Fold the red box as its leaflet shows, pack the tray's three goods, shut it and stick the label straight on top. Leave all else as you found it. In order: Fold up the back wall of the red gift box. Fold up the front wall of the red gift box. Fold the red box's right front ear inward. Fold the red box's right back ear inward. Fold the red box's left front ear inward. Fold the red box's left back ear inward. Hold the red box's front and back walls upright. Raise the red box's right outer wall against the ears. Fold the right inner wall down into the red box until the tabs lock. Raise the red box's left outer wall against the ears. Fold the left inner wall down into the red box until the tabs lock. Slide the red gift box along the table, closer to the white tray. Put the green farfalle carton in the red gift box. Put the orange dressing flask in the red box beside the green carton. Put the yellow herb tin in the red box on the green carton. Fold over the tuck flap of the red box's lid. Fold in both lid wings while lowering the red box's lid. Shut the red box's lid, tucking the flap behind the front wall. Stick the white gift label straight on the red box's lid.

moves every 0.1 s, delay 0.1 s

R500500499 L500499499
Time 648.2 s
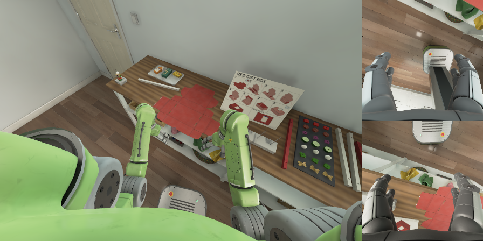C557 R547655307500600500402500522126t518426647i518574647m482574647r482426647e551615234 L460673331500600500598500479126t518574647i518426647m482426647r482574647e455628257 E512556

E491497
R500499499 E469490
L500500499 E436481
E402470
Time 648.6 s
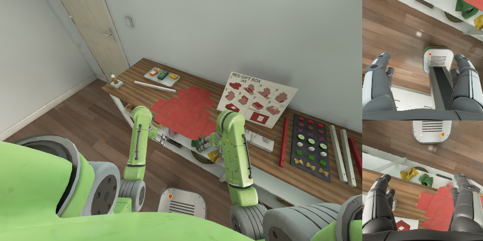C556 R542655310500600500401500515126t518426647i518574647m482574647r482426647e551616237 L454674328500600500599500485126t518574647i518426647m482426647r482574647e453629253 E509555

E374462
E357457
E355456
E366459
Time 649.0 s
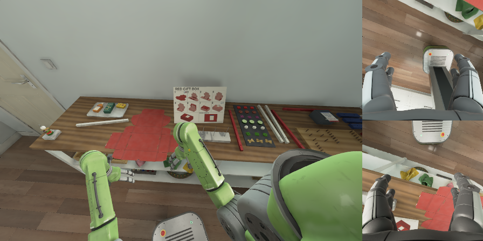C547 R497658318500600500406500465126t518426647i518574647m482574647r482426647e541619259 L412677291500600500594500535126t518574647i518426647m482426647r482574647e448632225 E479546

E390466
E424477
hold
hold
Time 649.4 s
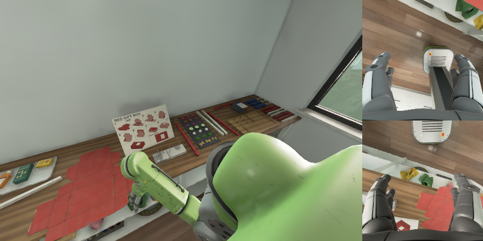C538 R457661306500600500432500426126t518426647i518574647m482574647r482426647e523622273 L393680243500600500568500574126t518574647i518426647m482426647r482574647e455635201 E453538

hold
hold
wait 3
B500502498
B500508492
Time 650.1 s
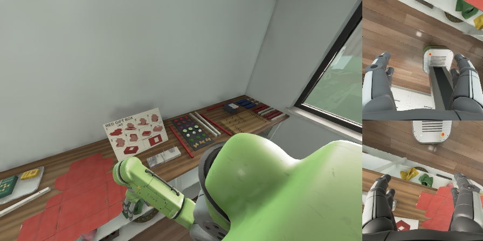C538 R456661305500600500434500425126t518426647i518574647m482574647r482426647e522622273 L393680241500600500566500575126t518574647i518426647m482426647r482574647e456635200 E451538

B500518483
B501527473
B501536464
B501544457
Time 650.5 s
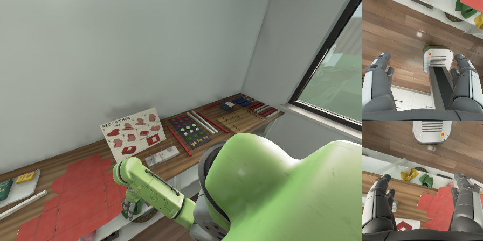C538 R455661304500600500434499425126t518426647i518574647m482574647r482426647e520622271 L392680240500600499566500575126t518574647i518426647m482426647r482574647e454635198 E451538

B502551450
B503556445
B503560440
B503563437
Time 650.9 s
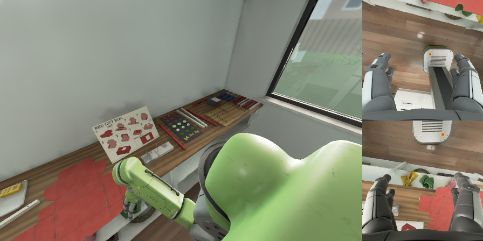C538 R455661305500600500434500425126t518426647i518574647m482574647r482426647e521622273 L392680240500600500566500575126t518574647i518426647m482426647r482574647e455635200 E451538

B504564435
B504565435
B503563438
B503560441
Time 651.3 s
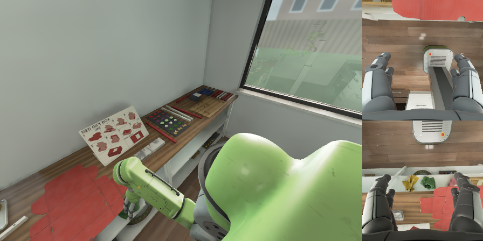C538 R455661305500600500434500425126t518426647i518574647m482574647r482426647e521622273 L393680241500600500566500575126t518574647i518426647m482426647r482574647e455635200 E451538

B503556445
B502550450
B501543457
B501535464
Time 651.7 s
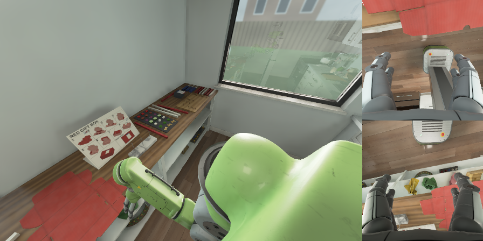C538 R456661305500600500434500425126t518426647i518574647m482574647r482426647e522622272 L393680241500600500566500575126t518574647i518426647m482426647r482574647e455635200 E451538

B501527473
B500518482
B500508492
hold
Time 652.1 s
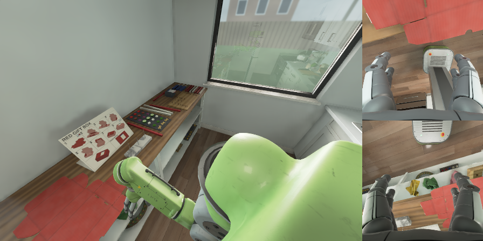C538 R456661306500600500434500425126t518426647i518574647m482574647r482426647e523622274 L394680241500600500566500575126t518574647i518426647m482426647r482574647e457635201 E451538

hold
hold
hold
hold
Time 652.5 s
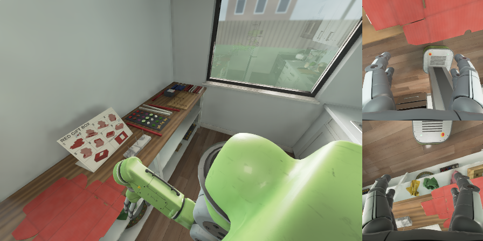C538 R455661305500600500434500425126t518426647i518574647m482574647r482426647e521622272 L393680240500600500566500575126t518574647i518426647m482426647r482574647e455635199 E451538

hold
hold
hold
hold
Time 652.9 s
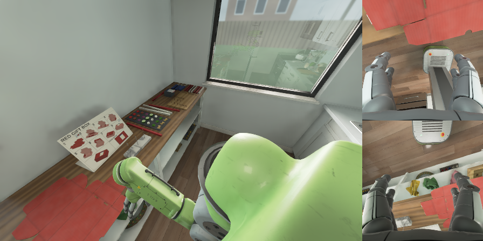C538 R456661305500600500434500425126t518426647i518574647m482574647r482426647e522622273 L393680241500600500566500575126t518574647i518426647m482426647r482574647e456635200 E451538

hold
E511502
E535506
E568511
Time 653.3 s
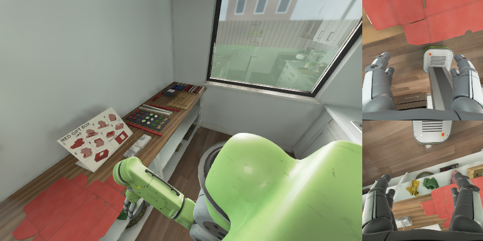C538 R456661305500600500433500425126t518426647i518574647m482574647r482426647e522622273 L393680241500600500567500575126t518574647i518426647m482426647r482574647e455635200 E452538

E602517
E629522
E647525
E653526
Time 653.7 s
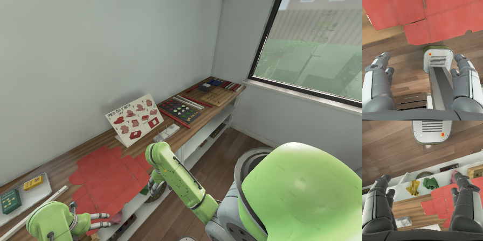C542 R493660317500600500408500460126t518426647i518574647m482574647r482426647e539620260 L409679285500600500592500540126t518574647i518426647m482426647r482574647e448634222 E476542

E647524
E629522
E602517
E566511
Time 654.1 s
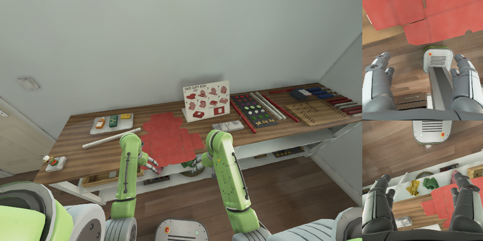C548 R540658309500600500401500513126t518426647i518574647m482574647r482426647e550618236 L452677325500600500599500487126t518574647i518426647m482426647r482574647e453632250 E508547

hold
hold
hold
hold
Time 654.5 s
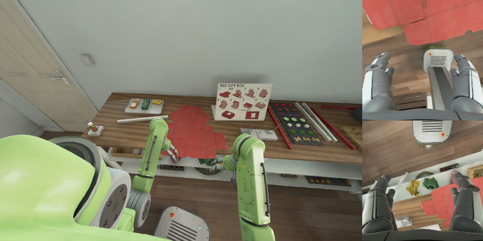C550 R557657298500600500406500535126t518426647i518574647m482574647r482426647e551618225 L475676334500600500594500465126t518574647i518426647m482426647r482574647e459631261 E521549

hold
hold
R526505498499496490500t500501500i500499500m500499500r500501500e500504502 L498497505502507502500t500499500i500501500m500501500r500499500e500499500
R552510496497491480500t500507500i500494500m500494500r500506500e500503501 L497495512504514504500t500493500i500507500m500507500r500493500e502504507
R565510494494489475500t500512500i500488500m500488500r500512500 L496494515505517505500t500488500i500512500m500512500r500488500
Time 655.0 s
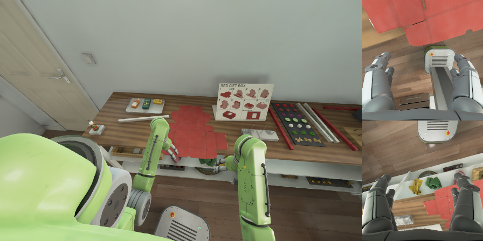C550 R565658298509600499406509532126t518427647i518573647m482573647r482427647e551618225 L475675336498600502591502459126t518573647i518427647m482427647r482573647e459630262 E521549

R566506492492488474500t500511500i500489500m500489500r500511500 L496494515505518506500t500489500i500512500m500512500r500488500
R566500491490486473500t500509499i500489499m500489499r500511499 L497493515505518506500t500491500i500511500m500511500r500489500
R565495490488485472500t500506500i500489500m500489500r500511500 L497493515504518506500t500494500i500511500m500511500r500489500
R564489490485483472500t500505500i500489500m500489500r500511500 L496492514504517506500t500495500i500511500m500511500r500489500
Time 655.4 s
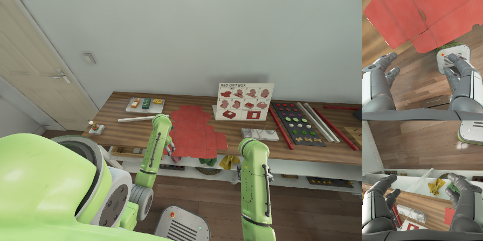C550 R596659294549587491413549508100t518441647i518557647m482557647r482443647e551619225 L473671344491599510574514435100t518559647i518443647m482443647r482557647e460633266 E521549

R563483491481482471500t500505500i500488500m500488500r500512500 L496492514504517506500t500495500i500511500m500511500r500489500
R561477493477480470500t500506500i500489500m500489500r500511500 L497492514504518506500t500493500i500511500m500511500r500489500
R557473496474479471500t500508500i500489500m500489500r500511500 L498492514504518506500t500492500i500511500m500511500r500489500
R550470500472479472500t500509500i500488500m500488500r500512500 L498493514503517506500t500492500i500512500m500512500r500488500
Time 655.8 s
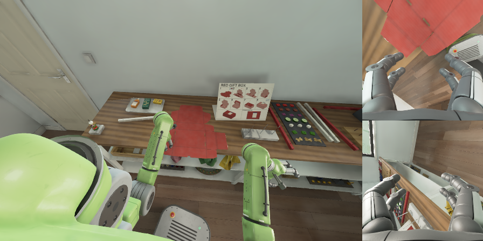C550 R620651292578562487437573473082t518447647i518545647m482545647r482455647e551620226 L471669350487598518557522421082t518552647i518454647m482454647r482546647e461634268 E521549

R544467505470479472500t500509500i500488500m500488500r500512500 L497492514503517506500t500491500i500512500m500512500r500488500
R535467512468479474500t500509500i500488500m500488500r500512500 L498492514503518506500t500491500i500512500m500512500r500488500
R528469517467480475500t500509500i500488500m500488500r500512500 L498492514503518507500t500491500i500512500m500512500r500488500
R520472522466481476500t500511500i500488500m500488500r500512500 L498491514502517507500t500490500i500512500m500512500r500488500
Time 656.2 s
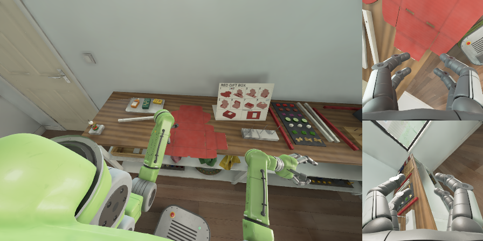C550 R637637295597524494479566428058t518458647i518532647m482532647r482468647e551622226 L470666356484595525532530410058t518542647i518468647m482468647r482532647e462635271 E521549

R514475527465481477500t500512500i500493500m500493500r500507500 L498491514502517507500t500488500i500513500m500513500r500487500
R508480532464481478500t500512500i500494500m500494500r500506500 L498492513502517507500t500488500i500512500m500512500r500488500
R503485536464482478500t500512500i500496500m500496500r500504500 L498492513502517507500t500487500i500506500m500506500r500494500
R498490539463482478500t500503499i500493498m500493498r500507498 L498492513502518507500t500487500i500505500m500505500r500495500
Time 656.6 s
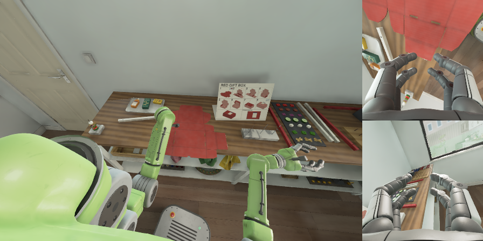C550 R643626310598492519520517403032t518474647i518522647m482522647r482478647e552624227 L470662363481592533503534406027t518526647i518483647m482483647r482517647e463636275 E521549

R494495541463482479500t500510497i500482494m500482494r500518494 L498491514502518507500t500497499i500505498m500505498r500495498
R489502542463482479500t500504500i500499500m500499500r500501500 L498492514502517508500t500491496i500517493m500517493r500483493
R486507543463483479500t500508499i500493498m500493498r500507498 L499492513502517508500t500496500i500501500m500501500r500499500
R482513543463483479500t500499502i500509503m500509503r500491503 L499492513501517508500t500492499i500507498m500507498r500493498
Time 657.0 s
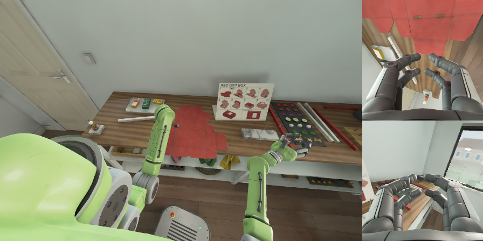C550 R639626328586482548538458417016t518481646i518514645m482514645r482486645e553625229 L469659369480589540475535410007t518516645i518493643m482493643r482507643e463637278 E521549

R480517543463482479500 L499492513501517507500t500488496i500513494m500513494r500487494
R477522541464482478500 L499493513501517507500t500500501i500494502m500494502r500506502
R476527539464481478500t500499500 L499493513502518508500
R474530537464481478500 L498492513502518508500
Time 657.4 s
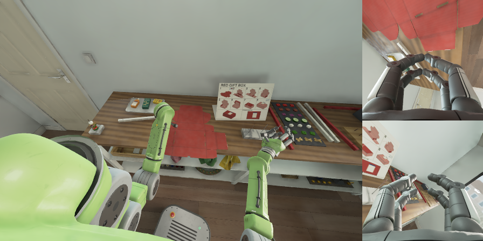C550 R631633344569488571534418454023t518480647i518519646m482519646r482481646e554624231 L469656375481587545453532418001t518511645i518494644m482492644r482508644e464637280 E521549

R473531534465480477500 L499492513502517508500
R471532531466480477500 L499493513501517508500
R471535528466479476500 L499493513501517508500
R471533525467478476500 L498493513502517507500
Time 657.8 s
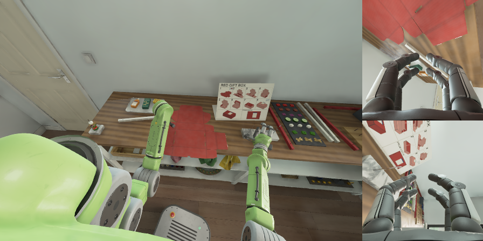C550 R619647359547509588508401506024t518480647i518520647m482520647r482480647e557623236 L468653381484584551430527433013t518515647i518485647m482485647r482515647e464637282 E521549

R472532522468478476500 L498493513502517507500
R472526521470477475500 L498493513502517507500
R472521520471476475500 L499494513502518508500
R472514520473475474500 L498493513503518508500
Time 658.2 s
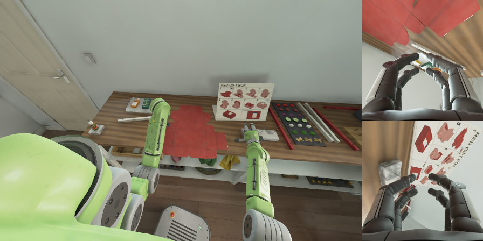C550 R607661369527536589465417544024t518480647i518520647m482520647r482480647e560621243 L468651387488582557414520453014t518515647i518485647m482485647r482515647e463637285 E521549

R471508520474474474500 L498493513503517508500
R468497523476472474500e504480532 L497493513504517507500
R466486525479472474500 L497493514504517507500
R462473527482472474500 L497493514504517507500
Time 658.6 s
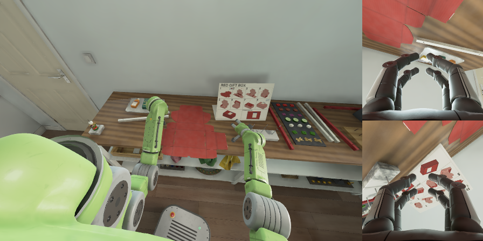C550 R592663380512561578418462543024t518480647i518520647m482520647r482480647e561614257 L467648394496577563402510481014t518515647i518485647m482485647r482515647e462637287 E521549

R459464527485473476500 L496492513505517507500
R457456527489475479500 L495491513506517506500
R459457523492478482500 L495492512506516506500
R473471513496486489500 L497494507504510504500
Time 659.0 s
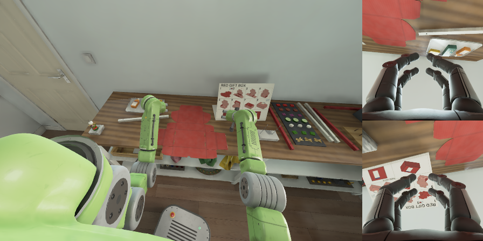C550 R575647390507571570401497513024t518480647i518520647m482520647r482480647e558603270 L466645400504573569400501505014t518515647i518485647m482485647r482515647e460636289 E521549

R490488503
hold
L502498498
hold
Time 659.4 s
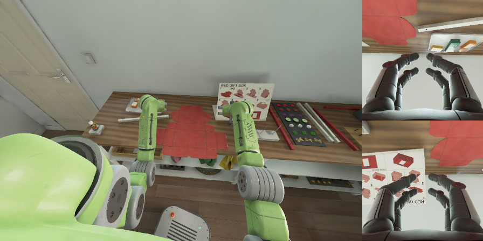C550 R573644392506572569400500509024t518480647i518520647m482520647r482480647e558602271 L466644401506572569400500508014t518515647i518485647m482485647r482515647e459636290 E521549

hold
R500499499
L500499498
hold
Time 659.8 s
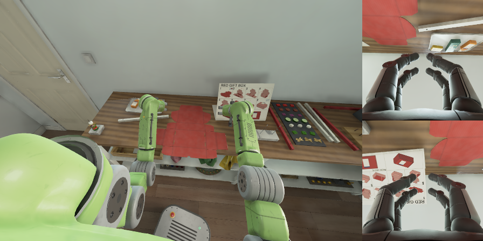C550 R573644392506572569400500509024t518480647i518520647m482520647r482480647e558602271 L466644401506572569400500508014t518515647i518485647m482485647r482515647e460636290 E521549

hold
hold
R501501498 L501501499
R500505498e501509502 L501505499
R500512498 L500512499
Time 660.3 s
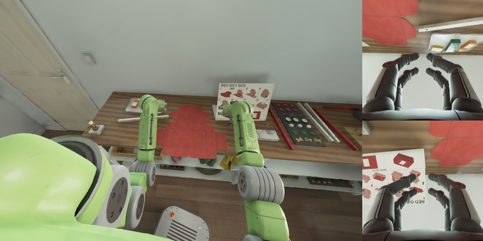C550 R573645392506572569400500509024t518480647i518520647m482520647r482480647e558602271 L466644401506572569400500508014t518515647i518485647m482485647r482515647e459636290 E521549

R500519499e500519502 L500518498e500520503
R501523499e501522502 L500523499e500525502
R500527498e501526502 L500526499e500527502
R500523499e500524502 L500523499e500523501
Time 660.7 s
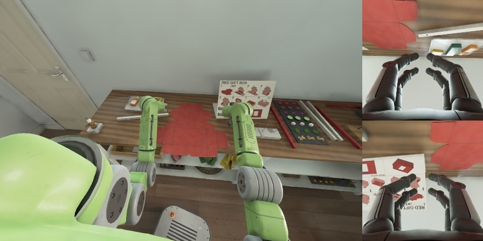C550 R573646391506572569400500509024t518480647i518520647m482520647r482480647e558603271 L466646401506572569400500508014t518515647i518485647m482485647r482515647e460638289 E521549

R500522499e500523502 L500522498e500522501
R500522498e501523502 L501522498e500522501
R500521498e501522502 L501521498e500522502
R500522498e501522502 L500522499e500522502
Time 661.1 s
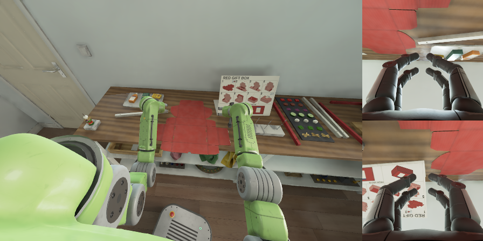C550 R573647392506572569400500509024t518480647i518520647m482520647r482480647e558602271 L466646401506572569400500508014t518515647i518485647m482485647r482515647e460637289 E521549

R501522499e501522502 L500521499e500522502
R501522499e501522502 L500521499e500522502
R500521499e501522502 L501521499e500522502
R500521498e500522501 L500521499e500522502
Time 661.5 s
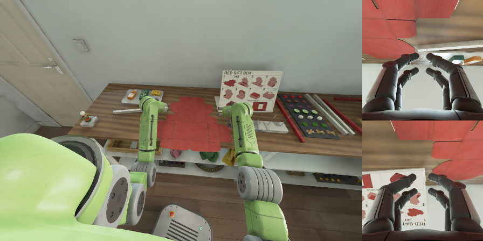C550 R573647392506572569400500509024t518480647i518520647m482520647r482480647e558603271 L466646401506572569400500508014t518515647i518485647m482485647r482515647e460638289 E521549

R500520498e500522501 L500520499e500522502
R500517499e501521502 L500517498e500521503
R500511499e501516502 L500511498e500517504
R500504499e501507502 L501504499
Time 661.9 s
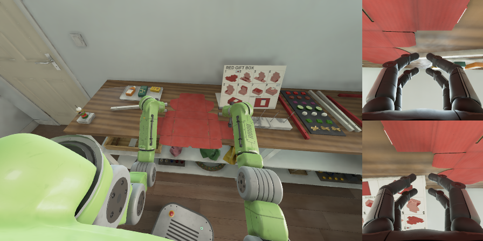C550 R573645392506572569400500509024t518480647i518520647m482520647r482480647e558602271 L466645401506572569400500508014t518515647i518485647m482485647r482515647e460637290 E521549

Re501501502
hold
hold
hold
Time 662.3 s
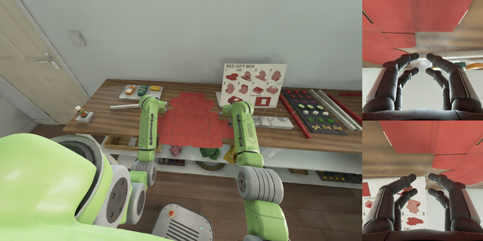C550 R573644392506572569400500509024t518480647i518520647m482520647r482480647e558603272 L466644401506572569400500508014t518515647i518485647m482485647r482515647e460638290 E521549

R499512500 L498512500
R498523501 L497523501
R498527501 L497527501
R498521501 L498522500500501500500
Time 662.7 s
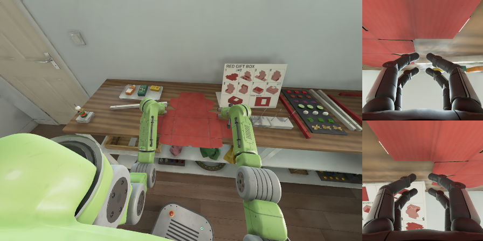C550 R572651392506572569400500509024t518480647i518520647m482520647r482480647e558604272 L465651401506572569400500508014t518515647i518485647m482485647r482515647e459639289 E521549

R499517499 L499517499
R500513498 L500512498500500500500
R500509497 L500507497
hold
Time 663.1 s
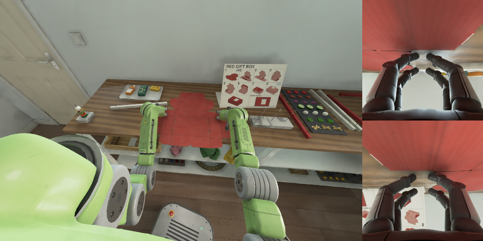C550 R572656393506571570400500509023t518480647i518519646m482520647r482480647e558607273 L465656402506571570400500509013t518515647i518485646m482485647r482515647e459641287 E521549

Ri500502501
hold
R500508497498499500500 L500506498498500500500
R500507492496499500500i500503501 L500505493496500500500t501501500
R501506485493500500500 L500504486493500501500
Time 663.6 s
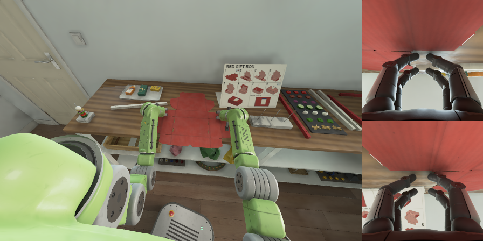C550 R572656393505572569400499508023t518480646i518519646m482520647r482480647e558607273 L465656401506572569400500509013t518515647i518486646m482485647r482515647e459640287 E521549

R501506476486500501500e501496500 L501504477486500502500e500499498
R502506469478500502500i500503501e503491507 L503505470478500502500i500498501e502497504
R504507467473500502500t501500500e502494508 L504506469473500502500e503484522
R504508470473500502500i500503502e505485521 L504506473473501502500i500497501e502489516
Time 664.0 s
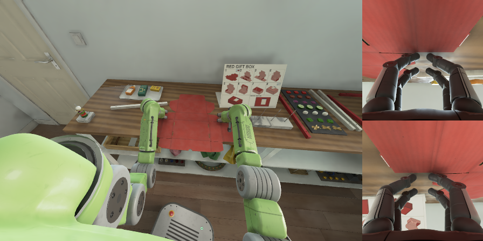C550 R572656384504585553400499508024t518480646i518520646m482520647r482480647e558605274 L466657392505585553400500508012t518515646i518486646m482485647r482515647e460639289 E521549

R503507481482500501500t501499501 L502505483482501502500
R502506490491500500500 L500505492491500501500
R501506494 L500504496i500497502
Li500496502
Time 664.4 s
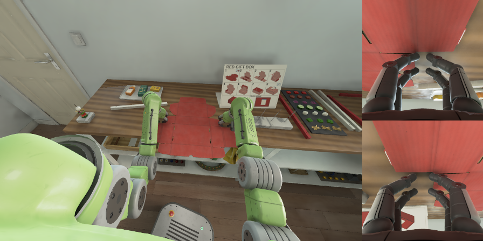C550 R573658377503594535400500509024t519481647i518521647m482520647r482480647e559600278 L466658386503594534400500509012t518514646i518486646m482485647r482515647e460635296 E521549

Ri500501501
hold
Lt501502501
R500504497t500496500i500504501m500503500r500497500 L500502499
R499497499t500489500i500511500m500509500r500491500e500505502 L498495500i500495502
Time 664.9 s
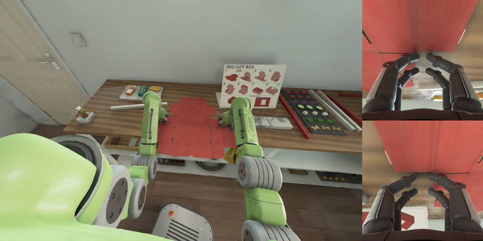C550 R573658377503594535400500509025t519480647i518521647m482520647r482480647e559600279 L466658386503594534400500509012t519515646i518486646m482485647r482515647e461635296 E521549

R496489499500499500500t500481499i500518500m500514500r500486500e499505501 L497487501499499500500
R489480492503497501500t500482499i500523499m500517500r500483500 L497483502498496496500t500500501i500498501
R479476482507494501500t500486500i500516499m500516500r500484500 L497483501495492492500t499499500i500502499
R468481473509492501500t500493500i500508499 L497487499492488489500i500503499
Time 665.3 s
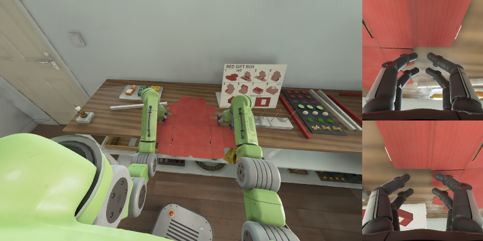C550 R571654376502593536400499507056t519464646i518536647m482532647r482468647e558602276 L465655386504595532400502506018t519516647i518482648m482485647r482515647e460633298 E521549

R459484470510491502500i500502500 L497488499491486487500
R453489472511491503500m500503500 L497491500490486486500i500502499
R450493477511491503500 L498492501490486485500
R449497481511491502500r500499500e488523468 L498491501490485485500
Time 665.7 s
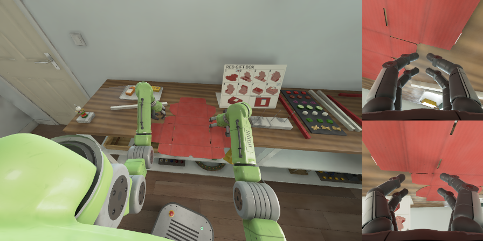C550 R555647366495587549400497495071t519457646i518544646m482542647r482458647e553609260 L464650386516596522403520487015t518515647i518484647m482485647r482515647e457626305 E521549

R448500483511490502500 L498492500489485485500
R447502484511490503500 L497491500489486486500
R446503486511490503500 L498491501490486486500
R446504487512491503500 L498491501490486486500
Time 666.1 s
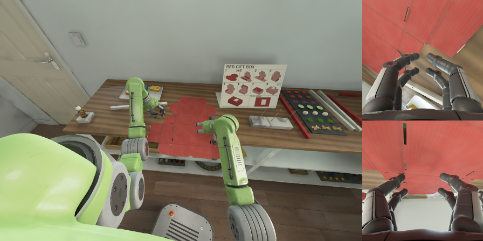C550 R533646359485578561402496481071t519457646i518544647m482543647r482457647e549617246 L464647387533594512414535462014t518515647i518485646m482485647r482515647e452618309 E521549

R447505489512491503500 L498492502490485486500
R447507490511490503500 L499493504490485486500
R447507491511490503500 L500496505490486485500
R447508492512491502500 L499498506491486485500
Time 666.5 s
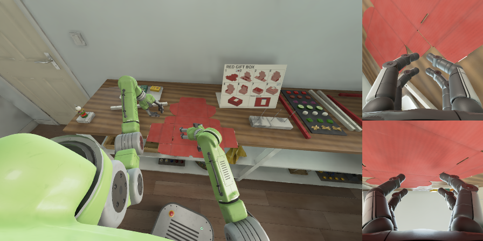C550 R510648355474567570405497468071t519457646i518544647m482543647r482457647e546623239 L464643388550586507433544440014t518515647i518485646m482485647r482515647e447612312 E521549

R453510493511492502500 L500500506490485486500
R471513495507494502500 L501502506490485486500
R491516498 L501504506490486486500
R500515499 L501505505491486486500
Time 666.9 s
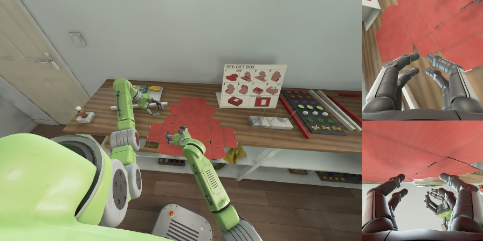C550 R491652353465556575410500457071t519457646i518544647m482543647r482457647e545627236 L464643391565575507457545421014t518515647i518485646m482485647r482515647e443610313 E521549

R502511499501500499500 L502505505490485486500
R501506497502501496500 L502505504490485486500
R500505496503501492500i500499500 L501506504490485486500
R499505496504501490500 L501506504491486486500
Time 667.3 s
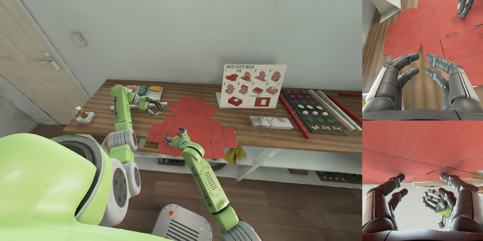C550 R490655353465555576410502457071t519457646i518544646m482543647r482457647e545628235 L465645394577562512484538409014t518515647i518485646m482485647r482515647e440612313 E521549

R499506496504502490500 L501506503492488487500
R500506496503502491500 L501503501495493493500
R501506497503503490500 L501500500
R501506497504503490500t500501500i500500501 L501499500500499500500
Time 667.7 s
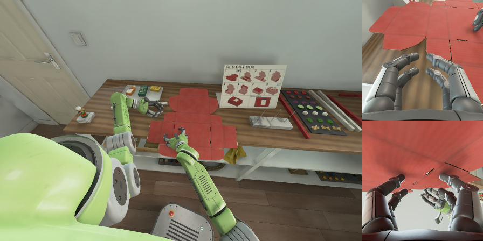C550 R490655352473554580410515460071t519456646i518543646m482543647r482457647e544629235 L465647396584550519505528404014t518515647i518485646m482485647r482515647e439614312 E521549

R501507496504504491500
R501507496504505491500t500501501
R501507498504505492500i500499501
R502506499
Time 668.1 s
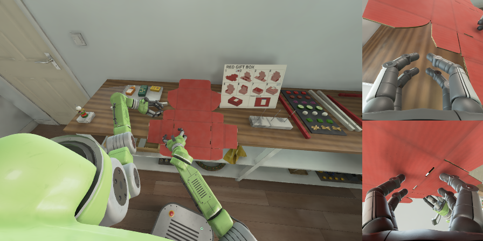C550 R489655351485551585410528467071t518457647i518543646m482543647r482457647e542630235 L465647397584550520506528404014t518515647i518485646m482485647r482515647e439614312 E521549

R503506500501501497500
Ri500499501
hold
L503501499499501499500
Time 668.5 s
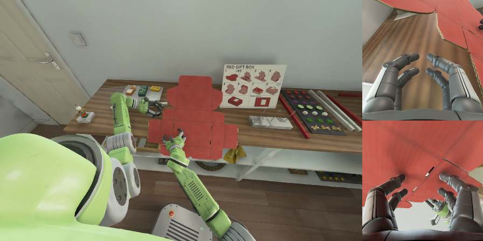C550 R489655351487550586410531468070t518457647i518543646m482543647r482457647e542630235 L465647397584550520506528404014t518515647i518485646m482485647r482515647e439614312 E521549

Rt500500499 L513504498495504496500
Ri500499501 L524507497492507492500
L532506497493509489500
L536502496495509488500
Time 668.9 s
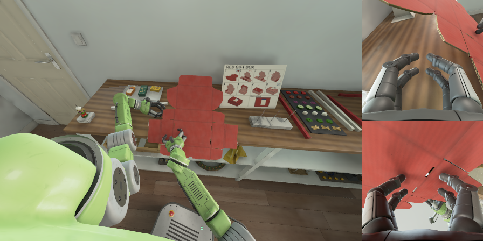C550 R489655351487550586410531468070t518457646i518543647m482543647r482457647e543630235 L472649396589544510501520402014t518515647i518485646m482485647r482515647e440612318 E521549

L537498495497507491500
L534495494499504495500
L525490491503502498500
R503506501499500500500t501500501 L515485490507501499500
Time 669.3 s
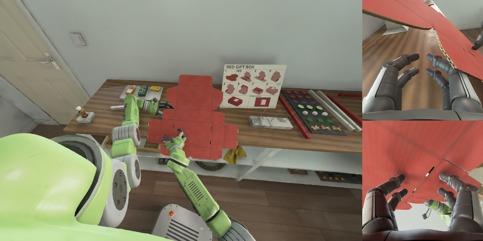C550 R489655351487550586410531468070t518457646i518543647m482543647r482457647e542630235 L486648393594534501494518402014t518515647i518485646m482485647r482515647e445612318 E521549

R503506502498499502500 L506485492509500499500
R503506503496497505500 L503489497510501499500t500500499
R505507504493494509500 L502496503510502500500
R506508505491493514500 L502501508510502501500
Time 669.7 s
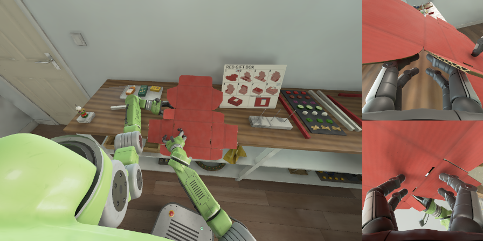C550 R489655351484551584410528466070t518457646i518543647m482543647r482457647e543630235 L489643391594533504494529404013t518515647i518485646m482485647r482515647e446615314 E521549

R506509507490493517500t501501501i500500499 L502503509511502502500
R506512507490493519500 L502503509513503503500
R505514507490494519500i500501499 L502503508516504503500
R504517508490496518500 L502504506517506503500
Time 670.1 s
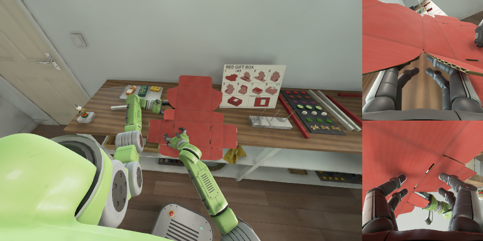C550 R491653353467554577410506458068t518459646i518542647m482543647r482457647e545628236 L489644394594535506489544411014t518515646i518485646m482485647r482515647e446615317 E521549

R501519507491497516500t503497502 L503506502517509503500t501500501
R499520506492499513500t503495503 L503507499516512504500
R498520504493499510500t503494503 L503506496516514504500
R497519503494499507500 L503502493518514504500i500499500
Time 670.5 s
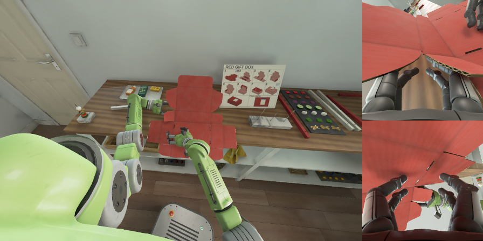C550 R492653354457554573410486458066t517461645i518543646m482543647r482457647e545628237 L489646395593537503477564427013t518514646i518485646m482485647r482515647e446615318 E521549

Rt504493502 L503497491520514503500
R497517500497498503500t504491502 L503493488521514503500
L503492486522514503500t502499499
Rt504490501 L503493484522515503500
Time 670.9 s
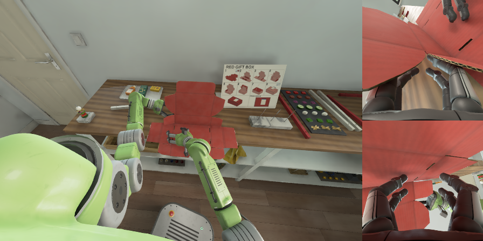C550 R492654354456554572411482459067t518460647i518543646m482543647r482457647e546627237 L491645389591542495460581458015t518516647i518484646m482485647r482515647e448616316 E521549

L504494484522515503500i500501500
Rt505491500 L504496484521515503500
R500515498 L503498483521516503500
Rt504491500 L504499481521516504500
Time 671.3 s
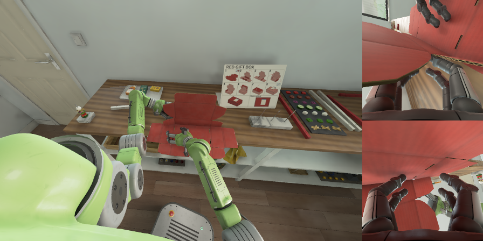C550 R492653354455554572411482458069t518458647i518543646m482543647r482457647e546628237 L492643383587548491451587495013t519514646i518485646m482485647r482515647e450619313 E521549

R500516498497499502500 L504502480521516504500t501501501
R500517497t504490500 L505505480520516504500t501503501
L505508481519516505500t501504502
L506511481519516506500t502506502
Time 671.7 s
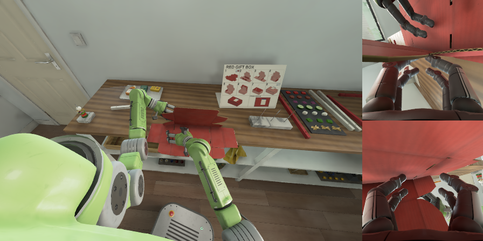C550 R492653354455553572411482458070t519457647i518543646m482543647r482457647e546628238 L493643376582557488449580533010t518512645i518485646m482485647r482515647e453622308 E521549

Rt504491501 L506510483520515507500t501505502
Rt504492501 L505510486519513507500t501505502
L503508491511508504500
L501507496503503502500t501505502
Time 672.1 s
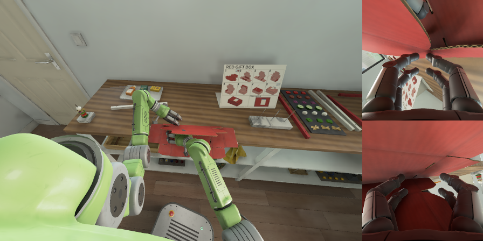C550 R491653355455553572411482458071t519456647i518543646m482543647r482457647e546628238 L495646371574566490452563561012t518513646i518485646m482485647r482515647e455625304 E521549

Rt501501500i500489499m500489499r500511499
Rt500511499i500477497m500478497r500522497 L501506499
Rt500519497i500469494m500469493r500531493 L501505501496498499500t502506502
Rt501515498i500485497m500485497r500515497 L503501507486491495500t502506503
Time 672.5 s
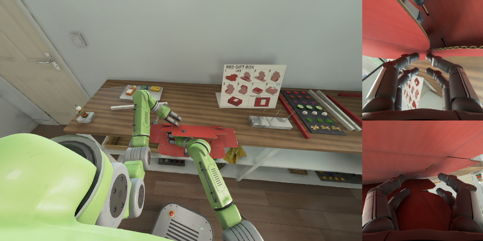C550 R492654354455553572411482458054t517459646i518529645m482529645r482471645e546628238 L495646370573568490452560564012t518513646i518485646m482485647r482515647e455626303 E521549

Rt501496501i500519503m500519503r500481503 L503496514476484492500t502507503
Rt502488502m500526505r500474505 L500494518473481492500
Rt502485502i500522503m500522503r500478503 L498496513483487495500
Rt502485502 Lt500501500
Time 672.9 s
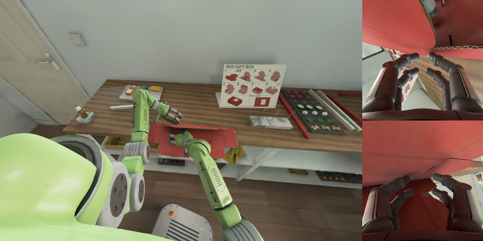C550 R491654354455554571411481458052t516466645i518534647m482534647r482466647e545628237 L496645374580559487449578537017t520519648i518485646m482485647r482515647e453622307 E521549

Rt503485501 Lt499500500
Rt503484501 Lt499499499
R501500500500500500500t503484501 L501500500500500500500t500498499
Rt504483501 Lt500498499
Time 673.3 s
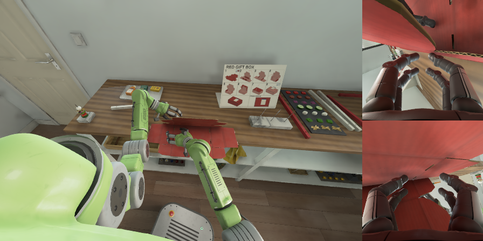C550 R491654354454553571411481458065t517463646i518543647m482543647r482457647e546628238 L496644376582556488449580531017t519519648i518485646m482485647r482515647e453622309 E521549

Rt504485500 Lt500498499
Lt500498499
Rt502492500 Lt500498499
R502507498 L501499499499499500500
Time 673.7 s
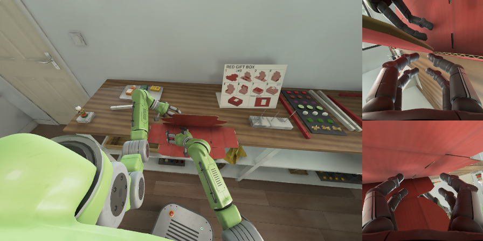C550 R491653354455553572411482458074t520453647i518543647m482543647r482457647e546628236 L496644375582556488449580531015t518517647i518485646m482485647r482515647e453622308 E521549

R503514498497500501500t501495500 L500499503494496499500t500498500
R504520498495500502500 L499498508488492498500
R503521498t501496500 L497499514481486496500
L496500520475481496500t501499500
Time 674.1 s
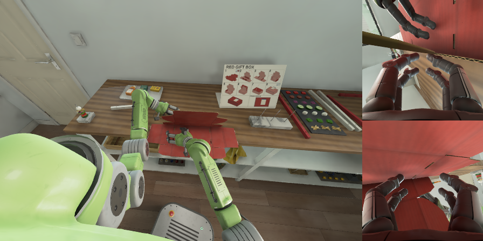C550 R491654354455553572411481458073t518454647i518543647m482543647r482457647e546628238 L495644378583554488449583521013t518515647i518485646m482485647r482515647e452620310 E521549

R501520498t503495500 L496503523472479496500
R501519498 L496504523471478496500
L496507521470479496500
Rt504495501 L496510519470480497500
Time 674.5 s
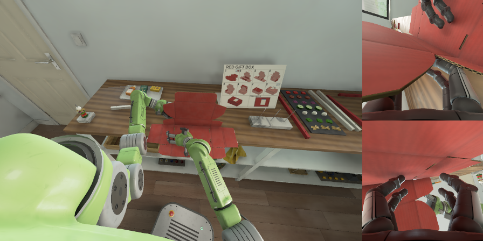C550 R492654355455553572411482458071t516456646i518543647m482543647r482457647e546628238 L494644386589545493455585475013t519514647i518485646m482485647r482515647e450617315 E521549

L494513519470481498500
Rt505495501 L491513519469482499500t499501500
L485508517471485502500
R500518498496499502500 L480501515473487505500
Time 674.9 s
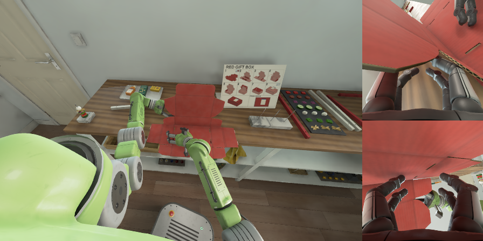C550 R492654355455553572411482458071t517456646i518543647m482543647r482457647e546628238 L491649394592540498470565431013t519514647i518485646m482485647r482515647e447613321 E521549

R499515497497499498500t506495501 L474493510475489508500
R499510496499499494500 L470489505476490510500
R504502496502498491500 L469487500478491510500e489482505
R513493495503495490500t505496500 L470488494480491510500e490490502
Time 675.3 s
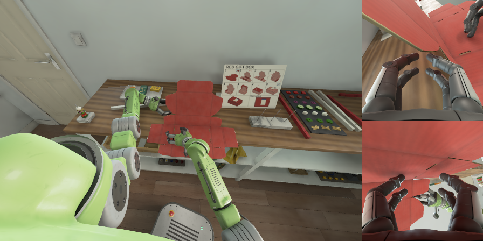C550 R491654354459555573410489457072t519456647i518543647m482543647r482457647e546628236 L479647398587549496480528406014t518515647i518485646m482485647r482515647e442601326 E521549

R533485496501491494500e503497497 L472487488482491509500e491492495
R550480498499486499500t499501500 L474486483482490508500
R558483497498483502500t497504500e507499504 L475485480483490507500e492495489
R559483498499482503500t496504500 L477483480484490506500
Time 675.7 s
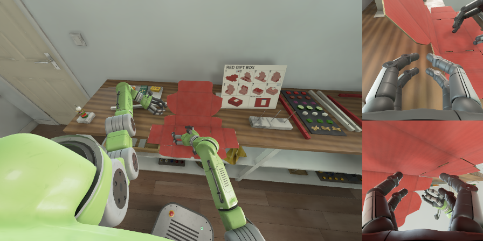C550 R503651352455558568416497446075t523452647i518543647m482543647r482457647e548628235 L469643394582557494490503401014t518515647i518485646m482485647r482515647e439599323 E521549

R559485499498482503500e508498513 L478481481485490505500e494495487
R560487499498482503500e510498516 L481481482487490504500e494495488
R561489498497482502500 L489488488492494502500
R558489499497483502500
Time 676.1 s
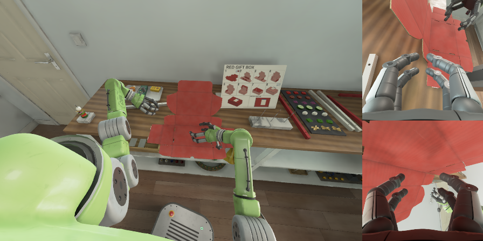C550 R530644351435556552434493425071t519456647i518543647m482543647r482457647e557625247 L458635386578562494508481402014t518515647i518485646m482485647r482515647e436597317 E521549

R538492499498489501500 L501499498
R515497499
hold
hold
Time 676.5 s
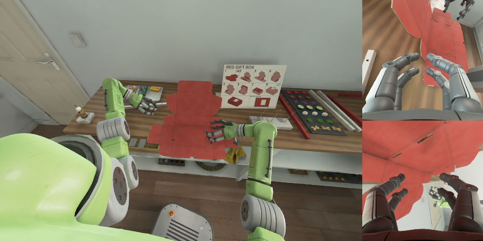C550 R542642351428556541444490417071t519456647i518543647m482543647r482457647e561621253 L458635385578562493508479402014t518515647i518485646m482485647r482515647e436597316 E521549

R500499498
hold
B498499505
B494496518
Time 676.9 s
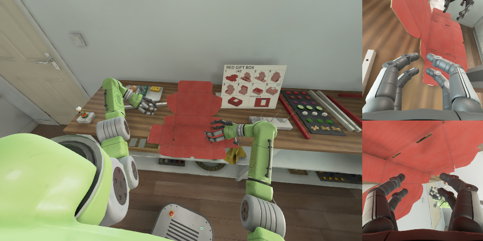C550 R542642351428556542444490418071t519456647i518543647m482543647r482457647e562621253 L458635385578562493508480402014t518515647i518485646m482485647r482515647e436597317 E521549

B488492536
R499498496501500500500 B483488552
B480486562
B480486563
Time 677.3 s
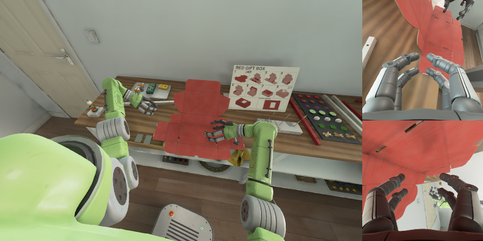C550 R542642350428556542444490418071t519456647i518543647m482543647r482457647e561622251 L458635384578562493508479402014t518515647i518485646m482485647r482515647e434597313 E521549

B482488557
B486490545
R502501502 B491494527
hold
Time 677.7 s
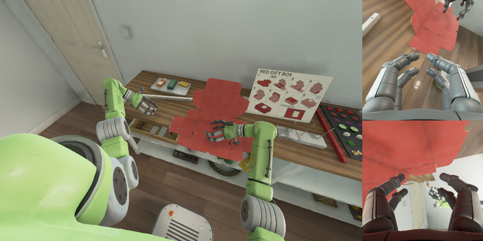C550 R542642351428556542444490418071t519456647i518543647m482543647r482457647e562622254 L458635386579562493508480402014t518515647i518485646m482485647r482515647e436597317 E521549

hold
hold
hold
hold
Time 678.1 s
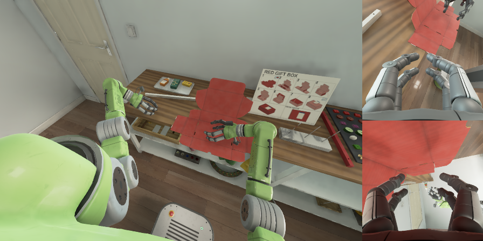C550 R542642351428556542444490418071t519456647i518543647m482543647r482457647e562622253 L458635385578562493508479402014t518515647i518485646m482485647r482515647e436597317 E521549

hold
hold
hold
hold
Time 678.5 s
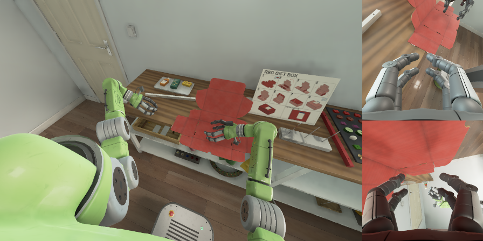C550 R542642351428556542444490418071t519456647i518543647m482543647r482457647e562622253 L458635385578562493508480402014t518515647i518485646m482485647r482515647e436597317 E521549

R519503484503497495500t499504500i500495500m500495500r500505500 L524504495503497504500t500505500i500495500m500495500r500505500
R538505469505494491500t499510500i500489500m500490500r500511500 L549508490507495507500t500511500i500489500m500490500r500510500
R549507460507492492500t500512500i500488500m500488500r500512500 L562509486510497511500t500515500i500484500m500485500r500515500
R549509460509492494500t500512500i500488500m500488500r500512500 L562507487511501513500t500517500i500482500m500482500r500518500
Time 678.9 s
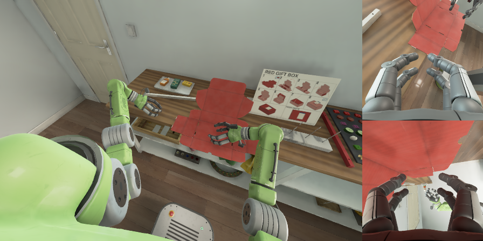C550 R552643343431560541448499415059t518462647i518537647m482537647r482463647e564622247 L471638383574567500513486402027t518522647i518479646m482479647r482521647e447607306 E521549

R547512461511493497500t500513500i500488500m500488500r500512500e505502491 L559508489509499513500t500518500i500481500m500481500r500519500e533527478
R546514462511494500500t500513500i500488500m500487500r500512500e509505484 L557510490506494512500i500486500m500486500r500515500e518516488
R545516462511496503500t500513500i500488500m500487500r500512500 L555510490499482509500i500491500
R545517461510497505500t500504499i500495499m500495499r500505499 L554509490494470506500
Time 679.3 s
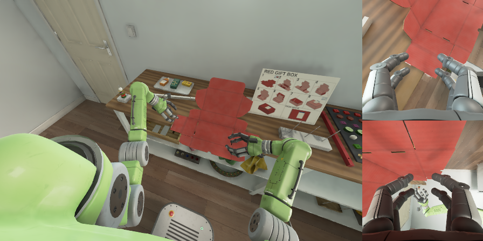C550 R571648327429555544456513411029t518478647i518523647m482523647r482477647e567624241 L494641380560580511520499402066t518541647i518460647m482460647r482541647e459615297 E521549

R544520461499496505500t500512495i500483494m500484494r500517494 L555509488491464505500
R543522463488496504500t500503500i500496500m500496500r500504500 L557509489492464505500
R540528466484497505500t500507498i500491497m500490497r500509497 L559510490493465506500
R531534470485498508500t500513495i500484493m500483493r500517493 L559511490495466507500
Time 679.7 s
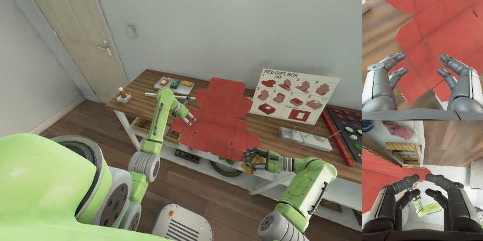C550 R587655314424551540459509409008t518488644i518512644m482512644r482489644e574621242 L515645377545585526560493420069t518542647i518457647m482458647r482543647e467617290 E521549

R507539484489500511500t500498501i500503502m500503502r500497502 L559511490497467508500m500499500
R483539501494501513500 L556511489499470507500
R463531516500504516500 L541511492501479505500
R453518526505506519500 L522513495501488503500
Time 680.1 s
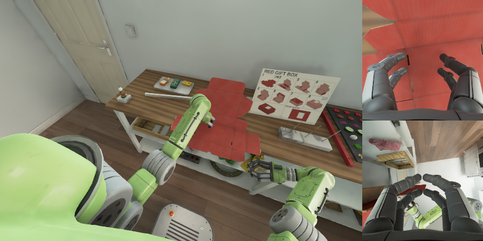C550 R589672308415541532460487409010t518487646i518513646m482512646r482488646e581625245 L541651372518591538591498460069t518542647i518457647m482457647r482543647e484614290 E521549

R448510530511508522500 L506515498501495501500
R450506530515510523500e485518504 L500515499
R466503521512509517500 L498516499
R483501511507506509500 L499515500
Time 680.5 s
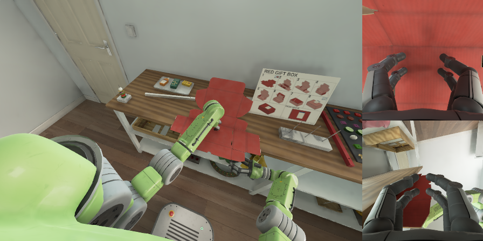C550 R571675319411512543455487411014t518485646i518515647m482515647r482485647e576632246 L545656372514591540594501466069t518543647i518457647m482457647r482543647e486615290 E521549

R494499505 L498514499
R498500502501501501500
hold
hold
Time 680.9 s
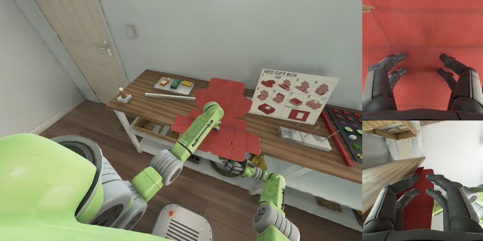C550 R567675323412501548452489413014t518485646i518515647m482515647r482485647e575633248 L545657373515590541594500466069t518543647i518457647m482456646r482542646e486615291 E521549

Lm500502501
hold
R498500502
hold
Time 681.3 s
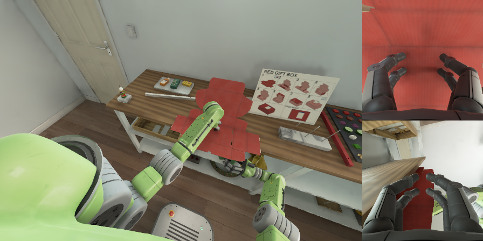C550 R567675323412501548452489413014t518485646i518515647m482515647r482485647e576633248 L545657373515590541594500466069t518542647i518457647m482456646r482542646e486615291 E521549

R498499502 Lm500502501
hold
Lr500502502
Lm500503502
R499497502
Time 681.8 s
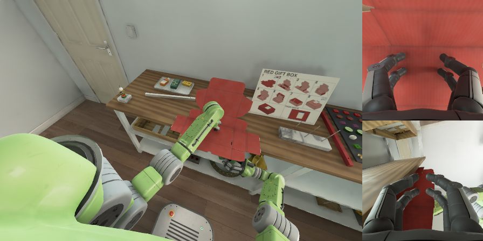C550 R567675324412502548452489413014t518485646i518515647m482515647r482485647e575633248 L545657373515590540594500466069t518542647i518457647m482456646r482542646e486615291 E521549

R496492504499500501500
R493486503495499503500e497498499 Lm500503501e500513500
R493481500486498506500e492494494 Lr500502501
R495479497479498508500
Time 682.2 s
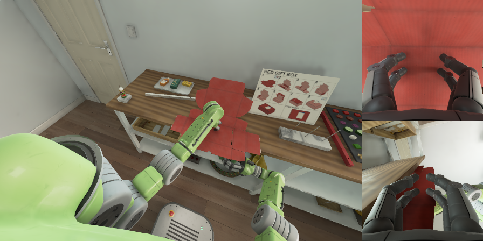C550 R565670324412502547454479414014t518485646i518515647m482515647r482485647e573632246 L545657373514590540594500466069t518542647i518457647m482457647r482543647e487617291 E521549

R497480498476499510500
R498483499476499510500m500501500
R498483501476500509500 Lr500503501
R498484503476501509500
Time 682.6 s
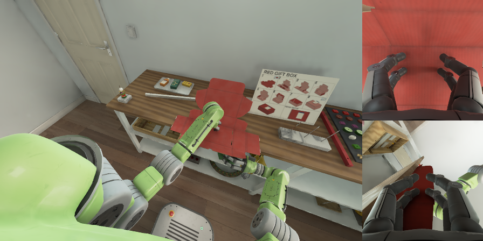C550 R564664323411506545459449424014t518485647i518515647m482513646r482485647e571630245 L545658373514590540594500466069t518542647i518457647m482457647r482543647e487617291 E521549

R499484504476501509500m500503500
R499485505475502508500m500504501
R499485506475503507500m500505501
R499486508476505506500m500506502
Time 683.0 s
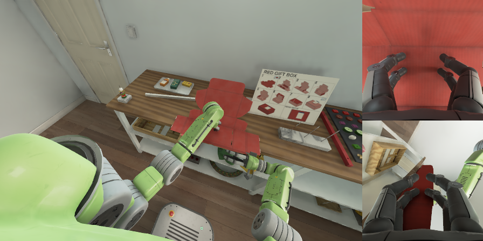C550 R563658324411512545465419452014t518485647i518515647m482512645r482485647e569625244 L545658373514590540594500466069t518542647i518457647m482457647r482543647e487617291 E521549

R499486510476507505500m500507502
R499486512476508504500 Lm500504500
R500487514476508502500m500507502r500501499e496485500 Le498506498
R501489516476508499500
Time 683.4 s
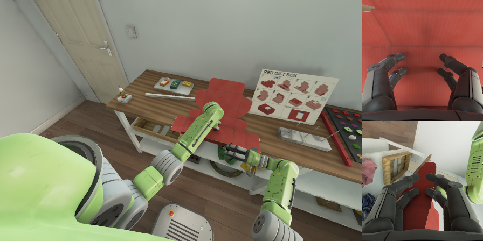C550 R563653328415521548467407482014t518485647i518515647m482515646r482484647e567622243 L545658373515590541594500466069t518542647i518457647m482457647r482543647e487617291 E521549

R502491518476507496500 Lr500503501
R501494519477506493500r500503499 L498514498499500501500r500503501
R502496520477507492500m500499500
R501499520477507491500m500496499r500503500 Lm500503501
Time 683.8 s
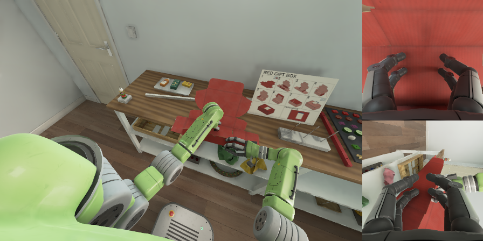C550 R564652335422545544461411523014t518485647i518515647m482519647r482485646e567615246 L545659373515590541594499467069t518542647i518457647m482457646r482544647e487618291 E521549

R500501520478508489500
R500503517482506490500
R500503510491504494500
R501502505m500499500 Lr500502501
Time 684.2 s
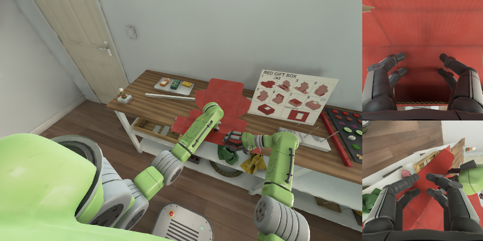C550 R565652340432563537455424546014t518485647i518515647m482516647r482487646e568611251 L545659373515590541594500467069t518542647i518457647m482457646r482544647e487618291 E521549

Rr500499501 Lr500501501
hold
R500501498505498502500t500498500i500502500m500502500r500495501
R500500491514494507500
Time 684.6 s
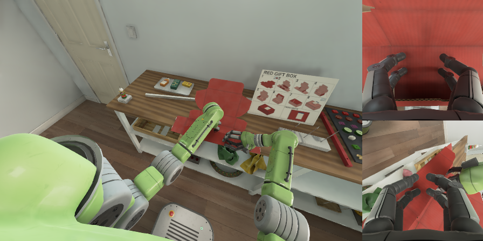C550 R565652340432562538455423545015t518485647i518515647m482515647r482487646e567611251 L545659373515590541594500467069t518542647i518457647m482457646r482544647e487618291 E521549

R499501484522492510500r500494501 Lm500503502
R499502481525491510500r500494502
R498505481527491509500r500494502 Lm500502502r500501500
R498507482528492507500r500494502 Lm500502501r500499500
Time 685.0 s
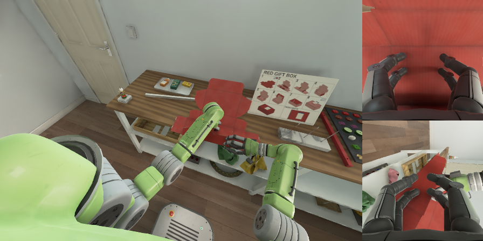C550 R564651334421542546461409517018t518483647i518517647m482517647r482484646e567615246 L545658373514590541594500467069t518542647i518457647m482457647r482544647e487618291 E521549

R498511483527492505500 Lr500499500
R498512485527491502500
R503512485520491497500r500499500
R512509483504493491500r500503499
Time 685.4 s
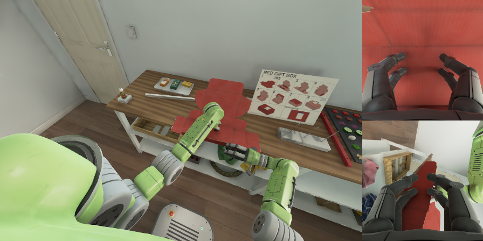C550 R563654327414519547467409477018t518483647i518517647m482517647r482480648e567622242 L545659373514590541594500467069t518542647i518457647m482457647r482544646e487618291 E521549

R521505481488495485500 Lr500499501
R527501481476497481500
R532499482469497479500 Lr500498501
R534497484467496478500
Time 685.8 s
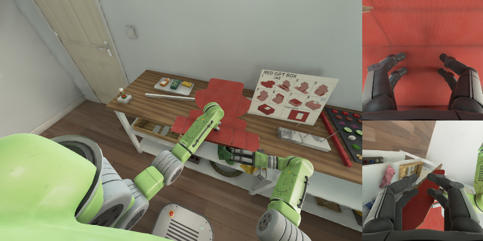C550 R573657319418545535449415491018t518483647i518517647m482517647r482482647e570618243 L545659373514590541594500467069t518542647i518457647m482457647r482544646e487618291 E521549

R529497489473496481500
R515498495485498489500
hold
Lr500498501
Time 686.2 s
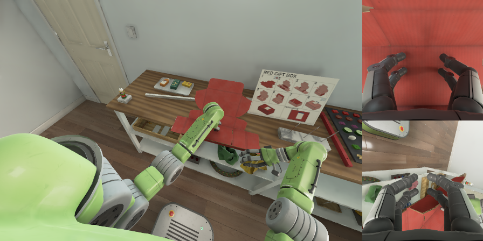C550 R583657314429569515432428513018t518483647i518517647m482517647r482482647e575608249 L545659373514590541594500467069t518542647i518457647m482457647r482544646e487618291 E521549

hold
R499500500 Lr500497501
R498500499 L496514498499501500500m500503500 B501497502
R496500498500501500500 L495514497 B502494505
R494500497 L494514496499502501500 B503491507
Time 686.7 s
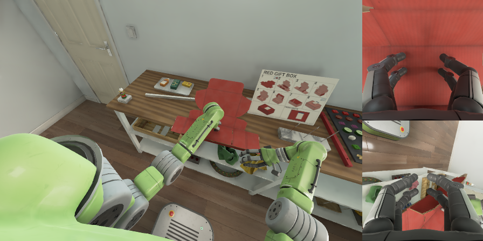C550 R583657314429569515432428513018t518483647i518517647m482517647r482482647e575608249 L545659373514590541594500467069t518542647i518457647m482457647r482544647e487618291 E521549

R493501495499502500500 L494514495499502501500 B504489508
R493500495 L493514495499502501500m500502501r500495501 B505487509
R492500495500502500500 L493514495499502501500 B505486510
R492500495 L493514496499502501500 B505487510
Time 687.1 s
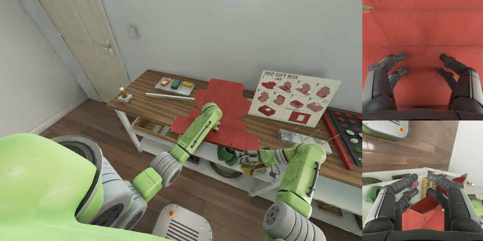C550 R580657312430569516432428516018t518483647i518517647m482517647r482482647e572609246 L544659372516590540593499464069t518542647i518457647m482457646r482544647e485619290 E521549

R493501495500502500500 L493514496499502501500 B504489508
R494499498 L493514497r500496500 B503491507
R495500499 B502494505
L495514498m500504501
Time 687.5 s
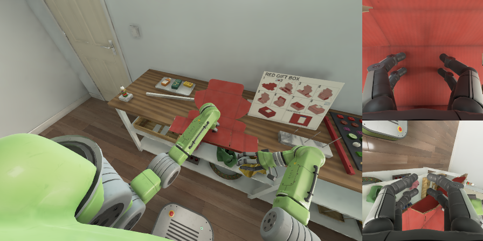C550 R577657311430570518433428517018t518483647i518517647m482517647r482482647e568610243 L542659371517590540593500462069t518542647i518457647m482456646r482543647e483620289 E521549

hold
Lr500495501
hold
Lm500503502
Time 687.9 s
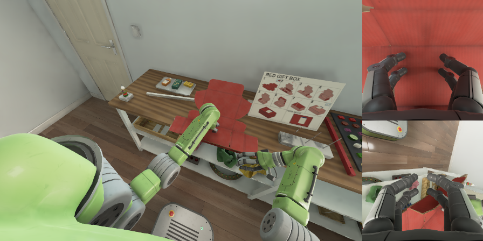C550 R577657310430570518433428517018t518483647i518517647m482517647r482482647e568610243 L542659371516590540592500462069t518542647i518457647m482457646r482545646e484620289 E521549

Lr500493501
hold
hold
Lm500502501r500493501
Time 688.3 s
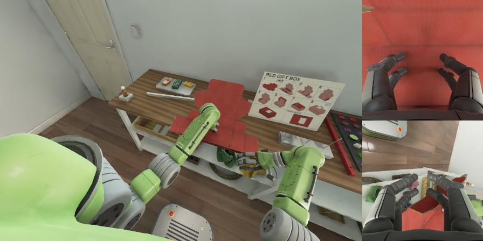C550 R577657310430569518433428517018t518483647i518517647m482517647r482482647e568610243 L542658371516590540592500462069t518542647i518457647m482457647r482544647e484620289 E521549

hold
Lr500492500
L498503500500500500500
R499500500 L497510500499500500500
R501499502 L496514500
R506499507500498500500 L495515499
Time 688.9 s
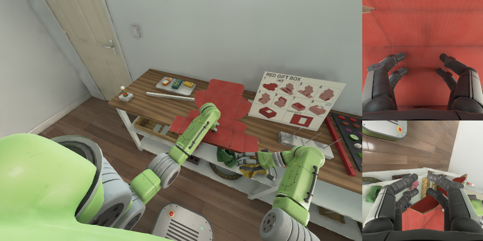C550 R577657310430569518433428517018t518483647i518517647m482517647r482482647e568610242 L542658371516590540593500462069t518542647i518457647m482458647r482540647e484620289 E521549

R511499514499499499500 Lm500501501r500497500
R514500518499502496500 Lm500500501
R515500520499505494500 Lr500497501
R515500521498507494500e507507510 Lr500498501e497504498
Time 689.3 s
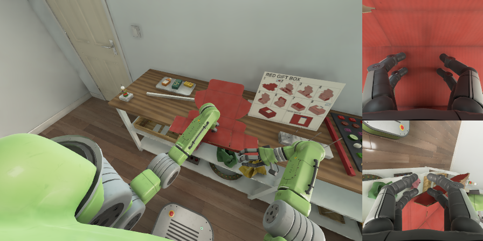C550 R582657316433572517431430518018t518483647i518517647m482518647r482482647e572609248 L542659371516590540593500462069t518542647i518457647m482458646r482541646e483620289 E521549

R513499522499508495500m500499500 Lm500499501
R510500523499508497500 Lr500499501
R506499525500508499500
R501500525500507501500 Lm500498501r500500501
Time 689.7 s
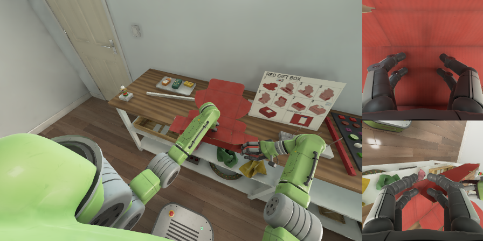C550 R587656325439576523429435527018t518483647i518517647m482517647r482482647e575610252 L542658371517590540592500462069t518542647i518457647m482459646r482541647e484619289 E521549

R496500525501505502500
R493500525502504502500 Lr500501501
R490500524502503503500 Lm500497501
R486500522503501506500 Lr500502501
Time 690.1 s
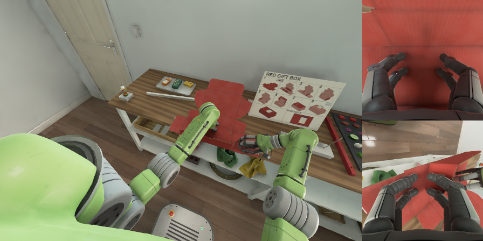C550 R586656336438573528433432530018t518483647i518517647m482516647r482482647e577611257 L542658371517590540592500462069t518542647i518457647m482459646r482541647e483619289 E521549

R482499519504500508500m500501500
R480497516504500509500 Lm500496501
R479494513504501508500 Lr500503501
R478493511503501506500
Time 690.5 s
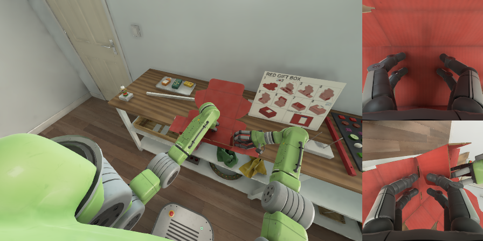C550 R578655344429563532443422527016t518483647i518516646m482517647r482482647e577612261 L542658371517590540592500462069t518542647i518457647m482459646r482541646e483619289 E521549

R476493509502500504500 Lm500495502r500504501
R475493506502500502500
R474497502501500502500i500502501
R474501497 Lm500494502r500505501
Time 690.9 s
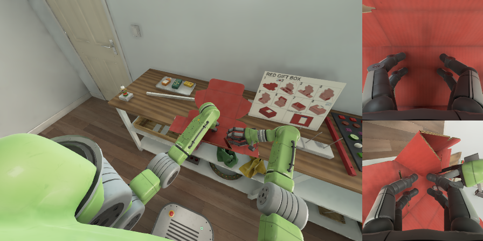C550 R569652346427560534446420525016t518483647i518516646m482517647r482482647e574613261 L542658371517590540592500462069t518542647i518457647m482459646r482541647e483619289 E521549

R477505493i500503501 Lm500493501
R481507490i500501500
R488506492 Lm500492501r500506500
R496502498i500499499
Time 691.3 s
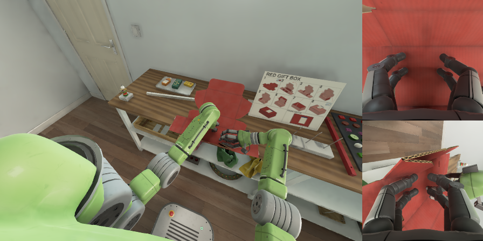C550 R560654343427559534446419525019t518483647i518518647m482517647r482482647e569616256 L542658371517590540592500462069t518542647i518457647m482459646r482541647e484619289 E521549

R507497505 Lm500491501
R518494511t500499500
R526494510500500499500 Lm500490501r500507501
R530499504499500498500 L497514498
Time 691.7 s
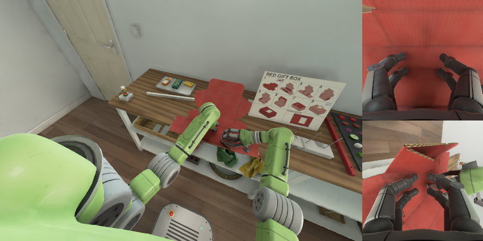C550 R566652346426559534446419524018t518483646i518517646m482517647r482482647e572614259 L542658371516590540593500462069t518542647i518457647m482459646r482542646e484619289 E521549

R530505497499500497500 Lm500490501
R529509491498500496500 Lm500489501
R530508490498503493500i500489498 Lr500508501
R533503495498507490500i500482496 Lm500488501
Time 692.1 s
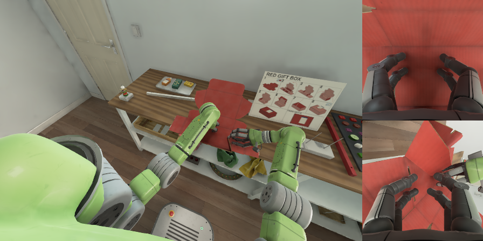C550 R577653344429562533444421526036t518483646i518534650m482517647r482482647e577612261 L542658371516590540592500462069t518542647i518457647m482459646r482542646e484619288 E521549

R537497506499512489500i500475494
R543489519502518490500i500472493 Lm500487501r500509501
R545481532504520492500i500485496
R546479539504519495500i500501501 Lm500487501r500510501
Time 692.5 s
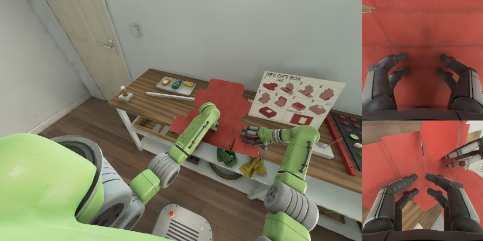C550 R594651350445570546441429538013t518483646i518511644m482517647r482482647e580611260 L542658371517590540592500462069t518542647i518457647m482458646r482541646e483619289 E521549

R539486546502516498500i500507502
R526498553500512501500i500507502 Lr500510501
R508512554498508503500 Lm500487501r500510501
R487527550496505505500i500502501 Lr500511501
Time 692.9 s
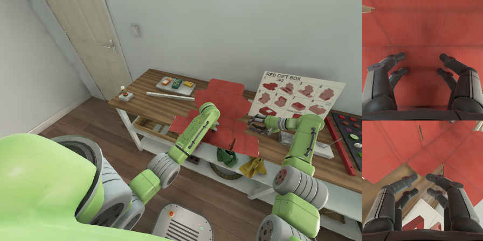C550 R608648372455569556450428549017t518483646i518516646m482517647r482482647e590602275 L542658371517590540592500462069t518542647i518457647m482458647r482542647e483619289 E521549

R479529537495503505500
R485517519 Lm500486500r500511500
hold
hold
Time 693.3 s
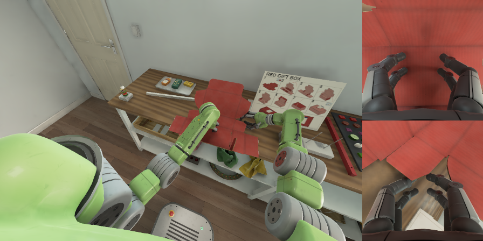C550 R603656381453569554455428553017t518483646i518515646m482517647r482482647e591598284 L542658371517590540593500462069t518542647i518457647m482457646r482544647e483619288 E521549

Ri500502500
R497500499i500503500 Lr500508500
R497500491498498498500
R497500482497496497500 Lm500487501r500507500
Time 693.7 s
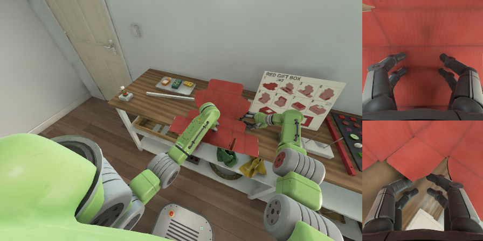C550 R603656380453569554455428553018t518483646i518516646m482517647r482482647e590599283 L542658371517590540593500462069t518542647i518457647m482457646r482545647e483619288 E521549

R499499476496496496500i500501500
R499500474496495496500i500499500 Lr500505501
R497501474497494497500
R495501475498493499500 Lr500504501
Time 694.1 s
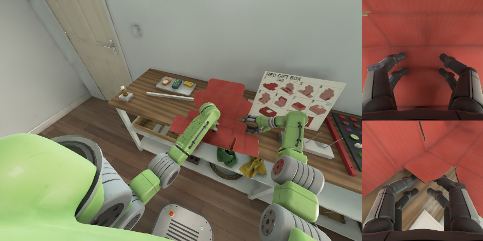C550 R603656369453575547447434553021t518483646i518519647m482517647r482482647e588602277 L542658371517590540593500462069t518542647i518457647m482457647r482546647e483619288 E521549

R492500476499493500500i500497500 Lr500504501
R488500478500493500500i500497500 Lr500503501
R485501479501493501500
R482500481501493502500 Lr500503500
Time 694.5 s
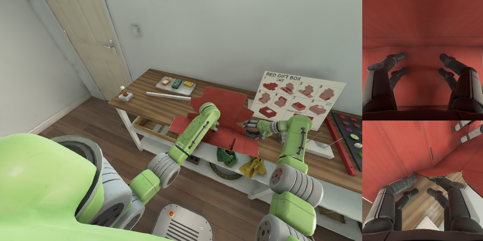C550 R599656360450575543442434548019t518483646i518517647m482517647r482482647e585605272 L542658371517590540592500462069t518542647i518457647m482457647r482545647e483619289 E521549

R479500485502493504500 Lr500502500
R476500489503492505500
R475498494504492506500i500501500
R475496498504492507500 Lm500491501r500501501
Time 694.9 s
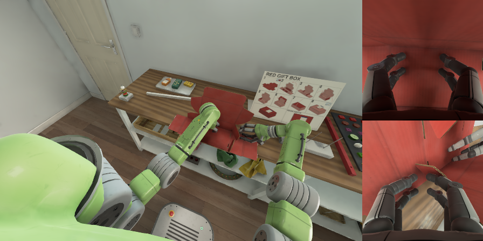C550 R591656355442571540442429540016t518483646i518515647m482517647r482482647e582608268 L542658371516590540592500462069t518542647i518457647m482454647r482545646e483619289 E521549

R476494503504492507500i500502500 Lm500492501
R476492507503493506500 Lm500493501
R476491510503496505500i500503500 Lr500500501
R476492511502498504500i500502500 Lm500494501
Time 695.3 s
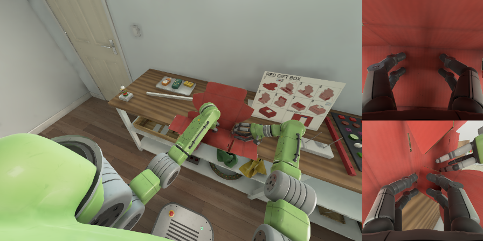C550 R581653356432563537445422531018t518483646i518516646m482514646r482482647e581608269 L542658371516590540592500462069t518542647i518457647m482454647r482545646e483619289 E521549

R476494513502499503500i500501500 Lm500495501
R478496515501500502500m500504501 Lr500499501
R480502517m500504501 Lm500496501
R484506519m500503501 Lr500498501
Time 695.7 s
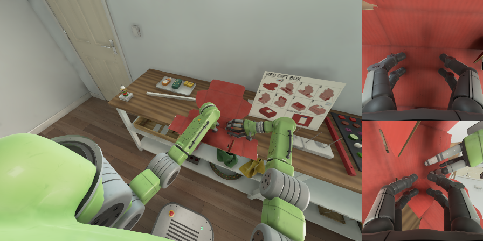C550 R571651362429559538448419528019t518483646i518517646m482517646r482483647e578608272 L542658371516590540592500462069t518542647i518457647m482454647r482545647e484619289 E521549

R489510519m500500501 Lm500497501
R494511517m500499500 Lm500498501r500497501
R497506508
R500500499 Lm500499501
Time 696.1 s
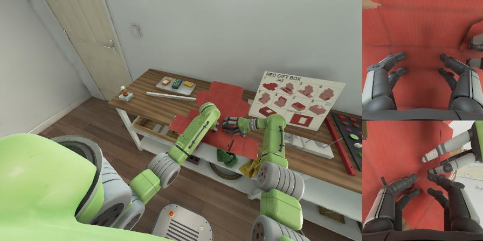C550 R568654368429559538448419528019t518483646i518517646m482517647r482485646e577607276 L542658371516590540593500462069t518542647i518457647m482454647r482545647e484619289 E521549

R505493487 Lr500496501
R511489479 Lm500500501
R518493477 Lm500500501r500495500
R524499480499500498500r500498500 Lm500501501
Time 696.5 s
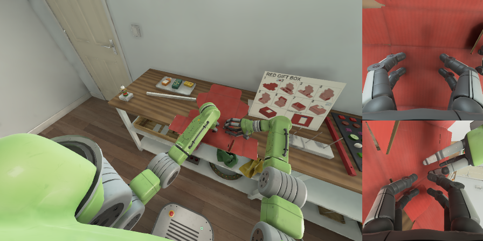C550 R571651362429559539448420528019t518483646i518517646m482517647r482484646e577608272 L542658371516590540593500462069t518542647i518457647m482454647r482545647e484619289 E521549

R526507484498501497500 Lr500494500
R527510488497503496500r500499500 Lm500502501
R528512490496505494500r500501500 Lm500503501r500493501
R525509493496506493500r500501500
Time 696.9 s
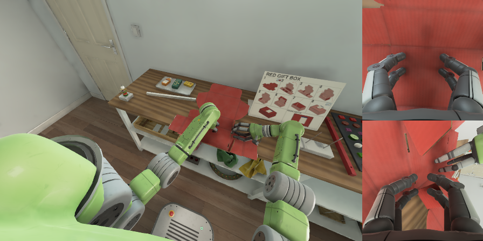C550 R584654355435565539445424533019t518483646i518517646m482517647r482482646e581609267 L542658371516590540593500462069t518542647i518457647m482454646r482545646e483619289 E521549

R515505496497504495500 Lm500504501
Lm500505501r500492500
hold
Lm500506501r500491500
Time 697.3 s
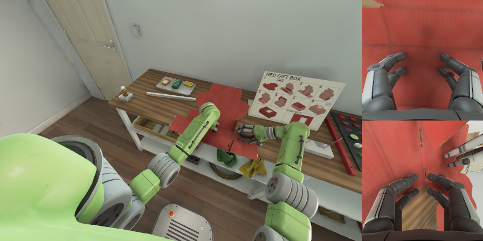C550 R589656354439568540443427537019t518483646i518517646m482517647r482483646e582609267 L542658371517590540593500462069t518542647i518457647m482454646r482545646e483619289 E521549

Lm500506501
Rt500499500i500501500m500501500r500499500 Li500501500m500504501r500493501
R498493498495509502500t500494500i500506500m500507500r500493500 L497508500t500494500i500506500m500508501r500492501
R495483495488523506500t500488500i500512500m500512500r500488500 L498499500499498500500t500488500i500512500m500513500r500487500
R492475493483532509500t500484500i500516500m500516500r500483500e481500478 L493488500498498498500t500488500i500512500r500488500
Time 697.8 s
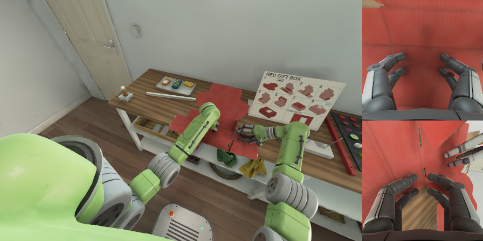C550 R588655353440569541445427542022t518481646i518518646m482518647r482482646e581609265 L542658371516591539593500462067t518542647i518458647m482454646r482545646e483619289 E521549

R489472493481534511500t500482500i500519500m500518500r500481500e481496481 L484476498497500494500t500488500i500512500m500512500r500488500e489498499
R486472495480534512500t500485500i500516500m500516500r500484500e490496491 L469468494495504488500t500488500i500512500m500511500r500489500e476500496
R484476497479534513500 L454470490492507483500t500487500i500512500m500512500r500488500
R481479501479534513500t500496500 L445473487490509479500t500489500i500512500m500512500r500488500
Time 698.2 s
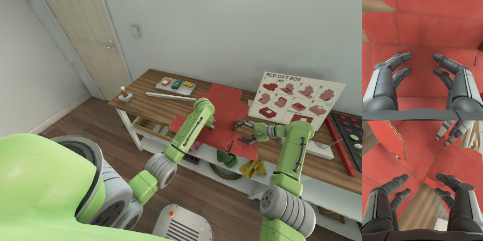C550 R585646350451573548484439577061t518461647i518538647m482537647r482462647e572609256 L536651369524591535592490462037t518526647i518473647m482469647r482531647e478619287 E521549

R479483504479533513500e489496503 L441478484489510479500t500494500i500505500m500512500r500488500
R478488507482534513500e488503502 L441483481489510479500t500497500i500505500m500505500r500495500e481498495
R477493509487536512500e485512497 L442488479489509479500i500503500m500505500r500495500e472495490
R477498510491538511500e481515492 L443495475488509481500t500496499i500505499m500503499r500496499e476493492
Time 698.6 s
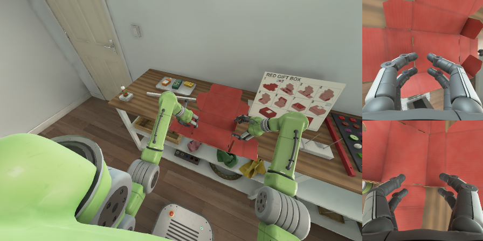C550 R578638352461579548535465587069t518457647i518543647m482543647r482458647e568607256 L514641362553583517579459455018t518516647i518482647m482482647r482518647e464618282 E521549

R477502510493539509500e480517490 L445502470485510486500t500493498i500510497m500509497r500491497e481493498
R478508510494540508500 L455515467482510493500t501500500i500501500m500502500r500498500
R479511510494540508500 L471531467479511500500t500503501i500498501m500500501
R482515509493541508500 L491539471479511504500t500504501
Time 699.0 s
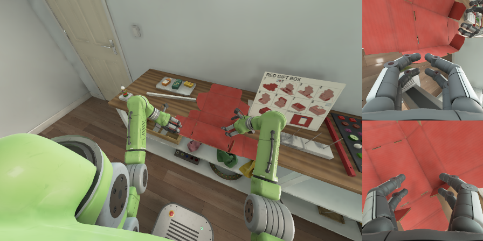C550 R569639357479580556580481557070t518457647i518543647m482543647r482457647e560613252 L493642350570571494562435457005t518511646i518490645m482488645r482512645e456616279 E521549

R485518509492540508500 L507539479481509505500
R487519507492540507500 L512529487486506504500i500499500r500501500
R489520505491540506500 L507513494
R492520503492535505500
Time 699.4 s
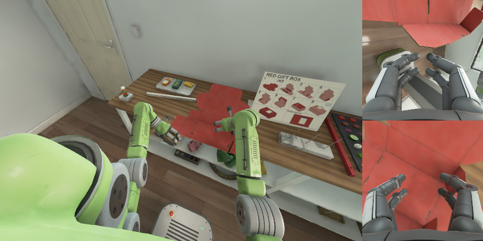C550 R562646361502586552600495505070t518457647i518543647m482543647r482457647e554612254 L493657340564569467561428467013t518515647i518485647m482486647r482514647e457612284 E521549

R495519501494526504500
R498519499496515503500 L500499498
R500518499498507501500
R501518499500502500500
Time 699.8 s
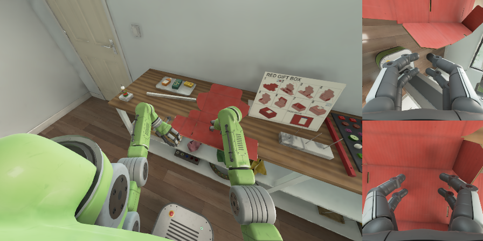C550 R560656362515591539594500466070t518457647i518543647m482543647r482457647e551610261 L493657340564569466561428467014t518515647i518485647m482486647r482515646e457612284 E521549

R500517499
R500515498
hold
R501515497
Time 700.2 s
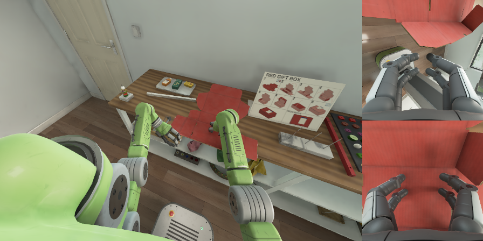C550 R560659363515590541594500465070t518457647i518543647m482544646r482458646e551611262 L493657340564569466561428467014t518515647i518485647m482486647r482515646e457613285 E521549

Rr500498501
Rm500498501r500498502
Rr500498502
Rr500497502
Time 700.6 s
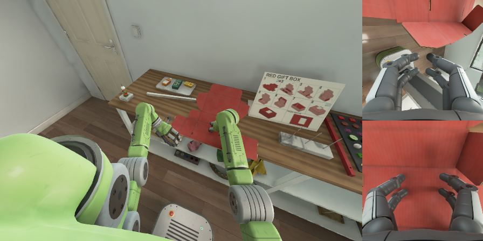C550 R560659363515590540594500465070t518457647i518543647m482544646r482458646e551611261 L493657340564569466561428467014t518515647i518485647m482486647r482515646e457613285 E521549

L501500501
Rm500498502
hold
Rm500498502r500497502 L501500501
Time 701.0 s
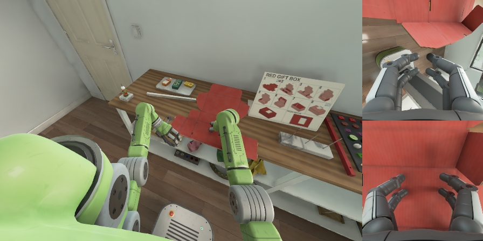C550 R561659363515590540594500465070t518457647i518543647m482543646r482458646e551611262 L494657341564569466561428467014t518515647i518485647m482486647r482515646e457613285 E521549

hold
Rr500496502 L500500502500501500500
L498500509500503500500
Rm500498501 L496500516500504501500
L497500521501502502500
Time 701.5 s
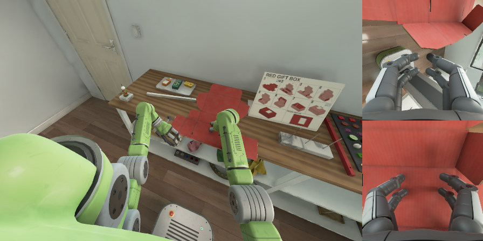C550 R561658363515590540594500465070t518457647i518543647m482543647r482458647e551611262 L493657342563569465560428466014t518515647i518485647m482486647r482515646e457612288 E521549

L500500523502499503500e500496518
Rr500495501 L501500525503496505500e501496514
L502500526503494506500
L506499525502492504500
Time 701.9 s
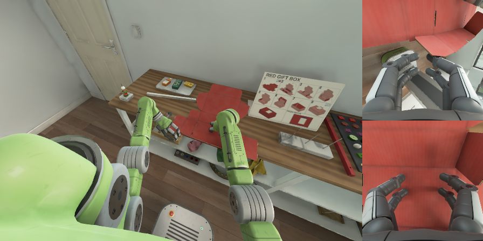C550 R561658363515590540594500465070t518457647i518543647m482543647r482458647e551611262 L492657353560573467565432465014t518515647i518485647m482486647r482515646e458610297 E521549

L511499524501492502500
L515500522501492500500
L517500519501494499500
L519500517500495499500
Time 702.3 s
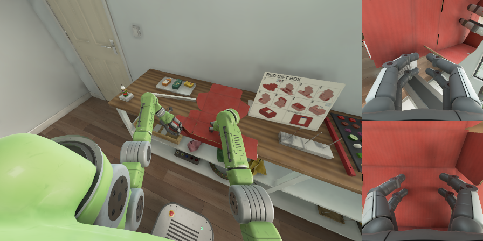C550 R561658363515590540594500465070t518457647i518543647m482543647r482458647e551611262 L496657361561575474569434471014t518515647i518485647m482486647r482515646e459610301 E521549

Rr500494501 L521500515499496498500
L524501510498497495500
L525500506498498493500t501501500
L525498501498499492500
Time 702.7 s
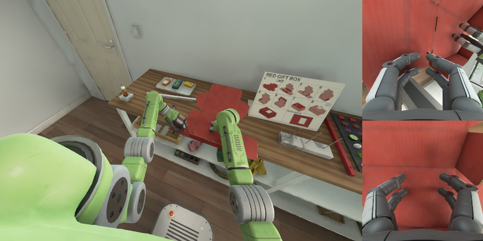C550 R561658363515590540594500465070t518457647i518543647m482543647r482458647e551611261 L504657367565572476568431476013t518514646i518485647m482486647r482515646e461611306 E521549

L524495498498500492500
L524494495497500492500
Rm500499500 L524492493498500494500e505504496
L523492490498500495500t499500500e505505492
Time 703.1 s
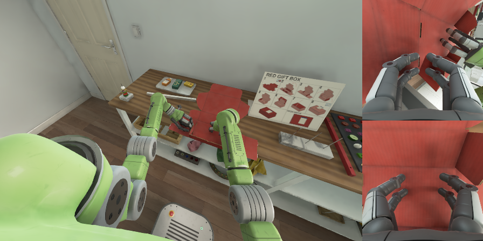C550 R561658363515590540594500465070t518457647i518543647m482543647r482458647e551611261 L515655367573564474560423479014t519515646i518485647m482486647r482514646e463611307 E521549

Rr500493500 L521493487499500496500r500502501e505505489
Rr500493501 L519497484e505506486
Rm500498501 L517501481r500503501e504508483
L513506479
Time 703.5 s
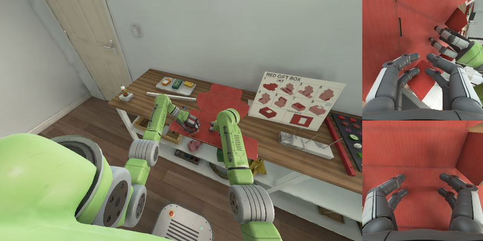C550 R561658363515590540594500465070t518457647i518543647m482543646r482457646e551611261 L523652362576559473556419480014t518515646i518485647m482486647r482514646e465613303 E521549

L508509480r500502501
L503508486499500499500r500500501
Rm500499502 L500503496r500499500
L498497509m500499500
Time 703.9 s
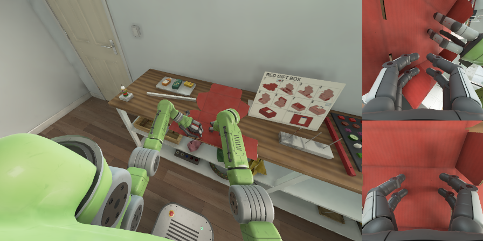C550 R561658363515590540594500465070t518457647i518543647m482543646r482457646e551611262 L527655354576559473555419480014t518515646i518485647m482486647r482516647e465616296 E521549

L494492520
Rr500493501 L487493525500500501500
L481499524501500502500
Rm500500501 L476505520501500503500
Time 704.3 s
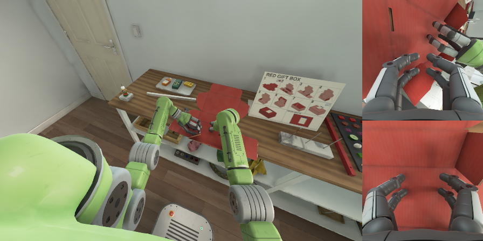C550 R561658363515590540594500465070t518457647i518543647m482542647r482457646e551611262 L523653362576559473556419480014t518515646i518485647m482485647r482515647e465613304 E521549

L474508516502500505500
L473508514503498509500
L476506516503495514500
Rr500493502 L484498532503487522500
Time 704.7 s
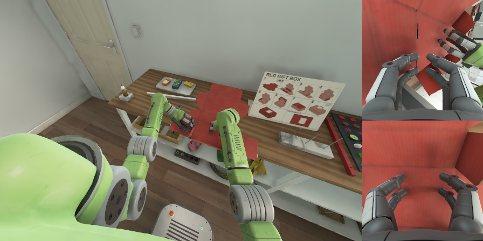C550 R561658363515590540594500465070t518457647i518543647m482543647r482457646e551611261 L514655368572565475561424479014t518515646i518485647m482485647r482515647e463611307 E521549

Rm500500501e500504498 L492492549503480529500e514485520
L497491557503475532500
Rm500500501 L499495557503474532500
L501498553503476530500
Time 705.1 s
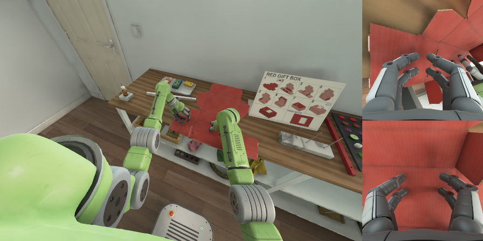C550 R561657363515590540594500465070t518457647i518543647m482543647r482458647e551610261 L507654388543590494590457500014t518515646i518485647m482485647r482515647e470601319 E521549

L502501547503479527500
Rr500492501 L502501536503484521500
L502500519503492511500
L502500505502497504500
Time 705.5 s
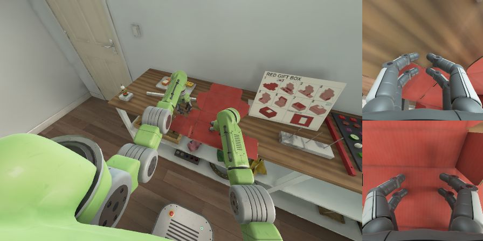C550 R560657363515590540594500465070t518457647i518543647m482543647r482457647e551610261 L506654406511599503596489524014t518515646i518485647m482485647r482515647e479590330 E521549

hold
hold
R500516498m500501501
R500516498499499500500 L500501500 B500502498
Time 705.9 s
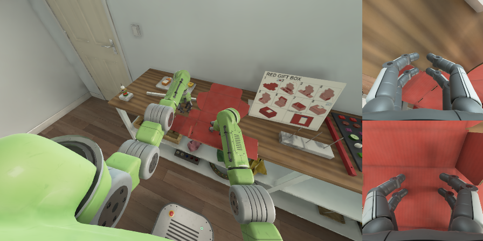C550 R560657363515590540594500465070t518457647i518543647m482543647r482457647e551610261 L506654406509599504596490525014t518515646i518485647m482485647r482515647e479590330 E521549

Rr500492500 L499501499500499500500 B500506495
R500516498499498500500 L497501498500498500500 B500509491
R499516499499497500500 L495501497500498500500 B500511489
R499516499499497500500 L495501496500498500500 B500513488
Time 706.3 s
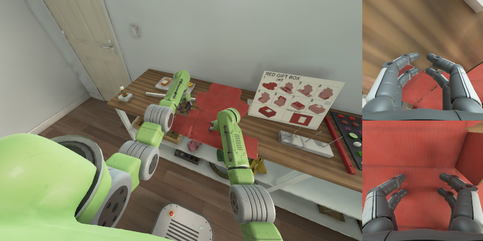C550 R560657363514590540594500467070t518457647i518543647m482542646r482456646e550610261 L506654405509599505596490526014t518515646i518485647m482485647r482515647e478591328 E521549

R499515498499497500500m500503501 L496500496500497500500 B500514487
R499515498499497500500r500493501 L496500495500497500500 B501515486
R499515498499496500500 L496500495499497500500 B501515485
R500515498 L496500495499497500500 B500515486
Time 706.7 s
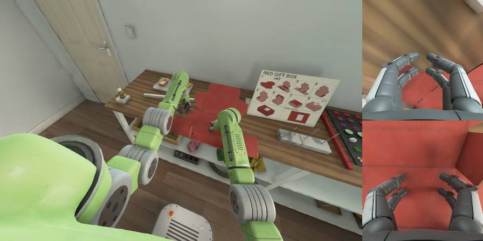C550 R560657363513590541595500470070t518457647i518543647m482543646r482457646e551610261 L504654404509599506595490530014t518515646i518485647m482485647r482515647e478593326 E521549

R500515499500497500500 L496501496500497500500 B500513487
R500515498500497500500m500502502 L497501496500498500500 B500511489
L499500497 B500508492
R501515498499499500500r500492502 L500501498500499500500 B500506495
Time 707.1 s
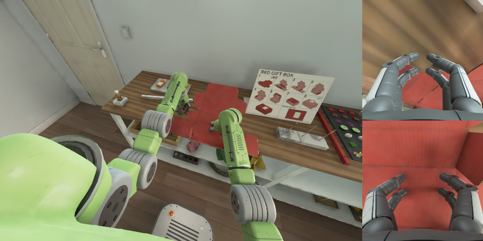C550 R561657364511590542596500474070t518457647i518543647m482543646r482457646e552610261 L503654402509599505594489533014t518515646i518485647m482485647r482515647e477594324 E521549

L501500499 B500503497
hold
Rr500491501
hold
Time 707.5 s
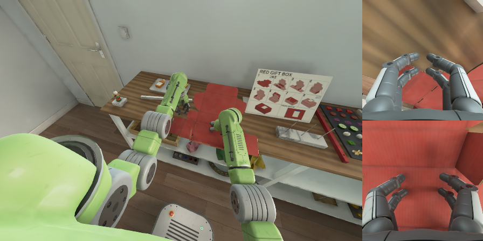C550 R561657364511590541597500474070t518457647i518543647m482543647r482457647e552610261 L502654401509599506593489534014t518515646i518485647m482485647r482515647e477595324 E521549

hold
Rm500503501
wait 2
R501508499m500504500 L500502509
R501514498 L500504518
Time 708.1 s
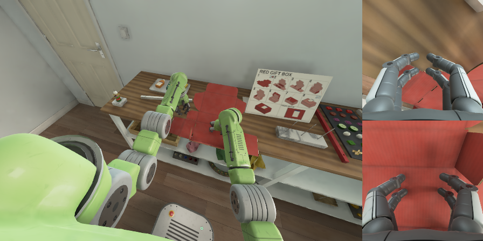C550 R560657364511590541597500474070t518457647i518543647m482542647r482457647e552610262 L502654402509599506593489534014t518515646i518485647m482485647r482515647e477594325 E521549

R500516498 L505506521
R500516497500499500500e500505498 L511506517e508489518
Rm500504501r500493501 L516507510
Rr500493501 L519506503
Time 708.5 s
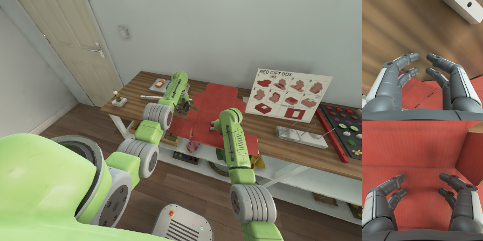C550 R561657364510590542597500475070t518457647i518543647m482543646r482456647e552610261 L504656409509599505593490534014t518515646i518485647m482485647r482515647e479589331 E521549

Rr500494501 L518503498
L515501494
L507499490500500498500
L500497488500500496500
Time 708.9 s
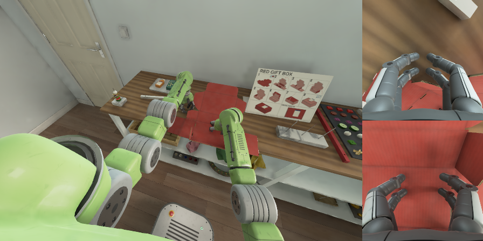C550 R560656364510590542597501475070t518457647i518543647m482543646r482456647e552609261 L511657408509599506593489534014t518515646i518485647m482485647r482515647e482588332 E521549

Rm500505502 L496495486501502492500e486520481
Rr500495501 L494494485502504488500e481525480
L493496484502508484500
L494498483502511482500
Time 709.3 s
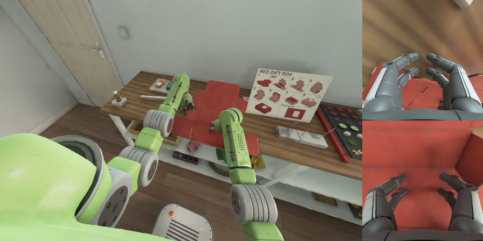C550 R560657364511590542597500475070t518457647i518543647m482543646r482456647e552609261 L510655402523597508592476530014t518515646i518485647m482485647r482516647e475599322 E521549

L495501482502512481500
Rr500495501 L497502481502512481500r500499499
L498503479503512482500
L499504476503512483500
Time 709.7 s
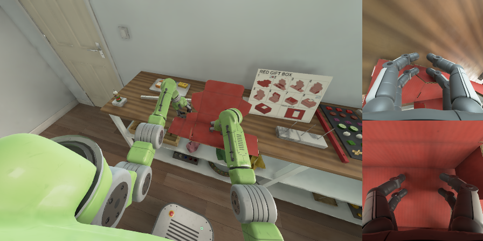C550 R561657364511590542597500475070t518457647i518543647m482543647r482456647e552609261 L509655396546589506587454516014t518515646i518485647m482485647r482515647e468605316 E521549

L500504475502512484500
L501503476501511485500
L506502478500510487500
Rr500495501 L512500479500508490500
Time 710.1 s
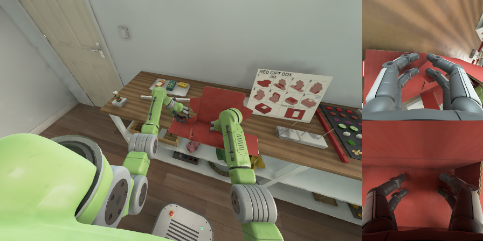C550 R561657364511590542597500475070t518457647i518543647m482543647r482457647e552609261 L509656385565576500576435500014t518515646i518485647m482485647r482515646e463612309 E521549

L517498482499508492500r500500501
Rr500495501 L520496486499508493500
L521493490499507493500
L522492492499506494500
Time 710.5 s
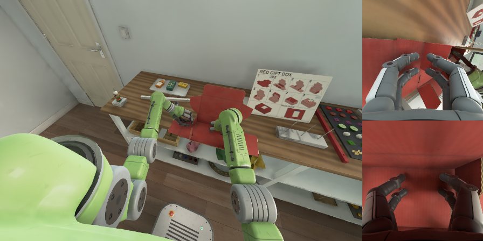C550 R561657364511590542597500475070t518457647i518543647m482543647r482457647e552609262 L515655378574567491566426492014t518515646i518485647m482485647r482514646e463614307 E521549

L523492493499503495500r500501500
L524492494499501496500
Rr500496501e500505497 L525494496499500497500e508504499
L526497499499500497500
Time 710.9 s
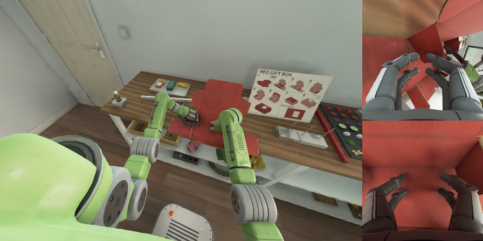C550 R561657364511590542597500475070t518457647i518543647m482543647r482457647e552609261 L525651375578561487560421490013t518514646i518485647m482485647r482514647e465613307 E521549

L525503502t500502501
L523507506
L519510508
L514510508t501500500
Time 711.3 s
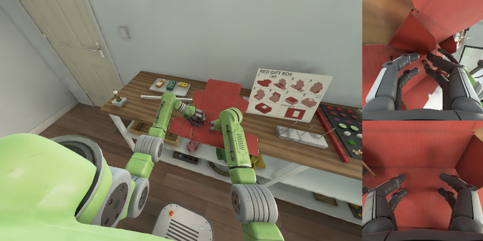C550 R561657364511590542597500475070t518457647i518543647m482543647r482457647e552608261 L535651375580558486558419490014t518515647i518485647m482485647r482515647e469613309 E521549

Re500510499 L506505504t500499500e503499504
Re500509498 L498499499e499501498
L487493494e493502491
L479489491e490503488
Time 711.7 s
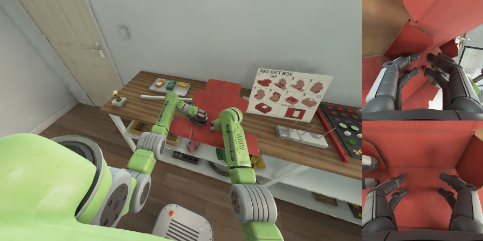C550 R560656364511590542597500474070t518457647i518543647m482543647r482457647e552609261 L537652377580559486558419490013t518515647i518485646m482485647r482515647e471612311 E521549

Re500507498 L473493493501500501500
L471500498500500503500i500499500
L470506504500499504500
Rm500505501 L472510507500498505500
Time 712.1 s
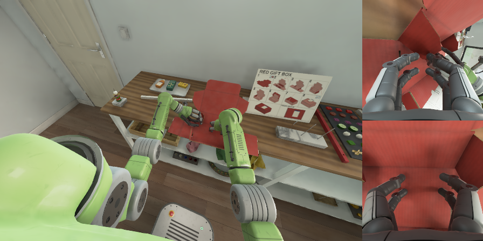C550 R561657364511590542597500475070t518457647i518543647m482543647r482457647e552610262 L525651375579561487560420490014t518515647i518485647m482485647r482515647e465614307 E521549

L473511508501496506500
L474509509503496507500
L479501506511506503500
L485492501520518498500
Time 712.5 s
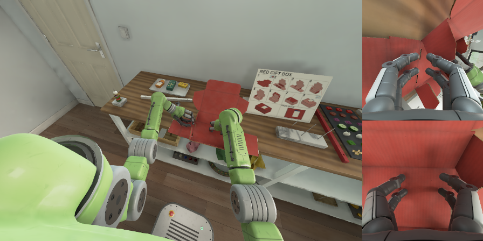C550 R561657364511590542597500475070t518457647i518543647m482543647r482457647e552610262 L513655378574567493566426490014t518515647i518485647m482485647r482515647e462615306 E521549

L489487498525526495500
Rr500497501 L490487496527528494500
L490486496527529494500
L490486496527529494500
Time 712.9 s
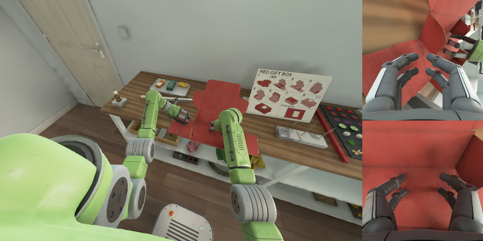C550 R561657364511590542597500475070t518457647i518543647m482543647r482457647e552610262 L509650377575565490552432448014t518515647i518485647m482485647r482515647e460615307 E521549

Rm500504501 L490485497527529494500
L490486497527529494500
L490486497527529493500
L491486497526529493500
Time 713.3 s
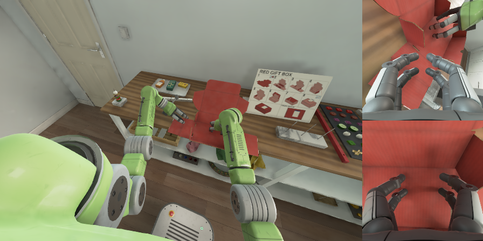C550 R561657364511590542597500475070t518457647i518543647m482543647r482457647e552610262 L504644375576563484517458411014t518515647i518485647m482485647r482515647e458613309 E521549

L491486496526529494500
L491487497525527495500
L494491498516518497500
L499497499506507499500
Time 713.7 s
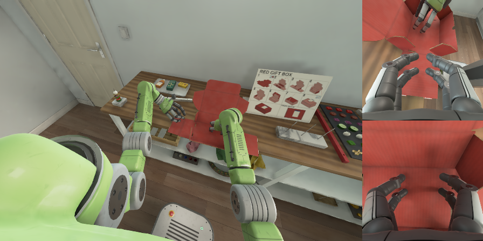C550 R561657364511590542597500475070t518457647i518543647m482543646r482457647e552610261 L500638374574564478475495403014t518515647i518485647m482485647r482515647e457610312 E521549

L501500500
hold
Rm500503501 Lt500501500r500501500
Lt500514503i500487503m500487503r500513503
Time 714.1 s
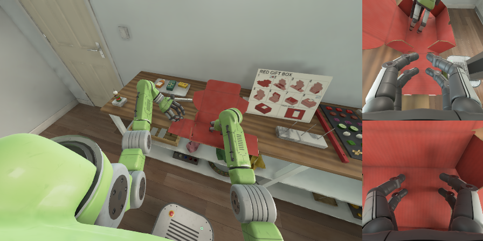C550 R561657364511590542597500475070t518457647i518543647m482543646r482457647e552610261 L499637374573564477469500405014t518515647i518485647m482485647r482515647e457609312 E521549

Rr500496500 Lt500542503i500458503m500458503r500543503
Lt500567492i500430492m500430492r500568494
Lt500568480i500429482m500429482r500571482
Rr500497501 Lt500545480i500448478m500448478r500552478
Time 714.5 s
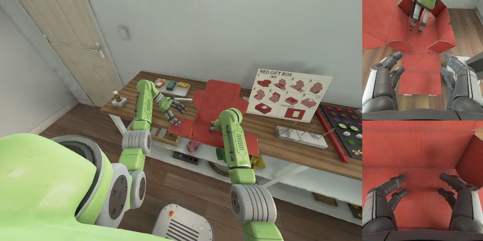C550 R561657364511590542597500474070t518457647i518543647m482543646r482456646e552610261 L499637374573564477469500405114t518566647i518436649m482436649r482563649e457609312 E521549

Lt500523485r500527483
Lr500511491
Lt500508493i500497497
Lt500507494
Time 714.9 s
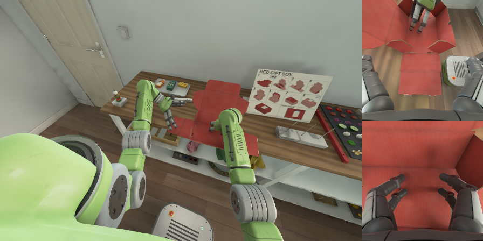C550 R561657364511590542597500474070t518457647i518543647m482543646r482457646e552610261 L499637374573564477469500405126t518599630i518398629m482398629r482602629e457609312 E521549

Rm500503502 L502501501t500502497
Rr500497502 L509512507502504504500
L518526514504508509500
L523534519505510512500
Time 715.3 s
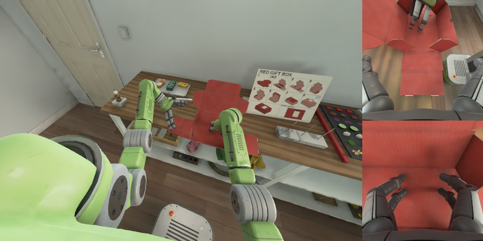C550 R561657364511590542597500474070t518457647i518543647m482543647r482457647e552610262 L502643376568569474464501407126t518601627i518398629m482398629r482602629e460610317 E521549

L524535520506510513500
L523534519507511513500
L523533518506510512500
Rr500497501 L522523510505506509500
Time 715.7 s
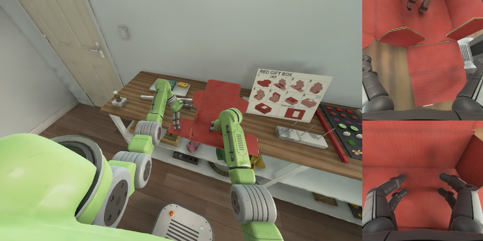C550 R560657364511590542597500475070t518457647i518543647m482543647r482457647e552610261 L511657384551581470450500414126t518601627i518398629m482398629r482602629e469608327 E521549

L522511499503503504500
Rm500503501 L517503490501500500500
L511500486498499496500
L506499484495498492500
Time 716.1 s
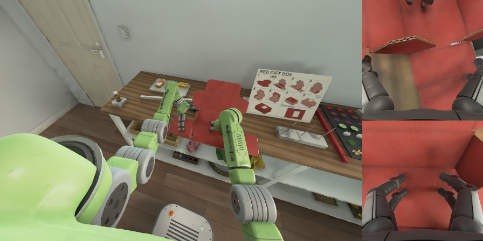C550 R560657364511590542597500475070t518457647i518543647m482543647r482457647e552610261 L517660381549582470448500414126t518601627i518398629m482398629r482602629e472610325 E521549

L503499484493497488500
L501499484491496485500e487514490
L500499483491496483500e487516490
L499500482494497486500e488518485
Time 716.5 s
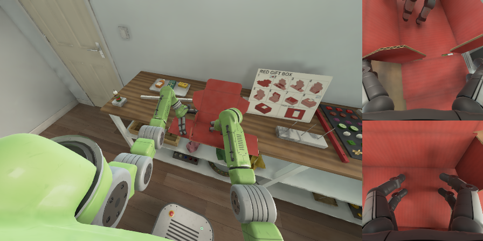C550 R560657364511590542597500475070t518457647i518543647m482543647r482457647e552610261 L518659375563569466452500412126t518601627i518398629m482398629r482602629e469613322 E521549

L498502480497498490500
L499503479500497494500
L500504481502496497500
Rr500497500 L505503487502493498500
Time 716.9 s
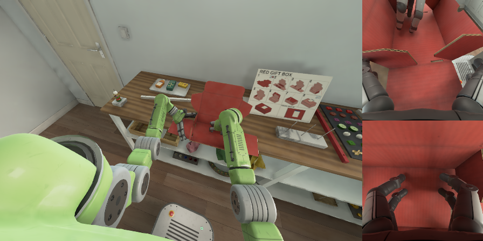C550 R561657364511590542597500475070t518457647i518543647m482543647r482457647e552610261 L518659367574559468457504410126t518601627i518396627m482398629r482602629e465622313 E521549

L509502493500490499500i500502502
L508501497500492500500i500503502
L504501499500497500500
Rr500498501 Li500504503
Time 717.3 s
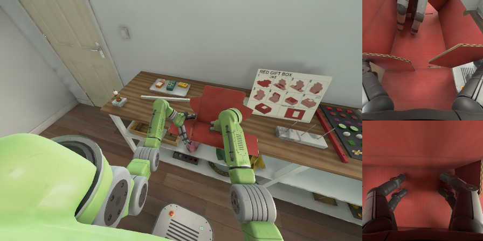C550 R561657364511590542597500474070t518457647i518543647m482543646r482457646e552610262 L520660365578559477468506405126t518601627i518397628m482398629r482602629e464628304 E521549

hold
Rm500502501 Lt500498502m500502501r500497502
Lt500492506i500501500m500509505r500491505
Lt500488510i500500501m500513508r500487509
Lt500499501i500499500m500512507r500487508
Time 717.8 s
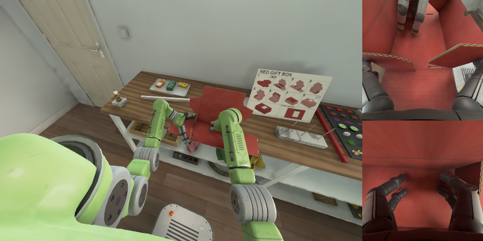C550 R561657364511590542597500474070t518457647i518543647m482543646r482457646e552610261 L520660365578558477468506405126t518599629i518399629m482401631r482598631e464629303 E521549

Rr500498502 Lt500505496m500511507r500488508
Lm500511507r500490507
Lm500513508r500488507
Lm500513508r500488506
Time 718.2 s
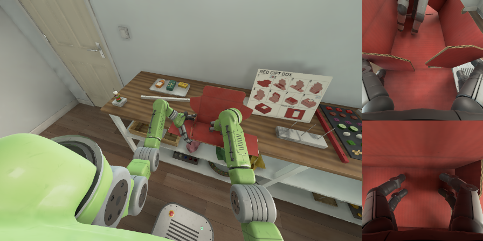C550 R561657364511590542597500475070t518457647i518543647m482543646r482457646e552610261 L520660365578558477468506406126t518599629i518395627m482412638r482584641e464628303 E521549

Lm500514507r500494503
Li500502501m500514506r500496502
Lt500497502i500508505m500511504r500494502
Lt500496503i500508506m500512505r500492503
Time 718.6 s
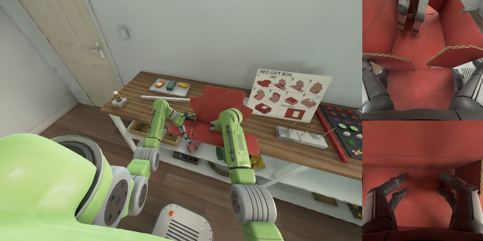C550 R561657364511590542597500475070t518457647i518543647m482544646r482457647e552610261 L520659365578559478468506405126t518600628i518397628m482417642r482576645e464629303 E521549

Li500507506r500492503
Lt500497502i500506505m500512505r500492503
Rm500501502 Li500508506m500513506r500490504
Lt500497502i500509507m500514506r500489504
Lt500497502i500510507m500516506r500487504
Lt500497502i500511507m500517506r500486504
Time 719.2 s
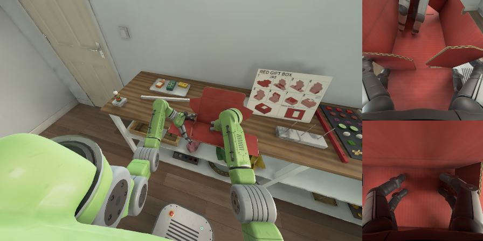C550 R561657364511590542597500475070t518457647i518543647m482543647r482457647e552610262 L520659365578558478468506405126t518595632i518400631m482419643r482575646e464629303 E521549

L503502499t500497502i500512508m500518506r500484505
Rm500501501 L503500500498501502500t500496502i500513509m500520507r500482505
L503498503498501503500i500513509m500521507r500480505
L504496505498501504500t500496502i500514509m500523507r500478506
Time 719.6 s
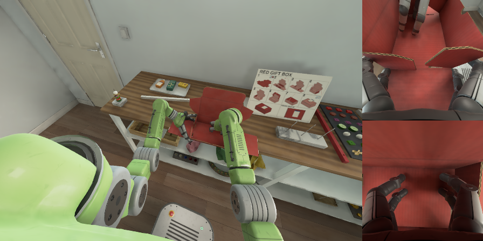C550 R561657364511590542597500475070t518457647i518543647m482543647r482457647e552610261 L520659366578559478469506405126t518592633i518402632m482420643r482574646e464628304 E521549

Rr500497501 L504495506498500504500i500514509m500523507r500474507
L504494506498500504500t501497502m500522506r500470507
Rr500497500 L504494507498500503500t501496503i500509506m500521506r500466508
Rm500500501 L504496504499501502500t501487507i500521508m500528507r500469505
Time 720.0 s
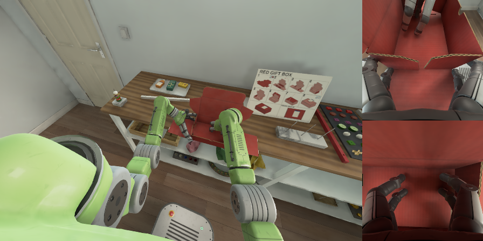C550 R561657364511590542597500475070t518457647i518543647m482543647r482457647e552610262 L520657368575562477470501405126t518590634i518410637m482428646r482572647e465626306 E521549

Li500520507
Rr500499501 L504498501t500491505
Lr500472504
Rr500500501 L504502499r500471504
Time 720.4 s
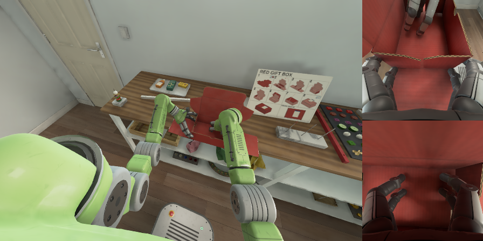C550 R561657364511590542597500475070t518457647i518543647m482544647r482455646e552610261 L520657369574563477470500405126t519582639i518416640m482435649r482569648e465625307 E521549

Rm500498501r500501501 L505505499
L505508499r500470504
L506511499
Rm500497501r500502501 L506512499t500493503i500516506m500521504r500472504
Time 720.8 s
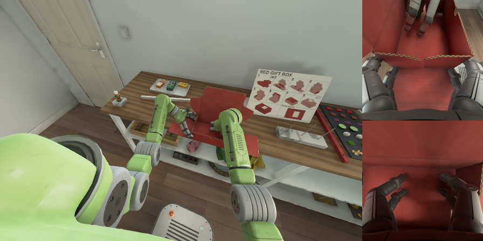C550 R561657364511590542597500475070t518457647i518543647m482545647r482455646e553610262 L521657370574563477470501405126t519583639i518417640m482435649r482570647e466625309 E521549

hold
R502516497498500501500 Lt500482508i500526510m500527501r500463501
Rm500496501 Lt500479510i500529511m500532498r500461499
R501515497t500502500i500498500r500503501
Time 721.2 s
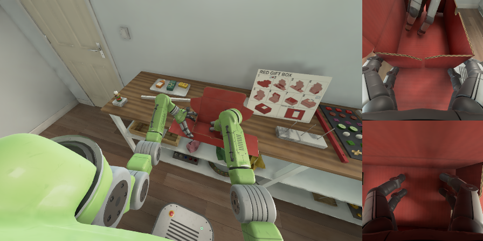C550 R561657365511590542597500475070t518457647i518543647m482545647r482456646e553610262 L521657370574563477469501405126t519584639i518418641m482437650r482565647e466624309 E521549

R500508495498502501500t500508500i500492500m500492500r500508500 Li500527509m500527498r500470499
R499499492498504501500t500512500i500488500m500488500r500512500 Lt500483508i500520508m500513500r500486501
R498489492499504500500t500512500i500488500r500512500 Lt500486506i500515506m500503500r500496501
R500479494501504501500t500505500i500495500m500488500r500511500 Lt500488506i500511505m500498501r500500501
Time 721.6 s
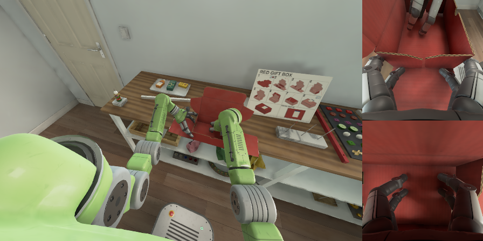C550 R560657362512591540596500472057t518464647i518537647m482540647r482461647e552610261 L521656370574563476469501405126t519586640i518419642m482452648r482547647e466624309 E521549

R511467492502502505500t500504500i500495500m500495500r500505500e505498494 Lt500489505i500508504m500495500r500503500e501504496
R526457487504499509500m500495500r500504500e514504493 Lt500490505i500507503m500493500r500505500e501503496
R538459476505497513500t500506499i500493499m500495499r500506499e520509486 Lt500491505i500506503m500492500r500506500e501502496
R545471465504497515500t500501500i500499500m500498500r500502500 Lt500492504i500505502m500491499r500508500
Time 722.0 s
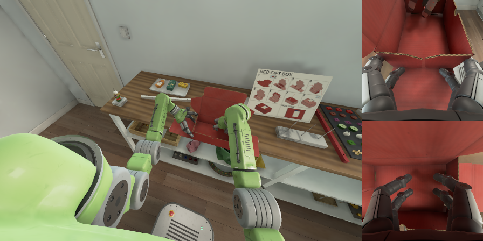C550 R564644358508590543595507470043t518471647i518529647m482530647r482470647e554609258 L521656370574562476469500405126t519587640i518417642m482451648r482547647e466623309 E521549

R548486457504497518500m500499500 Lm500490499
R547497454504497520500 Lt500492504i500504502r500509500
R546509453504497522500i500501500 Lm500490499
R546517454504498523500 Li500504502
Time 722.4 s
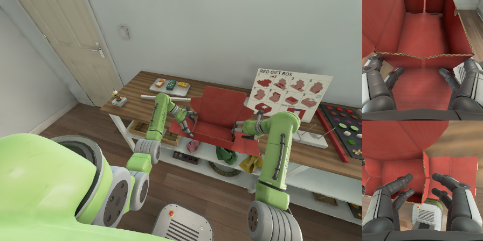C550 R581636342484586549592531475040t518472647i518528647m482528647r482472647e562610247 L521656370574562476468500405126t519587640i518417641m482449647r482547647e465622309 E521549

R545527457504499525500 Lt500493504i500504502r500510500
R543535462503499527500 Lm500494500
R540546473503500529500
R536550484504501529500
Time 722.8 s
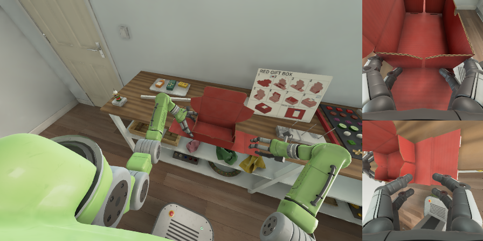C550 R598645324454572553575563479040t518472647i518528646m482528647r482472647e570611241 L521656370574562475468500405126t519587640i518417641m482445647r482547647e465622310 E521549

R523535493503501519500
R510514498501501507500
Li500503502
hold
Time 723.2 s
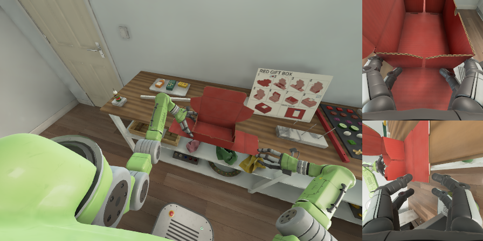C550 R607659320437554556554582482039t518472647i518527646m482528647r482472647e583613244 L520656370574563476468500405126t519588639i518417641m482445647r482548647e464622309 E521549

R499501501
R503503502500499500500
R505505504 Lm500495499
R500507506
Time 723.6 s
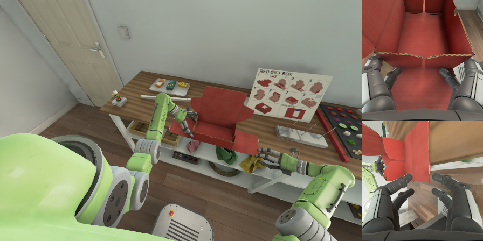C550 R608659320437554556554582482040t518472647i518528646m482528647r482472647e585613245 L521656370574563475468500405126t519587640i518416641m482445647r482548647e465622309 E521549

R491509508
R485506508
R482501507
R484493505499499500500
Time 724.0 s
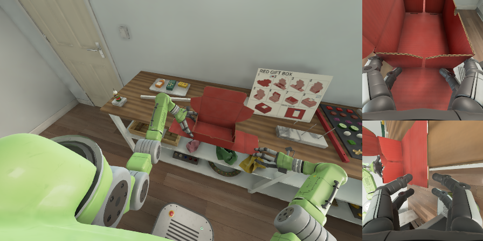C550 R605662323437554555554582482040t518472647i518528646m482528647r482472647e583614245 L521656370574563475468500405126t519588639i518416641m482445647r482548647e465622309 E521549

R489486504498498500500
R496477505497497499500
R500471506497496499500
R502469509495494500500
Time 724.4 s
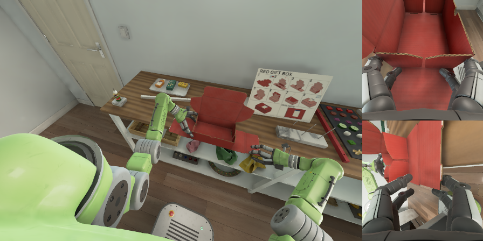C550 R600656325436556553556581481041t518472647i518529646m482528647r482472647e580612246 L521656370574563475468500405126t519588639i518416641m482444647r482548647e465622310 E521549

R501470513494492500500i500499500e515483520 Le500505495
R499470517494492499500i500498500e513485522
R497471518495494498500e509487520
R493472518499500498500i500497500e500492511
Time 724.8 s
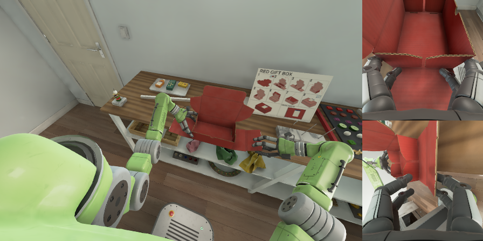C550 R600643329432560542558579481042t518472647i518530647m482529647r482472647e585605253 L521656370574562475468500405126t518588639i518415641m482444647r482547647e465622309 E521549

R489474517504505498500e490502499 Le501506495
R487475516508510500500m500498500
R486477517511513503500
R485480518512515505500
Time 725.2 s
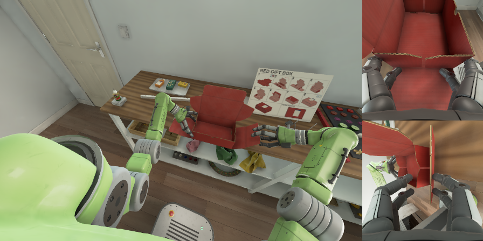C550 R595630338437559550558579480039t518472647i518527647m482530647r482472647e580605252 L521655370574562476469500405126t518588639i518415641m482444647r482548647e465621309 E521549

R483482519513515507500i500501500m500497499
R481485520514516509500
R479488520514516511500m500497499
R479492520513516514500
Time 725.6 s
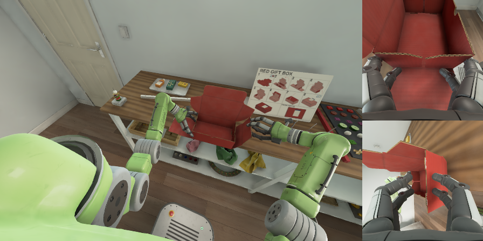C550 R589623345444544570548586483040t518472647i518527647m482528647r482472647e573610247 L521655370574563476469500405126t519587640i518415641m482444647r482548647e465621309 E521549

R480497520513515517500
R484506518512514519500m500498500
R490515515510512520500
R502522508507508517500
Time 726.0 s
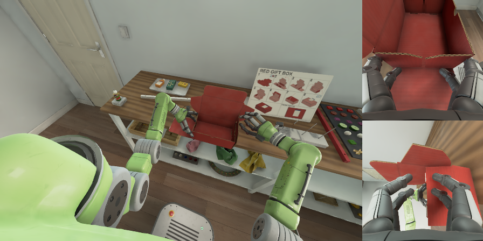C550 R581621354455516588521598493040t518472647i518528647m482526646r482472647e562620238 L521655370574563476469500405126t519587640i518415641m482444647r482548647e465621309 E521549

R513526503505506511500m500501501
R517524502502503506500m500504501
R514520503501501502500m500505501
R509518503499500498500m500506501
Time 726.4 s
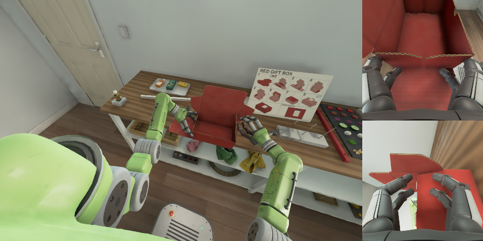C550 R585629356460505591507600498040t518472647i518528647m482524646r482472647e563623238 L521655370574563476469500405126t519587640i518415641m482444647r482548647e465621309 E521549

R505518503498500494500
R501514503496500489500m500505501
R497512503495501484500m500502501
R494508504493501478500m500499500
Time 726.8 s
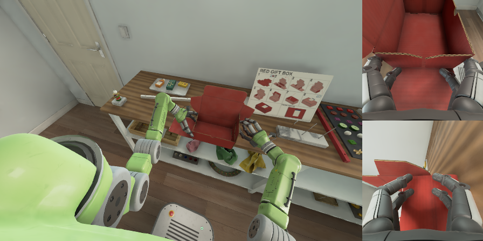C550 R587637357461512591517598494040t518472647i518528647m482529647r482472647e564624240 L521655370574563475469500405126t519587640i518415641m482444647r482548647e465621309 E521549

R492505505491500474500
R491502505490500472500
R491503505490500471500
R491503505490500471500r500504500
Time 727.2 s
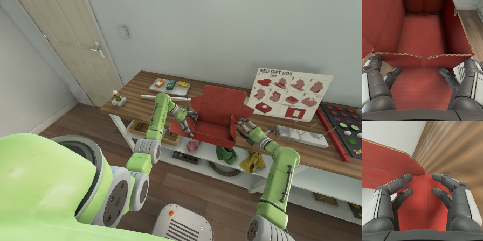C550 R585639359468533589547587485040t518472647i518528647m482528647r482469647e562622239 L521655370574563476469500405126t519587640i518415641m482444647r482548647e465621310 E521549

R491503506489500471500
R491504505489500471500r500505500
R492504505491500472500
R495505503494501481500
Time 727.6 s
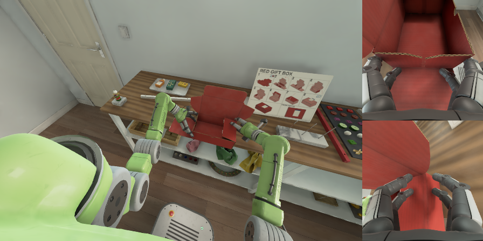C550 R581640360486555583578558475040t518472647i518528647m482528647r482472647e558618240 L521655370574563476469500405126t519587640i518415641m482444647r482547647e465621309 E521549

Rr500502500
hold
R501504501499500500500
hold
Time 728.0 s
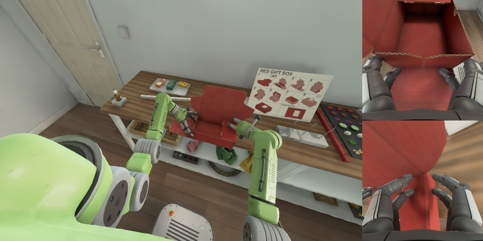C550 R580640361497560580586542472040t518472647i518528647m482528647r482473647e557617240 L521655370574562476469500405126t519587640i518415641m482443647r482547647e465621310 E521549

R501504501499500499500t500503500i500497500m500498500
R499507502496500490500t500505500i500495500m500495500r500501500
R497511503492500479500t500505500i500495500m500495500r500501500
R497515503491500476500t500505500i500495500m500495500r500501500
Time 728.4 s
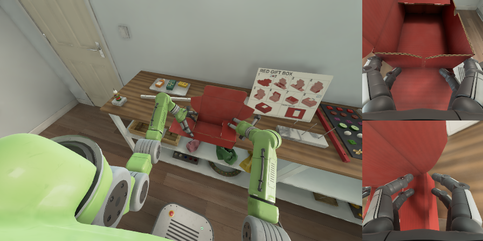C550 R580641361500562579588537471036t518475647i518526647m482527647r482472647e557617240 L521655370574563476469500405126t519587640i518415641m482443647r482547647e465621310 E521549

R499519501493500478500t500505500i500495500m500495500r500501500
R502520500495500484500t500505500i500495500m500495500r500501500
R504518499496500490500t500505500i500495500m500495500r500501500
R505515499497500495500t500505500i500495500m500495500
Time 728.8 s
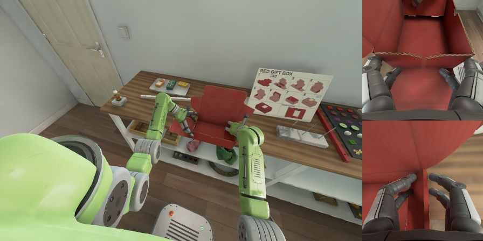C550 R580647361519566572595507469024t518481647i518520647m482521647r482471647e554618241 L521655370574562476469500405126t519587640i518415641m482443647r482547647e465621309 E521549

R505514499498500497500t500505500i500495500m500495500r500501500
R504510499499501498500t500501500i500495500m500495500
Ri500494500m500495500
Rt500500499i500494500m500495500
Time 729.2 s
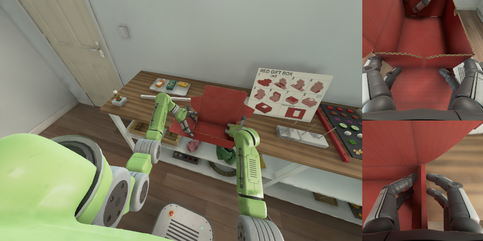C550 R581651361523567571595500469016t519483647i518515647m482515647r482472647e554620241 L521655370574562475469500405126t519587640i518415641m482443647r482547647e465621309 E521549

Ri500494500m500495500
Ri500500499m500494500
Rt500505498i500493497m500494498r500506499
Rt500516494i500480490m500482491r500521494
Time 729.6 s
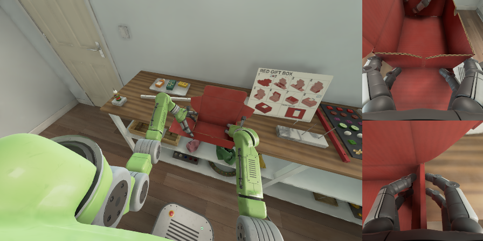C550 R582651361524567571595500468014t519481647i518511647m482510647r482471647e554620241 L521655370574562476469500405126t519587640i518415641m482443647r482547647e465621309 E521549

R501504500t499525488i500468481m500470481r500534486
Rt499526487i500466478m500467478r500532485
Ri500469480m500470480r500520490
Ri500470481m500471481r500519491
hold
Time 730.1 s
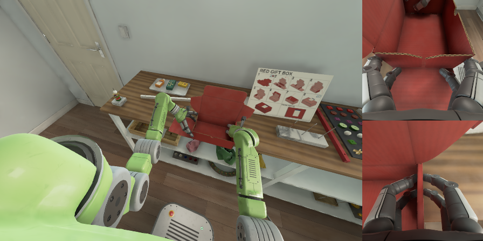C550 R582652361524567571595499468003t518487645i518506645m482506645r482486643e554620241 L521655370574563475468500405126t519588639i518415641m482443647r482548647e465621309 E521549

Rt500518491i500475485m500476485r500516493 Lt500495503i500504502r500508500
Rt500507497i500490495m500490495r500506498 L501509497t500498501i500501501m500499500r500503500
Rt500499500i500501500m500501500r500499500 L501507497t500501500i500499500r500501500
L501505497i500499499r500502500
L500503497t500502499i500499498m500498500r500503500
L500502498i500498498m500497500r500504500
L499501498t500502498i500496496m500492500r500509500
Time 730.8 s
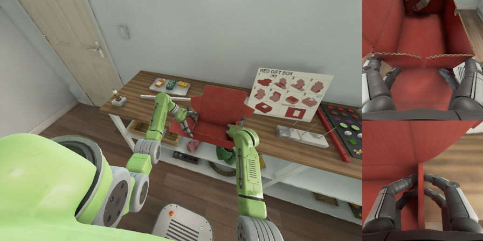C550 R582652360524567570595499468008t518485645i518509645m482509645r482484643e554620240 L521655369574563475469500405126t519590638i518413639m482443647r482547646e465621308 E521549

L498500499t500502497i500490492m500480498r500524499
Ri500497499m500497499 L496498500t500504494i500484488m500467489r500538495
L492493502t500508490i500485490m500470486r500548482
Ri500496499m500496499r500502500 L487489503t500505494i500491494m500484490r500530485
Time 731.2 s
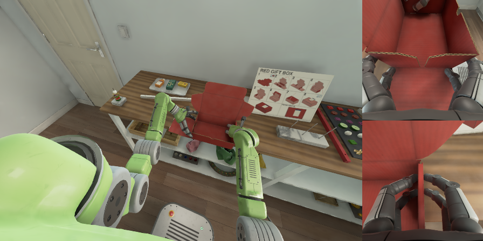C550 R581652360524567570595500468008t518485645i518509645m482509645r482484643e553620240 L520655369574563475469500405126t519593635i518405633m482424645r482568646e464621308 E521549

L485486504t500499500i500497498m500495496r500510492
L486487503t500495505r500498500
Ri500496498 L491491502t500494506i500502501r500495502
Rm500496498r500503499 Lt500496504i500503502
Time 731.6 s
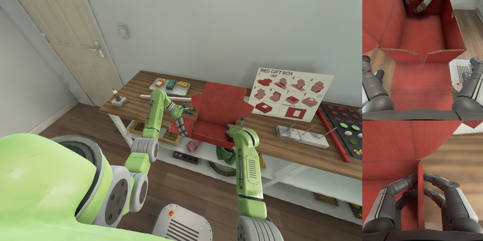C550 R581652360524567570595500468007t518485645i518508645m482508645r482484643e554620240 L514649370574563476469500405126t519594632i518397628m482409635r482593634e462618309 E521549

Ri500496498 Li500504503
Rt500502499m500496498 Li500504502
Ri500496499 Li500505503
L500499499i500506503
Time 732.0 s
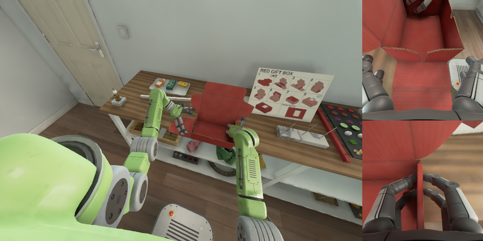C550 R581652360524567570595500468007t518485645i518507645m482507645r482485643e553620240 L514649371574563476469500405126t519591635i518402632m482409635r482591635e462618309 E521549

Li500505502
Rm500496498 L499499498i500504502
Ri500496498 L499499498
hold
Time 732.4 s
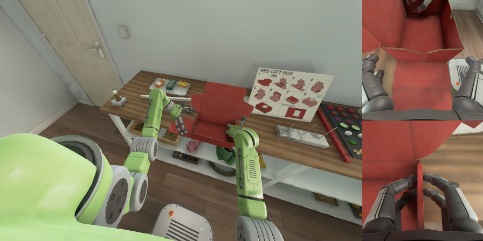C550 R581652360524567570595500468006t518485645i518507645m482507645r482485643e553620240 L514649370574563476469500405126t519591635i518409635m482409636r482591635e462618309 E521549

Li500500501
Rt499503499r500503498
R500501499500500499500t500500501i500499500m500499500r500498502 L498498498498498501500t500495504i500504504m500506504r500496503
R500502499499500496500t500503499i500495498m500495498r500502501 L493496495493493502500t500489508i500510507m500512508r500491507
R499502499498500494500t500507498i500490496m500491496r500507500 L488495492489488502500t500487509i500514509m500513509r500489508
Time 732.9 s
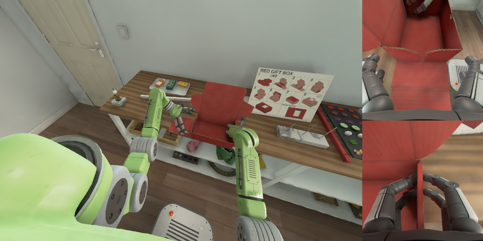C550 R581652360525567570595497468007t518485646i518507645m482507645r482483644e553620240 L512648370574563476473495404126t519587639i518412638m482413639r482588638e461618308 E521549

R499502499498500494500r500509498 L485495491487487502500t500487508i500514509m500512508r500489508
R499502499498500493500t500506498m500493497r500509497 L485494491487487503500t500489504i500513506m500512505r500488506
R499502499498500493500 L486494492487487503500t500491502i500513503m500514503r500487504
R500503499498499493500i500489495e499500502 L486495491487487503500t500494500i500514501m500513501r500487502e494502489
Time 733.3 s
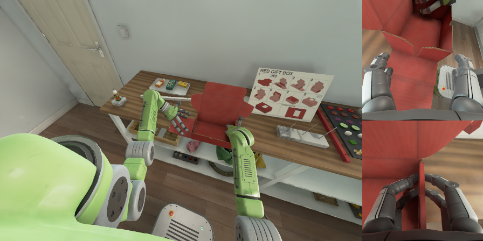C550 R581652360531566569594488468005t518487645i518508645m482505644r482484645e553620241 L507646367576562479490479403126t519573646i518426646m482426646r482576645e459617304 E521549

R500504499498499493500t500504498r500510497 L485496490487487502500t500497500i500511500m500512500r500489501
R500506499499500494500i500489495r500509497 L484495490487487502500t500498500i500511500m500511500r500488500
R500512499500500496500m500495498 L484495490487487502500t500495500i500511500m500511500r500489500
R500518498501500498500 L485496490488486502500t500490500i500511500m500511500r500489500
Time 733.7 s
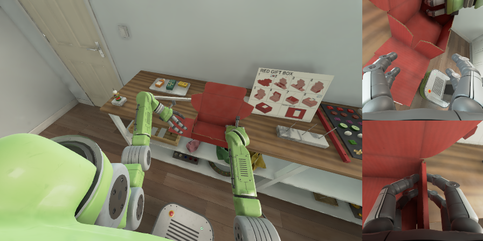C550 R582652361537563568593480468005t519488644i518509646m482505644r482484644e552621241 L500644363578560483512459409108t518567647i518443647m482443647r482559647e456617298 E521549

R501523498501499499500t500502499 L485497490488486502500t500489500i500511500m500511500r500489500
R501525498501499499500t500503499m500493497r500508498 L484497490488487502500t500490500i500511500m500511500r500489500
R502523498 L483498491488487501500t500491500i500511500m500511500r500489500
L483499491488486501500t500491500i500511500m500512500r500488500
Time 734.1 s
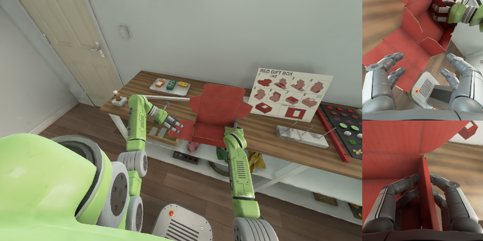C550 R582655361537560571593480468005t519488644i518509646m482506645r482486643e553622241 L494643360579560488528447420085t518555647i518454647m482455647r482548647e455617293 E521549

L482501491487486501500t500491500i500512500m500512500r500488500
L482502491487486501500t500490500i500512500m500512500r500488500
L481504492488486500500t500490500i500505500m500505500r500489500
L481509495488486500500t500490500i500506500m500505500r500495500
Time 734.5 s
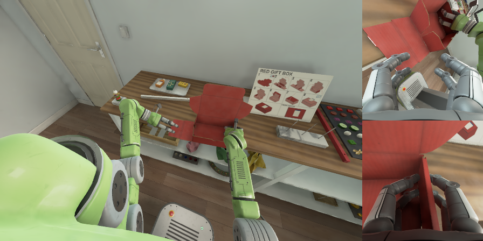C550 R582655361537560571593480468005t519488644i518509646m482506645r482486643e553622241 L486643356581559494544434438060t518544647i518467647m482468647r482534647e453616287 E521549

L483514500488487499500t500488500r500495500
L487518506488487499500t500495500i500502500r500498500
L491521512488486499500t500497499i500508498m500508498r500491498
L496523516488486498500t500498500i500501500m500501500r500499500
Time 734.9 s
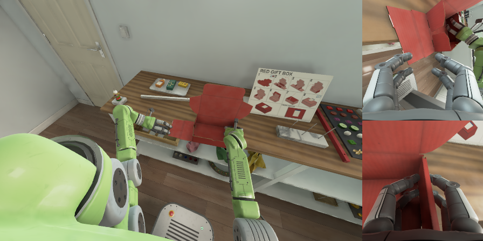C550 R582655361537560571593480468005t519488644i518509646m482506645r482486643e553622241 L478650358582557501553424463045t518533647i518472647m482472647r482528647e451617284 E521549

L500523518488486497500t500498500i500502500m500502500r500498500
L502519516491489498500t500494499i500505499m500505499r500496499
L502510510496494499500t500497500i500498500m500498500r500502500
L502503504499498500500i500498500
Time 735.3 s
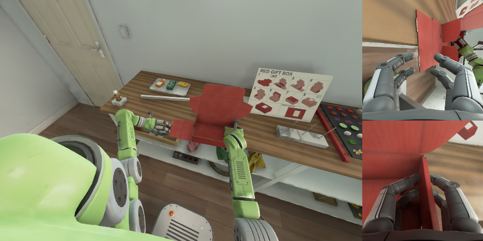C550 R582655361537560571593480468005t519488644i518509646m482507645r482486643e553622241 L478658363584554506554418482036t518528646i518476646m482476646r482524646e450620287 E521549

R503518498
hold
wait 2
L503500502
L504501502
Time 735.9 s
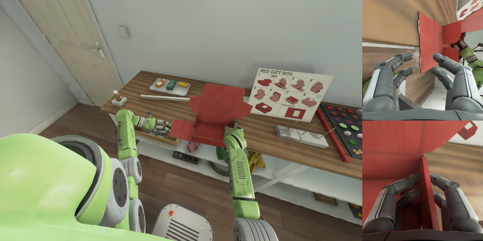C550 R582655361537560571593480468005t519488644i518509646m482507645r482486643e553622241 L478658364584554507554418482040t518528647i518473646m482472646r482528646e450620287 E521549

hold
hold
hold
R502512499t500501500i500494498m500496498r500503500
R501506499t500501500i500499500m500499500r500501500
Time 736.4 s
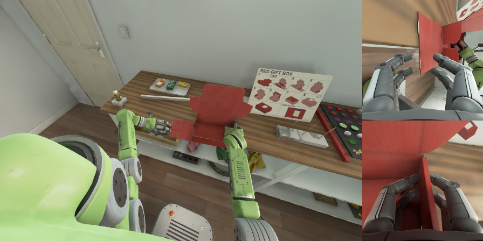C550 R582655361537560570593480468006t519488644i518509646m482507645r482486643e553622241 L478658364584554507554418482040t518528647i518473646m482472646r482528646e450620287 E521549

R501501500497500500500t500499500i500501500m500501500r500499500
R501495500496500501500
R501492500495500502500
R501489500496499504500
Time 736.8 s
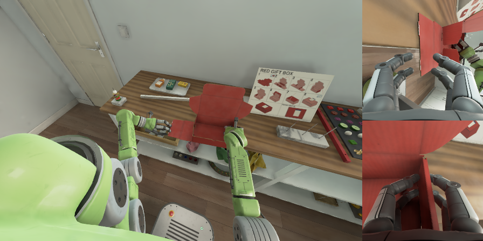C550 R581654360536564568593480469009t519487644i518511646m482508645r482484643e552621241 L478658363584554506554418482040t518528646i518473646m482472646r482528646e449620286 E521549

R500492499499497507500
R500497498503496510500i500499499m500498499
R500500499504496511500i500499500 L500499499
R500500499504496511500
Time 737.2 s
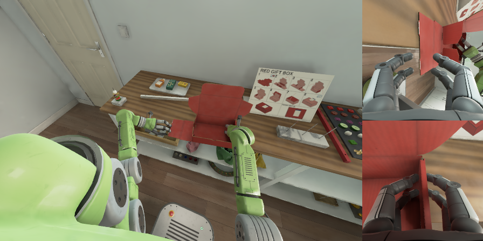C550 R581652361526567569596490473009t519486645i518511646m482509645r482484643e553619242 L478658363584554506554418482040t518528647i518473646m482472646r482528646e449620286 E521549

R501500499503498507500m500497499r500502500
Rt500502499r500503500
Rm500496499r500504500
Rt500503499m500495498
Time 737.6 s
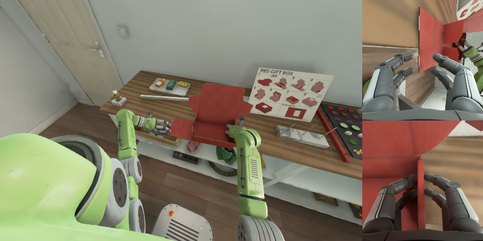C550 R581652361519567572597498475009t519486645i518510646m482510645r482485643e554619240 L478658363584554506554418482040t518528647i518473646m482472646r482528646e449620286 E521549

Rr500504499
hold
Rm500495498r500504499
R501499497
Rm500494497r500504498
Rr500504498
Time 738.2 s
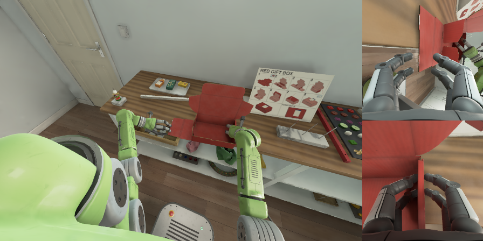C550 R581652360519567572597498475008t519487644i518510646m482509645r482487643e554619240 L478658363584554506554418482040t518528647i518473646m482472646r482528646e449620286 E521549

Rm500493497r500505498
hold
R500500499t500496502i500496501m500501501r500494503
R500501499501500500500t500495502m500503501r500493503
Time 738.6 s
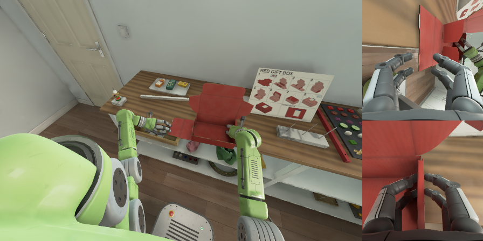C550 R581652360519567572597498475008t519487644i518510646m482509645r482487643e554619240 L478658363584554506554418482040t518528647i518473646m482472646r482528646e449620286 E521549

R500502499i500496500m500503501
R500502499501500499500t500501500i500497498m500498499r500501500
R501503499t500506498i500491495m500492497r500509498
R500506498502500499500t500509497i500487493m500487495r500514496
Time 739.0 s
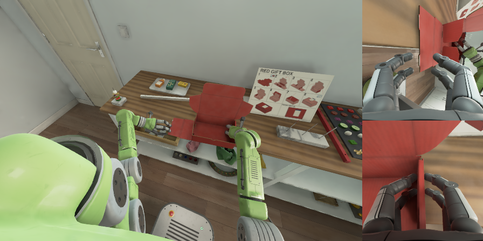C550 R581653361520566572597498475011t519483646i518510647m482510646r482481646e554620240 L478658363584554506554418482040t518528646i518473646m482472646r482528646e449620286 E521549

R500509498t500508497i500487493
R500513498503500499500t500507498i500488495
R500518498503500499500i500489495
R500522497503500499500m500491496r500509497
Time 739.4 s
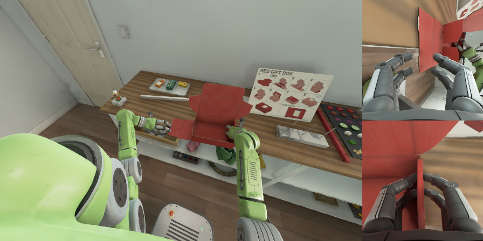C550 R581653361520564574597498475005t519486646i518507646m482507645r482486645e554621240 L478658364584554506554418482040t518528647i518473646m482472646r482528646e449620287 E521549

R500525498503500499500
hold
hold
hold
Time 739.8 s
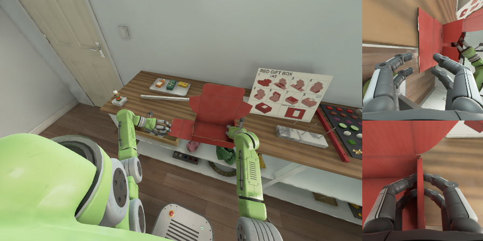C550 R581654362520564574597498475005t519486646i518507646m482507644r482486645e555621241 L478658364584554507554418482040t518528647i518473646m482472646r482528646e450620287 E521549

hold
hold
R501527497507501498500
R501531496508501498500
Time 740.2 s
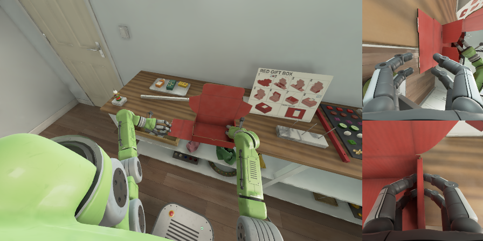C550 R581654362520565573597498476005t519486646i518507646m482507644r482486645e555621241 L478658364584554506554418482040t518528647i518473646m482472646r482528646e450620287 E521549

hold
R501533497
hold
hold
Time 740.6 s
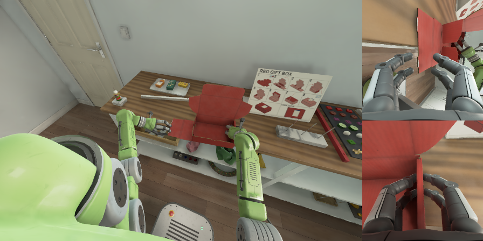C550 R581653363519563575597499475005t519486646i518507646m482507645r482487645e555621241 L478658364584554507554418482040t518528647i518473646m482472646r482528646e450620288 E521549

hold
R502528497503501497500t500509497i500486494m500488495r500511496
R502522497502501497500t500513495i500481490m500482492r500516493 L500501503
R502516497502501497500t500513494i500480489m500481491r500517492
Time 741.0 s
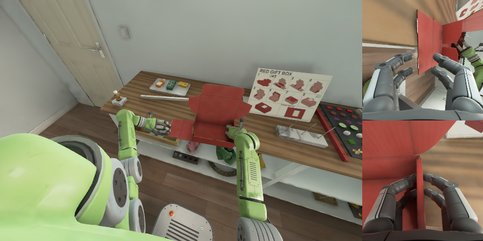C550 R581653362519564575597500476005t519486646i518507646m482508645r482487645e555621241 L478658364584554507554418482040t518528647i518473646m482472646r482528646e450620288 E521549

R501510497503502498500r500518492
R501504497503502499500t500513494
R501500497503502499500
R502499499503504499500
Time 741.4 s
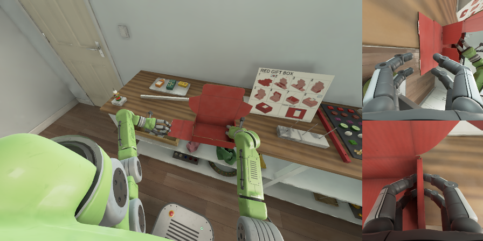C550 R581654361520567572597498475004t519486646i518506645m482506644r482486645e554620240 L478658363584554506554418482040t518528647i518473646m482472646r482528646e449620286 E521549

R503499501503506499500
R503501502503506499500
R502504502502505499500 L500500499
R501508501
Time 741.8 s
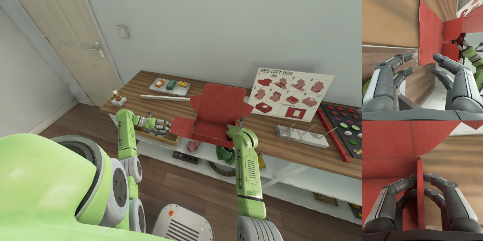C550 R582653361524565572595498469004t518486646i518506645m482506645r482486645e554620240 L478658363584554506554418482040t518528647i518473646m482472646r482528646e449620286 E521549

R501512500
R501512499
R501512499
hold
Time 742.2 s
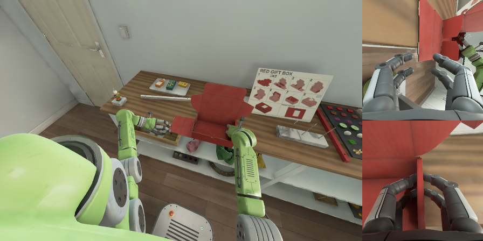C550 R582654362525566571595498468004t518486646i518506645m482506645r482486645e554620242 L478658364584554506554418482040t518528647i518473646m482472646r482528646e449620287 E521549

hold
hold
hold
L500500499
L499500499
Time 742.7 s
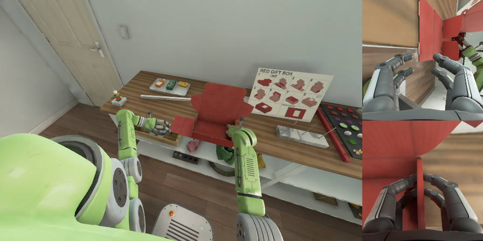C550 R582654362525567570595498468004t518486646i518506645m482506645r482487645e554620242 L478658364584554506554418482040t518528647i518473646m482472646r482528646e449620287 E521549

hold
hold
hold
L506505500500499500500
L512509499
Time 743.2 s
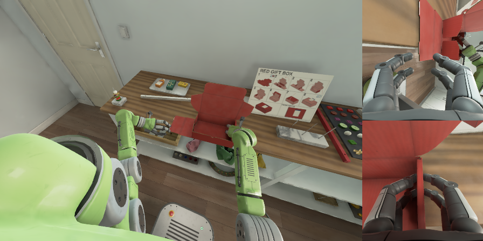C550 R582654362525567570595498468004t518486646i518506645m482506645r482487645e554620242 L477658364584554507554418482040t518528647i518473646m482472646r482528646e449620287 E521549

L517508497500499500500
L519504496
L520501494
L519497494
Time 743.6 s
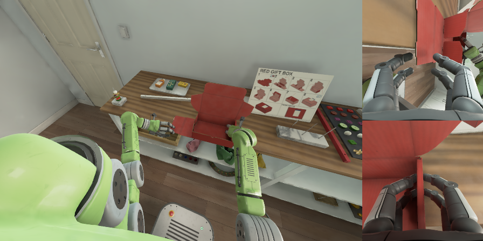C550 R582654362525567570595498468004t518486646i518506645m482506645r482487645e554620242 L484661362584554508555418483040t518528647i518473646m482472646r482528646e451622284 E521549

L511486497499501501500
L504474500499503502500
L502469506498505503500
L505470510496506504500
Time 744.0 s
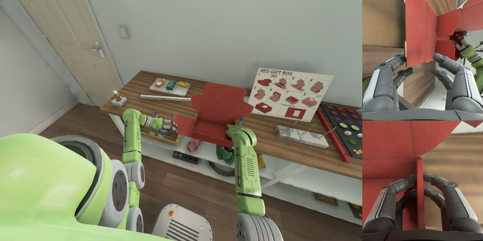C550 R582654362525567570595498468004t518486646i518506645m482506645r482487645e554620243 L488652362582556504556419482041t518528647i518472647m482472646r482528646e453618285 E521549

L508470513495507504500
L511471513496507504500
L514472512498505503500
L516473511500502503500i500502500
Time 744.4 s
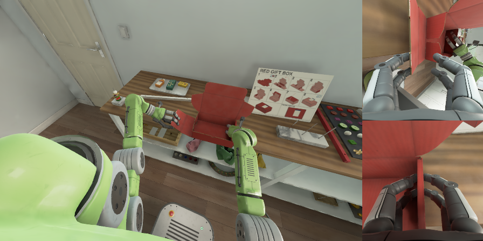C550 R582654362525567570595498468004t518486646i518506645m482506644r482486645e554620242 L492642366579560494559421481042t518528647i518471647m482471647r482528646e453611293 E521549

L518473509503497501500m500501500
L519474506505493498500i500502500
L520476504507489493500m500502500
L522479504508486489500
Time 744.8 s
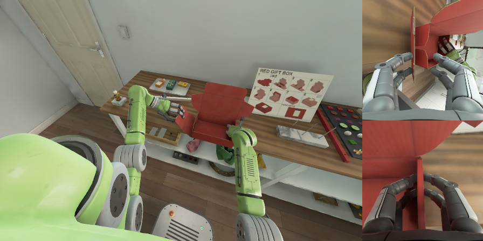C550 R582654362525567570595498468004t518486646i518506645m482506644r482486645e554620242 L499631370580560501559422481040t518528647i518472647m482470647r482528646e455607295 E521549

L524482505507484487500m500503500
L526484505506484486500i500499500
L528487504505484484500
L530490503503485482500
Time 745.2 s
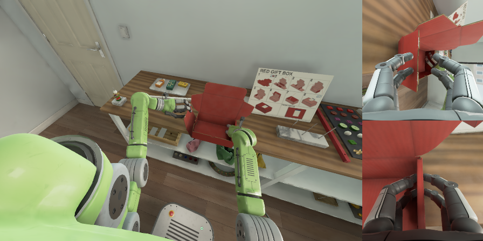C550 R582654362526567570594498467004t518486646i518506645m482506645r482487645e554620243 L509623373586544525548414485040t518528647i518472647m482471647r482528646e457614284 E521549

L529494504501485480500m500502499
L526499505499486479500
L519510505497488478500
L510518506496490480500
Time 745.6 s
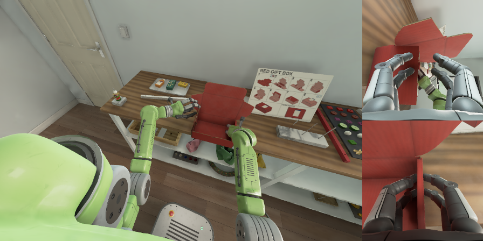C550 R582654362526567570594498467004t518486646i518506645m482506645r482487645e554620243 L521621375588516544521402494041t518528647i518472647m482474646r482528646e460622272 E521549

L499524508497492485500
L490524510498495491500m500498501
L489521510
L492518509m500496502
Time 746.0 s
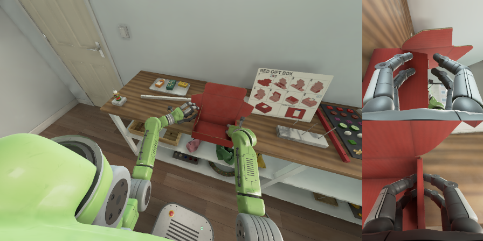C550 R582654362526567570594498467004t518486646i518506645m482506645r482487645e554620243 L519629379586505550507400498041t518528647i518472647m482475646r482528646e459626270 E521549

L496517506501500503500m500496501
L499516504502499507500m500496501
L503513502504499513500
L506510500506500518500m500499500
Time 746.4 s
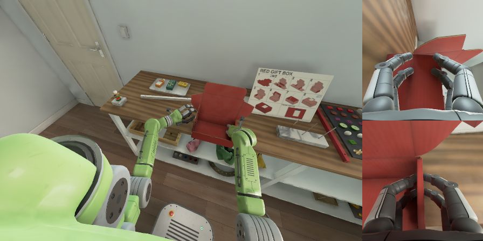C550 R582654362526567570594498467004t518486646i518506645m482506645r482487645e554620243 L518637381585511551516401495041t518528647i518472647m482471647r482528646e459627272 E521549

L509506499507500523500m500501500
L510503499508500527500
L510502498509500528500
L511502499509500529500
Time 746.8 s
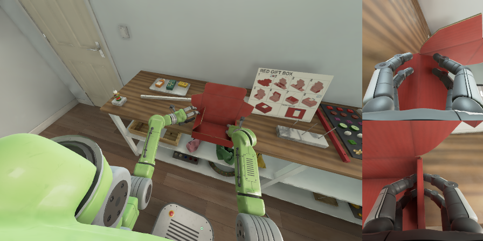C550 R582654362526567570594498467004t518486646i518506645m482506645r482487645e554620243 L520639381579531553545412485041t518528647i518472647m482472647r482530647e460625272 E521549

L511503499508500529500r500497500
L510503499509500529500r500496500
L510504498509500529500r500495500
L509505498508499527500
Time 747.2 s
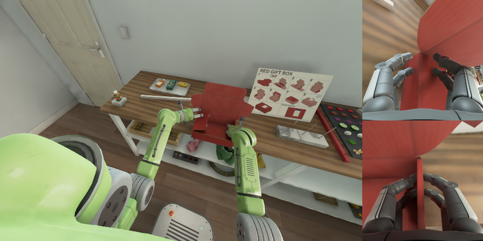C550 R582654362526567570594498467004t518486646i518506645m482506645r482487645e554620243 L524640380562553559576439475041t518528647i518472647m482472647r482530647e462621272 E521549

L506503500505499517500r500496500
Lr500497500
hold
L500502500500500501500
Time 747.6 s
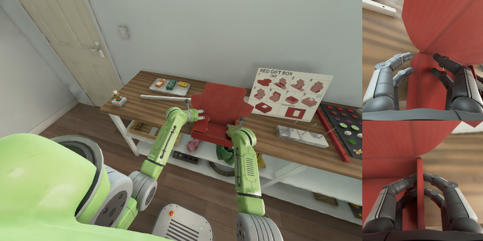C550 R582654362526567570594498467004t518486646i518506645m482506645r482487645e554620243 L525641380550560562586457473041t518528647i518472647m482472647r482528647e464619272 E521549

hold
hold
hold
L503505500504500511500t500497500i500503500m500504500
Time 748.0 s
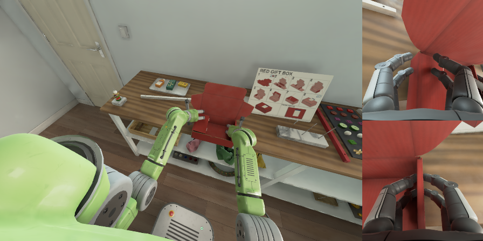C550 R582654362526567570594498467004t518486646i518506645m482506645r482487645e554620243 L525641380549561562587458473041t518528647i518472647m482472647r482527647e464619272 E521549

L505509500507500522500t500495500i500505500m500506500r500499500
L505513500508499525500i500505500
L503516500506499522500t500495500i500505500m500506500
L500519501504500515500t500495500i500505500m500506500r500499500
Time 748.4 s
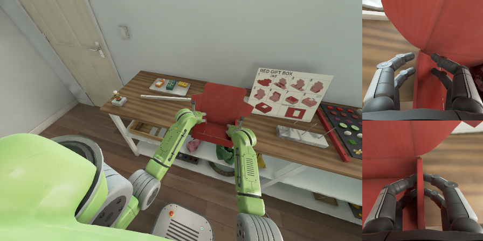C550 R582654362526567570594498467004t518486646i518506645m482506645r482486645e554620243 L526645380531566568594485471032t518524646i518476647m482477647r482528647e467619273 E521549

L497516502503500509500t500495500i500505500m500506500r500499500
R500511499 L495515501502500506500t500495500i500505500m500506500
L495512501501500504500t500495500i500505500m500506500
L497508501t500495500i500505500m500506500r500499500
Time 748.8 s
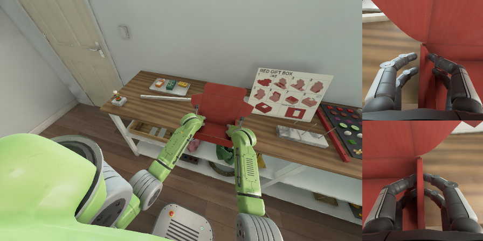C550 R582654362526567570594498467004t518486646i518506645m482506645r482487645e554620243 L525650380523567571595499470021t519518647i518481647m482484647r482529647e468620273 E521549

Lt500501500i500506500m500506500
Li500506500m500506500
Li500506500m500501500
Li500506500
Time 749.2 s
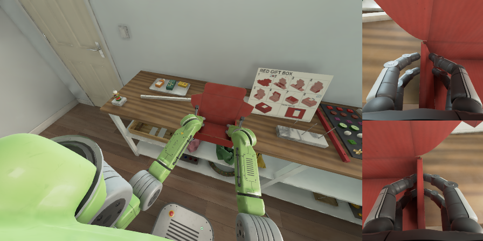C550 R582654362526567570594498467004t518486646i518506645m482506645r482487645e554620243 L525651380522567571595500470016t519519647i518488647m482489648r482530647e468621273 E521549

L499503501i500506500m500500499
Lt500494498i500507497m500510496r500492498
Lt500484494i500520489m500523489r500477493
Lt500475488i500531479m500534480r500464485
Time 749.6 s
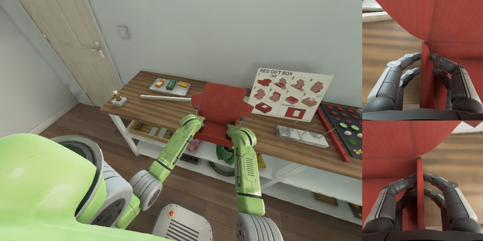C550 R582654362526567570594498467004t518486646i518506645m482506645r482487645e554620243 L525651380522567571595500470012t519519647i518491647m482490647r482529647e468621273 E521549

Lt499473487i500534477m500535477r500462483
Lt499475488r500464484
hold
Li500534477r500469486
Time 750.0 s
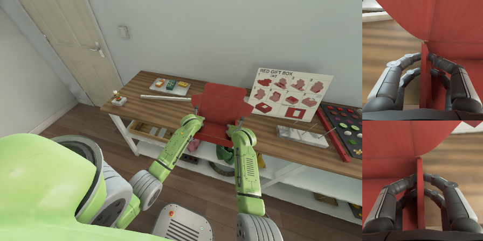C550 R582654362526567570595498467004t518486646i518506645m482506645r482487645e554620243 L525652381522566571595500470005t519514645i518493646m482493645r482518644e468621273 E521549

Lm500533478r500476489
Lr500484493
hold
hold
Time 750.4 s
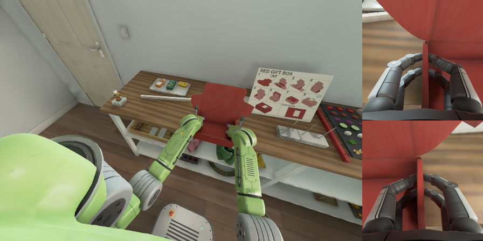C550 R582654362526567570595498468004t518486646i518506645m482506645r482487645e554620243 L524652381522567571595501470003t519513645i518495645m482495645r482514643e468621273 E521549

L503504499500499500500t500482491i500527482m500528482r500487494
L504507498502499500500t500486494i500523487m500524487r500492498
L504511498502499499500t499489495i500519489m500520489r500497499
L504516498502500498500t499490496i500517491m500518491r500499500
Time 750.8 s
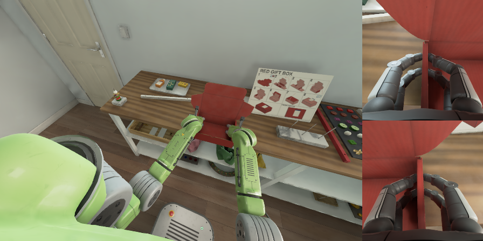C550 R582654362526567570595498468004t518486646i518506645m482506645r482487645e554620243 L525652381521565573596502471003t519514645i518494645m482495645r482514643e469621273 E521549

L504521498502500498500t499491497i500515492m500516492r500495498
L504525498501500498500t500492497i500513493m500514493r500495498
L504528498500500499500t500493497i500512494m500513494r500497499
L503531498501500499500t500494498m500513495
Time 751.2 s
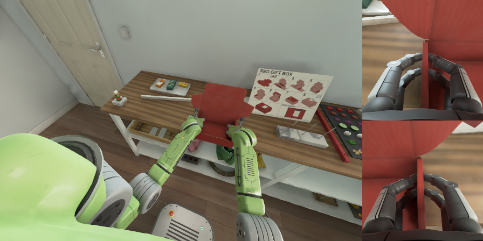C550 R583654363526567570595498467004t518486646i518506645m482507645r482487645e555620244 L525653382522561576596501471004t519514645i518494645m482494645r482515643e468623272 E521549

L503532498i500511495m500513495r500499500
Lm500513495
Lt499495498m500513495
L502530499
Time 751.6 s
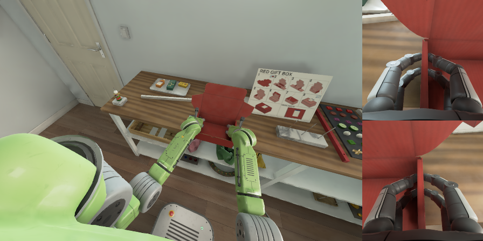C550 R583654363526567570594498467004t518486646i518506645m482507645r482487645e555620244 L526654382523563575595501470005t519513645i518493645m482492646r482514643e468623273 E521549

hold
Lr500501500
L502528499t500495498i500513494m500515493r500499499
R500508501t500511495i500482491m500484492r500515493 L502521500t500494498i500514494m500516493r500497499
R501506502i500483492m500485493r500514494 L502513500
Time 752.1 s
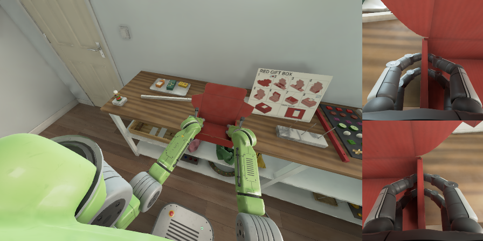C550 R583654363526567570594498467004t518486646i518506645m482507645r482487645e555620244 L526654381523564574595501470005t519513645i518492645m482492646r482515643e469623273 E521549

R502504506t500510496i500484492m500486493 L504507504
R504502511r500513495 L506503510
R507502522t500509496i500485492m500487494 L510502521503499498500
R510502531503500500500r500512495 L513502530
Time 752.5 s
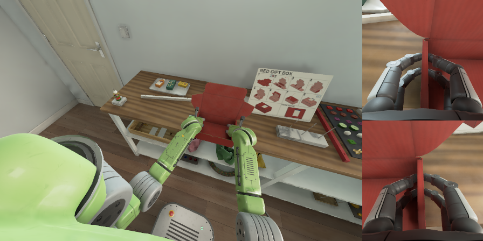C550 R583654363526567570594497467004t518486646i518507646m482507645r482487645e555620245 L526653382522563574596502471005t519514645i518493645m482493646r482514643e469622273 E521549

R510502535 L514502534502500498500
R510502535 L513502534501500499500
R509502534502499500500 L513502533
R509501533 L513501532500501498500
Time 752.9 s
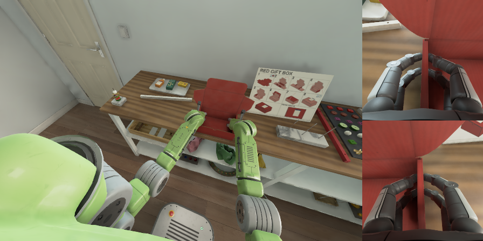C550 R587654376526567570594498467005t518486646i518507646m482507645r482487645e557617256 L530653394522564574596502471005t519514645i518493645m482493646r482515643e475620283 E521549

R509501533 L513501532
R509501534 L513501533500501499500
R509501534503499500500 L513501533
R509501533502499501500 L513501533499501499500
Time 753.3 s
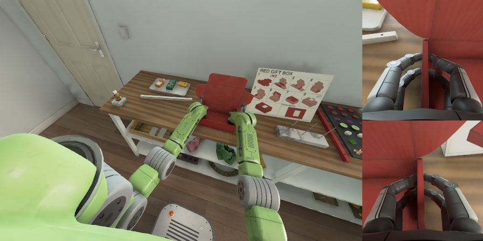C550 R593654391525567570595498468005t518487646i518507646m482507645r482487645e561611273 L535653409522565573595502470005t519514645i518493645m482493646r482515643e483614299 E521549

R509501533 L513500532
R508501531 L513500530499500498500
R504501520 L509500519499500498500
R500500507
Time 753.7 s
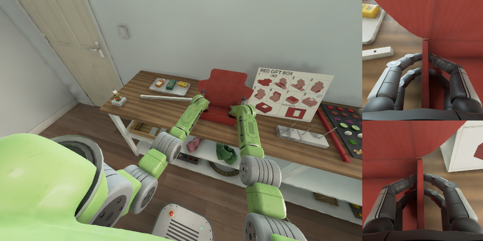C550 R597654402524567570595499468005t518487645i518507646m482507645r482487645e564605283 L539653421522565572595501469005t519514645i518493645m482493646r482515643e487609308 E521549

R497500500502499500500
hold
hold
Rt500506498i500488495m500490496r500508497 L502499499t500495498i500510496m500511495r500497499
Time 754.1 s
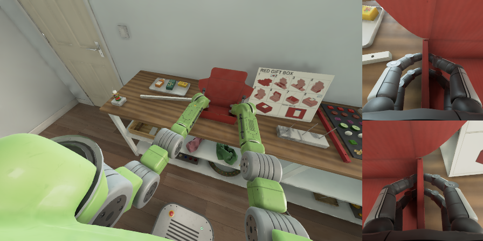C550 R597654404524567570595499468005t518487646i518508646m482508645r482487645e565604284 L540653423523565572595501469005t519514645i518493645m482493646r482515643e488607310 E521549

R497499500t500502499i500496498m500496498r500503499 Lt500498500i500503499m500504499r500499500
Rt500499500i500501500m500501500r500499500 Lt500501500i500499500m500499500r500501500
Rt500499500i500501500m500501500r500499500 Lt500501500i500499500m500499500
Rt500498500i500501500m500501500r500498500 L501499499t500502500i500499500m500499499r500502500
R498499499t500497500i500501499m500501499r500497500 L500498499t500503500i500499499m500499499r500503500
R498495498t500494500i500506499m500507500r500494500 L499494498t500507500i500494499m500494499r500507501
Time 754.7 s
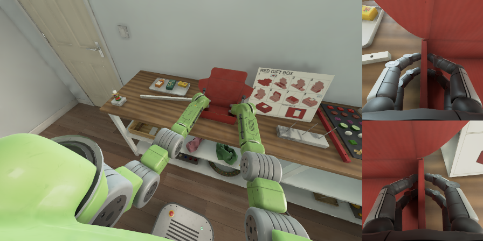C550 R597654404523566571595500469010t518485646i518511647m482511646r482485645e564604284 L540653422523565572595500469010t519516645i518490646m482489647r482516643e488607310 E521549

R498489496t500492501i500514500m500514501r500491501 L498488496t500513501i500481500m500481499r500515502
R498480494i500515500m500513501r500493501 L498479494t500517501i500472500m500474499r500520503
R498472491i500509501m500508501 L497473492500500500500t500519501i500475501m500475500r500523502
R499465488 L493465490t500512500i500485500m500485500r500515501
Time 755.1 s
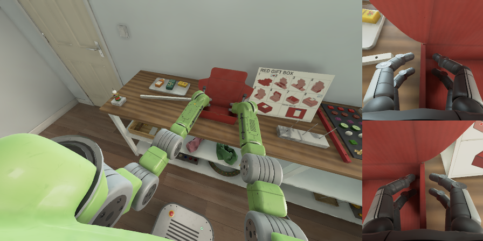C550 R596648402523566571595500469030t518477646i518523646m482523646r482478646e564604282 L540647421523565572595500469045t519531646i518470646m482471646r482532646e487607308 E521549

R502461485 L488462489t500506500r500507500
R510458481i500499500 L479460490i500499500r500501500
R517459475 L469463490499502501500r500498500
R523463465 L455476488498511504500r500497500
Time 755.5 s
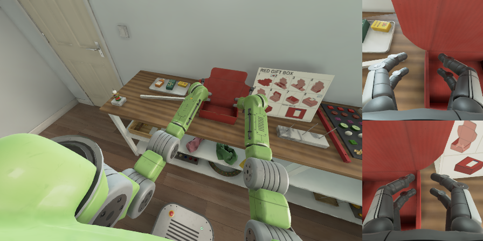C550 R598632396524566572595500469032t518477647i518524647m482524647r482477646e564602277 L534632417524565572595500469063t519539646i518460646m482461646r482542646e484604305 E521549

R527467456 L443491484497522507500
R527469451 L437500482495528509500
R525470452 L435502482494530511500
R517481468 L436503483494531512500
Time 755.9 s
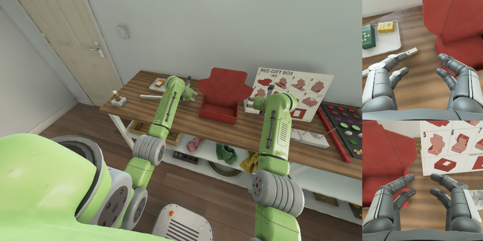C550 R609618378524565572595500469032t518477647i518524647m482524647r482477646e567601266 L511628410537572559581507441063t519540646i518461646m482461646r482540647e471604301 E521549

R508493487 L436503483493531512500
R503500498 L437503483493531513500
L436503483494530514500
L437503481496530516500
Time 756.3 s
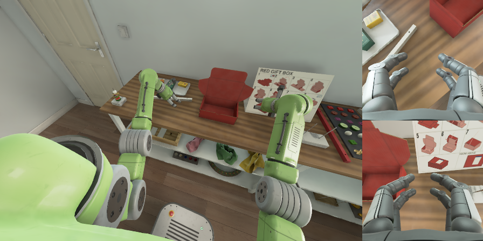C550 R613615373523566571595500469032t518477647i518524647m482524647r482477646e568600261 L482630401543584532541513410063t519540646i518461646m482461646r482540647e457597307 E521549

L437501480499530517500
L438501479500529518500
R500499498 L438502480499529518500
L438504481498529518500
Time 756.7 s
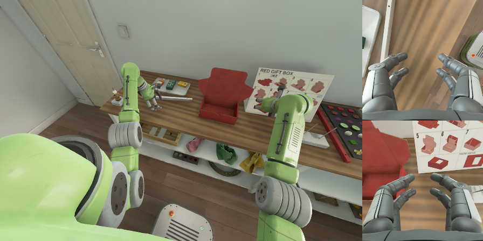C550 R613615372524566572595500469032t518477647i518524647m482524647r482477646e568600261 L460631394533593518503518402063t519540646i518461646m482461646r482540647e451593309 E521549

L438504481498529518500
L438503480500530518500
L439502479503530516500
L439503478505530515500
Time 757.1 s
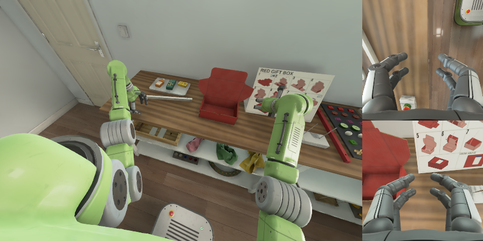C550 R613615372524566571595500469032t518477647i518524647m482524647r482477646e568600261 L434633386514599507458513410063t519540646i518461646m482461646r482540647e445592310 E521549

L438503478505530514500
L438503478505530513500
L439503479505530512500
L439504479504530511500
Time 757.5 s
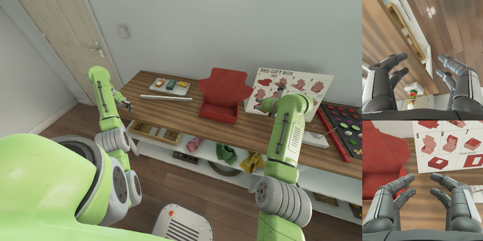C550 R613615373524566571595500469032t518477647i518524647m482524647r482477646e568600262 L404634377499599513419507442063t519540646i518461646m482461646r482540647e436602305 E521549

L444503480504528510500
L464501487502518507500
L487500494
L500499499500501501500
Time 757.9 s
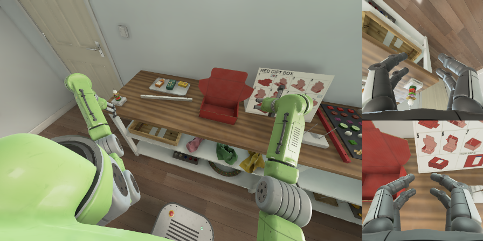C550 R613615373524566571595500469032t518477647i518524647m482524647r482477646e569600262 L389635372494598518406501466063t519540646i518461646m482461646r482540647e430607302 E521549

L502499499
hold
hold
L500498498
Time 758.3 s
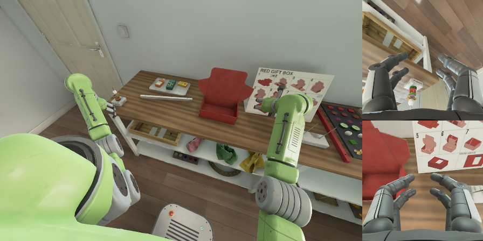C550 R613615373524566571595500469032t518477647i518524647m482524647r482477646e568600261 L389636372494598518406500466063t519540646i518461646m482461646r482540647e430607302 E521549

R500499498
R500499498 L501498498
hold
hold
hold
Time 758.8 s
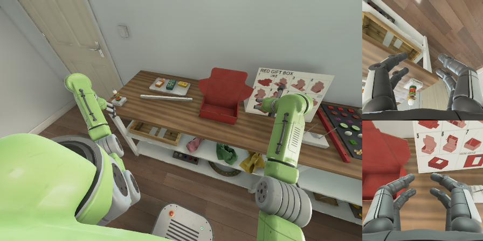C550 R612615373524566571595500469032t518477647i518524647m482524647r482477646e568600261 L389635372494598518406500466063t519540646i518461646m482461646r482540647e430607302 E521549

B500502498
B500508490
B500516479
B500525467
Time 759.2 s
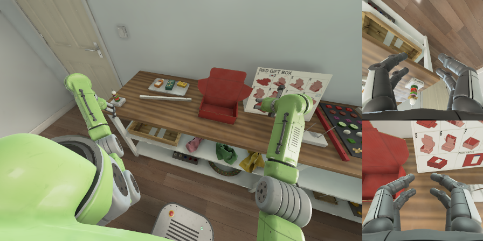C550 R612615373523566572595500469032t518477647i518524647m482524647r482477646e568600262 L388635372494598518406500466063t519540646i518461646m482461646r482540647e429607302 E521549

B501534458
B502542448
B502548440
B502553432
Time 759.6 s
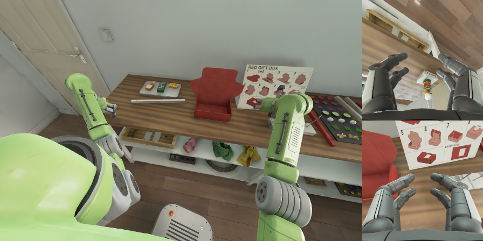C550 R612615373523566572595500469032t518477647i518524647m482524647r482477646e568600262 L389635372494598518406500466063t519540646i518461646m482461646r482540647e430607303 E521549

B503558427
L500499499 B504561422
B504562420
B504564419
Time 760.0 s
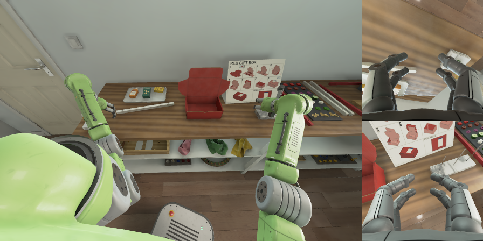C550 R613615373524566572595500469032t518477647i518524647m482524647r482477646e570600263 L389635372494598518406500466063t519540646i518461646m482461646r482540647e431607300 E521549

B504563420
B504561422
B504557427
B503554432
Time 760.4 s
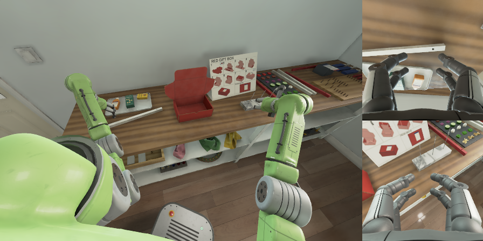C550 R613615373524566571595500469032t518477647i518524647m482524647r482477646e571600263 L389636372494598518406500466063t519540646i518461646m482461646r482540647e431607299 E521549

B502548439
B502542447
B501534456
B501526466
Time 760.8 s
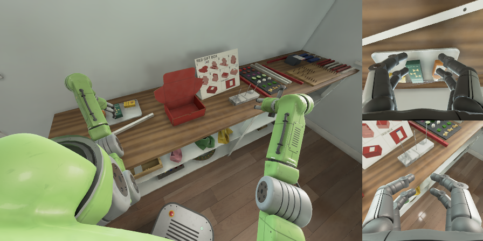C550 R613615372524566571595500469032t518477647i518524647m482524647r482477646e569600261 L389635372494598518406500466063t519540646i518461646m482461646r482540647e431607302 E521549

B500517477
B500509489
hold
hold
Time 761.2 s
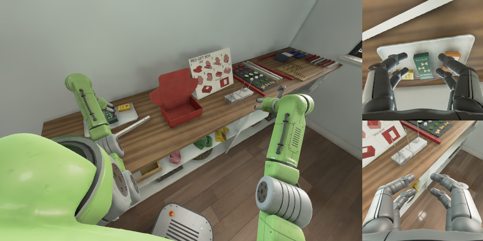C550 R613615372524566571595500469032t518477647i518524647m482524647r482477646e569600261 L389635372494598517406500466063t519540646i518461646m482461646r482540647e431607301 E521549

hold
hold
hold
L491499518500494500500t500503500i500497500m500497500r500503500
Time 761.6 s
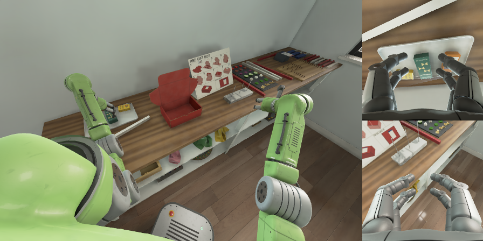C550 R612615373524566572595500469032t518477647i518524647m482524647r482477646e568600262 L388635372494598518406500466063t519540646i518461646m482461646r482540647e430607302 E521549

L484498537500488500500
L481498547500486501500
L483499544501487501500
L489497528502491501500
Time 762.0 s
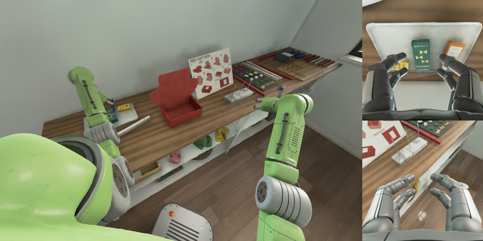C550 R612615372524566571595500469032t518477647i518524647m482524647r482477646e568600261 L381636389491598515414500450068t519542646i518458646m482458646r482542647e424598316 E521549

hold
L500497499
hold
L501501499
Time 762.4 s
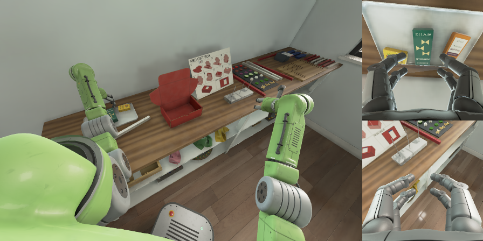C550 R613615372524566572595500469032t518477647i518524647m482524647r482477646e568600261 L380635391490598516415500447068t519542646i518458646m482458646r482542646e423596318 E521549

L499516501500499500500
L498530502
L497534502
L497530502
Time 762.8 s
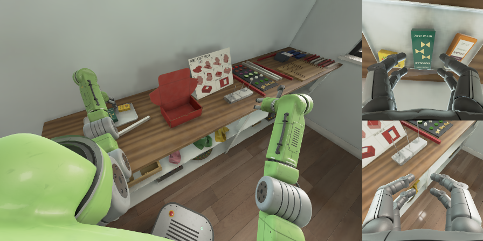C550 R612615372524566571595500469032t518477647i518524647m482524647r482477646e568600261 L379643392490598516416500446068t519542646i518458646m482458646r482542646e423599317 E521549

L498523501
L499519500
L500516500
L501513499
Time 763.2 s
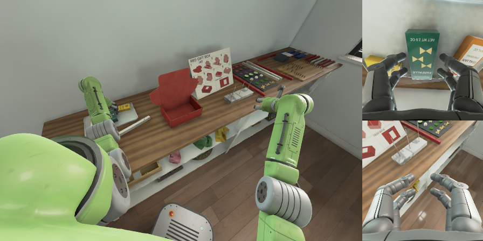C550 R613615372524566571595500469032t518477647i518524647m482524647r482477646e568600261 L378654393490598516416500446068t519542646i518458646m482458646r482542646e423603317 E521549

L501506499
hold
hold
hold
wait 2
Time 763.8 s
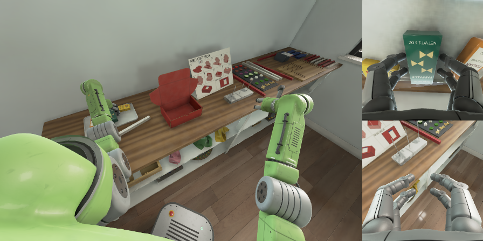C550 R613615372524566571595500469032t518477647i518524647m482524647r482477646e568600261 L378656393490598516416500446068t519542646i518458646m482458646r482542646e423604317 E521549

L501499499
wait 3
Lt500494500i500506500m500506500r500494500
Lt500489500i500511500m500511500r500489500
Lt500497500i500504500m500504500r500496500
L502499499t500494499i500510499m500510499r500490499
Lt500499500i500501500m500501500r500499500
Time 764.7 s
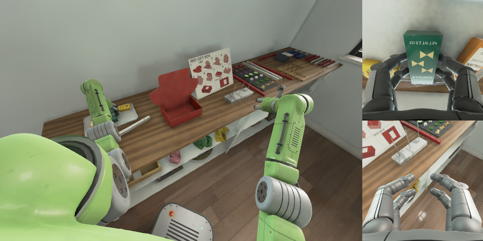C550 R613615372524566571595500469032t518477647i518524647m482524647r482477646e568600261 L378656393490598516416500446054t519535647i518465646m482465646r482535647e424604317 E521549

L501498498t500495499i500506499m500506499r500493499
Lt500492499i500510499m500510499r500488498
Lt500490498i500514497m500514498r500485497
hold
L501498499
hold
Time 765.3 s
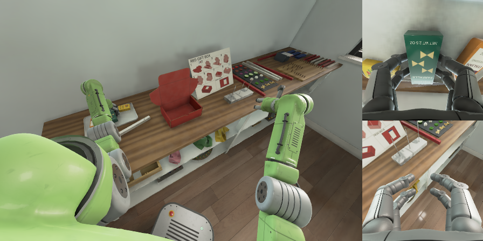C550 R613615372524566571595500469032t518477647i518524647m482524647r482477646e568600261 L379656393490598516416500446051t519533646i518467646m482467646r482534646e424604317 E521549

hold
L501496499
L501490499
L501482499
L501473499
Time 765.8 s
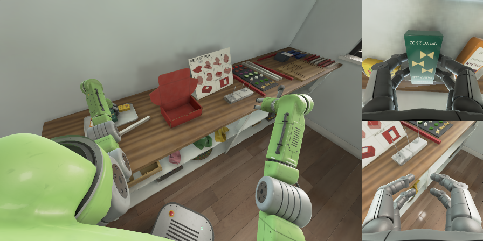C550 R613615372524566571595500469032t518477647i518524647m482524647r482477646e568600261 L379655393490598516416500446051t519533646i518467646m482467646r482534646e424604317 E521549

L507470497
L518472493
L533480488499500500500
L549487483
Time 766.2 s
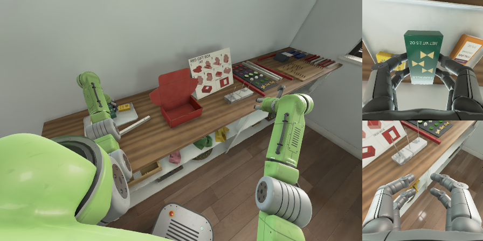C550 R613615372524566571595500469032t518477647i518524647m482524647r482477646e569600261 L384643392490598516416500446051t519533646i518467646m482467646r482534646e428602315 E521549

L560492479498500499500e532518483
L564494478
L564494479
L563495480
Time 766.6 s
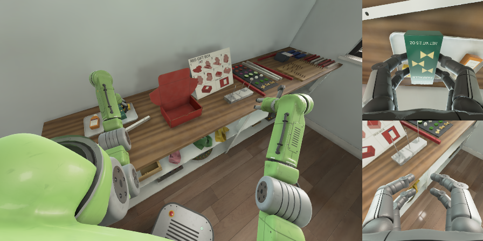C550 R612615372524566571595500469032t518477647i518524647m482524647r482477646e568600261 L407640384490598515416500446051t519533646i518467646m482467646r482534646e441608307 E521549

L564494482
L565494484499501499500
L565493487
L566493490
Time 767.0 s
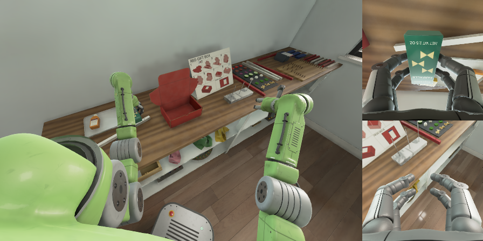C550 R612615372524566571595500469032t518477647i518524647m482524647r482477646e568600261 L430638378490598515416499446051t519533646i518467646m482467646r482534646e450609300 E521549

L566493495499501499500
L566494500
L565493506
L564493512500501499500
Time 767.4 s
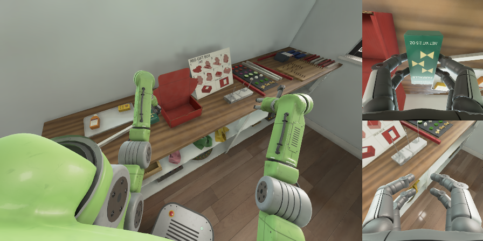C550 R612615373524566571595500469032t518477647i518524647m482524647r482477646e568600262 L461635377490598514415499447051t519533646i518467646m482467646r482533646e463604298 E521549

L563493518
L561493523
L558493529501502499500
L555493533
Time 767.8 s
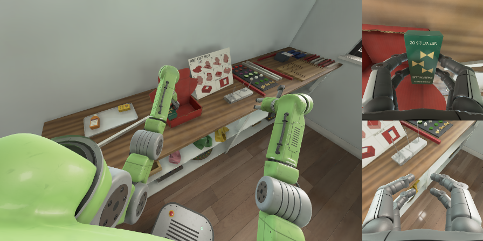C550 R612615372524566571595500469032t518477647i518524647m482524647r482477646e568600261 L486632385490599514415499448051t519533646i518467646m482467646r482533646e474597309 E521549

L552493537502502500500
L550493541
L538494533
L518495517502501499500
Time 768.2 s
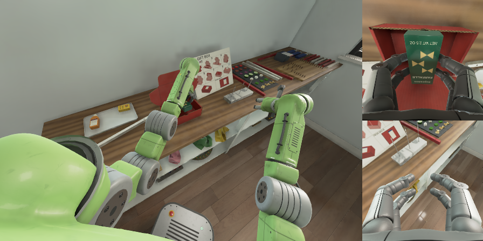C550 R612615372524566571595500469032t518477647i518524647m482524647r482477646e568600261 L505631399490598514414498450051t519533646i518467646m482467646r482534646e484588320 E521549

hold
hold
L498499498
hold
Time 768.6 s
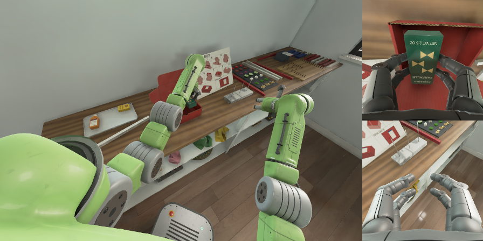C550 R612615372524566572595500469032t518477647i518524647m482524647r482477646e567600261 L510629404490598516413500450051t519533646i518467646m482467646r482533646e486584324 E521549

L500500500501500500500
L499501500
hold
L498500499
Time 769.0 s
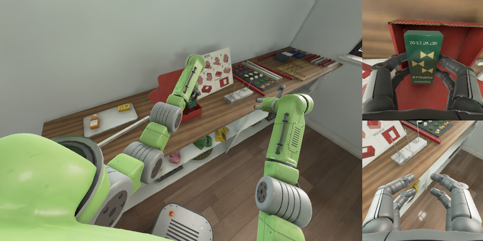C550 R612615372523566571595500469032t518477647i518524647m482524647r482477646e567600261 L510630404490598517413500450051t519533646i518467646m482467646r482534646e486585323 E521549

hold
hold
L498511502500501500500
L497525505
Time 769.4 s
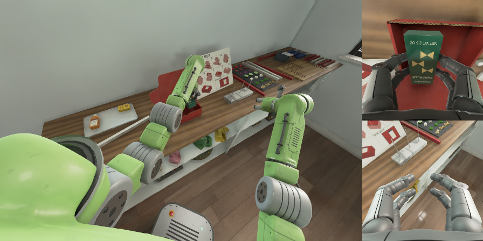C550 R612615372524566571595500469032t518477647i518524647m482524647r482477646e568600261 L510631404491598517413500450051t519533646i518467646m482467646r482533646e486586324 E521549

L497533504
L498532501
L499532499
Re501499502 L499531499e500517501
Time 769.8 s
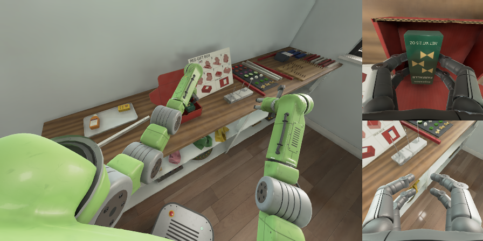C550 R612615372524566571595500469032t518477647i518524647m482524647r482477646e568600261 L509644406491598516413500451051t519533646i518467646m482467646r482533646e486592324 E521549

L499524500
L499517500
L499511500
L499511498
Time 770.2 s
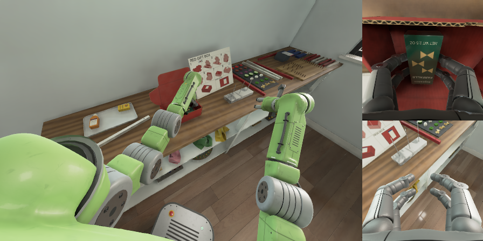C550 R612614372524566571595500469032t518477647i518524647m482524647r482477646e568599261 L509652407491598517413500451051t519533646i518467646m482467646r482533646e486595324 E521549

L500506498
hold
hold
hold
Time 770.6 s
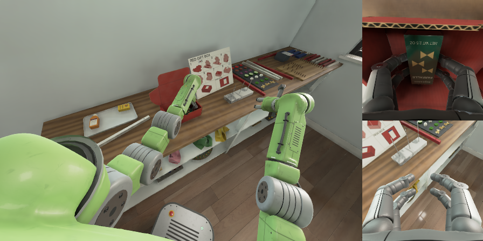C550 R612614372524566571595500469032t518477647i518524647m482524647r482477646e568599261 L509656407491598517413500451051t519533646i518467646m482467646r482534646e486597324 E521549

hold
L499498499
L499497498
hold
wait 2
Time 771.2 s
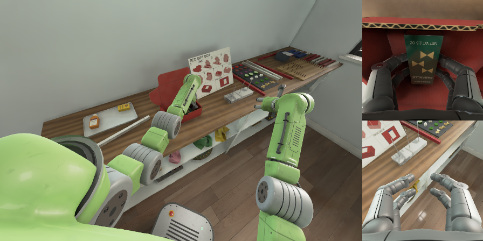C550 R612614372524566571595500469032t518477647i518524647m482524647r482477646e568599261 L509655406491598517413500451051t519533646i518467646m482467646r482534646e485597324 E521549

L499498499t500494499i500510498m500510498r500490498
L499497499t500498500i500503500m500503500r500497500
Lt500501500i500499500m500499500r500501500
L499497498t500501500i500499500m500499500r500501500
L499495498t500502500i500498500m500498500r500502500
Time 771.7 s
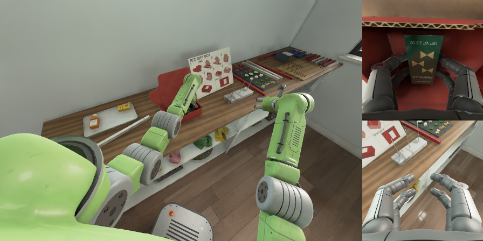C550 R612614372524566571595500469032t518477647i518524647m482524647r482477646e568599261 L509655406491598517413500451053t519535646i518465646m482465646r482535647e485596324 E521549

L500492498t500502500i500498500m500498500r500502500
L500484498t500504500i500496500m500496500r500504500
L500476497t500503500i500497500m500497500r500503500
L500467497m500497500
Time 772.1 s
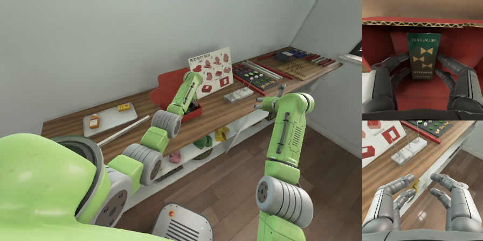C550 R612614372524566571595500469032t518477647i518524647m482524647r482477646e568599261 L509650406491598517413500451059t519538646i518463646m482463646r482538647e485595324 E521549

L499464496
L488467492499501500500i500499500
L474476486499502500500
L458486479499503501500
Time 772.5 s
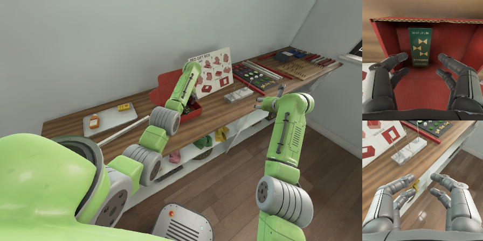C550 R612614372523566571595500469032t518477647i518524647m482524647r482477646e567599261 L504636403491598517412500452062t519539646i518461646m482461646r482539647e482591322 E521549

L445493475499503501500
L439497473499504501500
L437499474499504501500
L437499476499503501500
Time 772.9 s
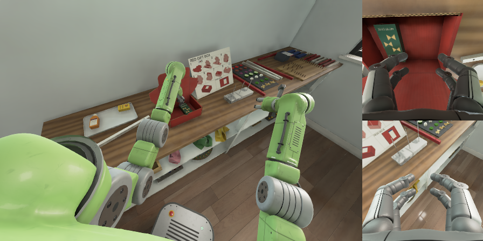C550 R612614372523566571595500469032t518477647i518524647m482524647r482477646e568599261 L484634395491598518410500457062t519539646i518461646m482461646r482539647e474596314 E521549

L437499478499502501500
L437500480499503501500
L436500482
L436500483499502501500
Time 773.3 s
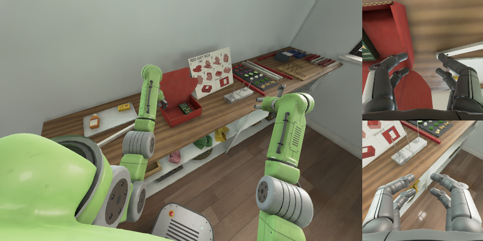C550 R612614372523566571595500469032t518477647i518524647m482524647r482477646e568599261 L459633386492598518408499461062t519539646i518461646m482461646r482539647e462602305 E521549

L436500485499502501500
L436500487499502500500
L436500488500502500500
L436500490
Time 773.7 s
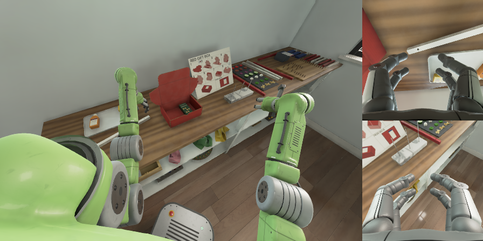C550 R612614372523566571595500469032t518477647i518524647m482524647r482477646e568599261 L432633381492598517407499464062t519539646i518461646m482461646r482539647e451604301 E521549

L436500492500501501500
L436500493
L436500494500501501500
L436500495
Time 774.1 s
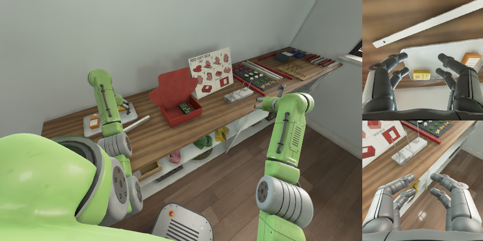C550 R612614373524566571595500469032t518477647i518524647m482524647r482477646e568600261 L402634378493598517406499465062t519539646i518461646m482461646r482539647e437603303 E521549

L436500496
L436500497501500500500
L436499498
L436498498
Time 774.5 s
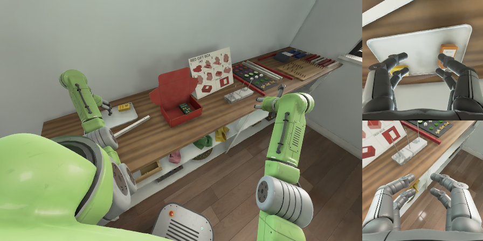C550 R612614372524566571595500469032t518477647i518524647m482524647r482477646e568600261 L375635377494598517406500466062t519539646i518461646m482461646r482539647e422598307 E521549

L440498498501499501500
L462498498
hold
L501499499
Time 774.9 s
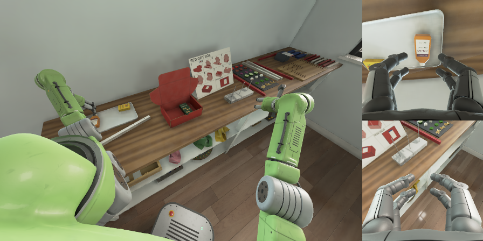C550 R613614372524566571595500469032t518477647i518524647m482524647r482477646e569600261 L358635376494598518406500466062t519539646i518461646m482461646r482539647e412592309 E521549

hold
hold
L500499499500500500500
L500508500
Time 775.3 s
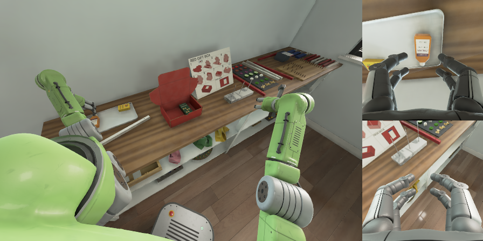C550 R613614372524566571595500469032t518477647i518524647m482524647r482477646e568599261 L358634376493598518406500465062t519539646i518461646m482461646r482539647e412593309 E521549

L500522501
L500532503500499500500
L499532503
L499527503
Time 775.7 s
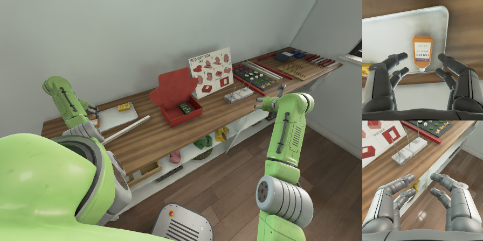C550 R613614372524566571595500469032t518477647i518524647m482524647r482477646e569599261 L358646378493598517406500465062t519539646i518461646m482461646r482539647e412597310 E521549

L500523502
L500518500
L501514499
L501509499
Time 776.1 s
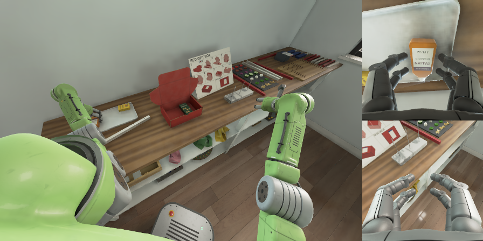C550 R613614372524566571595500469032t518477647i518524647m482524647r482477646e569600261 L357654378493598517406500465062t519539646i518461646m482461646r482539647e412601310 E521549

hold
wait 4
L501498498
hold
hold
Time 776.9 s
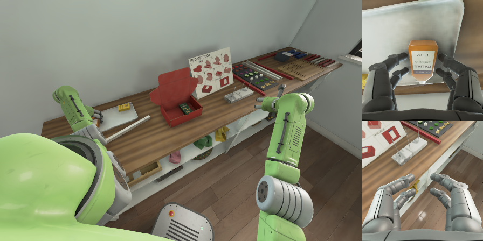C550 R613614372524566571595500469032t518477647i518524647m482524647r482477646e568599261 L357656378493598518407500465062t519539646i518461646m482461646r482539647e413602309 E521549

L501499499
hold
Lt500497500i500503500m500503500r500497500
Lt500492500i500508500m500508500r500492500
Lt500495500i500504500m500504500r500496500
Lt500496499i500507499m500507499r500493499
Lt500499500i500502500m500502500r500498500
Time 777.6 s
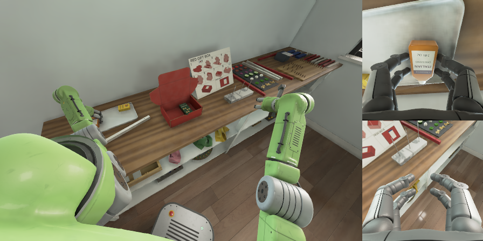C550 R613614372524566571595500469032t518477647i518524647m482524647r482477646e568599261 L357656378493598518407500465051t519533646i518466646m482466646r482534647e413602310 E521549

Lt500496500i500505500m500505500r500495500
Lm500504501r500500501
Lt500501500i500500501m500500501
Lt500497499i500505499m500505499r500494499
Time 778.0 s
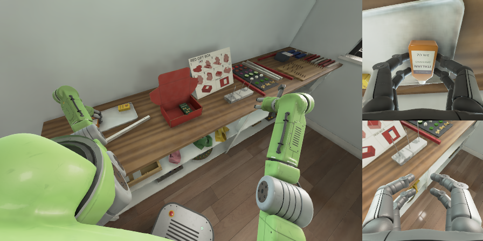C550 R613614372524566571595500469032t518477647i518524647m482524647r482477646e568599261 L357655378493598518407500465048t519532647i518468647m482468647r482533647e413601310 E521549

Lt500493498i500510497m500510497r500488497
Lt500490498i500514496m500514496r500485496
Li500513497
Lm500512497
hold
L501497499
L501493499
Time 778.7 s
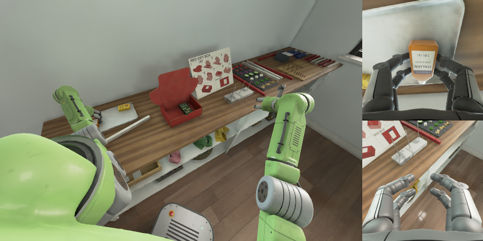C550 R613614372524566571595500469032t518477647i518524647m482524647r482477646e568599261 L358656378493598517407500465045t519531646i518470646m482470646r482531646e413602310 E521549

L501486499
L501478498
L502471498
L511470497
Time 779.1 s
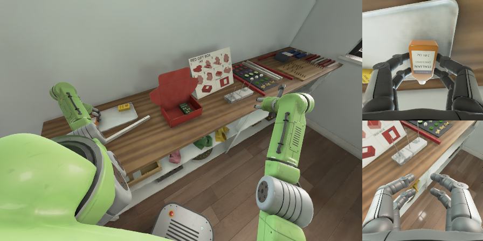C550 R613614372524566571595500469032t518477647i518524647m482524647r482477646e569599261 L358650378493598518406500465045t519531646i518470646m482470646r482531646e413600310 E521549

L524473497500499499500
L542481495500498499500
L557487493
L565493490500498499500
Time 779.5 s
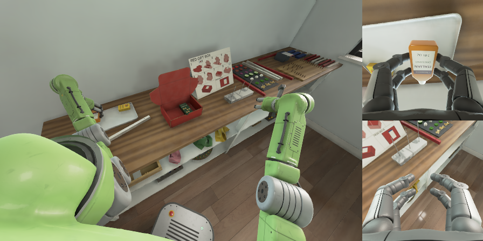C550 R613614372524566571595500469032t518477647i518524647m482524647r482477646e569599261 L370640377493598518407500463045t519531646i518470646m482470646r482531646e418599308 E521549

L566494488500498499500
L566495488500498499500
L565496488500498499500e534510481
L565498489e532510483
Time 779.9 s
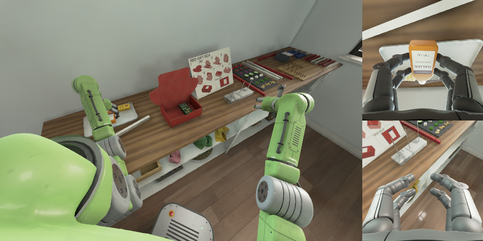C550 R612614372524566571595500469032t518477647i518524647m482524647r482477646e568599261 L396638373492598519408500460045t519531646i518470646m482470646r482531646e434605300 E521549

L566498490499498498500
L567498493
L566497496500498499500
Re500499501 L566497500e524503495
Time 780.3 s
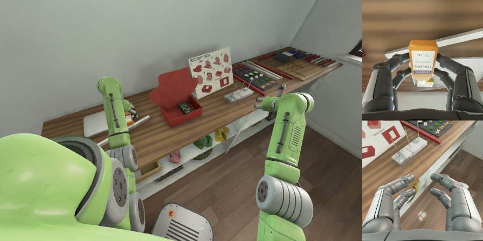C550 R612614373524566571595500469032t518477647i518524647m482524647r482477646e568599261 L427637370492598519410501457045t519531646i518470646m482470646r482531646e449608291 E521549

L566496503500498499500e522501501
L566496508499498499500
L565494512
L564493517500499499500
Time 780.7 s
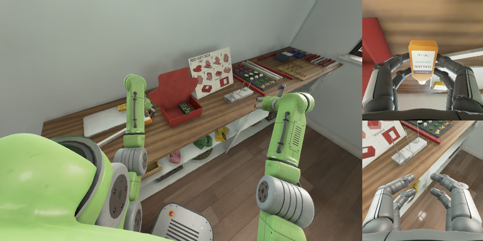C550 R612614373524566571595500469032t518477647i518524647m482524647r482477646e568599261 L454635373492598518411500455045t519531646i518470646m482470646r482531646e458606292 E521549

L562491520500498499500
L560491523500498500500
L559490526500498500500
L557489529
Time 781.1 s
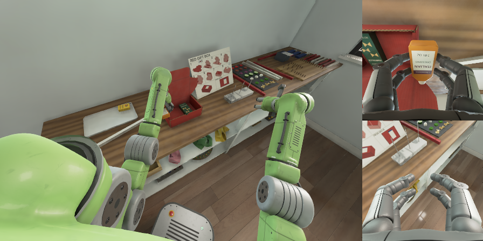C550 R612614372524566571595500469032t518477647i518524647m482524647r482477646e568599261 L479632383491598517412500452045t519531646i518470646m482470646r482531646e469599303 E521549

L552488528500499500500
L533492518
L513496506
hold
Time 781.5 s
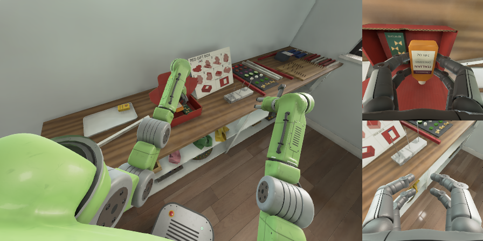C550 R612614372524566571595500469032t518477647i518524647m482524647r482477646e567599261 L493629391490598515413499451045t519531646i518470646m482470646r482531646e476592311 E521549

L498498498
L498499499501500499500
hold
L499507501
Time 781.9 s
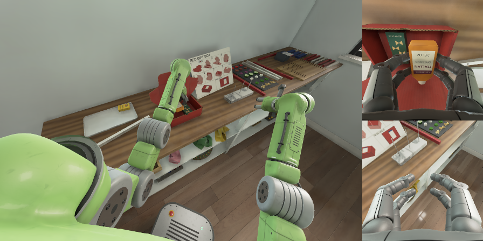C550 R612614372524566572595500469032t518477647i518524647m482524647r482477646e568599261 L493629391491598517413500451045t519531646i518470646m482470646r482531646e476592311 E521549

L497519503
L496529503
L497531502
L498532500
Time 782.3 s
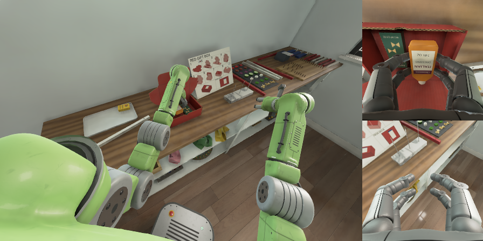C550 R612614372524566571595500469032t518477647i518524647m482524647r482477646e568599261 L492638393491598516413500451045t519531646i518470646m482470646r482531646e475596311 E521549

L499532500
L499527500
L499520500
L499514499
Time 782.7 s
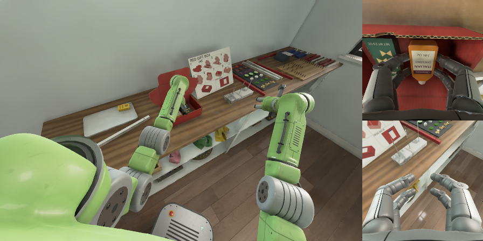C550 R612614372524566571595500469032t518477647i518524647m482524647r482477646e568599261 L492651393491598516413500451045t519531646i518470646m482470646r482531646e475603310 E521549

L499511499
L499509499
hold
hold
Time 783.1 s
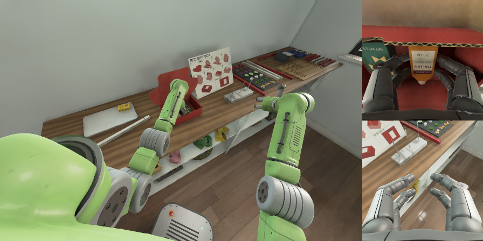C550 R612614372524566571595500469032t518477647i518524647m482524647r482477646e568599261 L491655393491598517413500451045t519531646i518470646m482470646r482531646e474606310 E521549

hold
L500498499t500496499i500506499m500506499r500493499
L500497499t500500501i500501500m500501500r500499500
Lt500501500i500499500m500499500r500501500
L500497499t500502500i500498500m500499500r500502500
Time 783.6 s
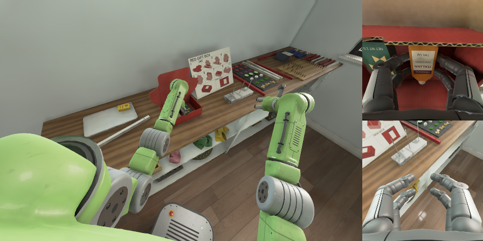C550 R612614372524566571595500469032t518477647i518524647m482524647r482477646e568599261 L491655393491598517413500451048t519532647i518469646m482469646r482532647e474606310 E521549

L500496499i500498500m500498500r500502500
L500494498t500503500i500497500m500497500r500503500
L500488498t500508500i500492500m500491500r500508500
L500481498t500513500i500486500m500486500r500513500
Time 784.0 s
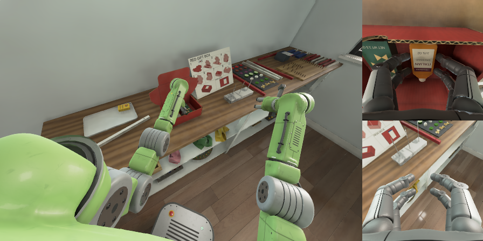C550 R612614372524566571595500469032t518477647i518524647m482524647r482477646e568599261 L492652393491598517413500451055t519536646i518465646m482465646r482536647e475605310 E521549

L500471498t500517500i500482500m500482500r500517500
L500464497t500514500i500485500m500485500r500515500
L495463495500501501500i500490500
L486466492500502501500e495489498
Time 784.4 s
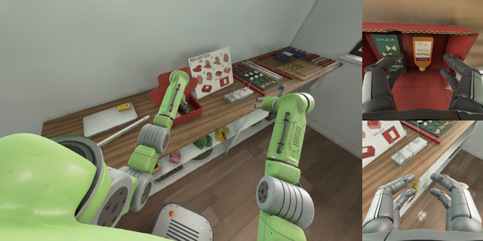C550 R612614372524566571595500469032t518477647i518524647m482524647r482477646e568599261 L491639392491598517412500452090t519553646i518447647m482447647r482553647e475598310 E521549

L468475485501504501500e487500488
L452482480502506502500e479508480
Re501499502 L443489478502506503500e476513478
L440494480502506503500
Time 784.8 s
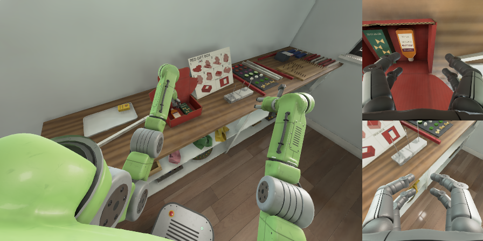C550 R612614372523566571595500469032t518477647i518524647m482524647r482477646e568599261 L477631387490597521410500457092t519554646i518446647m482446647r482554647e469599305 E521549

L439499485502505503500
L439502490502505502500
L438504496502504502500
L438506501502503502500
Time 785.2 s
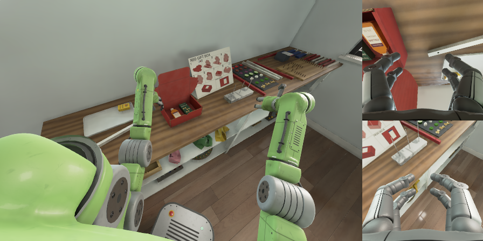C550 R612613373523566571595500469032t518477647i518524647m482524647r482477646e568598261 L449631382489596525406498465092t519554646i518446647m482446647r482554647e457606297 E521549

L439506508502502502500
L441506515503502501500
L443505522503502501500
L446504527
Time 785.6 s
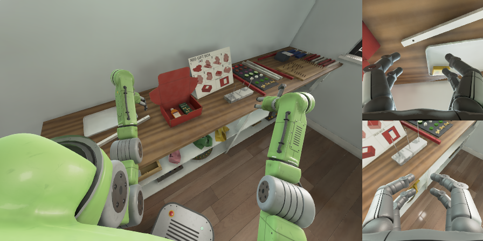C550 R612613373523566572595500469032t518477647i518524647m482524647r482477646e568598261 L427633386489595528405499468092t519554646i518446647m482446647r482554647e450607300 E521549

L449501533503500501500
L451499537503499501500
L454496540503498500500
L459494539503498500500
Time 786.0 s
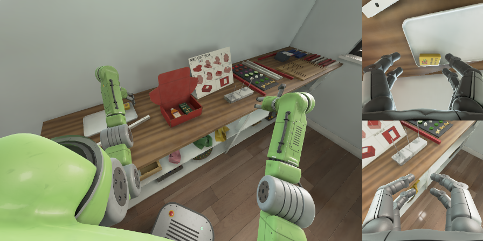C550 R612613372524566571595500469032t518477647i518524647m482524647r482477646e568598261 L403634403489595530405499468092t519554646i518446647m482446647r482554647e436599316 E521549

L475495525
hold
L501498500
hold
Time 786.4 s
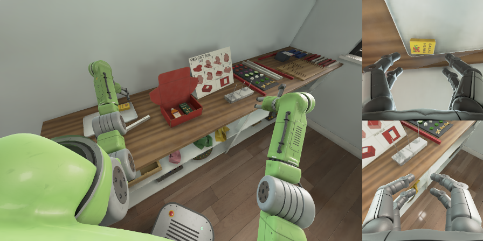C550 R613613372524566571595500469032t518477647i518524647m482524647r482477646e568598261 L397633409489594531406500467092t519554646i518446647m482446647r482554647e432594320 E521549

hold
hold
hold
L501499499
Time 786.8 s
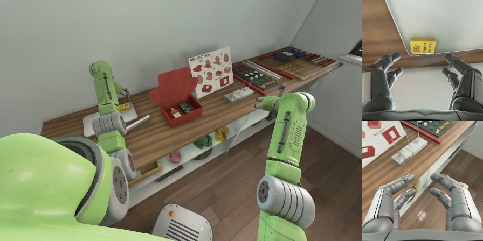C550 R612613372524566571595500469032t518477647i518524647m482524647r482477646e568598261 L397633410489594532406500467092t519554646i518446647m482446647r482554647e432594321 E521549

L502499499
hold
L501499499
hold
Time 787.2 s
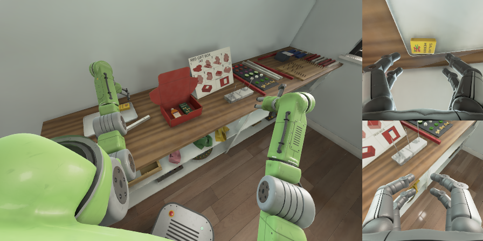C550 R612613372524566571595500469032t518477647i518524647m482524647r482477646e568598261 L397633410488594532406500467092t519554646i518446647m482446647r482554647e432595321 E521549

hold
Re500495499 L498515501
L496530503
L496535505
L497530506
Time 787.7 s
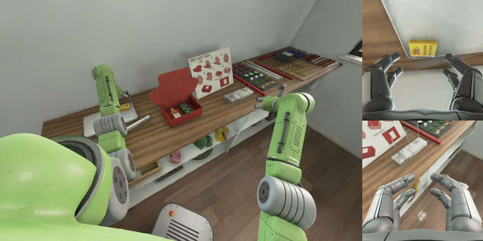C550 R612614372524566572595500469032t518477647i518524647m482524647r482477646e568598261 L396640411489594532406500467092t519554646i518446647m482446647r482554647e432597321 E521549

L498523505
L499519503
L500515501
L500512499
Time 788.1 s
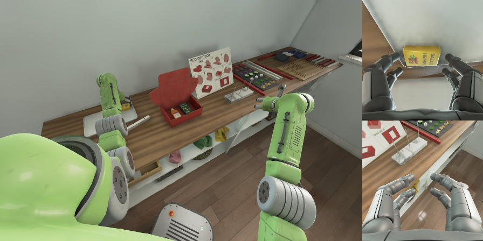C550 R612614372524566571595500469032t518477647i518524647m482524647r482477646e568598260 L395652413489594532406500467092t519554646i518446647m482446647r482554647e431600322 E521549

L501507498
hold
hold
hold
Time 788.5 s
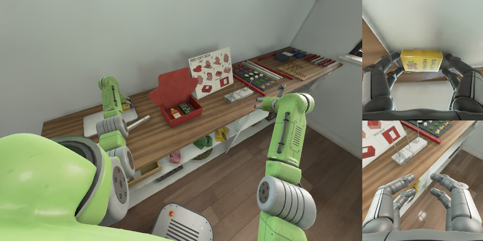C550 R612614372524566571595500469032t518477647i518524647m482524647r482477646e568598261 L395655413489594532406500467092t519554646i518446647m482446647r482554647e431601322 E521549

hold
hold
L500498498
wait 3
L502498499t500492500i500506500m500506500r500495500
Li500511500m500511500r500489500
L502498499i500512500m500511500r500488500
Lt500496500i500505500m500505500r500495500
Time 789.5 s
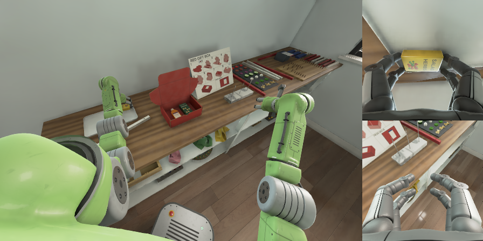C550 R612614372524566571595500469032t518477647i518524647m482524647r482477646e568598260 L395655413489594532406500467079t519548646i518452647m482453647r482548647e432601322 E521549

L502498499t500503500
Lt500499500i500507500m500507500r500493500
L502494499t500495500i500513499m500513499r500487499
L501488499t500493500i500515499m500515499r500484499
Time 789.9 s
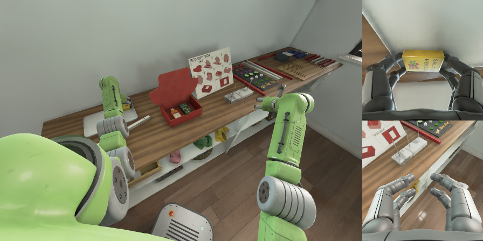C550 R612614372524566571595500469032t518477647i518524647m482524647r482477646e568598260 L395655414489594532406500467078t519548646i518455647m482455647r482547647e432601322 E521549

L501480499i500513499
L501474497m500513499
L505471494
L511472489500502500500
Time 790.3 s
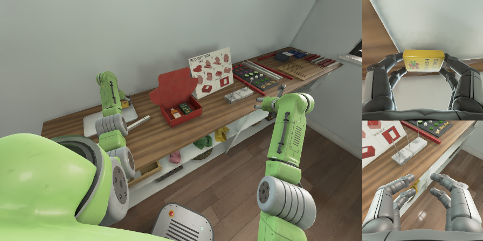C550 R612614372524566571595500469032t518477647i518524647m482524647r482477646e568598260 L396647413488594532406500467076t519548647i518456646m482456646r482547647e432599322 E521549

L526479478500505500500
L541486467501508500500
L551491462501509500500
L553491464500509500500
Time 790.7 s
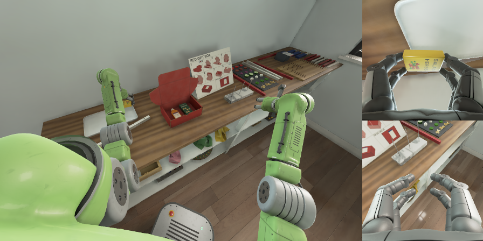C550 R613614372524566571595500469032t518477647i518524647m482524647r482477646e568598260 L408639404490593534403500474076t519548647i518456646m482456646r482547647e437603315 E521549

L555492467499509499500
L556493470499509499500
L558494473499509500500
L559494476499509500500
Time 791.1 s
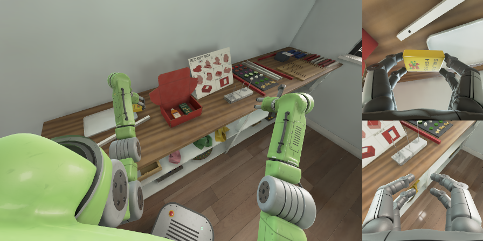C550 R612614373524566571595500469032t518477647i518524647m482524647r482477646e568598261 L430636391495593536401500486076t519548647i518456646m482456646r482547647e448609302 E521549

L561493478499508499500
L562493481500508499500e520503486
L562494484500508499500e520502490
L562494487499508500500e519499494
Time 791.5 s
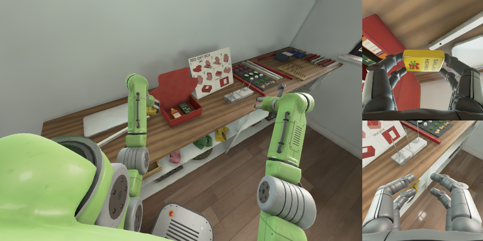C550 R612613373524566571595500469032t518477647i518524647m482524647r482477646e568597261 L455632383498593537400499498076t519548647i518456646m482456646r482547647e457611293 E521549

L562494490499508500500e519496498
L563494492499507499500e520496502
L563494493499507499500e521495505
L563493495500507499500e522493507
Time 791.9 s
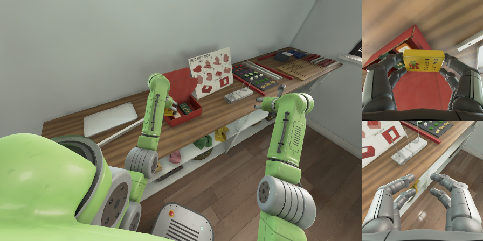C550 R612614373524566571595500469032t518477647i518524647m482524647r482477646e568598261 L485630379502593536400499509076t519548647i518456646m482456646r482547647e467610292 E521549

L563493496500506499500
L562493497500506499500
L562493498500506499500
L562492499500506500500
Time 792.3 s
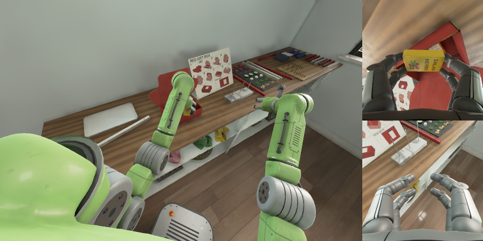C550 R612614373524566571595500469032t518477647i518524647m482524647r482477646e567598261 L508628378505594535401499517076t519548647i518456646m482456646r482547647e474608295 E521549

L562492499499505500500
L561492500500505499500
L561492500500505499500
L561491499500505499500
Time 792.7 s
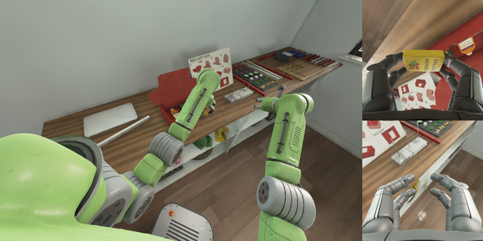C550 R612614372524566571595500469032t518477647i518524647m482524647r482477646e567598261 L537625379507594533403499525076t519548647i518456646m482456646r482547647e490599301 E521549

L561490499500505499500
L557491499500504499500
L536494499
L512497499
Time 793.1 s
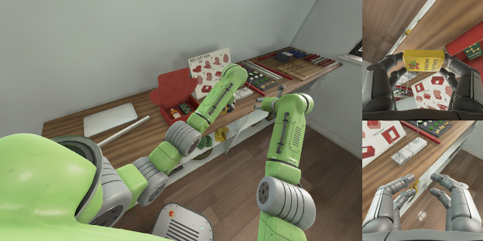C550 R612615372524566571595500469032t518477647i518524647m482524647r482477646e567598260 L559622378509594532404499530076t519548647i518456646m482456646r482547647e503589305 E521549

hold
hold
L497499500500501499500
L499499500
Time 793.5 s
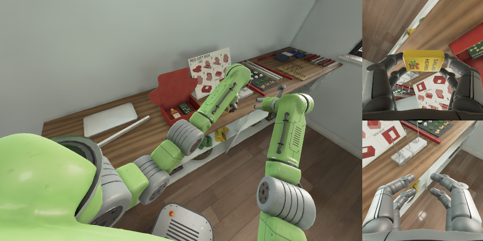C550 R612614372524566572595500469032t518477647i518524647m482524647r482477646e567598261 L560622378510594532405500530076t519548647i518456646m482456646r482547647e503590305 E521549

B501496506
B503489516
B506480528
B509473538
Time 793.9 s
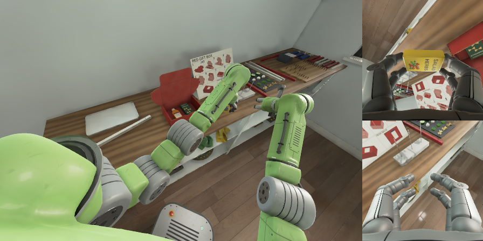C550 R613614372524566572595500469032t518477647i518524647m482524647r482477646e568598260 L560622379511594532405500530076t519548647i518456646m482456646r482547647e504589305 E521549

B512466548
B514460557
B516454566
B518450573
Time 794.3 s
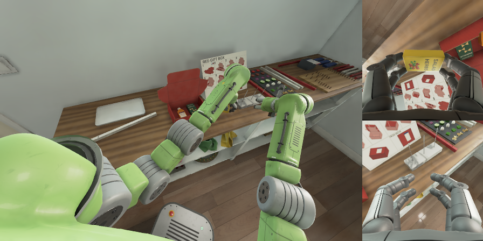C550 R612614373524566571595500469032t518477647i518524647m482524647r482477646e566598259 L560622379510594532405500530076t519548647i518456646m482456646r482547647e503589306 E521549

B520447577
B521446580
B521445582
B521444582
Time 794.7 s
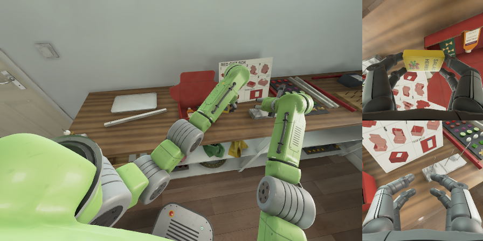C550 R612614373523566572595500469032t518477647i518524647m482524647r482477646e565598259 L560622379510594532405500530076t519548647i518456646m482456646r482547647e503589306 E521549

B520445580
B519448576
B518451571
B516455565
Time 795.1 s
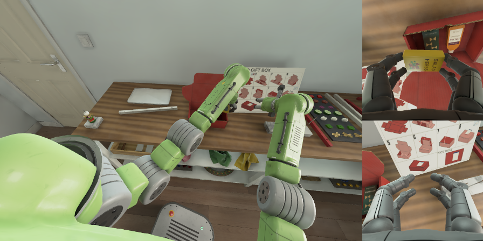C550 R612615373523566571595500469032t518477647i518524647m482524647r482477646e565598259 L559622379510594532405500530076t519548647i518456646m482456646r482547647e502589306 E521549

B514461557
B511468548
B509475538
B506482526
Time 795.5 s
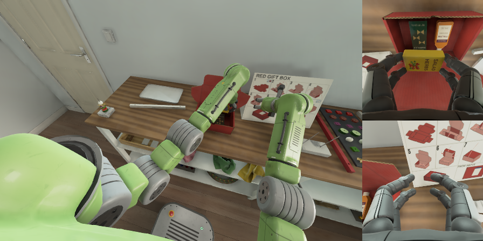C550 R612615372523566571595500469032t518477647i518524647m482524647r482477646e565598260 L559622379510594532405500530076t519548647i518456646m482456646r482547647e502590305 E521549

B503490515
hold
hold
hold
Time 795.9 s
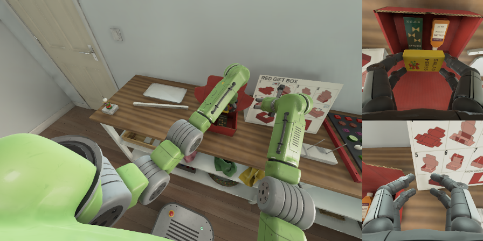C550 R612615372523566571595500469032t518477647i518524647m482524647r482477646e566598260 L559622379510594532405500530076t519548647i518456646m482456646r482547647e502590305 E521549

hold
hold
L509506495500501500500
R499499499 L516513492
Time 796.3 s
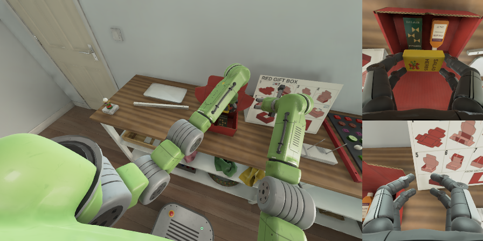C550 R612614372524566571595500469032t518477647i518524647m482524647r482477646e567598260 L561623378511594532405500531076t519548647i518456646m482456646r482547647e504590305 E521549

L513520494501501500500
L504525499
L499529501
L498529501
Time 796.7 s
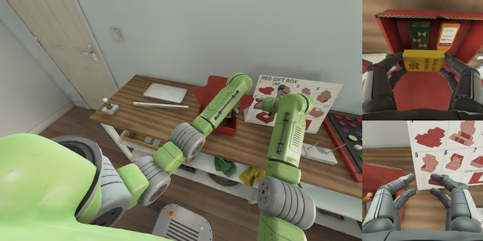C550 R612614372523566572595500469032t518477647i518524647m482524647r482477646e567598261 L564632377510594533405500532076t519548647i518456646m482456646r482547647e505593304 E521549

L499528501
L499526501
L499520500
L499514499
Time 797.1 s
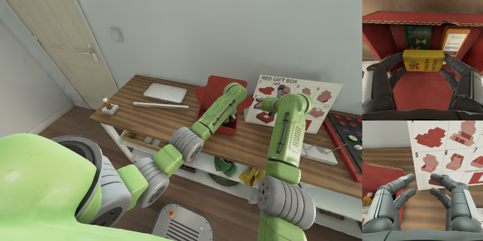C550 R612614372523566571595500469032t518477647i518524647m482524647r482477646e567598260 L564644378511594533405500532076t519548647i518456646m482456646r482547647e504600303 E521549

L499510499
L499509500
L499506500
hold
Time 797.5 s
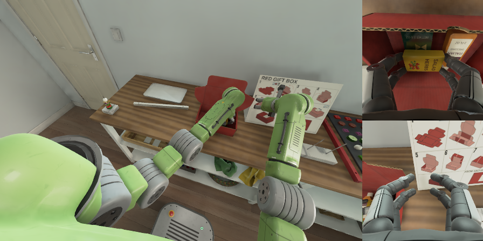C550 R612614372523566571595500469032t518477647i518524647m482524647r482477646e567598261 L565648378511594533405500532076t519548647i518456646m482456646r482547647e504601303 E521549

hold
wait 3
L497499499
hold
L497499500
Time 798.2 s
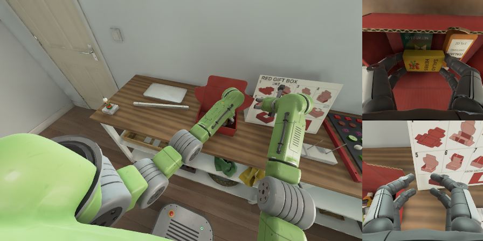C550 R612614372523566571595500469032t518477647i518524647m482524647r482477646e567598261 L564649378511594533405500532076t519548647i518456646m482456646r482547647e503602303 E521549

hold
hold
R493505496498484499500 L499498499i500511499m500511499r500486499
R487511492495468499500 L499497499t500497500i500505500m500505500r500493500
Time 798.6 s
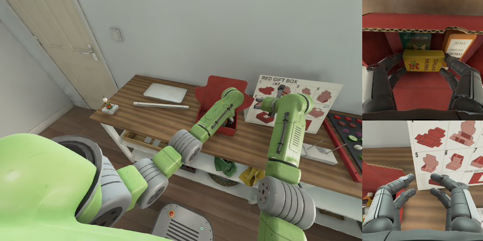C550 R612614372522566572596500471032t518477647i518524647m482524647r482477646e567598260 L564649378511594533405500532076t519548647i518456646m482456646r482547647e503602303 E521549

R485514491494460499500 L499497498t500501500i500499500m500499500r500501500
R484513492494460499500 L499497498
R484513492494459498500 L499496499t500502500i500498500m500498500r500502500
R483513492494459497500 L499494500t500502500i500498500m500498500r500502500
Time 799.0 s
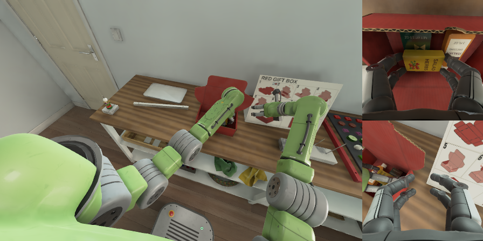C550 R604622369480573565595497532032t518477647i518524647m482524647r482477646e576595264 L564647378511594533405500532079t519549647i518454646m482454647r482549647e503601303 E521549

R482513492494459497500 L498486499t500504500i500496500m500496500r500504500
R481513492494460497500 L498478498t500505500i500492500m500491500r500506500
R481513492494460497500 L498469497r500504500
R482512493495462497500 L498462497500499499500m500495500
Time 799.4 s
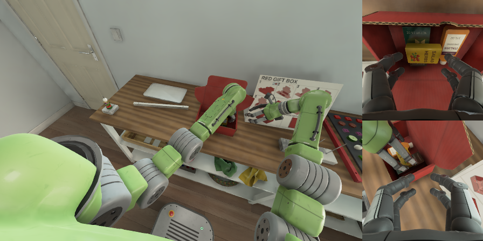C550 R597627365455578543567498574032t518477647i518524647m482524647r482477646e582588272 L564641378511594533405500532088t519554647i518449647m482449647r482553647e503599303 E521549

R485509494496469497500 L497456497500494497500
R488506496498479498500 L496454496500487494500
R493503497499490499500 L494451494499477489500
R497500497500497499500 L493448493498469484500
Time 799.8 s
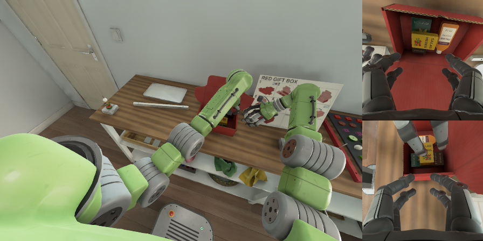C550 R591632363445581519533500595032t518477647i518524647m482524647r482477646e586580283 L563623376513593535402506519092t519555647i518446647m482446647r482554647e504592303 E521549

Re502527504 L493448494497465481500
L494450497497465480500
Re501526505 L496453504496465480500
Re501526505 L498455512495465481500
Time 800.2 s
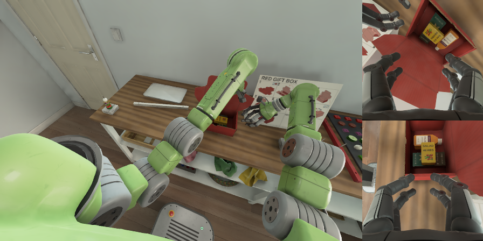C550 R591631363446582518532500595032t518477647i518524647m482524647r482477646e586580284 L561602375519590539410532471093t519555647i518446647m482446647r482554647e501583302 E521549

L500460521496464482500
L503467527497464483500e510474517
L505475533498463485500
L505482535497465487500
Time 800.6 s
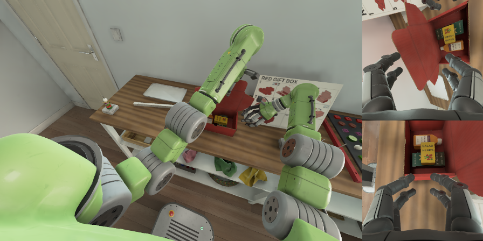C550 R591632363446582519532500595032t518477647i518524647m482524647r482477646e586580284 L562587385520587544447548430093t519555647i518446647m482446647r482554647e503571306 E521549

Re503527504 L503490523498477492500e511486517
Re502527505 L500496508500491496500e506501509
Re502527505
Re502527505
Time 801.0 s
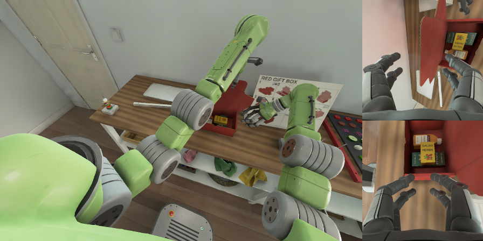C550 R591632363446582519532500595032t518477647i518524647m482524647r482477646e586580284 L564584393516587547473550417093t519555647i518446647m482446647r482554647e507564311 E521549

Re503527505
Re503527505
R498500500
R497500500
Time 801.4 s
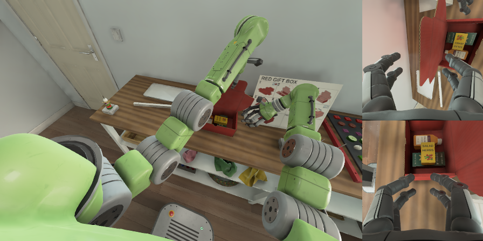C550 R591632363446582519532500595032t518477647i518524647m482524647r482477646e586580284 L564584393516587547473550418093t519555647i518446647m482446647r482554647e507564312 E521549

Re502528505
hold
Re502527505
Re502527505
L498499499
hold
R496505500 L499502501t500491500i500506500m500505500r500495500
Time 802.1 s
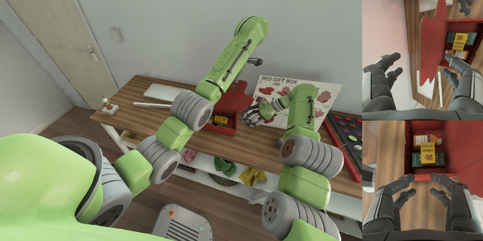C550 R591632363446582519532500595032t518477647i518524647m482524647r482477646e586580284 L564584393516587547473550418093t519555647i518446647m482446647r482554647e507564312 E521549

R491516502 L500509504t500486500i500511500m500511500r500489500
R489523502 L500513506t500487500i500512500m500512500r500488500
R491522502 L500514506i500512500m500512500r500488500
R494518501500500500500 L500512506i500512500m500512500r500488500
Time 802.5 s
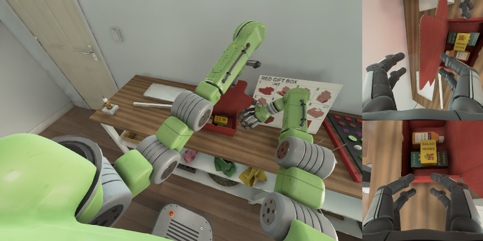C550 R588639364446582518532500595032t518477647i518524647m482524647r482477646e585584284 L564588395516587547473550418069t519542647i518456646m482456647r482544647e507565313 E521549

R496515499 L501513506t500498500i500512500m500512500r500488500
R498510498 L500509504t500495500i500512500m500512500r500488500
R498510498 L500505502t500490500i500511500m500512500r500488500
Lt500488500i500505500m500505500r500495500
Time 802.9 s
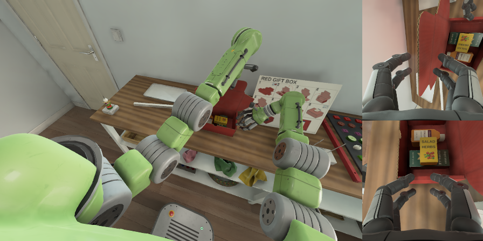C550 R588642365445581519532499595032t519477646i518524646m482524647r482477646e585587286 L565592398516587547473550418052t519538647i518470647m482469647r482531647e508567315 E521549

Rt500499501 Lt500488500i500505500m500505500r500495500
R498510498 Lt500497499i500506499m500506499r500494499
Rt499500501i500501501 Lt500498500i500502500m500502500r500498500
Lt500498500i500501500m500502500r500498500
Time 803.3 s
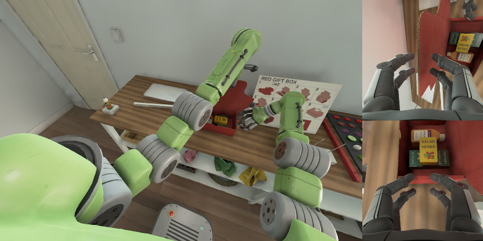C550 R588642365445581519532499595031t519476646i518523646m482524647r482477646e585587286 L565592398516587547473550418034t519527646i518477646m482477646r482523646e508567315 E521549

L499501501t500493499i500505498m500505498r500495498
Lt499500500i500499500m500499500r500501500
Lt500499500
Ri500502502 Lt500501501
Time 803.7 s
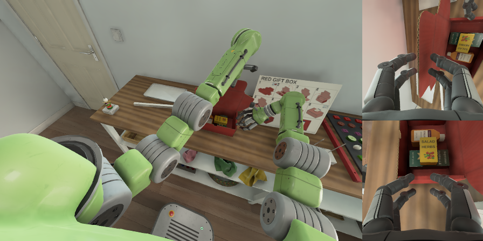C550 R588642365445581519532499595031t519476646i518523646m482524647r482477646e585587286 L565593398516587547473550418029t518524646i518479646m482479646r482521646e508567315 E521549

Rt498499501
Lt500498500i500502500m500502500r500498500
Lt500495500i500504500m500504500r500495500
Lt500495500
Lt500495500i500504500m500504500r500495500
Rt498500501i500503502 Lt500495500i500504500m500504500r500495500
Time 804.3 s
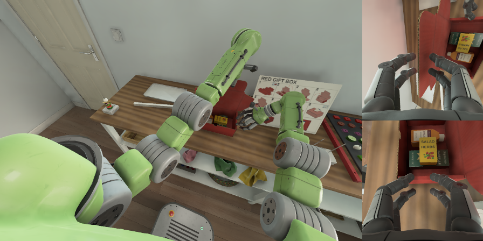C550 R588642366445581519532499595031t519476647i518523646m482524647r482477646e585587286 L565593398516587547473550418023t518519647i518480646m482480646r482520646e508567315 E521549

Lt500495500i500504500m500504500r500495500
Ri500504502 Lt500495500i500504500m500504500r500495500
Ri500504501 Lt500495500i500504500m500504500r500495500
Lt500495500i500504500m500504500r500495500
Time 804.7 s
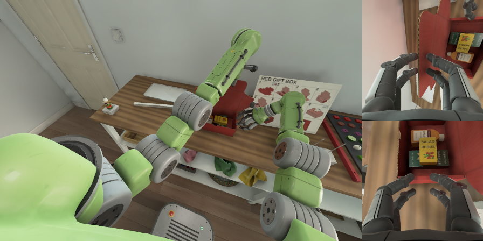C550 R588642366445581520532499595031t519476647i518523647m482524647r482477646e585587286 L565593398516587547473550418013t518513647i518484646m482484646r482514646e508567315 E521549

Lt500495500i500504500m500504500r500495500
Ri500504501 Lt500495500i500504500m500504500r500495500
Rt497500500i500504501 Lt500495500i500504500m500504500r500495500
Lt500499500i500504500m500505500r500495500
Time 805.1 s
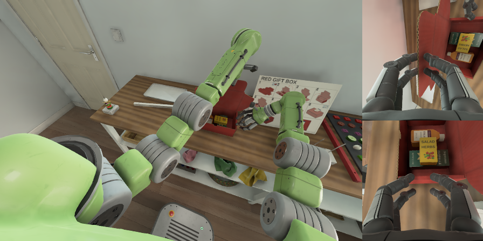C550 R588642366444581519532499595031t519476647i518523647m482524647r482477646e585586286 L565593398516587547473550418005t518508647i518488646m482488646r482509647e508567315 E521549

Rt497499500i500504501 Lt500496498i500505498m500505498r500495498
Lt500490495i500513494m500514494r500488494
Lt500484491i500521489m500521488r500480488
L499500499t500484492i500522489m500522489r500479488
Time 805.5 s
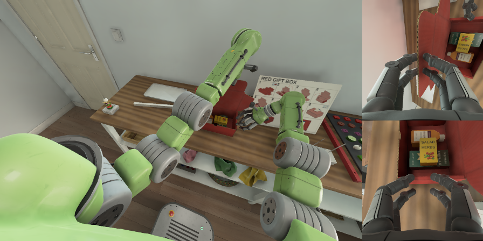C550 R588642366444581519532499595032t518476646i518524646m482524647r482477646e585587286 L566593398516587547473550418002t518507647i518489646m482489647r482507647e508567315 E521549

Rt499500501 L497501493502500499500i500521489m500521489
L495503486504500499500
Rt499500501i500503502 L493507483507500498500t500486493
L494512483510500497500
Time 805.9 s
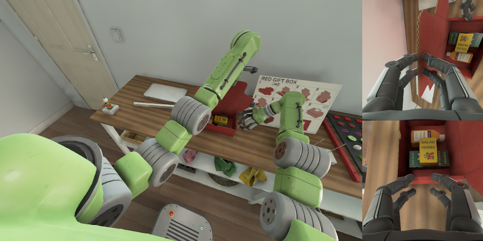C550 R588642366444581519532499595033t518476646i518525646m482524647r482477646e585586286 L564593395517585549473552419000t518505646i518490646m482490646r482506646e507572312 E521549

L494517486512500496500
Ri500502501 L495522488513500496500
Ri500501501 L497527493515499496500r500483491
L499532497517499495500r500483491
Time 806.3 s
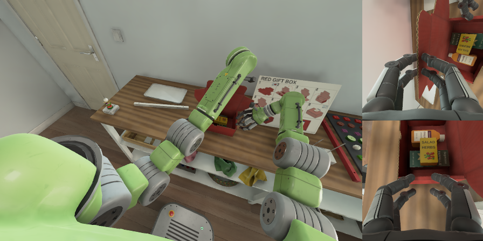C550 R588642366445581520532499595033t518477646i518526647m482524647r482477646e586587287 L562596389523572566477569432000t518502645i518489646m482489646r482503644e502594301 E521549

Rt500497501i500499501 L499537500519500495500
R499511500 L500538502520500495500
L500533503520500494500
Rt500497501i500499500 L500528503520500493500t500488493i500521491m500521490r500483490
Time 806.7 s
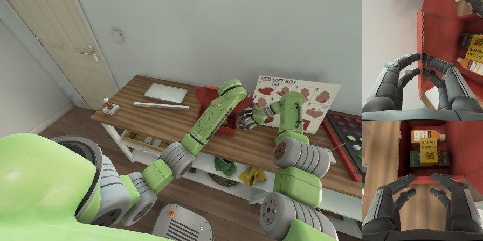C550 R588642366445581520532499595033t518477646i518525647m482524647r482477646e586587287 L562604388527552581484586451000t518503645i518489645m482489646r482503644e496610293 E521549

L500527504520500494500
L501527507520499494500
L501529509520499494500i500520491m500521491r500481488
L502529509519500495500
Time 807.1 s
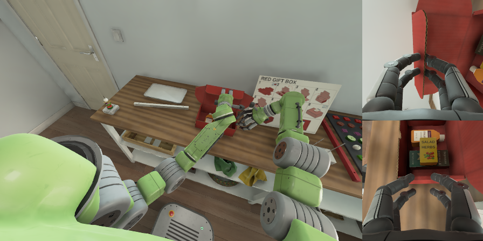C550 R588642366445581520532499595033t519476646i518525647m482524647r482477646e586587287 L562610390531522593494598479000t518504646i518489645m482489646r482504645e489625285 E521549

Ri500499501 L501523506511501497500
L500517503t500487493i500522490m500523489r500482489
Ri500498501 L500514502498500501500
Rt499497502
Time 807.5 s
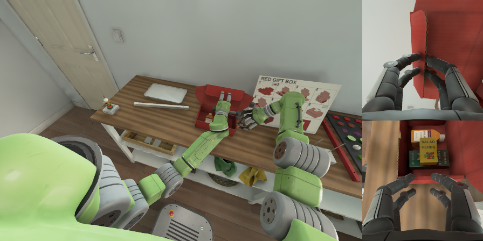C550 R588642366445581520532499595033t519476646i518525647m482524647r482477646e586587287 L563614392532501595500600499000t518504646i518488646m482488646r482504646e487631284 E521549

hold
L499512501496500502500t500490494i500517493m500518492r500486492
Ri500498500 L498506498491500504500t500497498i500506498m500506498r500495498
L497499496485500505500t500501500i500499500m500499500r500501500
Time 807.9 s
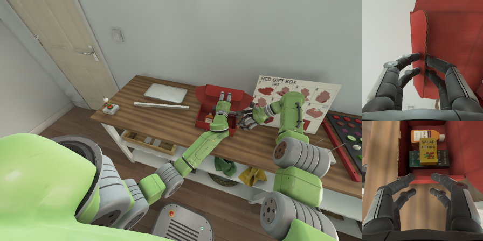C550 R588642366445581520532499595033t519476647i518525647m482524647r482477646e586587287 L563614392532502595500600498001t518505646i518488646m482488646r482504646e487630284 E521549

Rt499497501 L497494494483500506500t500501500i500499500r500501500
L497489493483500506500t500501500i500498500m500498500r500502499
R498509498i500498500 L497485493483500505500t500502500i500498500m500498500r500502500
R498507497e498509500 L497484493484500505500t500507500i500495500m500495500r500508500
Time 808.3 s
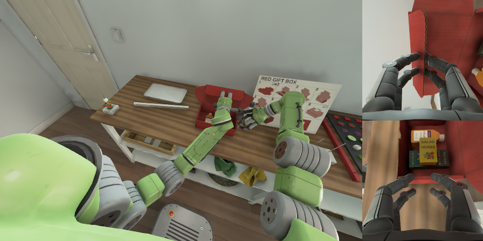C550 R588642366444581519532499595033t519476647i518524647m482524647r482477646e586586287 L562612389531522593493598479005t518506646i518485646m482485646r482506646e488625284 E521549

R499500497e498509499 L497484493484500506500t500514500i500488500m500488500r500514501e506484506
R501492497e500507499 L497483492485500505500t500515501i500483500m500484500r500516501e513477513
R505482499503502499500t499498500 L495483489485500505500i500485500
R508473502507504500500t500501499i500501500e503508492 L493482485486500504500t500505500i500495500m500496500
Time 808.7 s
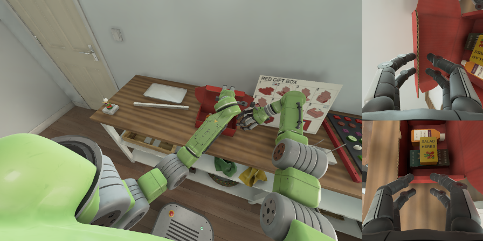C550 R588642365445581518532500595033t518474648i518523647m482524647r482477646e585589285 L561606385529544585486590459027t518518646i518475646m482475647r482517646e492617287 E521549

R509471502509505501500t501502499e504510494 L489484484486501503500i500502500m500503500
R510471504509505501500 L483483489486502501500i500506501m500506500
R511471505509506501500 L466484504484504496500t500501500i500506500m500506500
R511473506508506501500t500501500 L449489519482507490500i500505500
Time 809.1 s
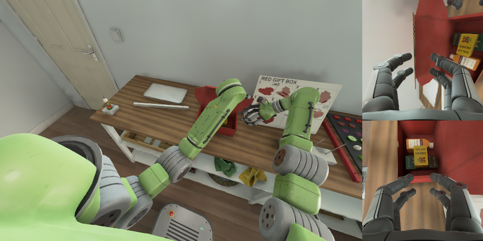C550 R593629367446578533539489591033t518475647i518523647m482524647r482477646e586592281 L555599379529562573482578440036t518523647i518472647m482473647r482524647e491606292 E521549

R510472508508506501500 L440494529479508485500
R510472510508505501500 L440502533478508483500
R511475511508505501500 L446511536477507482500
R512478514508506501500 L453519539476507482500
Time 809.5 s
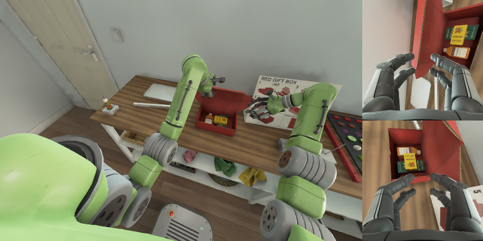C550 R598618371448572546546479586032t518476647i518524647m482524647r482477646e589589280 L533598390550572548489560421033t518524647i518475647m482476647r482524647e476599305 E521549

R513481518507506501500 L464527543474506480500
R511486521507505501500 L474532544475505480500
R502498519504504500500 L492528530484502487500
R493510515502502500500 L508521514494500494500
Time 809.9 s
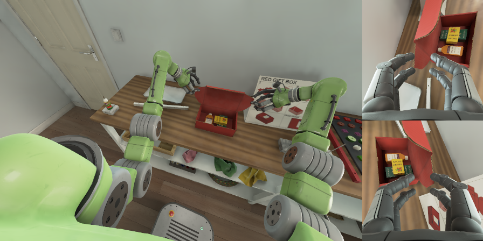C550 R603611378451567555552472581032t518476647i518524647m482524647r482477646e591587282 L520608405569569520494534406032t518524647i518475647m482476647r482524647e467590320 E521549

R488515512 L519517503
R489514509 L519514500
R493509505 L513509499
hold
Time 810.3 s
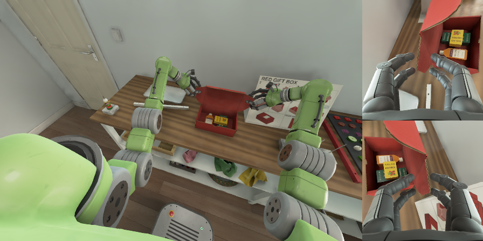C550 R599617385451566557554471579032t518476647i518524647m482524647r482477646e589589284 L526617410573566516495529404032t518524647i518475647m482476647r482524647e468591324 E521549

R498500500
hold
hold
hold
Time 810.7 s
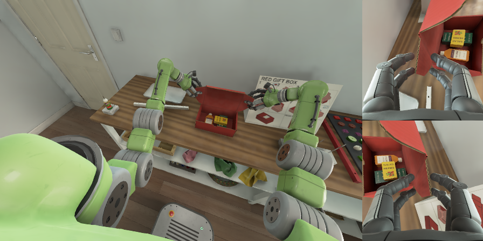C550 R599617385452566557554471579032t518476647i518524647m482524647r482477646e589589284 L526617410573566517495529404032t518524647i518475647m482476647r482524647e469591324 E521549

R500499498 L501498497
R501499498
L500499497
hold
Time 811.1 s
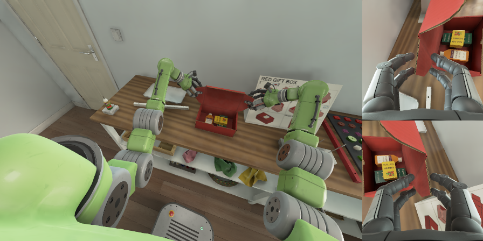C550 R599617385452566557554471579032t518476647i518524647m482524647r482477646e589589284 L527617409573566517495529405032t518524647i518475647m482476647r482524647e469591324 E521549

R499499498
hold
Rt500505500i500495500m500495500r500503501 Lt500495500i500504500m500504500r500495500
Rt500506500i500494500r500504501 Li500505500m500505500r500494500
Rt500506500m500495500r500504500 Lt500495500m500505500
Rt500506500i500494500m500495500r500506500 Lt500495500i500505500m500505500r500494500
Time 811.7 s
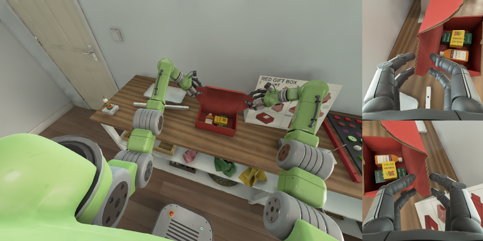C550 R599617385452566557554471579025t518480647i518521647m482521647r482478647e589589284 L527617409573566517495529405026t518520647i518478647m482478647r482521647e469591323 E521549

Rt500506500i500494500m500495500r500506500 Lt500495500i500505500m500505500r500494500
Rt500506500i500494500m500495500 Lt500495500i500505500m500505500r500494500
Rt500506500i500494500m500495500r500506500 Lt500495500i500505500m500505500r500494500
Rt500506500i500494500m500495500r500506500 Lt500495500i500505500m500505500r500494500
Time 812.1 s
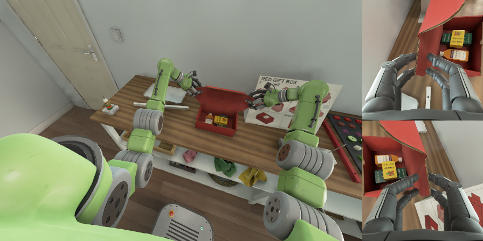C550 R599617385452566557554471579012t518487647i518514647m482516647r482484647e589589284 L527617409573566517495529405015t518515647i518483647m482484647r482514647e469591323 E521549

Rt500506500i500494500m500495500r500506500 Lt500495500i500505500m500505500r500494500
Rt500506500i500493500m500495500r500506500 Lt500495500i500505500m500505500r500494500
Rt500501500i500498499m500495500r500506500 Lt500495500i500505500m500505500r500495499
Rt500500499m500497500r500505500 Lt500495500i500501500m500503500r500499499
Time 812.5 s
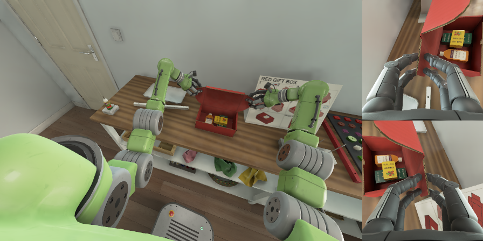C550 R599617385452566557554471579001t518493647i518510648m482511647r482491647e589589284 L527617409573566517495529405004t518509647i518488647m482489647r482508647e469591324 E521549

Rt500507496i500489495m500493496r500507496 L500499499t500497498i500506497m500506497r500493496
Rt500512494i500481491m500486492r500514492 Lt500493496i500513494m500513494r500485493
Rt500516493i500476488m500480489r500519489 Lt500489493i500520490m500520489r500479489
Lm500519490
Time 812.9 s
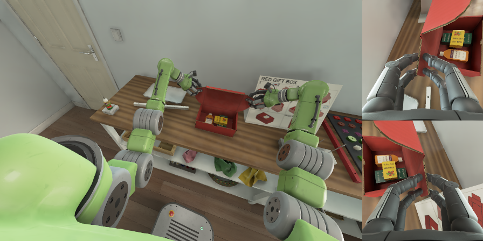C550 R599617385452566557554471579000t518494646i518509647m482509646r482493646e589589284 L527617409573566517495529404000t518506646i518490646m482491647r482507646e469591324 E521549

R498499497499504501500 L499499496498496500500t500489494
R495499493495514503500 L498499491494486500500
R491498489492522505500 L498498486491478500500
R488498487491526506500 L498498483490474500500
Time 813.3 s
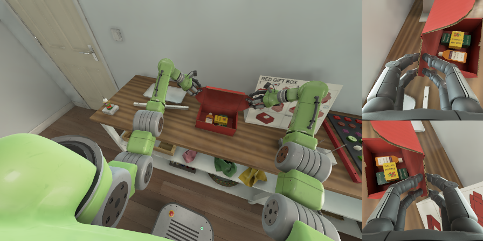C550 R598617384455567559561475575000t518495646i518508647m482508646r482494646e587592282 L526617408571567520503525403000t518505645i518491646m482491646r482506646e469593320 E521549

R487499488492527508500 L499498483490473499500
R486500489494526510500 L502500483489474495500i500517492r500483491
R485501490497526513500 L505501483490474492500e503516474
R484502490499525514500 L507502483490475490500e503517474
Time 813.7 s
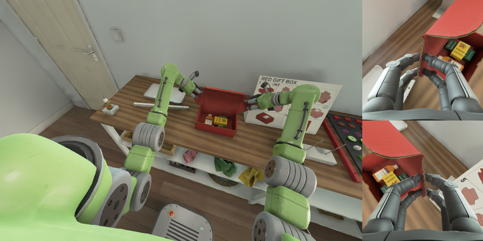C550 R594617380472570566589492546000t518494647i518508647m482508646r482494646e576601273 L526617402562570536544508410000t518506646i518492646m482491646r482505646e470600306 E521549

R484503491500524515500 L509502483491476488500e502516474
R483503494502523517500m500483492r500517491e490509490 L511503485492477485500i500514493e500517474
R483505495506521518500 L511505486494479482500
R483507494512517518500t500515492i500480490m500484493 L510507486498482479500
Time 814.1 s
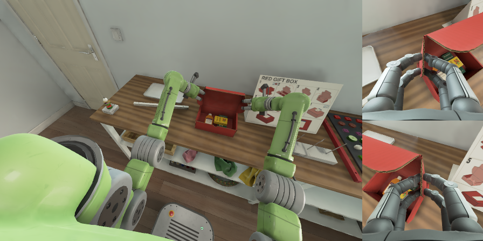C550 R589616377481565573598510517000t518494647i518507646m482507645r482494646e571606267 L529617397559565548569491428000t518507646i518493645m482492645r482505646e471604298 E521549

R483509493517514517500 L509509485503485477500t500487493m500517493r500482491
R484511491521511515500 L508511484507489475500
R485514490523507512500 L506513483512493476500
R487517488525501506500t500518491i500482492m500485494r500520489 L503516483517498480500i500513494m500516493r500479488
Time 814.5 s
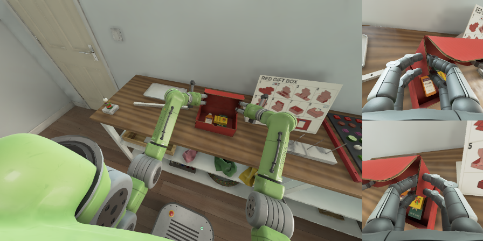C550 R583620374487540591594533499000t518491648i518507646m482508645r482492647e561622248 L532620391564541564576467444000t518508647i518493645m482492645r482508648e466619279 E521549

R490519487525497500500 L500518483520502485500
R492521487524495495500i500479490m500481492 L499520484521505489500i500517493m500519492r500478488
R495521487522493492500 L497521486522506493500
R497521488519491489500 L495521488522508497500
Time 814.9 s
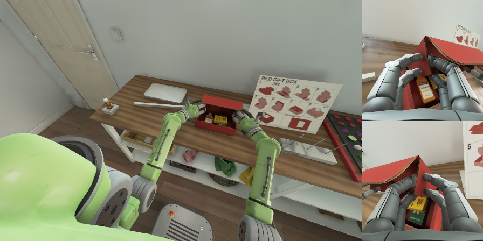C550 R580625369487513598595529509002t518489649i518507646m482509645r482492647e558631239 L531625385569514571571470437003t518510647i518492644m482491645r482508648e462629269 E521549

R500520490515490486500 L494520491522510502500
R502518491512488482500 L492518494522512508500
R503514493509488482500 L493515496519512510500
R501508496505491490500 L497508498511508506500
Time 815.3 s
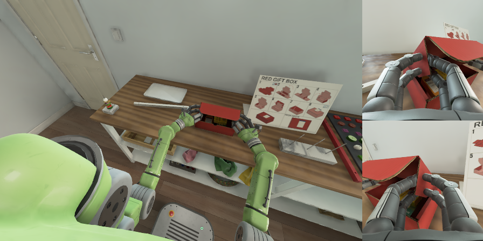C550 R581633364475495597597500525000t518491648i518507646m482509645r482493647e559640237 L527633382577495564564499423001t518509647i518493645m482492645r482507648e460641267 E521549

L500504498503505502500
R499502499500497500500 L501502498
hold
hold
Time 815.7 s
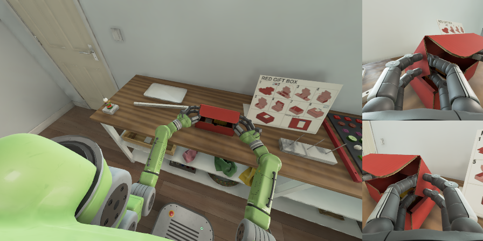C550 R582634364472494596596495528001t518491648i518507646m482507645r482492648e559640237 L527634381580495560561505421001t518510647i518492645m482492645r482508648e460641268 E521549

Rt500511495i500487494m500489495r500513493 Lt500488494i500513494m500514494r500482490
Rt500502499i500498499m500498499r500502499 Lt500490495i500510496m500511496r500485492
Rt500499500i500501500m500501500r500499500 Lt500491496i500508497m500509497r500487493
Rt500499500i500502500m500502500r500499500 Lt500492497i500506498m500507498r500489494
Rt500498499i500502500m500502500r500498499 Lt500493497i500505498m500506498r500490495
Rt500498499i500503500m500503500r500497499 Lm500505498
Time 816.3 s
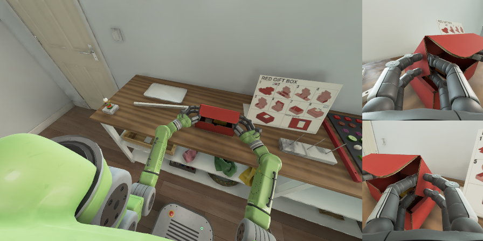C550 R581634363471494595596495529004t518489649i518509646m482509645r482490648e560640238 L527634381580495560560505420002t518510647i518492645m482492645r482508648e460641268 E521549

Rt500492499i500508501m500509501r500493500 Lt500494497i500504499m500505499r500491496
Rt500489499i500515500m500517501r500489500
Rt500491499m500514501r500490500 Lt500495498i500503500m500504499r500492496
Rt500496499i500507500m500507501
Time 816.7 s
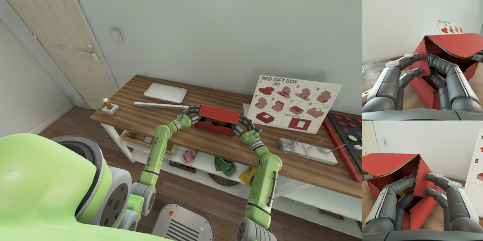C550 R581634364470494595595495530018t518482648i518516647m482517646r482484647e560640238 L527634381580495559560505420002t518510647i518492645m482492645r482508648e460641268 E521549

Ri500501500m500500501
Rm500497500 Li500503499
hold
hold
Lr500493496
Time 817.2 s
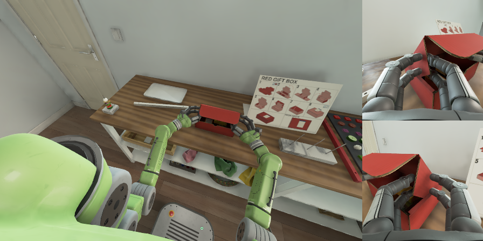C550 R581634364470494595595495530029t518478647i518522646m482522646r482478647e560640238 L527634381580494559559505420002t518510647i518492645m482491645r482508648e460641269 E521549

hold
R499500500
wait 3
R500499491500498500500t500496500i500504500m500505500r500496499
R500498482500496500500t500493500i500507500m500507500r500493499
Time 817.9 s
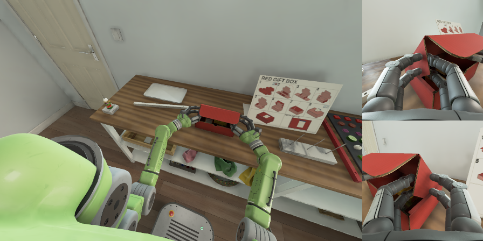C550 R581635364470494595595495530029t518478647i518522646m482522646r482478647e560640238 L527634381580494559559505420002t518510647i518492645m482492645r482508648e460641269 E521549

R501497477500494500500
R504496477500490499500r500496500
R509498479500482497500
R514498484502476492500
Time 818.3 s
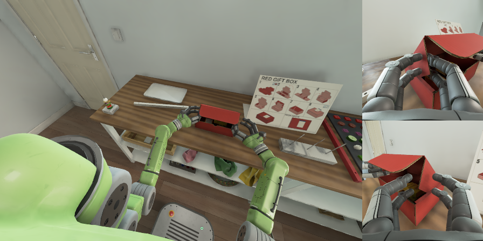C550 R582634355458495591591494541042t518471647i518529646m482528646r482471646e563640238 L527634381580494559559505420002t518510647i518492645m482491645r482508648e461641269 E521549

R516496499505477481500
R515495514508481470500
R512493523510483465500
R510493524511484464500
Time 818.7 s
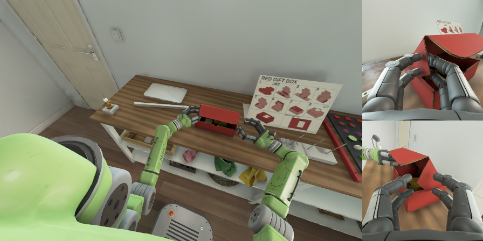C550 R587633355433506574568465564042t518471647i518529646m482529646r482471646e579631254 L527634381580494559559505420002t518510647i518492645m482492645r482508648e460641269 E521549

R508494523511484464500
R507495523511485464500
R504495524511485464500
R502496524511485464500
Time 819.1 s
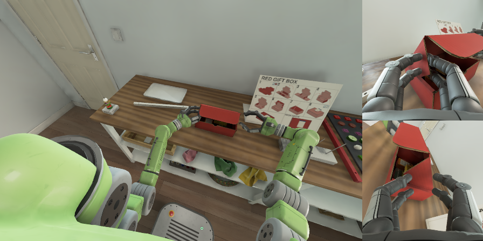C550 R590632364427527562531432566042t518471647i518529646m482529646r482471646e587622266 L527634381580494559559505420002t518510647i518492645m482492645r482508648e460641268 E521549

R500498522511486465500
R497501520510488468500
R493504514506492479500
R489507507
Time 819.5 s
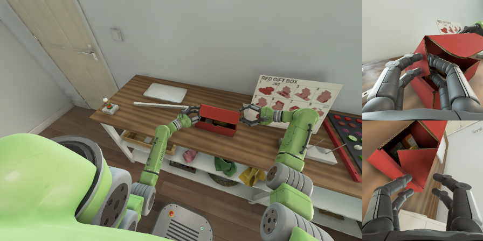C550 R590632374436555553476419554042t518471647i518529646m482529646r482471646e587611278 L527634381580494559559505420002t518510647i518492645m482492645r482508648e460641268 E521549

R491510502
R493510501
R497510500 Lr501493497
R498512499
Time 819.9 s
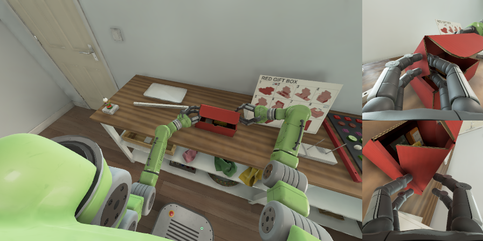C550 R587635376437557553473420553041t518473646i518529646m482529646r482471646e586613278 L527634381580494559559505420002t518510647i518492645m482491645r482508647e460641268 E521549

R498511500i500498500 L500501500
Rt500492502i500496500
Rt500490503i500494500
Rt500488504i500493500
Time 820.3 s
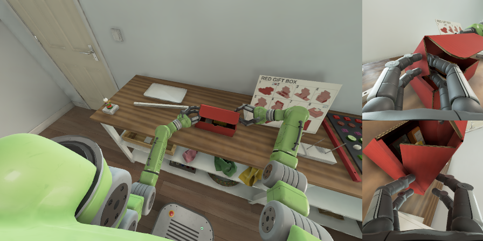C550 R588637376437557553473420553040t519478644i518533647m482529646r482471646e586613279 L527634381580494559559506420002t518510647i518492645m482491646r482508647e460641269 E521549

Rt500487504i500492500 Lt500497499m500504499r500495498
R496509501500500500500t500485504i500491499 Lt500499500i500501500m500501500r500498500
R496510502t499484504i500491499 Lt500501500i500499500m500499500r500501500
R495511502t499483504i500491499 Lt500501500i500498500m500498500r500501500
R495511502500500500500t499481504i500490499 Lt500502500i500498500m500498500r500502500
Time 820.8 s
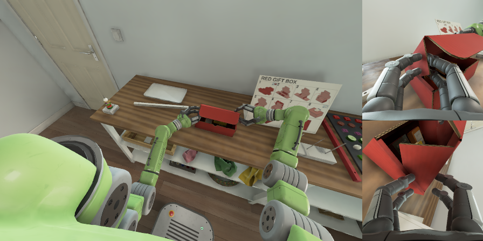C550 R588637376437556553473420553039t519478645i518532647m482529646r482471646e586612279 L527635381581495559559506420003t518510648i518491645m482490646r482509648e460641270 E521549

Rt499480504 Lt500503500i500497500m500497500r500503500
Rt499479504i500490498 Lt500506499i500493500m500494500r500507499
Rt499478504 L500499501t500510499i500485501m500486500r500513499
Rt499477504i500490498 L500499501t500514499i500481501m500482500r500516499
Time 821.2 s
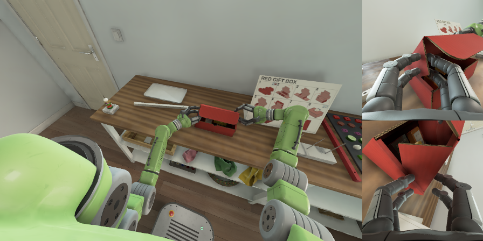C550 R588637377436556553473420553038t518477645i518531647m482529646r482471646e586612280 L527634381581495559559506419013t518515647i518486645m482486646r482513647e461641270 E521549

Rt500476504 L500499501t500517500i500480502m500481501r500518500
Rt500475504i500490498 L499499500t500518500i500481501m500481501r500519500
Rt500474504 L494499495500503500500t500516500i500483501m500483501r500518500
Rt500473503 L489499490500508500500i500490500m500490500
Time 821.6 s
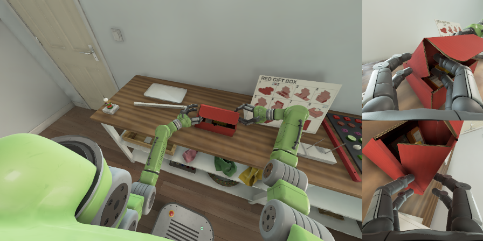C550 R588636377437556553473420553038t518476645i518530647m482529646r482471646e586612280 L527634381581495558559506419055t518535647i518464647m482464647r482534647e460641269 E521549

L483500487500514500500i500496500
Rt499473503 L478499488501518501500
L473496490505519507500
Rt499473503 L470493491512518516500
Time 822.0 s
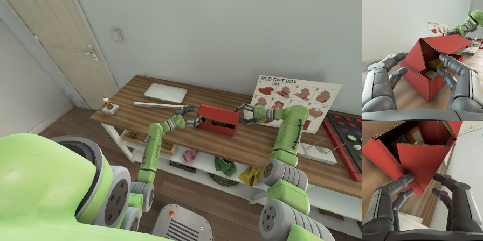C550 R588636377437556553473420553038t519475645i518528647m482529646r482471646e586612280 L521633376590495544544506411069t518542647i518457647m482457647r482543647e459641272 E521549

L471486493521513528500
L475478494528507536500
R497514499 L484470494532505539500
Rt500472502 L493467495534504540500
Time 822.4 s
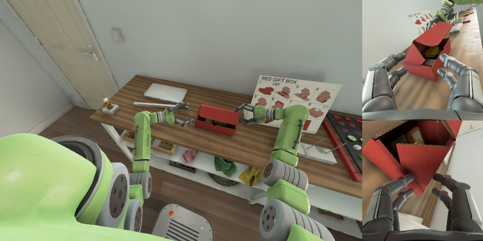C550 R588636377437556553473420553038t518475645i518528647m482529646r482471646e587612280 L509627371593523530516548414070t518542647i518457647m482457647r482543647e457636281 E521549

L504466496534505540500
Ri500493497 L512467496533507539500
L520470497530516537500
Ri500494498 L525474498525525535500
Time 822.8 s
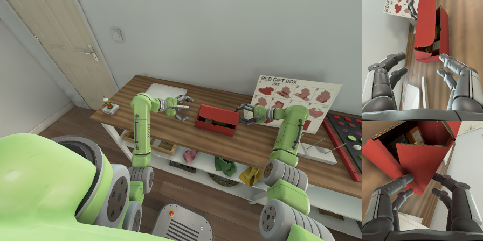C550 R588636377437556553473420553038t518474645i518528646m482529646r482471646e587612280 L511614369573554541471580448070t518542647i518457647m482457647r482543647e461629288 E521549

L529479500522529535500
Rt500472503 L531482500522530535500
Ri500495499 L533487499523531535500
L535491498523531535500
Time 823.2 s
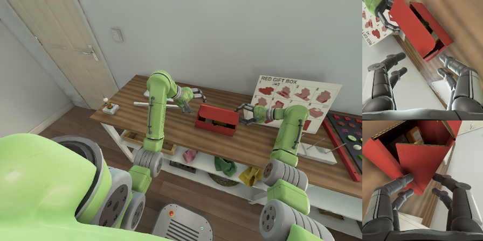C550 R588636377437556553473420553038t519474645i518528646m482529646r482471646e587612280 L522606369556575536421561497070t518542647i518457647m482457647r482543647e474617300 E521549

Re498507497 L536496498522530535500e539477503
Ri500495499e497508497 L536499498521531534500e535478495
Rt499472503e497508497 L535502498517536530500e529479496
Ri500496499e497508497 L534505499511541526500e524479503
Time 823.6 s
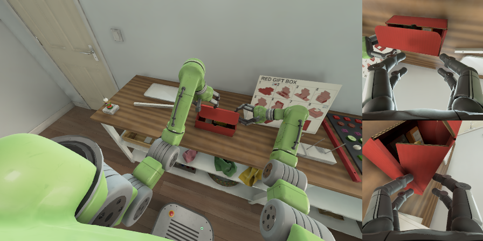C550 R587637377437556553473420553038t519474645i518528646m482529646r482471646e586613280 L535605368535585540411517543070t518542647i518457647m482457647r482543647e485610301 E521549

Ri500496500e497508497 L534507501506544524500e522475507
Re498508497 L533510501504545524500e523474509
Ri500496500e498508497 L533512500503546523500e525476509
L532514500502546523500e527478509
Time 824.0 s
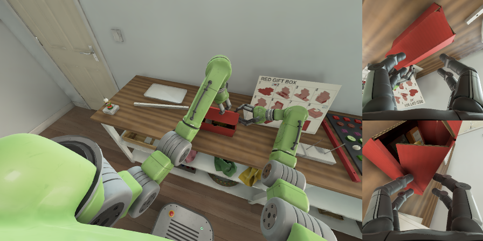C550 R587637377437556553473419553038t518474645i518528646m482529646r482471646e586614280 L550609367523593530462480590070t518542647i518457647m482457647r482543647e498598304 E521549

Rt500471503 L531515500502545523500
L528516499503542521500
Ri500497499 L518517498503527513500
L506517499
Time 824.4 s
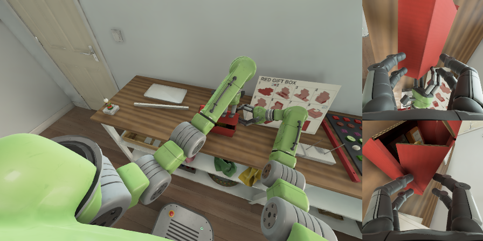C550 R587637377436556553473419553038t519474645i518528647m482529646r482471646e586614280 L562616366508597523528476593070t518542647i518457647m482457647r482543647e509593306 E521549

L499518500502501499500
Rt499471504i500497500 L498517502
L500517504501500499500
L501516506
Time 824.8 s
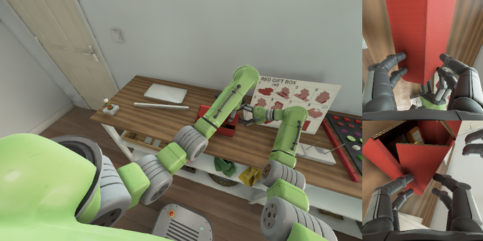C550 R587637377437556553473419553038t519474645i518528646m482529646r482471646e586614280 L563621366508596525532474591069t518542647i518457647m482457647r482543647e508598305 E521549

Ri500498500 L502516508498500500500
L502516509496500501500
Rt499470502 L502516510493500502500i500500499
Ri500501499 L502515510492500502500
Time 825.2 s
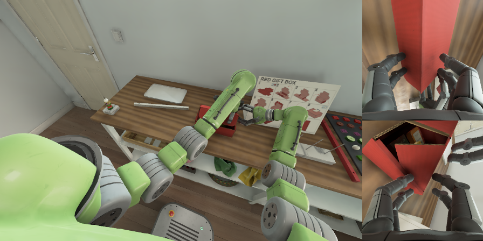C550 R587638377437556553473419553036t518475646i518527647m482529646r482471646e586614280 L564629369507597521532478592070t518542647i518457647m482457647r482543647e509598308 E521549

Rt499469502i500502500 L501515508496500501500m500501500
Rt500469502 L500516503501500500500
L498515499507500498500i500502500
Ri500501500 L497514495510500496500
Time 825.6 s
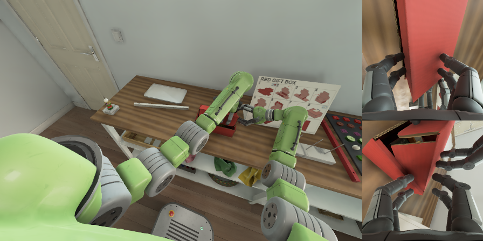C550 R587638377436556553473419553037t518475645i518528646m482529646r482471646e586614280 L564634371505599516533483593071t518543647i518455646m482456646r482543647e510597310 E521549

Rt500468502 L497513494505500498500i500503501m500503501
L498510496497500501500r500499500
L498508498491500503500m500503500
L498507497487500504500t500493499i500510499m500509499r500490499
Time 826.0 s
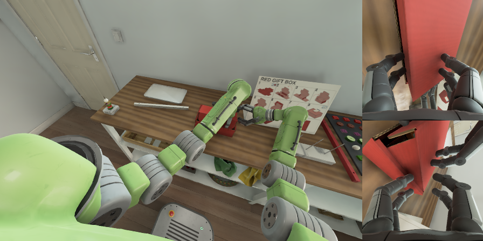C550 R587637377437556553473419552038t518475645i518529647m482529646r482471646e586614280 L564637369508597522532476592073t518545647i518455647m482455647r482546647e508604306 E521549

L498507496486500505500i500510499m500509499r500489499
L497507496486500505500t500492499i500510499m500510499r500487499
L497510496486500505500t500491500i500511499m500511499r500483499
L497511497487500505500t500491500i500512499m500511499r500483499
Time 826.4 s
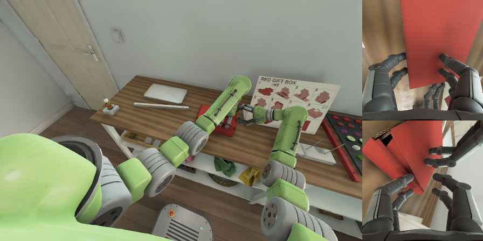C550 R587637377437556553473419553038t519475645i518529647m482529646r482471646e586614280 L563639367501600504533496594061t518539646i518462646m482462646r482545646e510593312 E521549

L498509498491500503500t500494500i500508499m500508499r500486500
Rt499468501 Lt500509501i500489501m500489501r500507501
Lt500512501
Lt500513501r500512501
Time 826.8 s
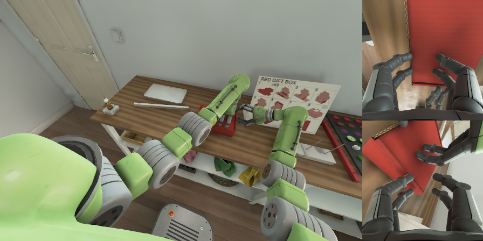C550 R587637377436556553473419553039t519475645i518529647m482529646r482471646e586614280 L563641366498600494533506594048t518533646i518469646m482469646r482532646e511589315 E521549

Lt500511500r500510501
Rt500468502 Lt500509500r500509501
Lr500509501 E498500
Lr500510501 E482499
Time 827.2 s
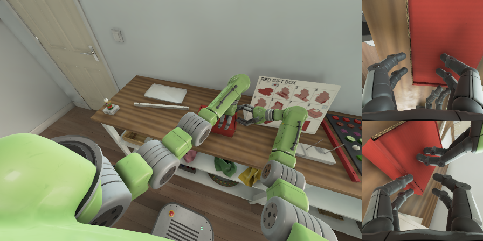C550 R587637377437556553473419552039t518474645i518529647m482529646r482471646e586614280 L563641366498600494533506594071t518545646i518458647m482457647r482539646e512589315 E521549

Lr500510501 E453496
Lt500501501r500511501 E417493
Rt500469503 Lt500500501r500512501 E388491
L499504500t500499500r500512500 E374490
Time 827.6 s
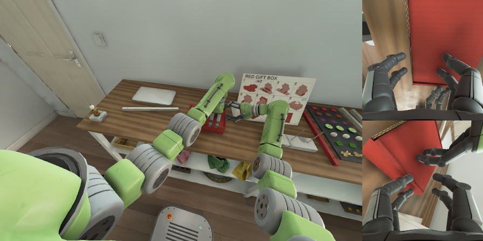C549 R564638389429556543465419548039t518474645i518529647m482529646r482471646e578615292 L542641374499600494518506598074t518548646i518458647m482457647r482540646e499589315 E512549

Lt500498500r500511500 E377490
Lt500497500r500511500 E397491
Lt500497500 E432494
Lt500496500
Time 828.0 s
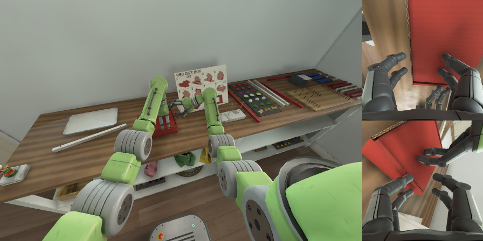C547 R478639399417556503446419525039t518474645i518529647m482529646r482471646e537615322 L466642375502600495468506595073t518547647i518457647m482457647r482543646e457591303 E483546

Rt500469503
Lt501497500
hold
Lt500498500
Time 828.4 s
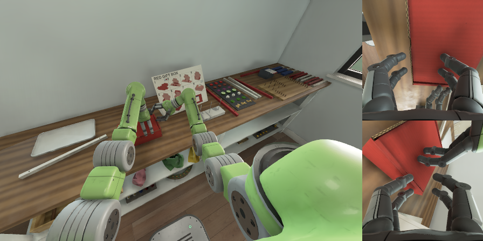C546 R457639395417556493444419518039t518474645i518529647m482529646r482471646e525616325 L448642370503600495457506590069t519542647i518458647m482457647r482544646e448591297 E476546

Lr500508501
Rt500480504i500498500m500499500r500501500 Lt500497500i500502500m500502500r500504501
R501509498t500497503i500495500m500495500r500505500 L498498499t500493500i500507500m500507500r500494501
R504501500t500501502 L496490499t500488500i500512500m500512500r500488500
R506492502t500498501i500498500m500499500r500501500 L495483497t500488500i500512500m500512500r500489500
R508484502t500505499i500490498m500491498r500509498 L495478493t500488500i500512500m500512500r500488500
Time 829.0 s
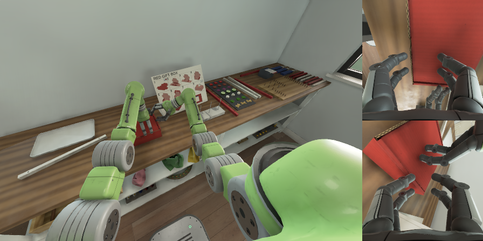C546 R459639394418557492443420519032t519477647i518525647m482525646r482475646e526615324 L447640369503600494457507590052t519533647i518465647m482465647r482537647e448588295 E476546

R520479507502506499500t500501500i500499500m500499500r500501500 L495477485t500487500i500512500m500512500r500488500
R536479514503513498500 L494475479t500487500i500512500m500513500r500488500
R547480520503518497500t500497501 L494471479501500500500t500494500i500512500m500512500r500487500
R549482523503519497500 L494468484503500500500t500495500i500506500m500506500r500493500
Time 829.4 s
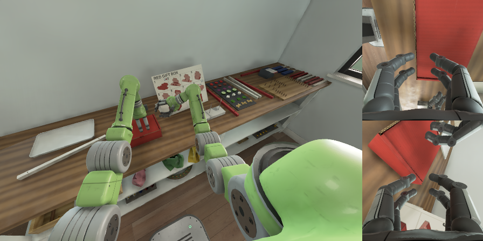C546 R470631399419558504444421523029t518478647i518522646m482523646r482477646e533616323 L445630363503600495457506590023t519518647i518479647m482479647r482524647e447585290 E476546

R549483525503520497500 L496468490501500500500i500505500m500505500r500494500
R549485525503520497500 L498472493497500500500t500496498i500505498m500505498r500495498
R549484525503520497500 L499481496t500499500i500502500m500502500r500497500
R550485524504520497500 L499493497498500500500r500498500
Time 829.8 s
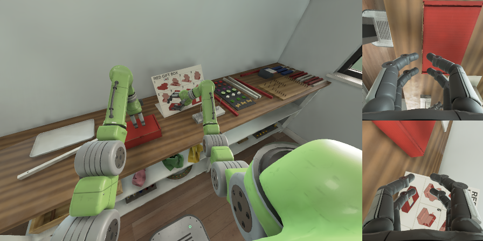C546 R488625410425561526448422534031t518477647i518523646m482523646r482477646e538617322 L444619360503600495457505590014t519515647i518485647m482485647r482517647e446578289 E476546

R550486523504520497500 L500499498
R550486523504520498500
R550488523504521498500
R551490523504521498500
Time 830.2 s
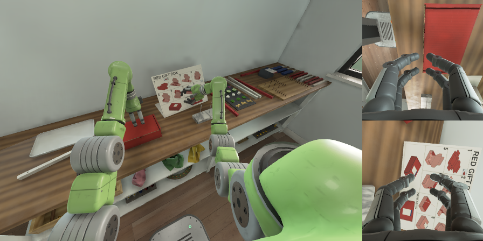C546 R510620421438562548457421544031t518477647i518523646m482523646r482477646e544616321 L444617360503600494457507590013t519515647i518485647m482485647r482515647e446576289 E476546

R551493523505520498500 L499500498
R550494522505520498500
R535496515503514499500
R514498505
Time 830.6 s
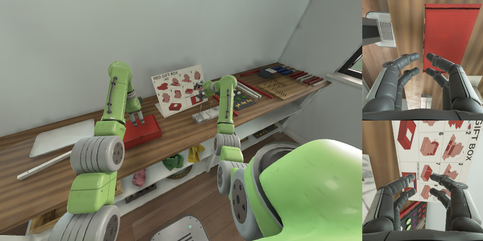C546 R532617431456559567469420550031t518477647i518523646m482524646r482477646e550616321 L444618360503600494457507590013t519515647i518485647m482485647r482515647e446576289 E476546

hold
R498499498
hold
hold
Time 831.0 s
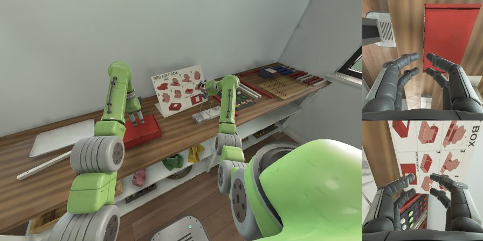C546 R536616433459559570471419551031t518477647i518523646m482524646r482477646e550615322 L444618360503600494457507590013t519515647i518485647m482485647r482515647e446576289 E476546

hold
R499499498 L499500498
hold
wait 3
B500498500
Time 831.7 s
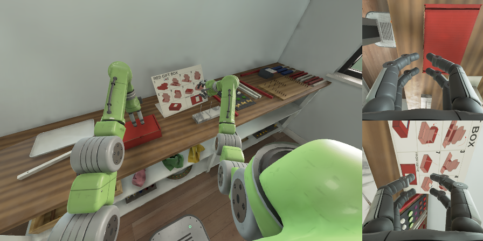C546 R536616433460559570471419551031t518477647i518523646m482524646r482477646e550616322 L444618360503600494457507590013t519515647i518485647m482485647r482515647e446576289 E476546

B501494500
B501490500
R501499499500501500500 B501486500
B502482500
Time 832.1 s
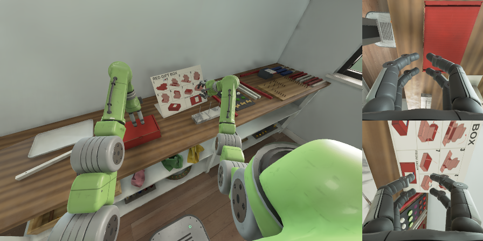C546 R536616433460559570471419551031t518477647i518523646m482524646r482477646e551616322 L444618360503600494457507590013t519515647i518485647m482485647r482515647e447576289 E476546

B503478500
B503475499
B503472499
B503468500
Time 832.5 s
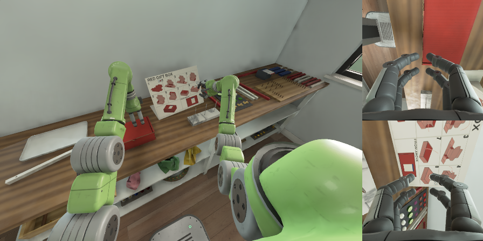C546 R536616433460559570471419552031t518477647i518523646m482524646r482477646e549616321 L444618360503600494457507590013t519515647i518485647m482485647r482515647e445576288 E476546

B503465500
B504462499
B505459499
B505456500
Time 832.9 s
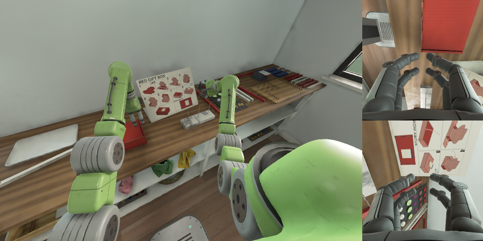C546 R536616433460559570471419551031t518477647i518523646m482524646r482477646e549616321 L444618360503600494457507590013t519515647i518485647m482485647r482515647e444576288 E476546

B505453500
B505450499
B505448499
B506445499
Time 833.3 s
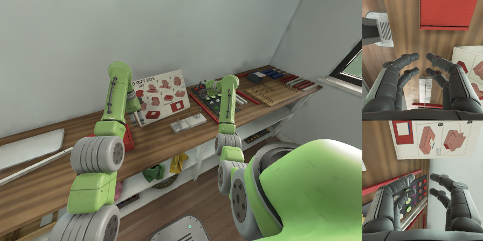C546 R536616433460559570471419551031t518477647i518523646m482524646r482477646e551616321 L444618360503600494457507590013t519515647i518485647m482485647r482515647e447576289 E476546

B506444499
B506441499
B506440500
B507438500
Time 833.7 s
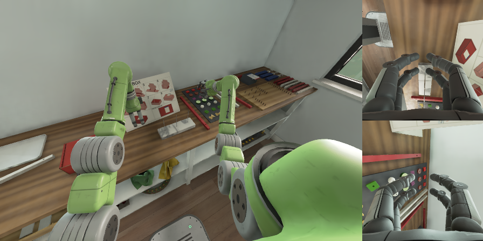C546 R536616433460559570471419551031t518477647i518523646m482524646r482477646e548616320 L444618360503600494457507590013t519515647i518485647m482485647r482515647e444576287 E476546

B507437499
B507435499
B507434499
B507433499
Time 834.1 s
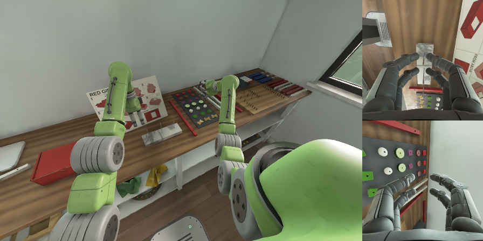C546 R536616433460559570471419551031t518477647i518523646m482524646r482477646e547616320 L444618360503600494457507590013t519515647i518485647m482485647r482515647e443576287 E476546

B507433499
B507433499
B507433499
B507433499
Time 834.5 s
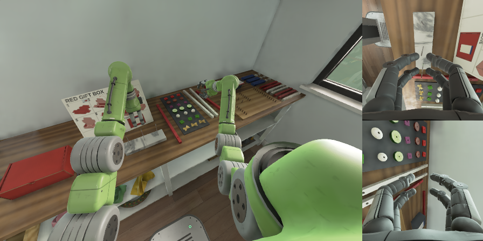C546 R536616433460559570471419552031t518477647i518523646m482524646r482477646e550616321 L444618360503600494457507590013t519515647i518485647m482485647r482515647e446576289 E476546

B507433499
B507433499
B507434499
B507435499
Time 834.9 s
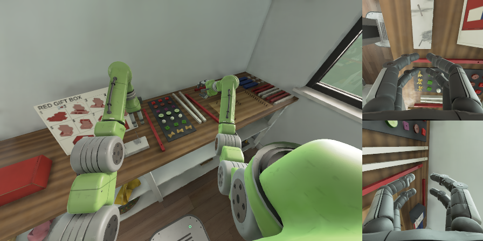C546 R536616433460559570471419551031t518477647i518523646m482524646r482477646e550616321 L444618360503600494457507590013t519515647i518485647m482485647r482515647e446576289 E476546

B507436499
B507438500
B507439500
B506441499
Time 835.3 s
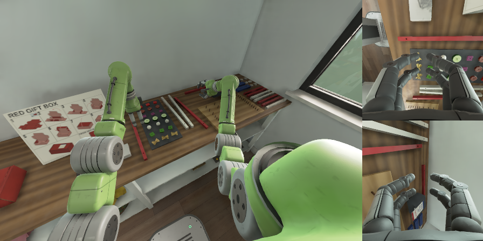C546 R536616433460559570471419551031t518477647i518523646m482524646r482477646e550616321 L443618360503600494457507590013t519515647i518485647m482485647r482515647e446576289 E476546

B506443499
B506445499
B505447499
B505449499
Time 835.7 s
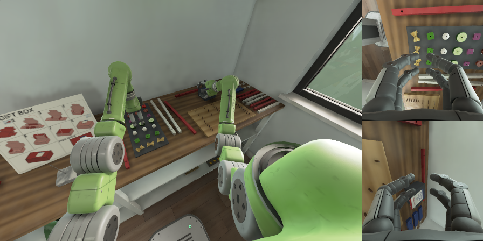C546 R536616433460559570471419551031t518477647i518523646m482524646r482477646e547616320 L443618360503600494457507590013t519515647i518485647m482485647r482515647e443576287 E476546

B505452500
B505455500
B504458500
B504461499
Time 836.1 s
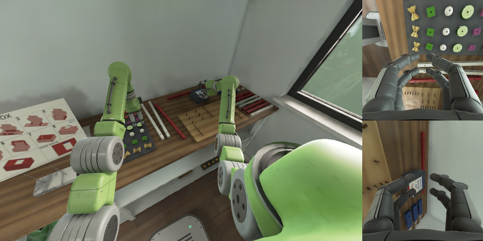C546 R536616433460559570471419552031t518477647i518523646m482524646r482477646e548616320 L443618360503600494457507590013t519515647i518485647m482485647r482515647e444576287 E476546

B504465499
B504468499
B503471500
B503474500
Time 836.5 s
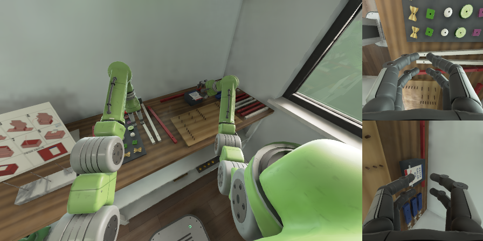C546 R535616433460559570471419551031t518477647i518523646m482524646r482477646e548616320 L443618360503600494457507590013t519515647i518485647m482485647r482515647e444576288 E476546

B502477500
B502481500
B502485500
B501489500
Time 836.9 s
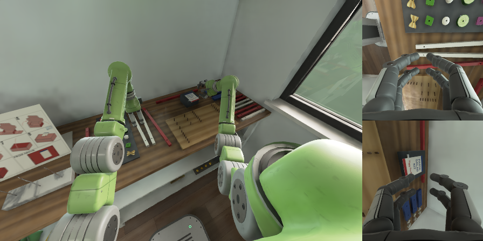C546 R535616433460559570471419552031t518477647i518523646m482524646r482477646e549616321 L443618359503600494457507590013t519515647i518485647m482485647r482515647e445576288 E476546

B501493500
hold
hold
hold
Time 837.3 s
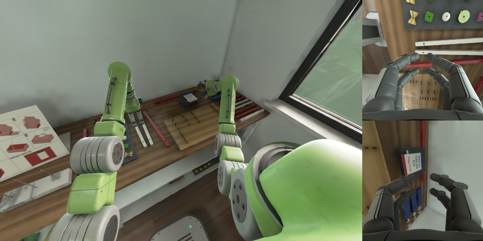C546 R535616433460559570471419551031t518477647i518523646m482524646r482477646e550616321 L443618359503600494457507590013t519515647i518485647m482485647r482515647e446576289 E476546

hold
hold
R497524498507500504500t500502500i500499500m500499500
R492549496514499508500t500501500
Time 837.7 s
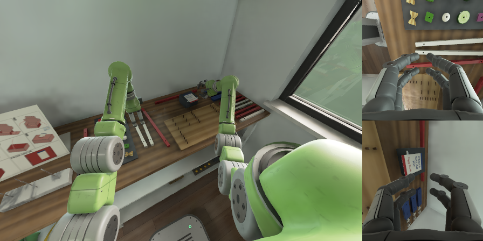C546 R536616433460558571472418550031t518477647i518523646m482524646r482477646e550616321 L444618360503600494457507590013t519515647i518485647m482485647r482515647e446576289 E476546

R490563495517499509500t500508497i500490497m500490497r500510497
R491556495517499509500t500503500i500498500m500499500r500502500
R495537496511500506500t500502500i500497500m500497500r500503500
Rt500509497i500487496m500487496r500513496
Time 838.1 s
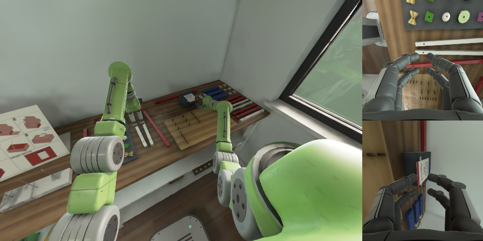C546 R532641432453535581482406530022t518481646i518519646m482519646r482480646e548633306 L444618360503600494457507590013t519515647i518485647m482485647r482515647e446576289 E476546

Rt500500501i500500501m500500501r500500501
R499499498t500504499i500494499m500495499r500506499
R498499500t500494502i500507503m500507503r500494503
R494502508
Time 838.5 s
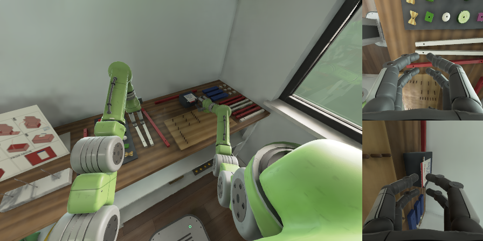C546 R532641432453534581483406530013t518485646i518514645m482515645r482486645e548634306 L444618360503600494457507590013t519515647i518485647m482485647r482515647e446576289 E476546

R489506516500499500500
R488507518
R490506515
R492504512r500499500
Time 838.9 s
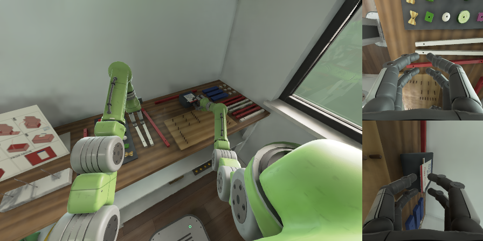C546 R528644439452534581483406529022t518481646i518518647m482519647r482482647e548631311 L444618360503600494457507590013t519515647i518485647m482485647r482515647e446576289 E476546

R493503509
R495501505
hold
hold
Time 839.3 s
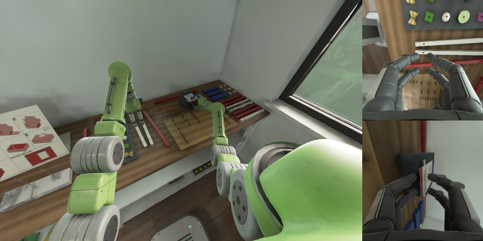C546 R526645443452534581483406529022t518481646i518519647m482519647r482481647e547628315 L444618360503600494457507590013t519515647i518485647m482485647r482515647e446576289 E476546

hold
Rt500505500i500495500m500495500r500505500
hold
Ri500494500m500495500r500505500
Rt500505500i500494500m500495500r500505500
Ri500494500m500495500r500505500
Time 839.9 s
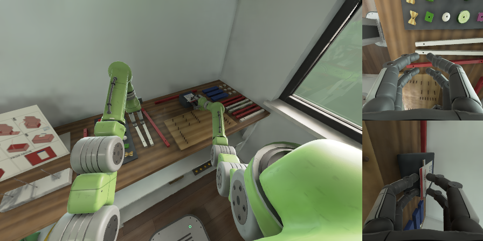C546 R526645443452534581483406530013t518485646i518514647m482515647r482485647e547628315 L444618360503600494457507590013t519515647i518485647m482485647r482515647e446576289 E476546

Rt500505500i500494500m500495500r500505500
Rt500505500i500494500m500494500r500506500
Rt500505500i500495500m500494500r500506500
Rt500505500i500499499
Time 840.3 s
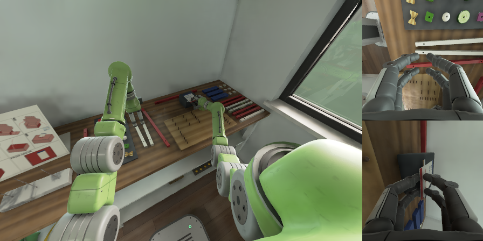C546 R526645443452534581483406529002t518491646i518508647m482509647r482491647e547628315 L444618360503600494457507590013t519515647i518485647m482485647r482515647e446576289 E476546

Rt500502499i500495497m500496498r500504498
Rt500506497i500488494m500490495r500510495
Rt500509495i500481491m500483491r500515492
R500498498t500510494m500483491r500516491
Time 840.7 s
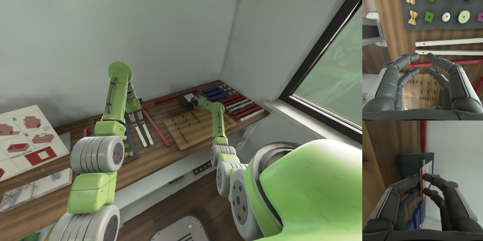C546 R526645443452534581483406529000t518493647i518507647m482508647r482493647e547628315 L444618360503600494457507590013t519515647i518485647m482485647r482515647e446576289 E476546

R501496497t500510495
R502492495
R503486493
R504479490r500514493
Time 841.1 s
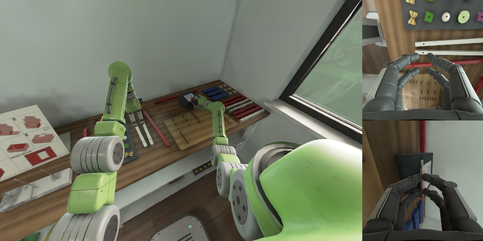C546 R526644442452534581483406529000t518494646i518506646m482506646r482495646e547628314 L444618360503600494457507590013t519515647i518485647m482485647r482515647e446576288 E476546

R504473490
R505471491
R505467491
R504473492
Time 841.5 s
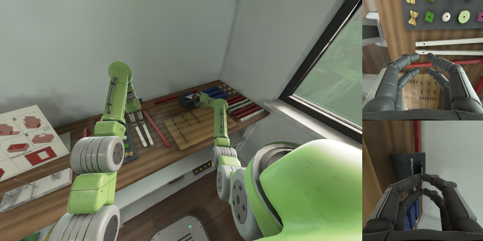C546 R528634439452534581483406529000t519494646i518505646m482506646r482495645e547628313 L444618360503600494457507590013t519515647i518485647m482485647r482515647e446576289 E476546

R502485495
R500495497
hold
hold
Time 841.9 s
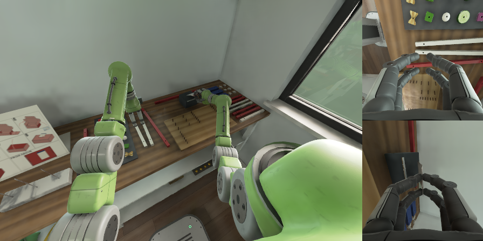C546 R529627437452534581483406530000t519494646i518505646m482506646r482495645e548627313 L444618360503600494457507590013t519515647i518485647m482485647r482515647e446576289 E476546

R479493484498502498500 L488504500502485496500
R459487469496504496500 L478509502504469492500
R447484461495506496500 L470512502503462489500
R446484461496506496500r500513494 L469510502502462488500e474512498
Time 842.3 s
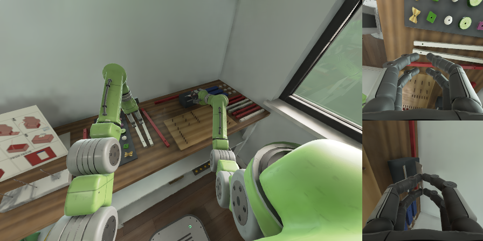C546 R518625429456539581481408534000t519494646i518505646m482506646r482495645e540631306 L438620361511599498434509575013t519515647i518485647m482485647r482515647e439579287 E476546

R447485462496505497500e485503489 L469510502500463486500e472513496
R449486464497504497500e476504486 L471509501499464484500e472512493
R449487464497503498500e476503487 L470508500498464483500e471511493
R448488464498502498500e476502488 L469507498496465483500e472510492
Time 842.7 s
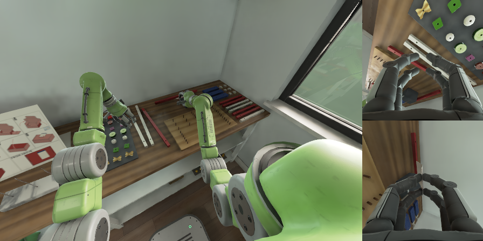C546 R500620417463544582479410539000t519494646i518505646m482506646r482495645e534633301 L428624363528596507410523537013t519515647i518485647m482485647r482515647e432582286 E476546

R448488464498502499500 L468507496495465484500
R448488463499502499500e486498495 L468506496495465485500e477511490
R449489462 L471505496494468488500e481509492
R450490462 L477504497494474490500e485506495
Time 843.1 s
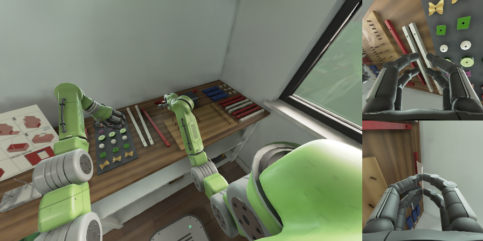C546 R476614400467547582479412542000t519494646i518505646m482506646r482495645e522633294 L414627362544588521414547482013t519515647i518485647m482485647r482515647e419587280 E476546

R451491462 L487502498496484494500
R452492461501499501500
R454493459502499502500
R456494457502498503500
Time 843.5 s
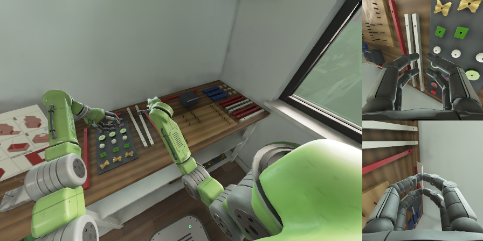C546 R456611384467546582479411541000t519494646i518505646m482506646r482495645e514633287 L409628362546585525423552463013t519515647i518485647m482485647r482515647e417588279 E476546

R459496454503497503500
R463499450503497503500
R472504446504497503500
R482506447504496504500
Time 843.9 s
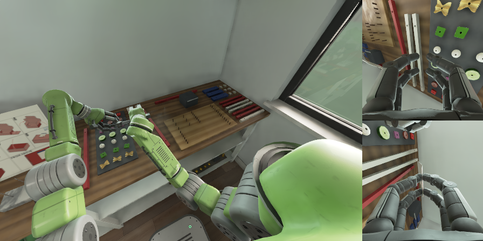C546 R440610367463542583481409538000t519494646i518505646m482506646r482495645e511634281 L409628362546585525423552464013t519515647i518485647m482485647r482515647e417588279 E476546

R492505465
R498502487
R501500499
R501500501
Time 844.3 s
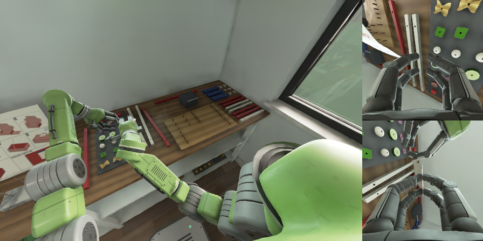C546 R435612352459538583484407534000t519494646i518505646m482506646r482495645e513637273 L409628362545585525423552464013t519515647i518485647m482485647r482515647e417588280 E476546

Rr500512495
hold
R502499499 L502498498
R503499500 L503498499
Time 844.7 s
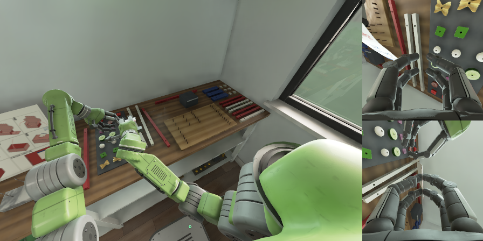C546 R435612352459538583483407534000t519494646i518505646m482506646r482495646e513637273 L409628362545585525423552464013t519515647i518485647m482485647r482515647e417588280 E476546

hold
hold
hold
hold
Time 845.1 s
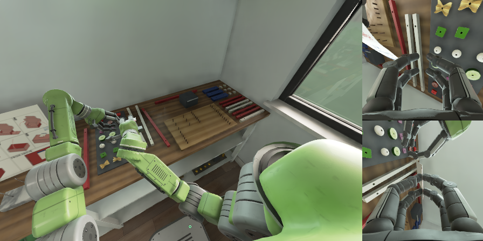C546 R435612353459538583483407534000t519494646i518505646m482506646r482495646e514637273 L409628362545585525423552464013t519515647i518485647m482485647r482515647e418588280 E476546

B500502500
B500506500
R501500499501500500500 B499511500
B499515500
L499499498500500500500 B499519500
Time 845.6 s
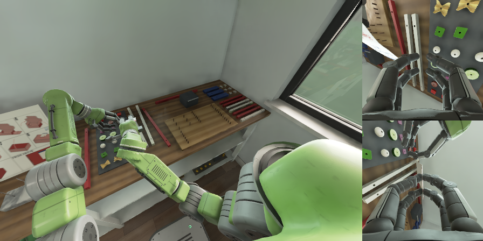C546 R435612353459538583484407534000t519494646i518505646m482506646r482495646e513638272 L409628362545586525423552464013t519515647i518485647m482485647r482515647e417588279 E476546

B499524501
B498528501
B498531501
B498535500
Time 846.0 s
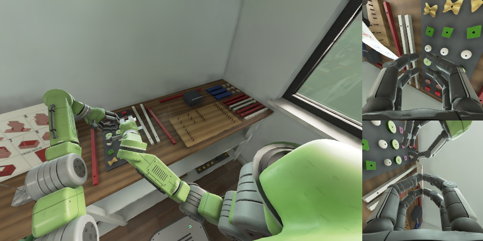C546 R435612353459537583483407533000t519494646i518505646m482506646r482495646e512638272 L409628362545586525422552463013t519515647i518485647m482485647r482515647e416588279 E476546

L500499498 B497539500
B497543500
B497546501
B497550501
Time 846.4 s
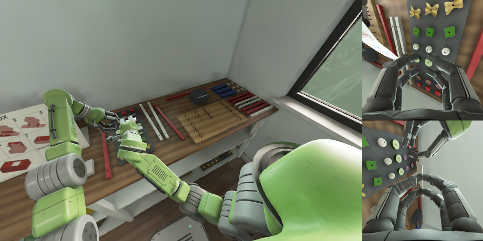C546 R435612353459537583483407533000t519494646i518505646m482506646r482495646e513638273 L409628362545586525422552463013t519515647i518485647m482485647r482515647e417588279 E476546

B497553501
B497556501
B496558501
B496561501
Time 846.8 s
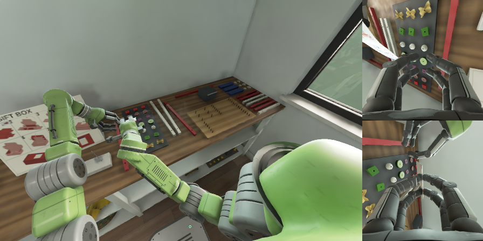C546 R435612353459537583483407533000t519494646i518505646m482506646r482495646e514638273 L409628362545586525422552463013t519515647i518485647m482485647r482515647e417588280 E476546

B496563501
B496565501
B495566501
B496569501
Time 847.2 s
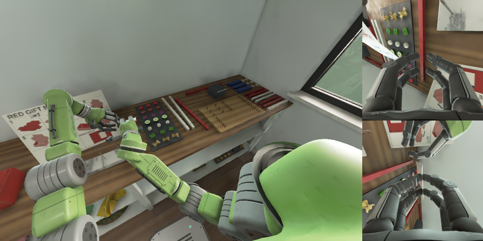C546 R435612353459537583483407533000t519494646i518505646m482506646r482495646e511638271 L409628362545586525423552463013t519515647i518485647m482485647r482515647e414588278 E476546

R500499499 B496570501
B496571501
B495571501
B495571502
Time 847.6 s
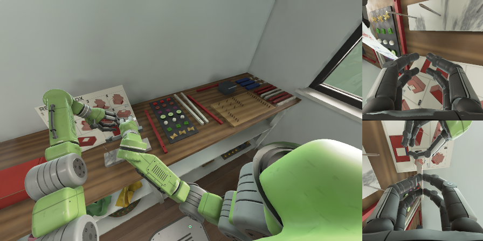C546 R435612353459537583483407533000t519494646i518505646m482506646r482495646e514638273 L409628362545586525423552463013t519515647i518485647m482485647r482515647e417588280 E476546

B495571502
B496571501
B496571501
Rt500510495 B495571501
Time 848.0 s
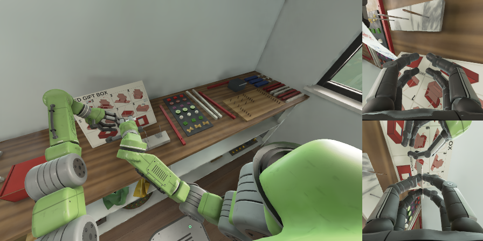C546 R435612353459537583483407533000t519494646i518505646m482506646r482495646e510638271 L409628363545586525423552464013t519515647i518485647m482485647r482515647e414588278 E476546

B495569501
B496569501
B496566501
B496565501
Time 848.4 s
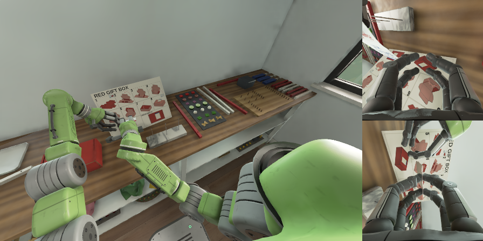C546 R435612353459537583483407533000t519494646i518505646m482506646r482495646e511638272 L409628363545586525423552464013t519515647i518485647m482485647r482515647e415588278 E476546

B496563501
B496561501
B496559501
B497556501
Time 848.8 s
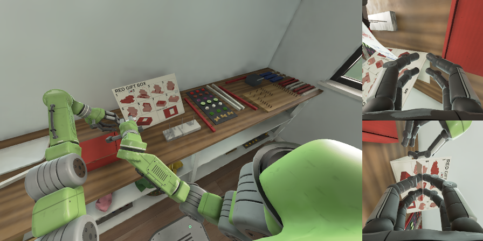C546 R435612353459537583483407533000t519494646i518505646m482506646r482495646e514638273 L409628363545586525423552464013t519515647i518485647m482485647r482515647e418588280 E476546

B497552501
B497549501
B497546500
B497543500
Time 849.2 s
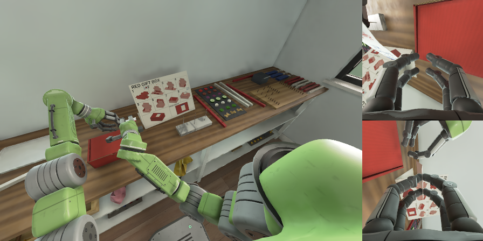C546 R436612353459537583483407533000t519494646i518505646m482506646r482495646e514638273 L410628363545585525423552464013t519515647i518485647m482485647r482515647e418588280 E476546

B497540501
B498536501
B498532501
B498527500
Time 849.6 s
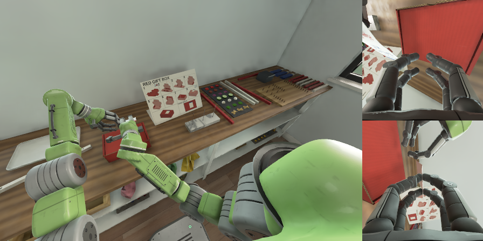C546 R436612353459537583483407533000t519494646i518505646m482506646r482495646e513638273 L410628363545585525423552464013t519515647i518485647m482485647r482515647e417588280 E476546

B498523500
B499519500
B499515500
B500510500
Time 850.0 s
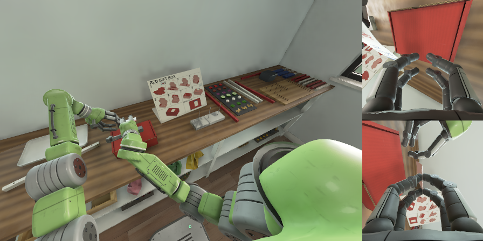C546 R436612353459537583483407533000t519494646i518505646m482506646r482495646e514638273 L410628363545586525423552464013t519515647i518485647m482485647r482515647e417588280 E476546

B500506500
hold
hold
hold
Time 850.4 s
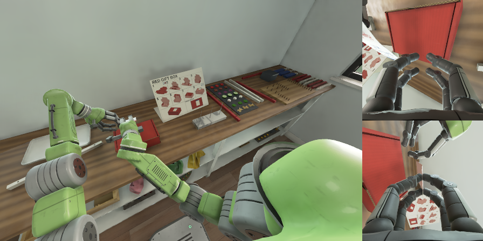C546 R436612353459537583483407533000t519494646i518505646m482506646r482495646e514638273 L410628363545586525423552464013t519515647i518485647m482485647r482515647e418588280 E476546

hold
hold
R509510508499506497500
R516522515498509495500
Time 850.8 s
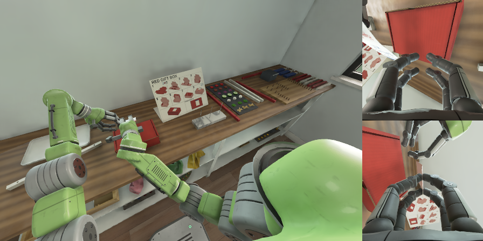C546 R435612353460537583483407534000t519494646i518505646m482506646r482495646e514638273 L409628362545586525423552464013t519515647i518485647m482485647r482515647e417588280 E476546

R515533511499503499500
R510535502501494504500
R506524497502493504500
R503507497
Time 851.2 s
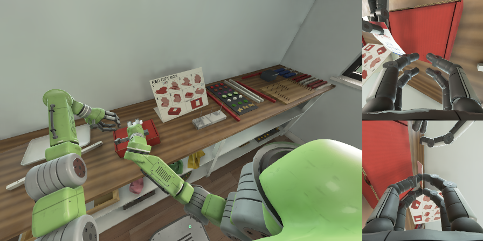C546 R441624357462539584483408535000t519494646i518505646m482506646r482495646e521641271 L409628362545586525423552464013t519515647i518485647m482485647r482515647e418588280 E476546

hold
hold
hold
hold
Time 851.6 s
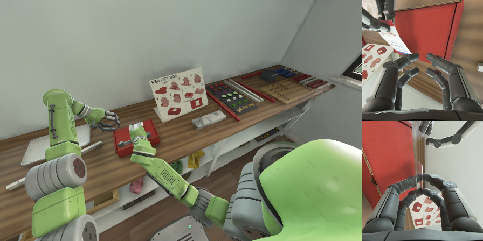C546 R441626357459537583483407533000t519494646i518505646m482506646r482495646e523642270 L409628363545586525423552464013t519515647i518485647m482485647r482515647e418588280 E476546

R502508499 L517501502
R502516499 L531503505
R502517498498500499500 L538504508
R502513498497500499500 L536504508
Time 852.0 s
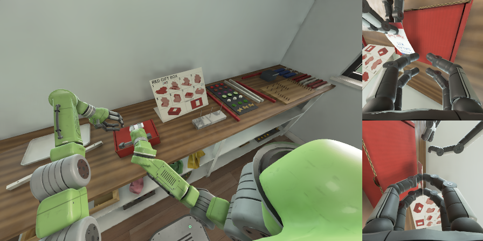C546 R441630356459538583483407534000t519494646i518505646m482506646r482495646e525643269 L417629364545586525423552463013t519515647i518485647m482485647r482515647e423590280 E476546

R502511497495500498500 L533506508
R502512496494500497500 L530508508
R502510495491499496500 L528508509
R503509495489500495500 L527509508
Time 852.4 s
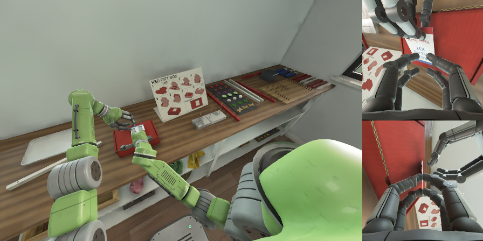C546 R441636355461545580480411541000t519494646i518505646m482506646r482495646e524643269 L430632368545586525422551463013t519515647i518485647m482485647r482515647e429593281 E476546

R503506496491500495500 L519511504
R502504496493500496500 L509513501
L503515500
L501515499
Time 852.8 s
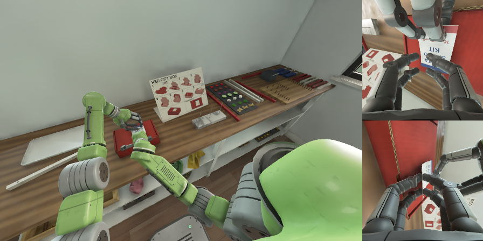C546 R442639354464557574475418551000t519494646i518505646m482506646r482495646e521641271 L436637370545586525422551463013t519515647i518485647m482485647r482515647e431596282 E476546

L500514499
L500513499
L501514498t499504501
L502515498t499507503
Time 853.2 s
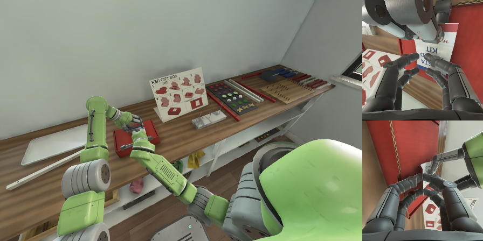C546 R442639354464557574475418551000t519494646i518506646m482506646r482494646e521641271 L436642371545586525422552464007t519508644i518485647m482485647r482512646e431598282 E476546

L503515499t499510504r500504502
L503513499t499513505r500507503
Lt500516506r500509504
Lt500518507r500511505
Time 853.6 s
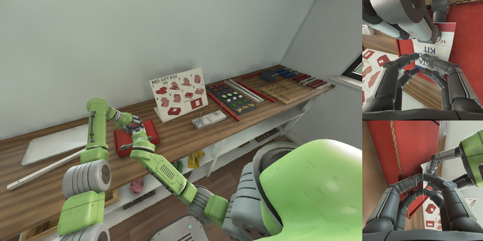C546 R442639354464557574475418551000t518494646i518506646m482506646r482494646e521641272 L436643371545585526422552464004t518506642i518485647m482485647r482508644e431599282 E476546

R501500501500500500500 Lt500520508r500512505
Lt499522508r500513505
R501499500 Lt499523508r500514505
Lt499524507r500515505
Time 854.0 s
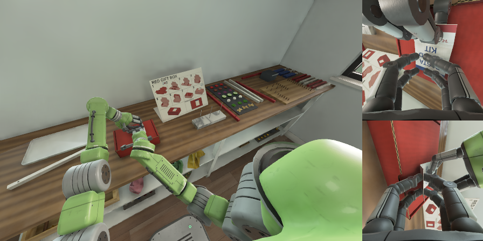C546 R442640355464558574474418552000t519494646i518506646m482506646r482494646e521641272 L436642371545585526423552464006t519508644i518485647m482485647r482510645e431599282 E476546

Rt500509495i500487493m500487493r500510495 Lt499525507r500515505
Rt500504498i500494497m500494497r500504498 Lt499526507r500516505
Rt500499500i500501500m500501500r500499500 Lt499526507r500516505
Rt500498500i500502500m500502500r500499500 Lt499527507r500516505
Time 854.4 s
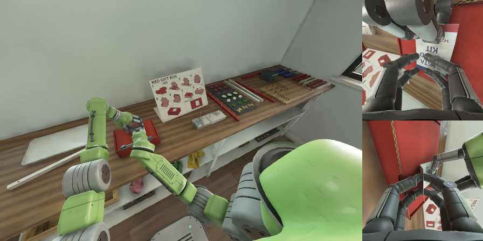C546 R442640355464558574474418552000t519494645i518506647m482506646r482494646e521641272 L436642372545585526423552464008t519510644i518485647m482485647r482512645e431598283 E476546

Rt500498500i500503500m500503500r500498500 Lt499527507r500516505
Rt500498500r500498500 Lt498528507r500517505
Rt500497499i500505500m500505500r500496499
Rt500489500i500511500m500510500r500489499 Lt498528506r500517504
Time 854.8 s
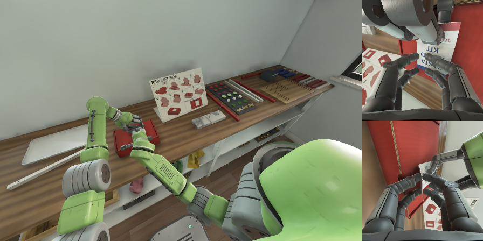C546 R442639355464557574475418551003t519490646i518509647m482509646r482490647e521641273 L436642372545585526423552464010t519512645i518485647m482485647r482513647e430598283 E476546

Rt500482499i500516500m500515500r500482499
Rt500476499i500518500m500518501r500476499
Rt500479499r500476499 Lr500517504
Rt500483499i500508500r500478499
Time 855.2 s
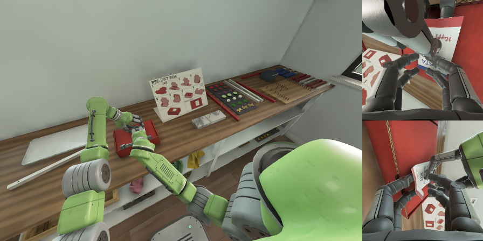C546 R441638355464557574475418551031t519475646i518522647m482521646r482480646e520641273 L436641372545585526423552464011t519512645i518485647m482485647r482514647e430598283 E476546

Rt500493501m500504500r500479499
R501506498t500493502r500485500
R501504498t500501502r500493501
R500503499t500503502r500495502
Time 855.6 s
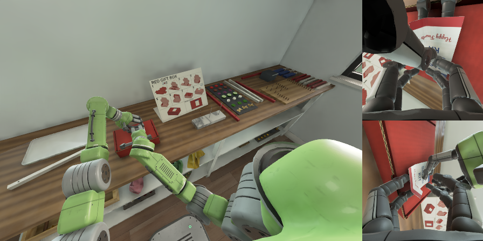C546 R441637356464556574475417551048t519466645i518530647m482530647r482474645e520641273 L436641372545585526423552464011t519513645i518485647m482485647r482514647e430598283 E476546

R500502500r500496502
R500500500t500502500i500494499m500493499r500502500 Lr500517504
R501498499t500502500i500501500m500500499r500495501
R501495497i500501500m500501500r500495500
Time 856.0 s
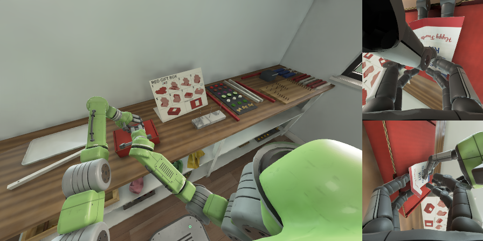C546 R441637355464557574475418551043t519469647i518528646m482528646r482474646e519640274 L436641372545585526423552464012t518513645i518485647m482485647r482515647e430598283 E476546

R502492495r500494500
R503490493
R504488490
R506486487 Lr500518504
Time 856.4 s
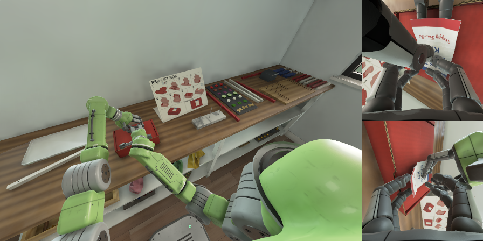C546 R442635354464557574475418551045t519469647i518530646m482530647r482467649e520640273 L436641371545585526423552464011t518513645i518485647m482485647r482514646e430598283 E476546

R507484486r500502497 Lt498526505
R505487489r500505497
R502496495 Lt499525505
Lr500518504
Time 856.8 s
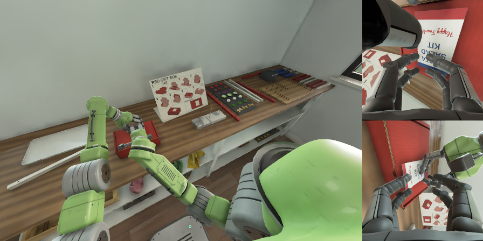C546 R444630350464557574475418551044t519470647i518530646m482530647r482468646e520640272 L436641372545585526423552464013t518514645i518485647m482485647r482515646e430598283 E476546

Lt499523506
Lr500517504
Lt500522506
R499501502
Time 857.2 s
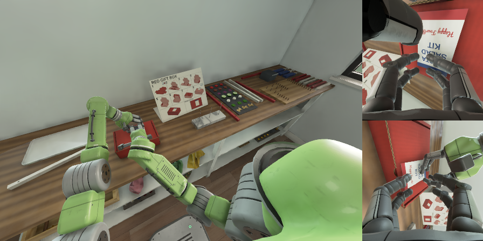C546 R444630350464557574475418551044t519470647i518530646m482530647r482469646e520639272 L436641372545585526423552464013t518514645i518485647m482485647r482515646e430598283 E476546

R497502503
Lt500521506
R498502502
hold
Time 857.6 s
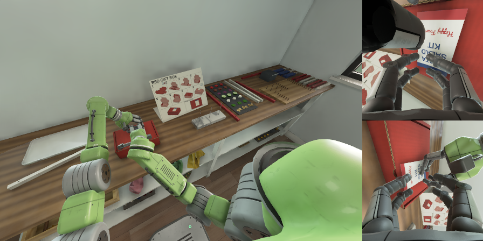C546 R443630350464557574475418551044t519470647i518530646m482530647r482469646e519639272 L436641372545585526423552464013t518514645i518485647m482485647r482515646e430598283 E476546

Lt500521506
Lt500520506
R499501503497498499500t500506500i500495500m500494500r500505500 L499513497
R498501506493494496500t500512500i500489500m500489500r500510500 L500506498r500518505
R497499508490491493500i500489500m500489500r500511500 L500499498t501520506
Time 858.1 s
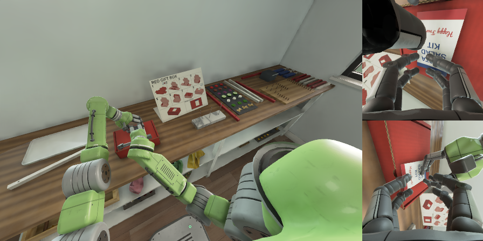C546 R443630350464558573474419552042t519471647i518529646m482529647r482470646e519639273 L436641372545585526423552464013t518514646i518485647m482485647r482515646e430598283 E476546

R497499507489489493500t500506500i500495500m500495500r500506501 L499492497t501518505
R497498506489489493500t500502500i500496500m500496500r500504500 L490489490500500498500t501514503r500512502
R497498505489490493500t500503499i500497499m500497499 L476489480502500494500t500507501r500505501
R496498509490491493500t500506498i500492498m500491498r500507498 L464490473504500490500t500499499r500493498
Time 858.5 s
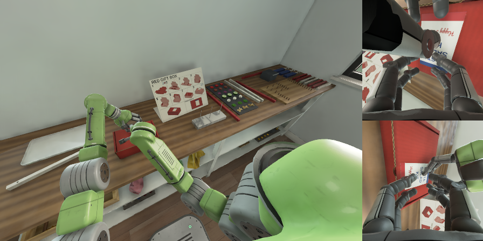C546 R442631352461572557459430559023t519481647i518520646m482520647r482479647e515634279 L436638370546585525423552463028t519529651i518485647m482485647r482530651e430596281 E476546

R494500515493493495500t499500500i500499500m500499500r500502500 L459493472505501489500t500487497r500486497
R490502524495495497500t500498501 L458498474504501489500t500485496r500486496
R487505532 L458502477504501489500
R485505538 L462506481504500490500t500494498
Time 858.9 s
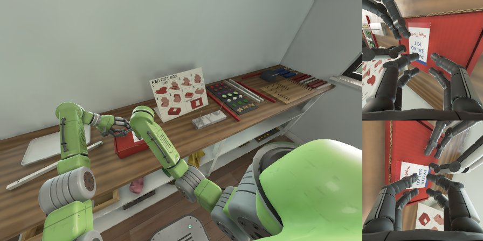C546 R439631361461581544447441561018t518483647i518517646m482516646r482483646e508625291 L418635358559575530433567468017t519519648i518485647m482485647r482518648e418597273 E476546

R485505539 L470510485503500492500
R487506534m500501500 L482513490501500495500r500499500
R491510525 L493514495
R495513514 L500513498500500500500
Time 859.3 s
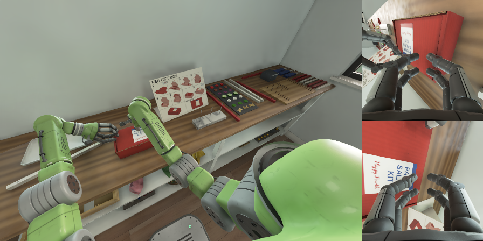C546 R434634374461581543446442561020t519482647i518518646m482517646r482482646e504621298 L408639353567567533440574470014t519515647i518485647m482485647r482516647e413598270 E476546

R499515507 L502510499
R501515501 L503509499
R503514497 Lt499505502r500506502
R506509489 L504507500t499507503r500508503
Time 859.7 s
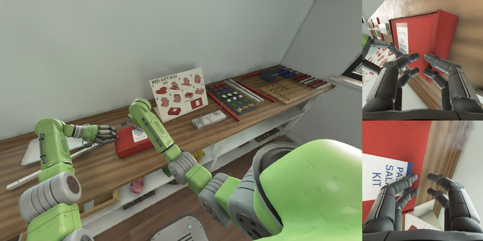C546 R432640378461581544447441561019t519483646i518518646m482518646r482482646e504622299 L406642353566567534440574471008t519509644i518485647m482485647r482509644e411599271 E476546

R510507480 Lt499509504r500510504
R514506474t500495501r500496501 Lt499510504r500512504
R515506472t500493502 Lt499512504r500513504
R515506471r500493502 Lt499512504r500514504
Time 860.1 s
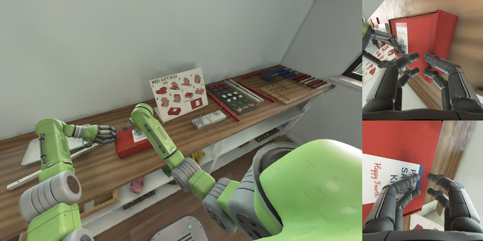C546 R435641372461580545447440560015t519487645i518518646m482518646r482486645e507626295 L406642354566567533440574471008t518510645i518485647m482485647r482509645e411599271 E476546

R515505471t500492502 Lt499513505r500514505
R510505474t500491503r500492503e509513484 Lt499514505r500515505e501502501
R502505479t500490503r500491503 Lt499514505r500516505
R494506488t500490503r500491503 Lt500514504r500516504
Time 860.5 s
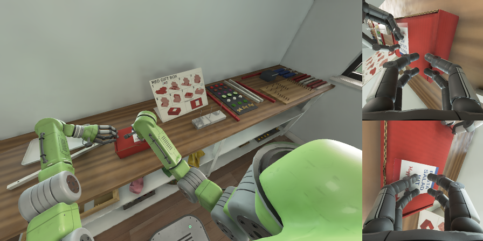C546 R440641361460580545447440560016t518485645i518518646m482518646r482485645e512631287 L406641354566567533440574471010t518511645i518485647m482485647r482511646e411599272 E476546

R487505499t500490503r500490503 Lt500515504r500516504
R484506510499500499500t500490503 Lr500516504
R484506521t500491503r500491503 Lt500515504r500516504
R485507528
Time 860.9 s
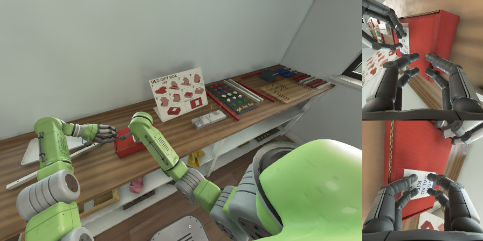C546 R435640360461580545447441561020t518482646i518518646m482518646r482482646e509630288 L406640354566567534439574471012t518514646i518485647m482485647r482513646e410598273 E476546

R485507530 Lr500516503
R486508530 Lt500515504
R486508531t501493503r500494502
R489504526 L502508499r500517504
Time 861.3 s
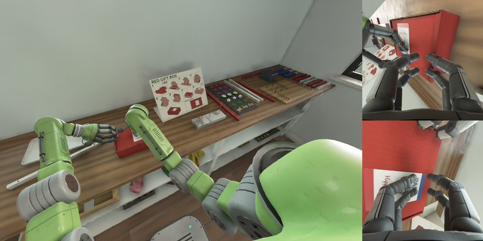C546 R429639372461581544447441561021t518481646i518518646m482518646r482481647e502622298 L406640355566567534440574471013t518514646i518485647m482485647r482514646e410598273 E476546

R494497516 L502503499t500515504
R504487506t500494502r500496501 L501496499t500515504
R517477500t500496501 L500487498
R530470498t499503498r500504498 L495478495t499510502r500511502e497493498
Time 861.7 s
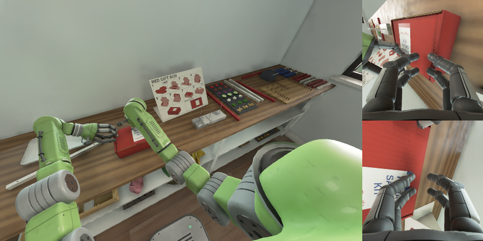C546 R428637377462581543446442561026t519476649i518518646m482518646r482476649e501619300 L406638354567567533440574471018t519519648i518485647m482485647r482519648e411597271 E476546

R540470499t499506498r500506498 L489469491t500504501r500503500e492491500
R547472502t500506498e518499504 L485465489t500491498r500490498e489485500
R550477506t500504499e519501507 L485468490t500487497r500487497e489485501
R551482510 L490478494r500488497e491492503
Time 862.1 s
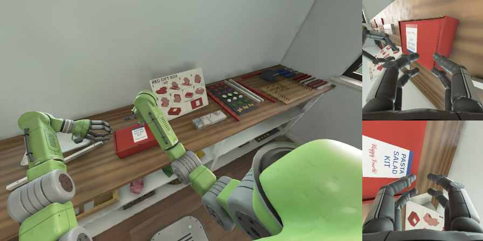C546 R443626377461581544447441561022t518480647i518518646m482518646r482481647e508620300 L402628351567567533440574470025t518527650i518485647m482485647r482527649e409594270 E476546

R551484513e511497506 L496490498t500494498e495496502
R541489510e517499508 L500498499
R522495505e509499505
Re502499502
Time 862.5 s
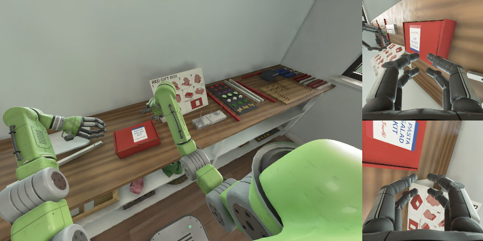C546 R462620381461581544447441561020t518482647i518518646m482518646r482482647e516620302 L399623349567567533440574470014t518516647i518485647m482485647r482516647e407591270 E476546

hold
hold
hold
R501499499
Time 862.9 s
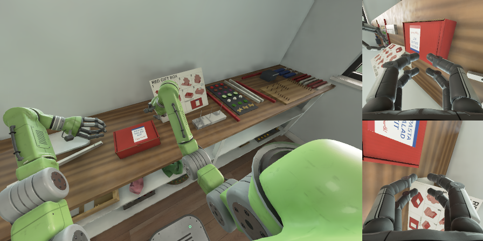C546 R464620381461581544447441561020t518482647i518518646m482518646r482482647e516620303 L399623349567567533440574470014t518515647i518485647m482485647r482515647e407591270 E476546

R502498498
R503498497
hold
L501500499
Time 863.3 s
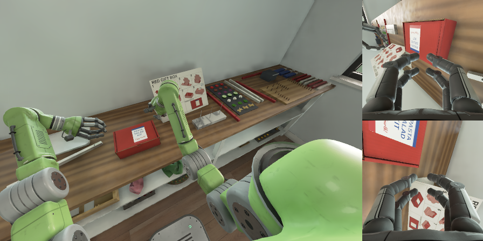C546 R464619381461581544447441561020t518482647i518518646m482518646r482482647e516620303 L399623349567567533440574470014t518515647i518485647m482485647r482515647e407591270 E476546

hold
hold
hold
hold
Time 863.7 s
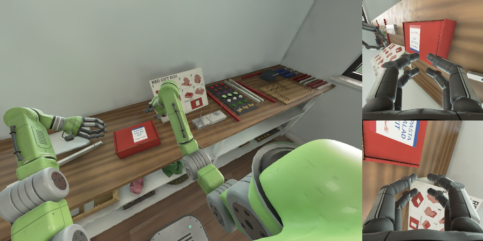C546 R464619381461581544447441561020t518482647i518518646m482518646r482482647e516620303 L399623349567567533440574470014t518515647i518485647m482485647r482515647e407591270 E476546

hold
hold
hold
hold
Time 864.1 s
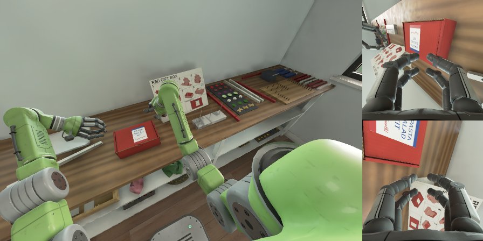C546 R464619381461581544447441561020t518482647i518518646m482518646r482482647e516620303 L399623349567567533440574470014t518515647i518485647m482485647r482515647e407591270 E476546

hold
hold
hold
hold
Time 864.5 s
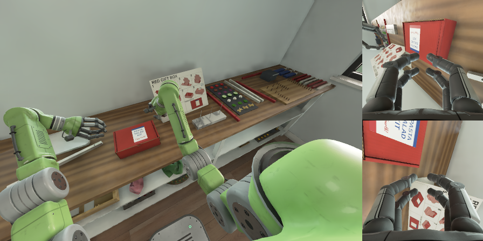C546 R464619381461581544447441561020t518482647i518518646m482518646r482482647e516620303 L399623349567567533440574470014t518515647i518485647m482485647r482515647e407591270 E476546

done
